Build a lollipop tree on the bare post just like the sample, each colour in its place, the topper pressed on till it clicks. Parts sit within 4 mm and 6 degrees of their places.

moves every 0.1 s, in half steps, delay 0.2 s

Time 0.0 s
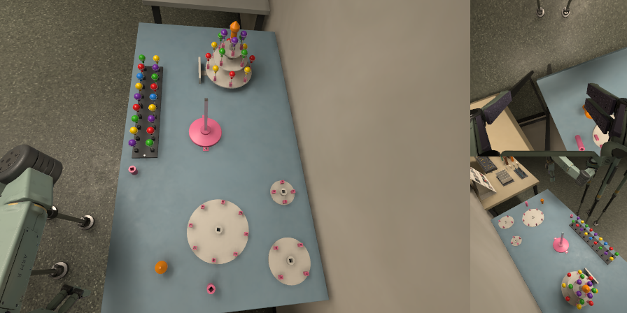C566 R425673212500600500528500596120e399639294

hold
R500494500
R500482500e500482500
R500468500e500468500
R500466500e500464502
R500480500e500478502
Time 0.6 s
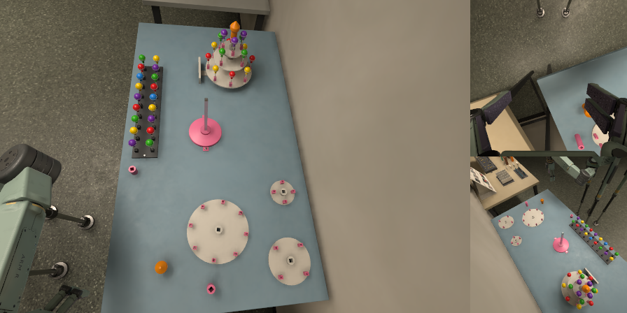C566 R425669212500600500528500596120e399636294

hold
hold
hold
hold
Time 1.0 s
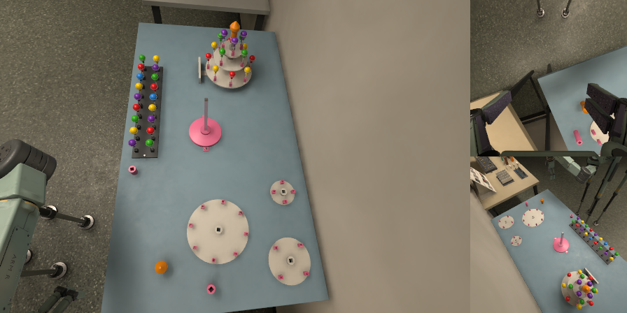C566 R425666212500600500528500596120e399633294

hold
B501500502
B505500510
B512499521
B519499533
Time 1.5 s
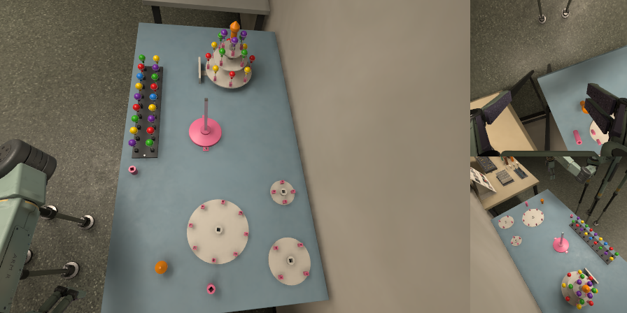C566 R426666213500600500527500596120e400633295

B524499543
B528500552
B534500562
B537500568
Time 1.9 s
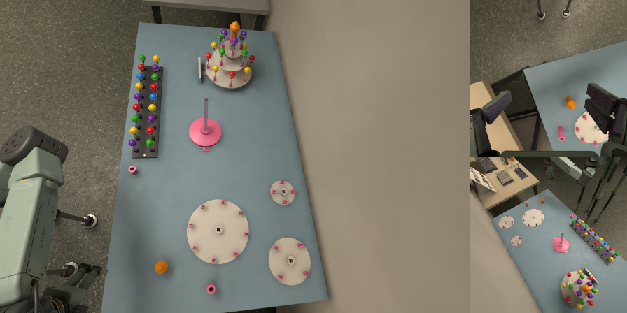C566 R441666230500600500515500599120e405633308

B540500572
B541500574
B542501577
B543501579
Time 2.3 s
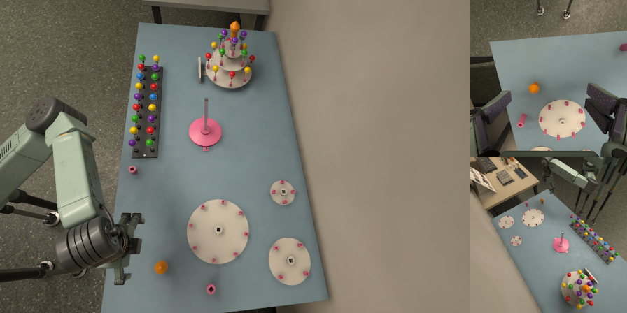C566 R461666262500600500494500600120e410633331

B543501578
B540500573
B537500567
B534500562
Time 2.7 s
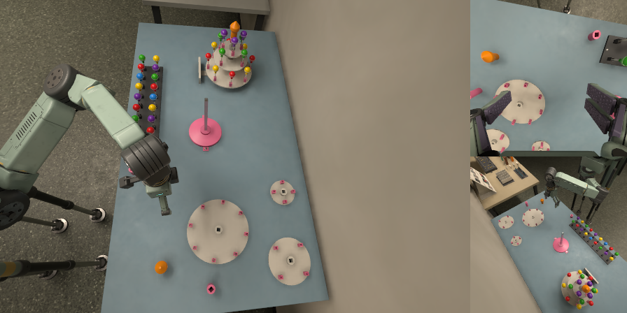C566 R475666301500600500472500596120e409633356

B529500553
B525499546
B518499534
B513500524
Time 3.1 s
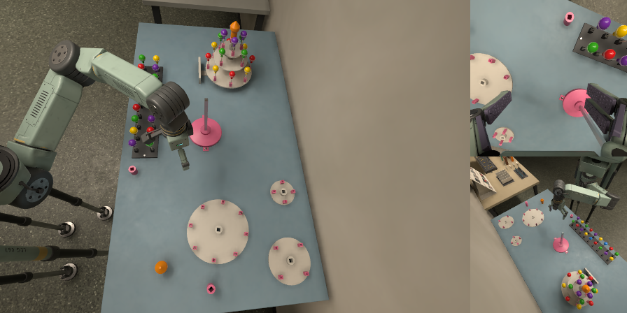C566 R480666331500600500456500590120e406633374

B506500512
hold
hold
hold
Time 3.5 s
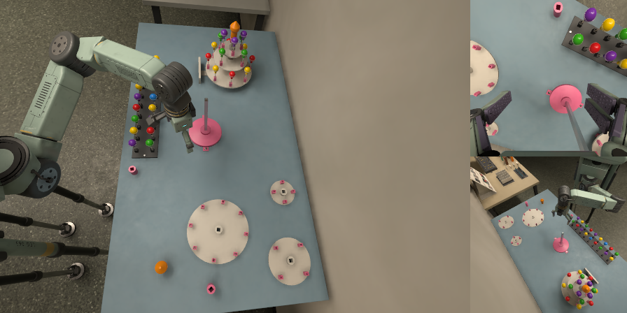C566 R480666339500600500452500588120e404633379

hold
hold
hold
R503506479500492500460
R507514455500484500460
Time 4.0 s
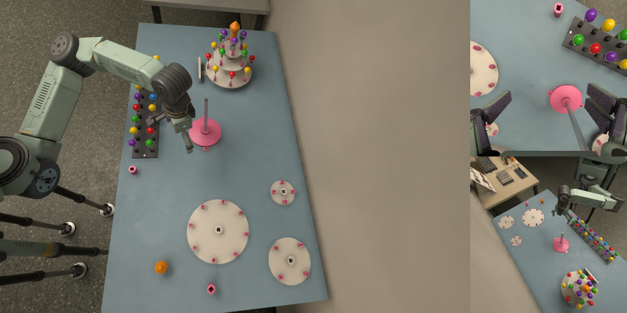C566 R480666339500600500453500588120e404633379

R510520435500476500460
R512524425500470500460
R513528412500466500460
R514532400500462500460
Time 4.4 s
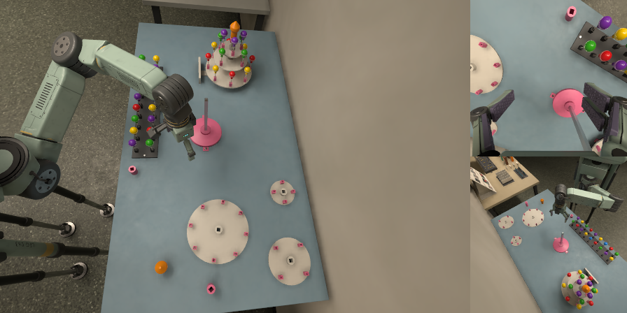C566 R481669329500600500441500581105e410631376

R516534399500462500460e561492466
R516536399498460499460e570510466
R517538397498460499460e573514461
R516538399500460498466e576524458
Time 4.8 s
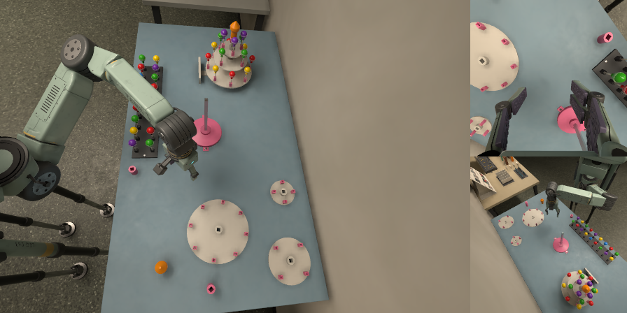C566 R485676308499600501421499562069e423629369

R514540401500462500500e573522455
R515546403498460500500
R515550414498462499500
R512552425500466498500e557534457
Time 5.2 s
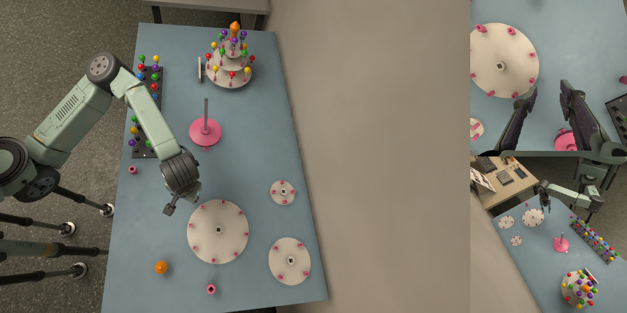C566 R488685287499600501407499537032e438632359

R508544450500474498500e543542473
R504534474498484499500
R500516492498492499500
R500504498500498500500
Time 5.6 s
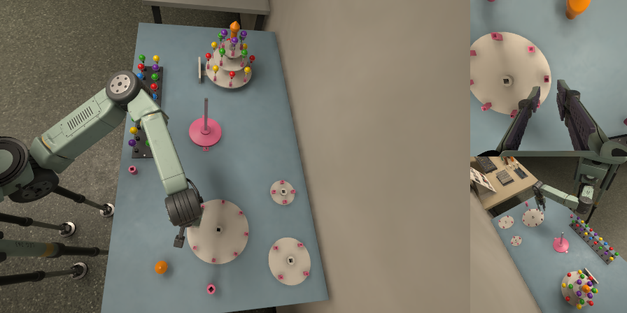C566 R490695273500600501401500515030e447638352

hold
hold
R502516501
R504534501
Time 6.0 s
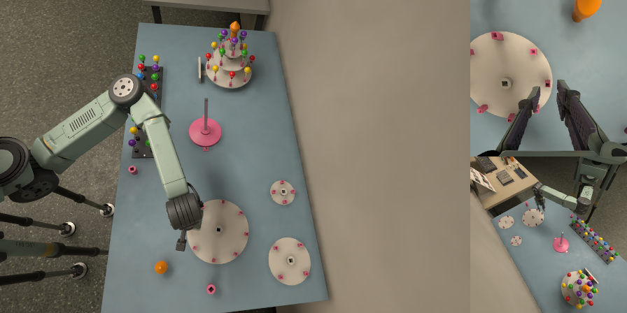C566 R490696273500600500401500514030e447638352

R502548501
R502552501
R500542502
R500526500
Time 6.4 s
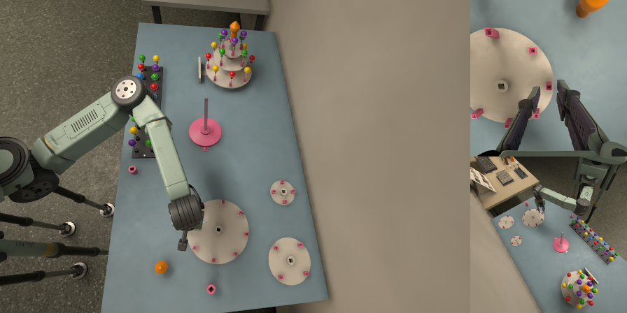C566 R491704273500600500401499514030e448642352

R500512500
hold
hold
hold
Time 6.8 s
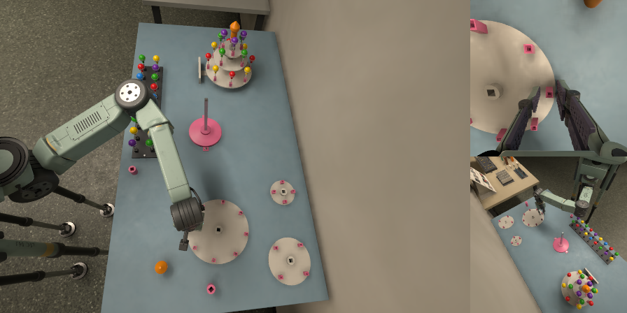C566 R491709273500600500401500514030e449643353

R500500500500500498470
hold
hold
hold
hold
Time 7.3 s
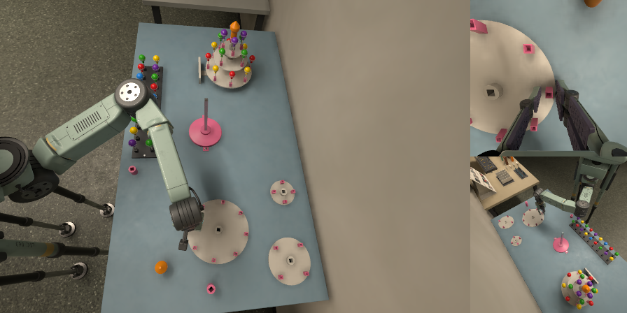C566 R491709273501600500401501514020e449643353

hold
hold
hold
R500492500
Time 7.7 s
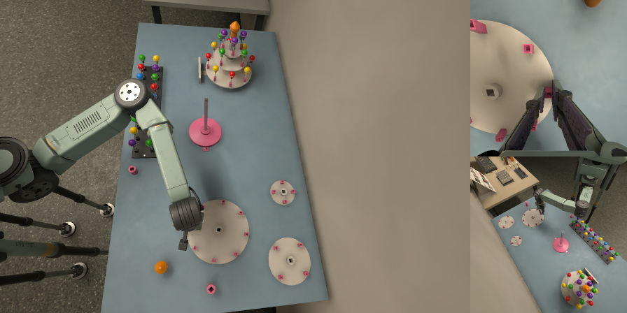C566 R491709273501600500401501514012e449643353

R500480500
R501458504500490500500
R502436510500476498500
R503422520500466498500
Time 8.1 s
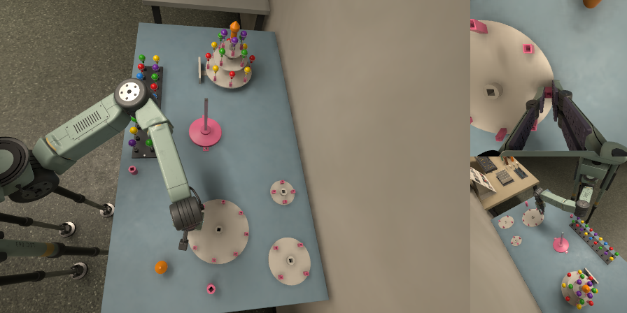C566 R491706273500600500401500513012e448641353

R503420528500462498500
R505422536500460498500
R506424540500460498500e471468516
R506426542500462498500e480490518
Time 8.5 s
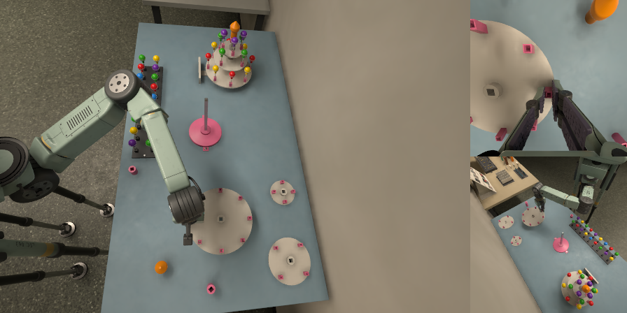C566 R491691278500600500401500488012e442632355

R506428542501462498500e481490515
R507432544502462500500
R507430546502460500500
R506428548501460498500
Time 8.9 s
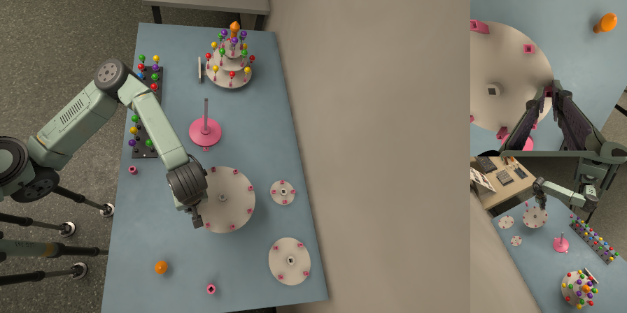C566 R493675287501600500408500460012e438629358

R506432548501462498500
R506430550501462498500
R507432552501462498500
R507436554501462498500e480478501
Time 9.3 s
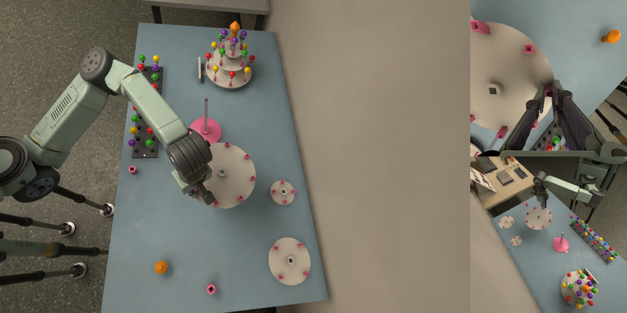C566 R494661297500600500424500435012e431621359

R508438558502460500500e490494502
R510448564502462500500e488494503
R511458569502462500500e479488505
R511470576504462499500
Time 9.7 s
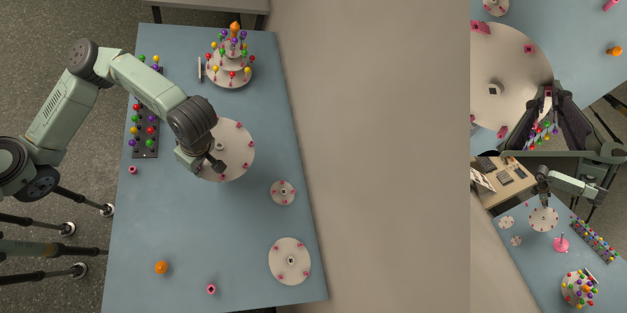C566 R495647309501600500446501416012e427618359

R510486580504462499500
R510496580504462499500
R511500584502460500500
R512504580501462498500
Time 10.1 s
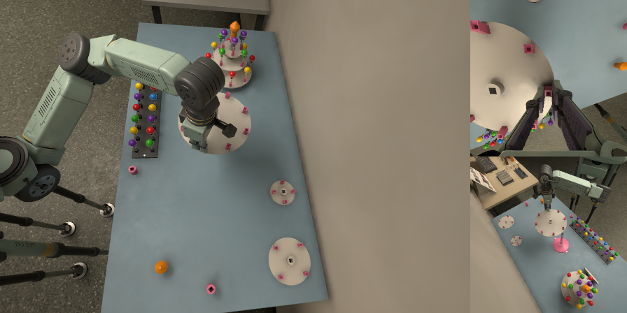C566 R498642325500600501472501404012e422616362

R511510578504462499500
R507518562504468499500
R505524538502476500500
R502522516502486500500
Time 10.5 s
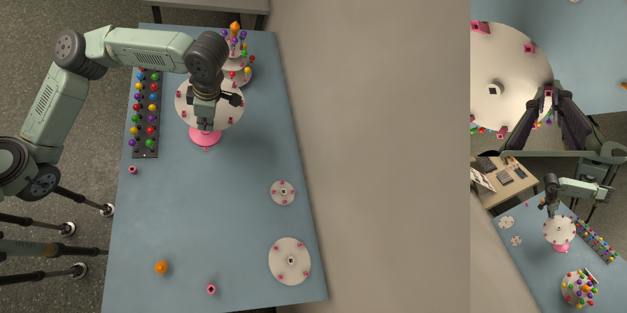C566 R500644342500600502500502400012e419617364

hold
hold
hold
hold
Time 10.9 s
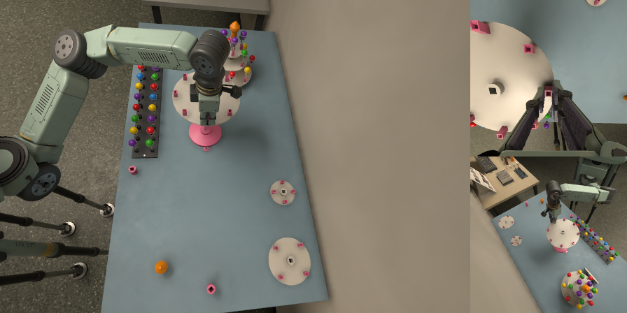C566 R500648345500600502508502400012e419618365

hold
R500500498504500501500
R497502497
R497506497
R498510499502500500500
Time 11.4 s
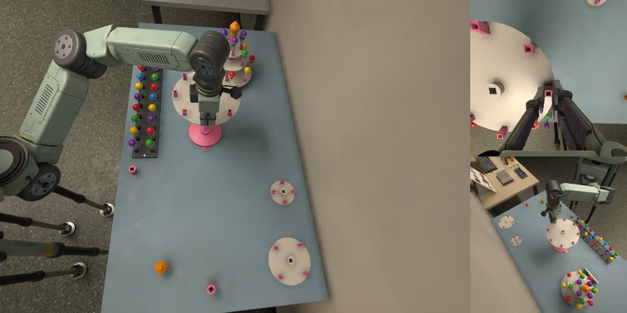C566 R500648345499600503508503400012e419618365

R500512500
R500510500
R500510500
R498510500
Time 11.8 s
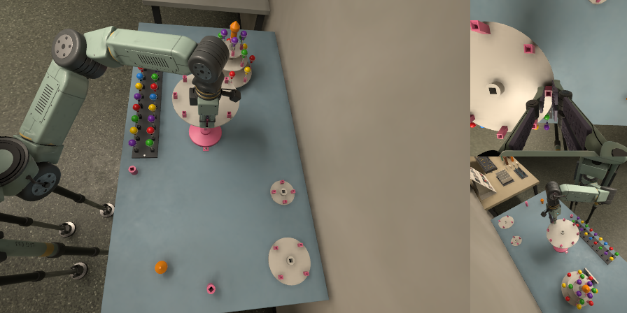C566 R500650344500600503508504400012e418619366

R500510500
R500510500
hold
hold
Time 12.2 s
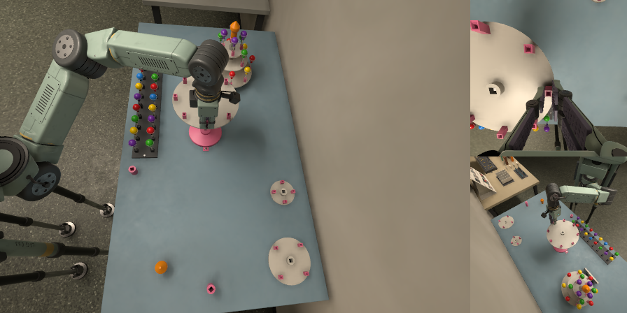C566 R500653345500600504508504400012e418620367

hold
R500512500
R500528500
R500548500
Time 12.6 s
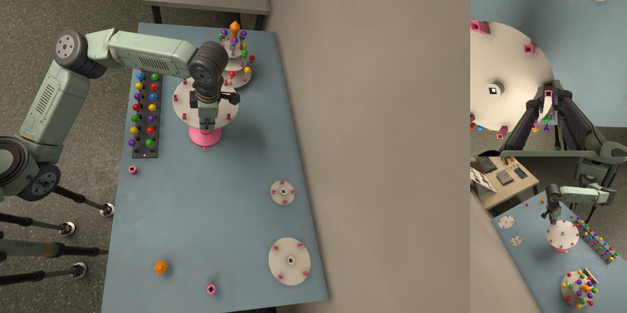C566 R500654345500600504508504400012e418620367

R500562498
R500570498
R500568500
R500570500
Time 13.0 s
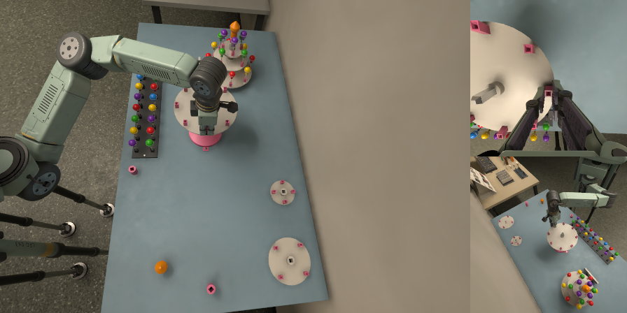C566 R500666345500600504508504400012e417625371

R500570500
R500570498
R500566498
R500566498
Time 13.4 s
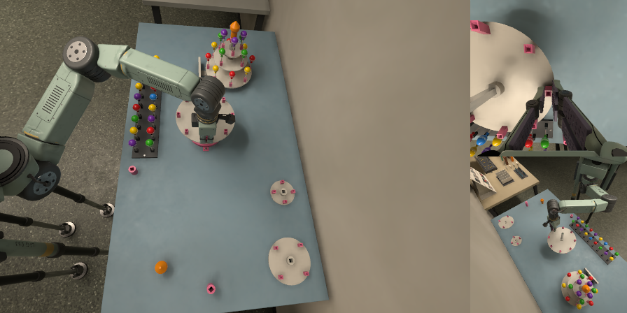C566 R500682345500600504508504400012e416632374

R500566500
R500556500
R500544498
R500530498
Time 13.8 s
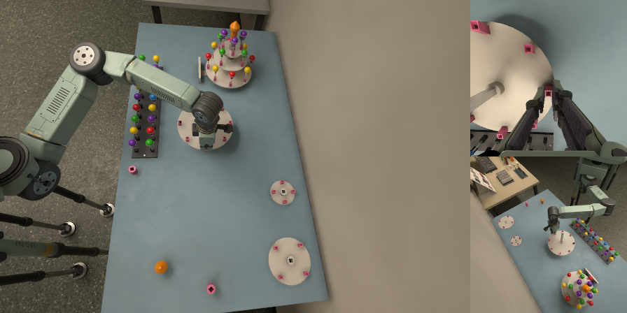C566 R500695345499600504508504400012e416638376

R500518498
R500508500
hold
hold
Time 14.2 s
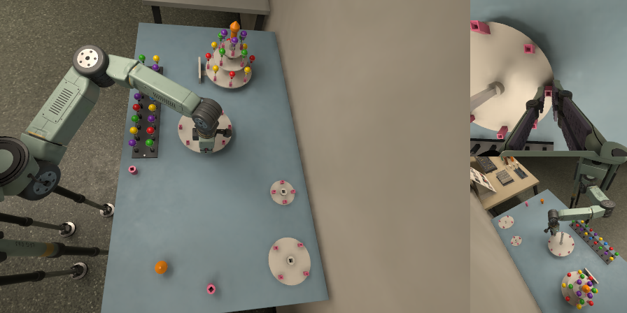C566 R500700345500600504508504400012e417640377

hold
R500498498500500500512
hold
hold
hold
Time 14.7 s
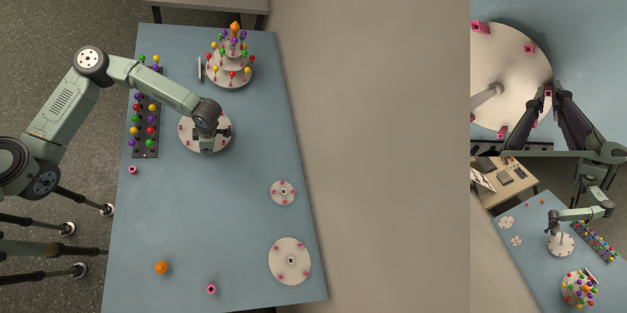C566 R500700344500600503508503400017e416640377

hold
hold
R500488500
R500466500
R503448487500496502526
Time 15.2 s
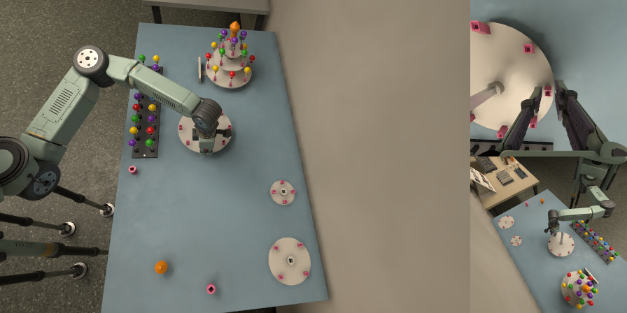C566 R500699344500600503508504400024e416640377

R507444463500490508500
R512454433497484513500
R516466407496480516500
R518476392496478516500
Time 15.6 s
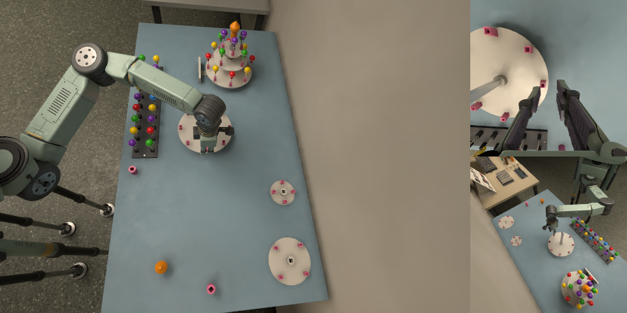C566 R501689337495600502514503401037e422634372

R521484387496478516500
R521490387496478516500
R518494390496478516500
R520496390493480514500
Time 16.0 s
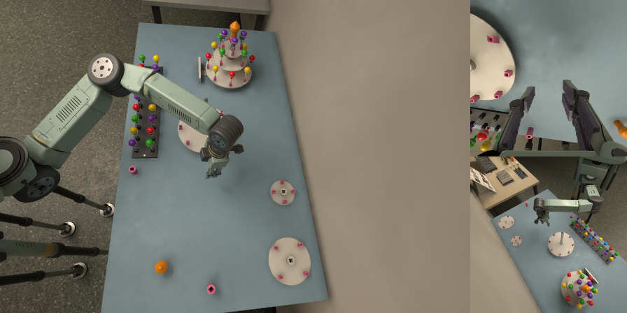C566 R505685314483599498530503405050e437632360

R519498388493478514500
R520500390491478515500
R520500390491478515500
R520502385491478513500
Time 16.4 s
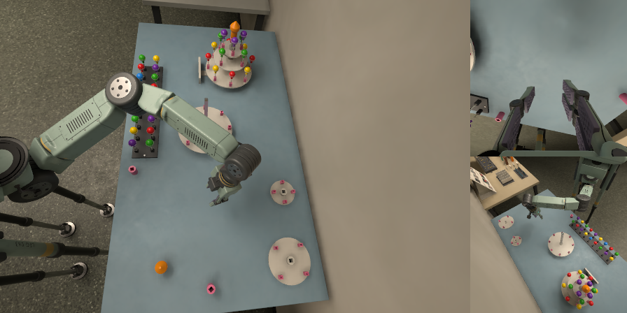C566 R510684291473596490544503410050e450634346

R519504386491478513500
R517506388488478511500
R517506388488478511500
R515510389488478511500
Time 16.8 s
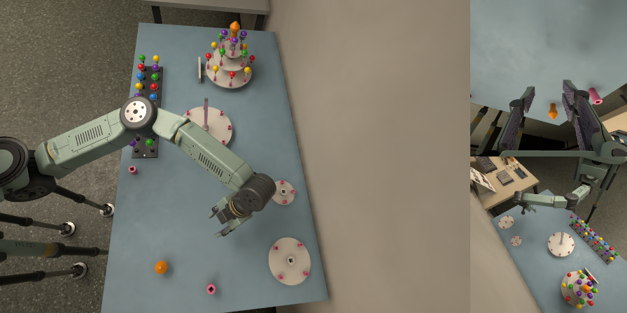C566 R514685266466592478558502419050e460638330

R513512389488478511500
R510518394488480509500
R506524402488480509500
R501528423489484507500
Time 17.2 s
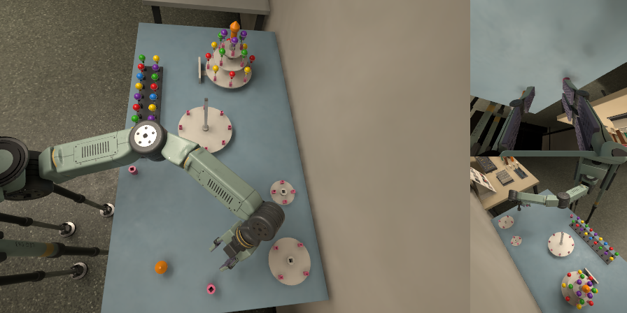C566 R517687243463586466570502428050e466644316

R496524452493488504500
R496516476
hold
hold
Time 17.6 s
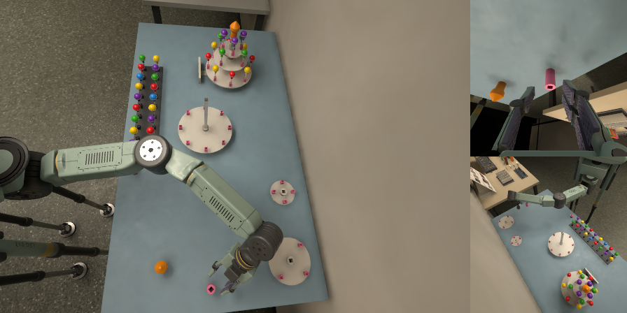C566 R516692232463583459575501434050e468648312

hold
R492518494498496500500
R484536486498494500500
R480550478
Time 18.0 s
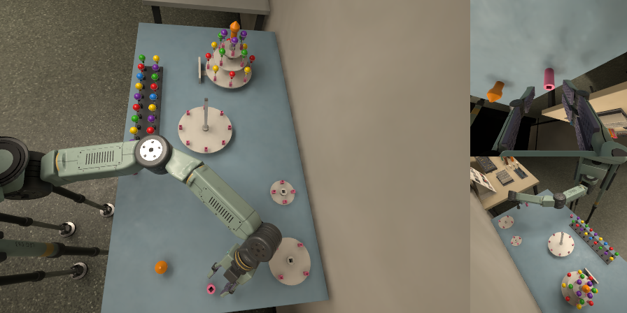C566 R516693231463583458576501435050e468648313

R477554475498498499500
R482542480
R489528488500500500500
hold
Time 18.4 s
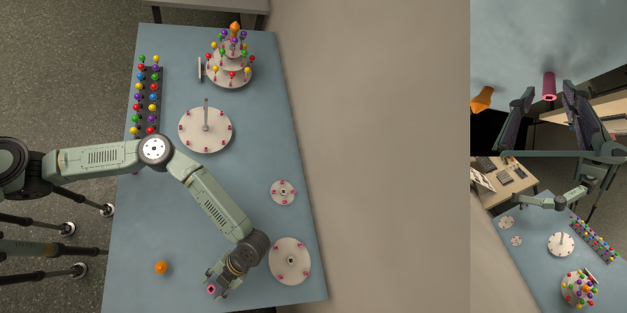C566 R511704226464582456577500437050e468653315

R497504497
hold
hold
R500500500500500500460
R500500500500500500460
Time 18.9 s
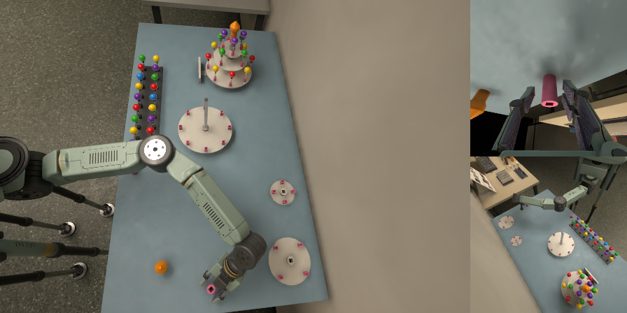C566 R511705225464583456577500437050e468654315

R500500500500500500460
R500500500500500500460
R500500500500500500466
hold
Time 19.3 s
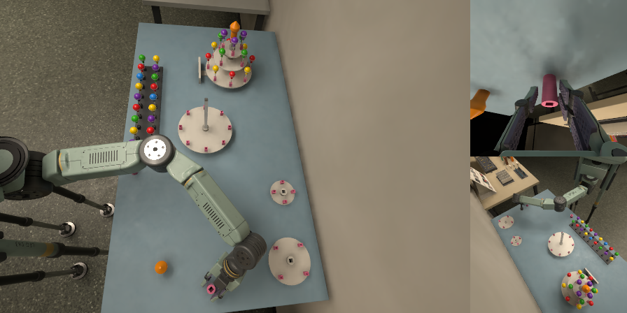C566 R511705225464583456577500437030e468654315

hold
hold
R500498500
R500492500
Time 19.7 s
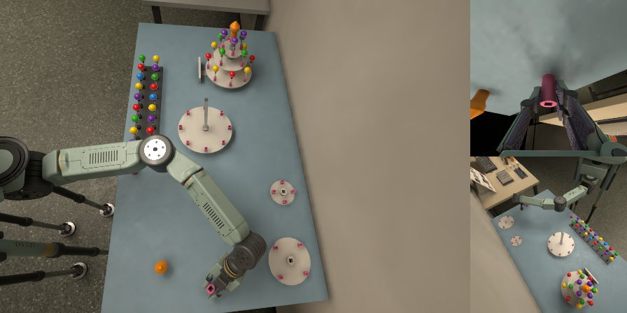C566 R511705225464583456577500437025e468654315

R500480502
R500456515500494500500
R498434533500488500500
R495420555500484500500
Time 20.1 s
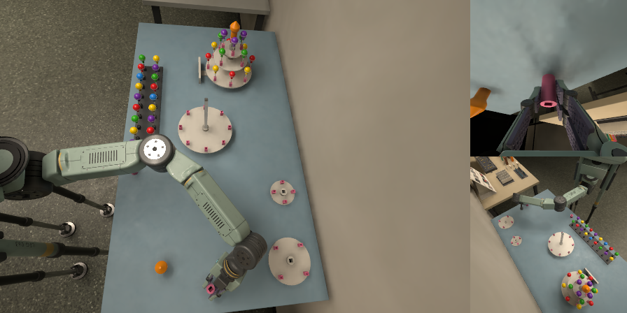C566 R511702226464583456578500437024e467651316

R493418570500484500500
R494420582500482500500
R493426586499484502500
R494428590499484502500
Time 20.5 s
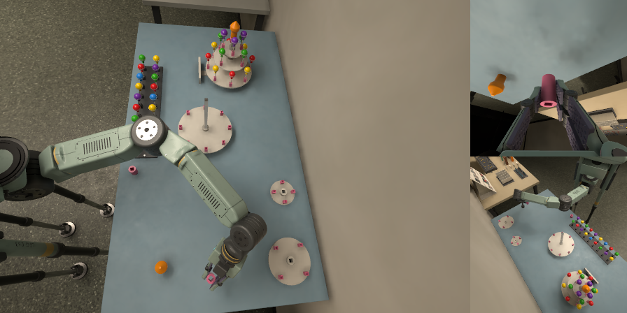C566 R510686238471583453584499447024e461641331

R492430591500482502500
R493432593500482502500
R493434593500484502500e452478555
R493436593500484502500e458498554
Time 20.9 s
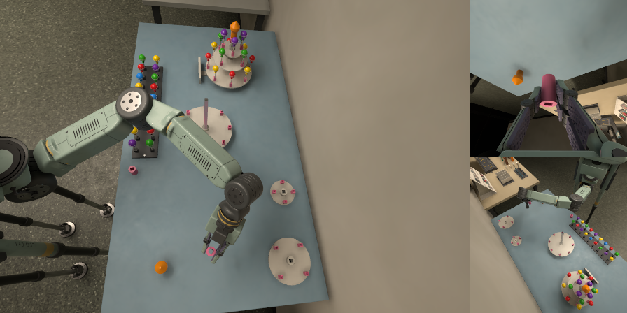C566 R508671257477583449591499458024e450633345

R493438595500482500500e459498552
R494442597500482500500
R492442599500484502500
R492448597500484502500
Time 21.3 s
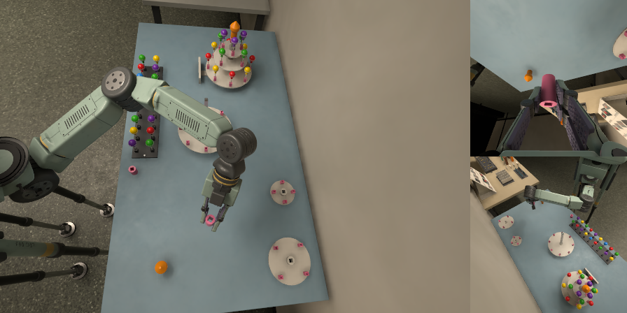C566 R506657277484583446596499471024e440631356

R493450603500482500500
R492458605500482500500
R492464607500484502500
R492478607500484502500
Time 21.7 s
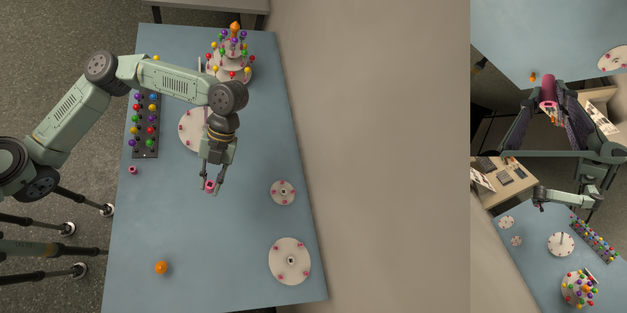C566 R504646299491583444599499483024e429627364

R491488610500482500500
R490496614500482500500
R490500614500482500500
R492502615502482501500
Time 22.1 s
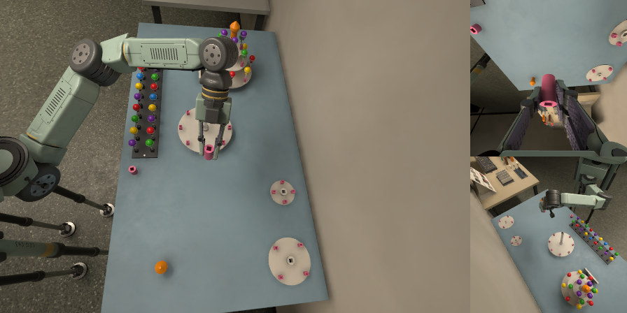C566 R502642322498582443600500497024e420627370

R491500612502484501500
R492500614502482500500
R491502612500482500500
R492506607500484500500
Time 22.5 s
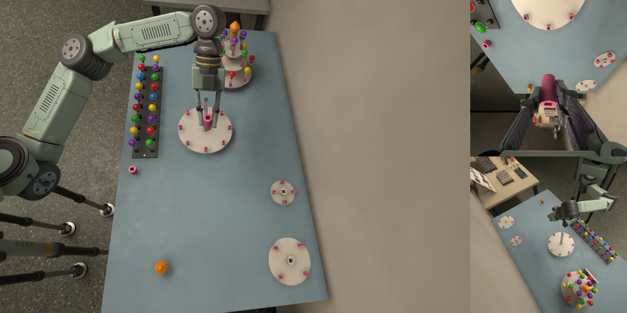C566 R500641346505583444600500509024e414628373

R493508595502486500500
R496510565502490501500
R497512538502492501500
R500510515
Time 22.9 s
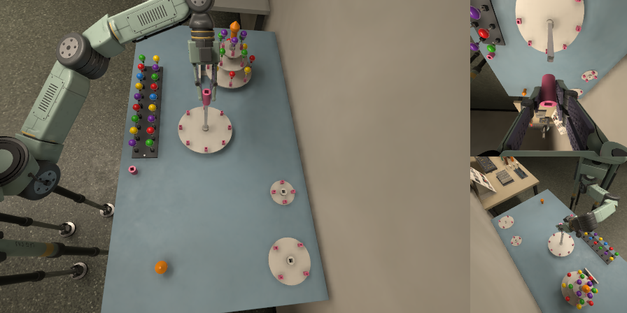C566 R498643368512582445598500521024e413629374

hold
hold
hold
hold
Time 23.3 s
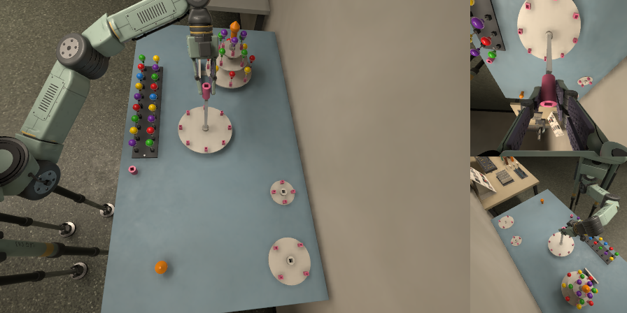C566 R498644371513583446597500523024e412630375

hold
R501504498
R501508498
R502512500498500499500
R500512500
R500512500
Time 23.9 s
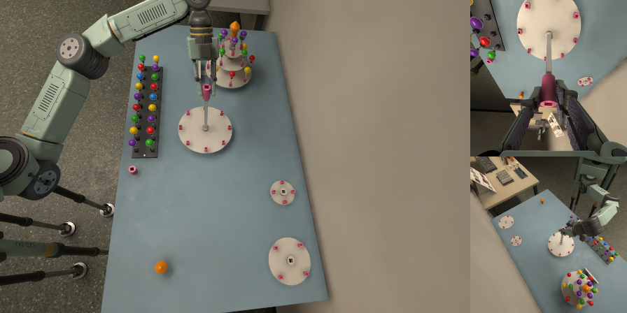C566 R498646370513583445597500523024e412631375

R500510500
R500512500
R500512500
R500512500
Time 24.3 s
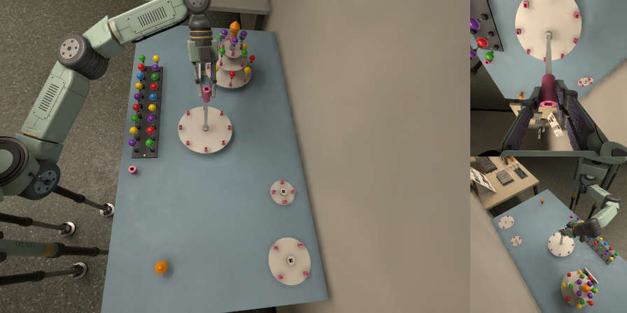C566 R498648370513582445597500523024e411632376

R500512500
R500510500
hold
hold
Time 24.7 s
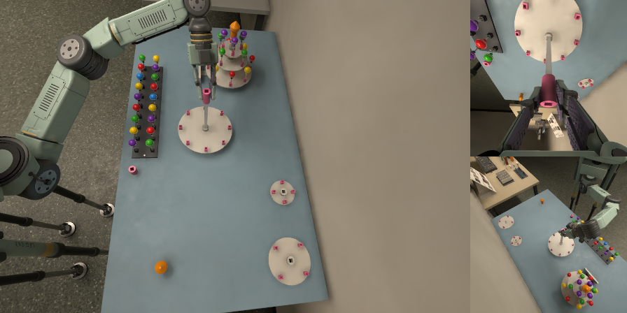C566 R498651370513582445597500523024e410633377

hold
R500514498
R500532500
R502554500
R502568500
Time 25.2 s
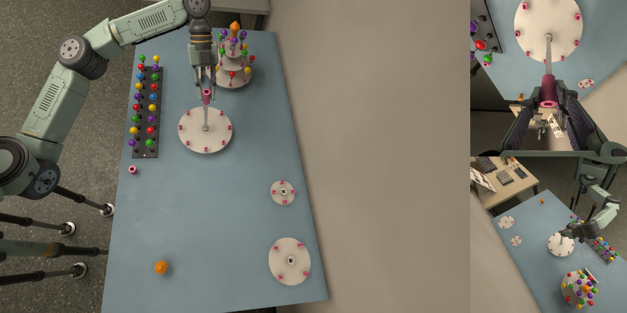C566 R498653370513583445597500523024e409635378

R500576500
R500574500
R500576498
R500574500
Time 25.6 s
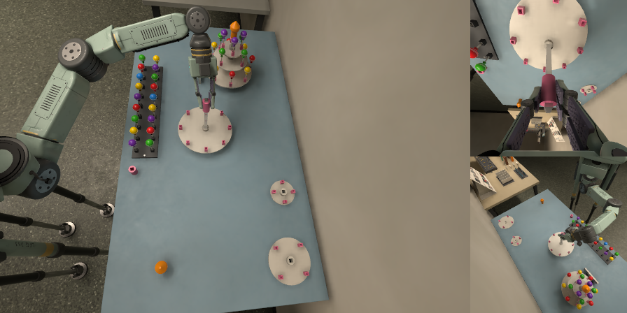C566 R498667370513582445597500523024e406642382

R500574500
R500574500
R500562500
R500550498
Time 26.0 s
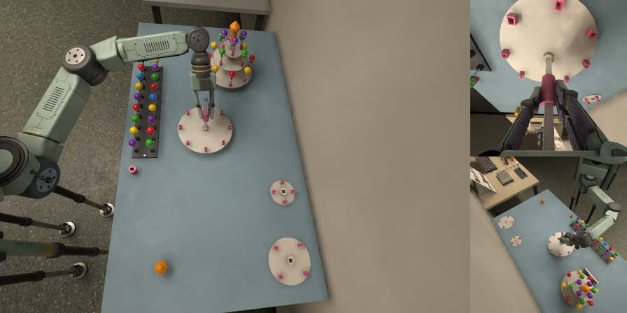C566 R498683370513582445597500523024e403650384

R500536498
R502524500
R502510500
hold
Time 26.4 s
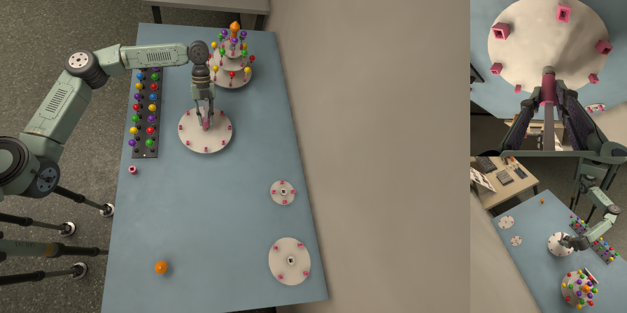C566 R498693370513582445597500523024e402654385

hold
R500500500500500500515
hold
hold
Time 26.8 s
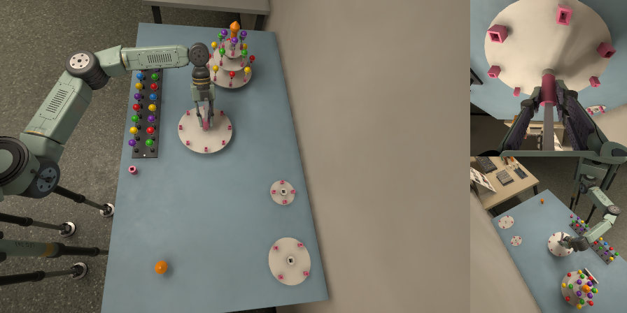C566 R498693370513582445597500523025e402654385

hold
hold
hold
R499494502
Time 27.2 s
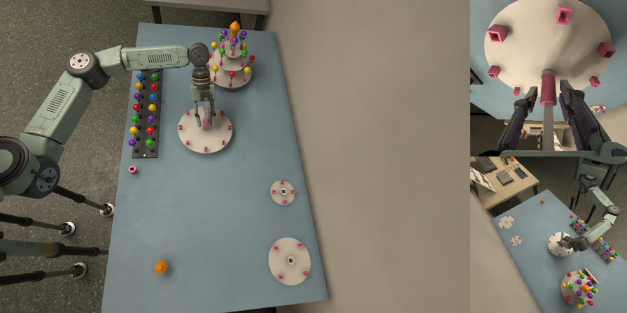C566 R498693370513582445597500523040e402654385

R498484509
R495466522
R493446537
R479436549506504500497
R459438558517512504500
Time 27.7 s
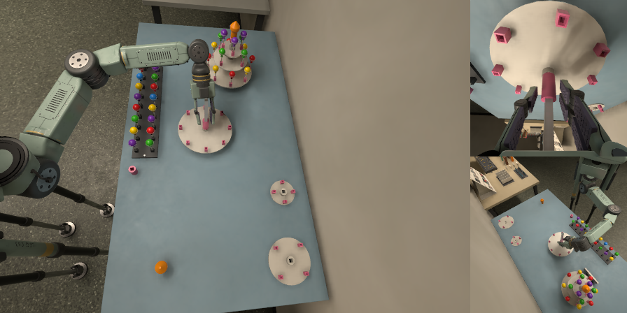C566 R497688373513582445597500523040e403651384

R435454560524518504500
R416470560528520503500
R406486559528518503500
R401492556528518503500e423478505
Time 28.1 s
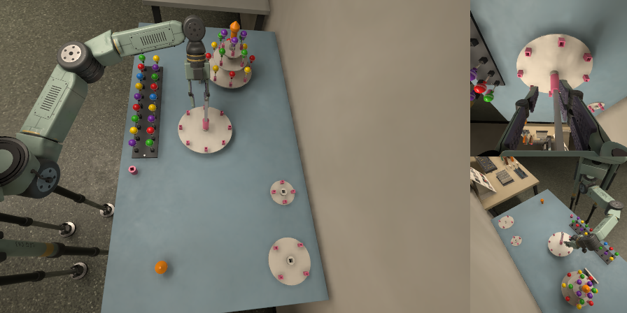C566 R487677385507589455599499514037e398641384

R396498555530520503500e414484503
R396504553529520501500
R397512551529520501500
R401520548527520499500
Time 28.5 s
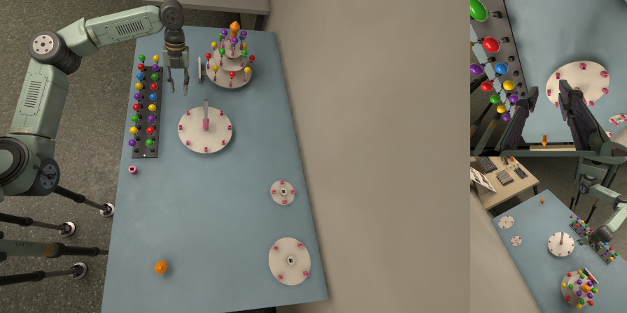C566 R465676397501597474600499500037e379638384

R412534545527520499500
R433550536524518498500
R460558521518512498500
R482556509
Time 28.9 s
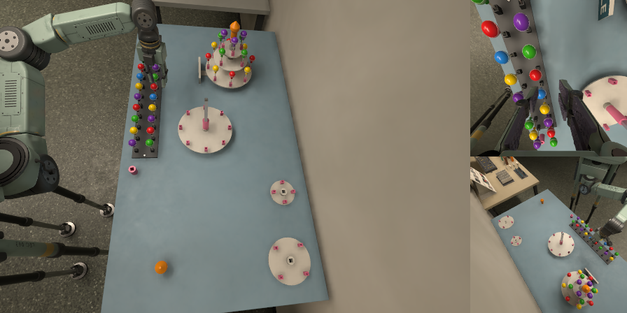C566 R446681407500600494599499486037e360638382

R497542503
R500524500
R500514500
R500506500
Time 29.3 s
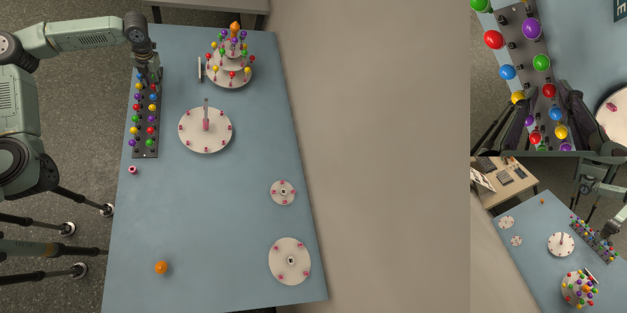C566 R442691409500600500598500482037e356642382

hold
hold
R500500500500500500483
hold
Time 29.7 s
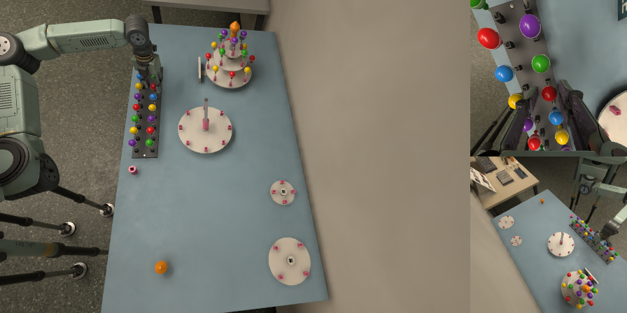C566 R442693409500600500598500482037e356643382

hold
hold
hold
hold
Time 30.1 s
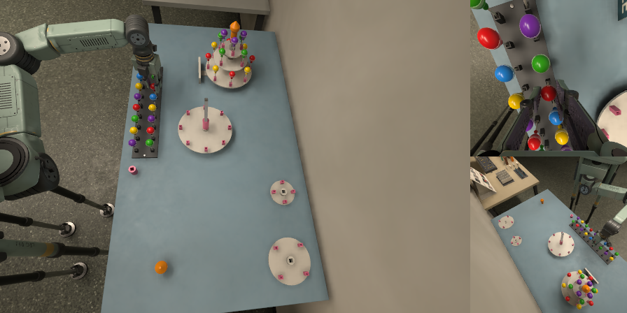C566 R442693409500600500598500482026e356643382

R500500500500500500492
hold
R500496500
R500476500
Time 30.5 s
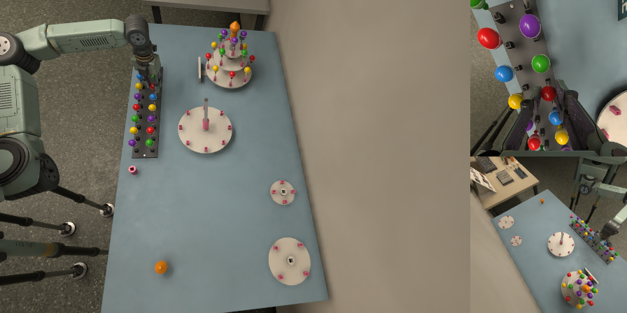C566 R442693409500600500598500482025e356643382

R503454497
R522440488
R546440478
R572450467
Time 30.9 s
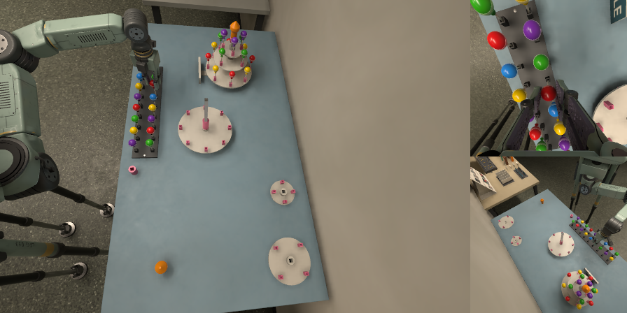C566 R444685408501600500598499482025e358639382

R591462458
R600472454
R601478452
R599484452501500498500
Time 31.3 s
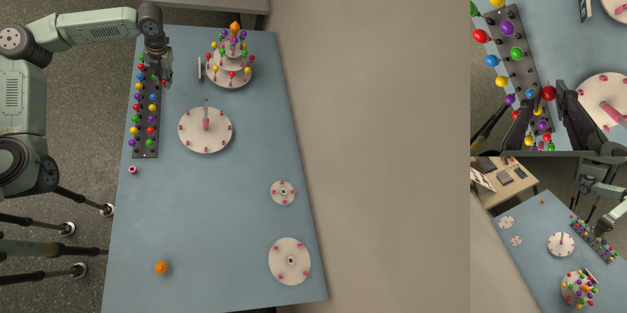C566 R462676400500600499598500482025e375633382

R601486452
R602488454
R604492453500500498500
R603494451
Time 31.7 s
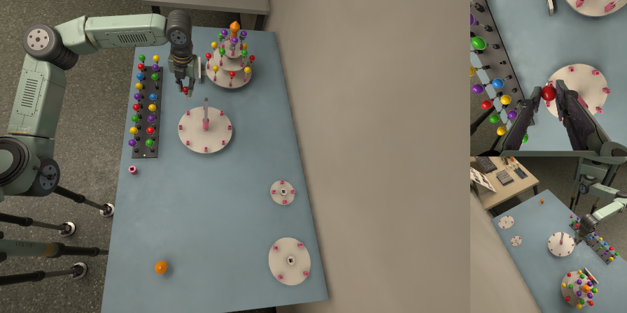C566 R483673390500600500598500482025e395630380

R603496451501500498500
R601500452
R600508454501500498500
R594518457
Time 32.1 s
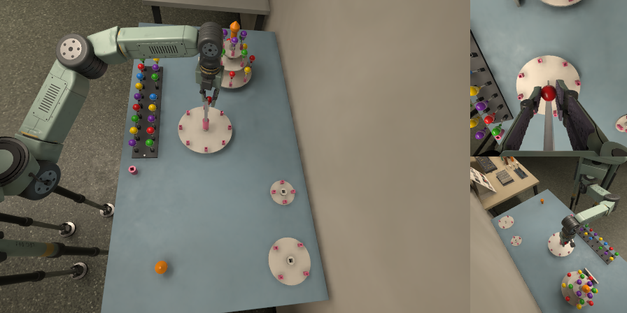C566 R505672380501600499598499482025e417631373

R581528463
R552532477501500498500
R525530492
R506518500
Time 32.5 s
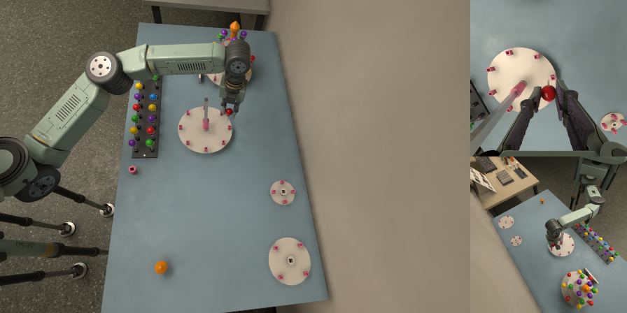C566 R522676372501600500598499482025e433634365

hold
R500500500
hold
R500502500
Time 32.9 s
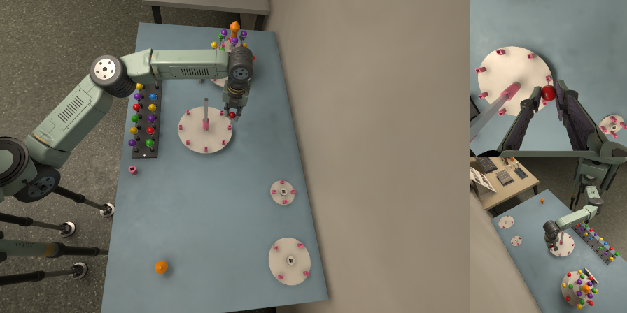C566 R523679372502600500598498482025e433635365

R500506500502500500500
R500512500
R500522500
R500532500
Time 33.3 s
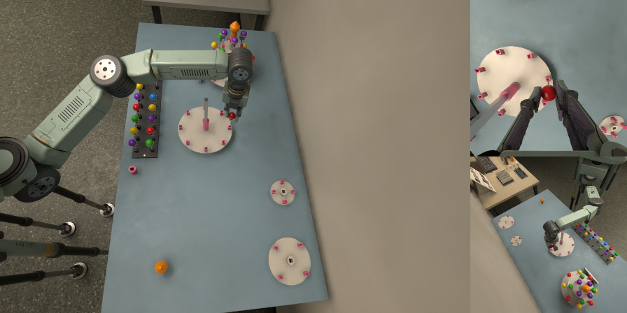C566 R523680372502600501598498482025e433636365

R500530500
R500522500
hold
hold
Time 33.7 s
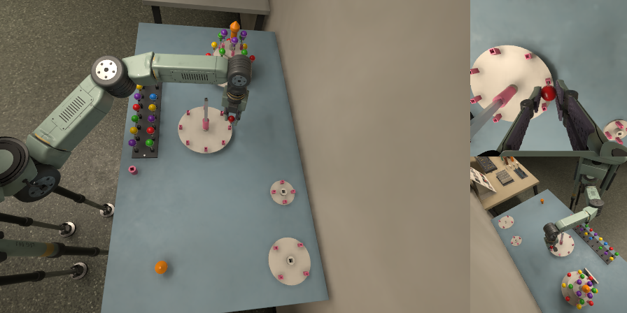C566 R523686372502600501598498482025e432638367

R500500500
hold
R500500500500500502511
hold
hold
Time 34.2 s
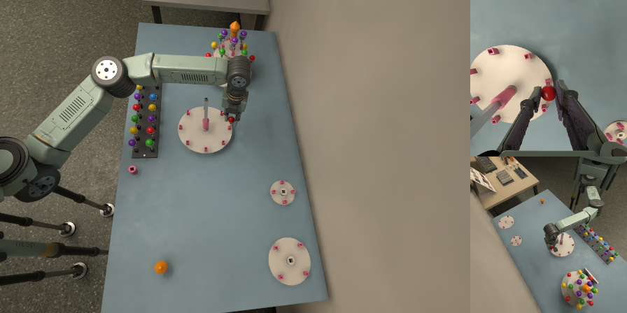C566 R523686372502600501598498482026e432638367

hold
R500496500
R500476500
R496456501
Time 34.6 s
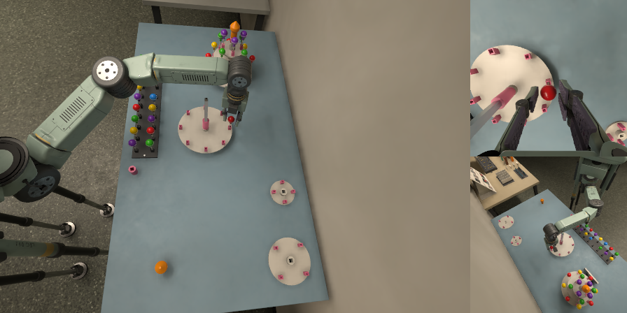C566 R523686372501600501598499482036e433638366

R480452511
R460462529
R434480550
R416498560
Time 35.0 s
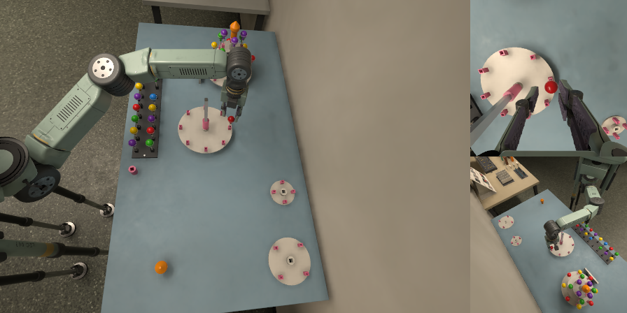C566 R519677374502600501598499482036e429634367

R403506566e406502553
R400508560e405506547
R397508551
R391510540499500502500
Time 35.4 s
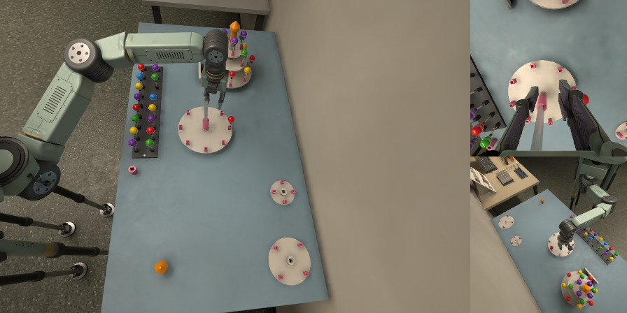C566 R500677387502600501598498482036e410633377

R388510520
R386510504
R387508487497500503500
R384510476
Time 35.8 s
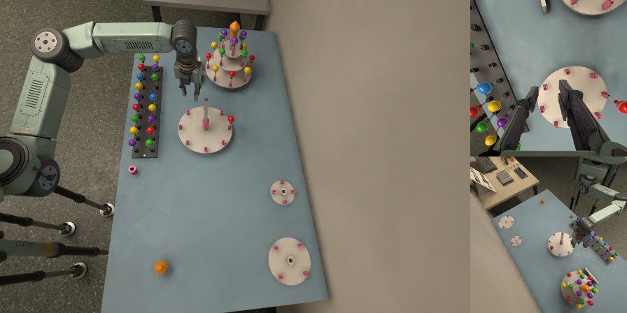C566 R476679392502600501598499482036e387633382

R388512466
R392514464
R414524470
R436538477
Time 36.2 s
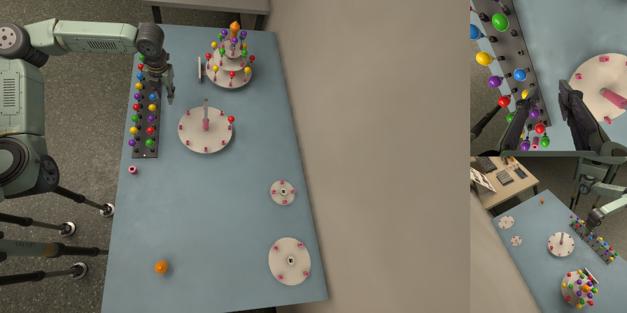C566 R453681386501600501598499482036e363633381

R468544487e471526501
R488544495
R500534500
R502522500
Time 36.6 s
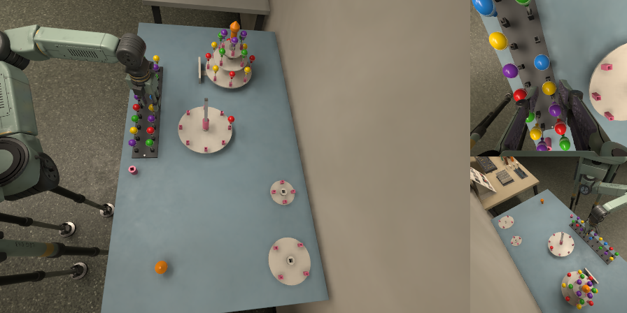C566 R444690382501600500598499482036e354638380

R502510500
hold
R500500500
hold
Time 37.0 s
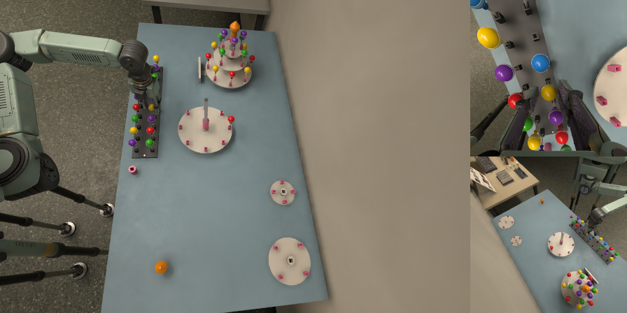C566 R444693382500600500598500482036e354639381

R500500500500500500484
hold
hold
hold
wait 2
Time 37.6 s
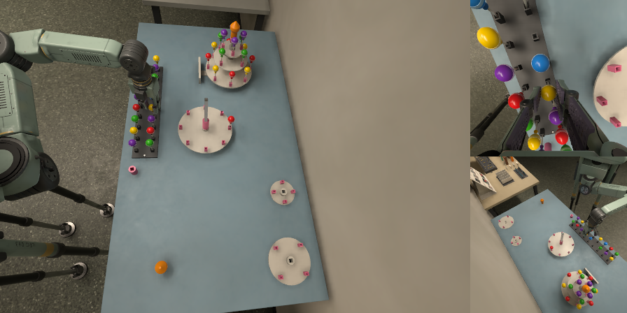C566 R444693382500600500598500482026e354639381

R500500500500500500491
hold
R500496500
R500476500
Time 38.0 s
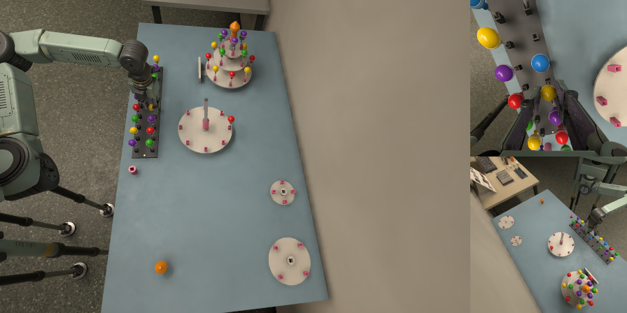C566 R444693382500600500598500482025e354639381

R502454500
R519440501
R544438503
R572448507
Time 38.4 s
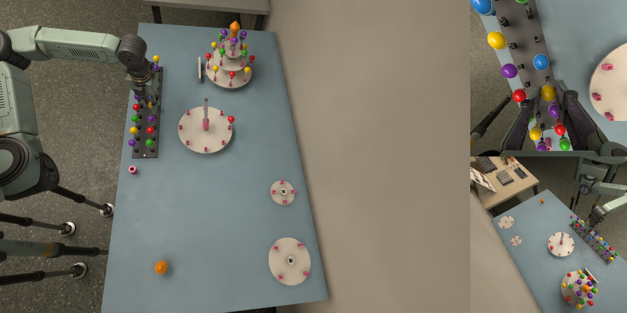C566 R446685382501600500598499482025e356635380

R593458507
R601470507500500498500
R603478509
R603484509
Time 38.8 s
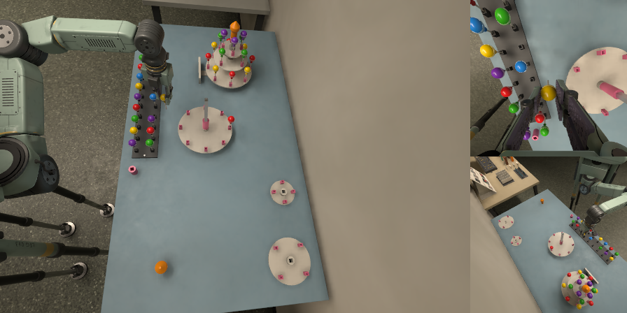C566 R464675384500600499598500482025e375630381

R605488508
R605492508
R608494510503500497500
R608500510
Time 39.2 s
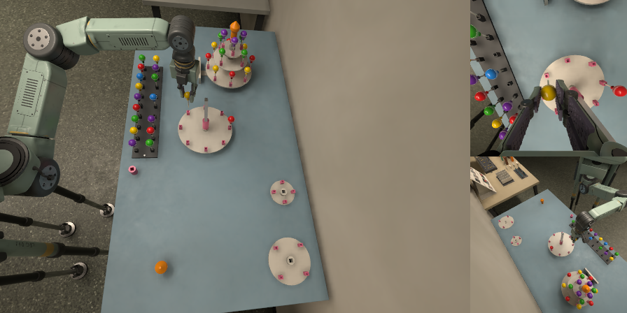C566 R486672386500600498598499482025e397629379

R603508509
R591520508501500498500
R576530506
R549534504
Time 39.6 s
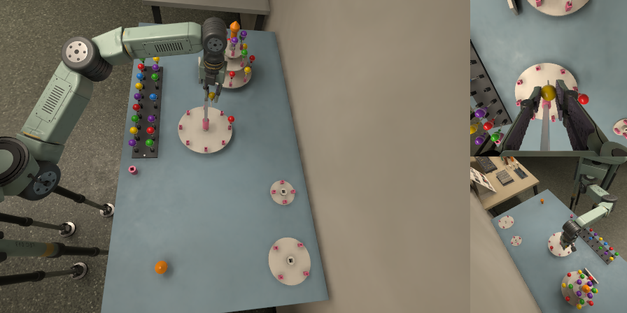C566 R507673388501600499598499482025e420632372

R524530504
R505518505501500498500
hold
hold
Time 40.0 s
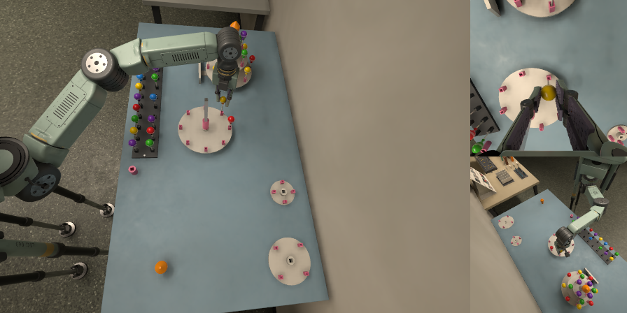C566 R514679389502600499598498482025e426636370

hold
R502506500502500501500
R502512500504500501500
R501524498
R500532500
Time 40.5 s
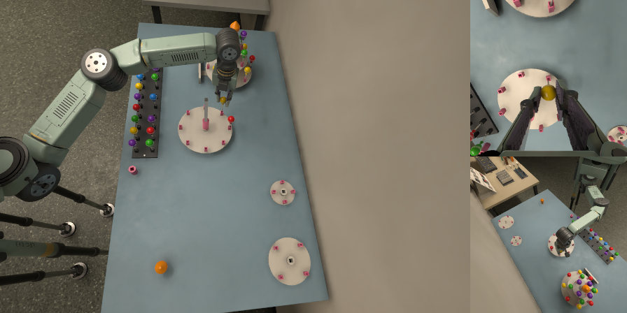C566 R514680389502600500598498482025e426636370

R500530502
R498522500
hold
R500504500
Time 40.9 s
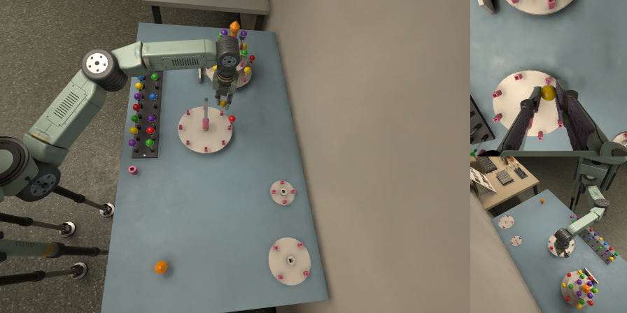C566 R514685388502600501598498482025e425638372

hold
hold
hold
hold
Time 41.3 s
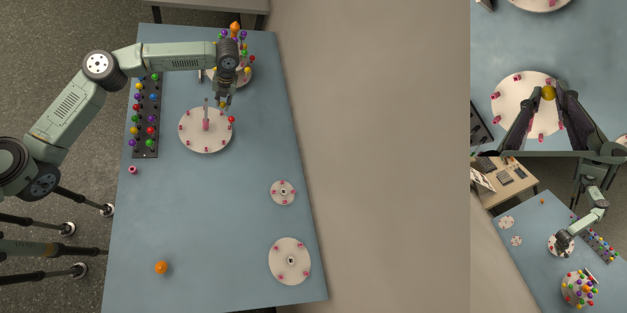C566 R514686389502600501598498482025e425638372

R500500500500500500512
hold
hold
hold
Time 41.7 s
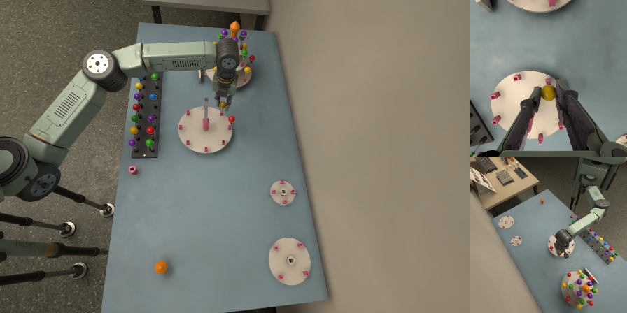C566 R514686388502600501598498482029e425638372

R500496500
R500476498
R496452499
R479434499
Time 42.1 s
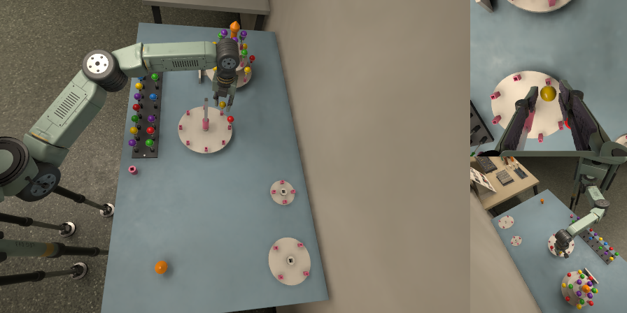C566 R514686389502600501598498482037e425638372

R457430503
R425450505
R399478507
R387498508e385492542
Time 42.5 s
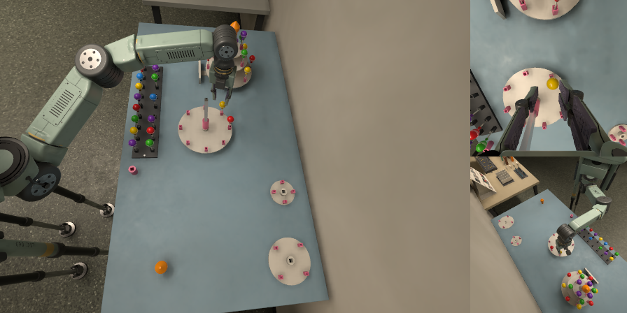C566 R508672388502600502598498482037e417630373

R383506503499500502500e385496533
R386510496e387500525
R387508487497498503500
R386508475
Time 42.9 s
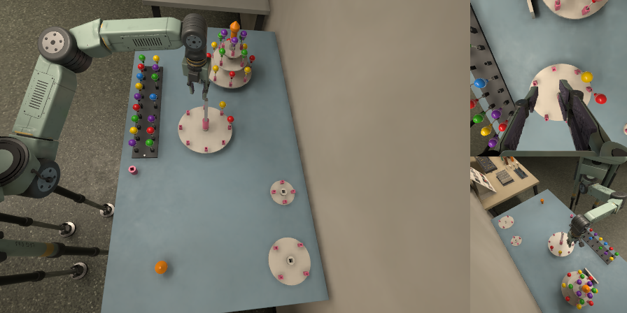C566 R484672389502600502598498482037e392629380

R389510462
R397510446
R405508435
R409508426497500503500
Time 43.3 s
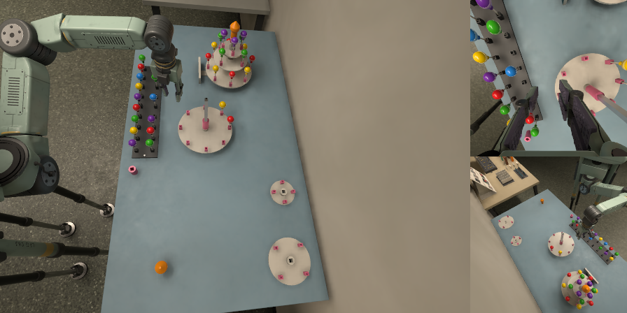C566 R461674383502600502598498483037e368628380

R413510419
R419516417e429508481
R425526422e438514483
R441548439497500503500e450522490
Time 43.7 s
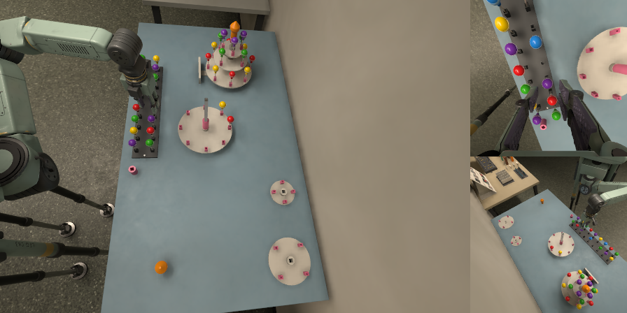C566 R442675367502600501598499482037e351628375

R463566460e471528499
R482566480
R494552493
R500532500
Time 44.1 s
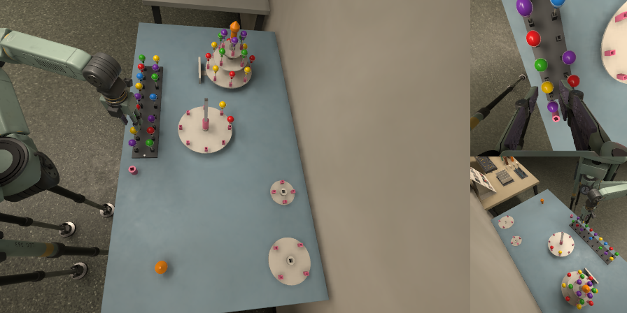C566 R432686356500600501598500482037e343633374

R502520500
R500510500
hold
R500500500
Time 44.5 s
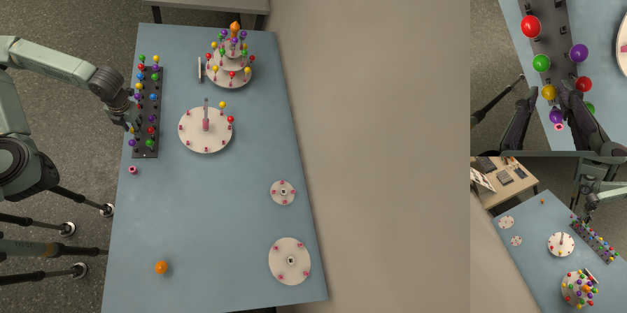C566 R432693355500600500598500482037e343635375

hold
hold
R500498500
R500496502500500502483
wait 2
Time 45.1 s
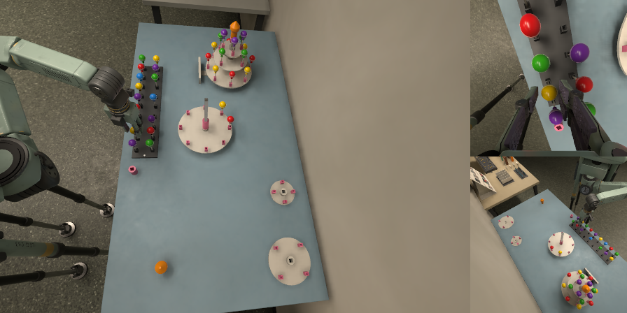C566 R432693355500600500598500482037e344635375

hold
hold
hold
R500496500
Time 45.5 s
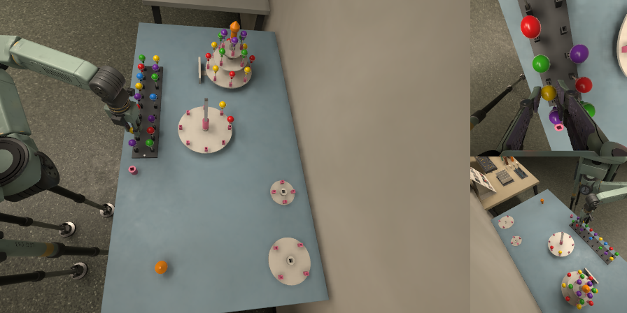C566 R432692356499600500598501482026e344634375

R500478500500500500492
R500454500
R502428500
R502414500500500500500
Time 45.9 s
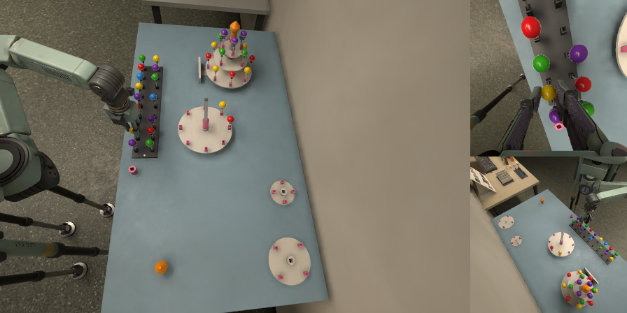C566 R432689356499600500598501482026e344633374

R505422497e511474493
R513444495e525496510
R539466484500500500500e553502524
R569478472e582486523
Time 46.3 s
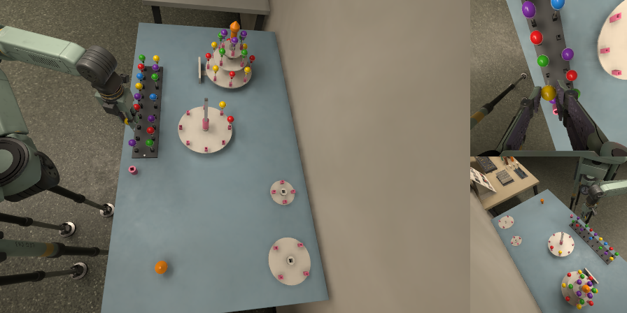C566 R432673355500600501598500482025e346628373

R590488463e601474518
R599494458501500498500e615492522
R603498459e618500518
R605500465e615496506
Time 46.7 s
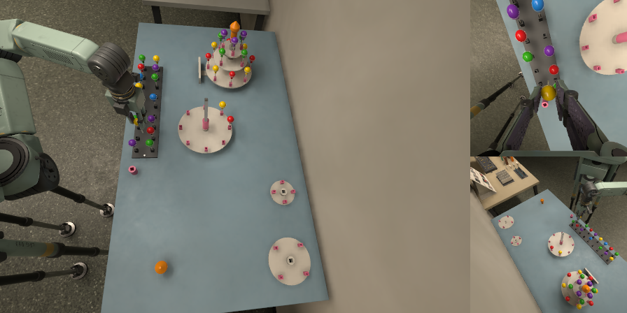C566 R447669349499600501598501482025e367625378

R605500475e616514503
R610500485e615518498
R613502496e604510488
R611500507501500496500e592500479
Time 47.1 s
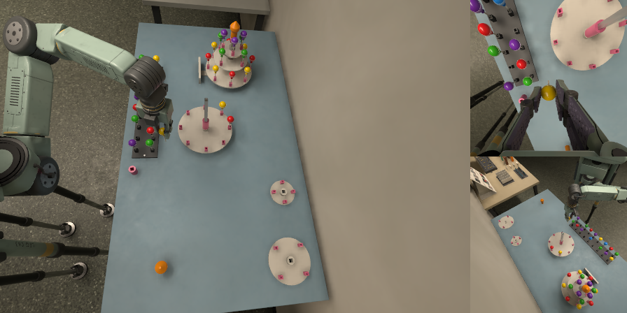C566 R470668343500600501598500482025e392627379

R610500520e585504476
R606504529e580508474
R606508535503500497500e579514472
R602516536
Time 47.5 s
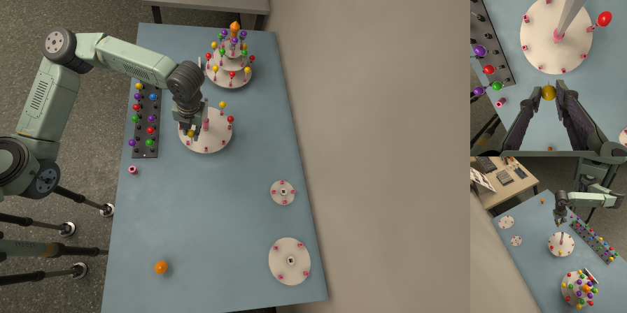C566 R493668345501600500598499482025e412627374

R589530533
R571542527501500496500
R544542518
R517534510
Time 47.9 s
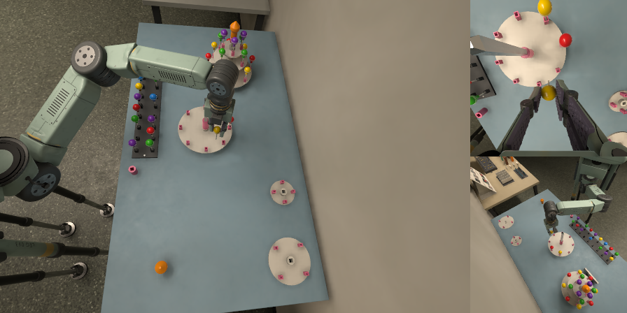C566 R513673351501600501598499482025e427632368

R505518505
R500506502
hold
hold
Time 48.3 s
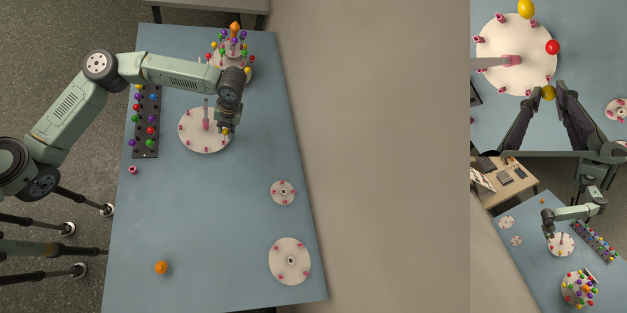C566 R517678353502600502598498482025e428634368

R500506502502500501500
R501512504
R500524502500500502500
R500532502
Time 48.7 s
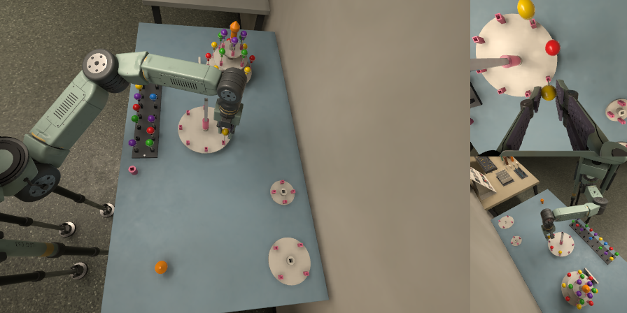C566 R517679353502600503598499482025e428635368

R500528500
R500522500
hold
hold
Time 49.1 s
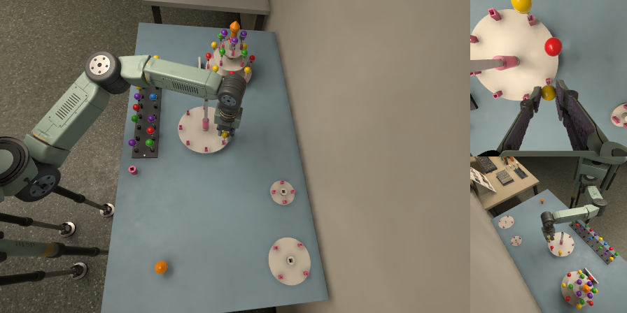C566 R517685354501600502598499482025e428637369

R500500500
hold
hold
hold
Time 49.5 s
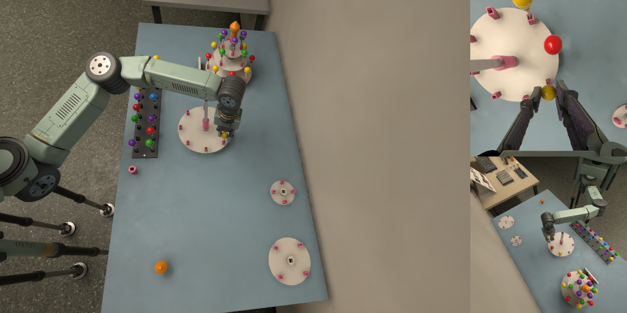C566 R517686354501600502598499482025e428637369

R500500500500500500511
hold
hold
hold
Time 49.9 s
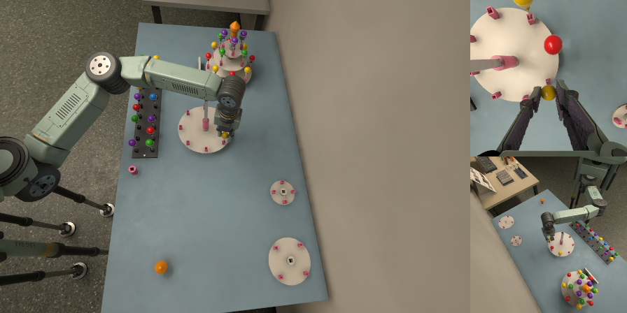C566 R517686354501600502598499482031e428637369

R500496500
R500476500
R496454499
R475444500500504500500
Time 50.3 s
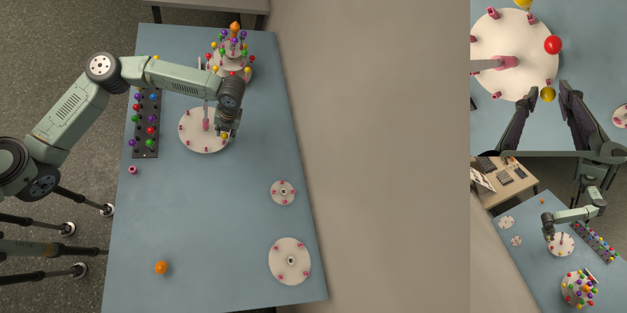C566 R517684354501600502598499482037e428636369

R451444502500508500500
R420460504500508502500
R400476505499510502500
R388492506499510502500
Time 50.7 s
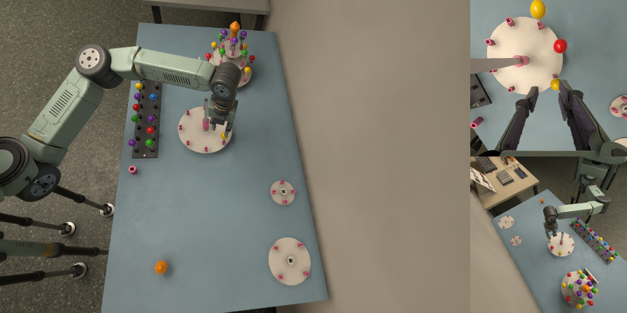C566 R507673354502600503598499478037e420631371

R385500509498512500500
R386508506499512502500e398512536
R386512506497510503500
R386516506497510503500
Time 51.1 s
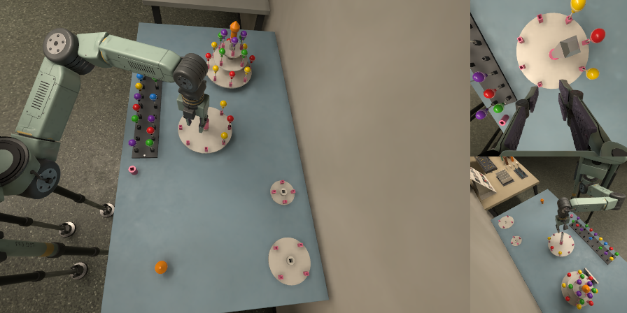C566 R484672355502600502595499470037e398630379

R390518507499510502500
R390526507499512502500
R394534506497512503500
R410550504497510503500
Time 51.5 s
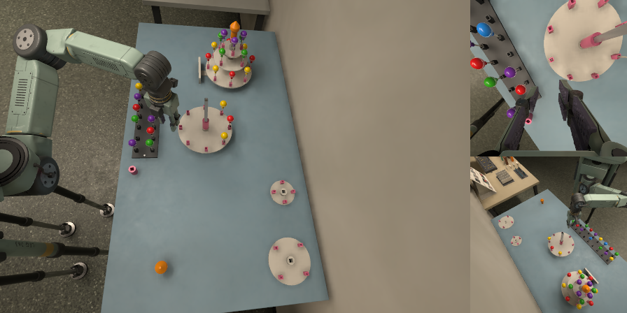C566 R461676356502600502593499463037e376635383

R435560502499508502500e439546503
R468558502e472542505
R488550501499502502500e489530505
R498534500
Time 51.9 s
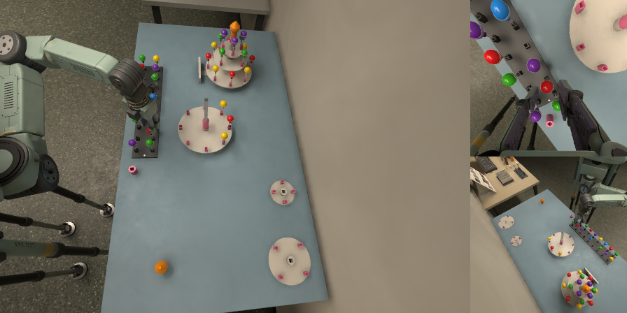C566 R447687357501600501591499458037e362644384

R500520500
R500508500
R500504500
hold
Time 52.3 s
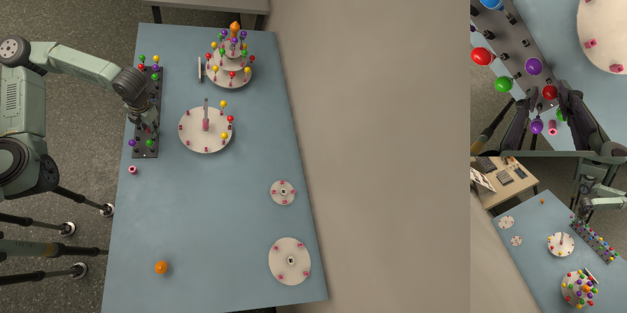C566 R446693357500600500590500457037e361646384

hold
R502498500
R502498500500500500483
hold
hold
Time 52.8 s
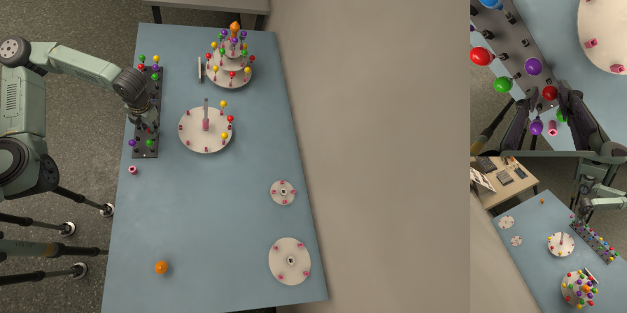C566 R446693357500600500590500457036e362646384

hold
hold
hold
R500496500500500500491
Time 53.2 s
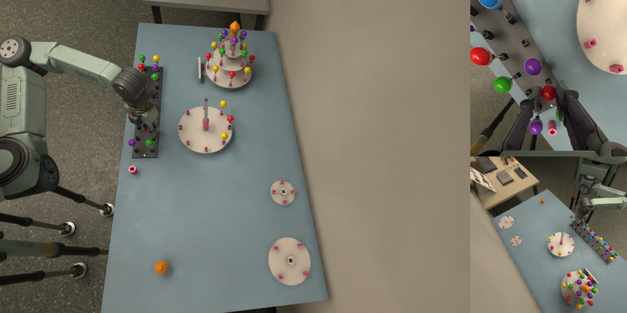C566 R446692357500600500590500457026e362646384

R500476500
R504454501
R518438514
R538434529
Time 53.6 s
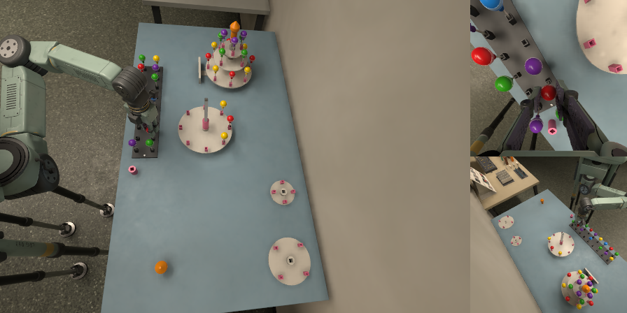C566 R447689357500600500590500457025e362643384

R561444544
R576458557502500500500
R585470565
R587478567
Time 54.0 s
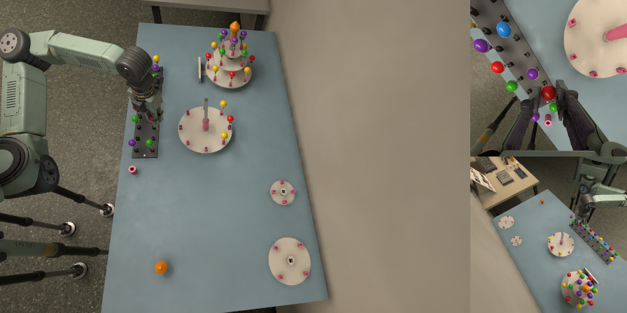C566 R456677364500600499591500457025e373637384

R589484568501500498500e578502499
R589490568503500495500
R588498569
R587502567
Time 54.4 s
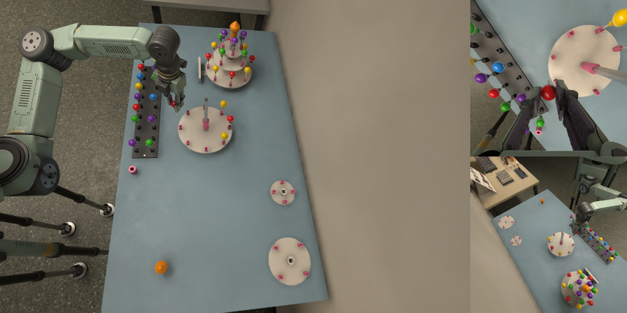C566 R474672378500600499590499457025e390636383

R579516560
R569530553
R544536534
R518530516
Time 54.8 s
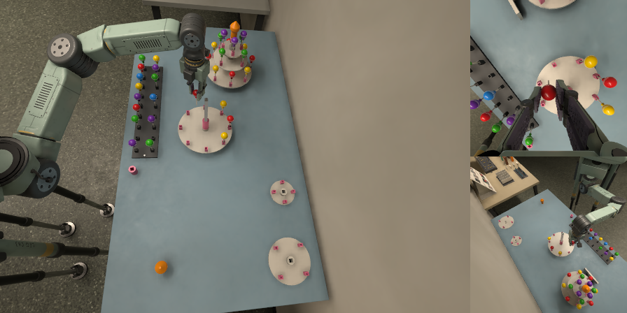C566 R491673391501600499591499457025e406638380

R505520505
hold
hold
hold
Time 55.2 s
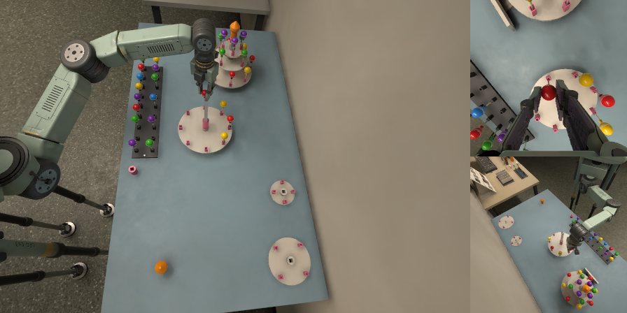C566 R496679395502600500590499457025e408640380

R500504500502500500500
R500510498504500499500
R500522498
R500530500
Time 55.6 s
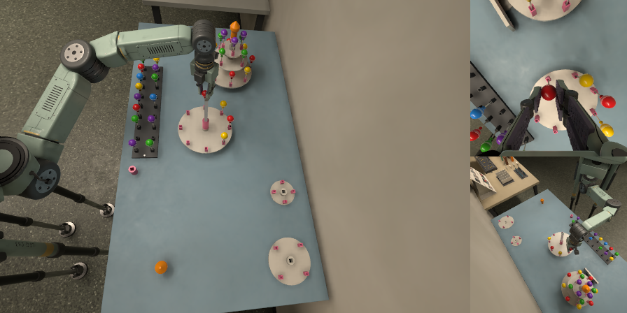C566 R496680394502600502590499457025e408640381

R500530502
R500522500
hold
R500502500
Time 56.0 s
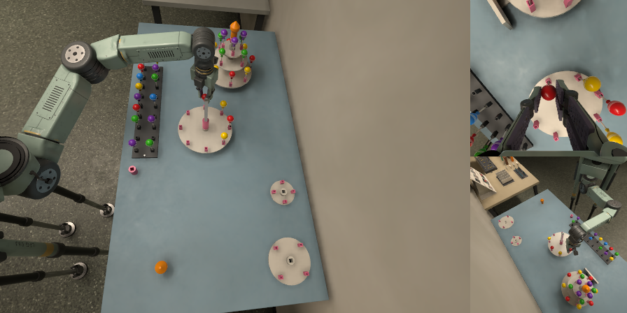C566 R496685395502600502590499457025e407643382

R500500500
hold
R500500500500500500511
hold
hold
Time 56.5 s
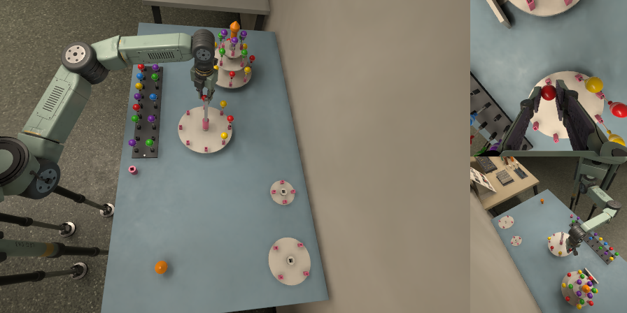C566 R496686394502600502590499457026e406643382

hold
R500496500
R500476500
R497454497
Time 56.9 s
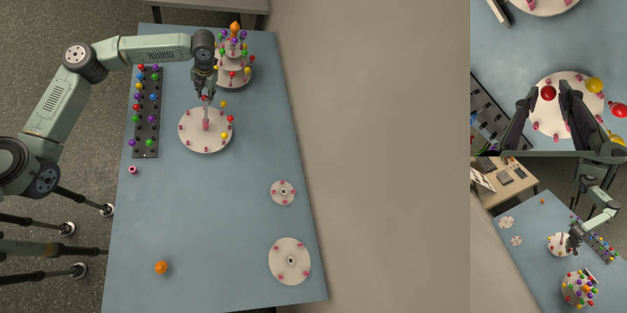C566 R495685395502600502590499457036e407643382

R478442493
R454446491
R427462488
R405478483499500502500
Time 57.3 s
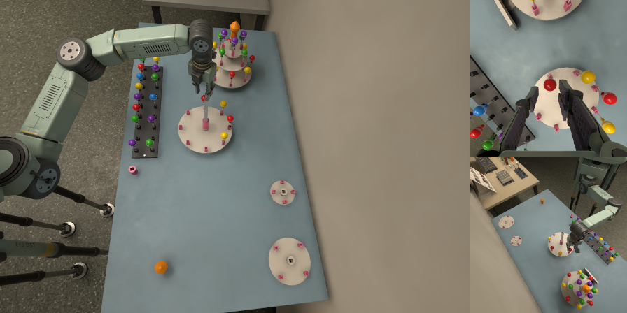C566 R491675393502600502590499457036e403637381

R394492481
R392500482e400510513
R394506481496500501500e401512507
R392510480e390488491
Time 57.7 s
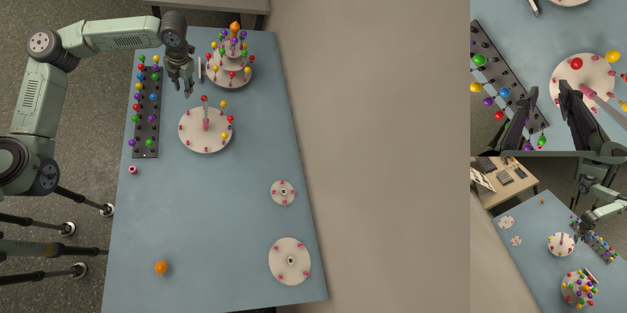C566 R470672389502600503590499457036e382637384

R392516480497500503500e392484482
R394520481
R397526483
R400534482497500503500
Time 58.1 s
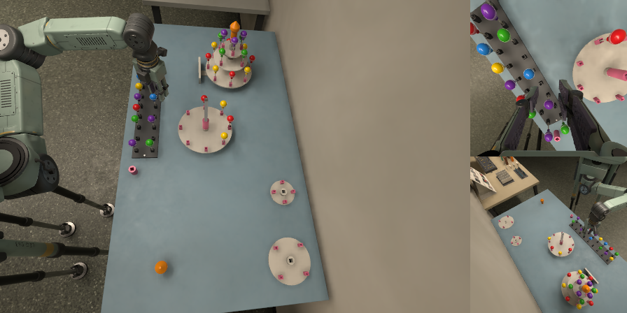C566 R448675385502600502590499457036e359636381

R420548485e422524478
R442560490e436508475
R468558496e463502483
R489546499e486508495
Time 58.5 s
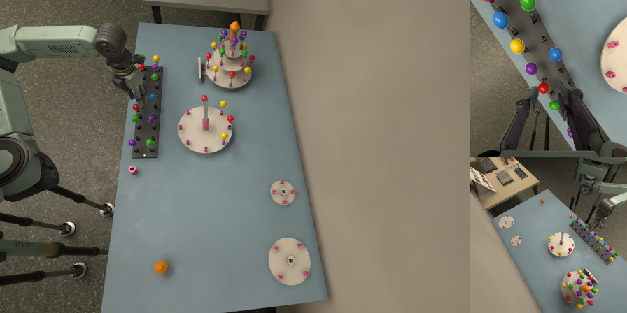C566 R431685382501600501590500457036e341640376

R500536498
R500522500
hold
R500502500
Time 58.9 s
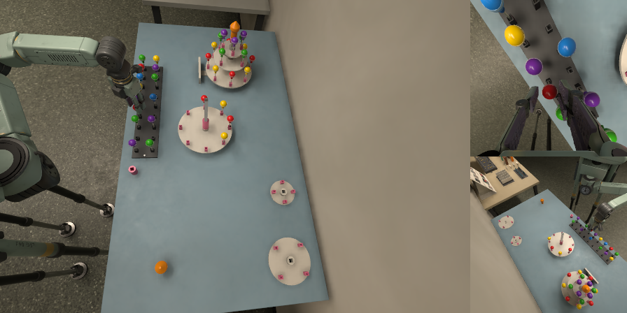C566 R429692382500600500590500457036e340642375

hold
hold
R502500500498500500500
R501500498498500500484
R501500498
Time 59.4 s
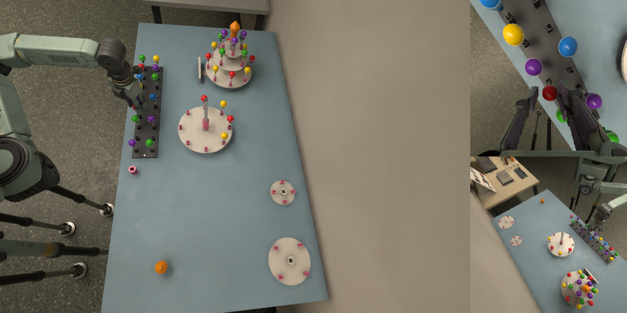C566 R429693382500600500590500457036e340642376

hold
hold
hold
hold
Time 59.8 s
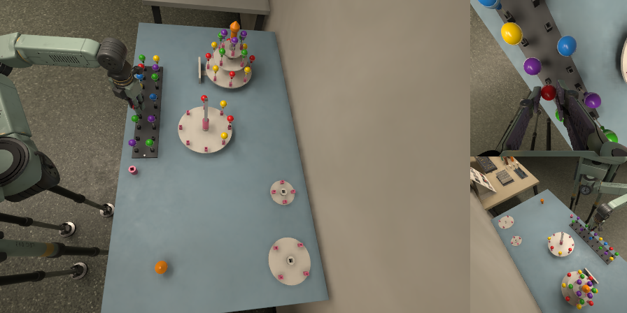C566 R430693381500600499590500457026e340642376

R500500500500500500491
hold
R500496500
R500476500
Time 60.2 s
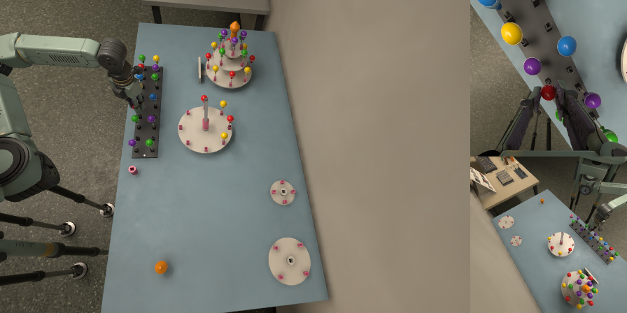C566 R430693381500600499590500457025e340642376

R502452500
R513426495
R528408487
R551408473
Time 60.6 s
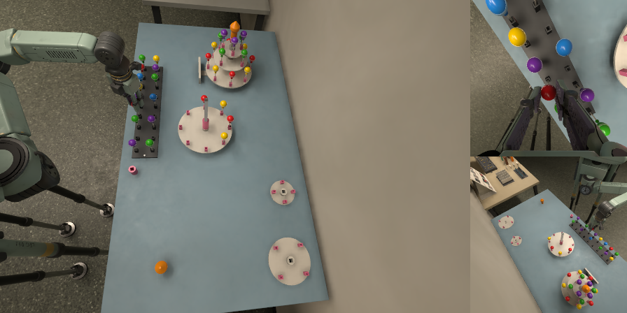C566 R430683381500600499590499457025e341637375

R569422462
R586438456e591470518
R593454452500502498500e601492524
R600474448e605490517
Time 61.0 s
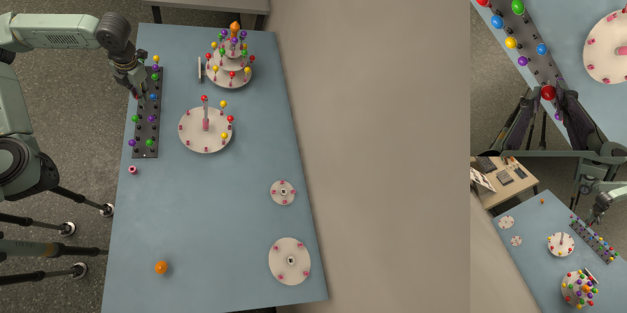C566 R444666374500600500590500457025e356627377

R602488445e604480504
R602496445
R604500445
R602506447e604504494
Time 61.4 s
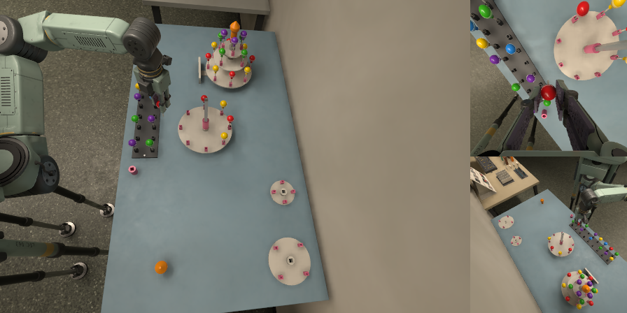C566 R465662363500600499590500456025e379624378

R604512447501498496500e611524497
R600522448e602524488
R596534449
R578552459
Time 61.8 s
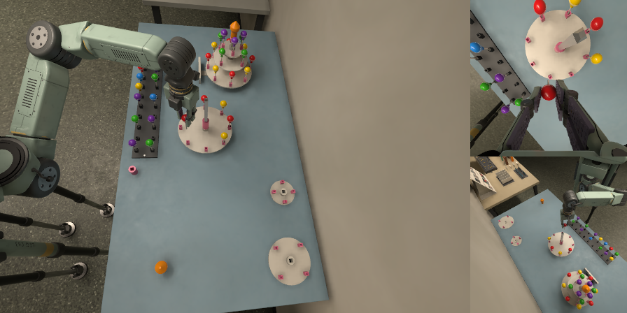C566 R487664352501600499590499457025e402626376

R557566471
R531562486
R511544495
R502522500
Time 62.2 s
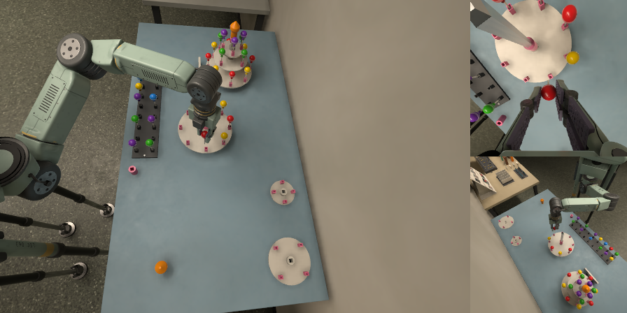C566 R500676345501600500590499457025e415630374

hold
hold
hold
R498504500501500498500
R498510499503500497500
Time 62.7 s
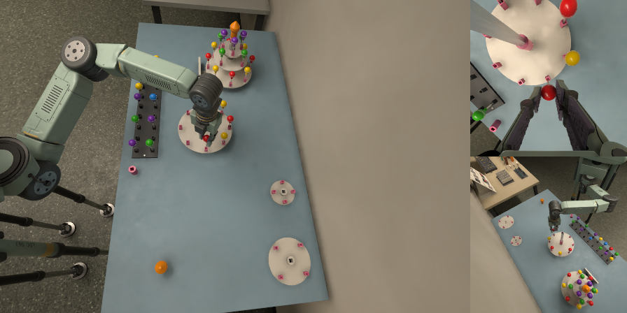C566 R500679345502600499590498457025e414631374

R498522499
R500532500
R500530500
R500520500
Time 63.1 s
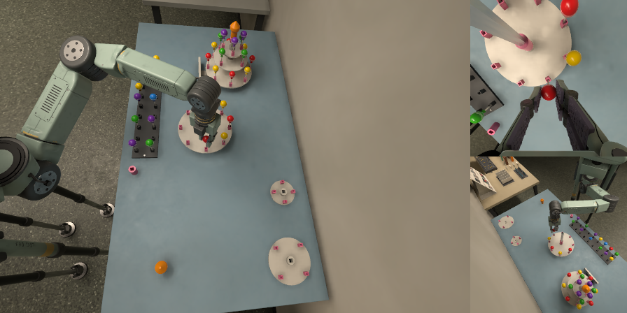C566 R500682345503600501590498457025e414633375

R500510500
hold
hold
hold
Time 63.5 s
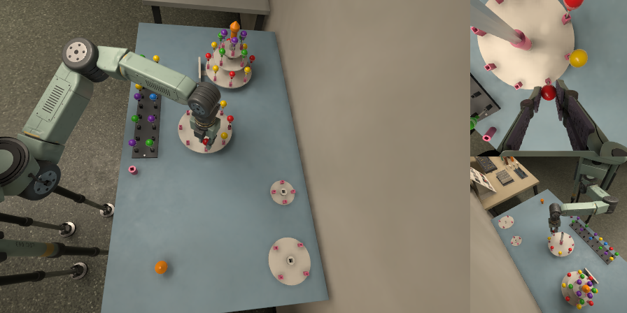C566 R500686345503600501590498457025e414634376

R500500500500500500511
hold
hold
hold
hold
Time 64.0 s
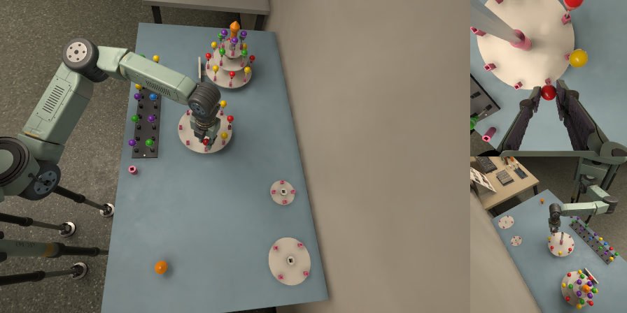C566 R500686345503600501590498457033e414634376

hold
R500488500
R500464498
R487448507
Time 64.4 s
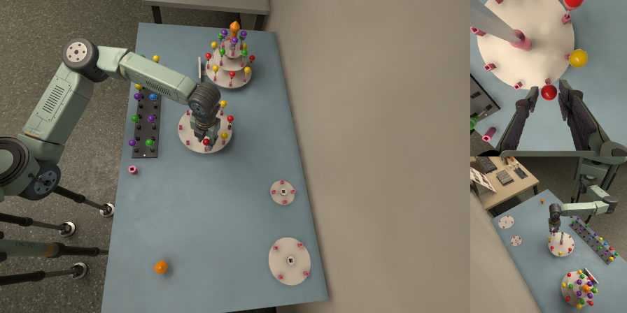C566 R500686345503600501590498457036e414633376

R470444522
R449454544
R431470561
R417484573499500502500
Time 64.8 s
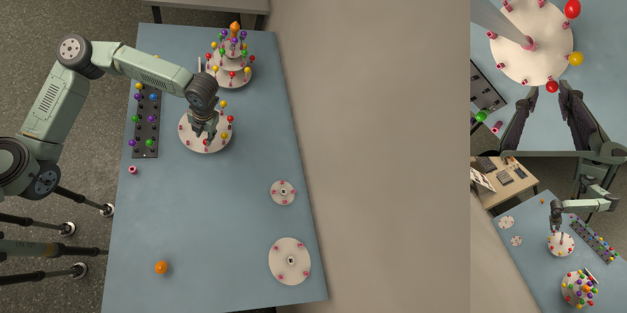C566 R496675348503600501590497457036e407629376

R414492577e412514526
R414498577
R414502575
R414506575
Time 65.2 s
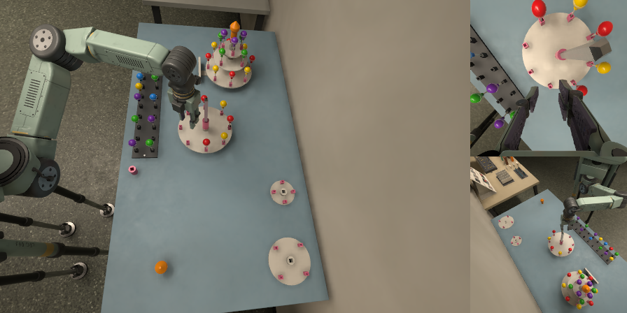C566 R479672363503600500590497457036e388631381

R414506577501500504500
R414510577499500504500
R414510575
R416514575
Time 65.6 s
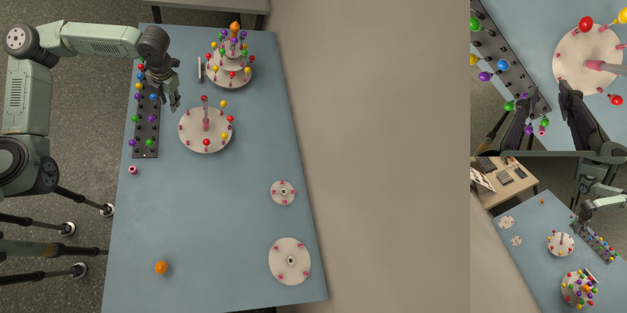C566 R460673378502600501590498457036e370634382

R418516574e424510486
R420520574500500502500e431498480
R416526575e435502479
R427536564500500502500e447520487
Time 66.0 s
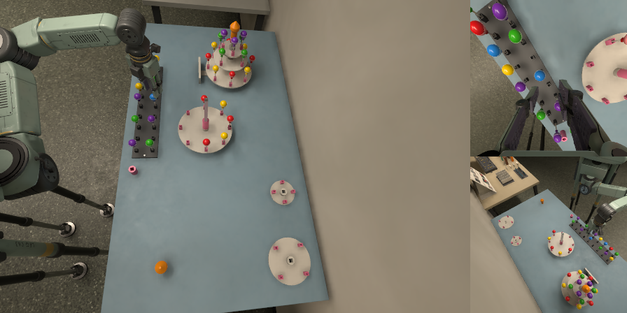C566 R442676394502600500590499457036e353637380

R441550552
R465554532
R485550514
R497540503
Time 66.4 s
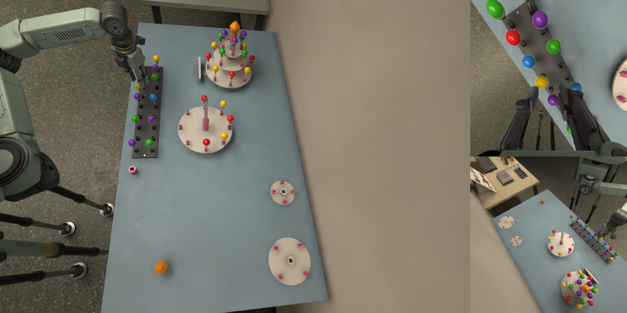C566 R428685407501600500590499457036e344643378

R500528500
R502514500
R502506500
hold
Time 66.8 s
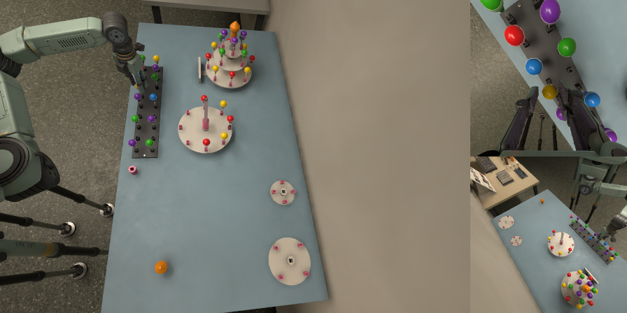C566 R427692408500600500590500457036e343645378

hold
hold
R500498500500500500484
hold
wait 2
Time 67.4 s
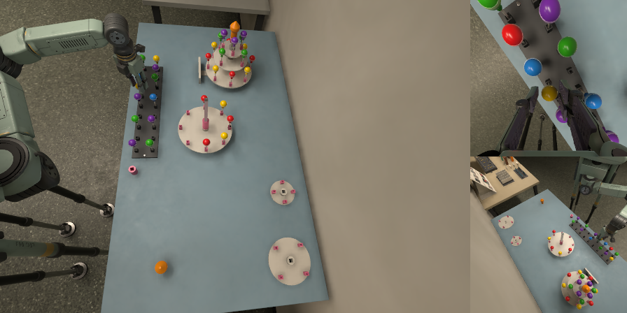C566 R427693407500600500590500457036e343645378

hold
hold
hold
hold
hold
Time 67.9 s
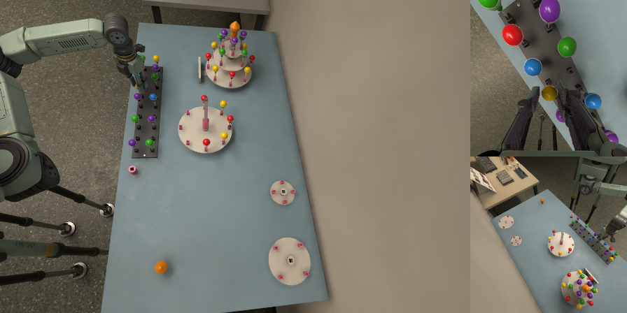C566 R427693408500600500590500457027e343645378

hold
R500500500500500500491
hold
R500488500
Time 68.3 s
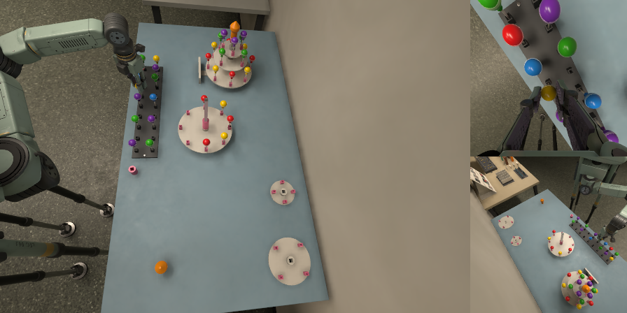C566 R427693408500600500590500457026e343645378

R500466500
R505438497
R516414492
R539412484
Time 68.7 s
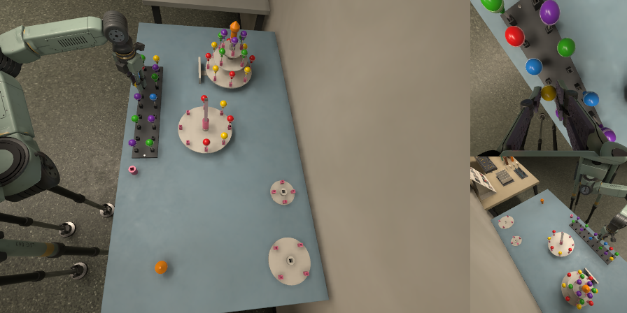C566 R427688407501600500590500457025e344642378

R567428471500500500500
R589452461
R600470456
R602486456501500498500
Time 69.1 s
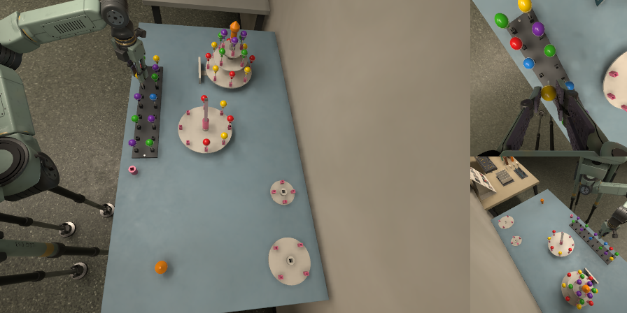C566 R437671403501600500590499457025e356633379

R604496455
R604502455
R604504455
R593516462501500498500
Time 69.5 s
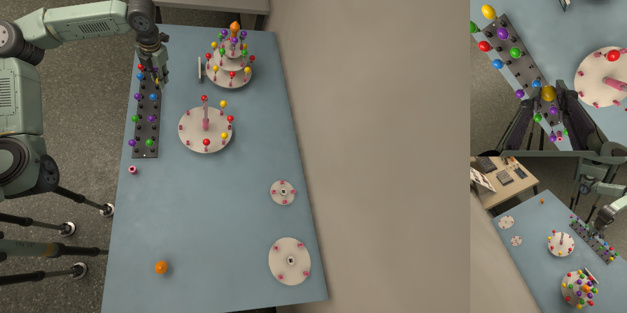C566 R459669394501600500590499457025e375629381

R571536470501500496500
R543548481
R521544493
R506528499
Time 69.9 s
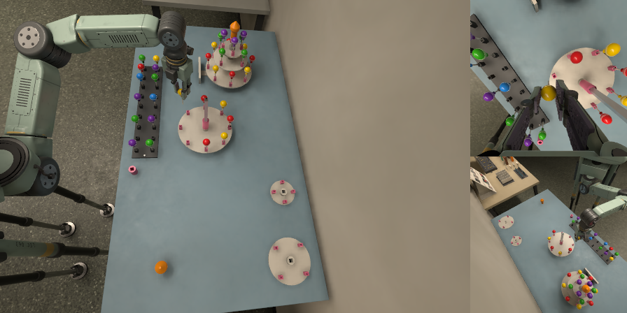C566 R477674386502600501590498457025e388631381

hold
hold
hold
R500504502502500501500
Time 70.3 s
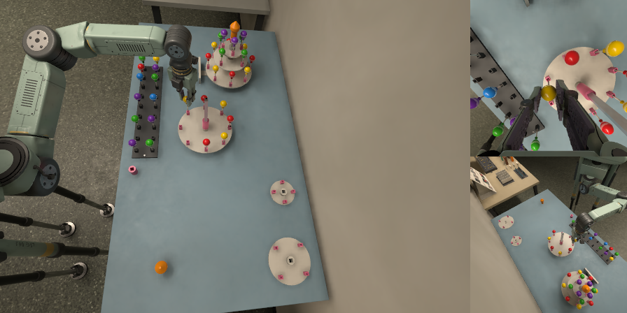C566 R478679386503600501590498457025e388633382

R500512502504500501500
R500522502
R500530502
R500530500
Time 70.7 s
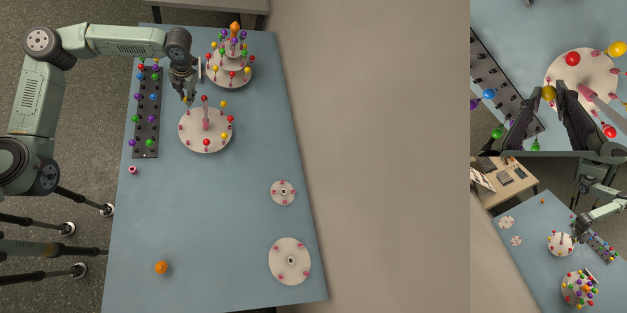C566 R479681386502600503590499457025e388633382

R500524500
hold
hold
R500500500
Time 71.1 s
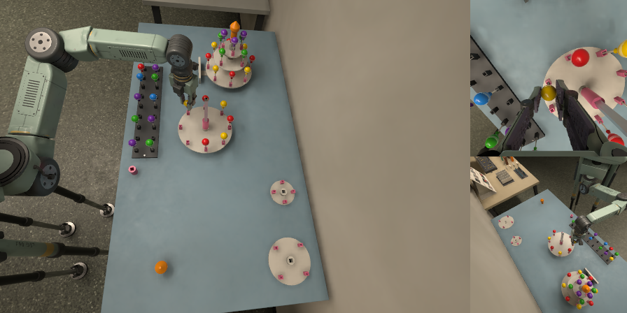C566 R479686386502600503590499457025e388635383

hold
R500500500500500500511
hold
hold
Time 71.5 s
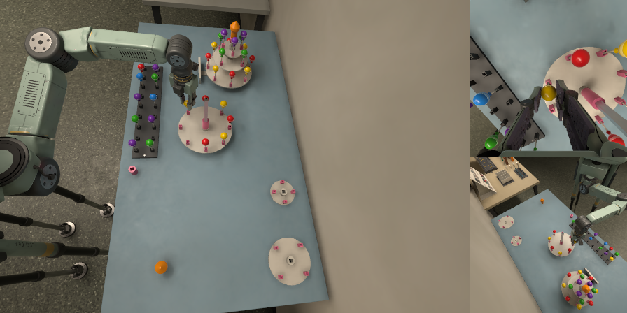C566 R479686386502600503590499457027e388635383

hold
R500496500
R498476499
R496454501
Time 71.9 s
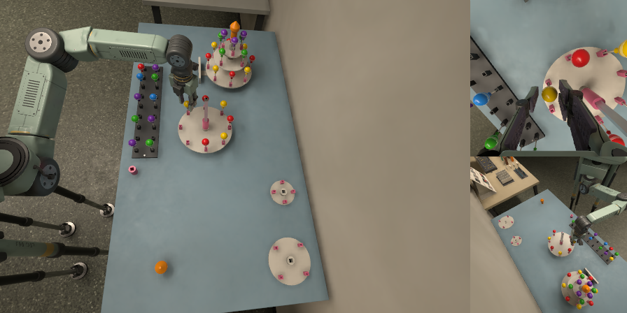C566 R479686386502600503590499457036e388635383

R486442520e495482495
R472446542e485488498
R456462569
R445478586499500502500
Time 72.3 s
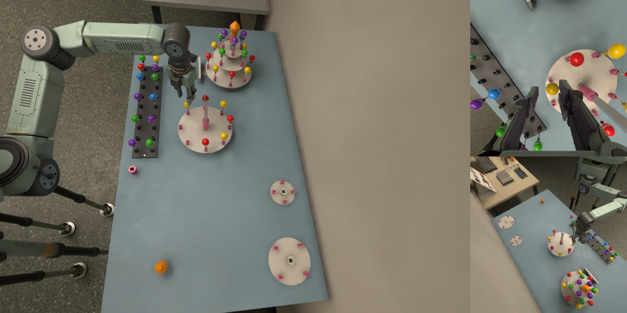C566 R476675390502600503590499457036e386632382

R436492599
R437502601
R439508600
R438510598500500502500
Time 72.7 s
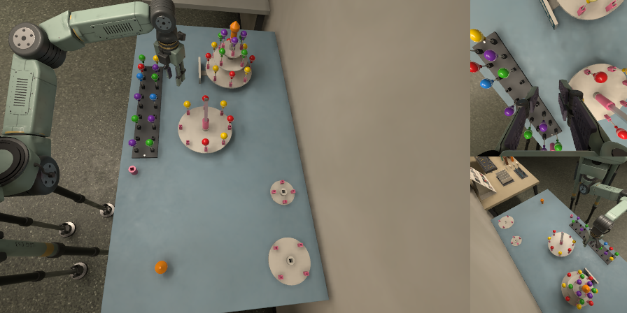C566 R463672410502600502590499457036e378633382

R438514598
R440518598
R440524598500500502500
R445532590499500502500
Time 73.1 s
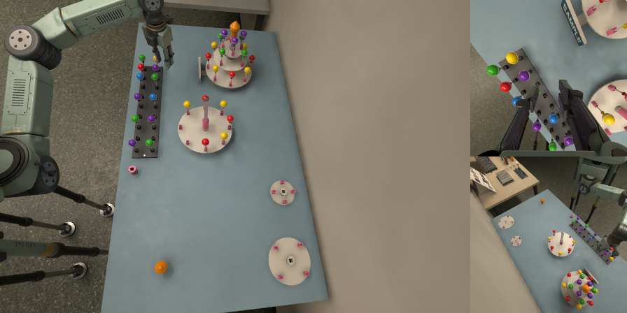C566 R450675430501600501590500457036e375636383

R455548575
R465560558
R481560530
R494548510
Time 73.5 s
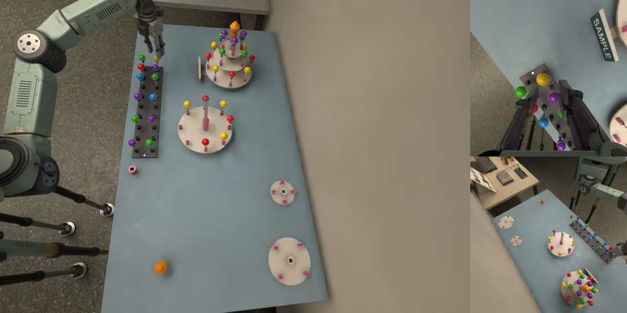C566 R440685446500600499590500457036e376642385

R500534500
R502520500
R502508500
hold
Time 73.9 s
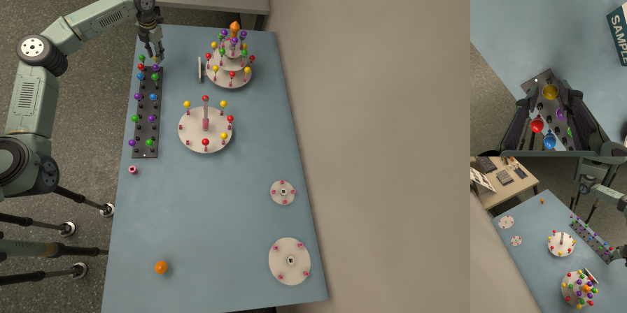C566 R439692448500600500590500457036e374645386

hold
R502500500
R501500498500498500484
R501500498
hold
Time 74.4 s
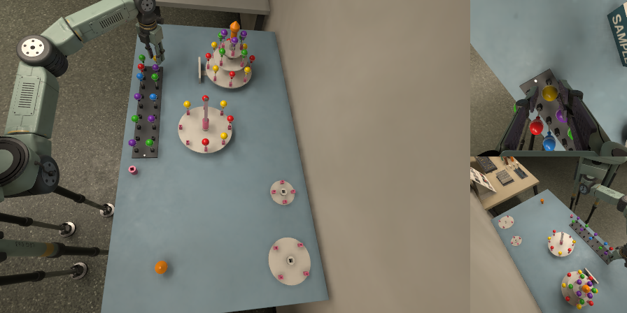C566 R439693447500600500591500458036e374645386

hold
hold
hold
R500500500500500498491
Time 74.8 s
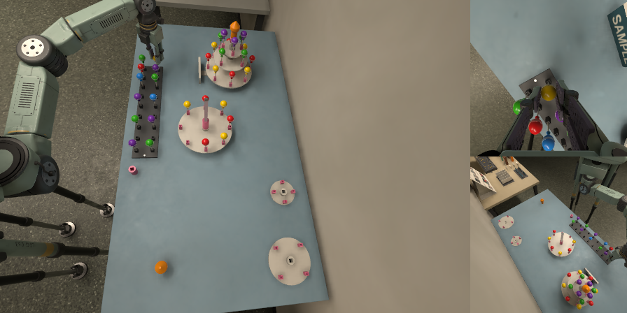C566 R439692447500600500591500458026e374645386

hold
R502496500
R502476500
R502452500
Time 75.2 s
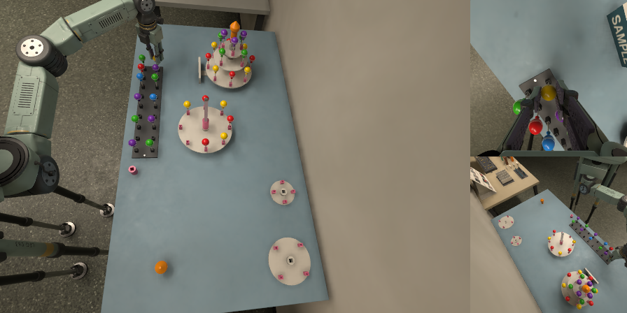C566 R439692447500600500591500458025e374645386

R500424500
R500410498
R502418493
R508442482
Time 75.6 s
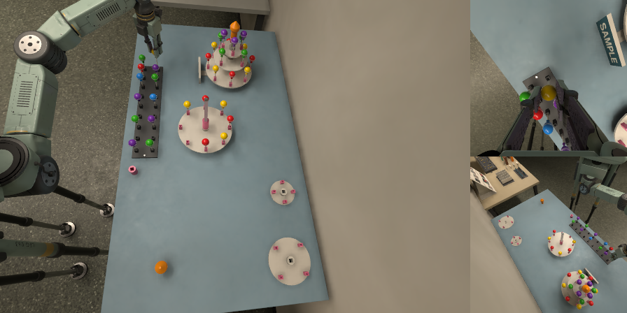C566 R439678447501600500591499458025e377638384

R519464454
R532480424
R540490407
R542498398
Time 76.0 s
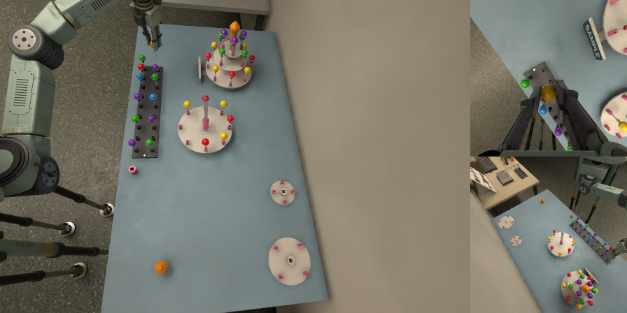C566 R443669438501600501591500458025e376633383

R545500394498500499500
R543500394
R544500396500500498500
R545502394e506496499
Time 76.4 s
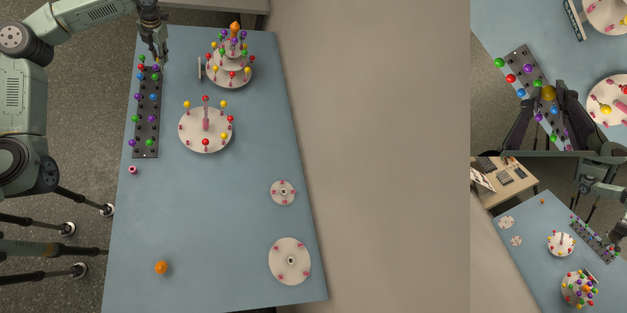C566 R453668417501600501591500458025e372631381

R546500396
R547500393498500499500
R545500394
R545500394
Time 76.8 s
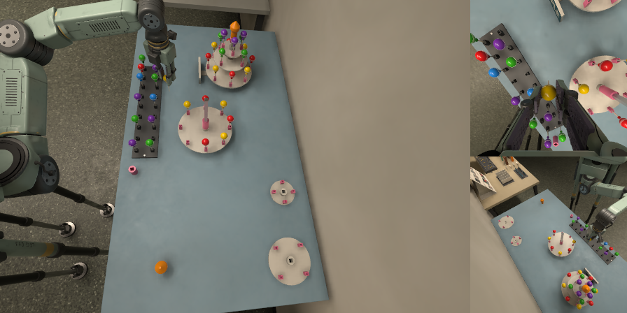C566 R462669395501600502591499458025e375629381

R544502396
R545504394500500498500
R546508396e552506501
R544512398e562524507
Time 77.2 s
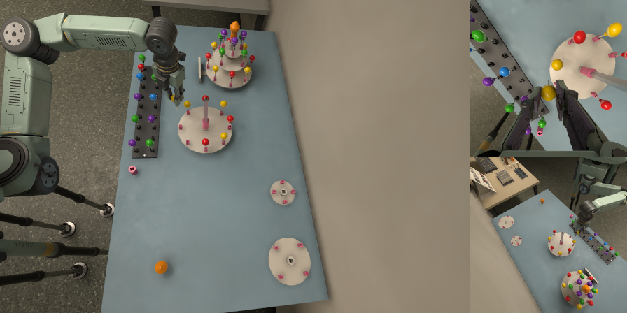C566 R472669372502600502591499458025e382625379

R541528409
R533540426
R519540454
R507532480
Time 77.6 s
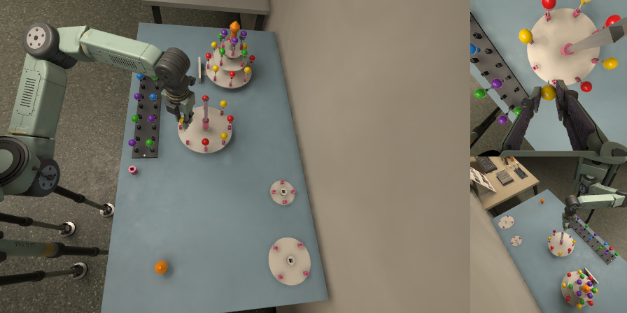C566 R480674353502600502591499458025e394628379

R501520496
R500506500500500498500
hold
hold
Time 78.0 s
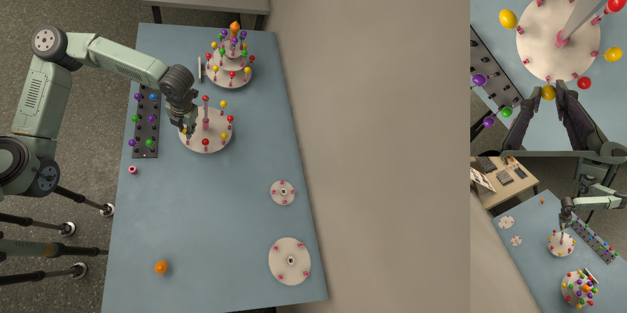C566 R481679351503600501591498458025e395630380

R500504500502500501500
R502510500
R501522498502500501500
R501530498
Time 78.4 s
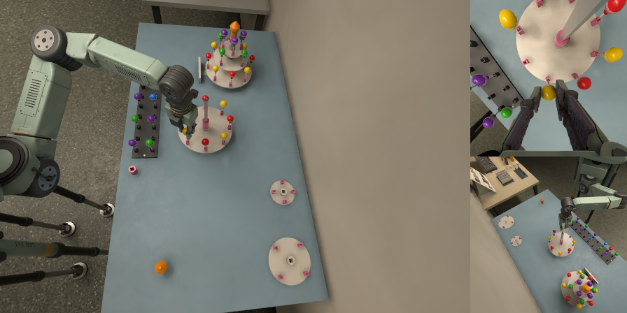C566 R482680351502600503591499458025e396630380

R500530500
R500522500
R500512500
hold
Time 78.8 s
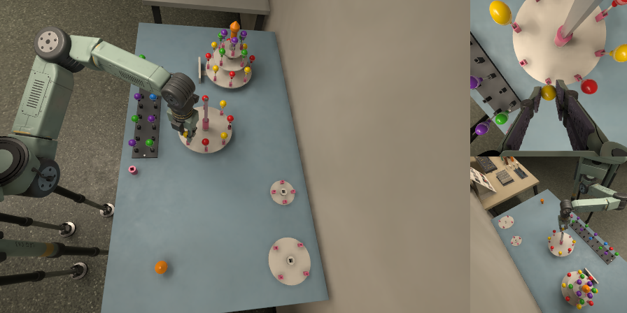C566 R482685350502600503591499458025e396632381

hold
R500500500500500500511
hold
hold
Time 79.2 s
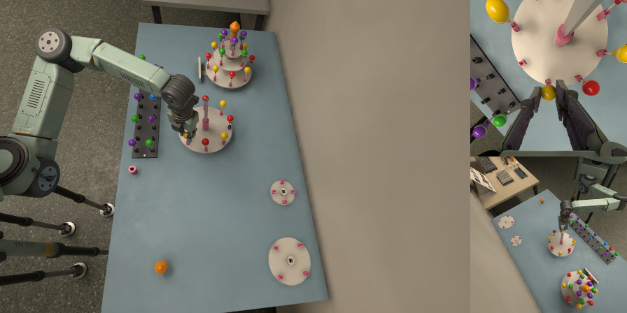C566 R482686350502600503591499458027e396632381

hold
R500496500
R498476500
R497454503
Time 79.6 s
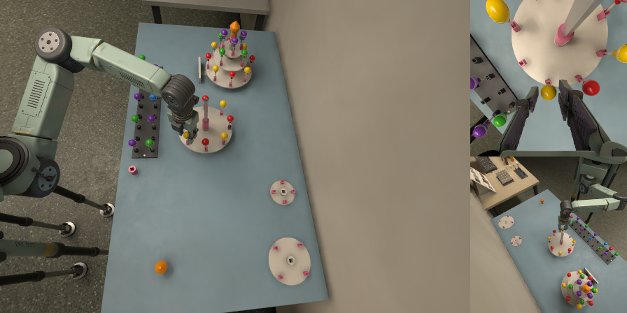C566 R482686350502600503591499458036e396632381

R487446516
R474450535
R458462560
R446476580
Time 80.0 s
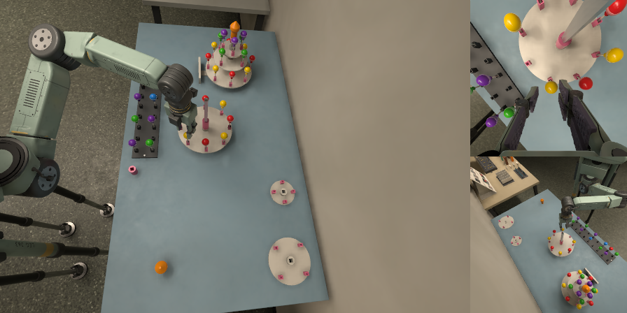C566 R479676354502600503591499458036e393628380

R444488587498502500500e433520513
R441494591e435524510
R442500589499500502500e440520507
R440502589e441518505
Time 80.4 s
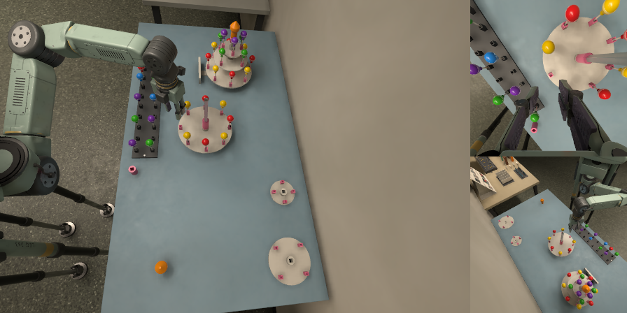C566 R467672371503600502590498457036e378631382

R442504587
R440506589500500502500
R442508589
R442508589
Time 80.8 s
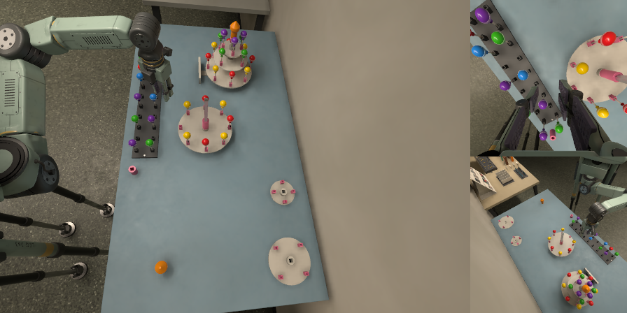C566 R454673390502600501590499457036e366635382

R441510591500500502500
R442512589
R442516587e471494491
R442518589500500502500e475490490
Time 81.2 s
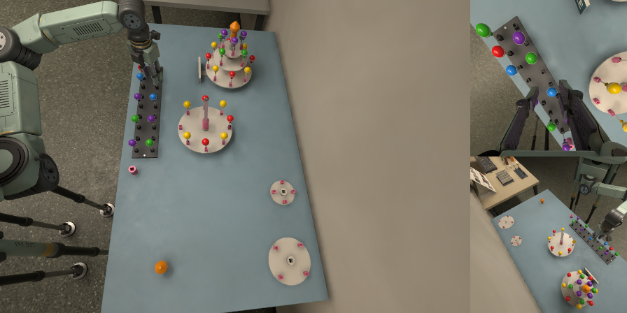C566 R442675409501600501590499457036e359638382

R444522587500500500500
R448530581500500500500
R455542567500500502500
R469548547
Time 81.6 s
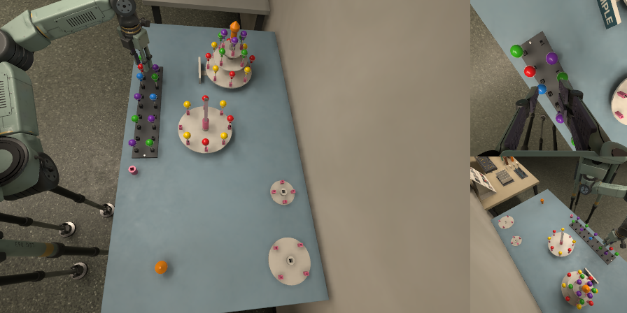C566 R430680427501600500590499457036e354639381

R484550525
R496546509
R502534500
R502520500
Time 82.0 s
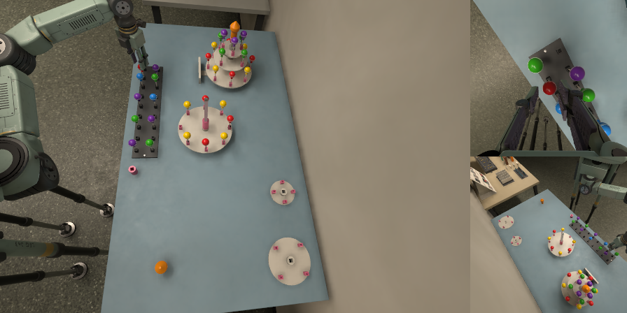C566 R425690434500600500590500457036e353644382

R500508500
hold
hold
R500500500500500500484
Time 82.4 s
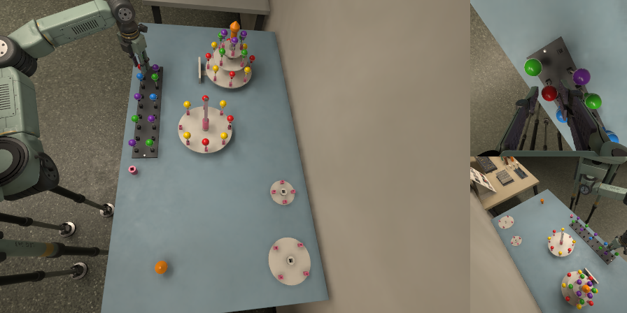C566 R425693433500600500590500457036e352646382

hold
hold
hold
hold
hold
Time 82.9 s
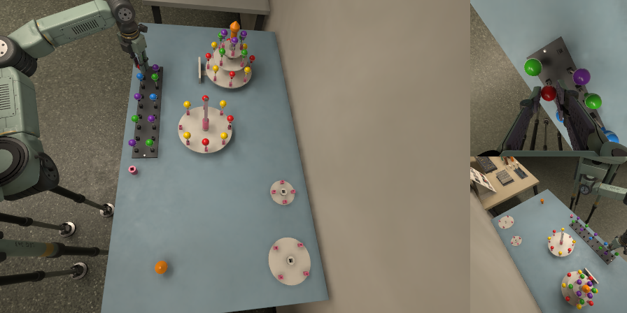C566 R425693433500600500590500457026e352646382

R500496500500500500491
R500476500
R500452500
R500426500
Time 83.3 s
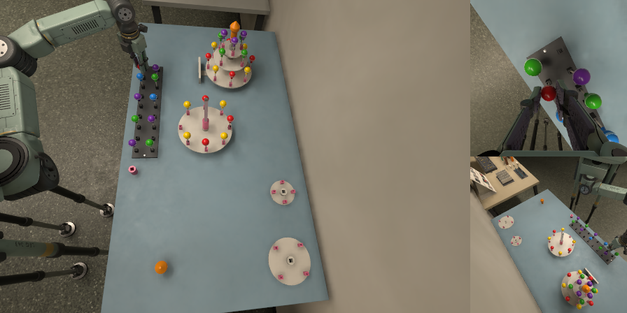C566 R425692433500600500590500457025e353645382

R501412498
R505420495
R511442485500500498500
R528464462
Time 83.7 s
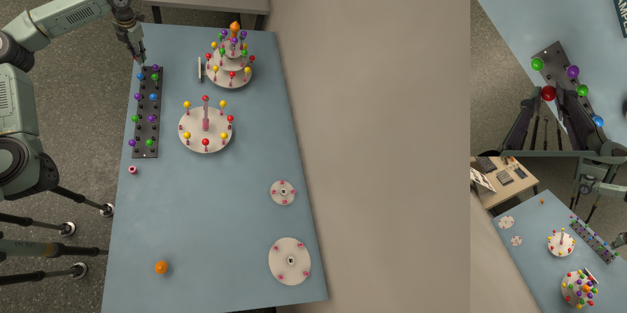C566 R425676433500600500590500457025e356637380

R545478435
R559490417
R567494407
R565498407500500498500
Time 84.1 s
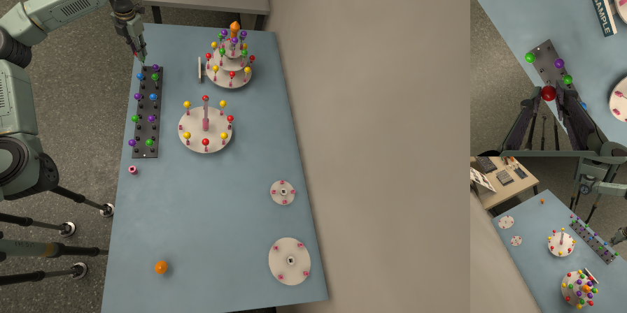C566 R432669423501600501590500457025e357633380

R567500407
R567500407
R567500407
R567500407500500498500
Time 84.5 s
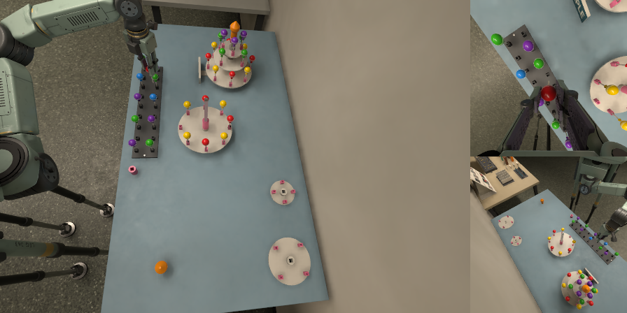C566 R447669404501600501590499457025e363630380

R566502409
R565504407500500498500
R564512410e556496500
R558528419500500498500
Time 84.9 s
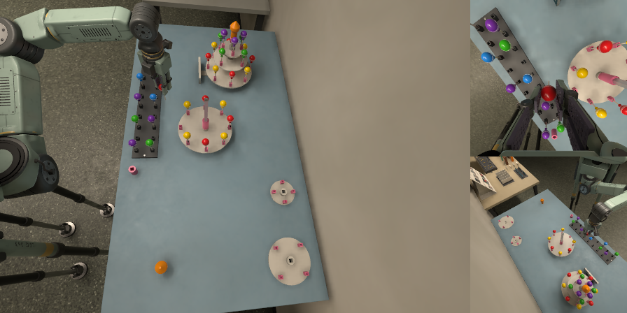C566 R461669384502600501590499457025e373626380

R548542436
R528542462
R511534485
R501518498
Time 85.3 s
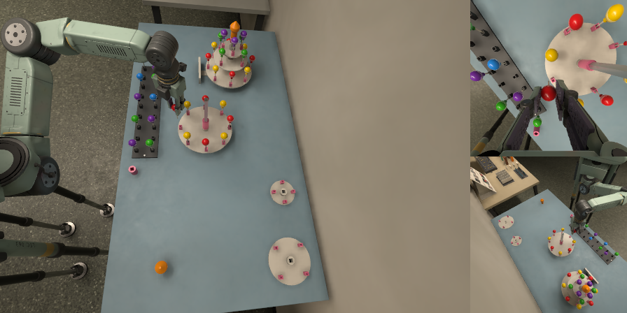C566 R472675369502600502590499457025e383627380

R500506500500500498500
hold
hold
R500504500502500501500e505508505
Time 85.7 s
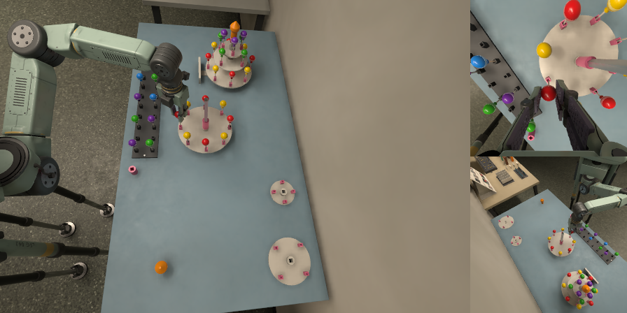C566 R473679368503600501590498457025e382628381

R500510500503500503500e510518508
R500520500503500503500e511530512
R500530500e505532511
R500530500
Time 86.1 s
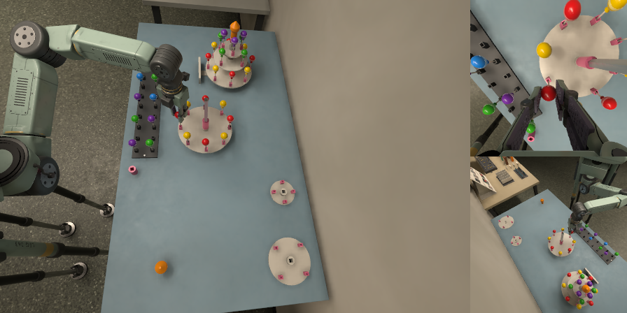C566 R473680368502600503590499457025e384632382

R500522500
R500510500
R500504500
hold
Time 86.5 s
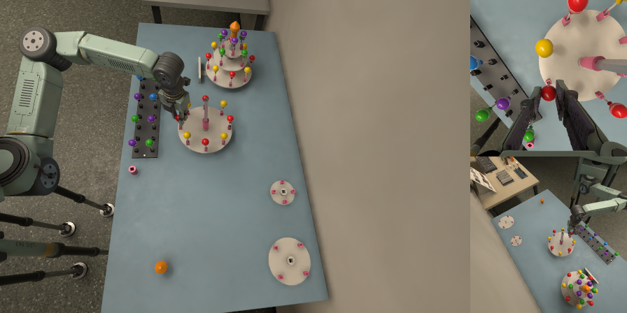C566 R473685368501600503590500457025e384635383

hold
R500500500500500500511
hold
hold
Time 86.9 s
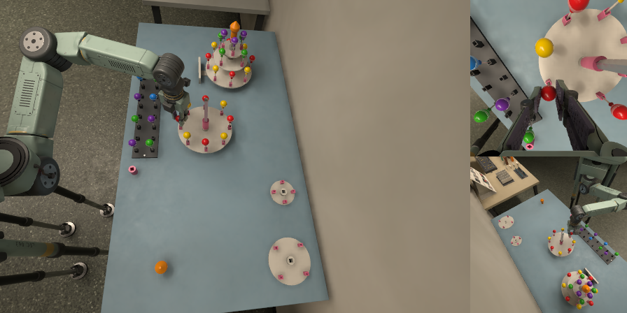C566 R473686368501600503590500457025e384635383

hold
R500496500
R500474500
R500450498500500500494
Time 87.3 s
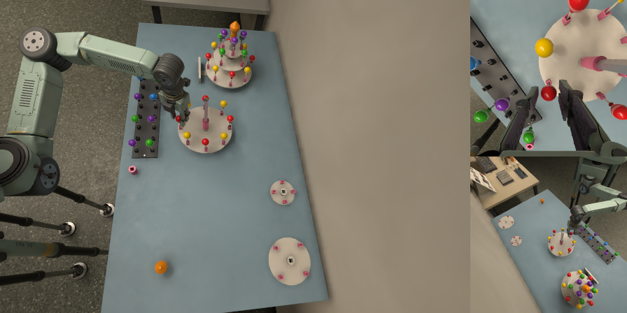C566 R473686368501600503590500457036e384635383

R503432489
R511428477498500500500
R524446457
R538476439
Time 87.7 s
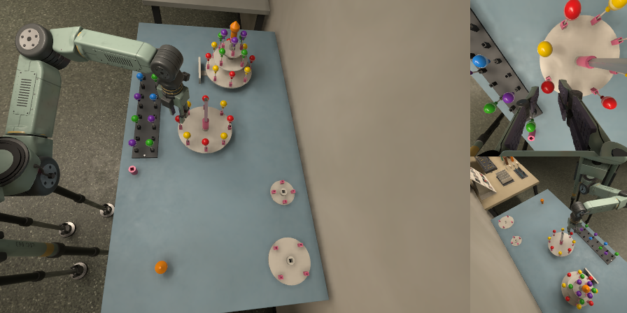C566 R473675366502600503590500457030e386629381

R547500424499500502500
R551514417
R554528412498500500500
R552540413e578528491
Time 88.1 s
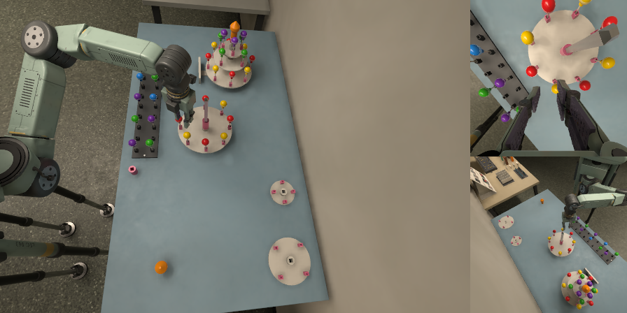C566 R482670353500600502590500457030e398625377

R548546420498500500500e580550496
R542544430
R531532451498500499500
R519520468
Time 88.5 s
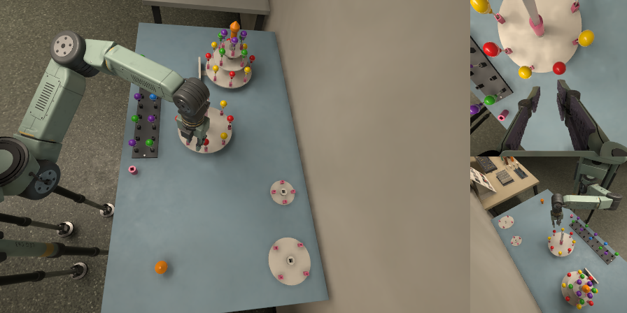C566 R492679335499600501590501457030e415631375

R509510487
hold
hold
hold
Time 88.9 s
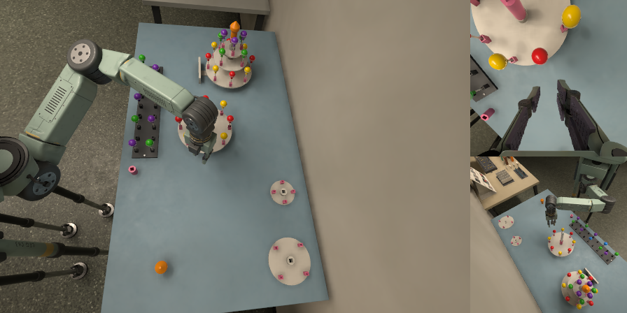C566 R496682330500600500590500457030e418633373

B501498500
B504491499
B509482498
B513473497
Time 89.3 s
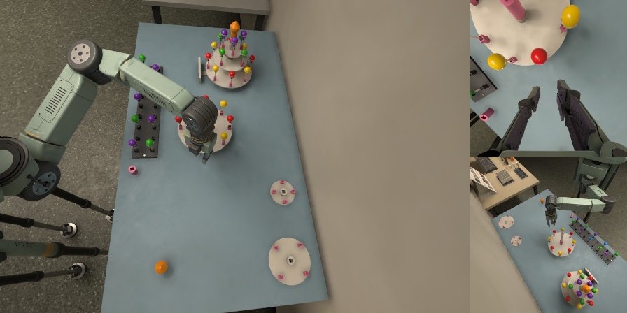C566 R497682329501600500590499457030e419633373

B517467497
B518464497
B518464497
B516467497
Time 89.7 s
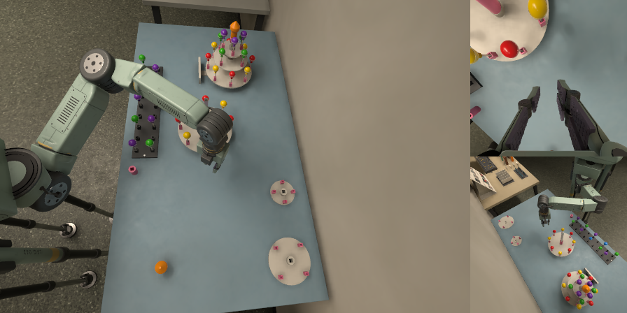C566 R509682319500600500590500456030e432633364

B513473497
B509482498
R498498500 B505491499
hold
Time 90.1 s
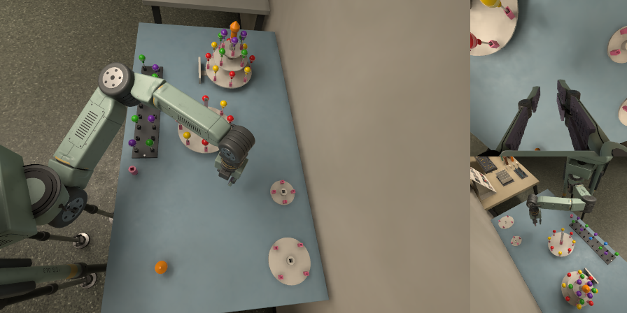C566 R521682310500600500590500455030e443633355

hold
hold
hold
hold
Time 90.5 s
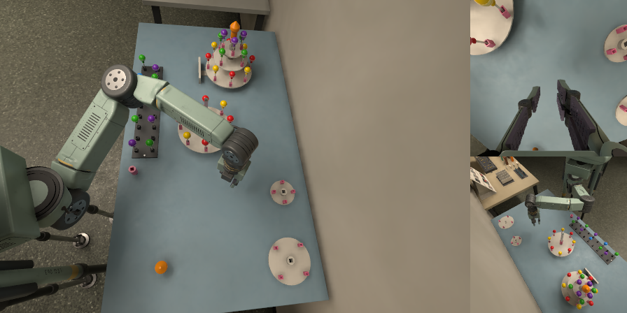C566 R521682309500600500590500455030e444632355

R513502484500508500500
R527502468500516500500
R538504455500522500500
R544504447500526500500
R550506438500530500500
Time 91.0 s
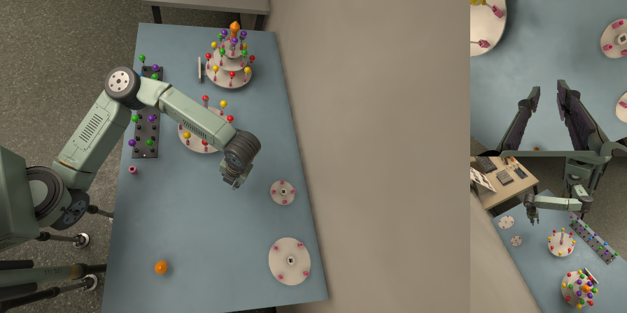C566 R525683305500600500586500449030e450633351

R558506429500534500500
R562508428500536498500
R564508426500536498500
R560510427500536498500
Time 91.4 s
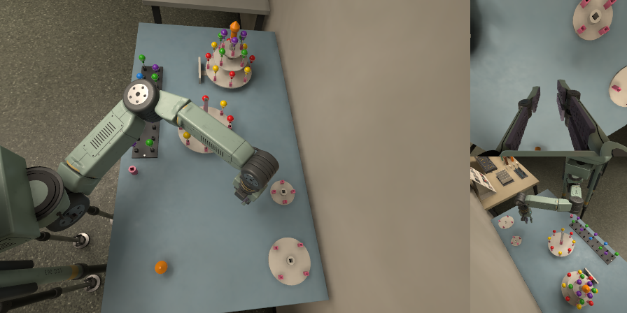C566 R536684292499600500572500431030e465635341

R562510427500538498500
R562514427501538498500
R562514428501536498500
R562518427500536498500
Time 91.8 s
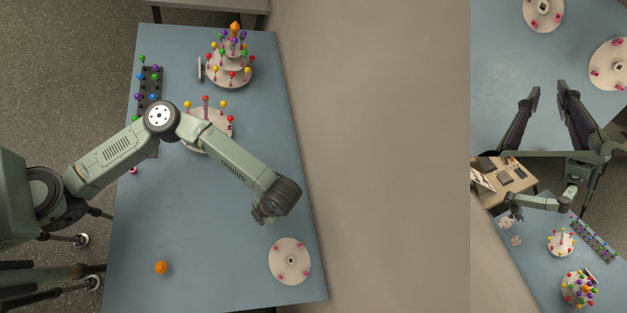C566 R549686277499600500551500414030e478638326

R559522431500536498500
R556528434500534498500
R548530445500530498500
R532530463500524498500
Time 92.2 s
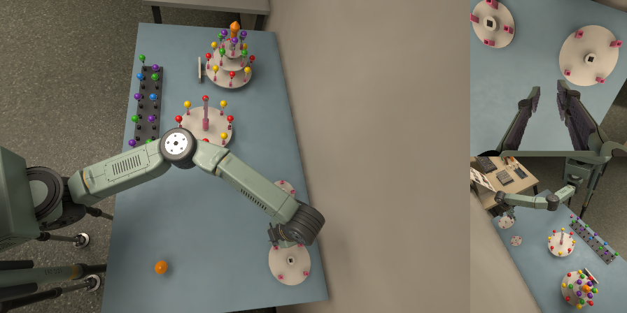C566 R562690262499600500527500404030e488643307

R516526483501514498500
R507514496501506498500
hold
R500500500
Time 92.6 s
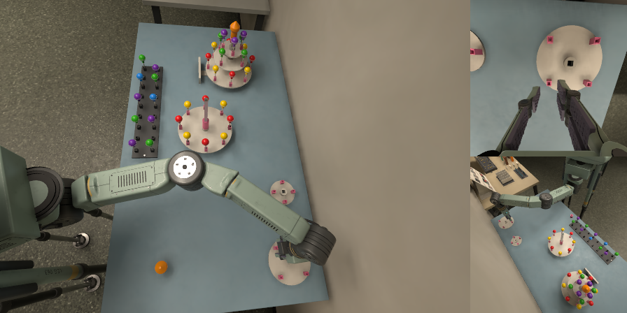C566 R568696255499600501512501401030e491646300

hold
R500502500
R500516500
R500534502498500500500
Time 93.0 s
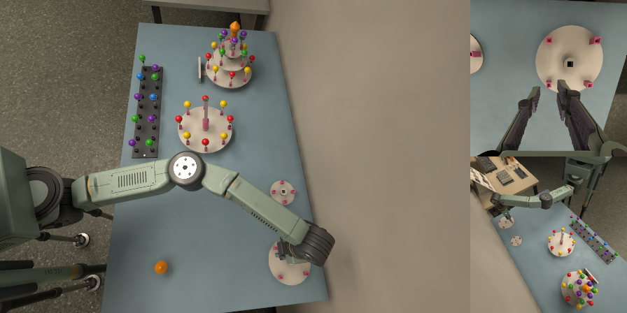C566 R568696255500600501512501401030e491646300

R501548504
R500552502
R500542500
R500528500
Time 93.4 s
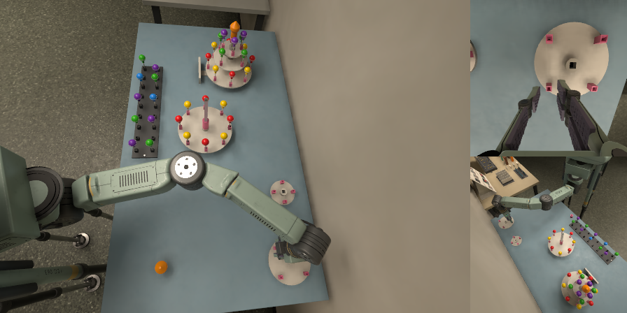C566 R568703255500600500512500401030e491650302

R500512502
hold
hold
hold
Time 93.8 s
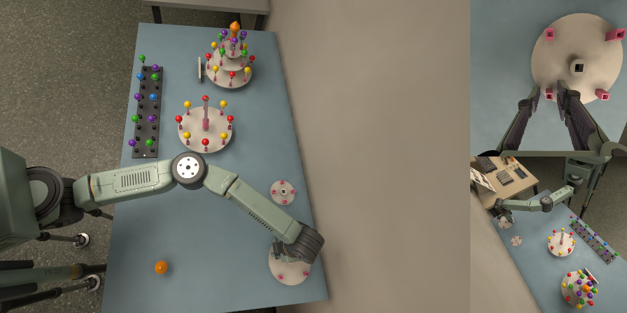C566 R568709256500600500512500401030e491652303

R500500498500500500470
hold
R500500500
hold
hold
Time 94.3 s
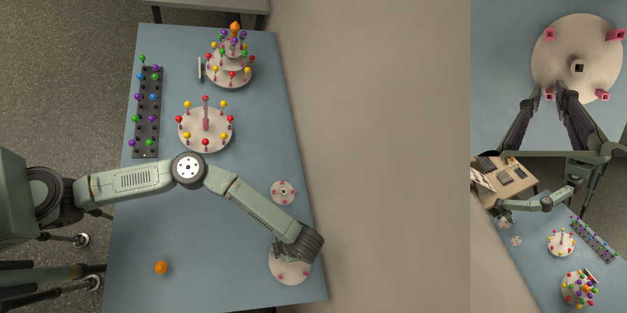C566 R568709255500600500512500401019e491652303

hold
hold
hold
R500494500
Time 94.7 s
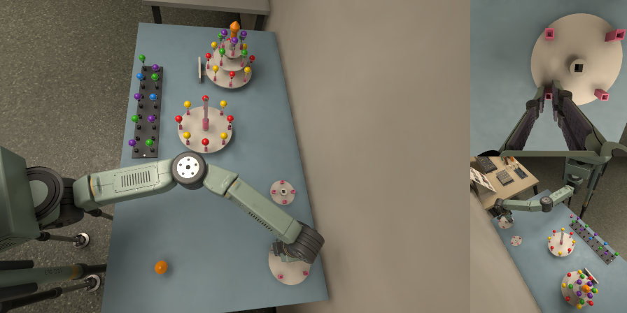C566 R568709255500600500512500401012e491652303

R500486500
R495464505
R488440519
R476422537
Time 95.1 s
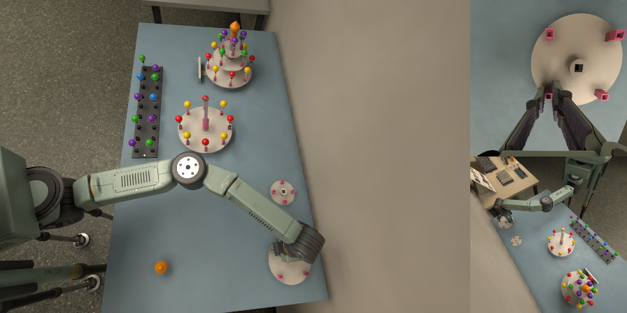C566 R568707255499600500512500401011e491650303

R466418552
R459420564500502500500
R456424569
R454428571
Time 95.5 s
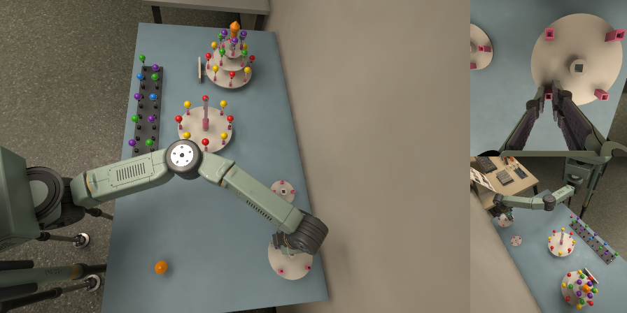C566 R562691264500600500512500401011e485641313

R454430571
R453432574
R451432576e452474555
R451436574
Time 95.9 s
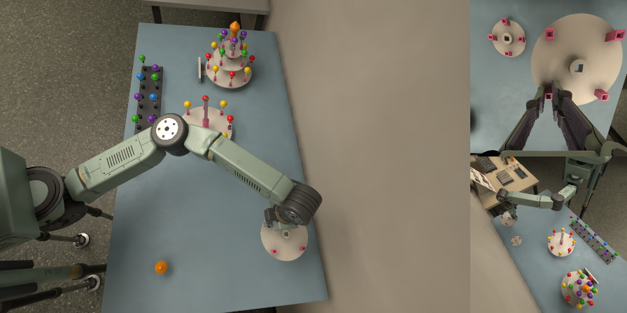C566 R553676279500600500511500401011e475633326

R450436579
R450438579500502502500
R450440579
R448440581
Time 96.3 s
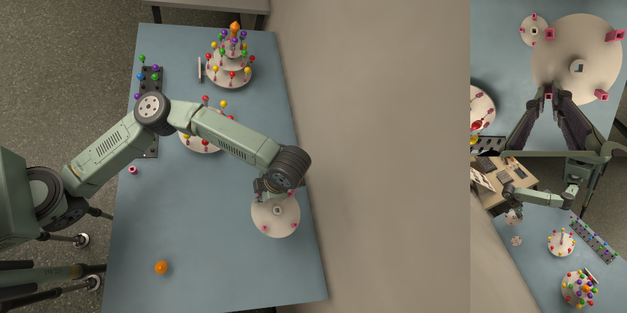C566 R542662295500600500511500401011e465628337

R448446579
R447448584500500500500
R447454586
R446460588
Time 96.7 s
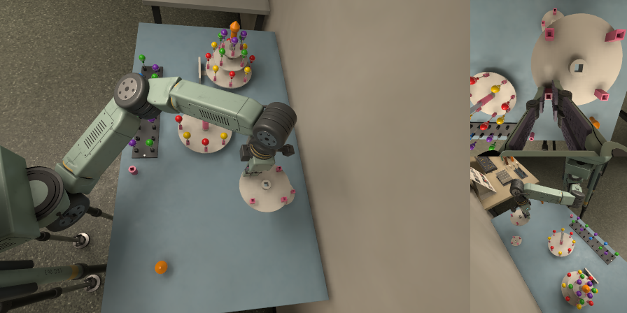C566 R531650312500600500510500400011e452623345

R443468591
R441480591500502500500
R441492591
R441498591e433500527
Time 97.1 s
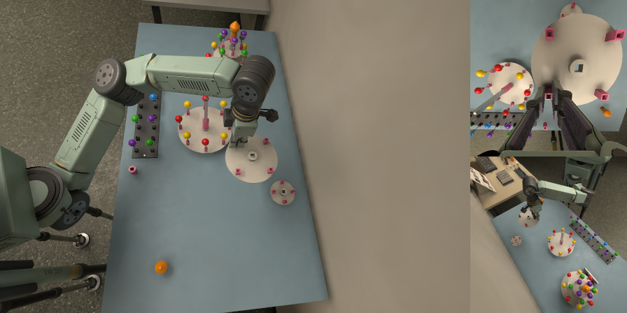C566 R519642330500600500510500400011e439622352

R441500591e431496522
R441498593e435496519
R441498593e438498516
R439500594e439498513
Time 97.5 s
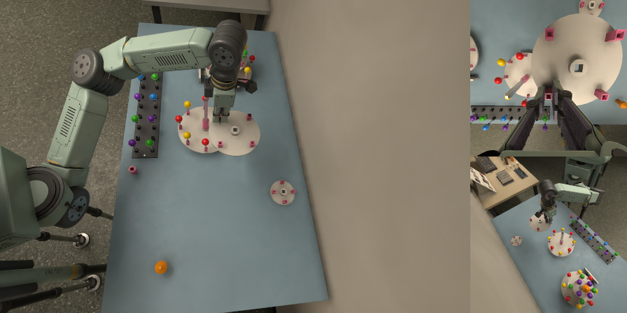C566 R506642350500600500509500400011e424622357

R441502591500502502500e444500508
R444506588e452504508
R448514581
R460520562
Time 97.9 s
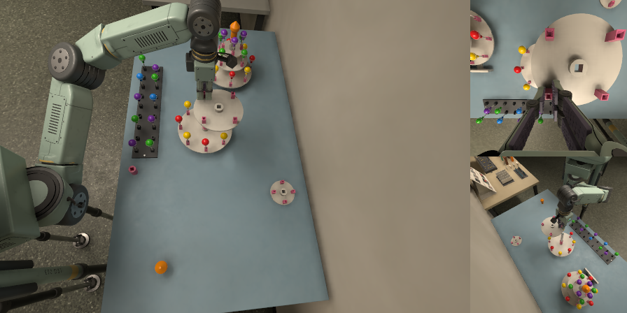C566 R493642369500600499508500400011e413623359

R478524535
R491520515
hold
R500500500500500498500
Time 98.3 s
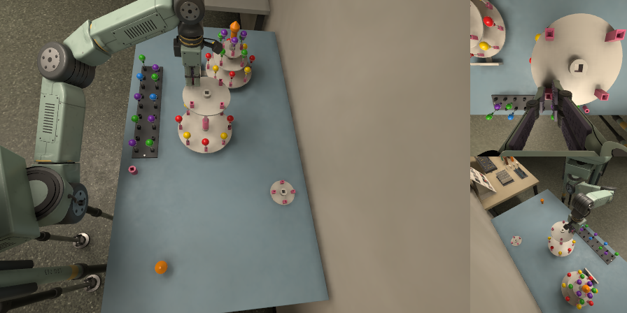C566 R486647380500600500508500400011e408626361

hold
R500500500
R500502500
R500506500
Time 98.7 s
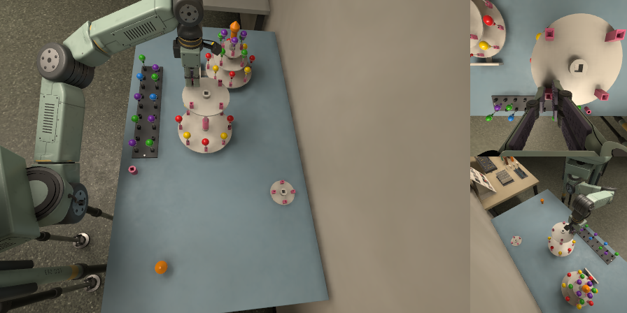C566 R486647381500600500508500400011e407626361

R500510500500498500500
R500512500
R500512500
R500510500
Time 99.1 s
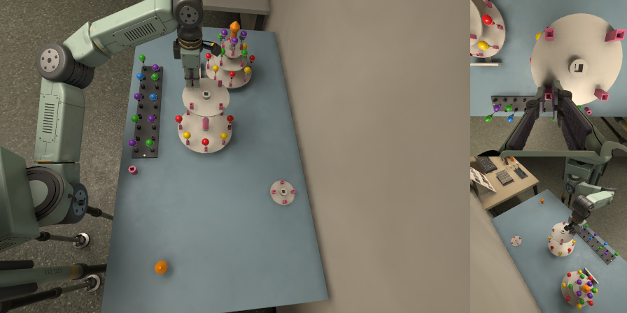C566 R486649381500600500509500400011e407627362

R500510500
R500510498
R500512498
R500512500
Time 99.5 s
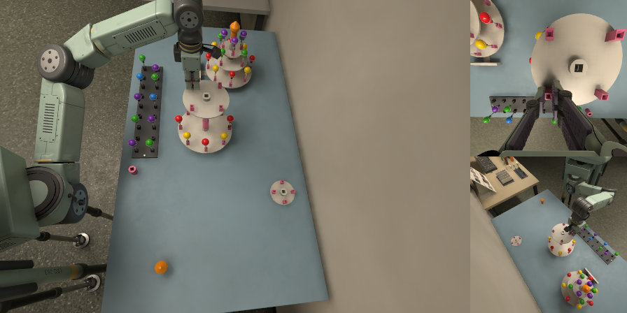C566 R486651381500600500509500400011e406628362

R500510500
R500506500
hold
hold
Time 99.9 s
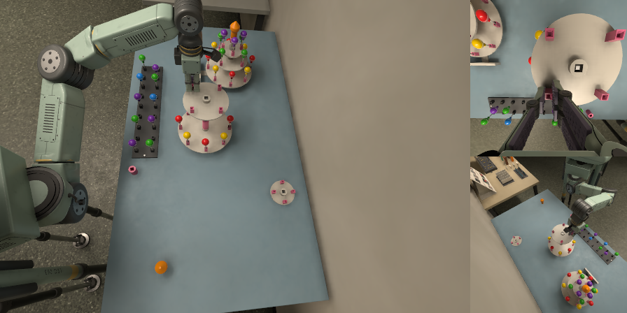C566 R486654380500600500509500400011e405629363

hold
R500516500
R500536500
R500560500e484522508
R500572500e476512504
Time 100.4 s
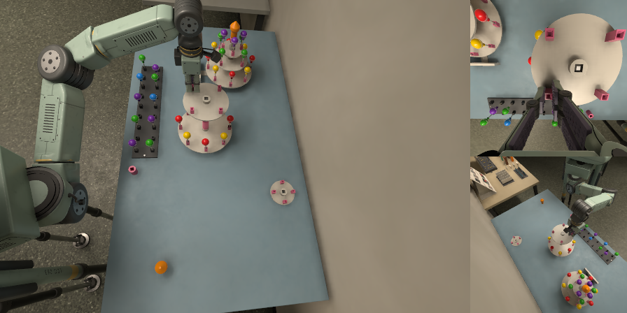C566 R486656380500600500509500400011e404631364

R500578500e477516506
R500578500
R500570500
R500556500
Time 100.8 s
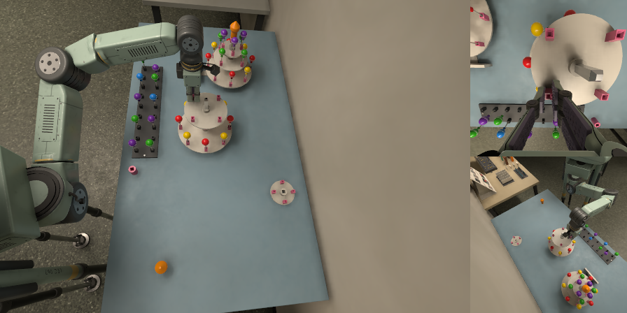C566 R486672380500600500509500400011e400635365

R500538500
R500524500
R500510500
hold
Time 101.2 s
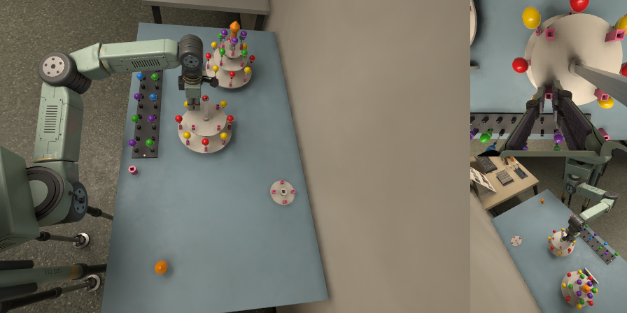C566 R486683380500600500509500400011e399640367

R500500500
hold
R500500500500500500510
R500500500500500500509
hold
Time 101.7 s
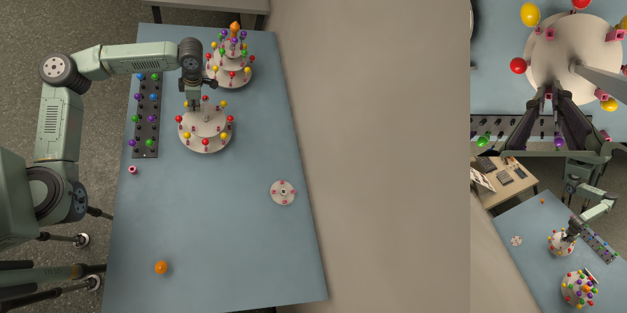C566 R486684380500600500509500400012e398640367

hold
R500496500
R500476500
R500454498500500500530
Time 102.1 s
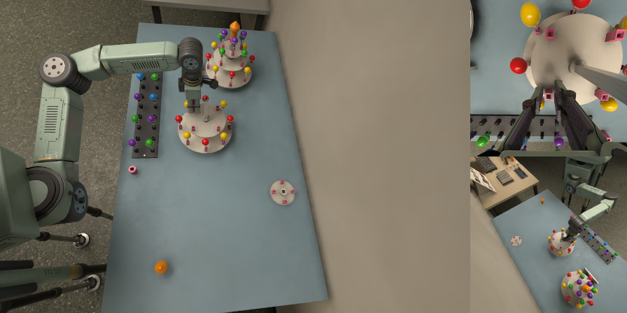C566 R486683380500600500509500400020e398640367

R491434490499496504500
R480430476499494511500
R464446455500492515500
R448474435500492515500
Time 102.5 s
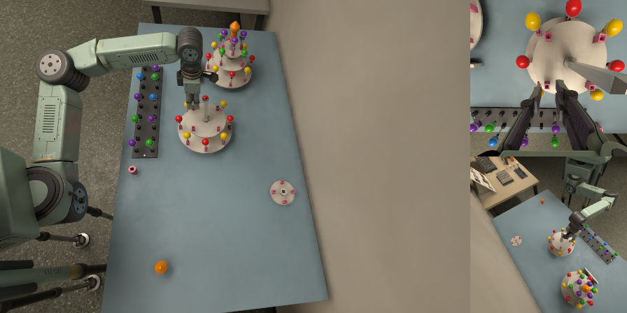C566 R484671378497600499511500401032e400633364

R435492422498492515500
R432500418496492516500
R431508414496492516500
R433518414496490516500
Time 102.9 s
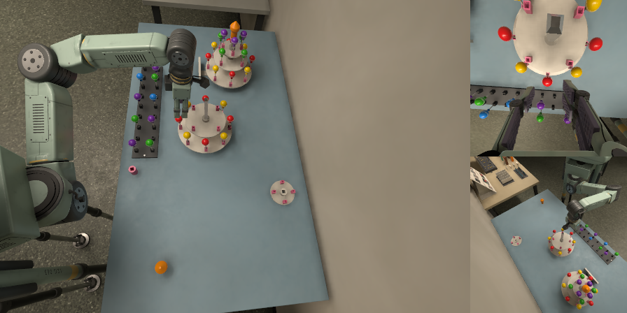C566 R472668363487599498517500401050e392628362

R433530416496490517500
R436542419494490518500
R439550423494492516500
R440554426494492516500e476522504
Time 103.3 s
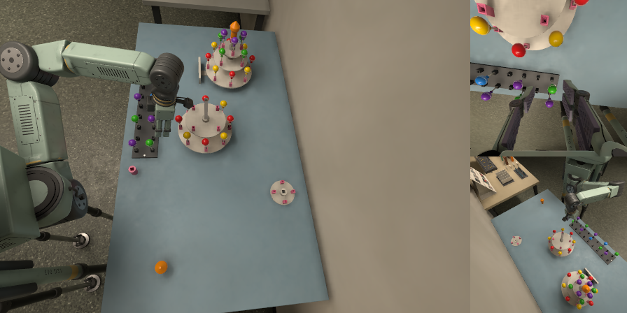C566 R458673345476597495523501403050e384626359

R438560427494490516500e479526505
R442564432493490514500
R449562445493492514500
R456562457495492512500
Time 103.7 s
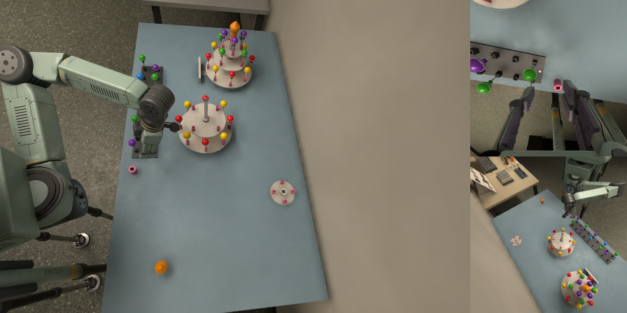C566 R446686330466594490529501404050e379630359

R469548475496494509500
R482530488497496505500
R492516494
hold
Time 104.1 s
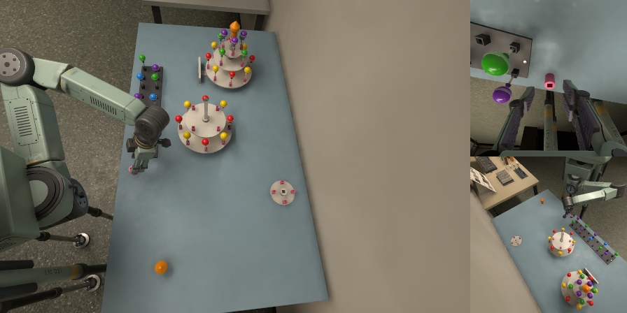C566 R439696324460591486533500406050e378633360

R500500500
hold
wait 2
R493514498
R486530495
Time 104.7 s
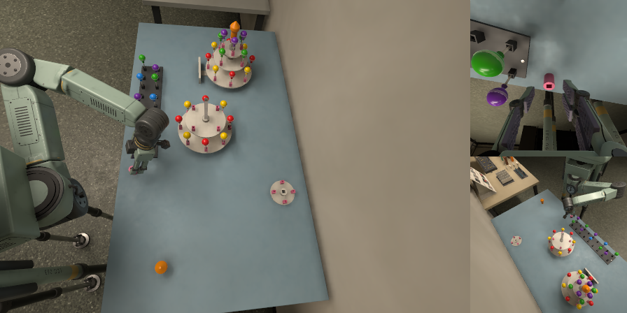C566 R439696324460591486534500406050e377633360

R482542494500500502500
R480548493
R484538494
R489524497
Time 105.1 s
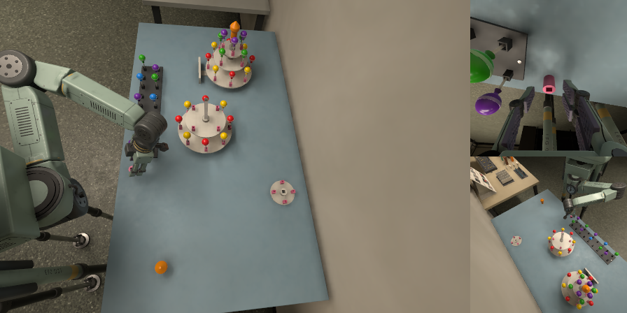C566 R436703323460590486534501406050e376636361

R496510499
R498504499
hold
hold
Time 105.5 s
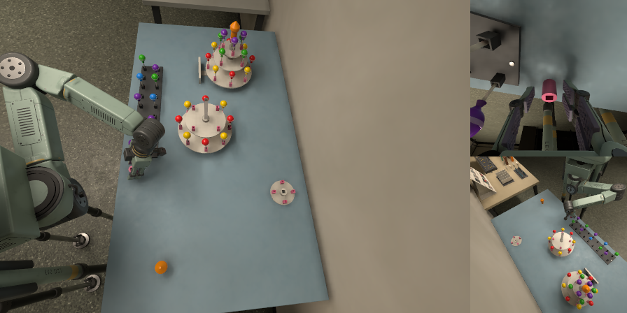C566 R434708322460590486534501406051e375638361

R500500500500500500460
R500500500500500500460
R500500500500500500460
R500500500500500500460
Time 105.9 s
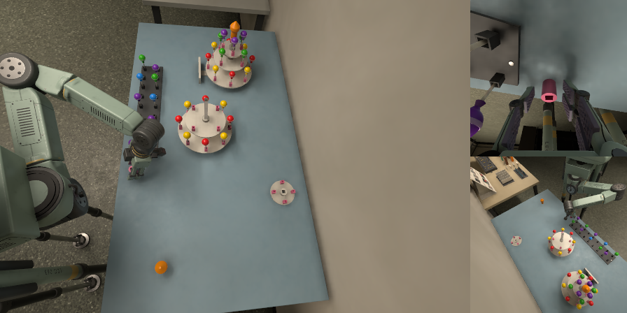C566 R434708322460590486534501406047e374638361

R500500500500500500464
hold
hold
hold
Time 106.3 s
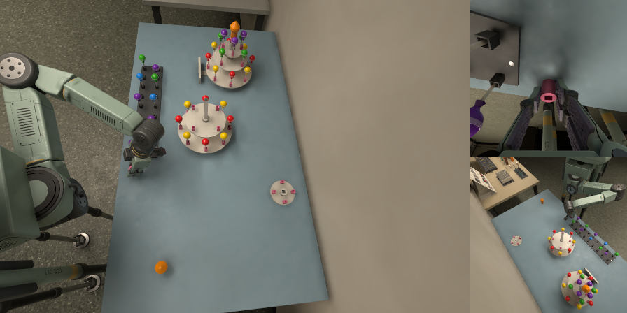C566 R434708322460590486534501406025e374638361

hold
hold
R500498500
R500492500
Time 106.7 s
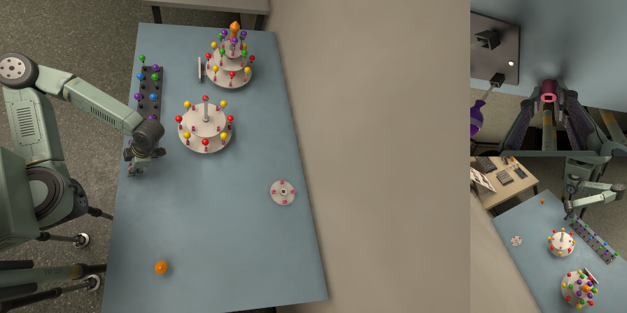C566 R434708322460590486534501406024e374638361

R502480501500498500500
R511458501500488500500
R521436503500478500500
R543424508498468500500
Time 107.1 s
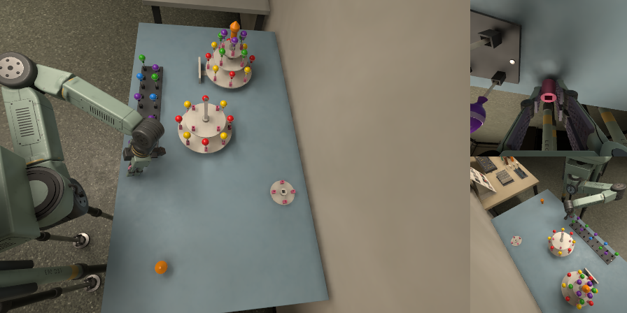C566 R434705322460591486535501406024e374636360

R565424510498464500500e532468498
R582432514498462500500e553496515
R588440515500462500500e562498517
R589444519500462500500
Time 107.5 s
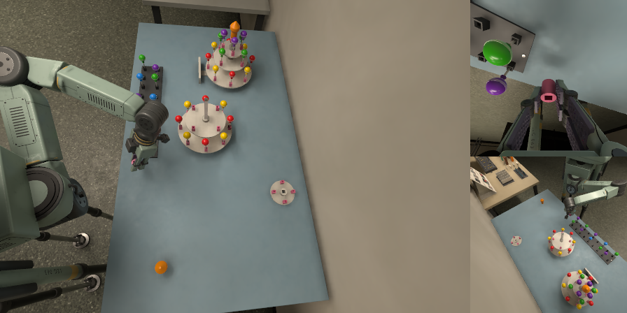C566 R444690324465591477555500417024e380630360

R588446521500464500500
R589444527500462500500e557488504
R587442534502462500500e556502509
R579442544500462498500e548496502
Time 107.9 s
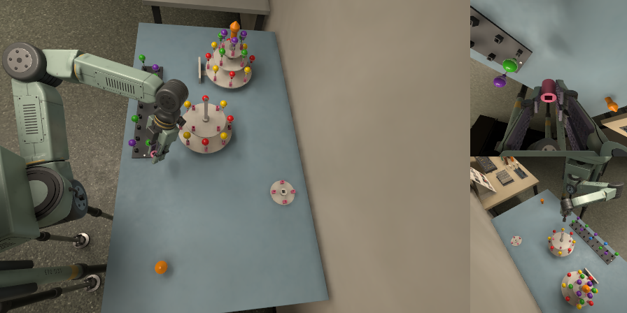C566 R463677328472590468576500434024e392626361

R572442550500464498500e542482494
R565440562502462500500e539478490
R558442568502462500500e537478491
R552446574502462500500
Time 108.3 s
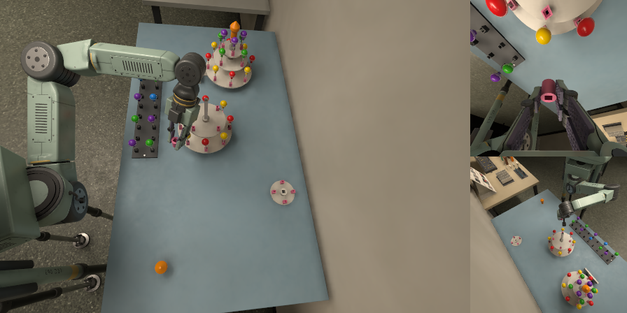C566 R479665338482590461590500457024e402624360

R546446577502464500500
R543448580502464500500
R542448582500464500500
R538460575500468500500
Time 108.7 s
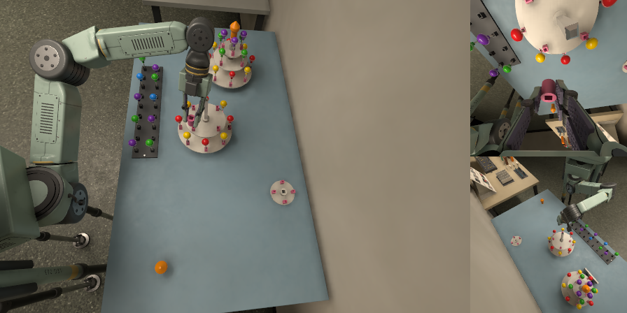C566 R490653354493590458599500483024e411620358

R531474566502472500500
R522494546502480500500
R510508524502488500500
R504510509502494500500
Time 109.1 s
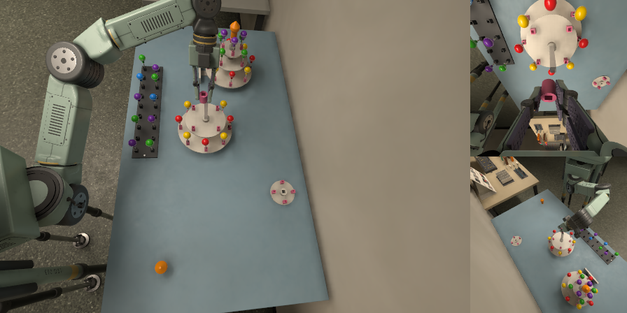C566 R497645369503590457600500506024e420620357

R501504504
hold
hold
R500504500
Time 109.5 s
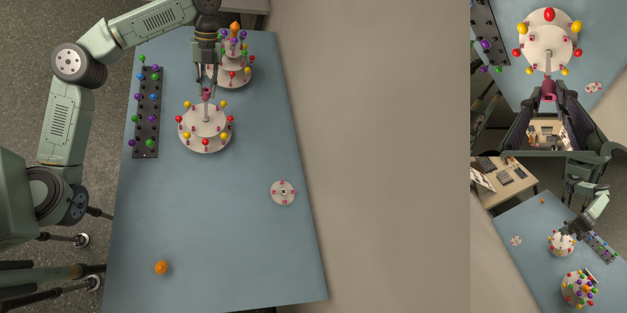C566 R498646370505591458600499510024e419620357

R500508500500500502500
R500512500
R500512500
R498512500
R498512500
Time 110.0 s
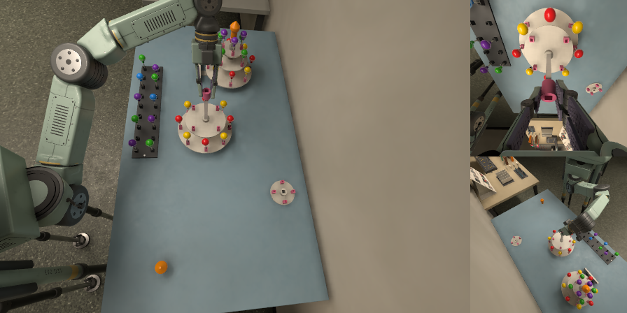C566 R498648370504591458600500510024e419621358

R500512500
R500512500
R500510500
R500510500
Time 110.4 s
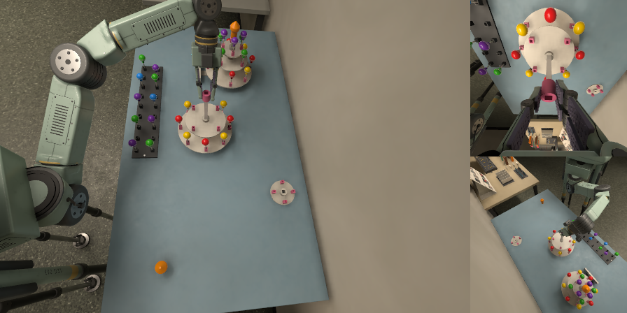C566 R498651370504591458600500510024e418622358

R500512500
hold
R500504500
hold
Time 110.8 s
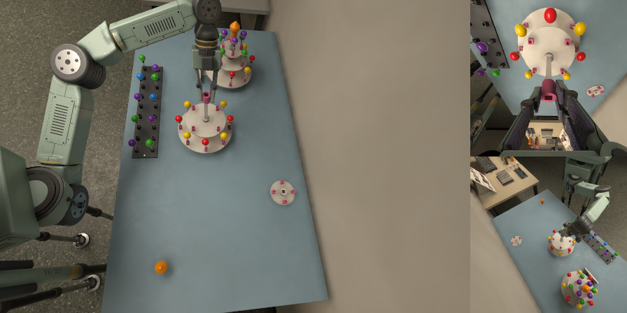C566 R498653370504591458600500510024e417623359

hold
R500502500
R500514500
R500530500
R500550500
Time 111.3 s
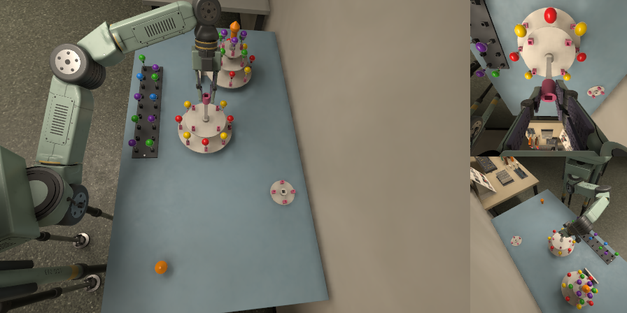C566 R498654370504591458600500510024e417623359

R500564500
R500570502
R500568500
R500560500
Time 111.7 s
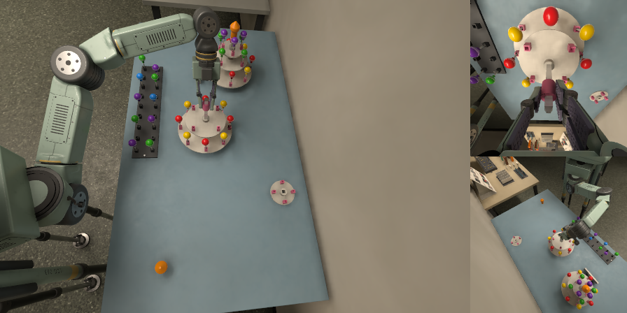C566 R498667370504591458600501510024e414628362

R500548500
R500532500
R500520500
R500510500
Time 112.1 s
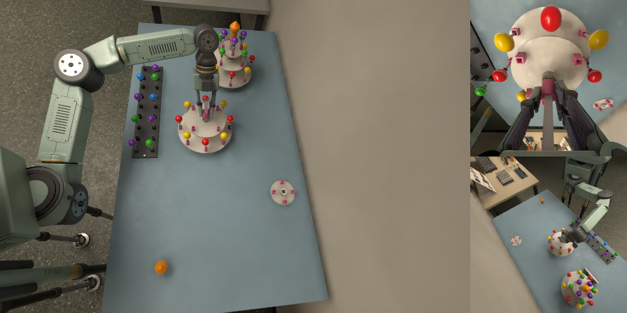C566 R498677370504591458600500510024e412633364

hold
hold
R500502500500500502515
hold
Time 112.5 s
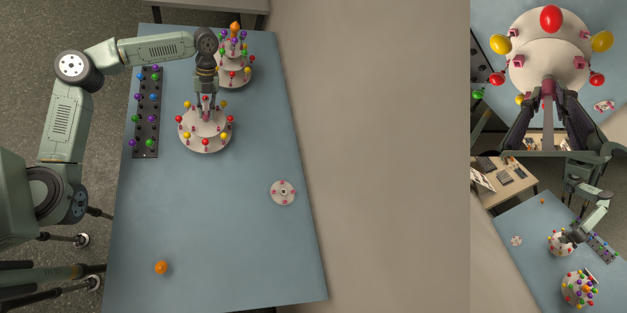C566 R498678370504591458600500510024e412633364

R500500500500500500500
hold
hold
hold
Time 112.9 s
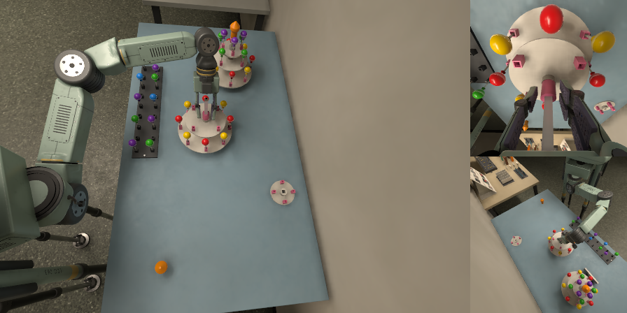C566 R498678370503591458600501510040e412633364

R501494504
R500482508
R498462517
R497440528
R496420534500500500488
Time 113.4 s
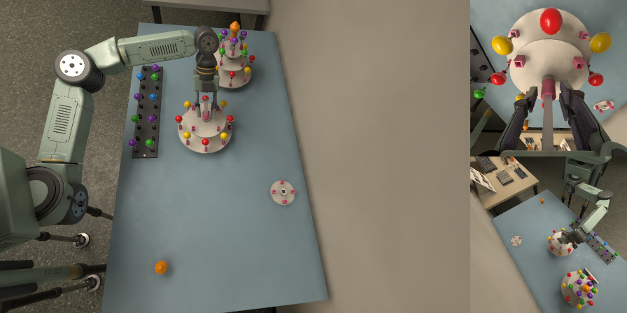C566 R498676372503591458600501510040e413632364

R497404536
R500406525
R501416506
R506438474
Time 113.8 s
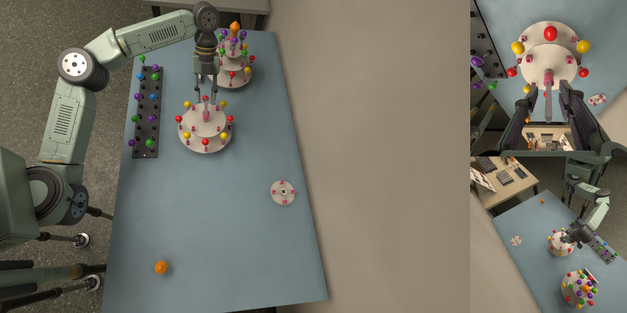C566 R497658379504591458600500510032e421626360

R513456437
R521476410500504502500
R522490401502512501500
R527498404506522499500e510498498
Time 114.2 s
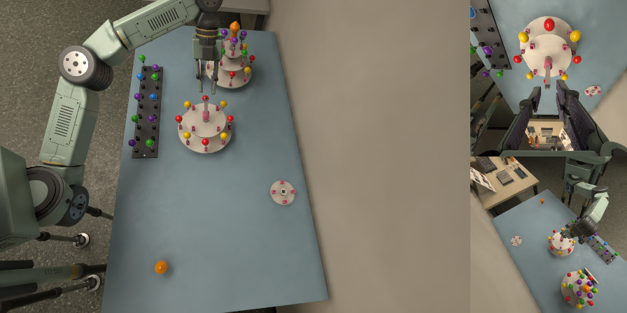C566 R499646371503591458600501510028e421620357

R534498413508530498500
R542500421508534500500
R552500427508538500500
R560504435510538498500
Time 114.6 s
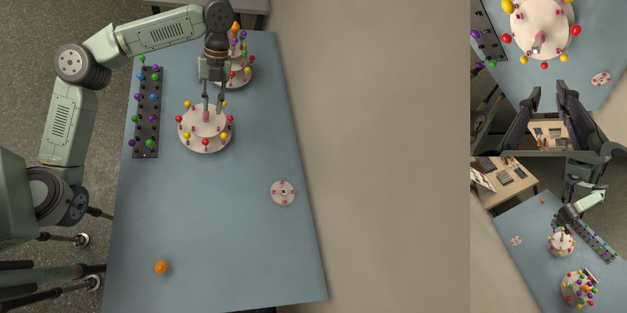C566 R505645351497593463600500492028e426619355

R566510442509538496500
R567518448509538496500
R565528455509536496500
R565536457509536496500
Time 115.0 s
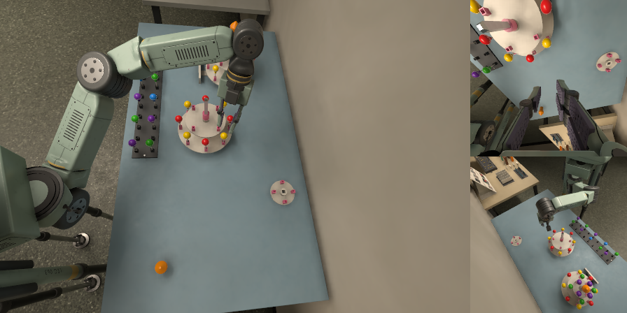C566 R518647338489595471594501465028e443620348

R563542457509536494500
R561546458508536492500
R562548460508538492500
R562550461508538492500
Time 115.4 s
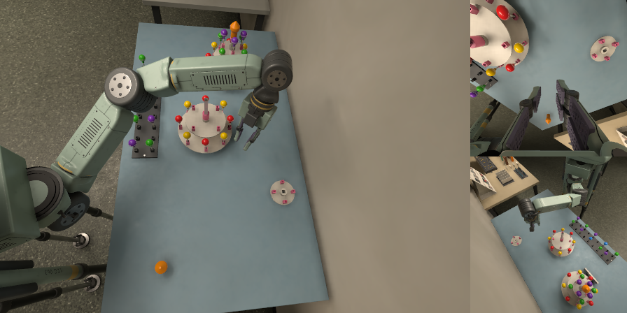C566 R532655329485597481581501441028e457624341

R562552461508536492500
R561554462506536490500
R557554465506536490500e537518468
R557556465506538490500
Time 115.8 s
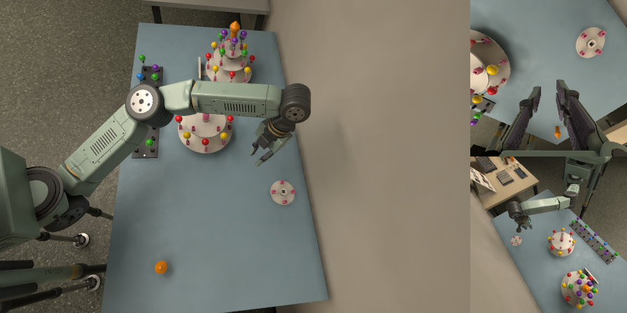C566 R545665321486599490562501422028e468629334

R557558463505538488500
R555560465503536489500
R554562468503536489500
R550566471503536489500
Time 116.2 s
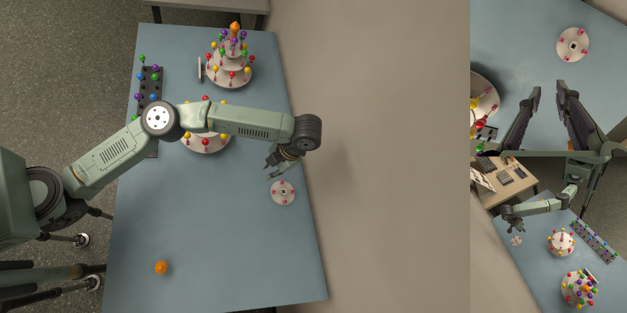C566 R557677313491600497539501408028e476634326

R543568475501536489500
R530560482499530490500
R516546492500520492500
R506528499501512496500
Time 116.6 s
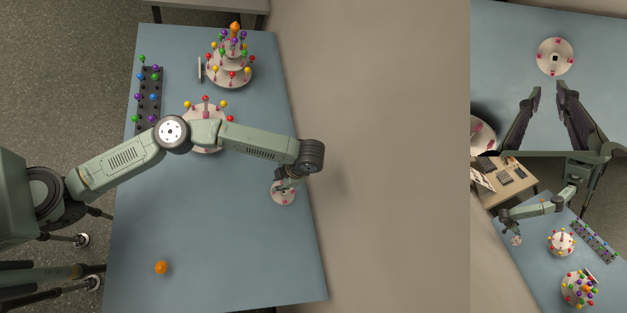C566 R567691307497600500513501401028e481641323

R502510500
R500502500500502498500
hold
hold
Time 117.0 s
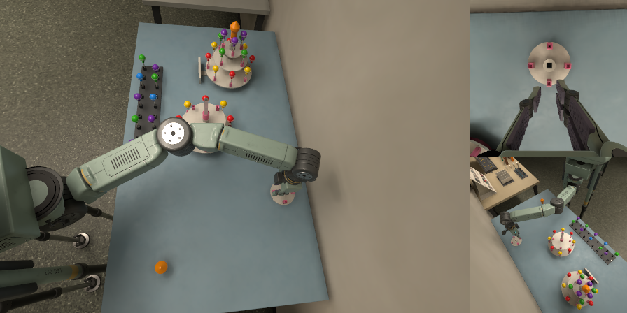C566 R569696306500600501506501400027e480643324

hold
R500516500
R500532500499500502500
R500548502
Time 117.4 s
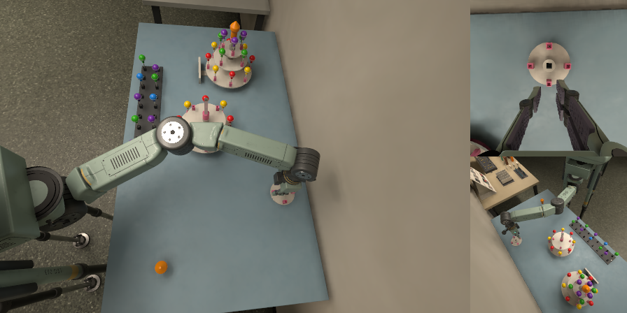C566 R568696306500600501505501400028e480643325

R502552500
R500542500
R500526500
R500510502
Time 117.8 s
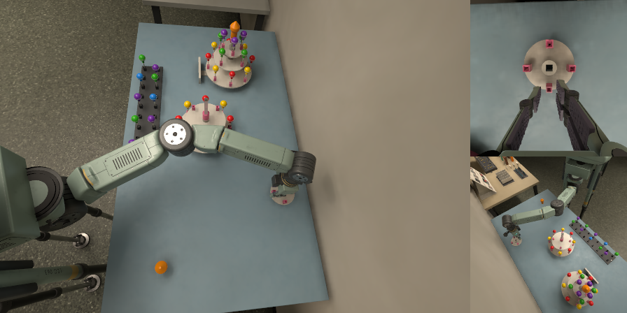C566 R569706306499600500505500400028e481648326

hold
R500500500
hold
R500500500500500500472
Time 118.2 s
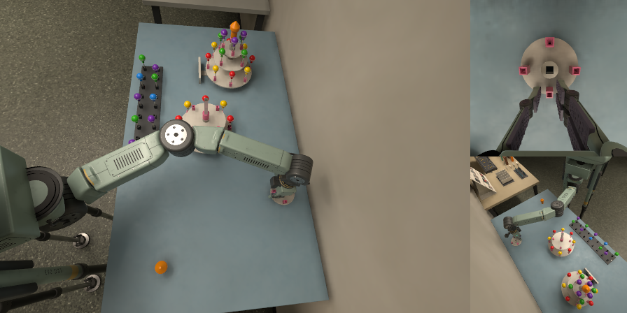C566 R569708307499600500505500400027e481649326

hold
hold
hold
hold
hold
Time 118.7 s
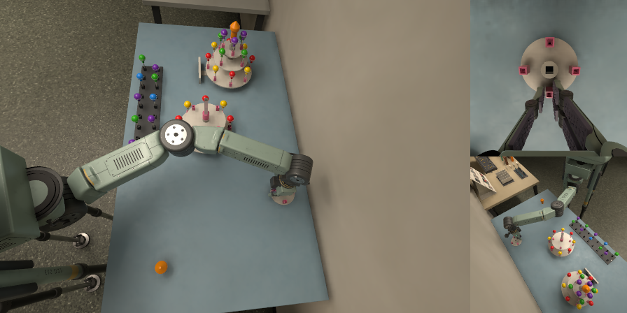C566 R569708307499600500505500400012e481649326

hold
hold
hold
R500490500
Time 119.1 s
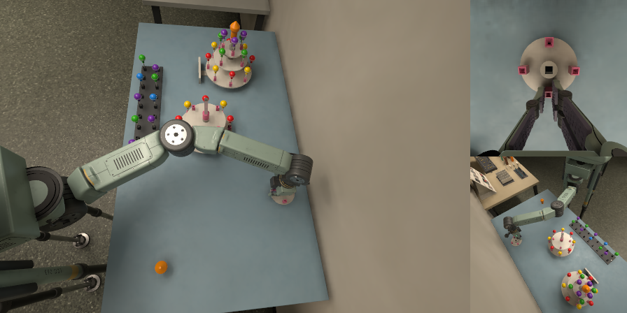C566 R569708307499600500505500400011e481649326

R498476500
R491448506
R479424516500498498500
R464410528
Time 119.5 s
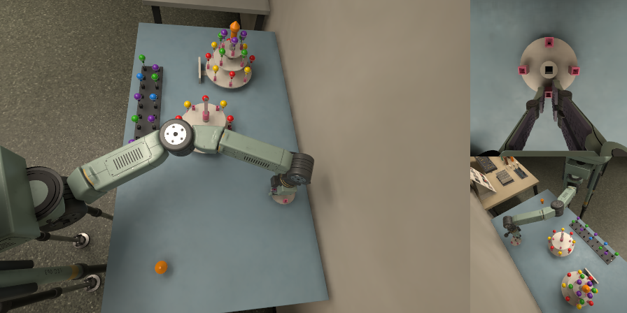C566 R568703307499600500505500400011e480646326

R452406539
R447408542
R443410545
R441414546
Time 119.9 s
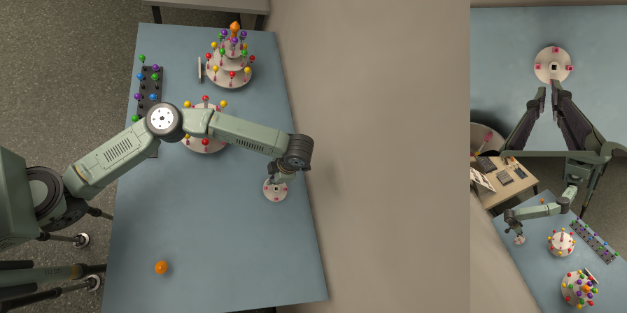C566 R559684314501600500506500400004e471636334

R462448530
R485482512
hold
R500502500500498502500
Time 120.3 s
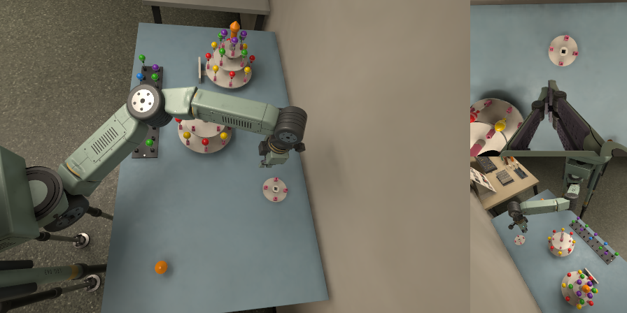C566 R551672320501600500506500400000e464629338

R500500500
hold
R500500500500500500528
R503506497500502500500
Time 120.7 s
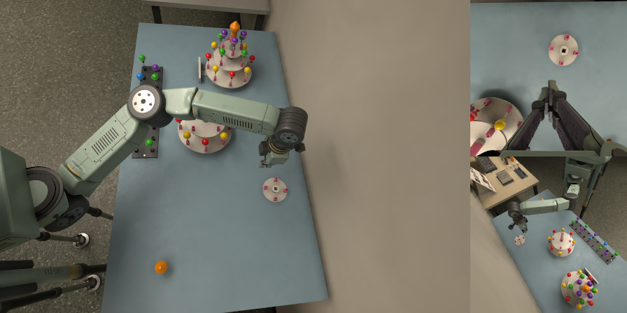C566 R551672320500600500507500400000e464629338

R508516492
R518534481500506500500
R528552470500510500500
R534570464500514500500
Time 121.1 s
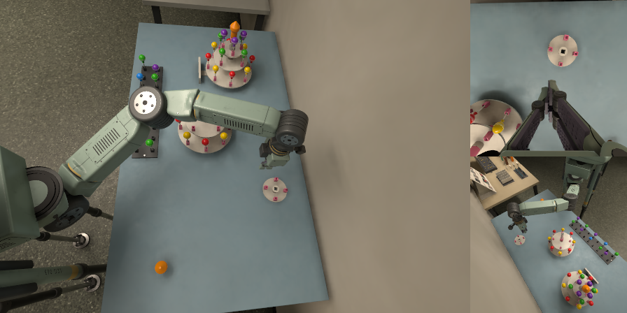C566 R553676319500600500505500400000e466631337

R535582466500516500500
R528586472500516498500
R521586478500514498500
R511576487500510498500
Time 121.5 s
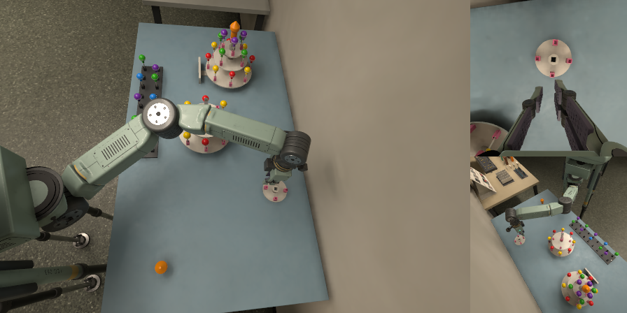C566 R560692312499600500494500400028e473640334

R505568495
R500552500
R500532502
R498516500
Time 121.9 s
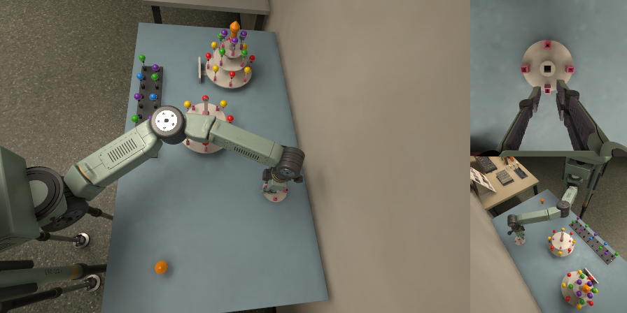C566 R561707310500600500489500401028e474647335

hold
R500500500
hold
hold
R500498502
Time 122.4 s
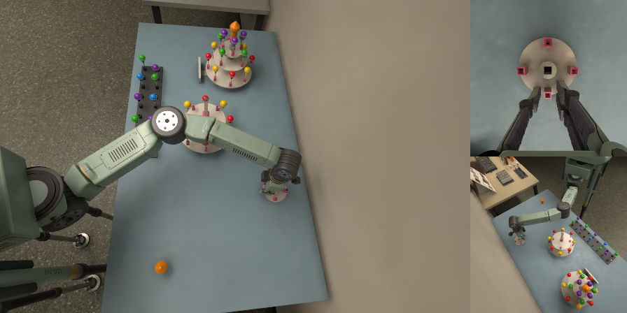C566 R561709310500600500489500401028e474648335

R501498504502500501472
hold
hold
hold
hold
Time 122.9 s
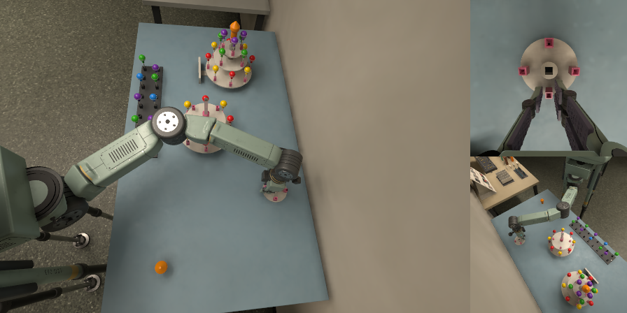C566 R561709311500600501489501401014e474647335

hold
hold
hold
hold
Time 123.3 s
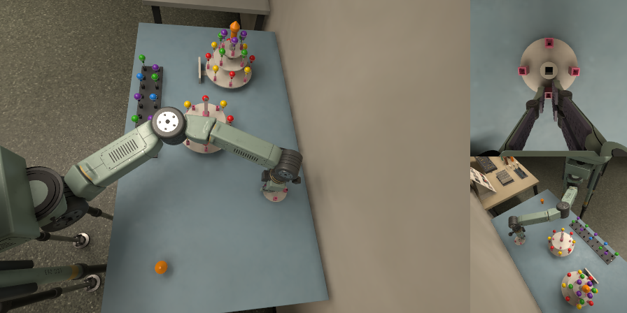C566 R561709311500600501489501401011e474647335

R498492500
R498482500
R493458506500498500500
R486434512500496500500
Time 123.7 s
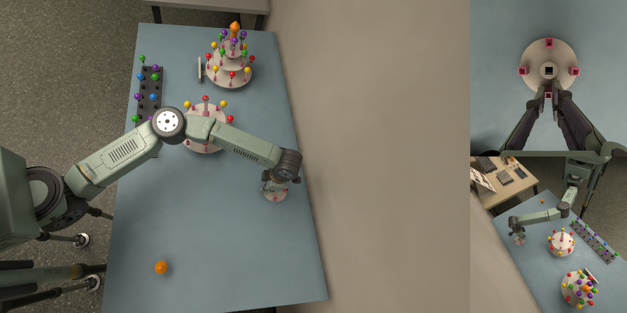C566 R561707311500600501489501401011e474647335

R475414523500496500500
R462408530500496500500
R454410537498496500500
R451410541499494502500
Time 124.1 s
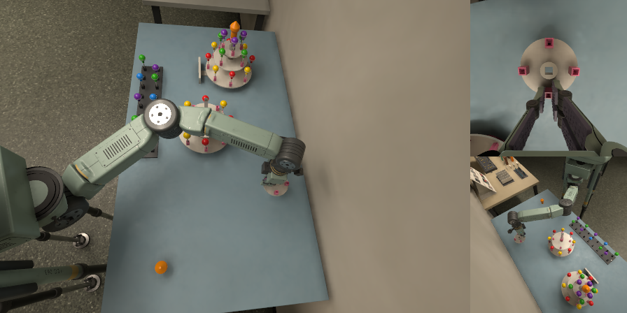C566 R556691315500600501492501400011e469638338

R447412544500494502500
R447416542500496502500
R443416545500496500500
R444418547500496500500
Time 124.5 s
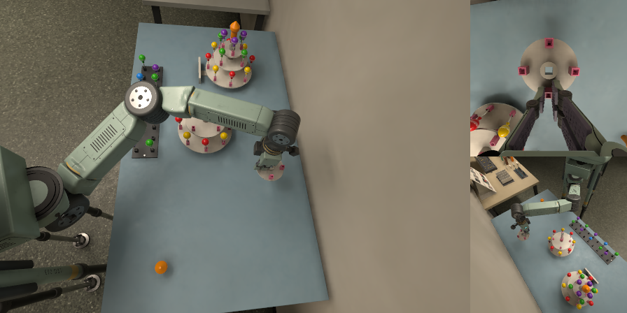C566 R545672324500600501496501400011e458629343

R442422548500496502500
R440422548500494502500
R437426551
R434430556500496502500
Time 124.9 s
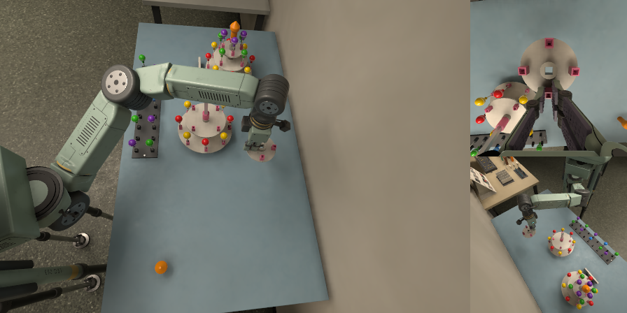C566 R533655333500600501499501400011e447621346

R428444559499496502500
R423460563498494500500
R420478566500494500500
R416492569500496502500
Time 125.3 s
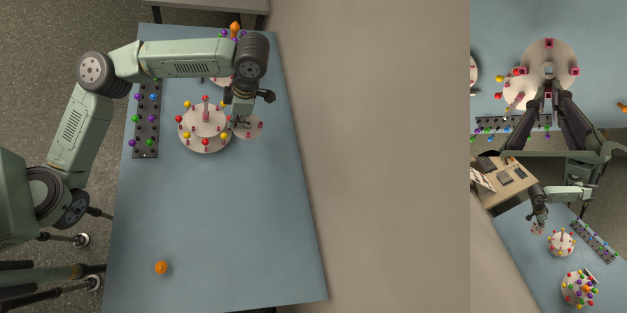C566 R517643346500600500503500400011e434616350

R416500569500496502500
R415502571500496502500
R420506566500496500500
R430514557498496500500
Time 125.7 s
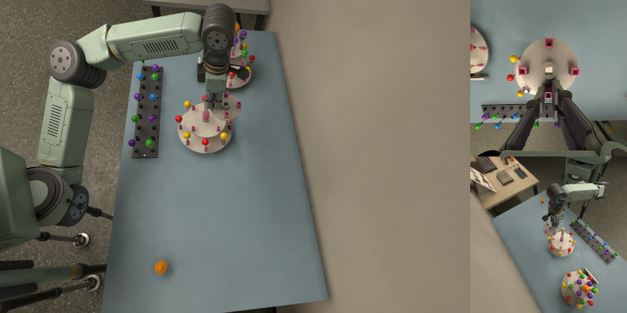C566 R499642360500600501506501400011e416616355

R450522539500496502500
R474526521
R491518506
R499508502
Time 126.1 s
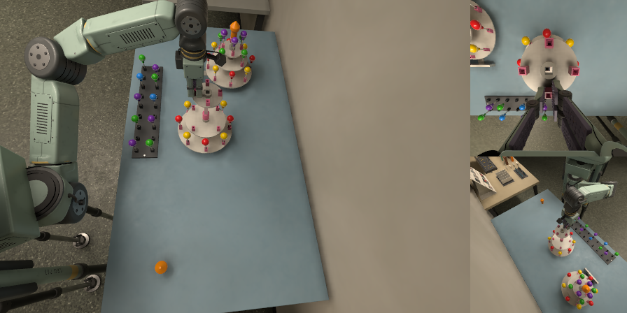C566 R488646369500600501508501400011e406619358

hold
hold
hold
R500502500500498498500
R500508498
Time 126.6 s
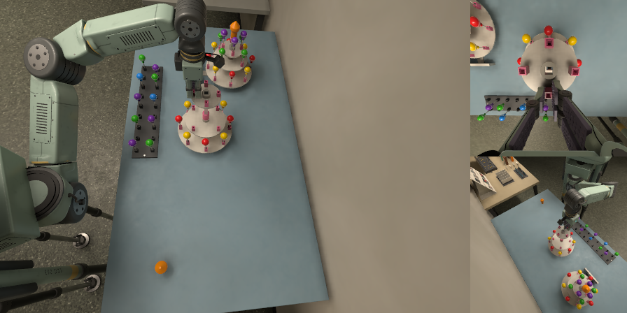C566 R488647369499600501508501400011e405620358

R501512498
R501512498
R502510500
R500510500
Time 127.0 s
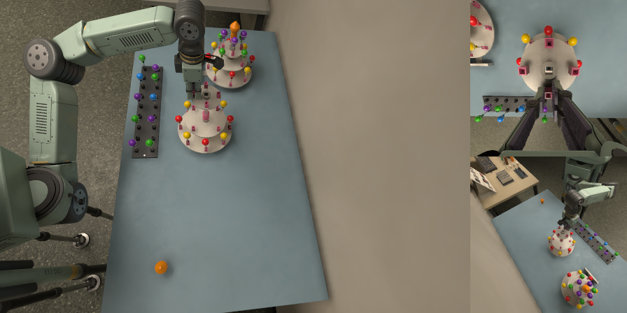C566 R488649369500600501509501400011e405621359

R500512500
R500512500
R500512500
R500512500
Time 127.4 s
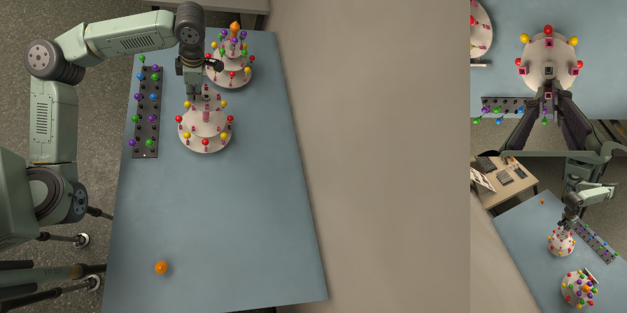C566 R488652369500600501509501400011e404622359

R500510500
R500506500
hold
hold
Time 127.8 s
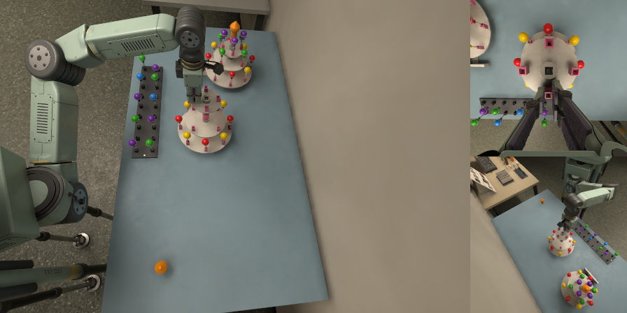C566 R488654369500600501509501400011e403623360

hold
R500514500
R500530500
R500550500
R500560500
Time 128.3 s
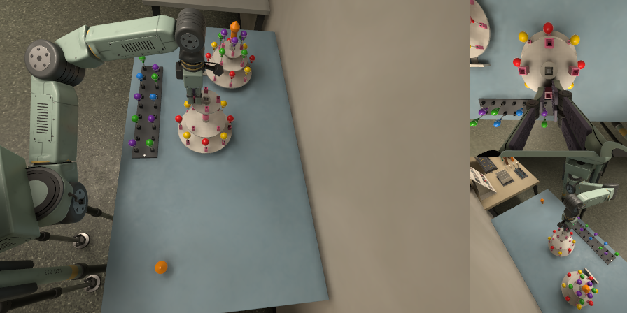C566 R488657369500600501509501400011e403624360

R500558500
R500548500
R500532500
R500518500
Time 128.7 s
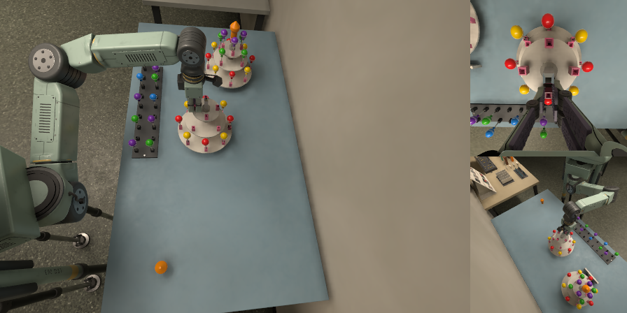C566 R488669369500600501509501400011e401629363

R500508500
hold
hold
R500500500498500500511
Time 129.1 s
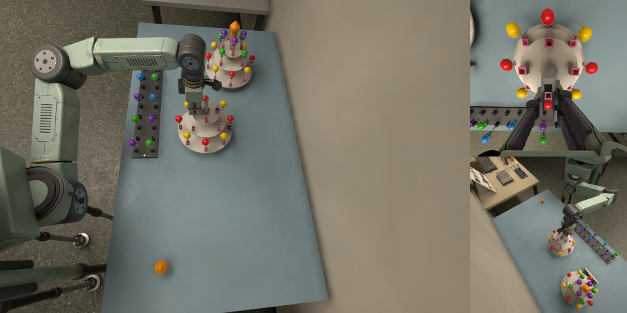C566 R488671369500600501509501400011e400630363

hold
hold
hold
R500496500
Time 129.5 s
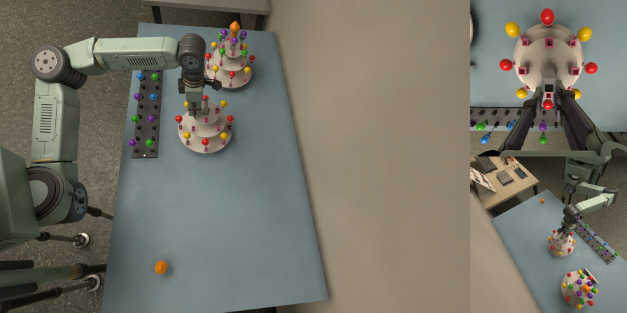C566 R488671369500600500509500400022e400630363

R500478500
R500454500500500500514
R497438505
R491438513
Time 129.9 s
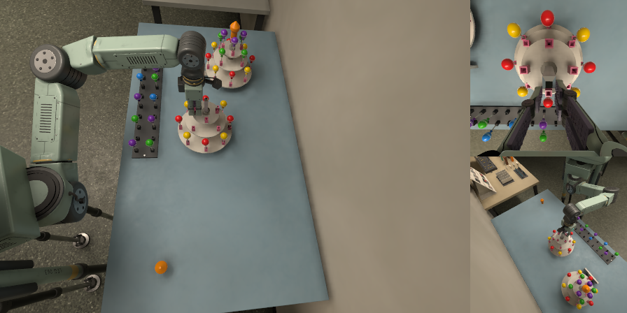C566 R488666369500600500509500400022e401628363

R482460527
R475486541
R472512551
R470528553
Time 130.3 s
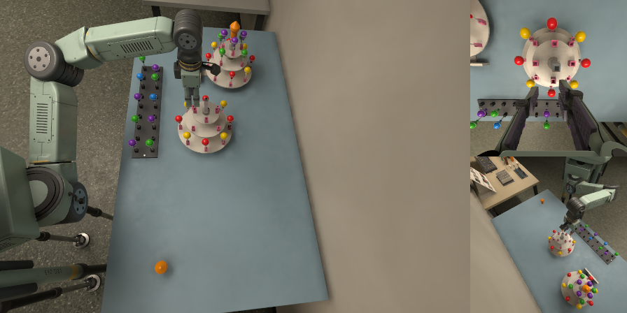C566 R485658374500600500509500400036e400625361

R470544553
R471554549
R478544536
R486530524
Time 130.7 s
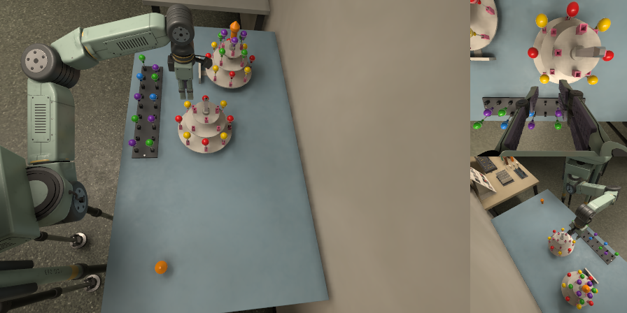C566 R479666385500600499509499400036e395631363

R492512510
hold
R500500500
hold
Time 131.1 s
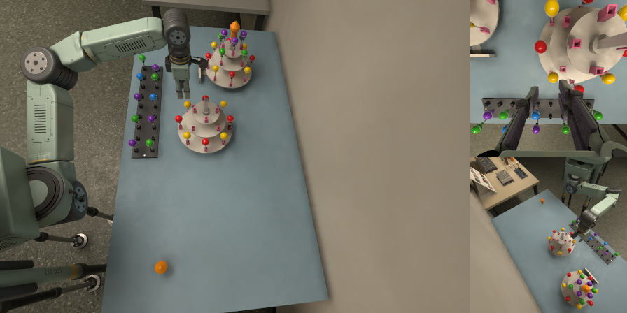C566 R476670388500600500509500400036e393633364

B499500501
B494503511
R500500500 B485508527
B476511541
B474512544
B480509534
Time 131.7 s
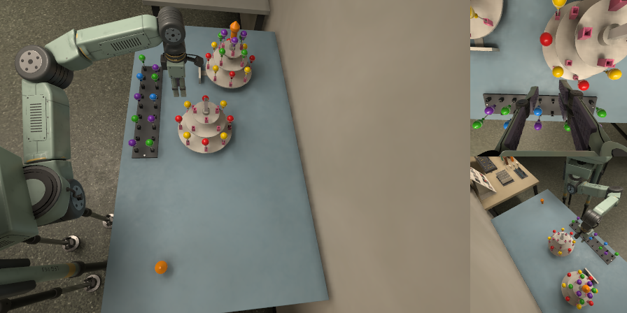C566 R466670394499600500514500401036e379633366

B491505516
hold
hold
hold
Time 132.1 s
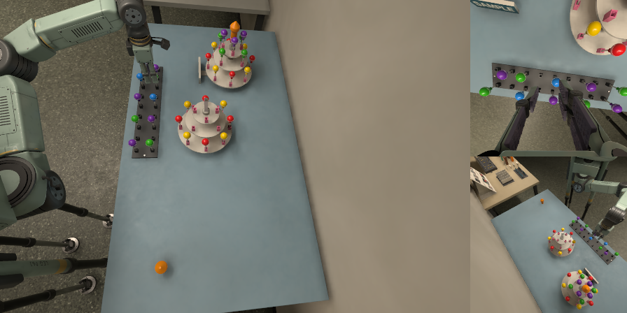C566 R445670402500600500522500402036e366633367

hold
hold
hold
R496504509500496500500
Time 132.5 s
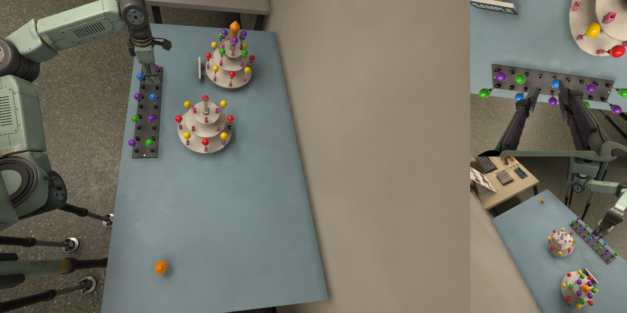C566 R446670402500600500522500402036e367633367

R493508522500490500500
R490518544500480500500
R488528557500474500500
R484538566500470500500
R483544564502468500500
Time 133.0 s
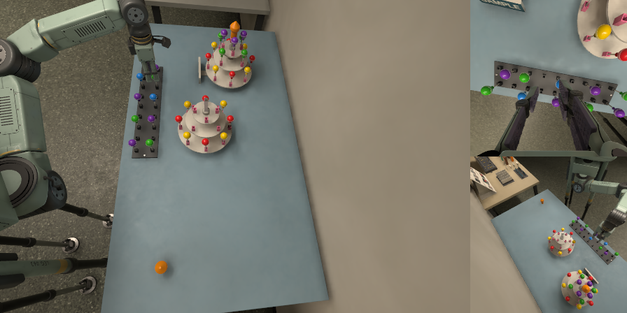C566 R445672408500600500532500405036e368634368

R487556553502466500500
R491560537502470500500
R495558520
R498548507502494500500
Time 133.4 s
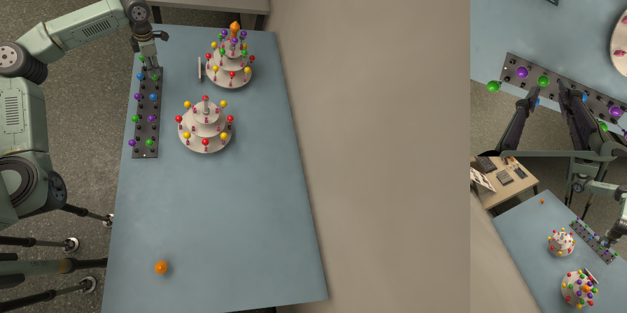C566 R442683420500600499553500415036e369640370

R500532500
R500520500
R500510500
hold
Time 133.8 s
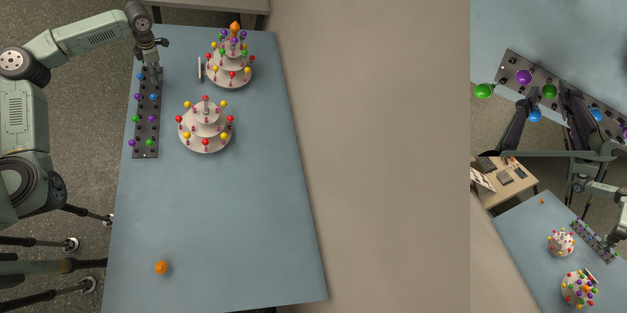C566 R441692422500600500557500418036e368643371

hold
hold
R500498500500500500484
hold
R500500500
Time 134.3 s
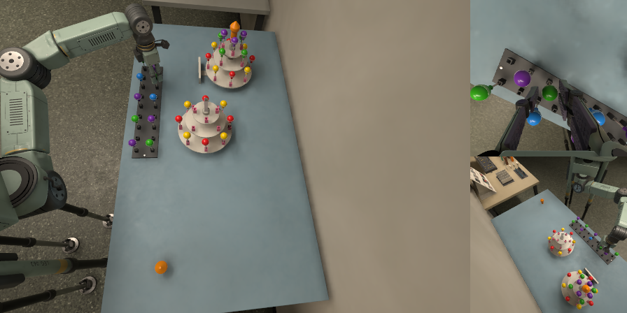C566 R441693422500600500557500418036e367643371

hold
hold
hold
hold
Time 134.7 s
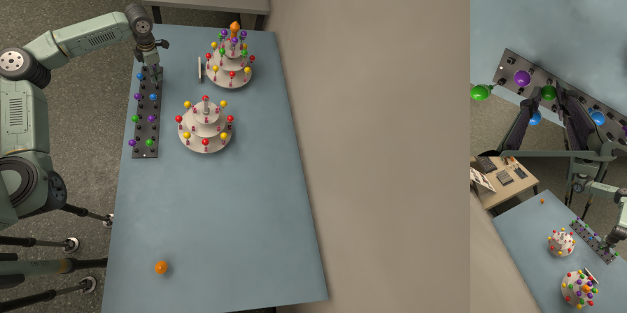C566 R441692422500600500557500418026e367643371

R500500500500500500492
R500488500
R500466500
R511444493500494500500
R527434483500486500500
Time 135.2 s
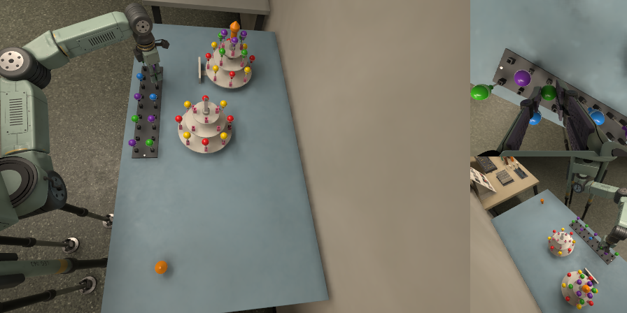C566 R441691422500600500557500418025e368642370

R548432471500478500500
R564438461500474500500
R577448456500474500500
R583454452500474500500
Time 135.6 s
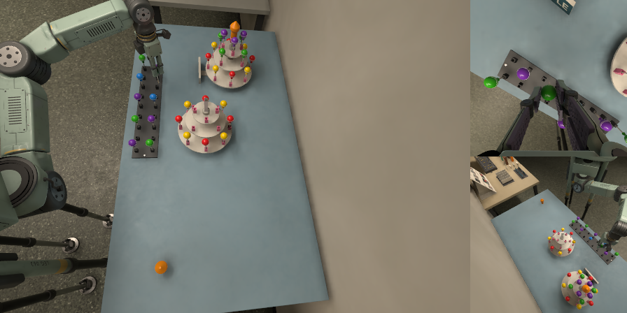C566 R448677418500600500566500425025e375634369

R586460449500472500500
R586462447500472500500
R586464447502474500500
R588466447501474498500
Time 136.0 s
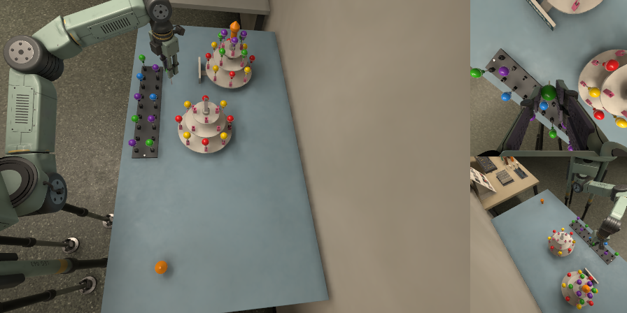C566 R466668408500600500580500440025e389628368

R586470449501474498500
R588472449501474498500
R590476446502472500500
R590480446500472500500
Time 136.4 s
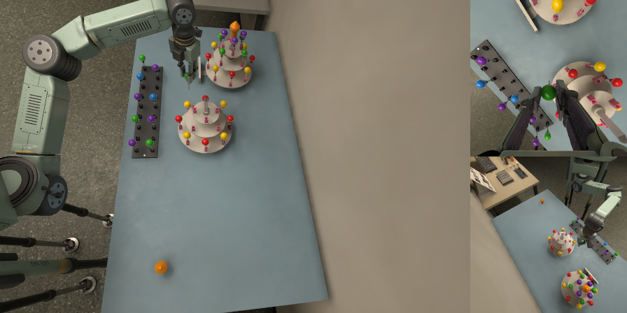C566 R484661397500600501590500456025e405624365

R584490450500474500500
R576504456501478498500
R557514465501482498500
R532522480501488498500
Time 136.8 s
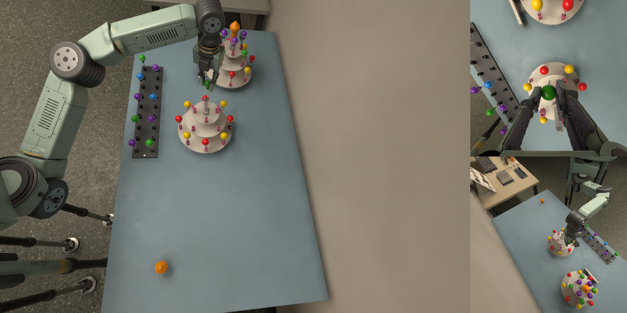C566 R502657386500600501597501474025e421623359

R511518493500494500500
R500510500500498500500
hold
R500500500
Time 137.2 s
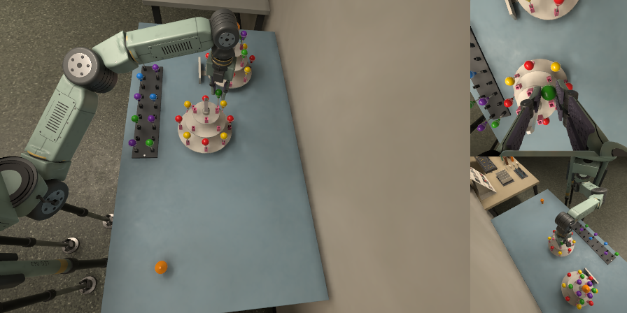C566 R508661382500600502598500482025e424624358

hold
R500502500
R502506500503500503500
R502514500
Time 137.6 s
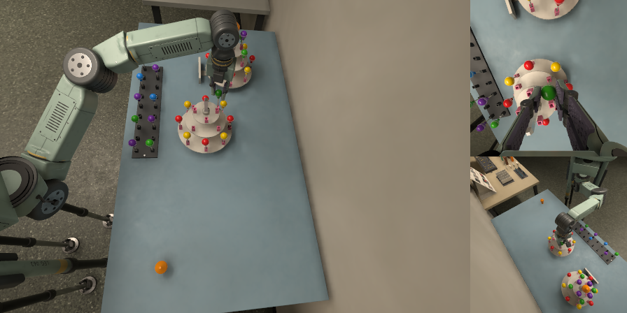C566 R508661382500600502598500482025e424624358

R502526500503500503500
R500532500
R500526500
R500516500
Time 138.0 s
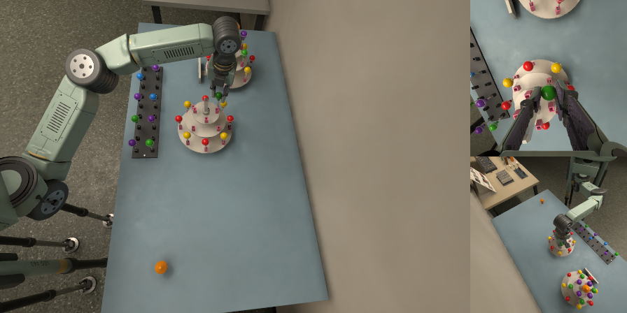C566 R509666382498600504598503482025e424626359

hold
hold
hold
R500500500500500500511
hold
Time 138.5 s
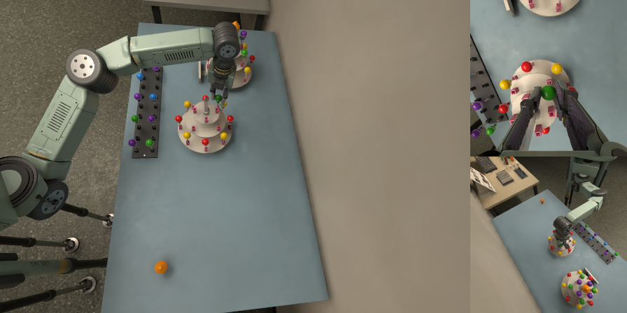C566 R509668382498600504598503482025e424626360

hold
hold
hold
hold
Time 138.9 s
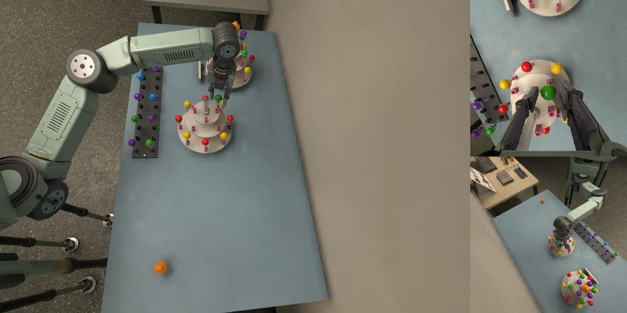C566 R509668382498600504598503482037e424626360

R500488498
R500464498
R489450499
R468450504
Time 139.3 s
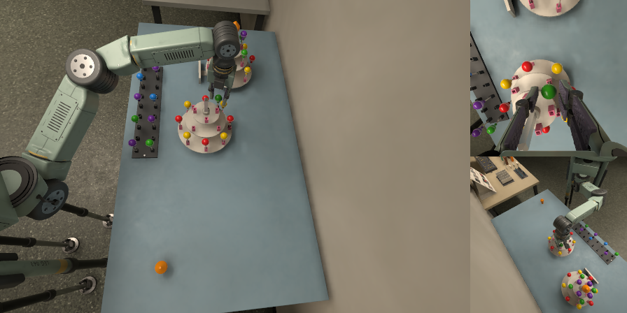C566 R509665382498600504598503482037e424625359

R437466512500500498500
R407484515498500499500
R392496505e388490529
R389500485496500501500e384508529
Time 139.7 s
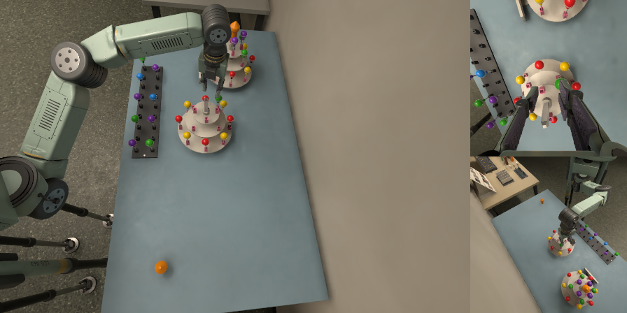C566 R497658384499600504598502482037e413620361

R397504460e392514523
R408514439
R419528424496500501500
R426542420
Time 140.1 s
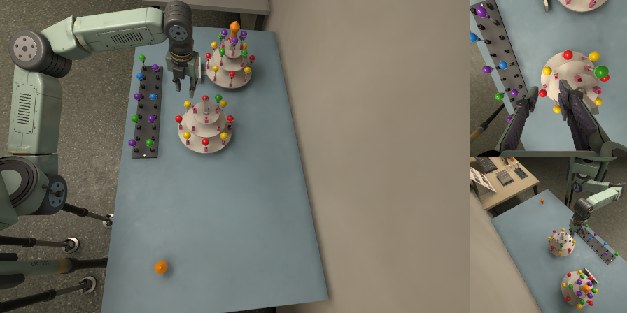C566 R475659376500600503598501482037e389621365

R430552421
R435558422496500501500
R437562423
R440566425496498499500
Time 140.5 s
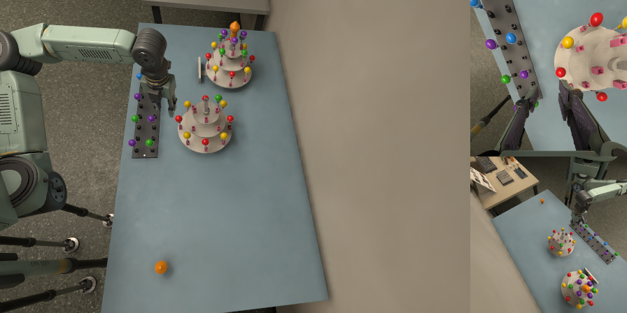C566 R460669360500600503598501482037e372623364

R446568433e449532501
R458566447496500501500
R470564464
R487554483496500501500
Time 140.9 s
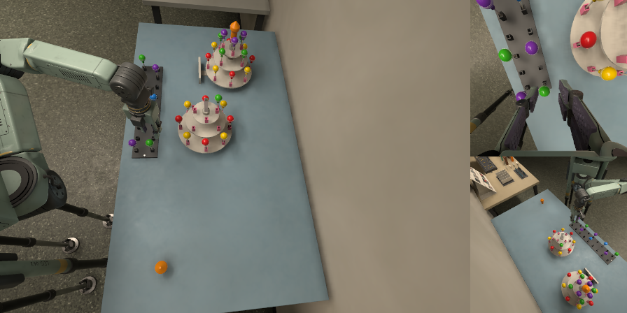C566 R449682346500600501598500483037e361629364

R497540495
R500528500
R500514500
hold
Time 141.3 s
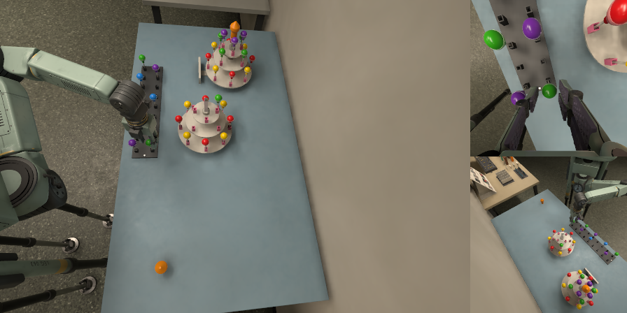C566 R448692344500600500598500483037e360632365

hold
R502502500
R502504500502502500483
hold
R500500498500500500500
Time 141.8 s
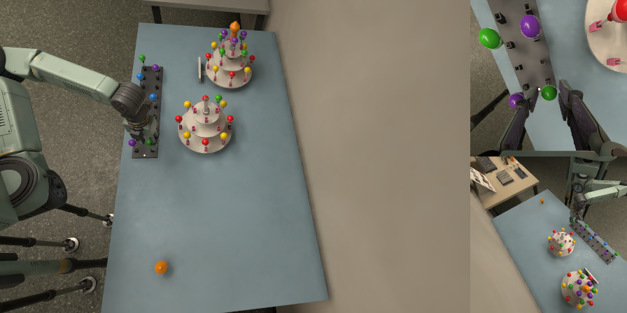C566 R448693344500600500598500482036e360633365

hold
hold
hold
R500500500500500500491
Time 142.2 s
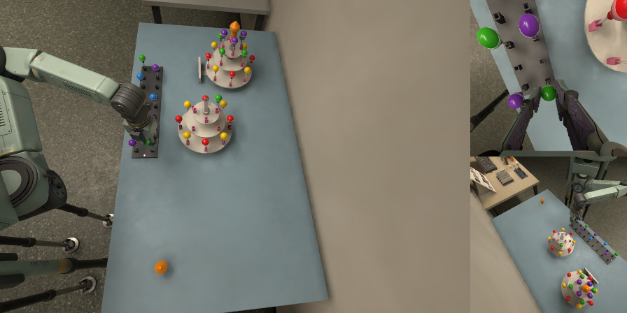C566 R448693343500600500598500482026e360632365

hold
R500496500
R500476500
R502452500
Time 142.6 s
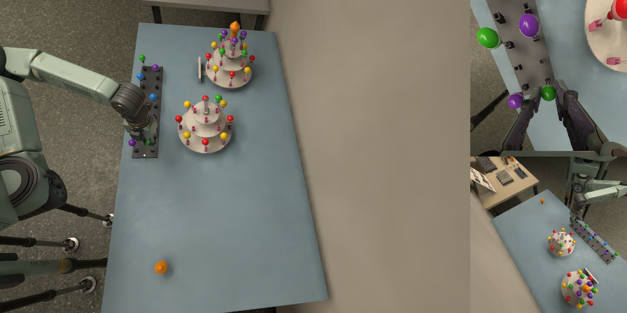C566 R448692343500600500598500482025e360632365

R515430494e522494505
R532420490e545500515
R557430481500500500500
R580444474
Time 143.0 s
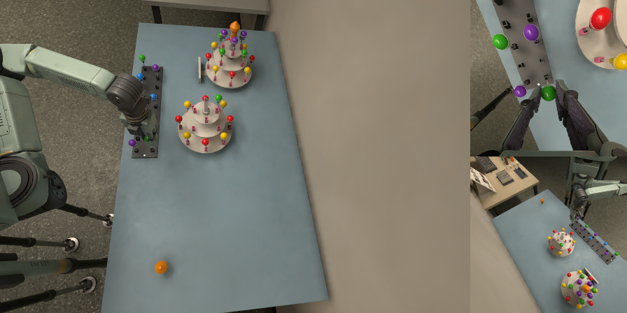C566 R451679343500600500598500482025e364631365

R594456470500500498500e607480508
R598462473e612500511
R599466483e606498502
R599464493e598484489
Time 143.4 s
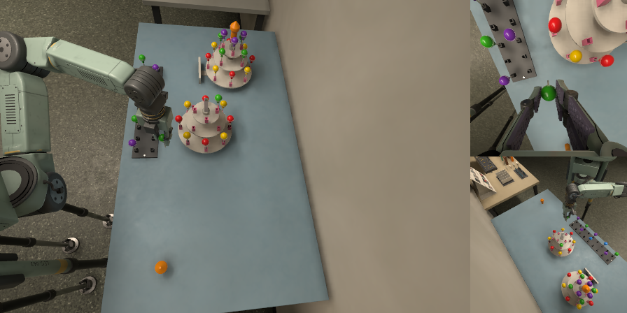C566 R469669337501600500598499482025e385626367

R596464513
R593462534501500496500
R583464551
R578466563
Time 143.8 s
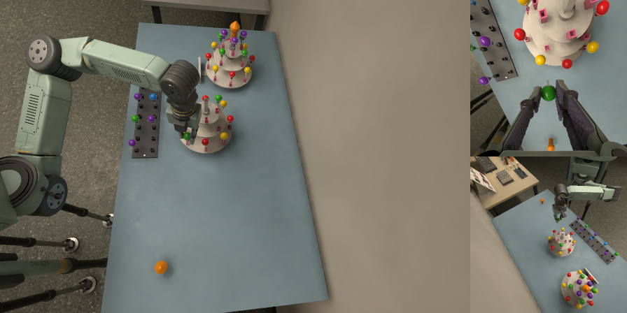C566 R489661339501600499598499482025e405623364

R573470568
R569478569501500498500
R555504560
R538528544
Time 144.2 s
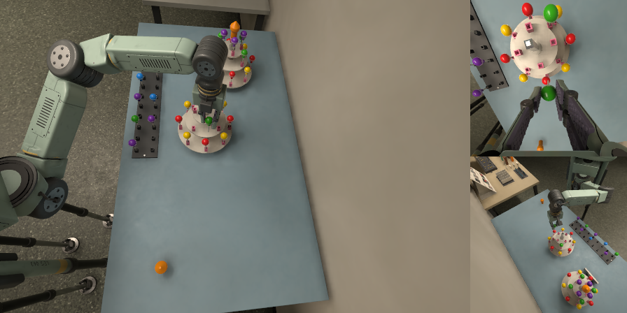C566 R505655353502600498598498482025e419623360

R521536526
R507530513
R501518504
hold
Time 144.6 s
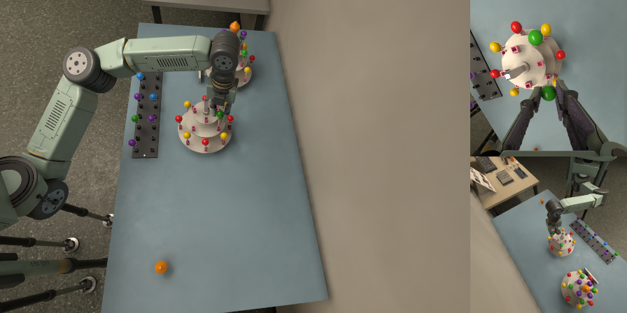C566 R510660359502600499598498482025e423626360

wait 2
R500502500
R500506502502500500500
R500510502
R500510500502500500500
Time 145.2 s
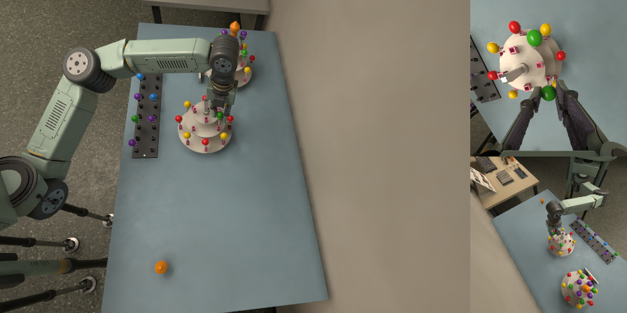C566 R510662359503600499598497482025e422626360

R500512500
R500512500
R500512500
R500512500
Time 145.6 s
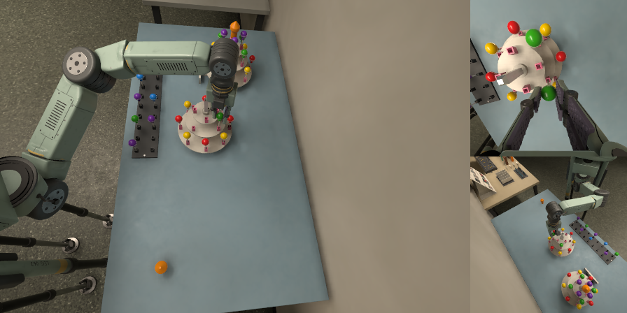C566 R510664359503600501598497482025e422627361

R500512500
R500512500
R500512500
R500512500
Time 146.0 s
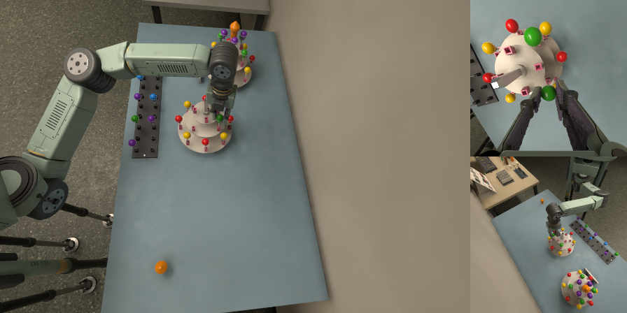C566 R510666359503600501598497482025e421628362

hold
hold
hold
R500500500500500500512
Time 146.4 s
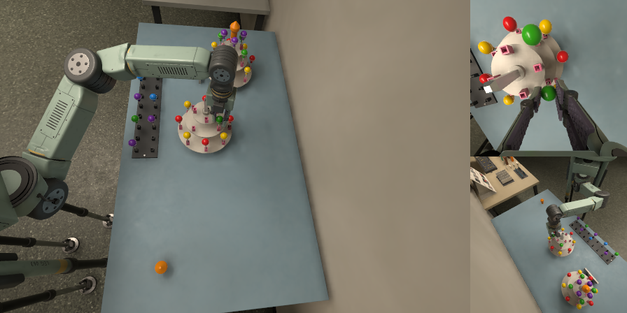C566 R510668359503600501598497482025e421629362

hold
hold
hold
hold
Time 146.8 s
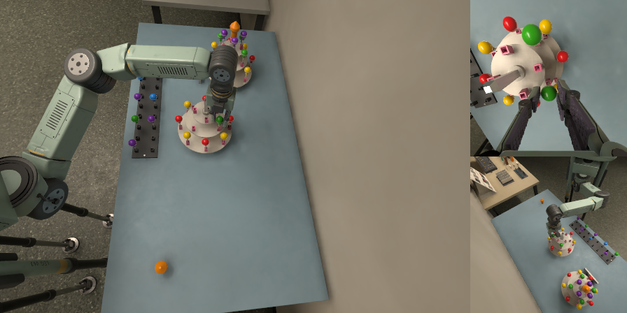C566 R510668359503600501598497482037e421629362

hold
R500488500
R500466498
R487450499500504500500
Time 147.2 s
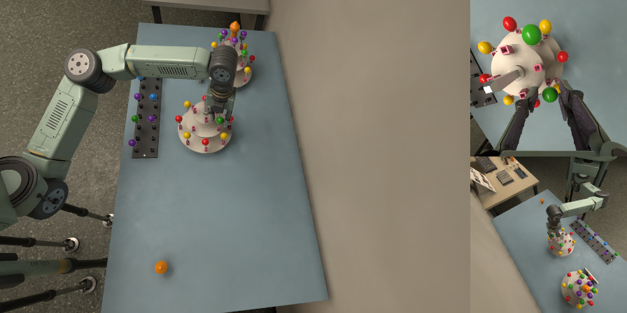C566 R510668359503600501598497482037e421629362

R468450502500514500500
R440466509500524500500
R412488512500532502500e422506528
R392506515499538502500
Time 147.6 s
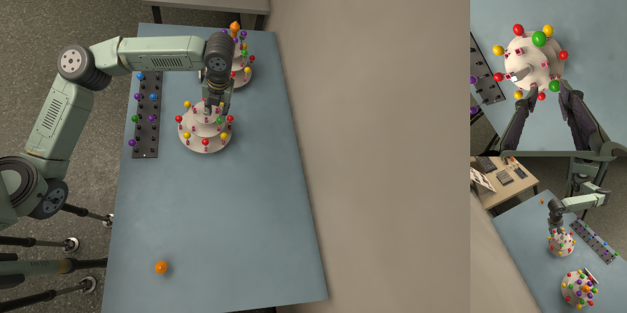C566 R504658360503600501596497473037e416625362

R390518515499538502500
R390524513499538502500
R390528513499538502500
R388532516499538502500e391526511
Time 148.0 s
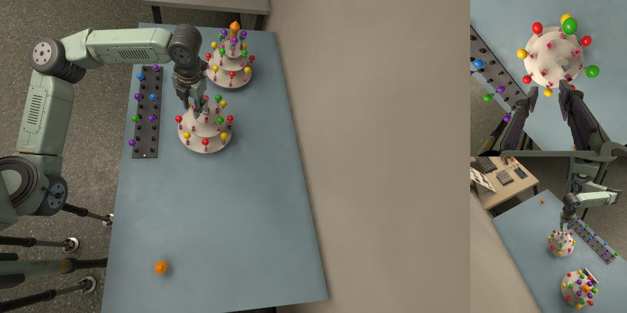C566 R481661362503600500585498448037e395629368

R388536516499538502500e388514497
R392536513500538502500e393520492
R394540512501538504500e392516482
R392546515499538504500e393520476
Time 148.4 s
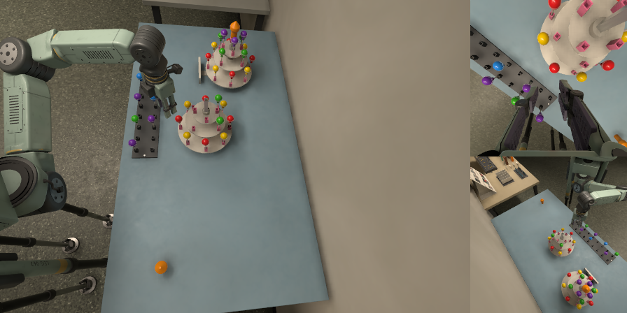C566 R458668365502600500568499427037e371634369

R396548514499538502500e394514465
R408556513499538502500e405524466
R426566508500534502500e422524468
R450568506500526502500e444514473
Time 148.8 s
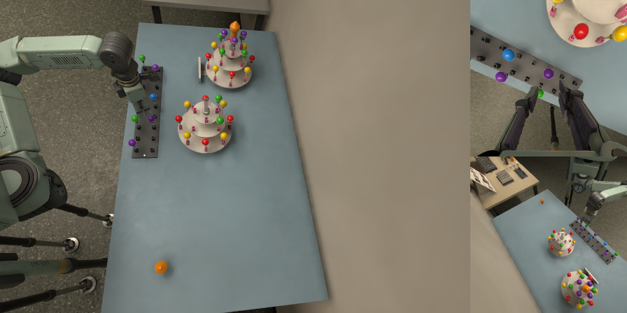C566 R437678368501600500545500411037e349638362

R476558504500514502500e472508487
R494542500e491510498
R500530500
R500516500
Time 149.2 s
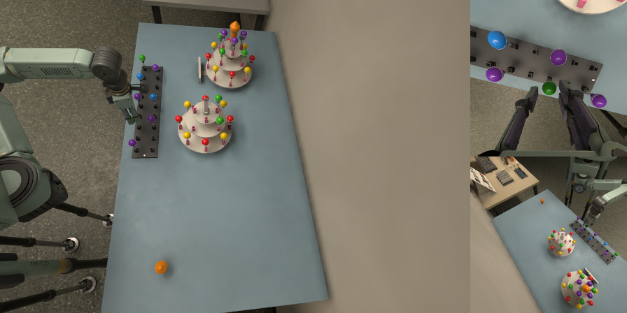C566 R430691369500600500533500406037e341641359

hold
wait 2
R502498501
R504498501500500500483
hold
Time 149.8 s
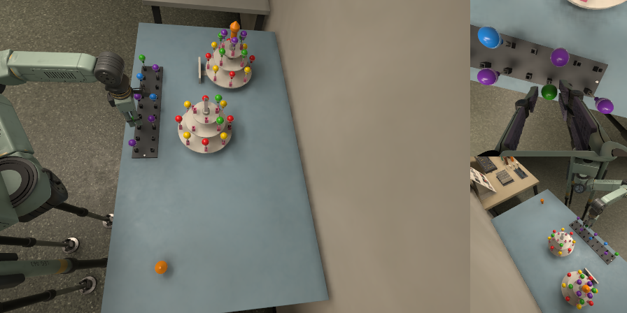C566 R430693369500600500534500406037e341642359

hold
hold
hold
hold
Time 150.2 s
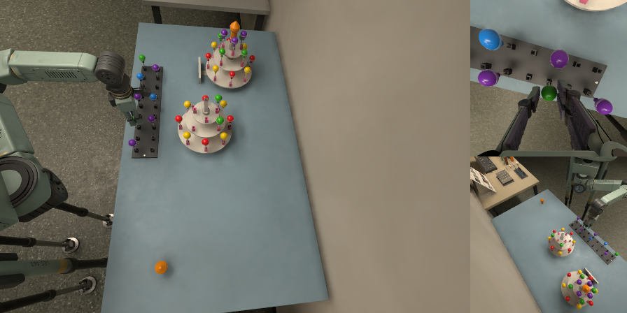C566 R431692369500600500534500406027e342642359

hold
R500500500500500500492
R500496500
R500478500
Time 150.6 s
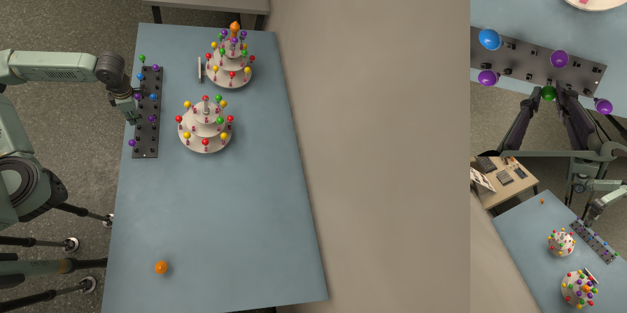C566 R431692369500600500534500406026e342642359

R502452500
R511424501
R522408505500500498500
R544412510
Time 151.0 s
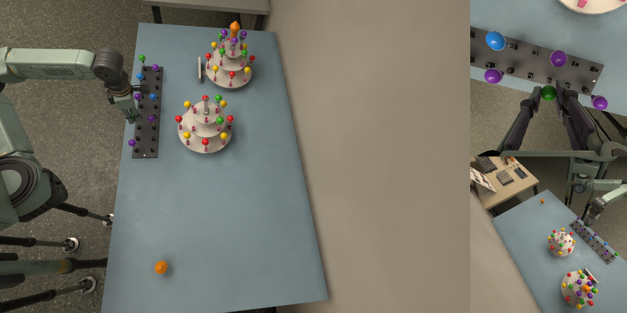C566 R431685369500600500534500406025e343637359

R566422514
R585440518
R598458519
R604480521501500498500
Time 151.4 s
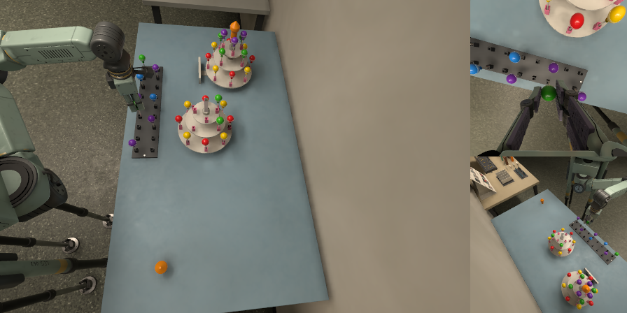C566 R441667371501600500534500406025e357628362

R607494522
R607490522503500497500
R605478523
R592464520
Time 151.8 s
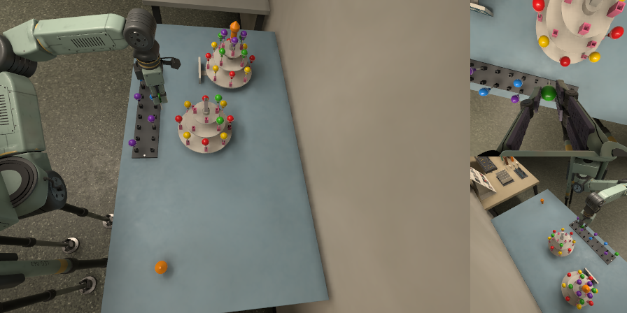C566 R463663376501600499534499406025e379625366

R577460518
R559482512
R541510508501500498500
R522528507
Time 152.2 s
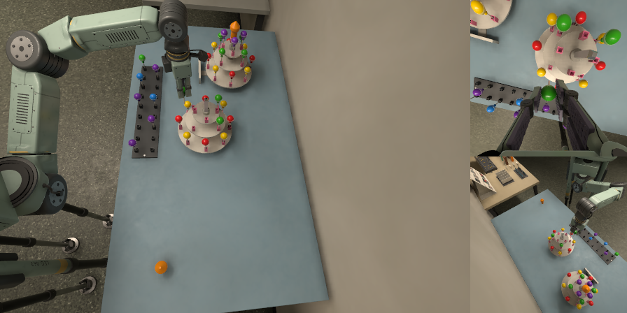C566 R481656380501600500534500406025e397622365

R507528504
R502518500
hold
hold
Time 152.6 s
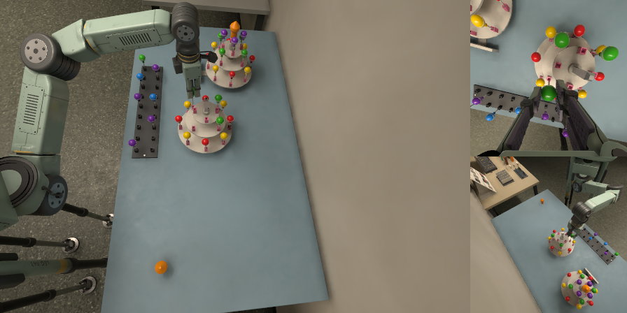C566 R485661381502600501534500406025e398624366

hold
R500504500502500500500
R500510500504500499500
R500522500
R500530502
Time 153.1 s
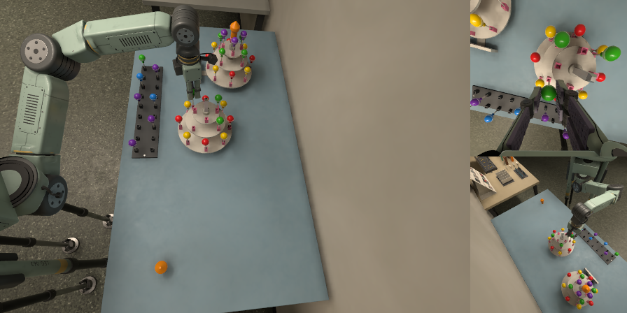C566 R485662380503600502534501406025e397624366

R500530502
R500522500
R500510498
hold
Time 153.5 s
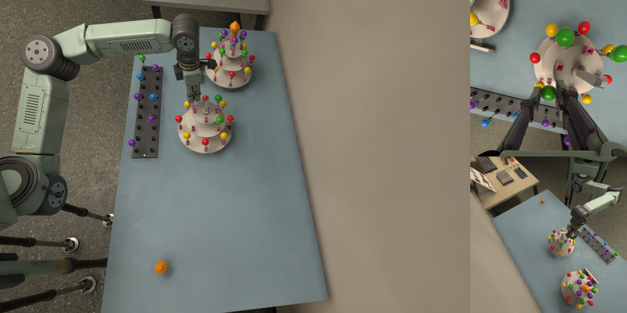C566 R485667381503600502534501406025e396627367

R500500500
hold
hold
R500500500500500500511
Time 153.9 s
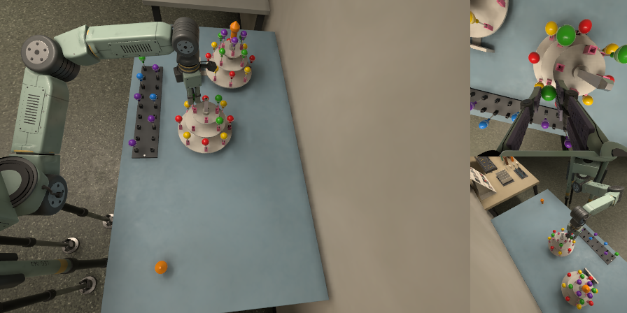C566 R485668380503600502534501406025e396627367

hold
hold
hold
R500496500
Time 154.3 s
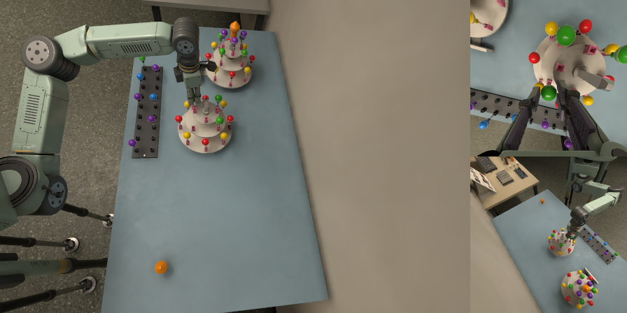C566 R485668380503600502534501406036e396627367

R500476500
R496454501
R485448514
R469460533
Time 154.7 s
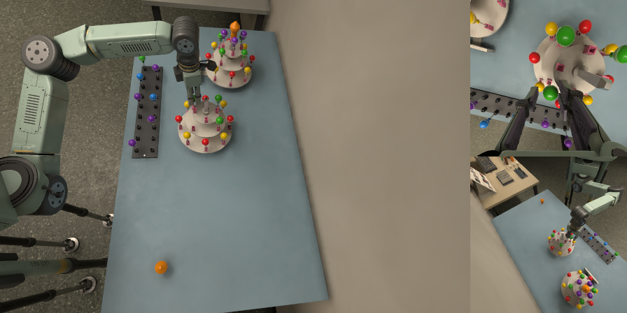C566 R485665381503600502534501406037e397625366

R448478556
R432494573
R426510581499500502500
R428518580
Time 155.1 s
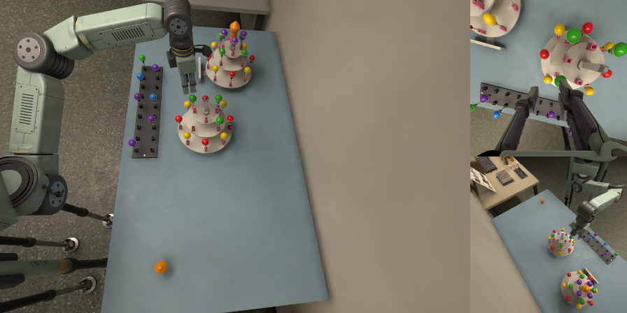C566 R477658389503600502534501406037e390624366

R428524582
R426524583
R429526578
R426530581500498502500
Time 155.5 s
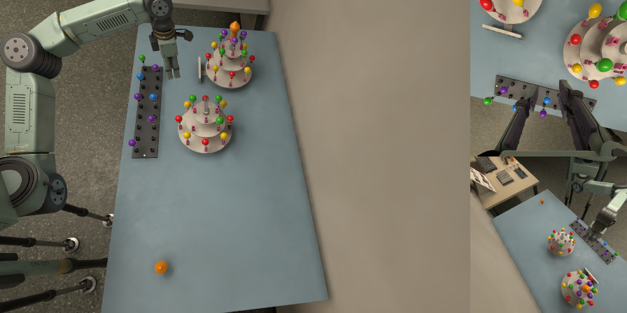C566 R461661406502600501533501406037e382628368

R429532580
R428532580500500502500
R429534580
R429538580500500502500
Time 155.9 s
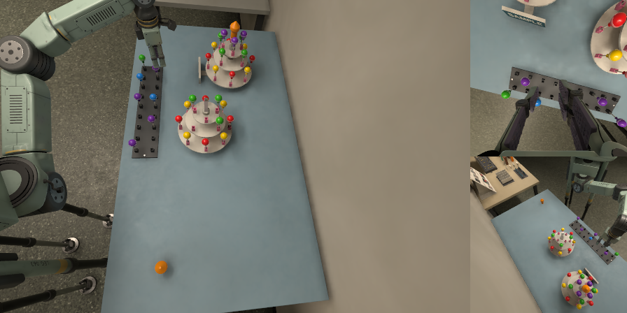C566 R446668423502600501534500406037e376633369

R433544577
R438550572500500502500
R447560559
R462564545
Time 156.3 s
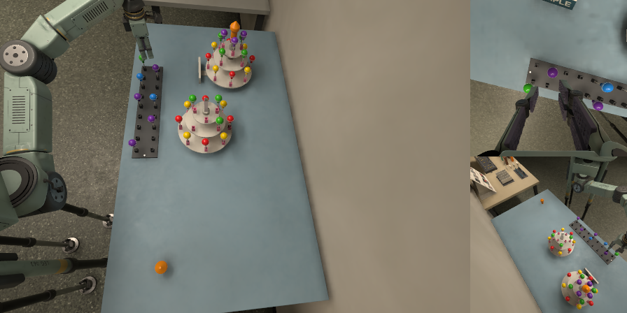C566 R431676439501600500534500406037e376638371

R480560526
R492550510
R500532500
R501520498
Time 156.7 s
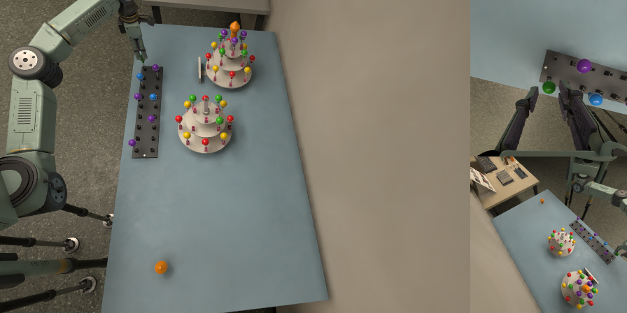C566 R424689447500600500534500406037e375644372

hold
R500504500
hold
hold
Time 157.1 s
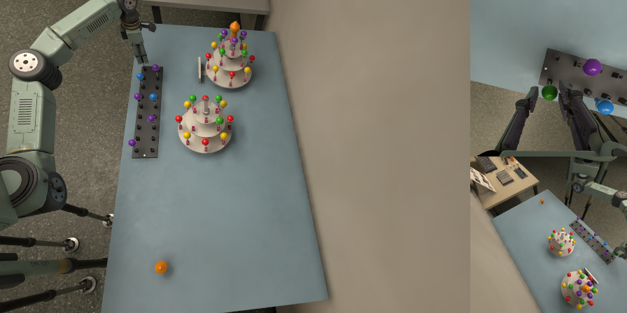C566 R424693447500600501534501406037e374646372

R502500500500500500483
hold
hold
hold
hold
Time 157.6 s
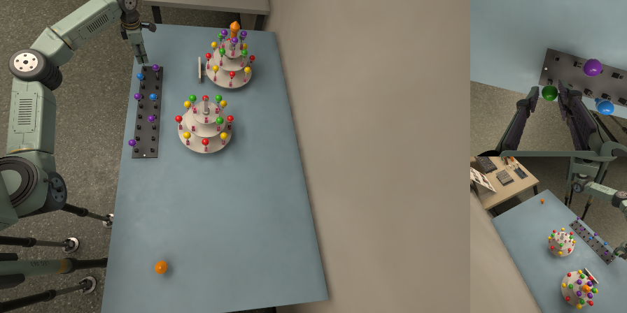C566 R424693447500600501534501406028e374646373

hold
R500500500500500500491
hold
R500496500
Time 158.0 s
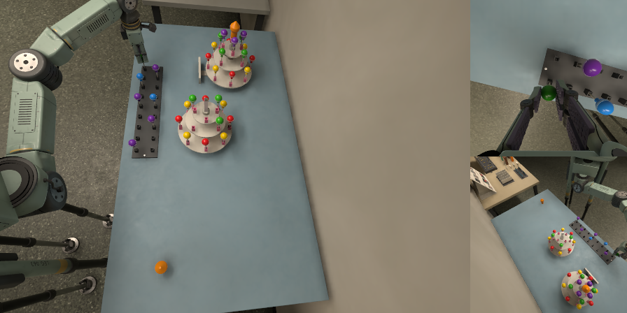C566 R424693447500600501534501406026e374646373

R500476500
R501452498
R511430485
R523420467
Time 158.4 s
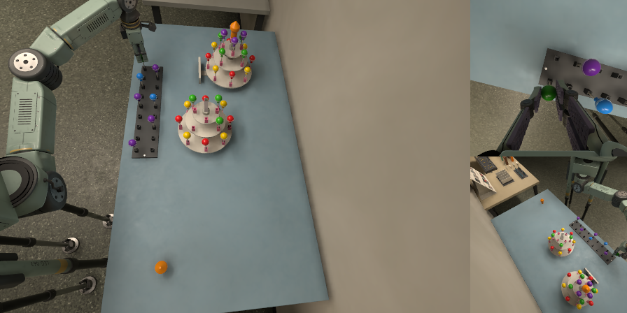C566 R424689447500600501534500406025e375643372

R536422447
R545432433
R551440423
R554446420498500499500
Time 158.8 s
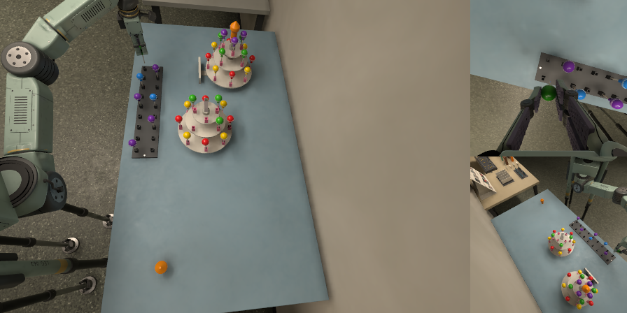C566 R430674439500600501534501406025e375635370

R556452420
R556456420
R558460419
R557460417
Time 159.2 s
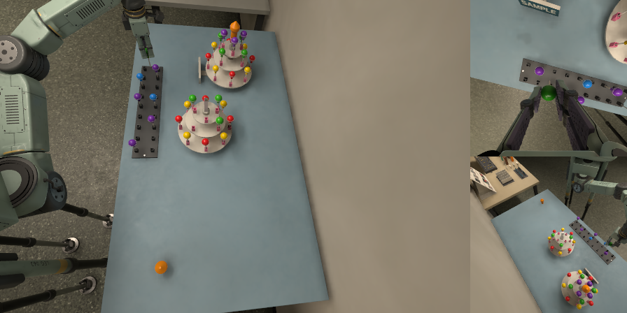C566 R442662422500600501534501406025e375628367

R560464412500500498500
R560468412
R561476414
R563482414
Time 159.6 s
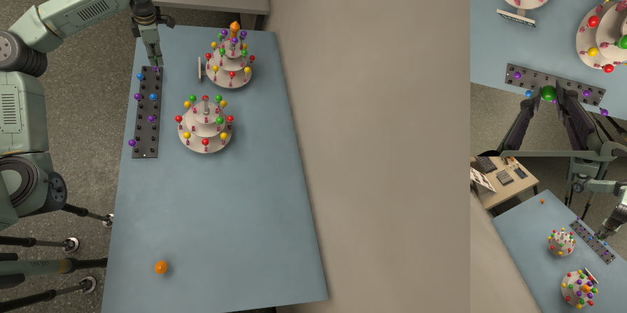C566 R454654404501600502534501406025e378623365

R564490410
R562496410
R560500411
R562502412498500499500e544504503
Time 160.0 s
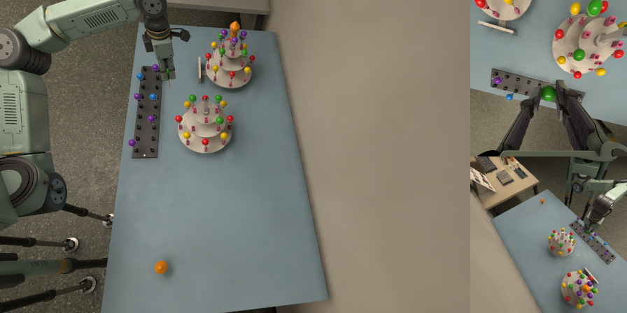C566 R467651386501600501534501406025e385619363

R562504412e551516508
R559510415500500498500e552512503
R548528428
R538544445
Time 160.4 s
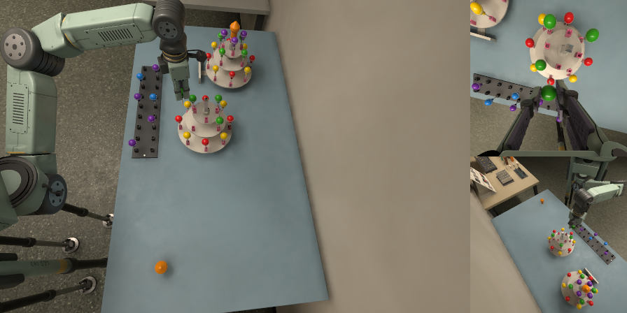C566 R480652367502600501534500406025e395620364

R522546472
R509534487
R501518498
hold
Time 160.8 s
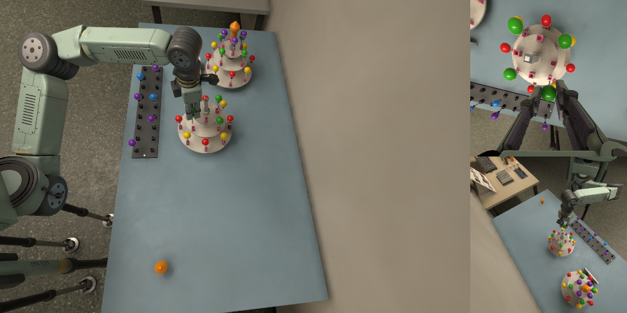C566 R487660357502600501534500406025e399622365

hold
hold
R498504500504500499500
R498510500508500498500
R498522500
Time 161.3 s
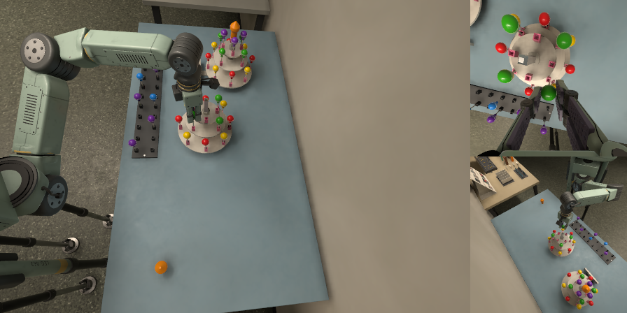C566 R487661357502600501534500406025e399623365

R500530500
R500530500
R500522500
R500512500
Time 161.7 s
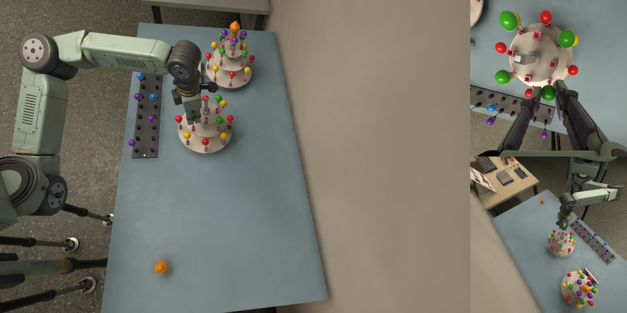C566 R487666357503600504534503406025e398624366

hold
hold
hold
hold
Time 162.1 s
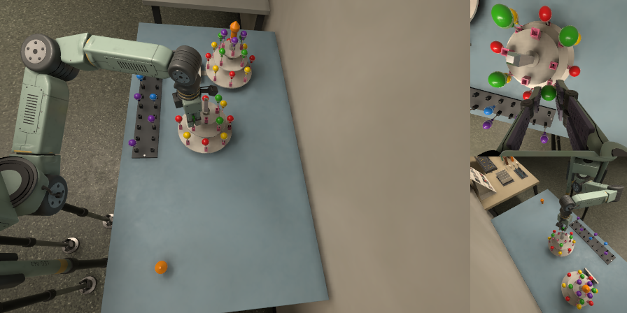C566 R487668357503600504534503406025e398625366

hold
R500500500500500500511
hold
hold
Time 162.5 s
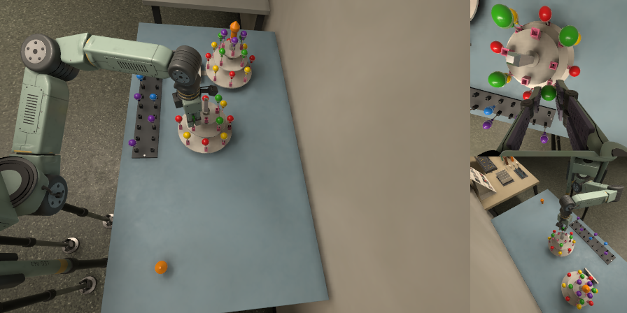C566 R487668357503600504534503406027e398625366

hold
R500486498
R498464499
R490450501
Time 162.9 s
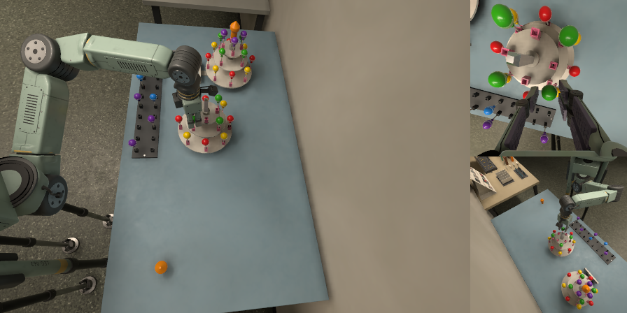C566 R487667357503600504534503406036e398625366

R478450503
R457470511
R433496521498500500500
R418522527497500503500
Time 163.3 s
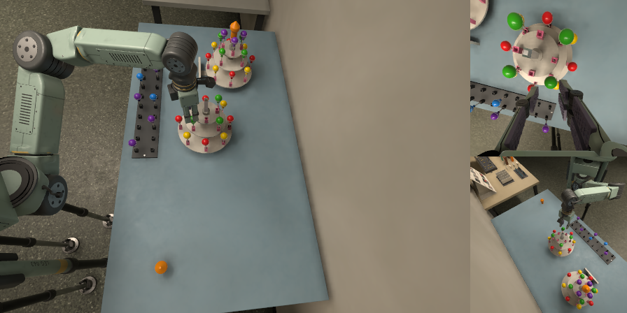C566 R482658358503600504534503406036e394621364

R413538530
R415546530
R418550527497500503500
R420556526
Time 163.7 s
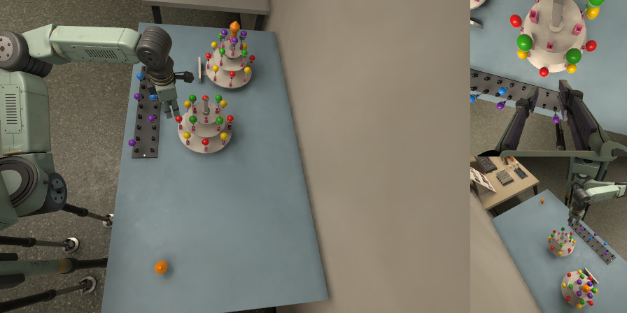C566 R465665364503600503534502406036e376626366

R424566525497500503500
R437568522
R454574516497500503500
R473568509
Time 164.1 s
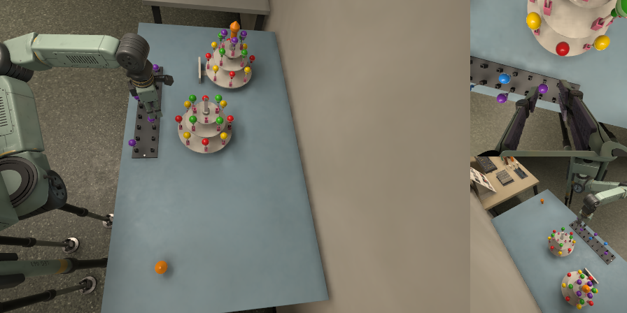C566 R449678369501600501534501406036e360635366

R490556502
R498540500
R500528500
R500514500
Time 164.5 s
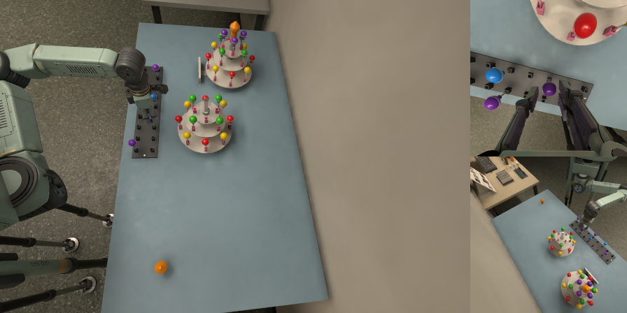C566 R445691370500600500534500406036e356642366

hold
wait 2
R500500500500500500484
hold
hold
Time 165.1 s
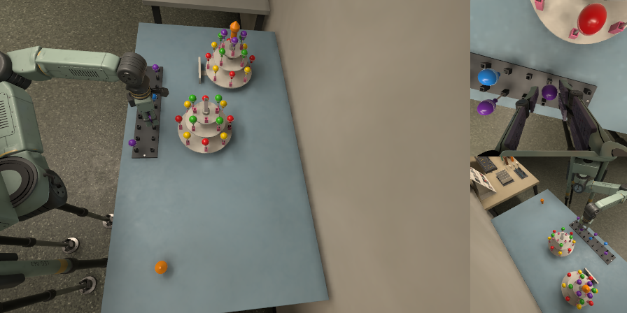C566 R445692370500600500534500406036e356643367

hold
hold
hold
hold
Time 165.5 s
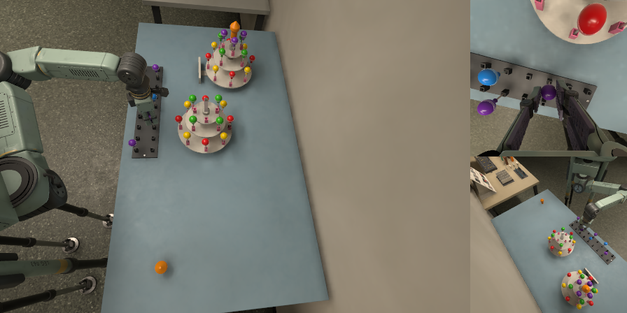C566 R445692370500600500534500406026e356643367

R500500500500500500492
R500488500
R500466500
R508438498
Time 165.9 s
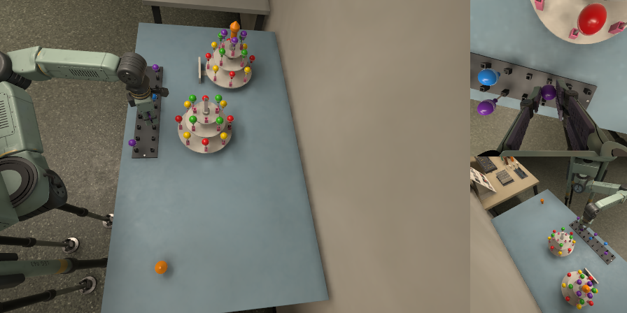C566 R445692370500600500534500406026e356642366

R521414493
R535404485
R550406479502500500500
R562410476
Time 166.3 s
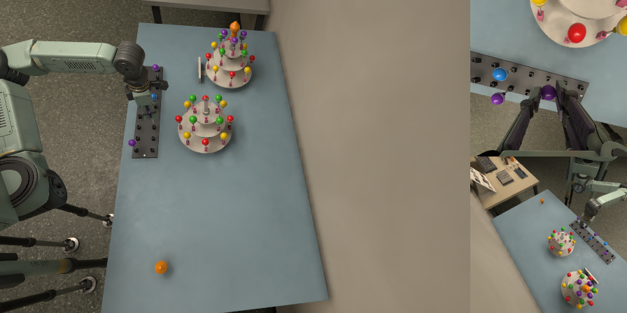C566 R448678369500600500534500406025e361634366

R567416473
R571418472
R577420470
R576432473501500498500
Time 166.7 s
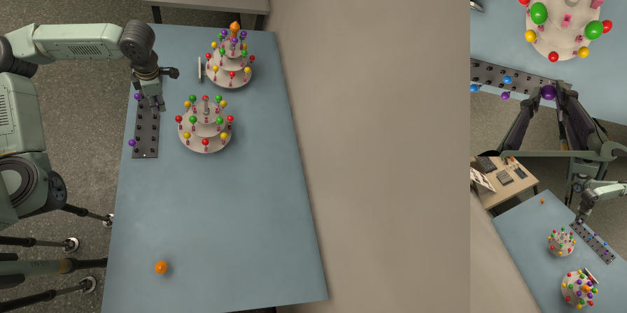C566 R461659364501600501534500406018e376622364

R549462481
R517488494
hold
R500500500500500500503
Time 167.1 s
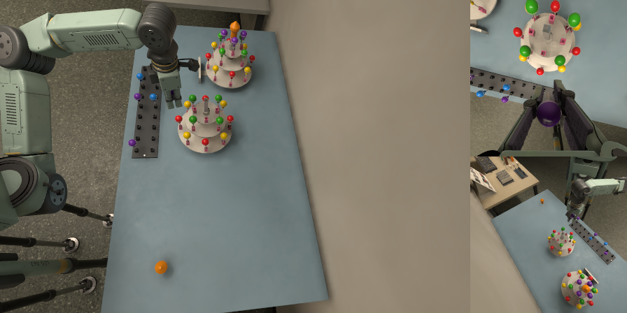C566 R474648359501600501534501406018e388617362

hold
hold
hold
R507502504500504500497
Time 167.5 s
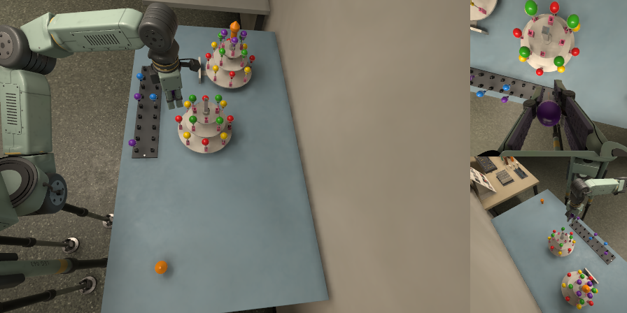C566 R474648359501600501534501406021e388617362

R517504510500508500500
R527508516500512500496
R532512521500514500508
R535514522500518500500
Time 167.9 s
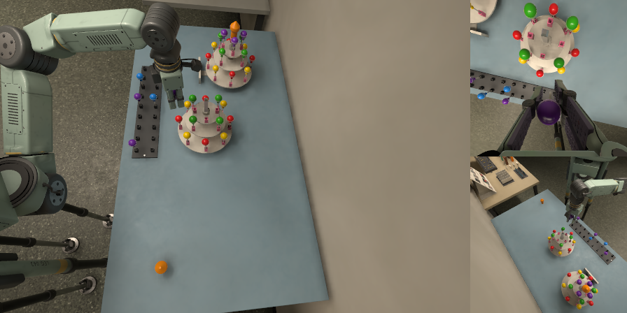C566 R476648361501600501530501405021e391618363

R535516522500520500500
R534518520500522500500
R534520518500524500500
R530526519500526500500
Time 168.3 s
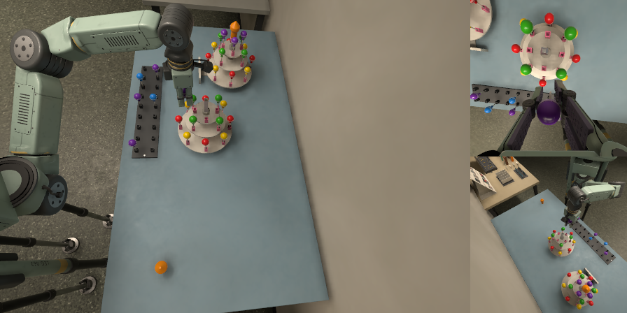C566 R483651365501600500517500401020e399621364

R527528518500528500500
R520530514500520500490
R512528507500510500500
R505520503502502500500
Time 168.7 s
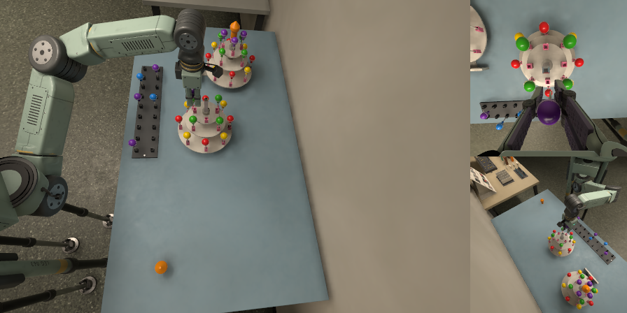C566 R489657369500600500498500400020e404626365

R502512501
R500506500
R500502500500500500508
hold
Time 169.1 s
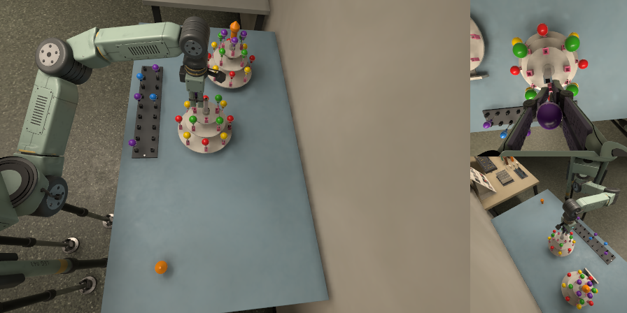C566 R490661370500600500496500400010e404627366

R500500500
hold
hold
hold
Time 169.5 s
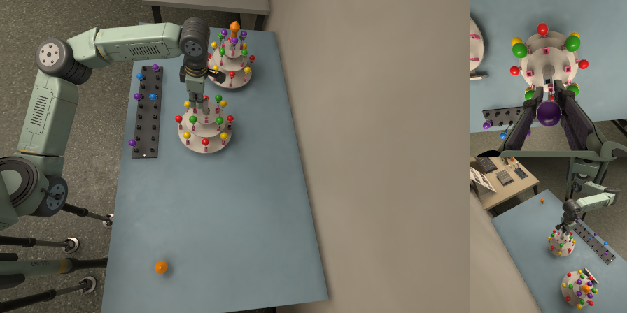C566 R490661370500600500496500400020e404627366

R497502497
R492504494
R493506496
R498508499
R500510500
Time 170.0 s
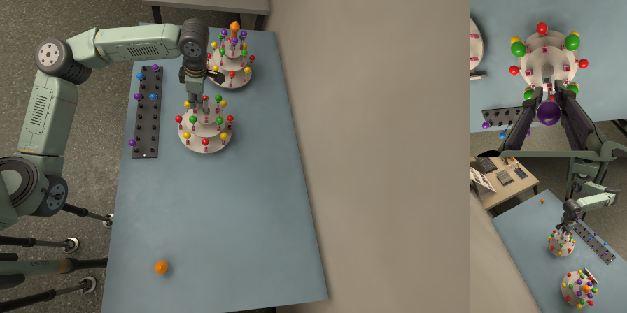C566 R489661369500600501496501400020e403627366

R500510500
R500510500
R500512500
R498512500
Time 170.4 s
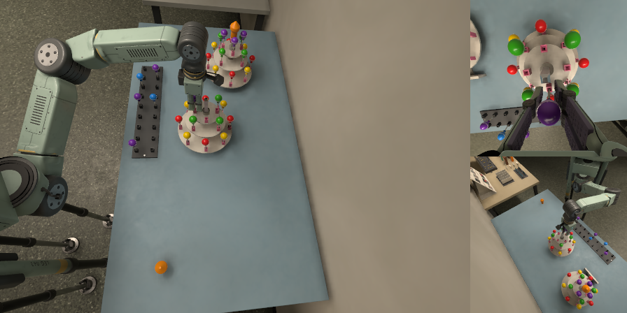C566 R489663369500600500496500400020e403628367

R496510499
R494510500
R494510501
R496510501
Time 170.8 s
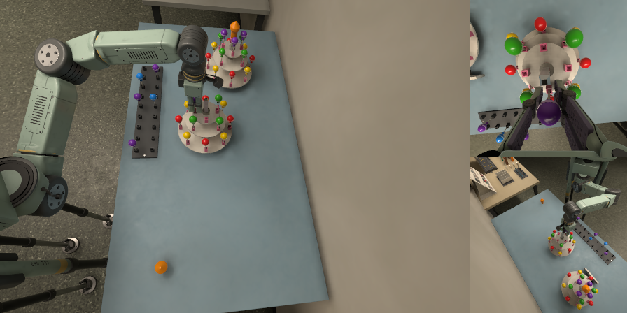C566 R489666369500600500496500400020e402629368

R498506499498500500500
hold
hold
R500500500500500500514
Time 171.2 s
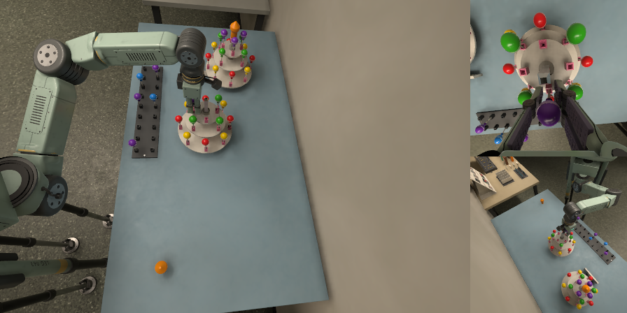C566 R488667369500600500496500400020e401630368

hold
hold
hold
hold
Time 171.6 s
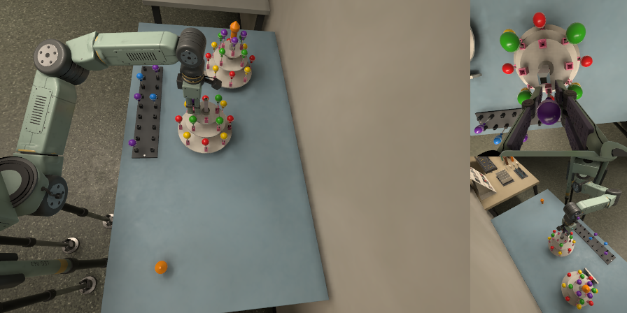C566 R488667369500600500496500400028e401630368

R500494500
R500486500
R500468500
R500452500
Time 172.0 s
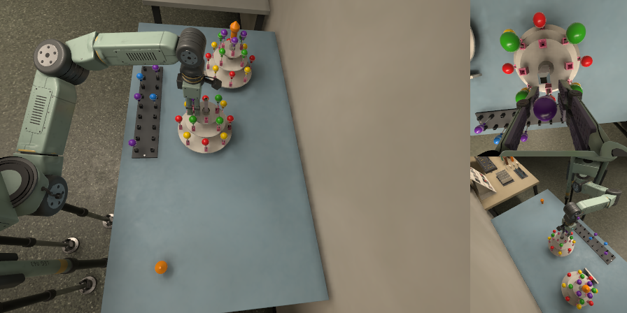C566 R488667369500600500496500400034e401629368

R500434500
R500422500500500500503
R488432495
R472458487500498500500
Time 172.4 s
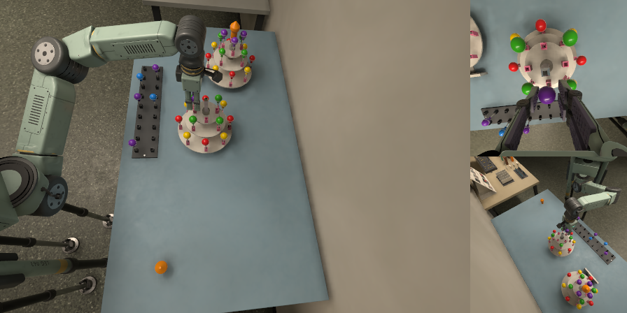C566 R488655369500600500496500400034e403624365

R447494476500496502500
R425522465500496502500
R411538459500494500500
R407546458
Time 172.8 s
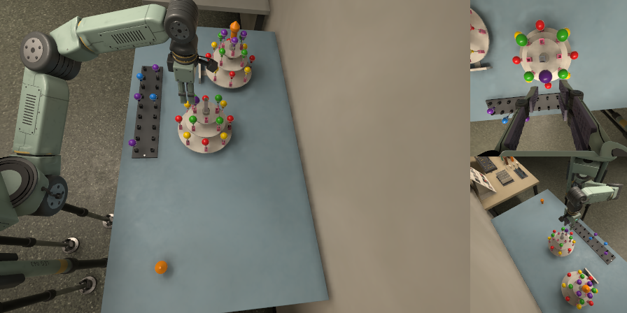C566 R480649365500600500498500400037e394621365

R407552458498494500500
R407556458498494500500
R409558457499494502500
R411562459499494502500
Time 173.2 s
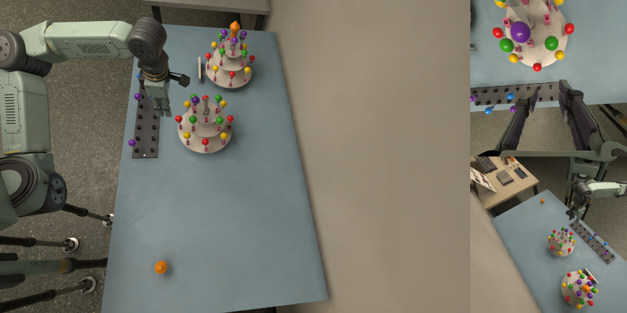C566 R461659356500600501502501400037e373626366

R415566460
R416572461498496500500
R430576466498494500500
R446580474496494501500
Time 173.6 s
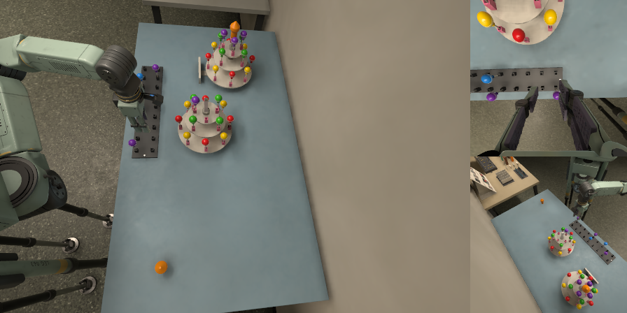C566 R443672347500600501505501400037e354634363

R467574484
R486560493
R498540499
R500524500
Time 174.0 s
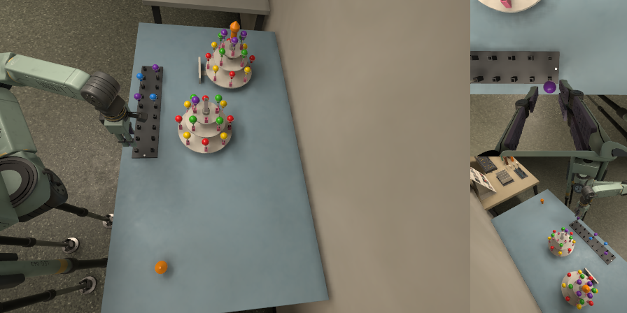C566 R433688343500600500508500400037e346643362

R500512500
hold
R500502500
hold
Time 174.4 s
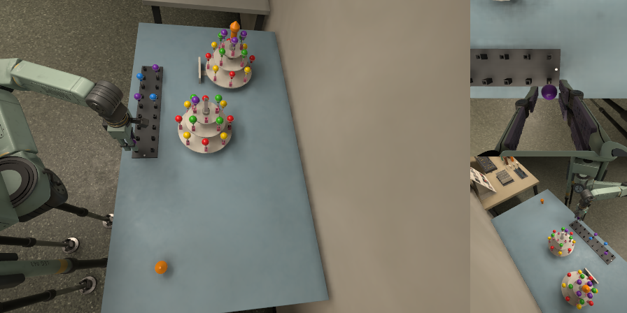C566 R433692343500600500508500400037e346644362

R500500500500500500483
hold
hold
hold
hold
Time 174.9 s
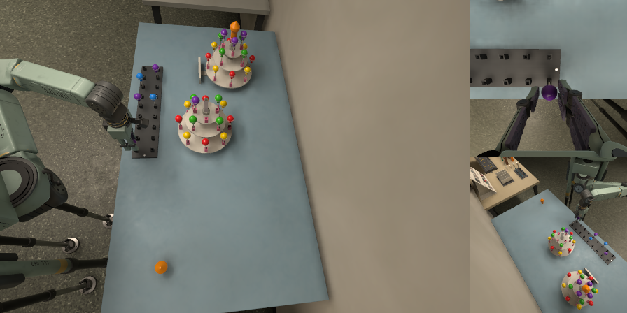C566 R433693343500600500508500400027e346644362

hold
R500500500500500500491
R500486500
R500462500
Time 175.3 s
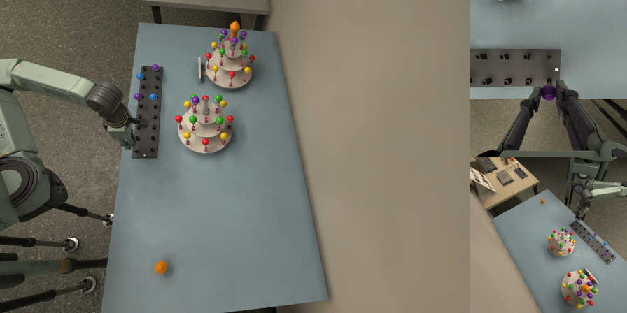C566 R433693343500600500508500400026e346644362

R511436501502494500500
R527416501502484500500
R546410501500478500500
R565410502500476500500
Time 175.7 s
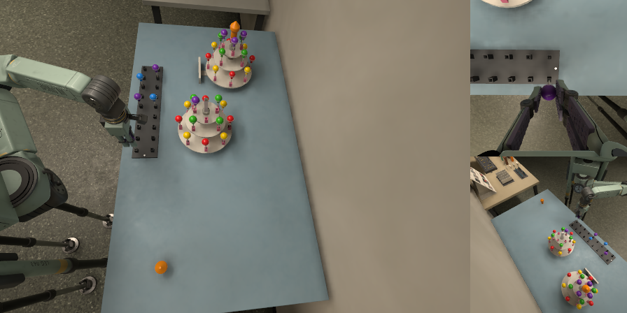C566 R434683343500600500511500401025e349637361

R575416504500476500500e580438505
R583420504501476498500e595464515
R588428505501478498500e595466509
R590432504501478498500e591452493
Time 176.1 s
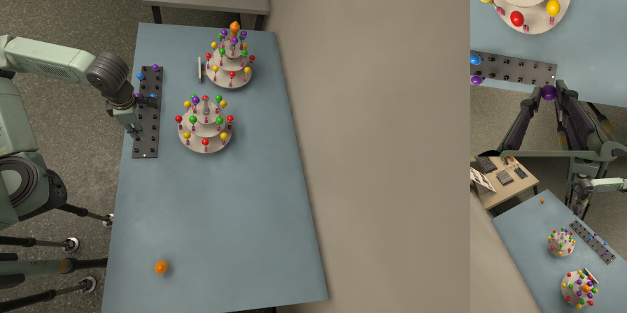C566 R448664344500600500528500404025e365624363

R594432505501476498500e599462493
R594438505501476498500e602476495
R599448510502476500500e607482491
R604460513504476499500e611494490
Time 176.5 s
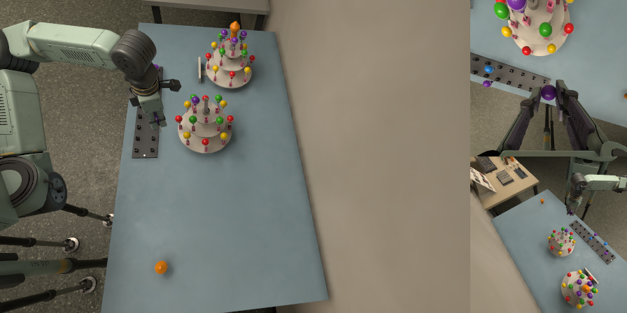C566 R467649344501600501544500410025e386617362

R605478523503476497500e606502488
R603494540501476498500
R591502559501476498500
R577504577503476497500
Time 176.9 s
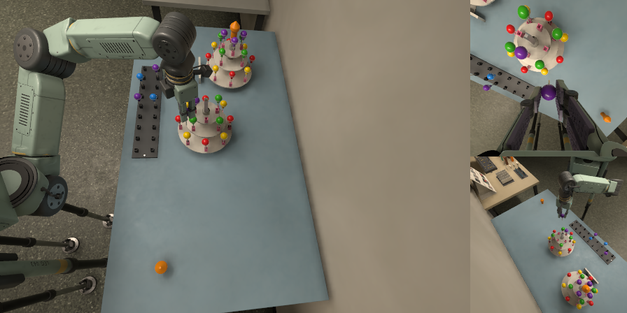C566 R489642348500600501559501419025e409616359

R563512585503478497500
R554524583504480499500
R536532561504484499500
R519534534504488499500
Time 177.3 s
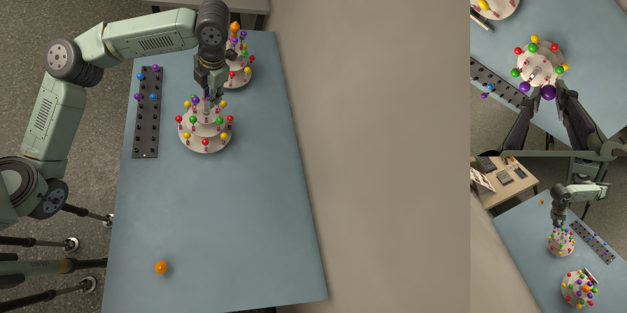C566 R504643364501600501571501430025e423618355

R506526515
hold
R500504502
hold
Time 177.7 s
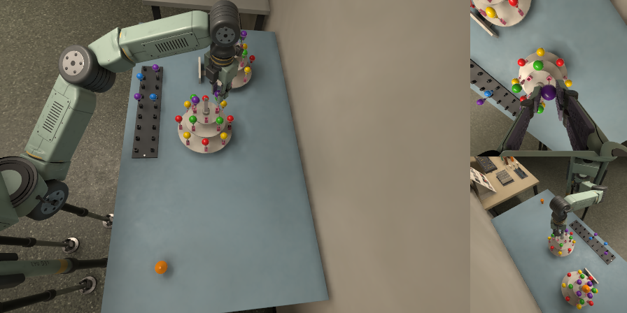C566 R508648370501600503576502435025e424621356

hold
R500504498
R500508498
R500518498
R500528500499498502500
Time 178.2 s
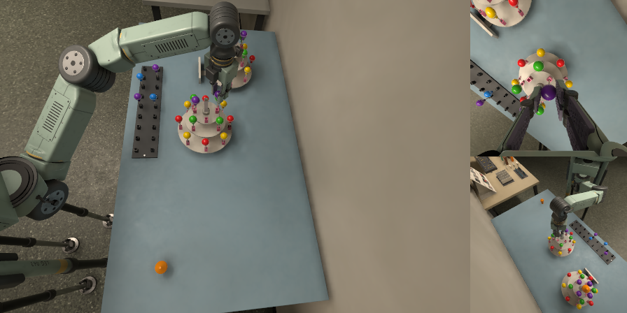C566 R508649370501600503576502435025e424621356

R500530502
R500526500500500500500
R500516500
hold
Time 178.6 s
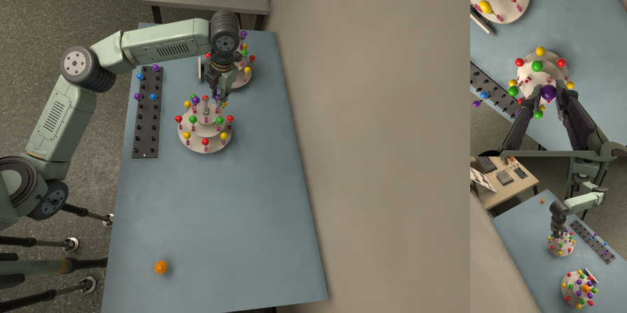C566 R508655370500600503577502436025e423623358

hold
R500500500500500500511
hold
hold
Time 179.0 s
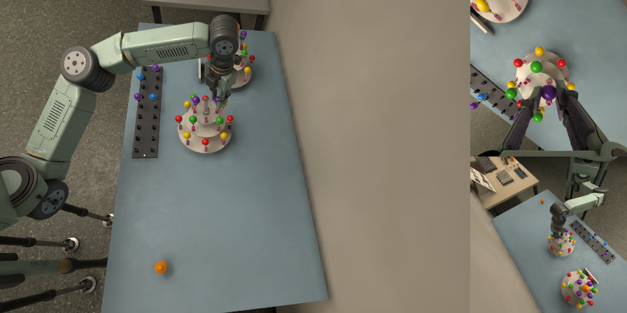C566 R508656370500600503576502436025e423624358

hold
hold
R500486498
R500462498
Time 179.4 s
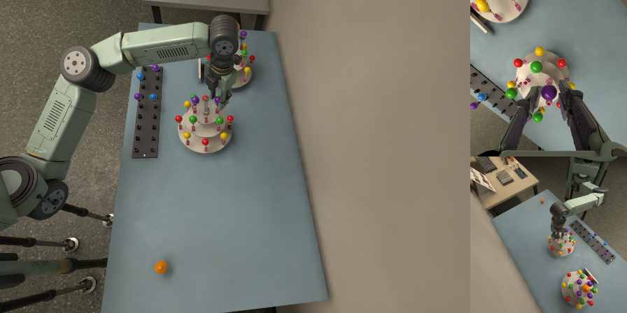C566 R508656370500600503576502436036e423624358

R491448506500496500500
R478450520500490500500
R457476542500484500500
R435506562498478500500
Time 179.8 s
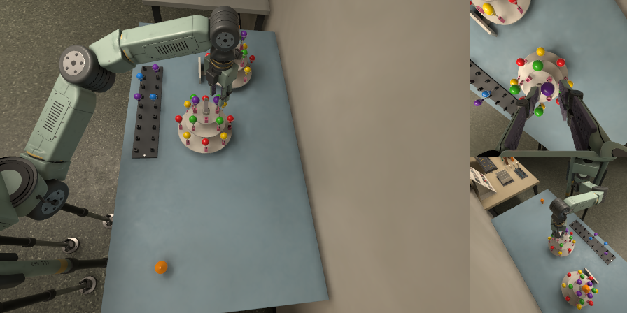C566 R507648371500600503578502437036e423620356

R422528574498476500500
R418536574498476500500
R414540569498474500500
R412542561498474500500
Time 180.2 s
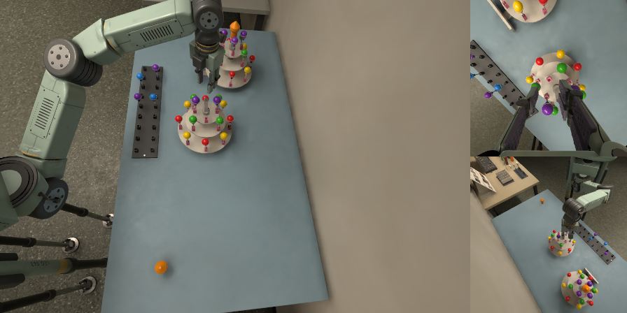C566 R493650384500600502587501450036e409621362

R408542550500476500500
R399544542500474500500
R395544525498474500500
R393542511498474500500
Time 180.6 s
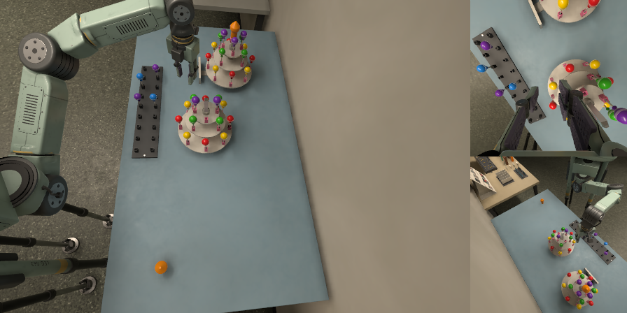C566 R474659396500600502594501467036e389624366

R391542501498474500500
R393540492498476500500
R394546488498476500500e394522480
R397550485498474500500e399528476
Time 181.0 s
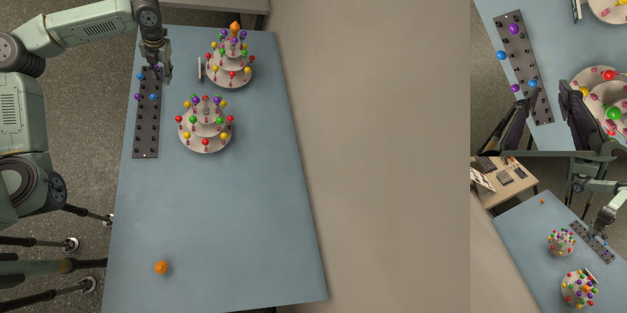C566 R451668398500600501599500485036e366627364

R414564487498474500500e414530477
R438578491498478500500
R468576496498484500500
R487562499
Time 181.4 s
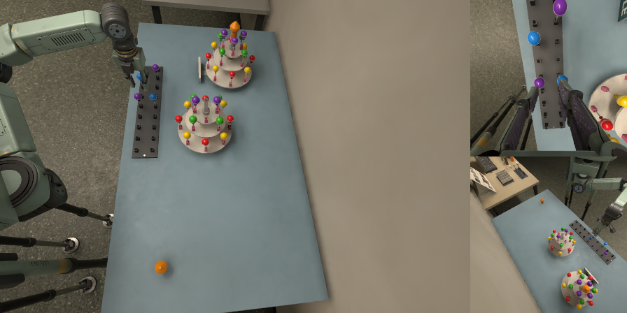C566 R431680395500600501600500504036e348633360

R500540498
R500526500
R500512500
R500504500
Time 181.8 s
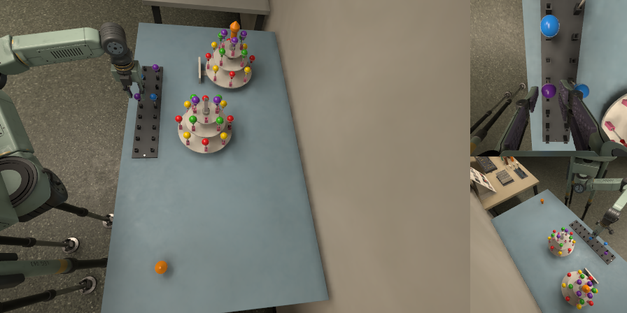C566 R429692394500600500600500509036e345638360

hold
hold
R500500500500500500484
hold
hold
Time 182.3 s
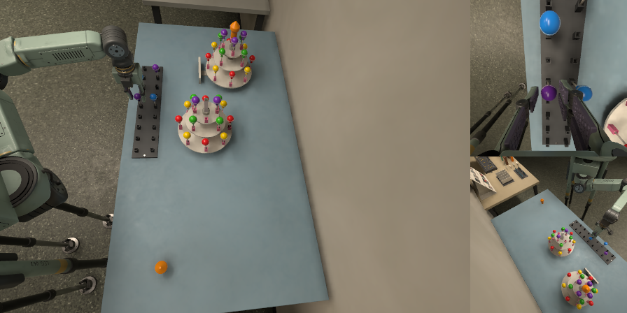C566 R429693394500600500600500509036e345638360

hold
hold
hold
R500500500500500500492
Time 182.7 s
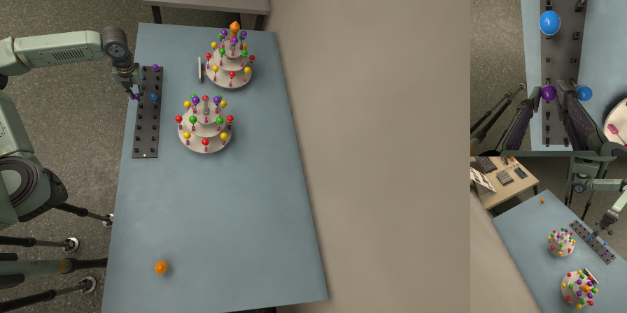C566 R429693394500600500600500509026e345638360

hold
R500494500
R500474500
R504450501
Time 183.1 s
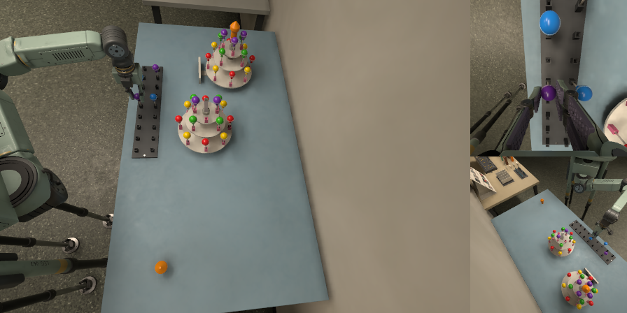C566 R429693394500600500600500509025e345638360

R516424498
R531408492
R548402488498500499500e550462508
R561408487e563484521
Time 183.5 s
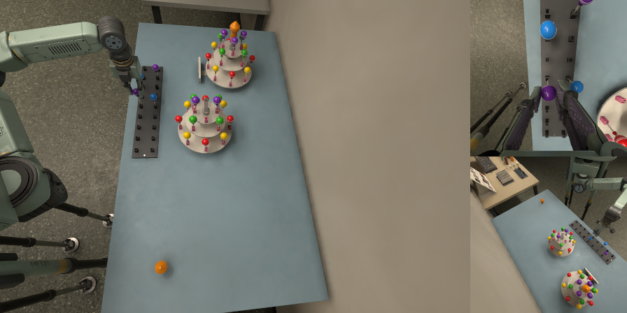C566 R431681394500600500600500509025e349631359

R568416485e571484521
R576420483e580470513
R580422482
R582426483
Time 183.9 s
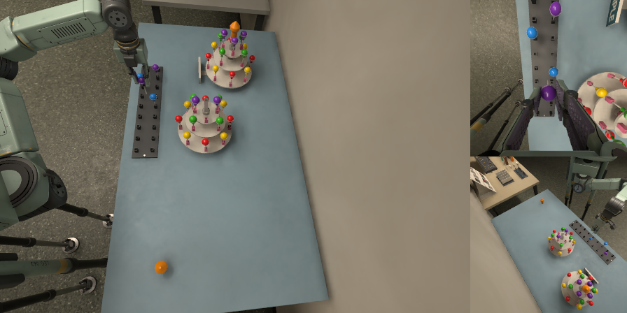C566 R444661391501600499600499509025e364625363

R586434480501502498500
R590444479
R600462479
R604480478500500498500
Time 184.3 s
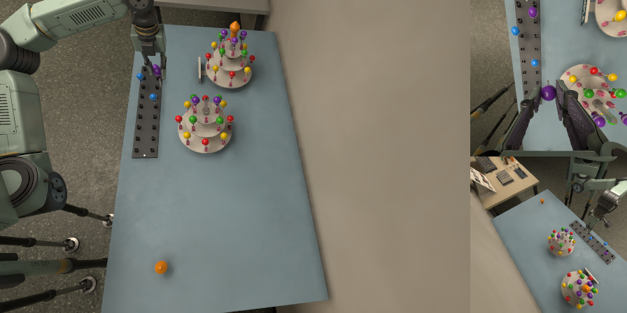C566 R462646387501600499600499508025e384617362

R606494477
R604502478
R595518478
R576532483501500498500
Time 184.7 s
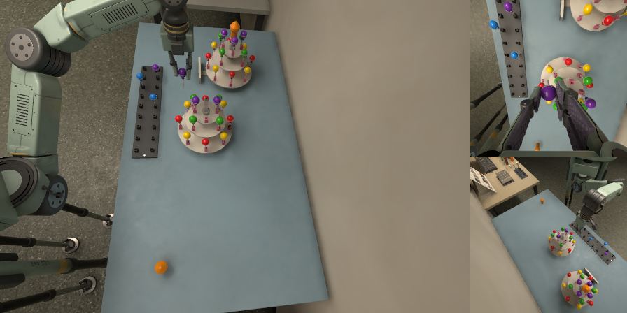C566 R483642383502600498600499508025e406616360

R544536493
R516530498
R502518500
hold
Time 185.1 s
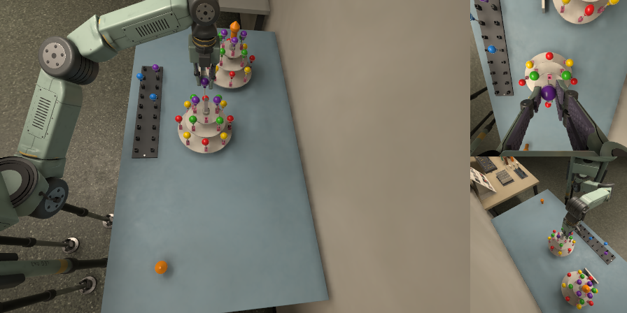C566 R497647380502600499600498508025e414619359

hold
hold
R500504500502500500500
R502508500506500499500
R502510500
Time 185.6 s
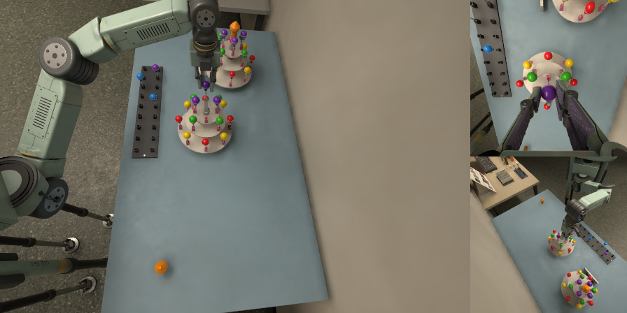C566 R497649380503600499600497508025e413619360

R500510500
R500512502
R500512500
R500512500
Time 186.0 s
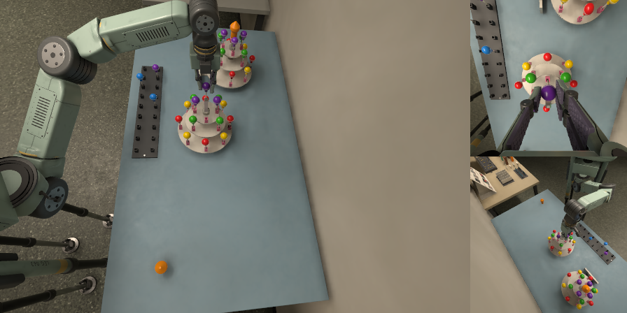C566 R497651379503600501600497508025e412620360

R500512500
R500512500
R500512500
R500512500
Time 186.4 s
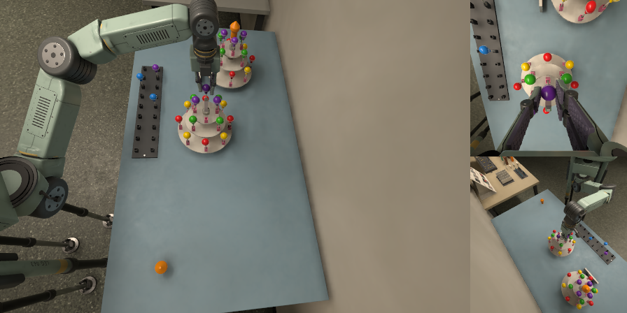C566 R497654379503600501600497508025e411621361

R500510500
R500506500
R500502500
hold
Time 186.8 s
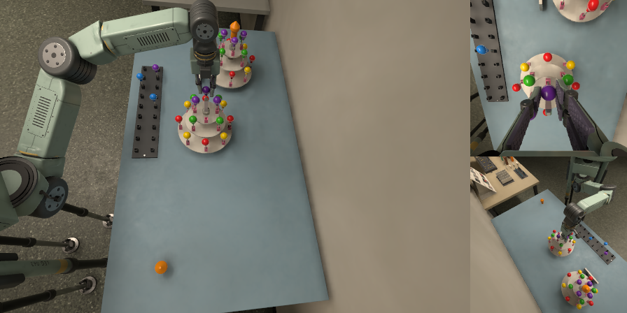C566 R497656379503600501600497508025e411622362

hold
R500500500500500502511
hold
hold
hold
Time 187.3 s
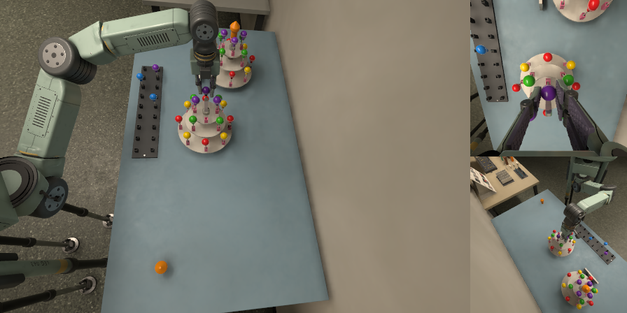C566 R497656380502600501600497508029e411622362

R500486500
R500464498
R496450507
R490452525
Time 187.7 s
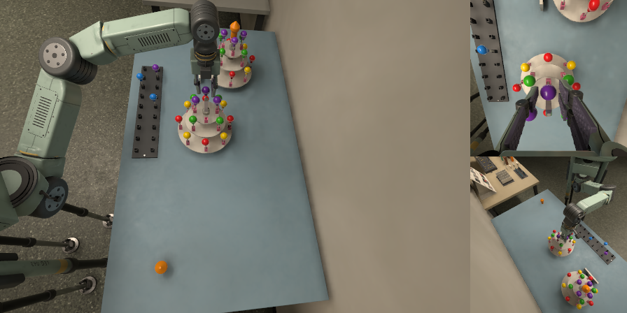C566 R497654380502600501600498508036e412620361

R482472552
R474502577
R466526595
R464538602
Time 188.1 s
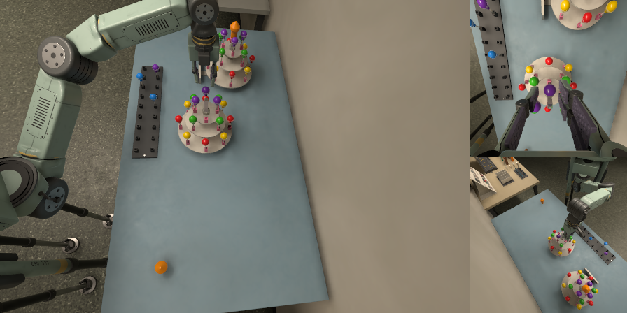C566 R494646387502600501600497508036e413619360

R461540599
R454544596500500502500
R444544588
R435544578
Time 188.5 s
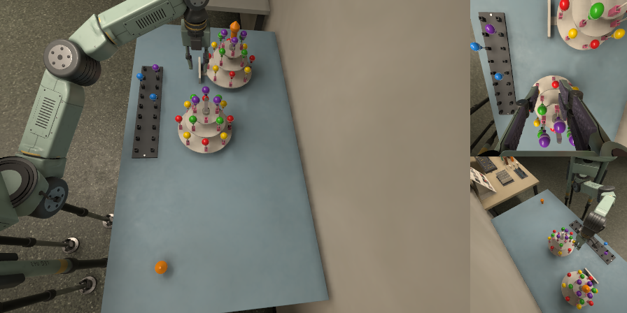C566 R486654407502600501600498508036e413625363

R422542567
R413542557500498500500
R405544549
R403542541500500502500
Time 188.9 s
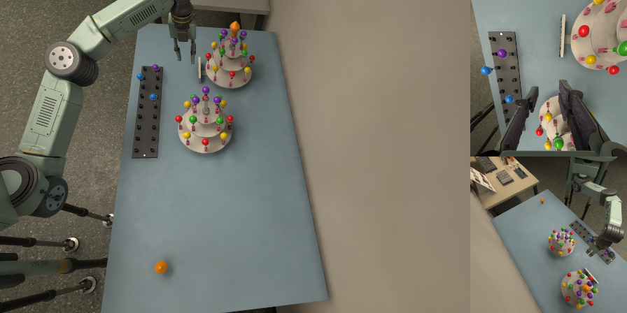C566 R471663423501600501600498508036e403630368

R403544533
R405550530
R421562524498500500500
R444576516
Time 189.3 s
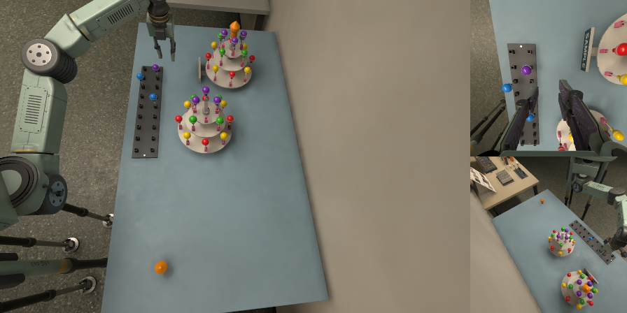C566 R451673431501600501600499508036e385634370

R469574510
R486562503
R498542500
R502526500
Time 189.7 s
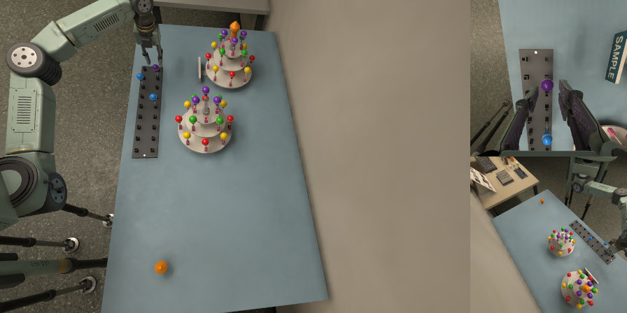C566 R440687435501600500600499508036e376640372

R500514500
hold
hold
hold
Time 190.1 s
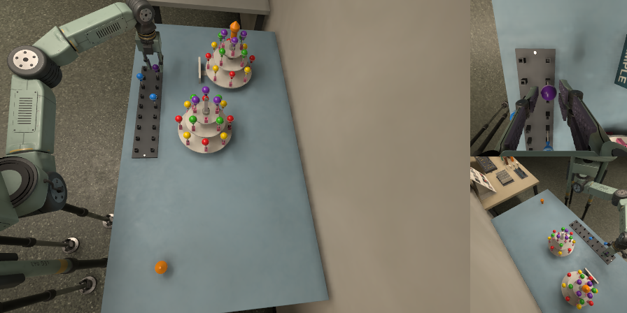C566 R440693434500600500600500508036e376642372

R500500500500500500484
hold
hold
hold
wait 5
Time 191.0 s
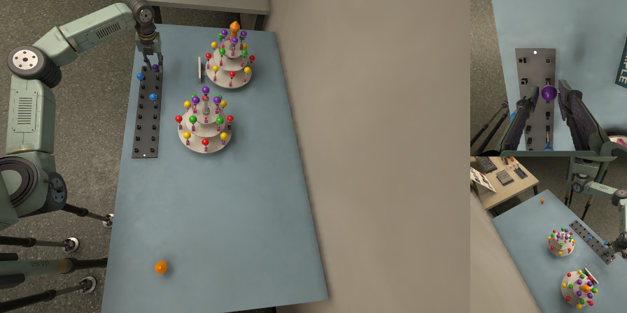C566 R440693434500600500600500508029e375642372

hold
R500500500500500500491
hold
R500488500
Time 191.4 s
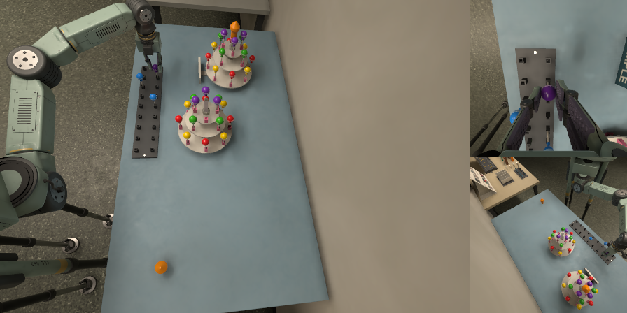C566 R440693434500600500600500508026e375642372

R500466500
R501438489500504500500
R505416470500510500500
R507410447500516500500
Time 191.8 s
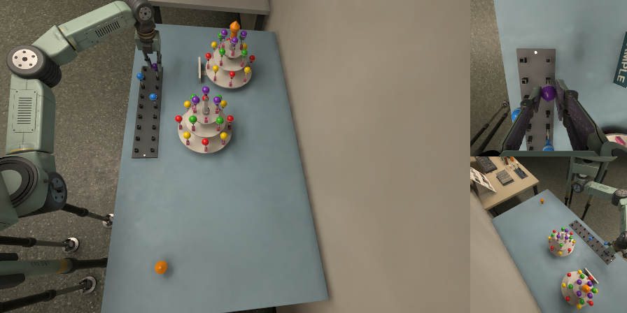C566 R440688434501600500600499508025e376639371

R508416428500518500500
R511422415498520500500
R512430408498520500500
R513434404498520500500
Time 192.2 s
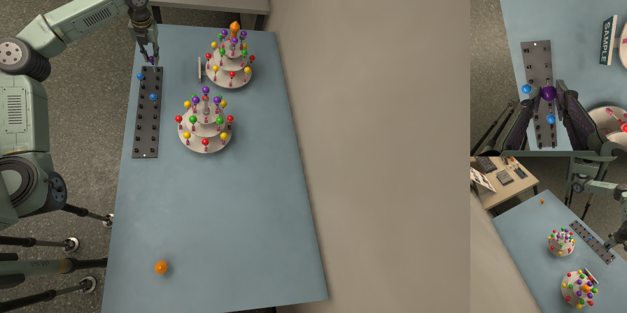C566 R442670422501600501600499496025e372629367

R512438402498520500500e482478484
R516440399496520499500e488492493
R515444397496518499500e495496497
R518448399498518500500e501492496
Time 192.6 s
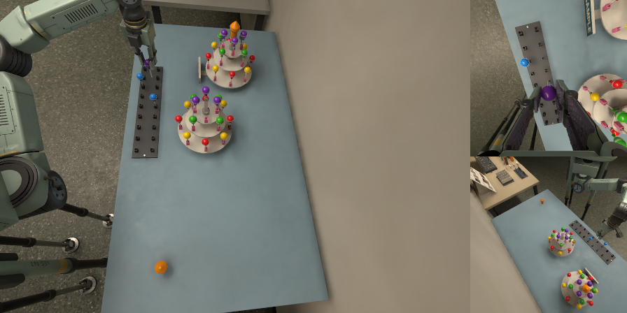C566 R445656402501600501598499482025e367624363

R519452396498520500500e508492498
R524460391498520500500e514488497
R530472389496520499500
R546484397496520499500
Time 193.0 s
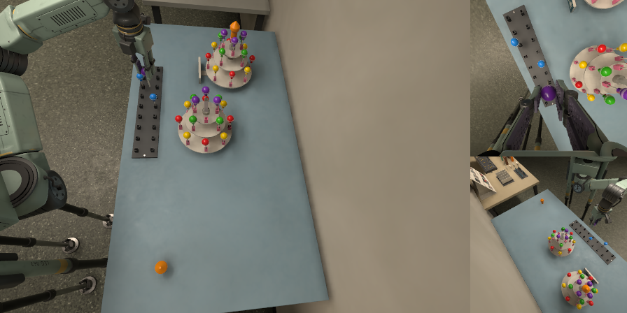C566 R449645380501600500595499468025e368621362

R571492414498520499500e566494510
R594498439498520500500e594498513
R611502466498518500500
R616502487498518499500
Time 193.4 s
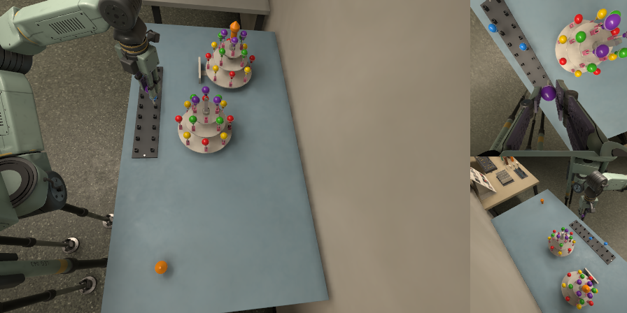C566 R460642361502600499589498455025e381619363

R618504501499520496500
R611510507501520496500
R605522508501518498500
R580528507501514498500
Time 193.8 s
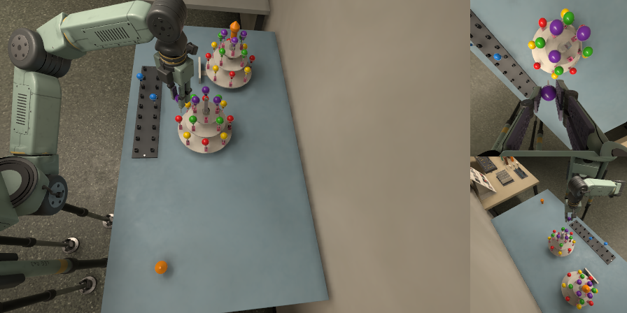C566 R484642358501600497582498443025e404619362

R545530505501508498500
R517524504501504498500
R505512503
hold
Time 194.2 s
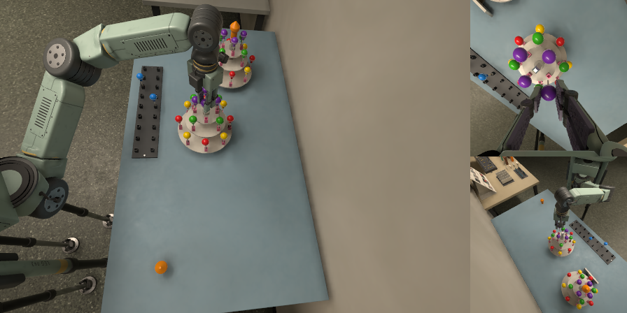C566 R498648359501600497577498436025e414622361

hold
hold
R498504500501500498500
R498512500503500497500
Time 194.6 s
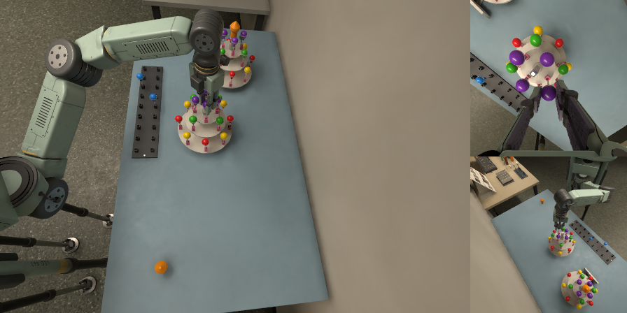C566 R499649360502600498577497436025e414622361

R500522500
R500530500
R500530500
R500522500
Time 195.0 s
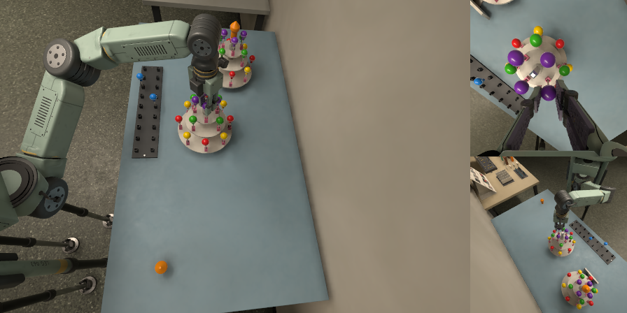C566 R498653360503600499577497436025e412624362

R500510500
hold
hold
hold
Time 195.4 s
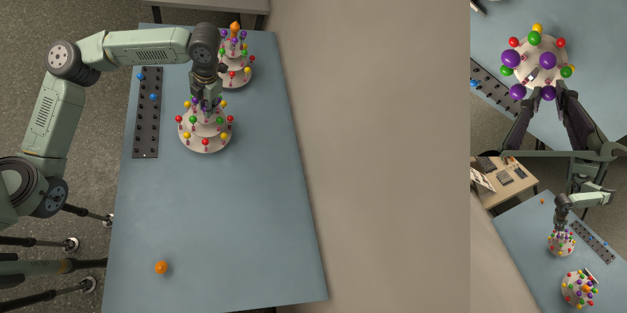C566 R498656360503600499577497436025e412625363

hold
hold
hold
R500500500500500500512
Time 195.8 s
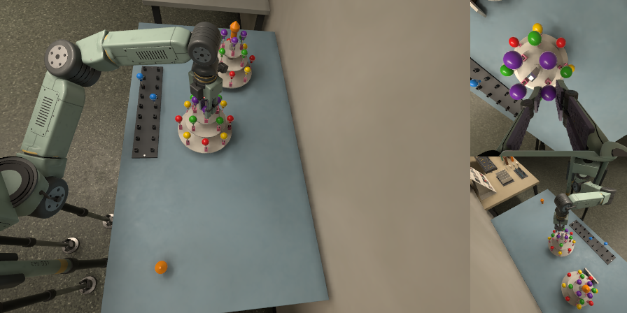C566 R498656360503600499577497436025e412625363

hold
hold
hold
hold
hold
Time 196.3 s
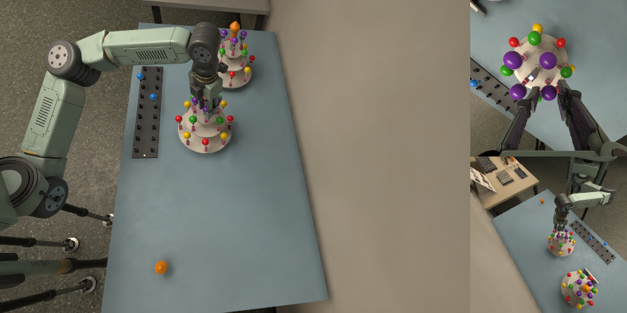C566 R498656360503600499577497436037e412625363

R500488500
R498464500
R495454489500502500519
R492464467
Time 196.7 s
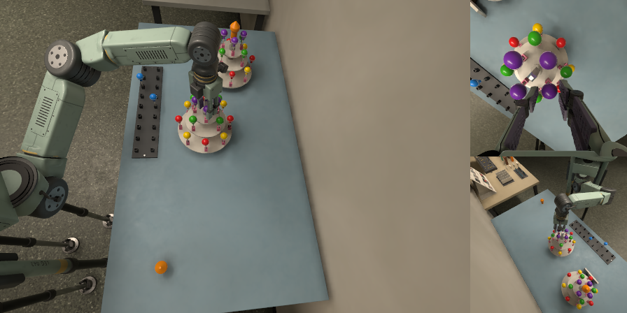C566 R498654360503600499577497436037e412624362

R485484442500504500500
R479502417500506500500
R475514403500506502500
R475520395500506502500
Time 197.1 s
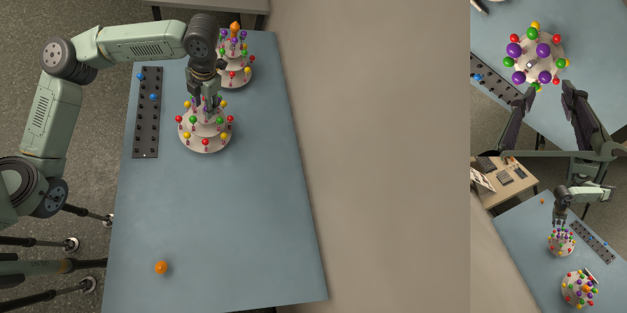C566 R496648351503600499575497434055e410620361

R476524397500506502500e500500500
R476526397498506500500
R475530395498506500500e519516503
R476528397498506500500e532524504
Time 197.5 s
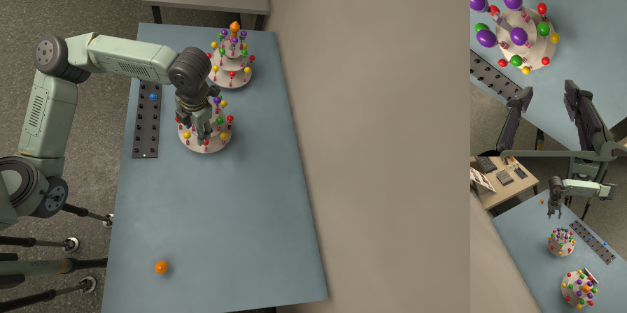C566 R491653330502600500572499431056e410619361

R476530399499506502500e534516497
R476532397499506502500
R476532397499508502500e545510489
R476532399498508500500e557522490
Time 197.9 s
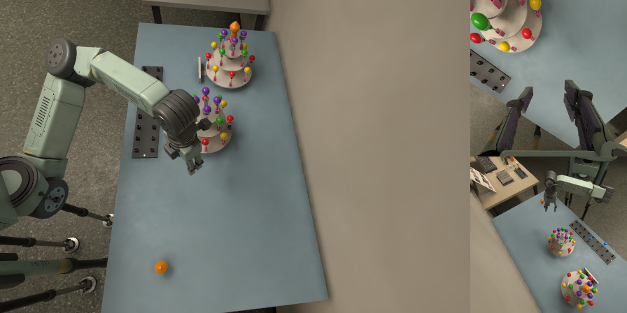C566 R486659308502600500569499428056e416622360

R477534401498506500500e555512482
R476536399498506500500e563514474
R476534399498506500500e572520467
R477536401498506500500e569512462
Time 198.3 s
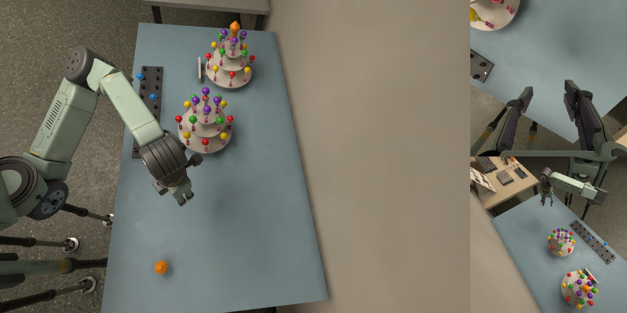C566 R481666287502600500565499424056e429624356

R476538399499506502500e575516454
R475540401500506502500e579524447
R475544403498506500500e572518443
R478546405498506500500e564508436
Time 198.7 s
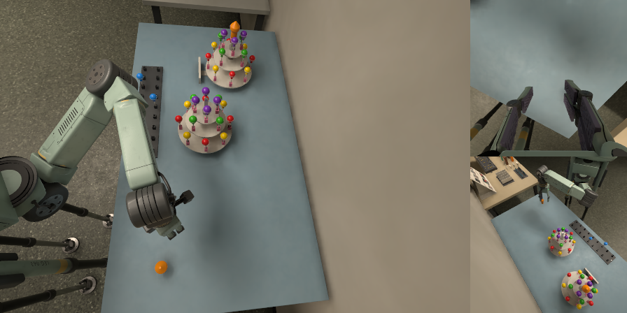C566 R476674265500600500562500422056e445628346

R479548410498506500500e569528437
R483552424498506500500e562538443
R486548446498504500500e541528459
R493536471500504500500e521516478
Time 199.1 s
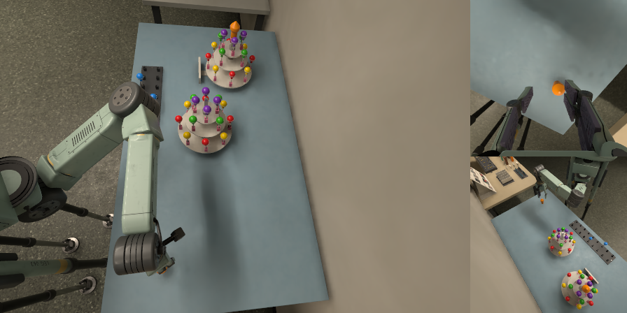C566 R472684246500600500559500419056e459633333

R497520488
hold
R500502500
hold
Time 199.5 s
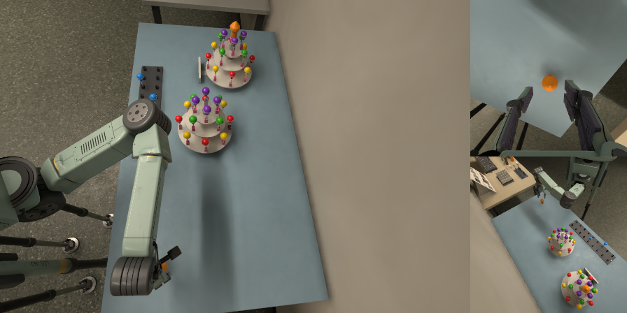C566 R470690240500600501557501418056e462635329

hold
R502516500
R501534498
R501550498498500500500
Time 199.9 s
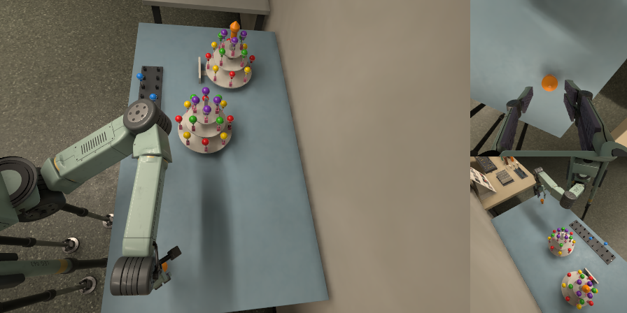C566 R470691240500600500557500418056e462635330

R502552500
R500542502
R498526500
R500512498
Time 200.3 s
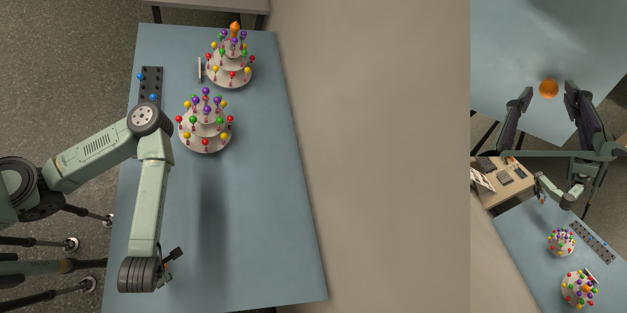C566 R471701240500600500557500418056e463639330

R500504500
hold
hold
R500500500500500500460
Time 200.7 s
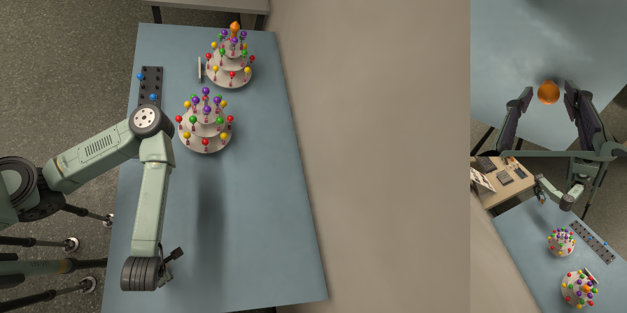C566 R471703240500600500557500418056e463640330

R500500500500500500460
R500500500500500500460
R500500500500500500460
R500500500500500500460
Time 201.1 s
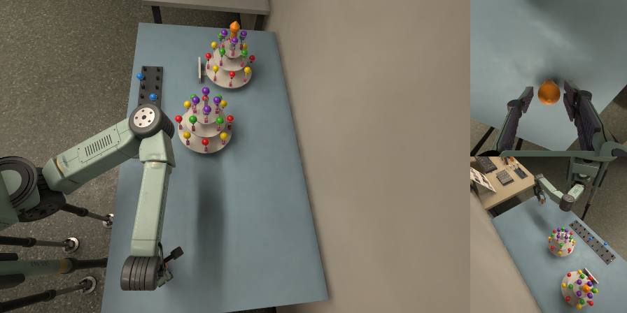C566 R471703240500600499557500418048e463640330

R500500500500500500463
hold
hold
R500498500
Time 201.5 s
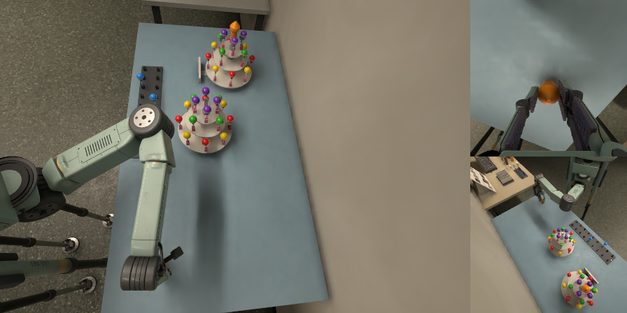C566 R471703240500600499557500418036e463640330

R500492500
R501482504
R505464521500498500500
R509450545500496500500e469488541
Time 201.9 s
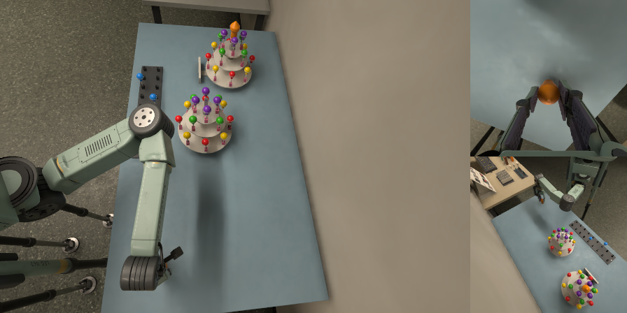C566 R471702240500600499557500418035e463639330

R514440571500494500500e455492559
R518438588502494500500
R520438596502494500500
R520440596502494501500
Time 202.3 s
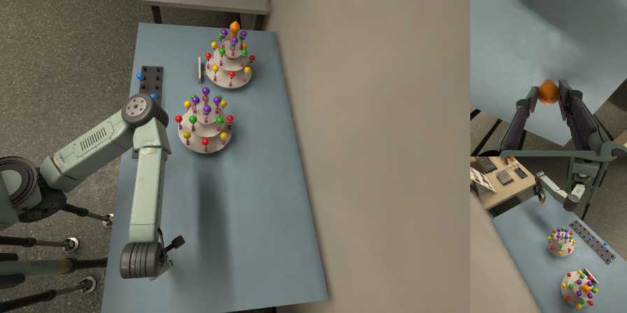C566 R473691251500600499559499419035e454637342

R520442596502494501500
R520444596502494500500
R521444598500494500500
R521444600e429476537
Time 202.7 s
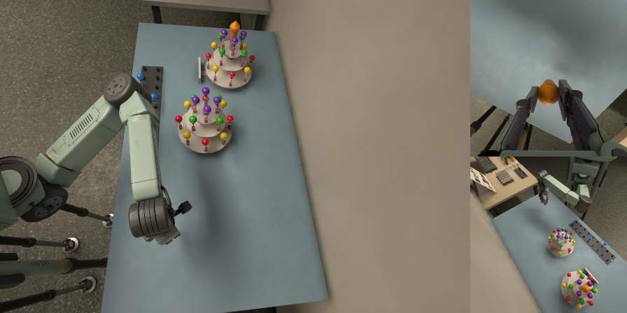C566 R477679271500600499563499422035e440636354

R521444600502494501500e431472530
R521446598
R521446598502494500500
R521448600502494500500e443468512
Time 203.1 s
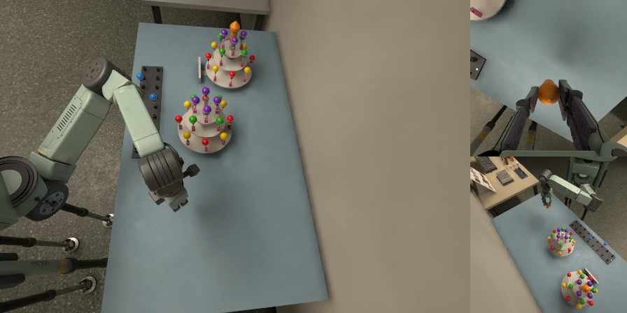C566 R481667292500600499566499425035e427632361

R522446602502494500500e446464507
R521446600502494500500e464476503
R523450599502494500500e478490503
R522450602502494500500
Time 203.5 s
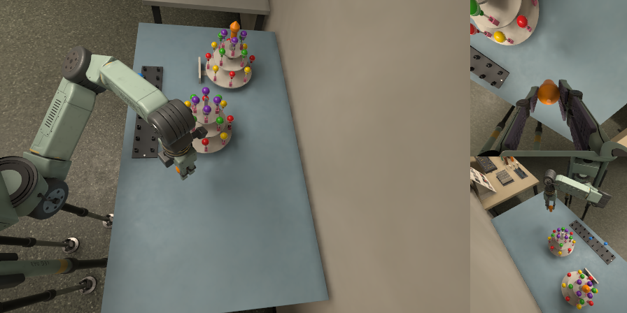C566 R485655313500600500569500427035e417628363

R522452602502494500500
R522454604502494500500e489476490
R524460603502494500500e488464485
R525466605502494500500e493464481
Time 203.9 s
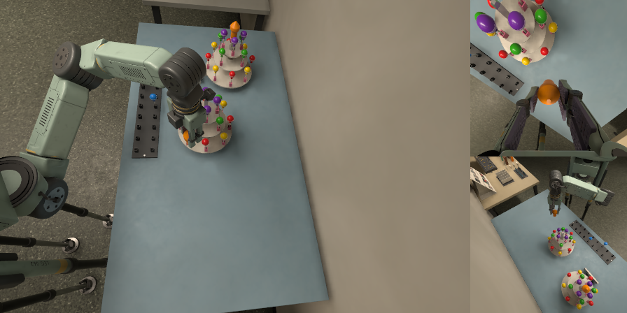C566 R489645335500600499572499430035e414625362

R526478609502494500500e506476484
R527494605502494500500e511488487
R525502591
R524508568504496499500
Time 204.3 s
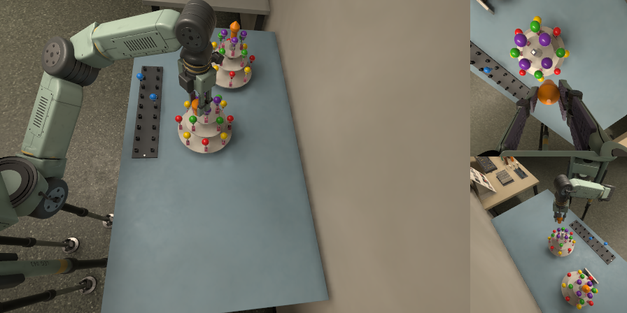C566 R494639357500600499575500434035e415619359

R516518539
R511526518502498500500
R505518505
hold
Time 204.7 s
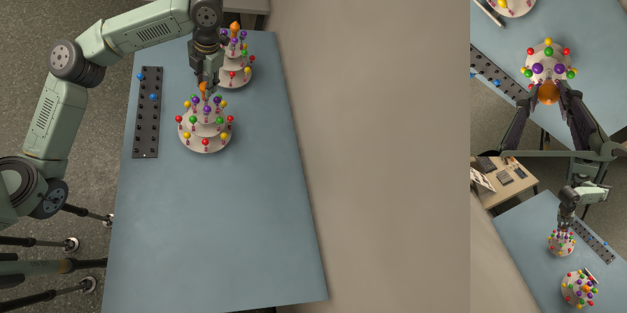C566 R497641370500600500576500435035e418621359

hold
hold
R500502500
R500504500
R502508500498500500500
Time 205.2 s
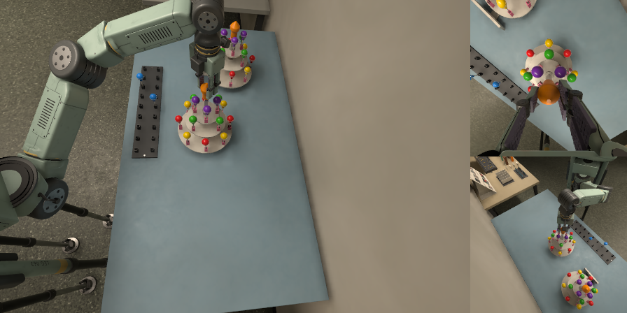C566 R498642370500600500576500436035e417621359

R502510500
R502512500
R500512500
R500512500
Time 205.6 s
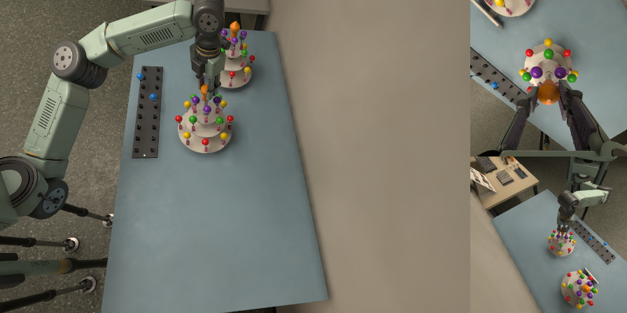C566 R498644370500600499576500436035e417622360

R500512500
R500500500
hold
hold
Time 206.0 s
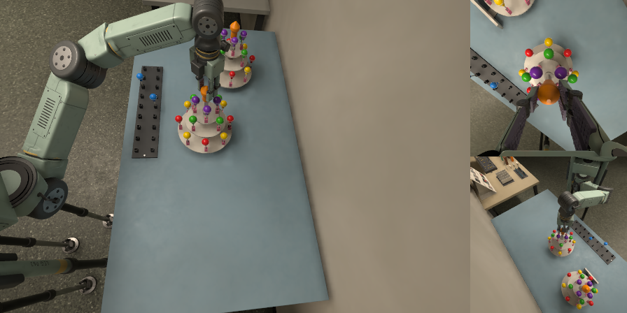C566 R498645370500600500577500436035e417622360

hold
hold
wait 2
R502502500500508500500
R502504500498518500500
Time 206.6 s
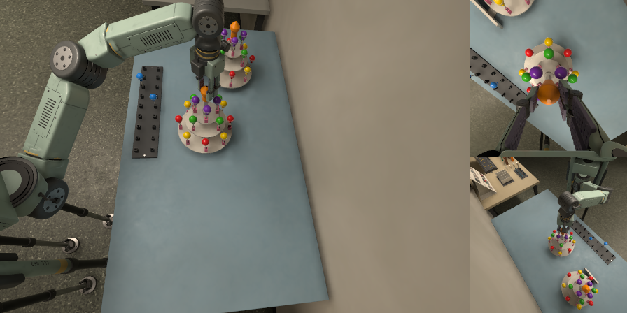C566 R498645370500600499576500436035e417622360

R502508500498526500500
R502508500500528500500
R502506500500530500500
R502506500498530500500
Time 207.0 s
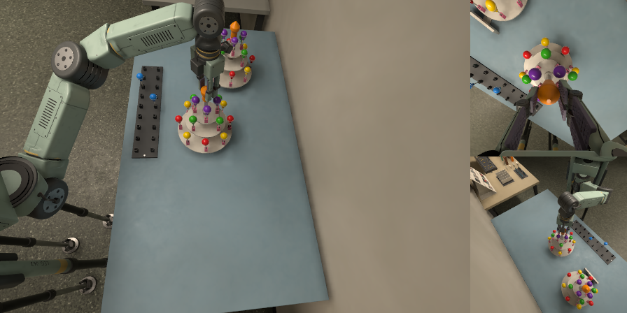C566 R498645370499600499565500424035e418623360

R502506500498528500500
R502506500500528498500
R502506500500530498500
R502506500498530500500
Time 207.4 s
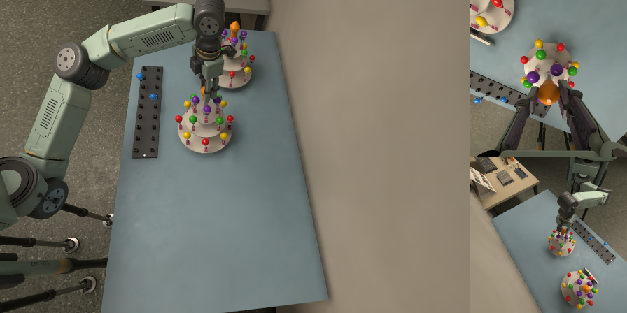C566 R498646370499600500548500412035e418624361

R502506500498528500500
R502506500500528500500
R502504500500528498500
R502504500500530500500
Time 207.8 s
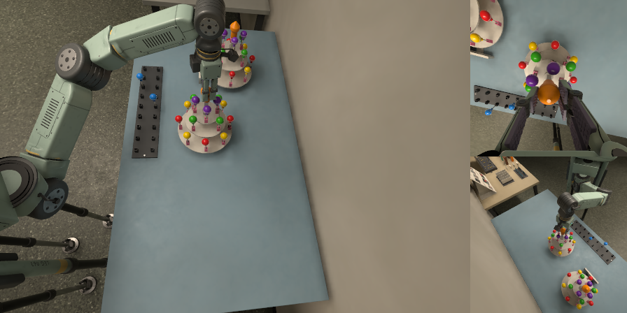C566 R498646370499600500529500404035e418625361

R502506500500530500500
R502504500500530500500
R502502500500528498500
R500500500500500500500
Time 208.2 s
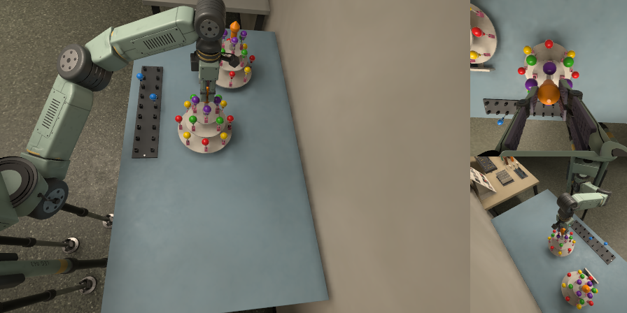C566 R498647370498600500509500400035e419626361

hold
hold
hold
hold
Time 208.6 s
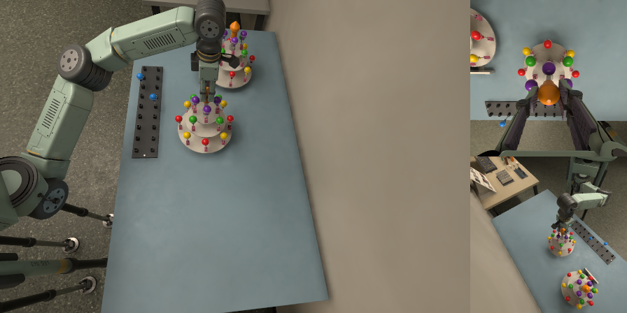C566 R498647370499600500509500400035e419626361

hold
R500504500
R500508500
R500512500
R500512500
R500512500
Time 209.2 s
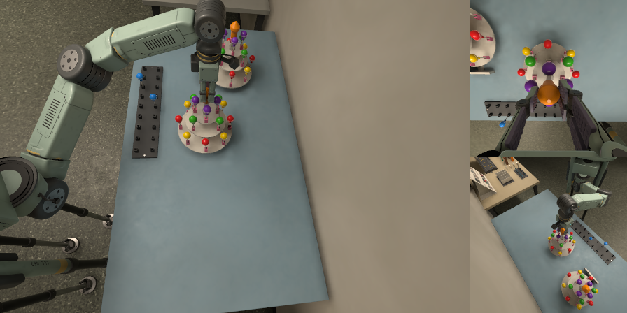C566 R498648370498600500509500400035e418627362

R500512500
R500514500
R500520500
R500524500
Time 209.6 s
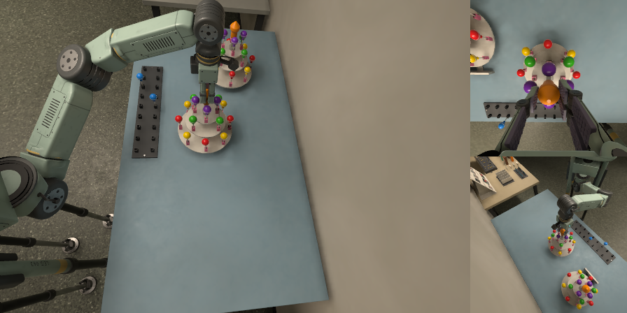C566 R498649370499600500509500400035e418627363

R500528500
R502502501500500500500
R502502501499500502500
hold
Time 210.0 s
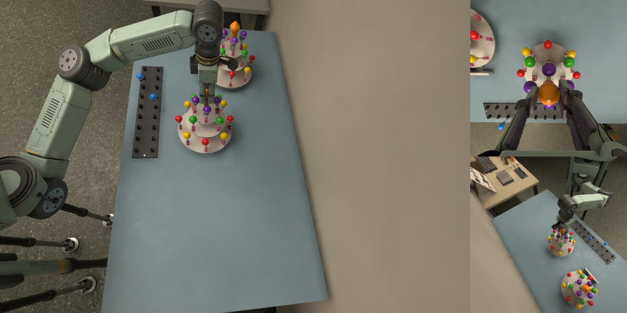C566 R498649370500600500509500400035e417627363

hold
R502502500500500500500
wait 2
R500500500500500502500
R500496500
R500494500
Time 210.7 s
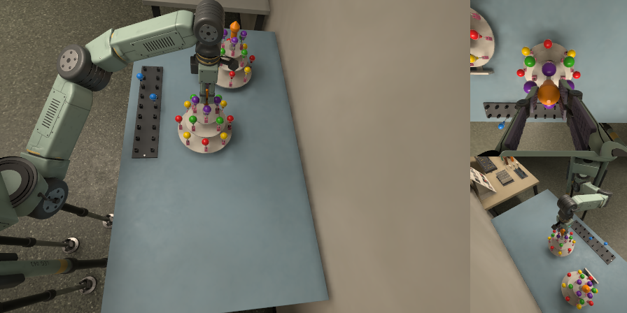C566 R498649370499600500509500400035e418627362

hold
R500494500500500500500
hold
R500500500
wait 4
R500500500500500500521
hold
hold
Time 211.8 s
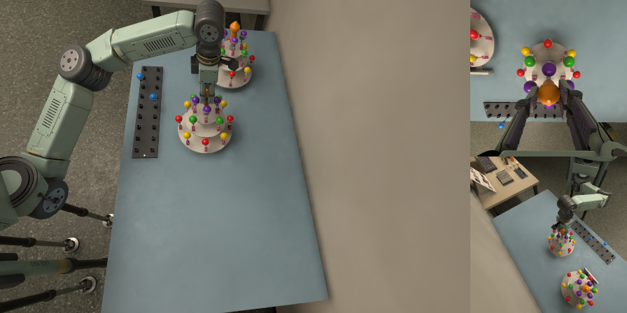C566 R498649370498600500509500400035e418627362

hold
hold
hold
R496496499
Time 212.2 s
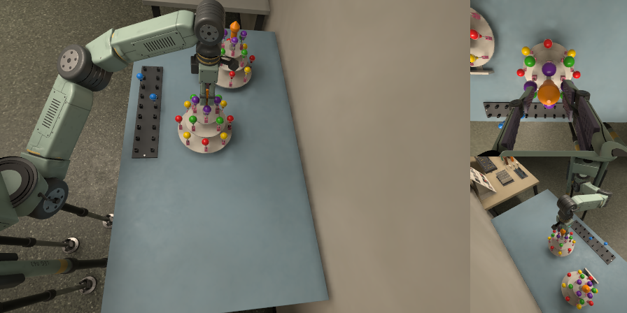C566 R498649370498600500509500400056e418627362

R487492499
R470484497
R448476497e450480506
R429476495e430476508
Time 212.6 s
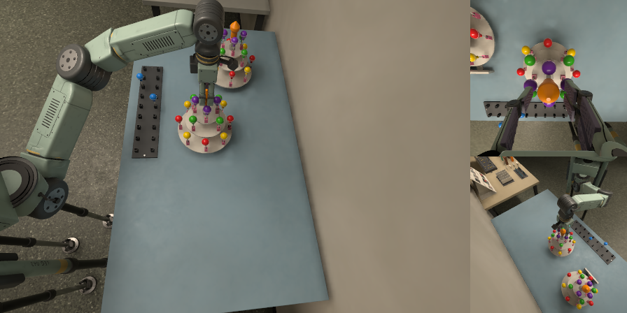C566 R496648369498600500509500400056e415626363

R413482491e414484511
R404490487e406494513
R397498485
R401504484
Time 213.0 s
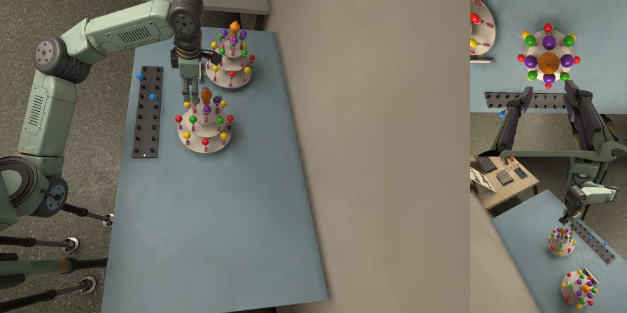C566 R481644368499600500509500400056e398623365

R412506487
R429506489
R450506492
R470504495
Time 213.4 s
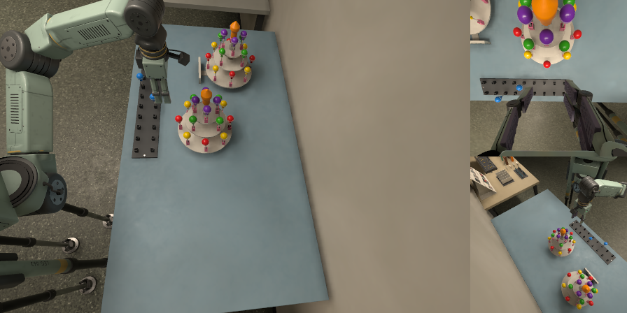C566 R461645365499600501509501400056e380625366

hold
hold
hold
hold
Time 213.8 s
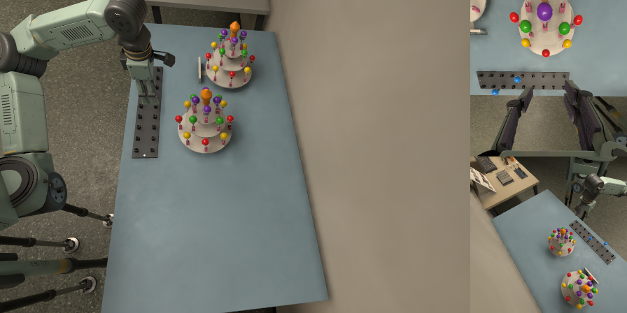C566 R456645364499600500509500400056e377626366

hold
hold
hold
hold
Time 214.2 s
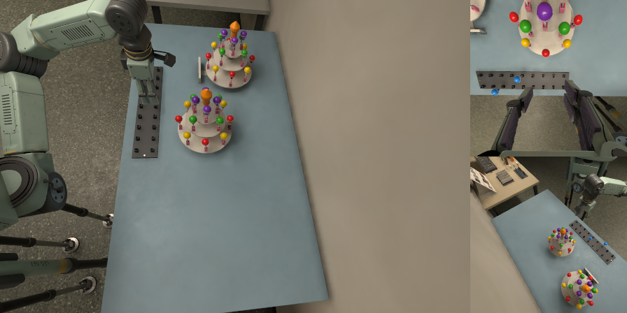C566 R456645364498600500509500400056e377626366

hold
hold
hold
hold
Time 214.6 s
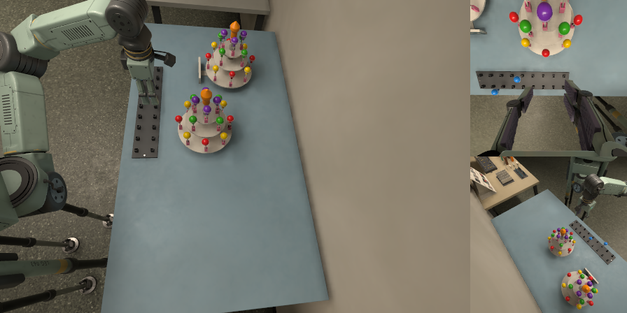C566 R456645364498600500509500400056e377626366

done
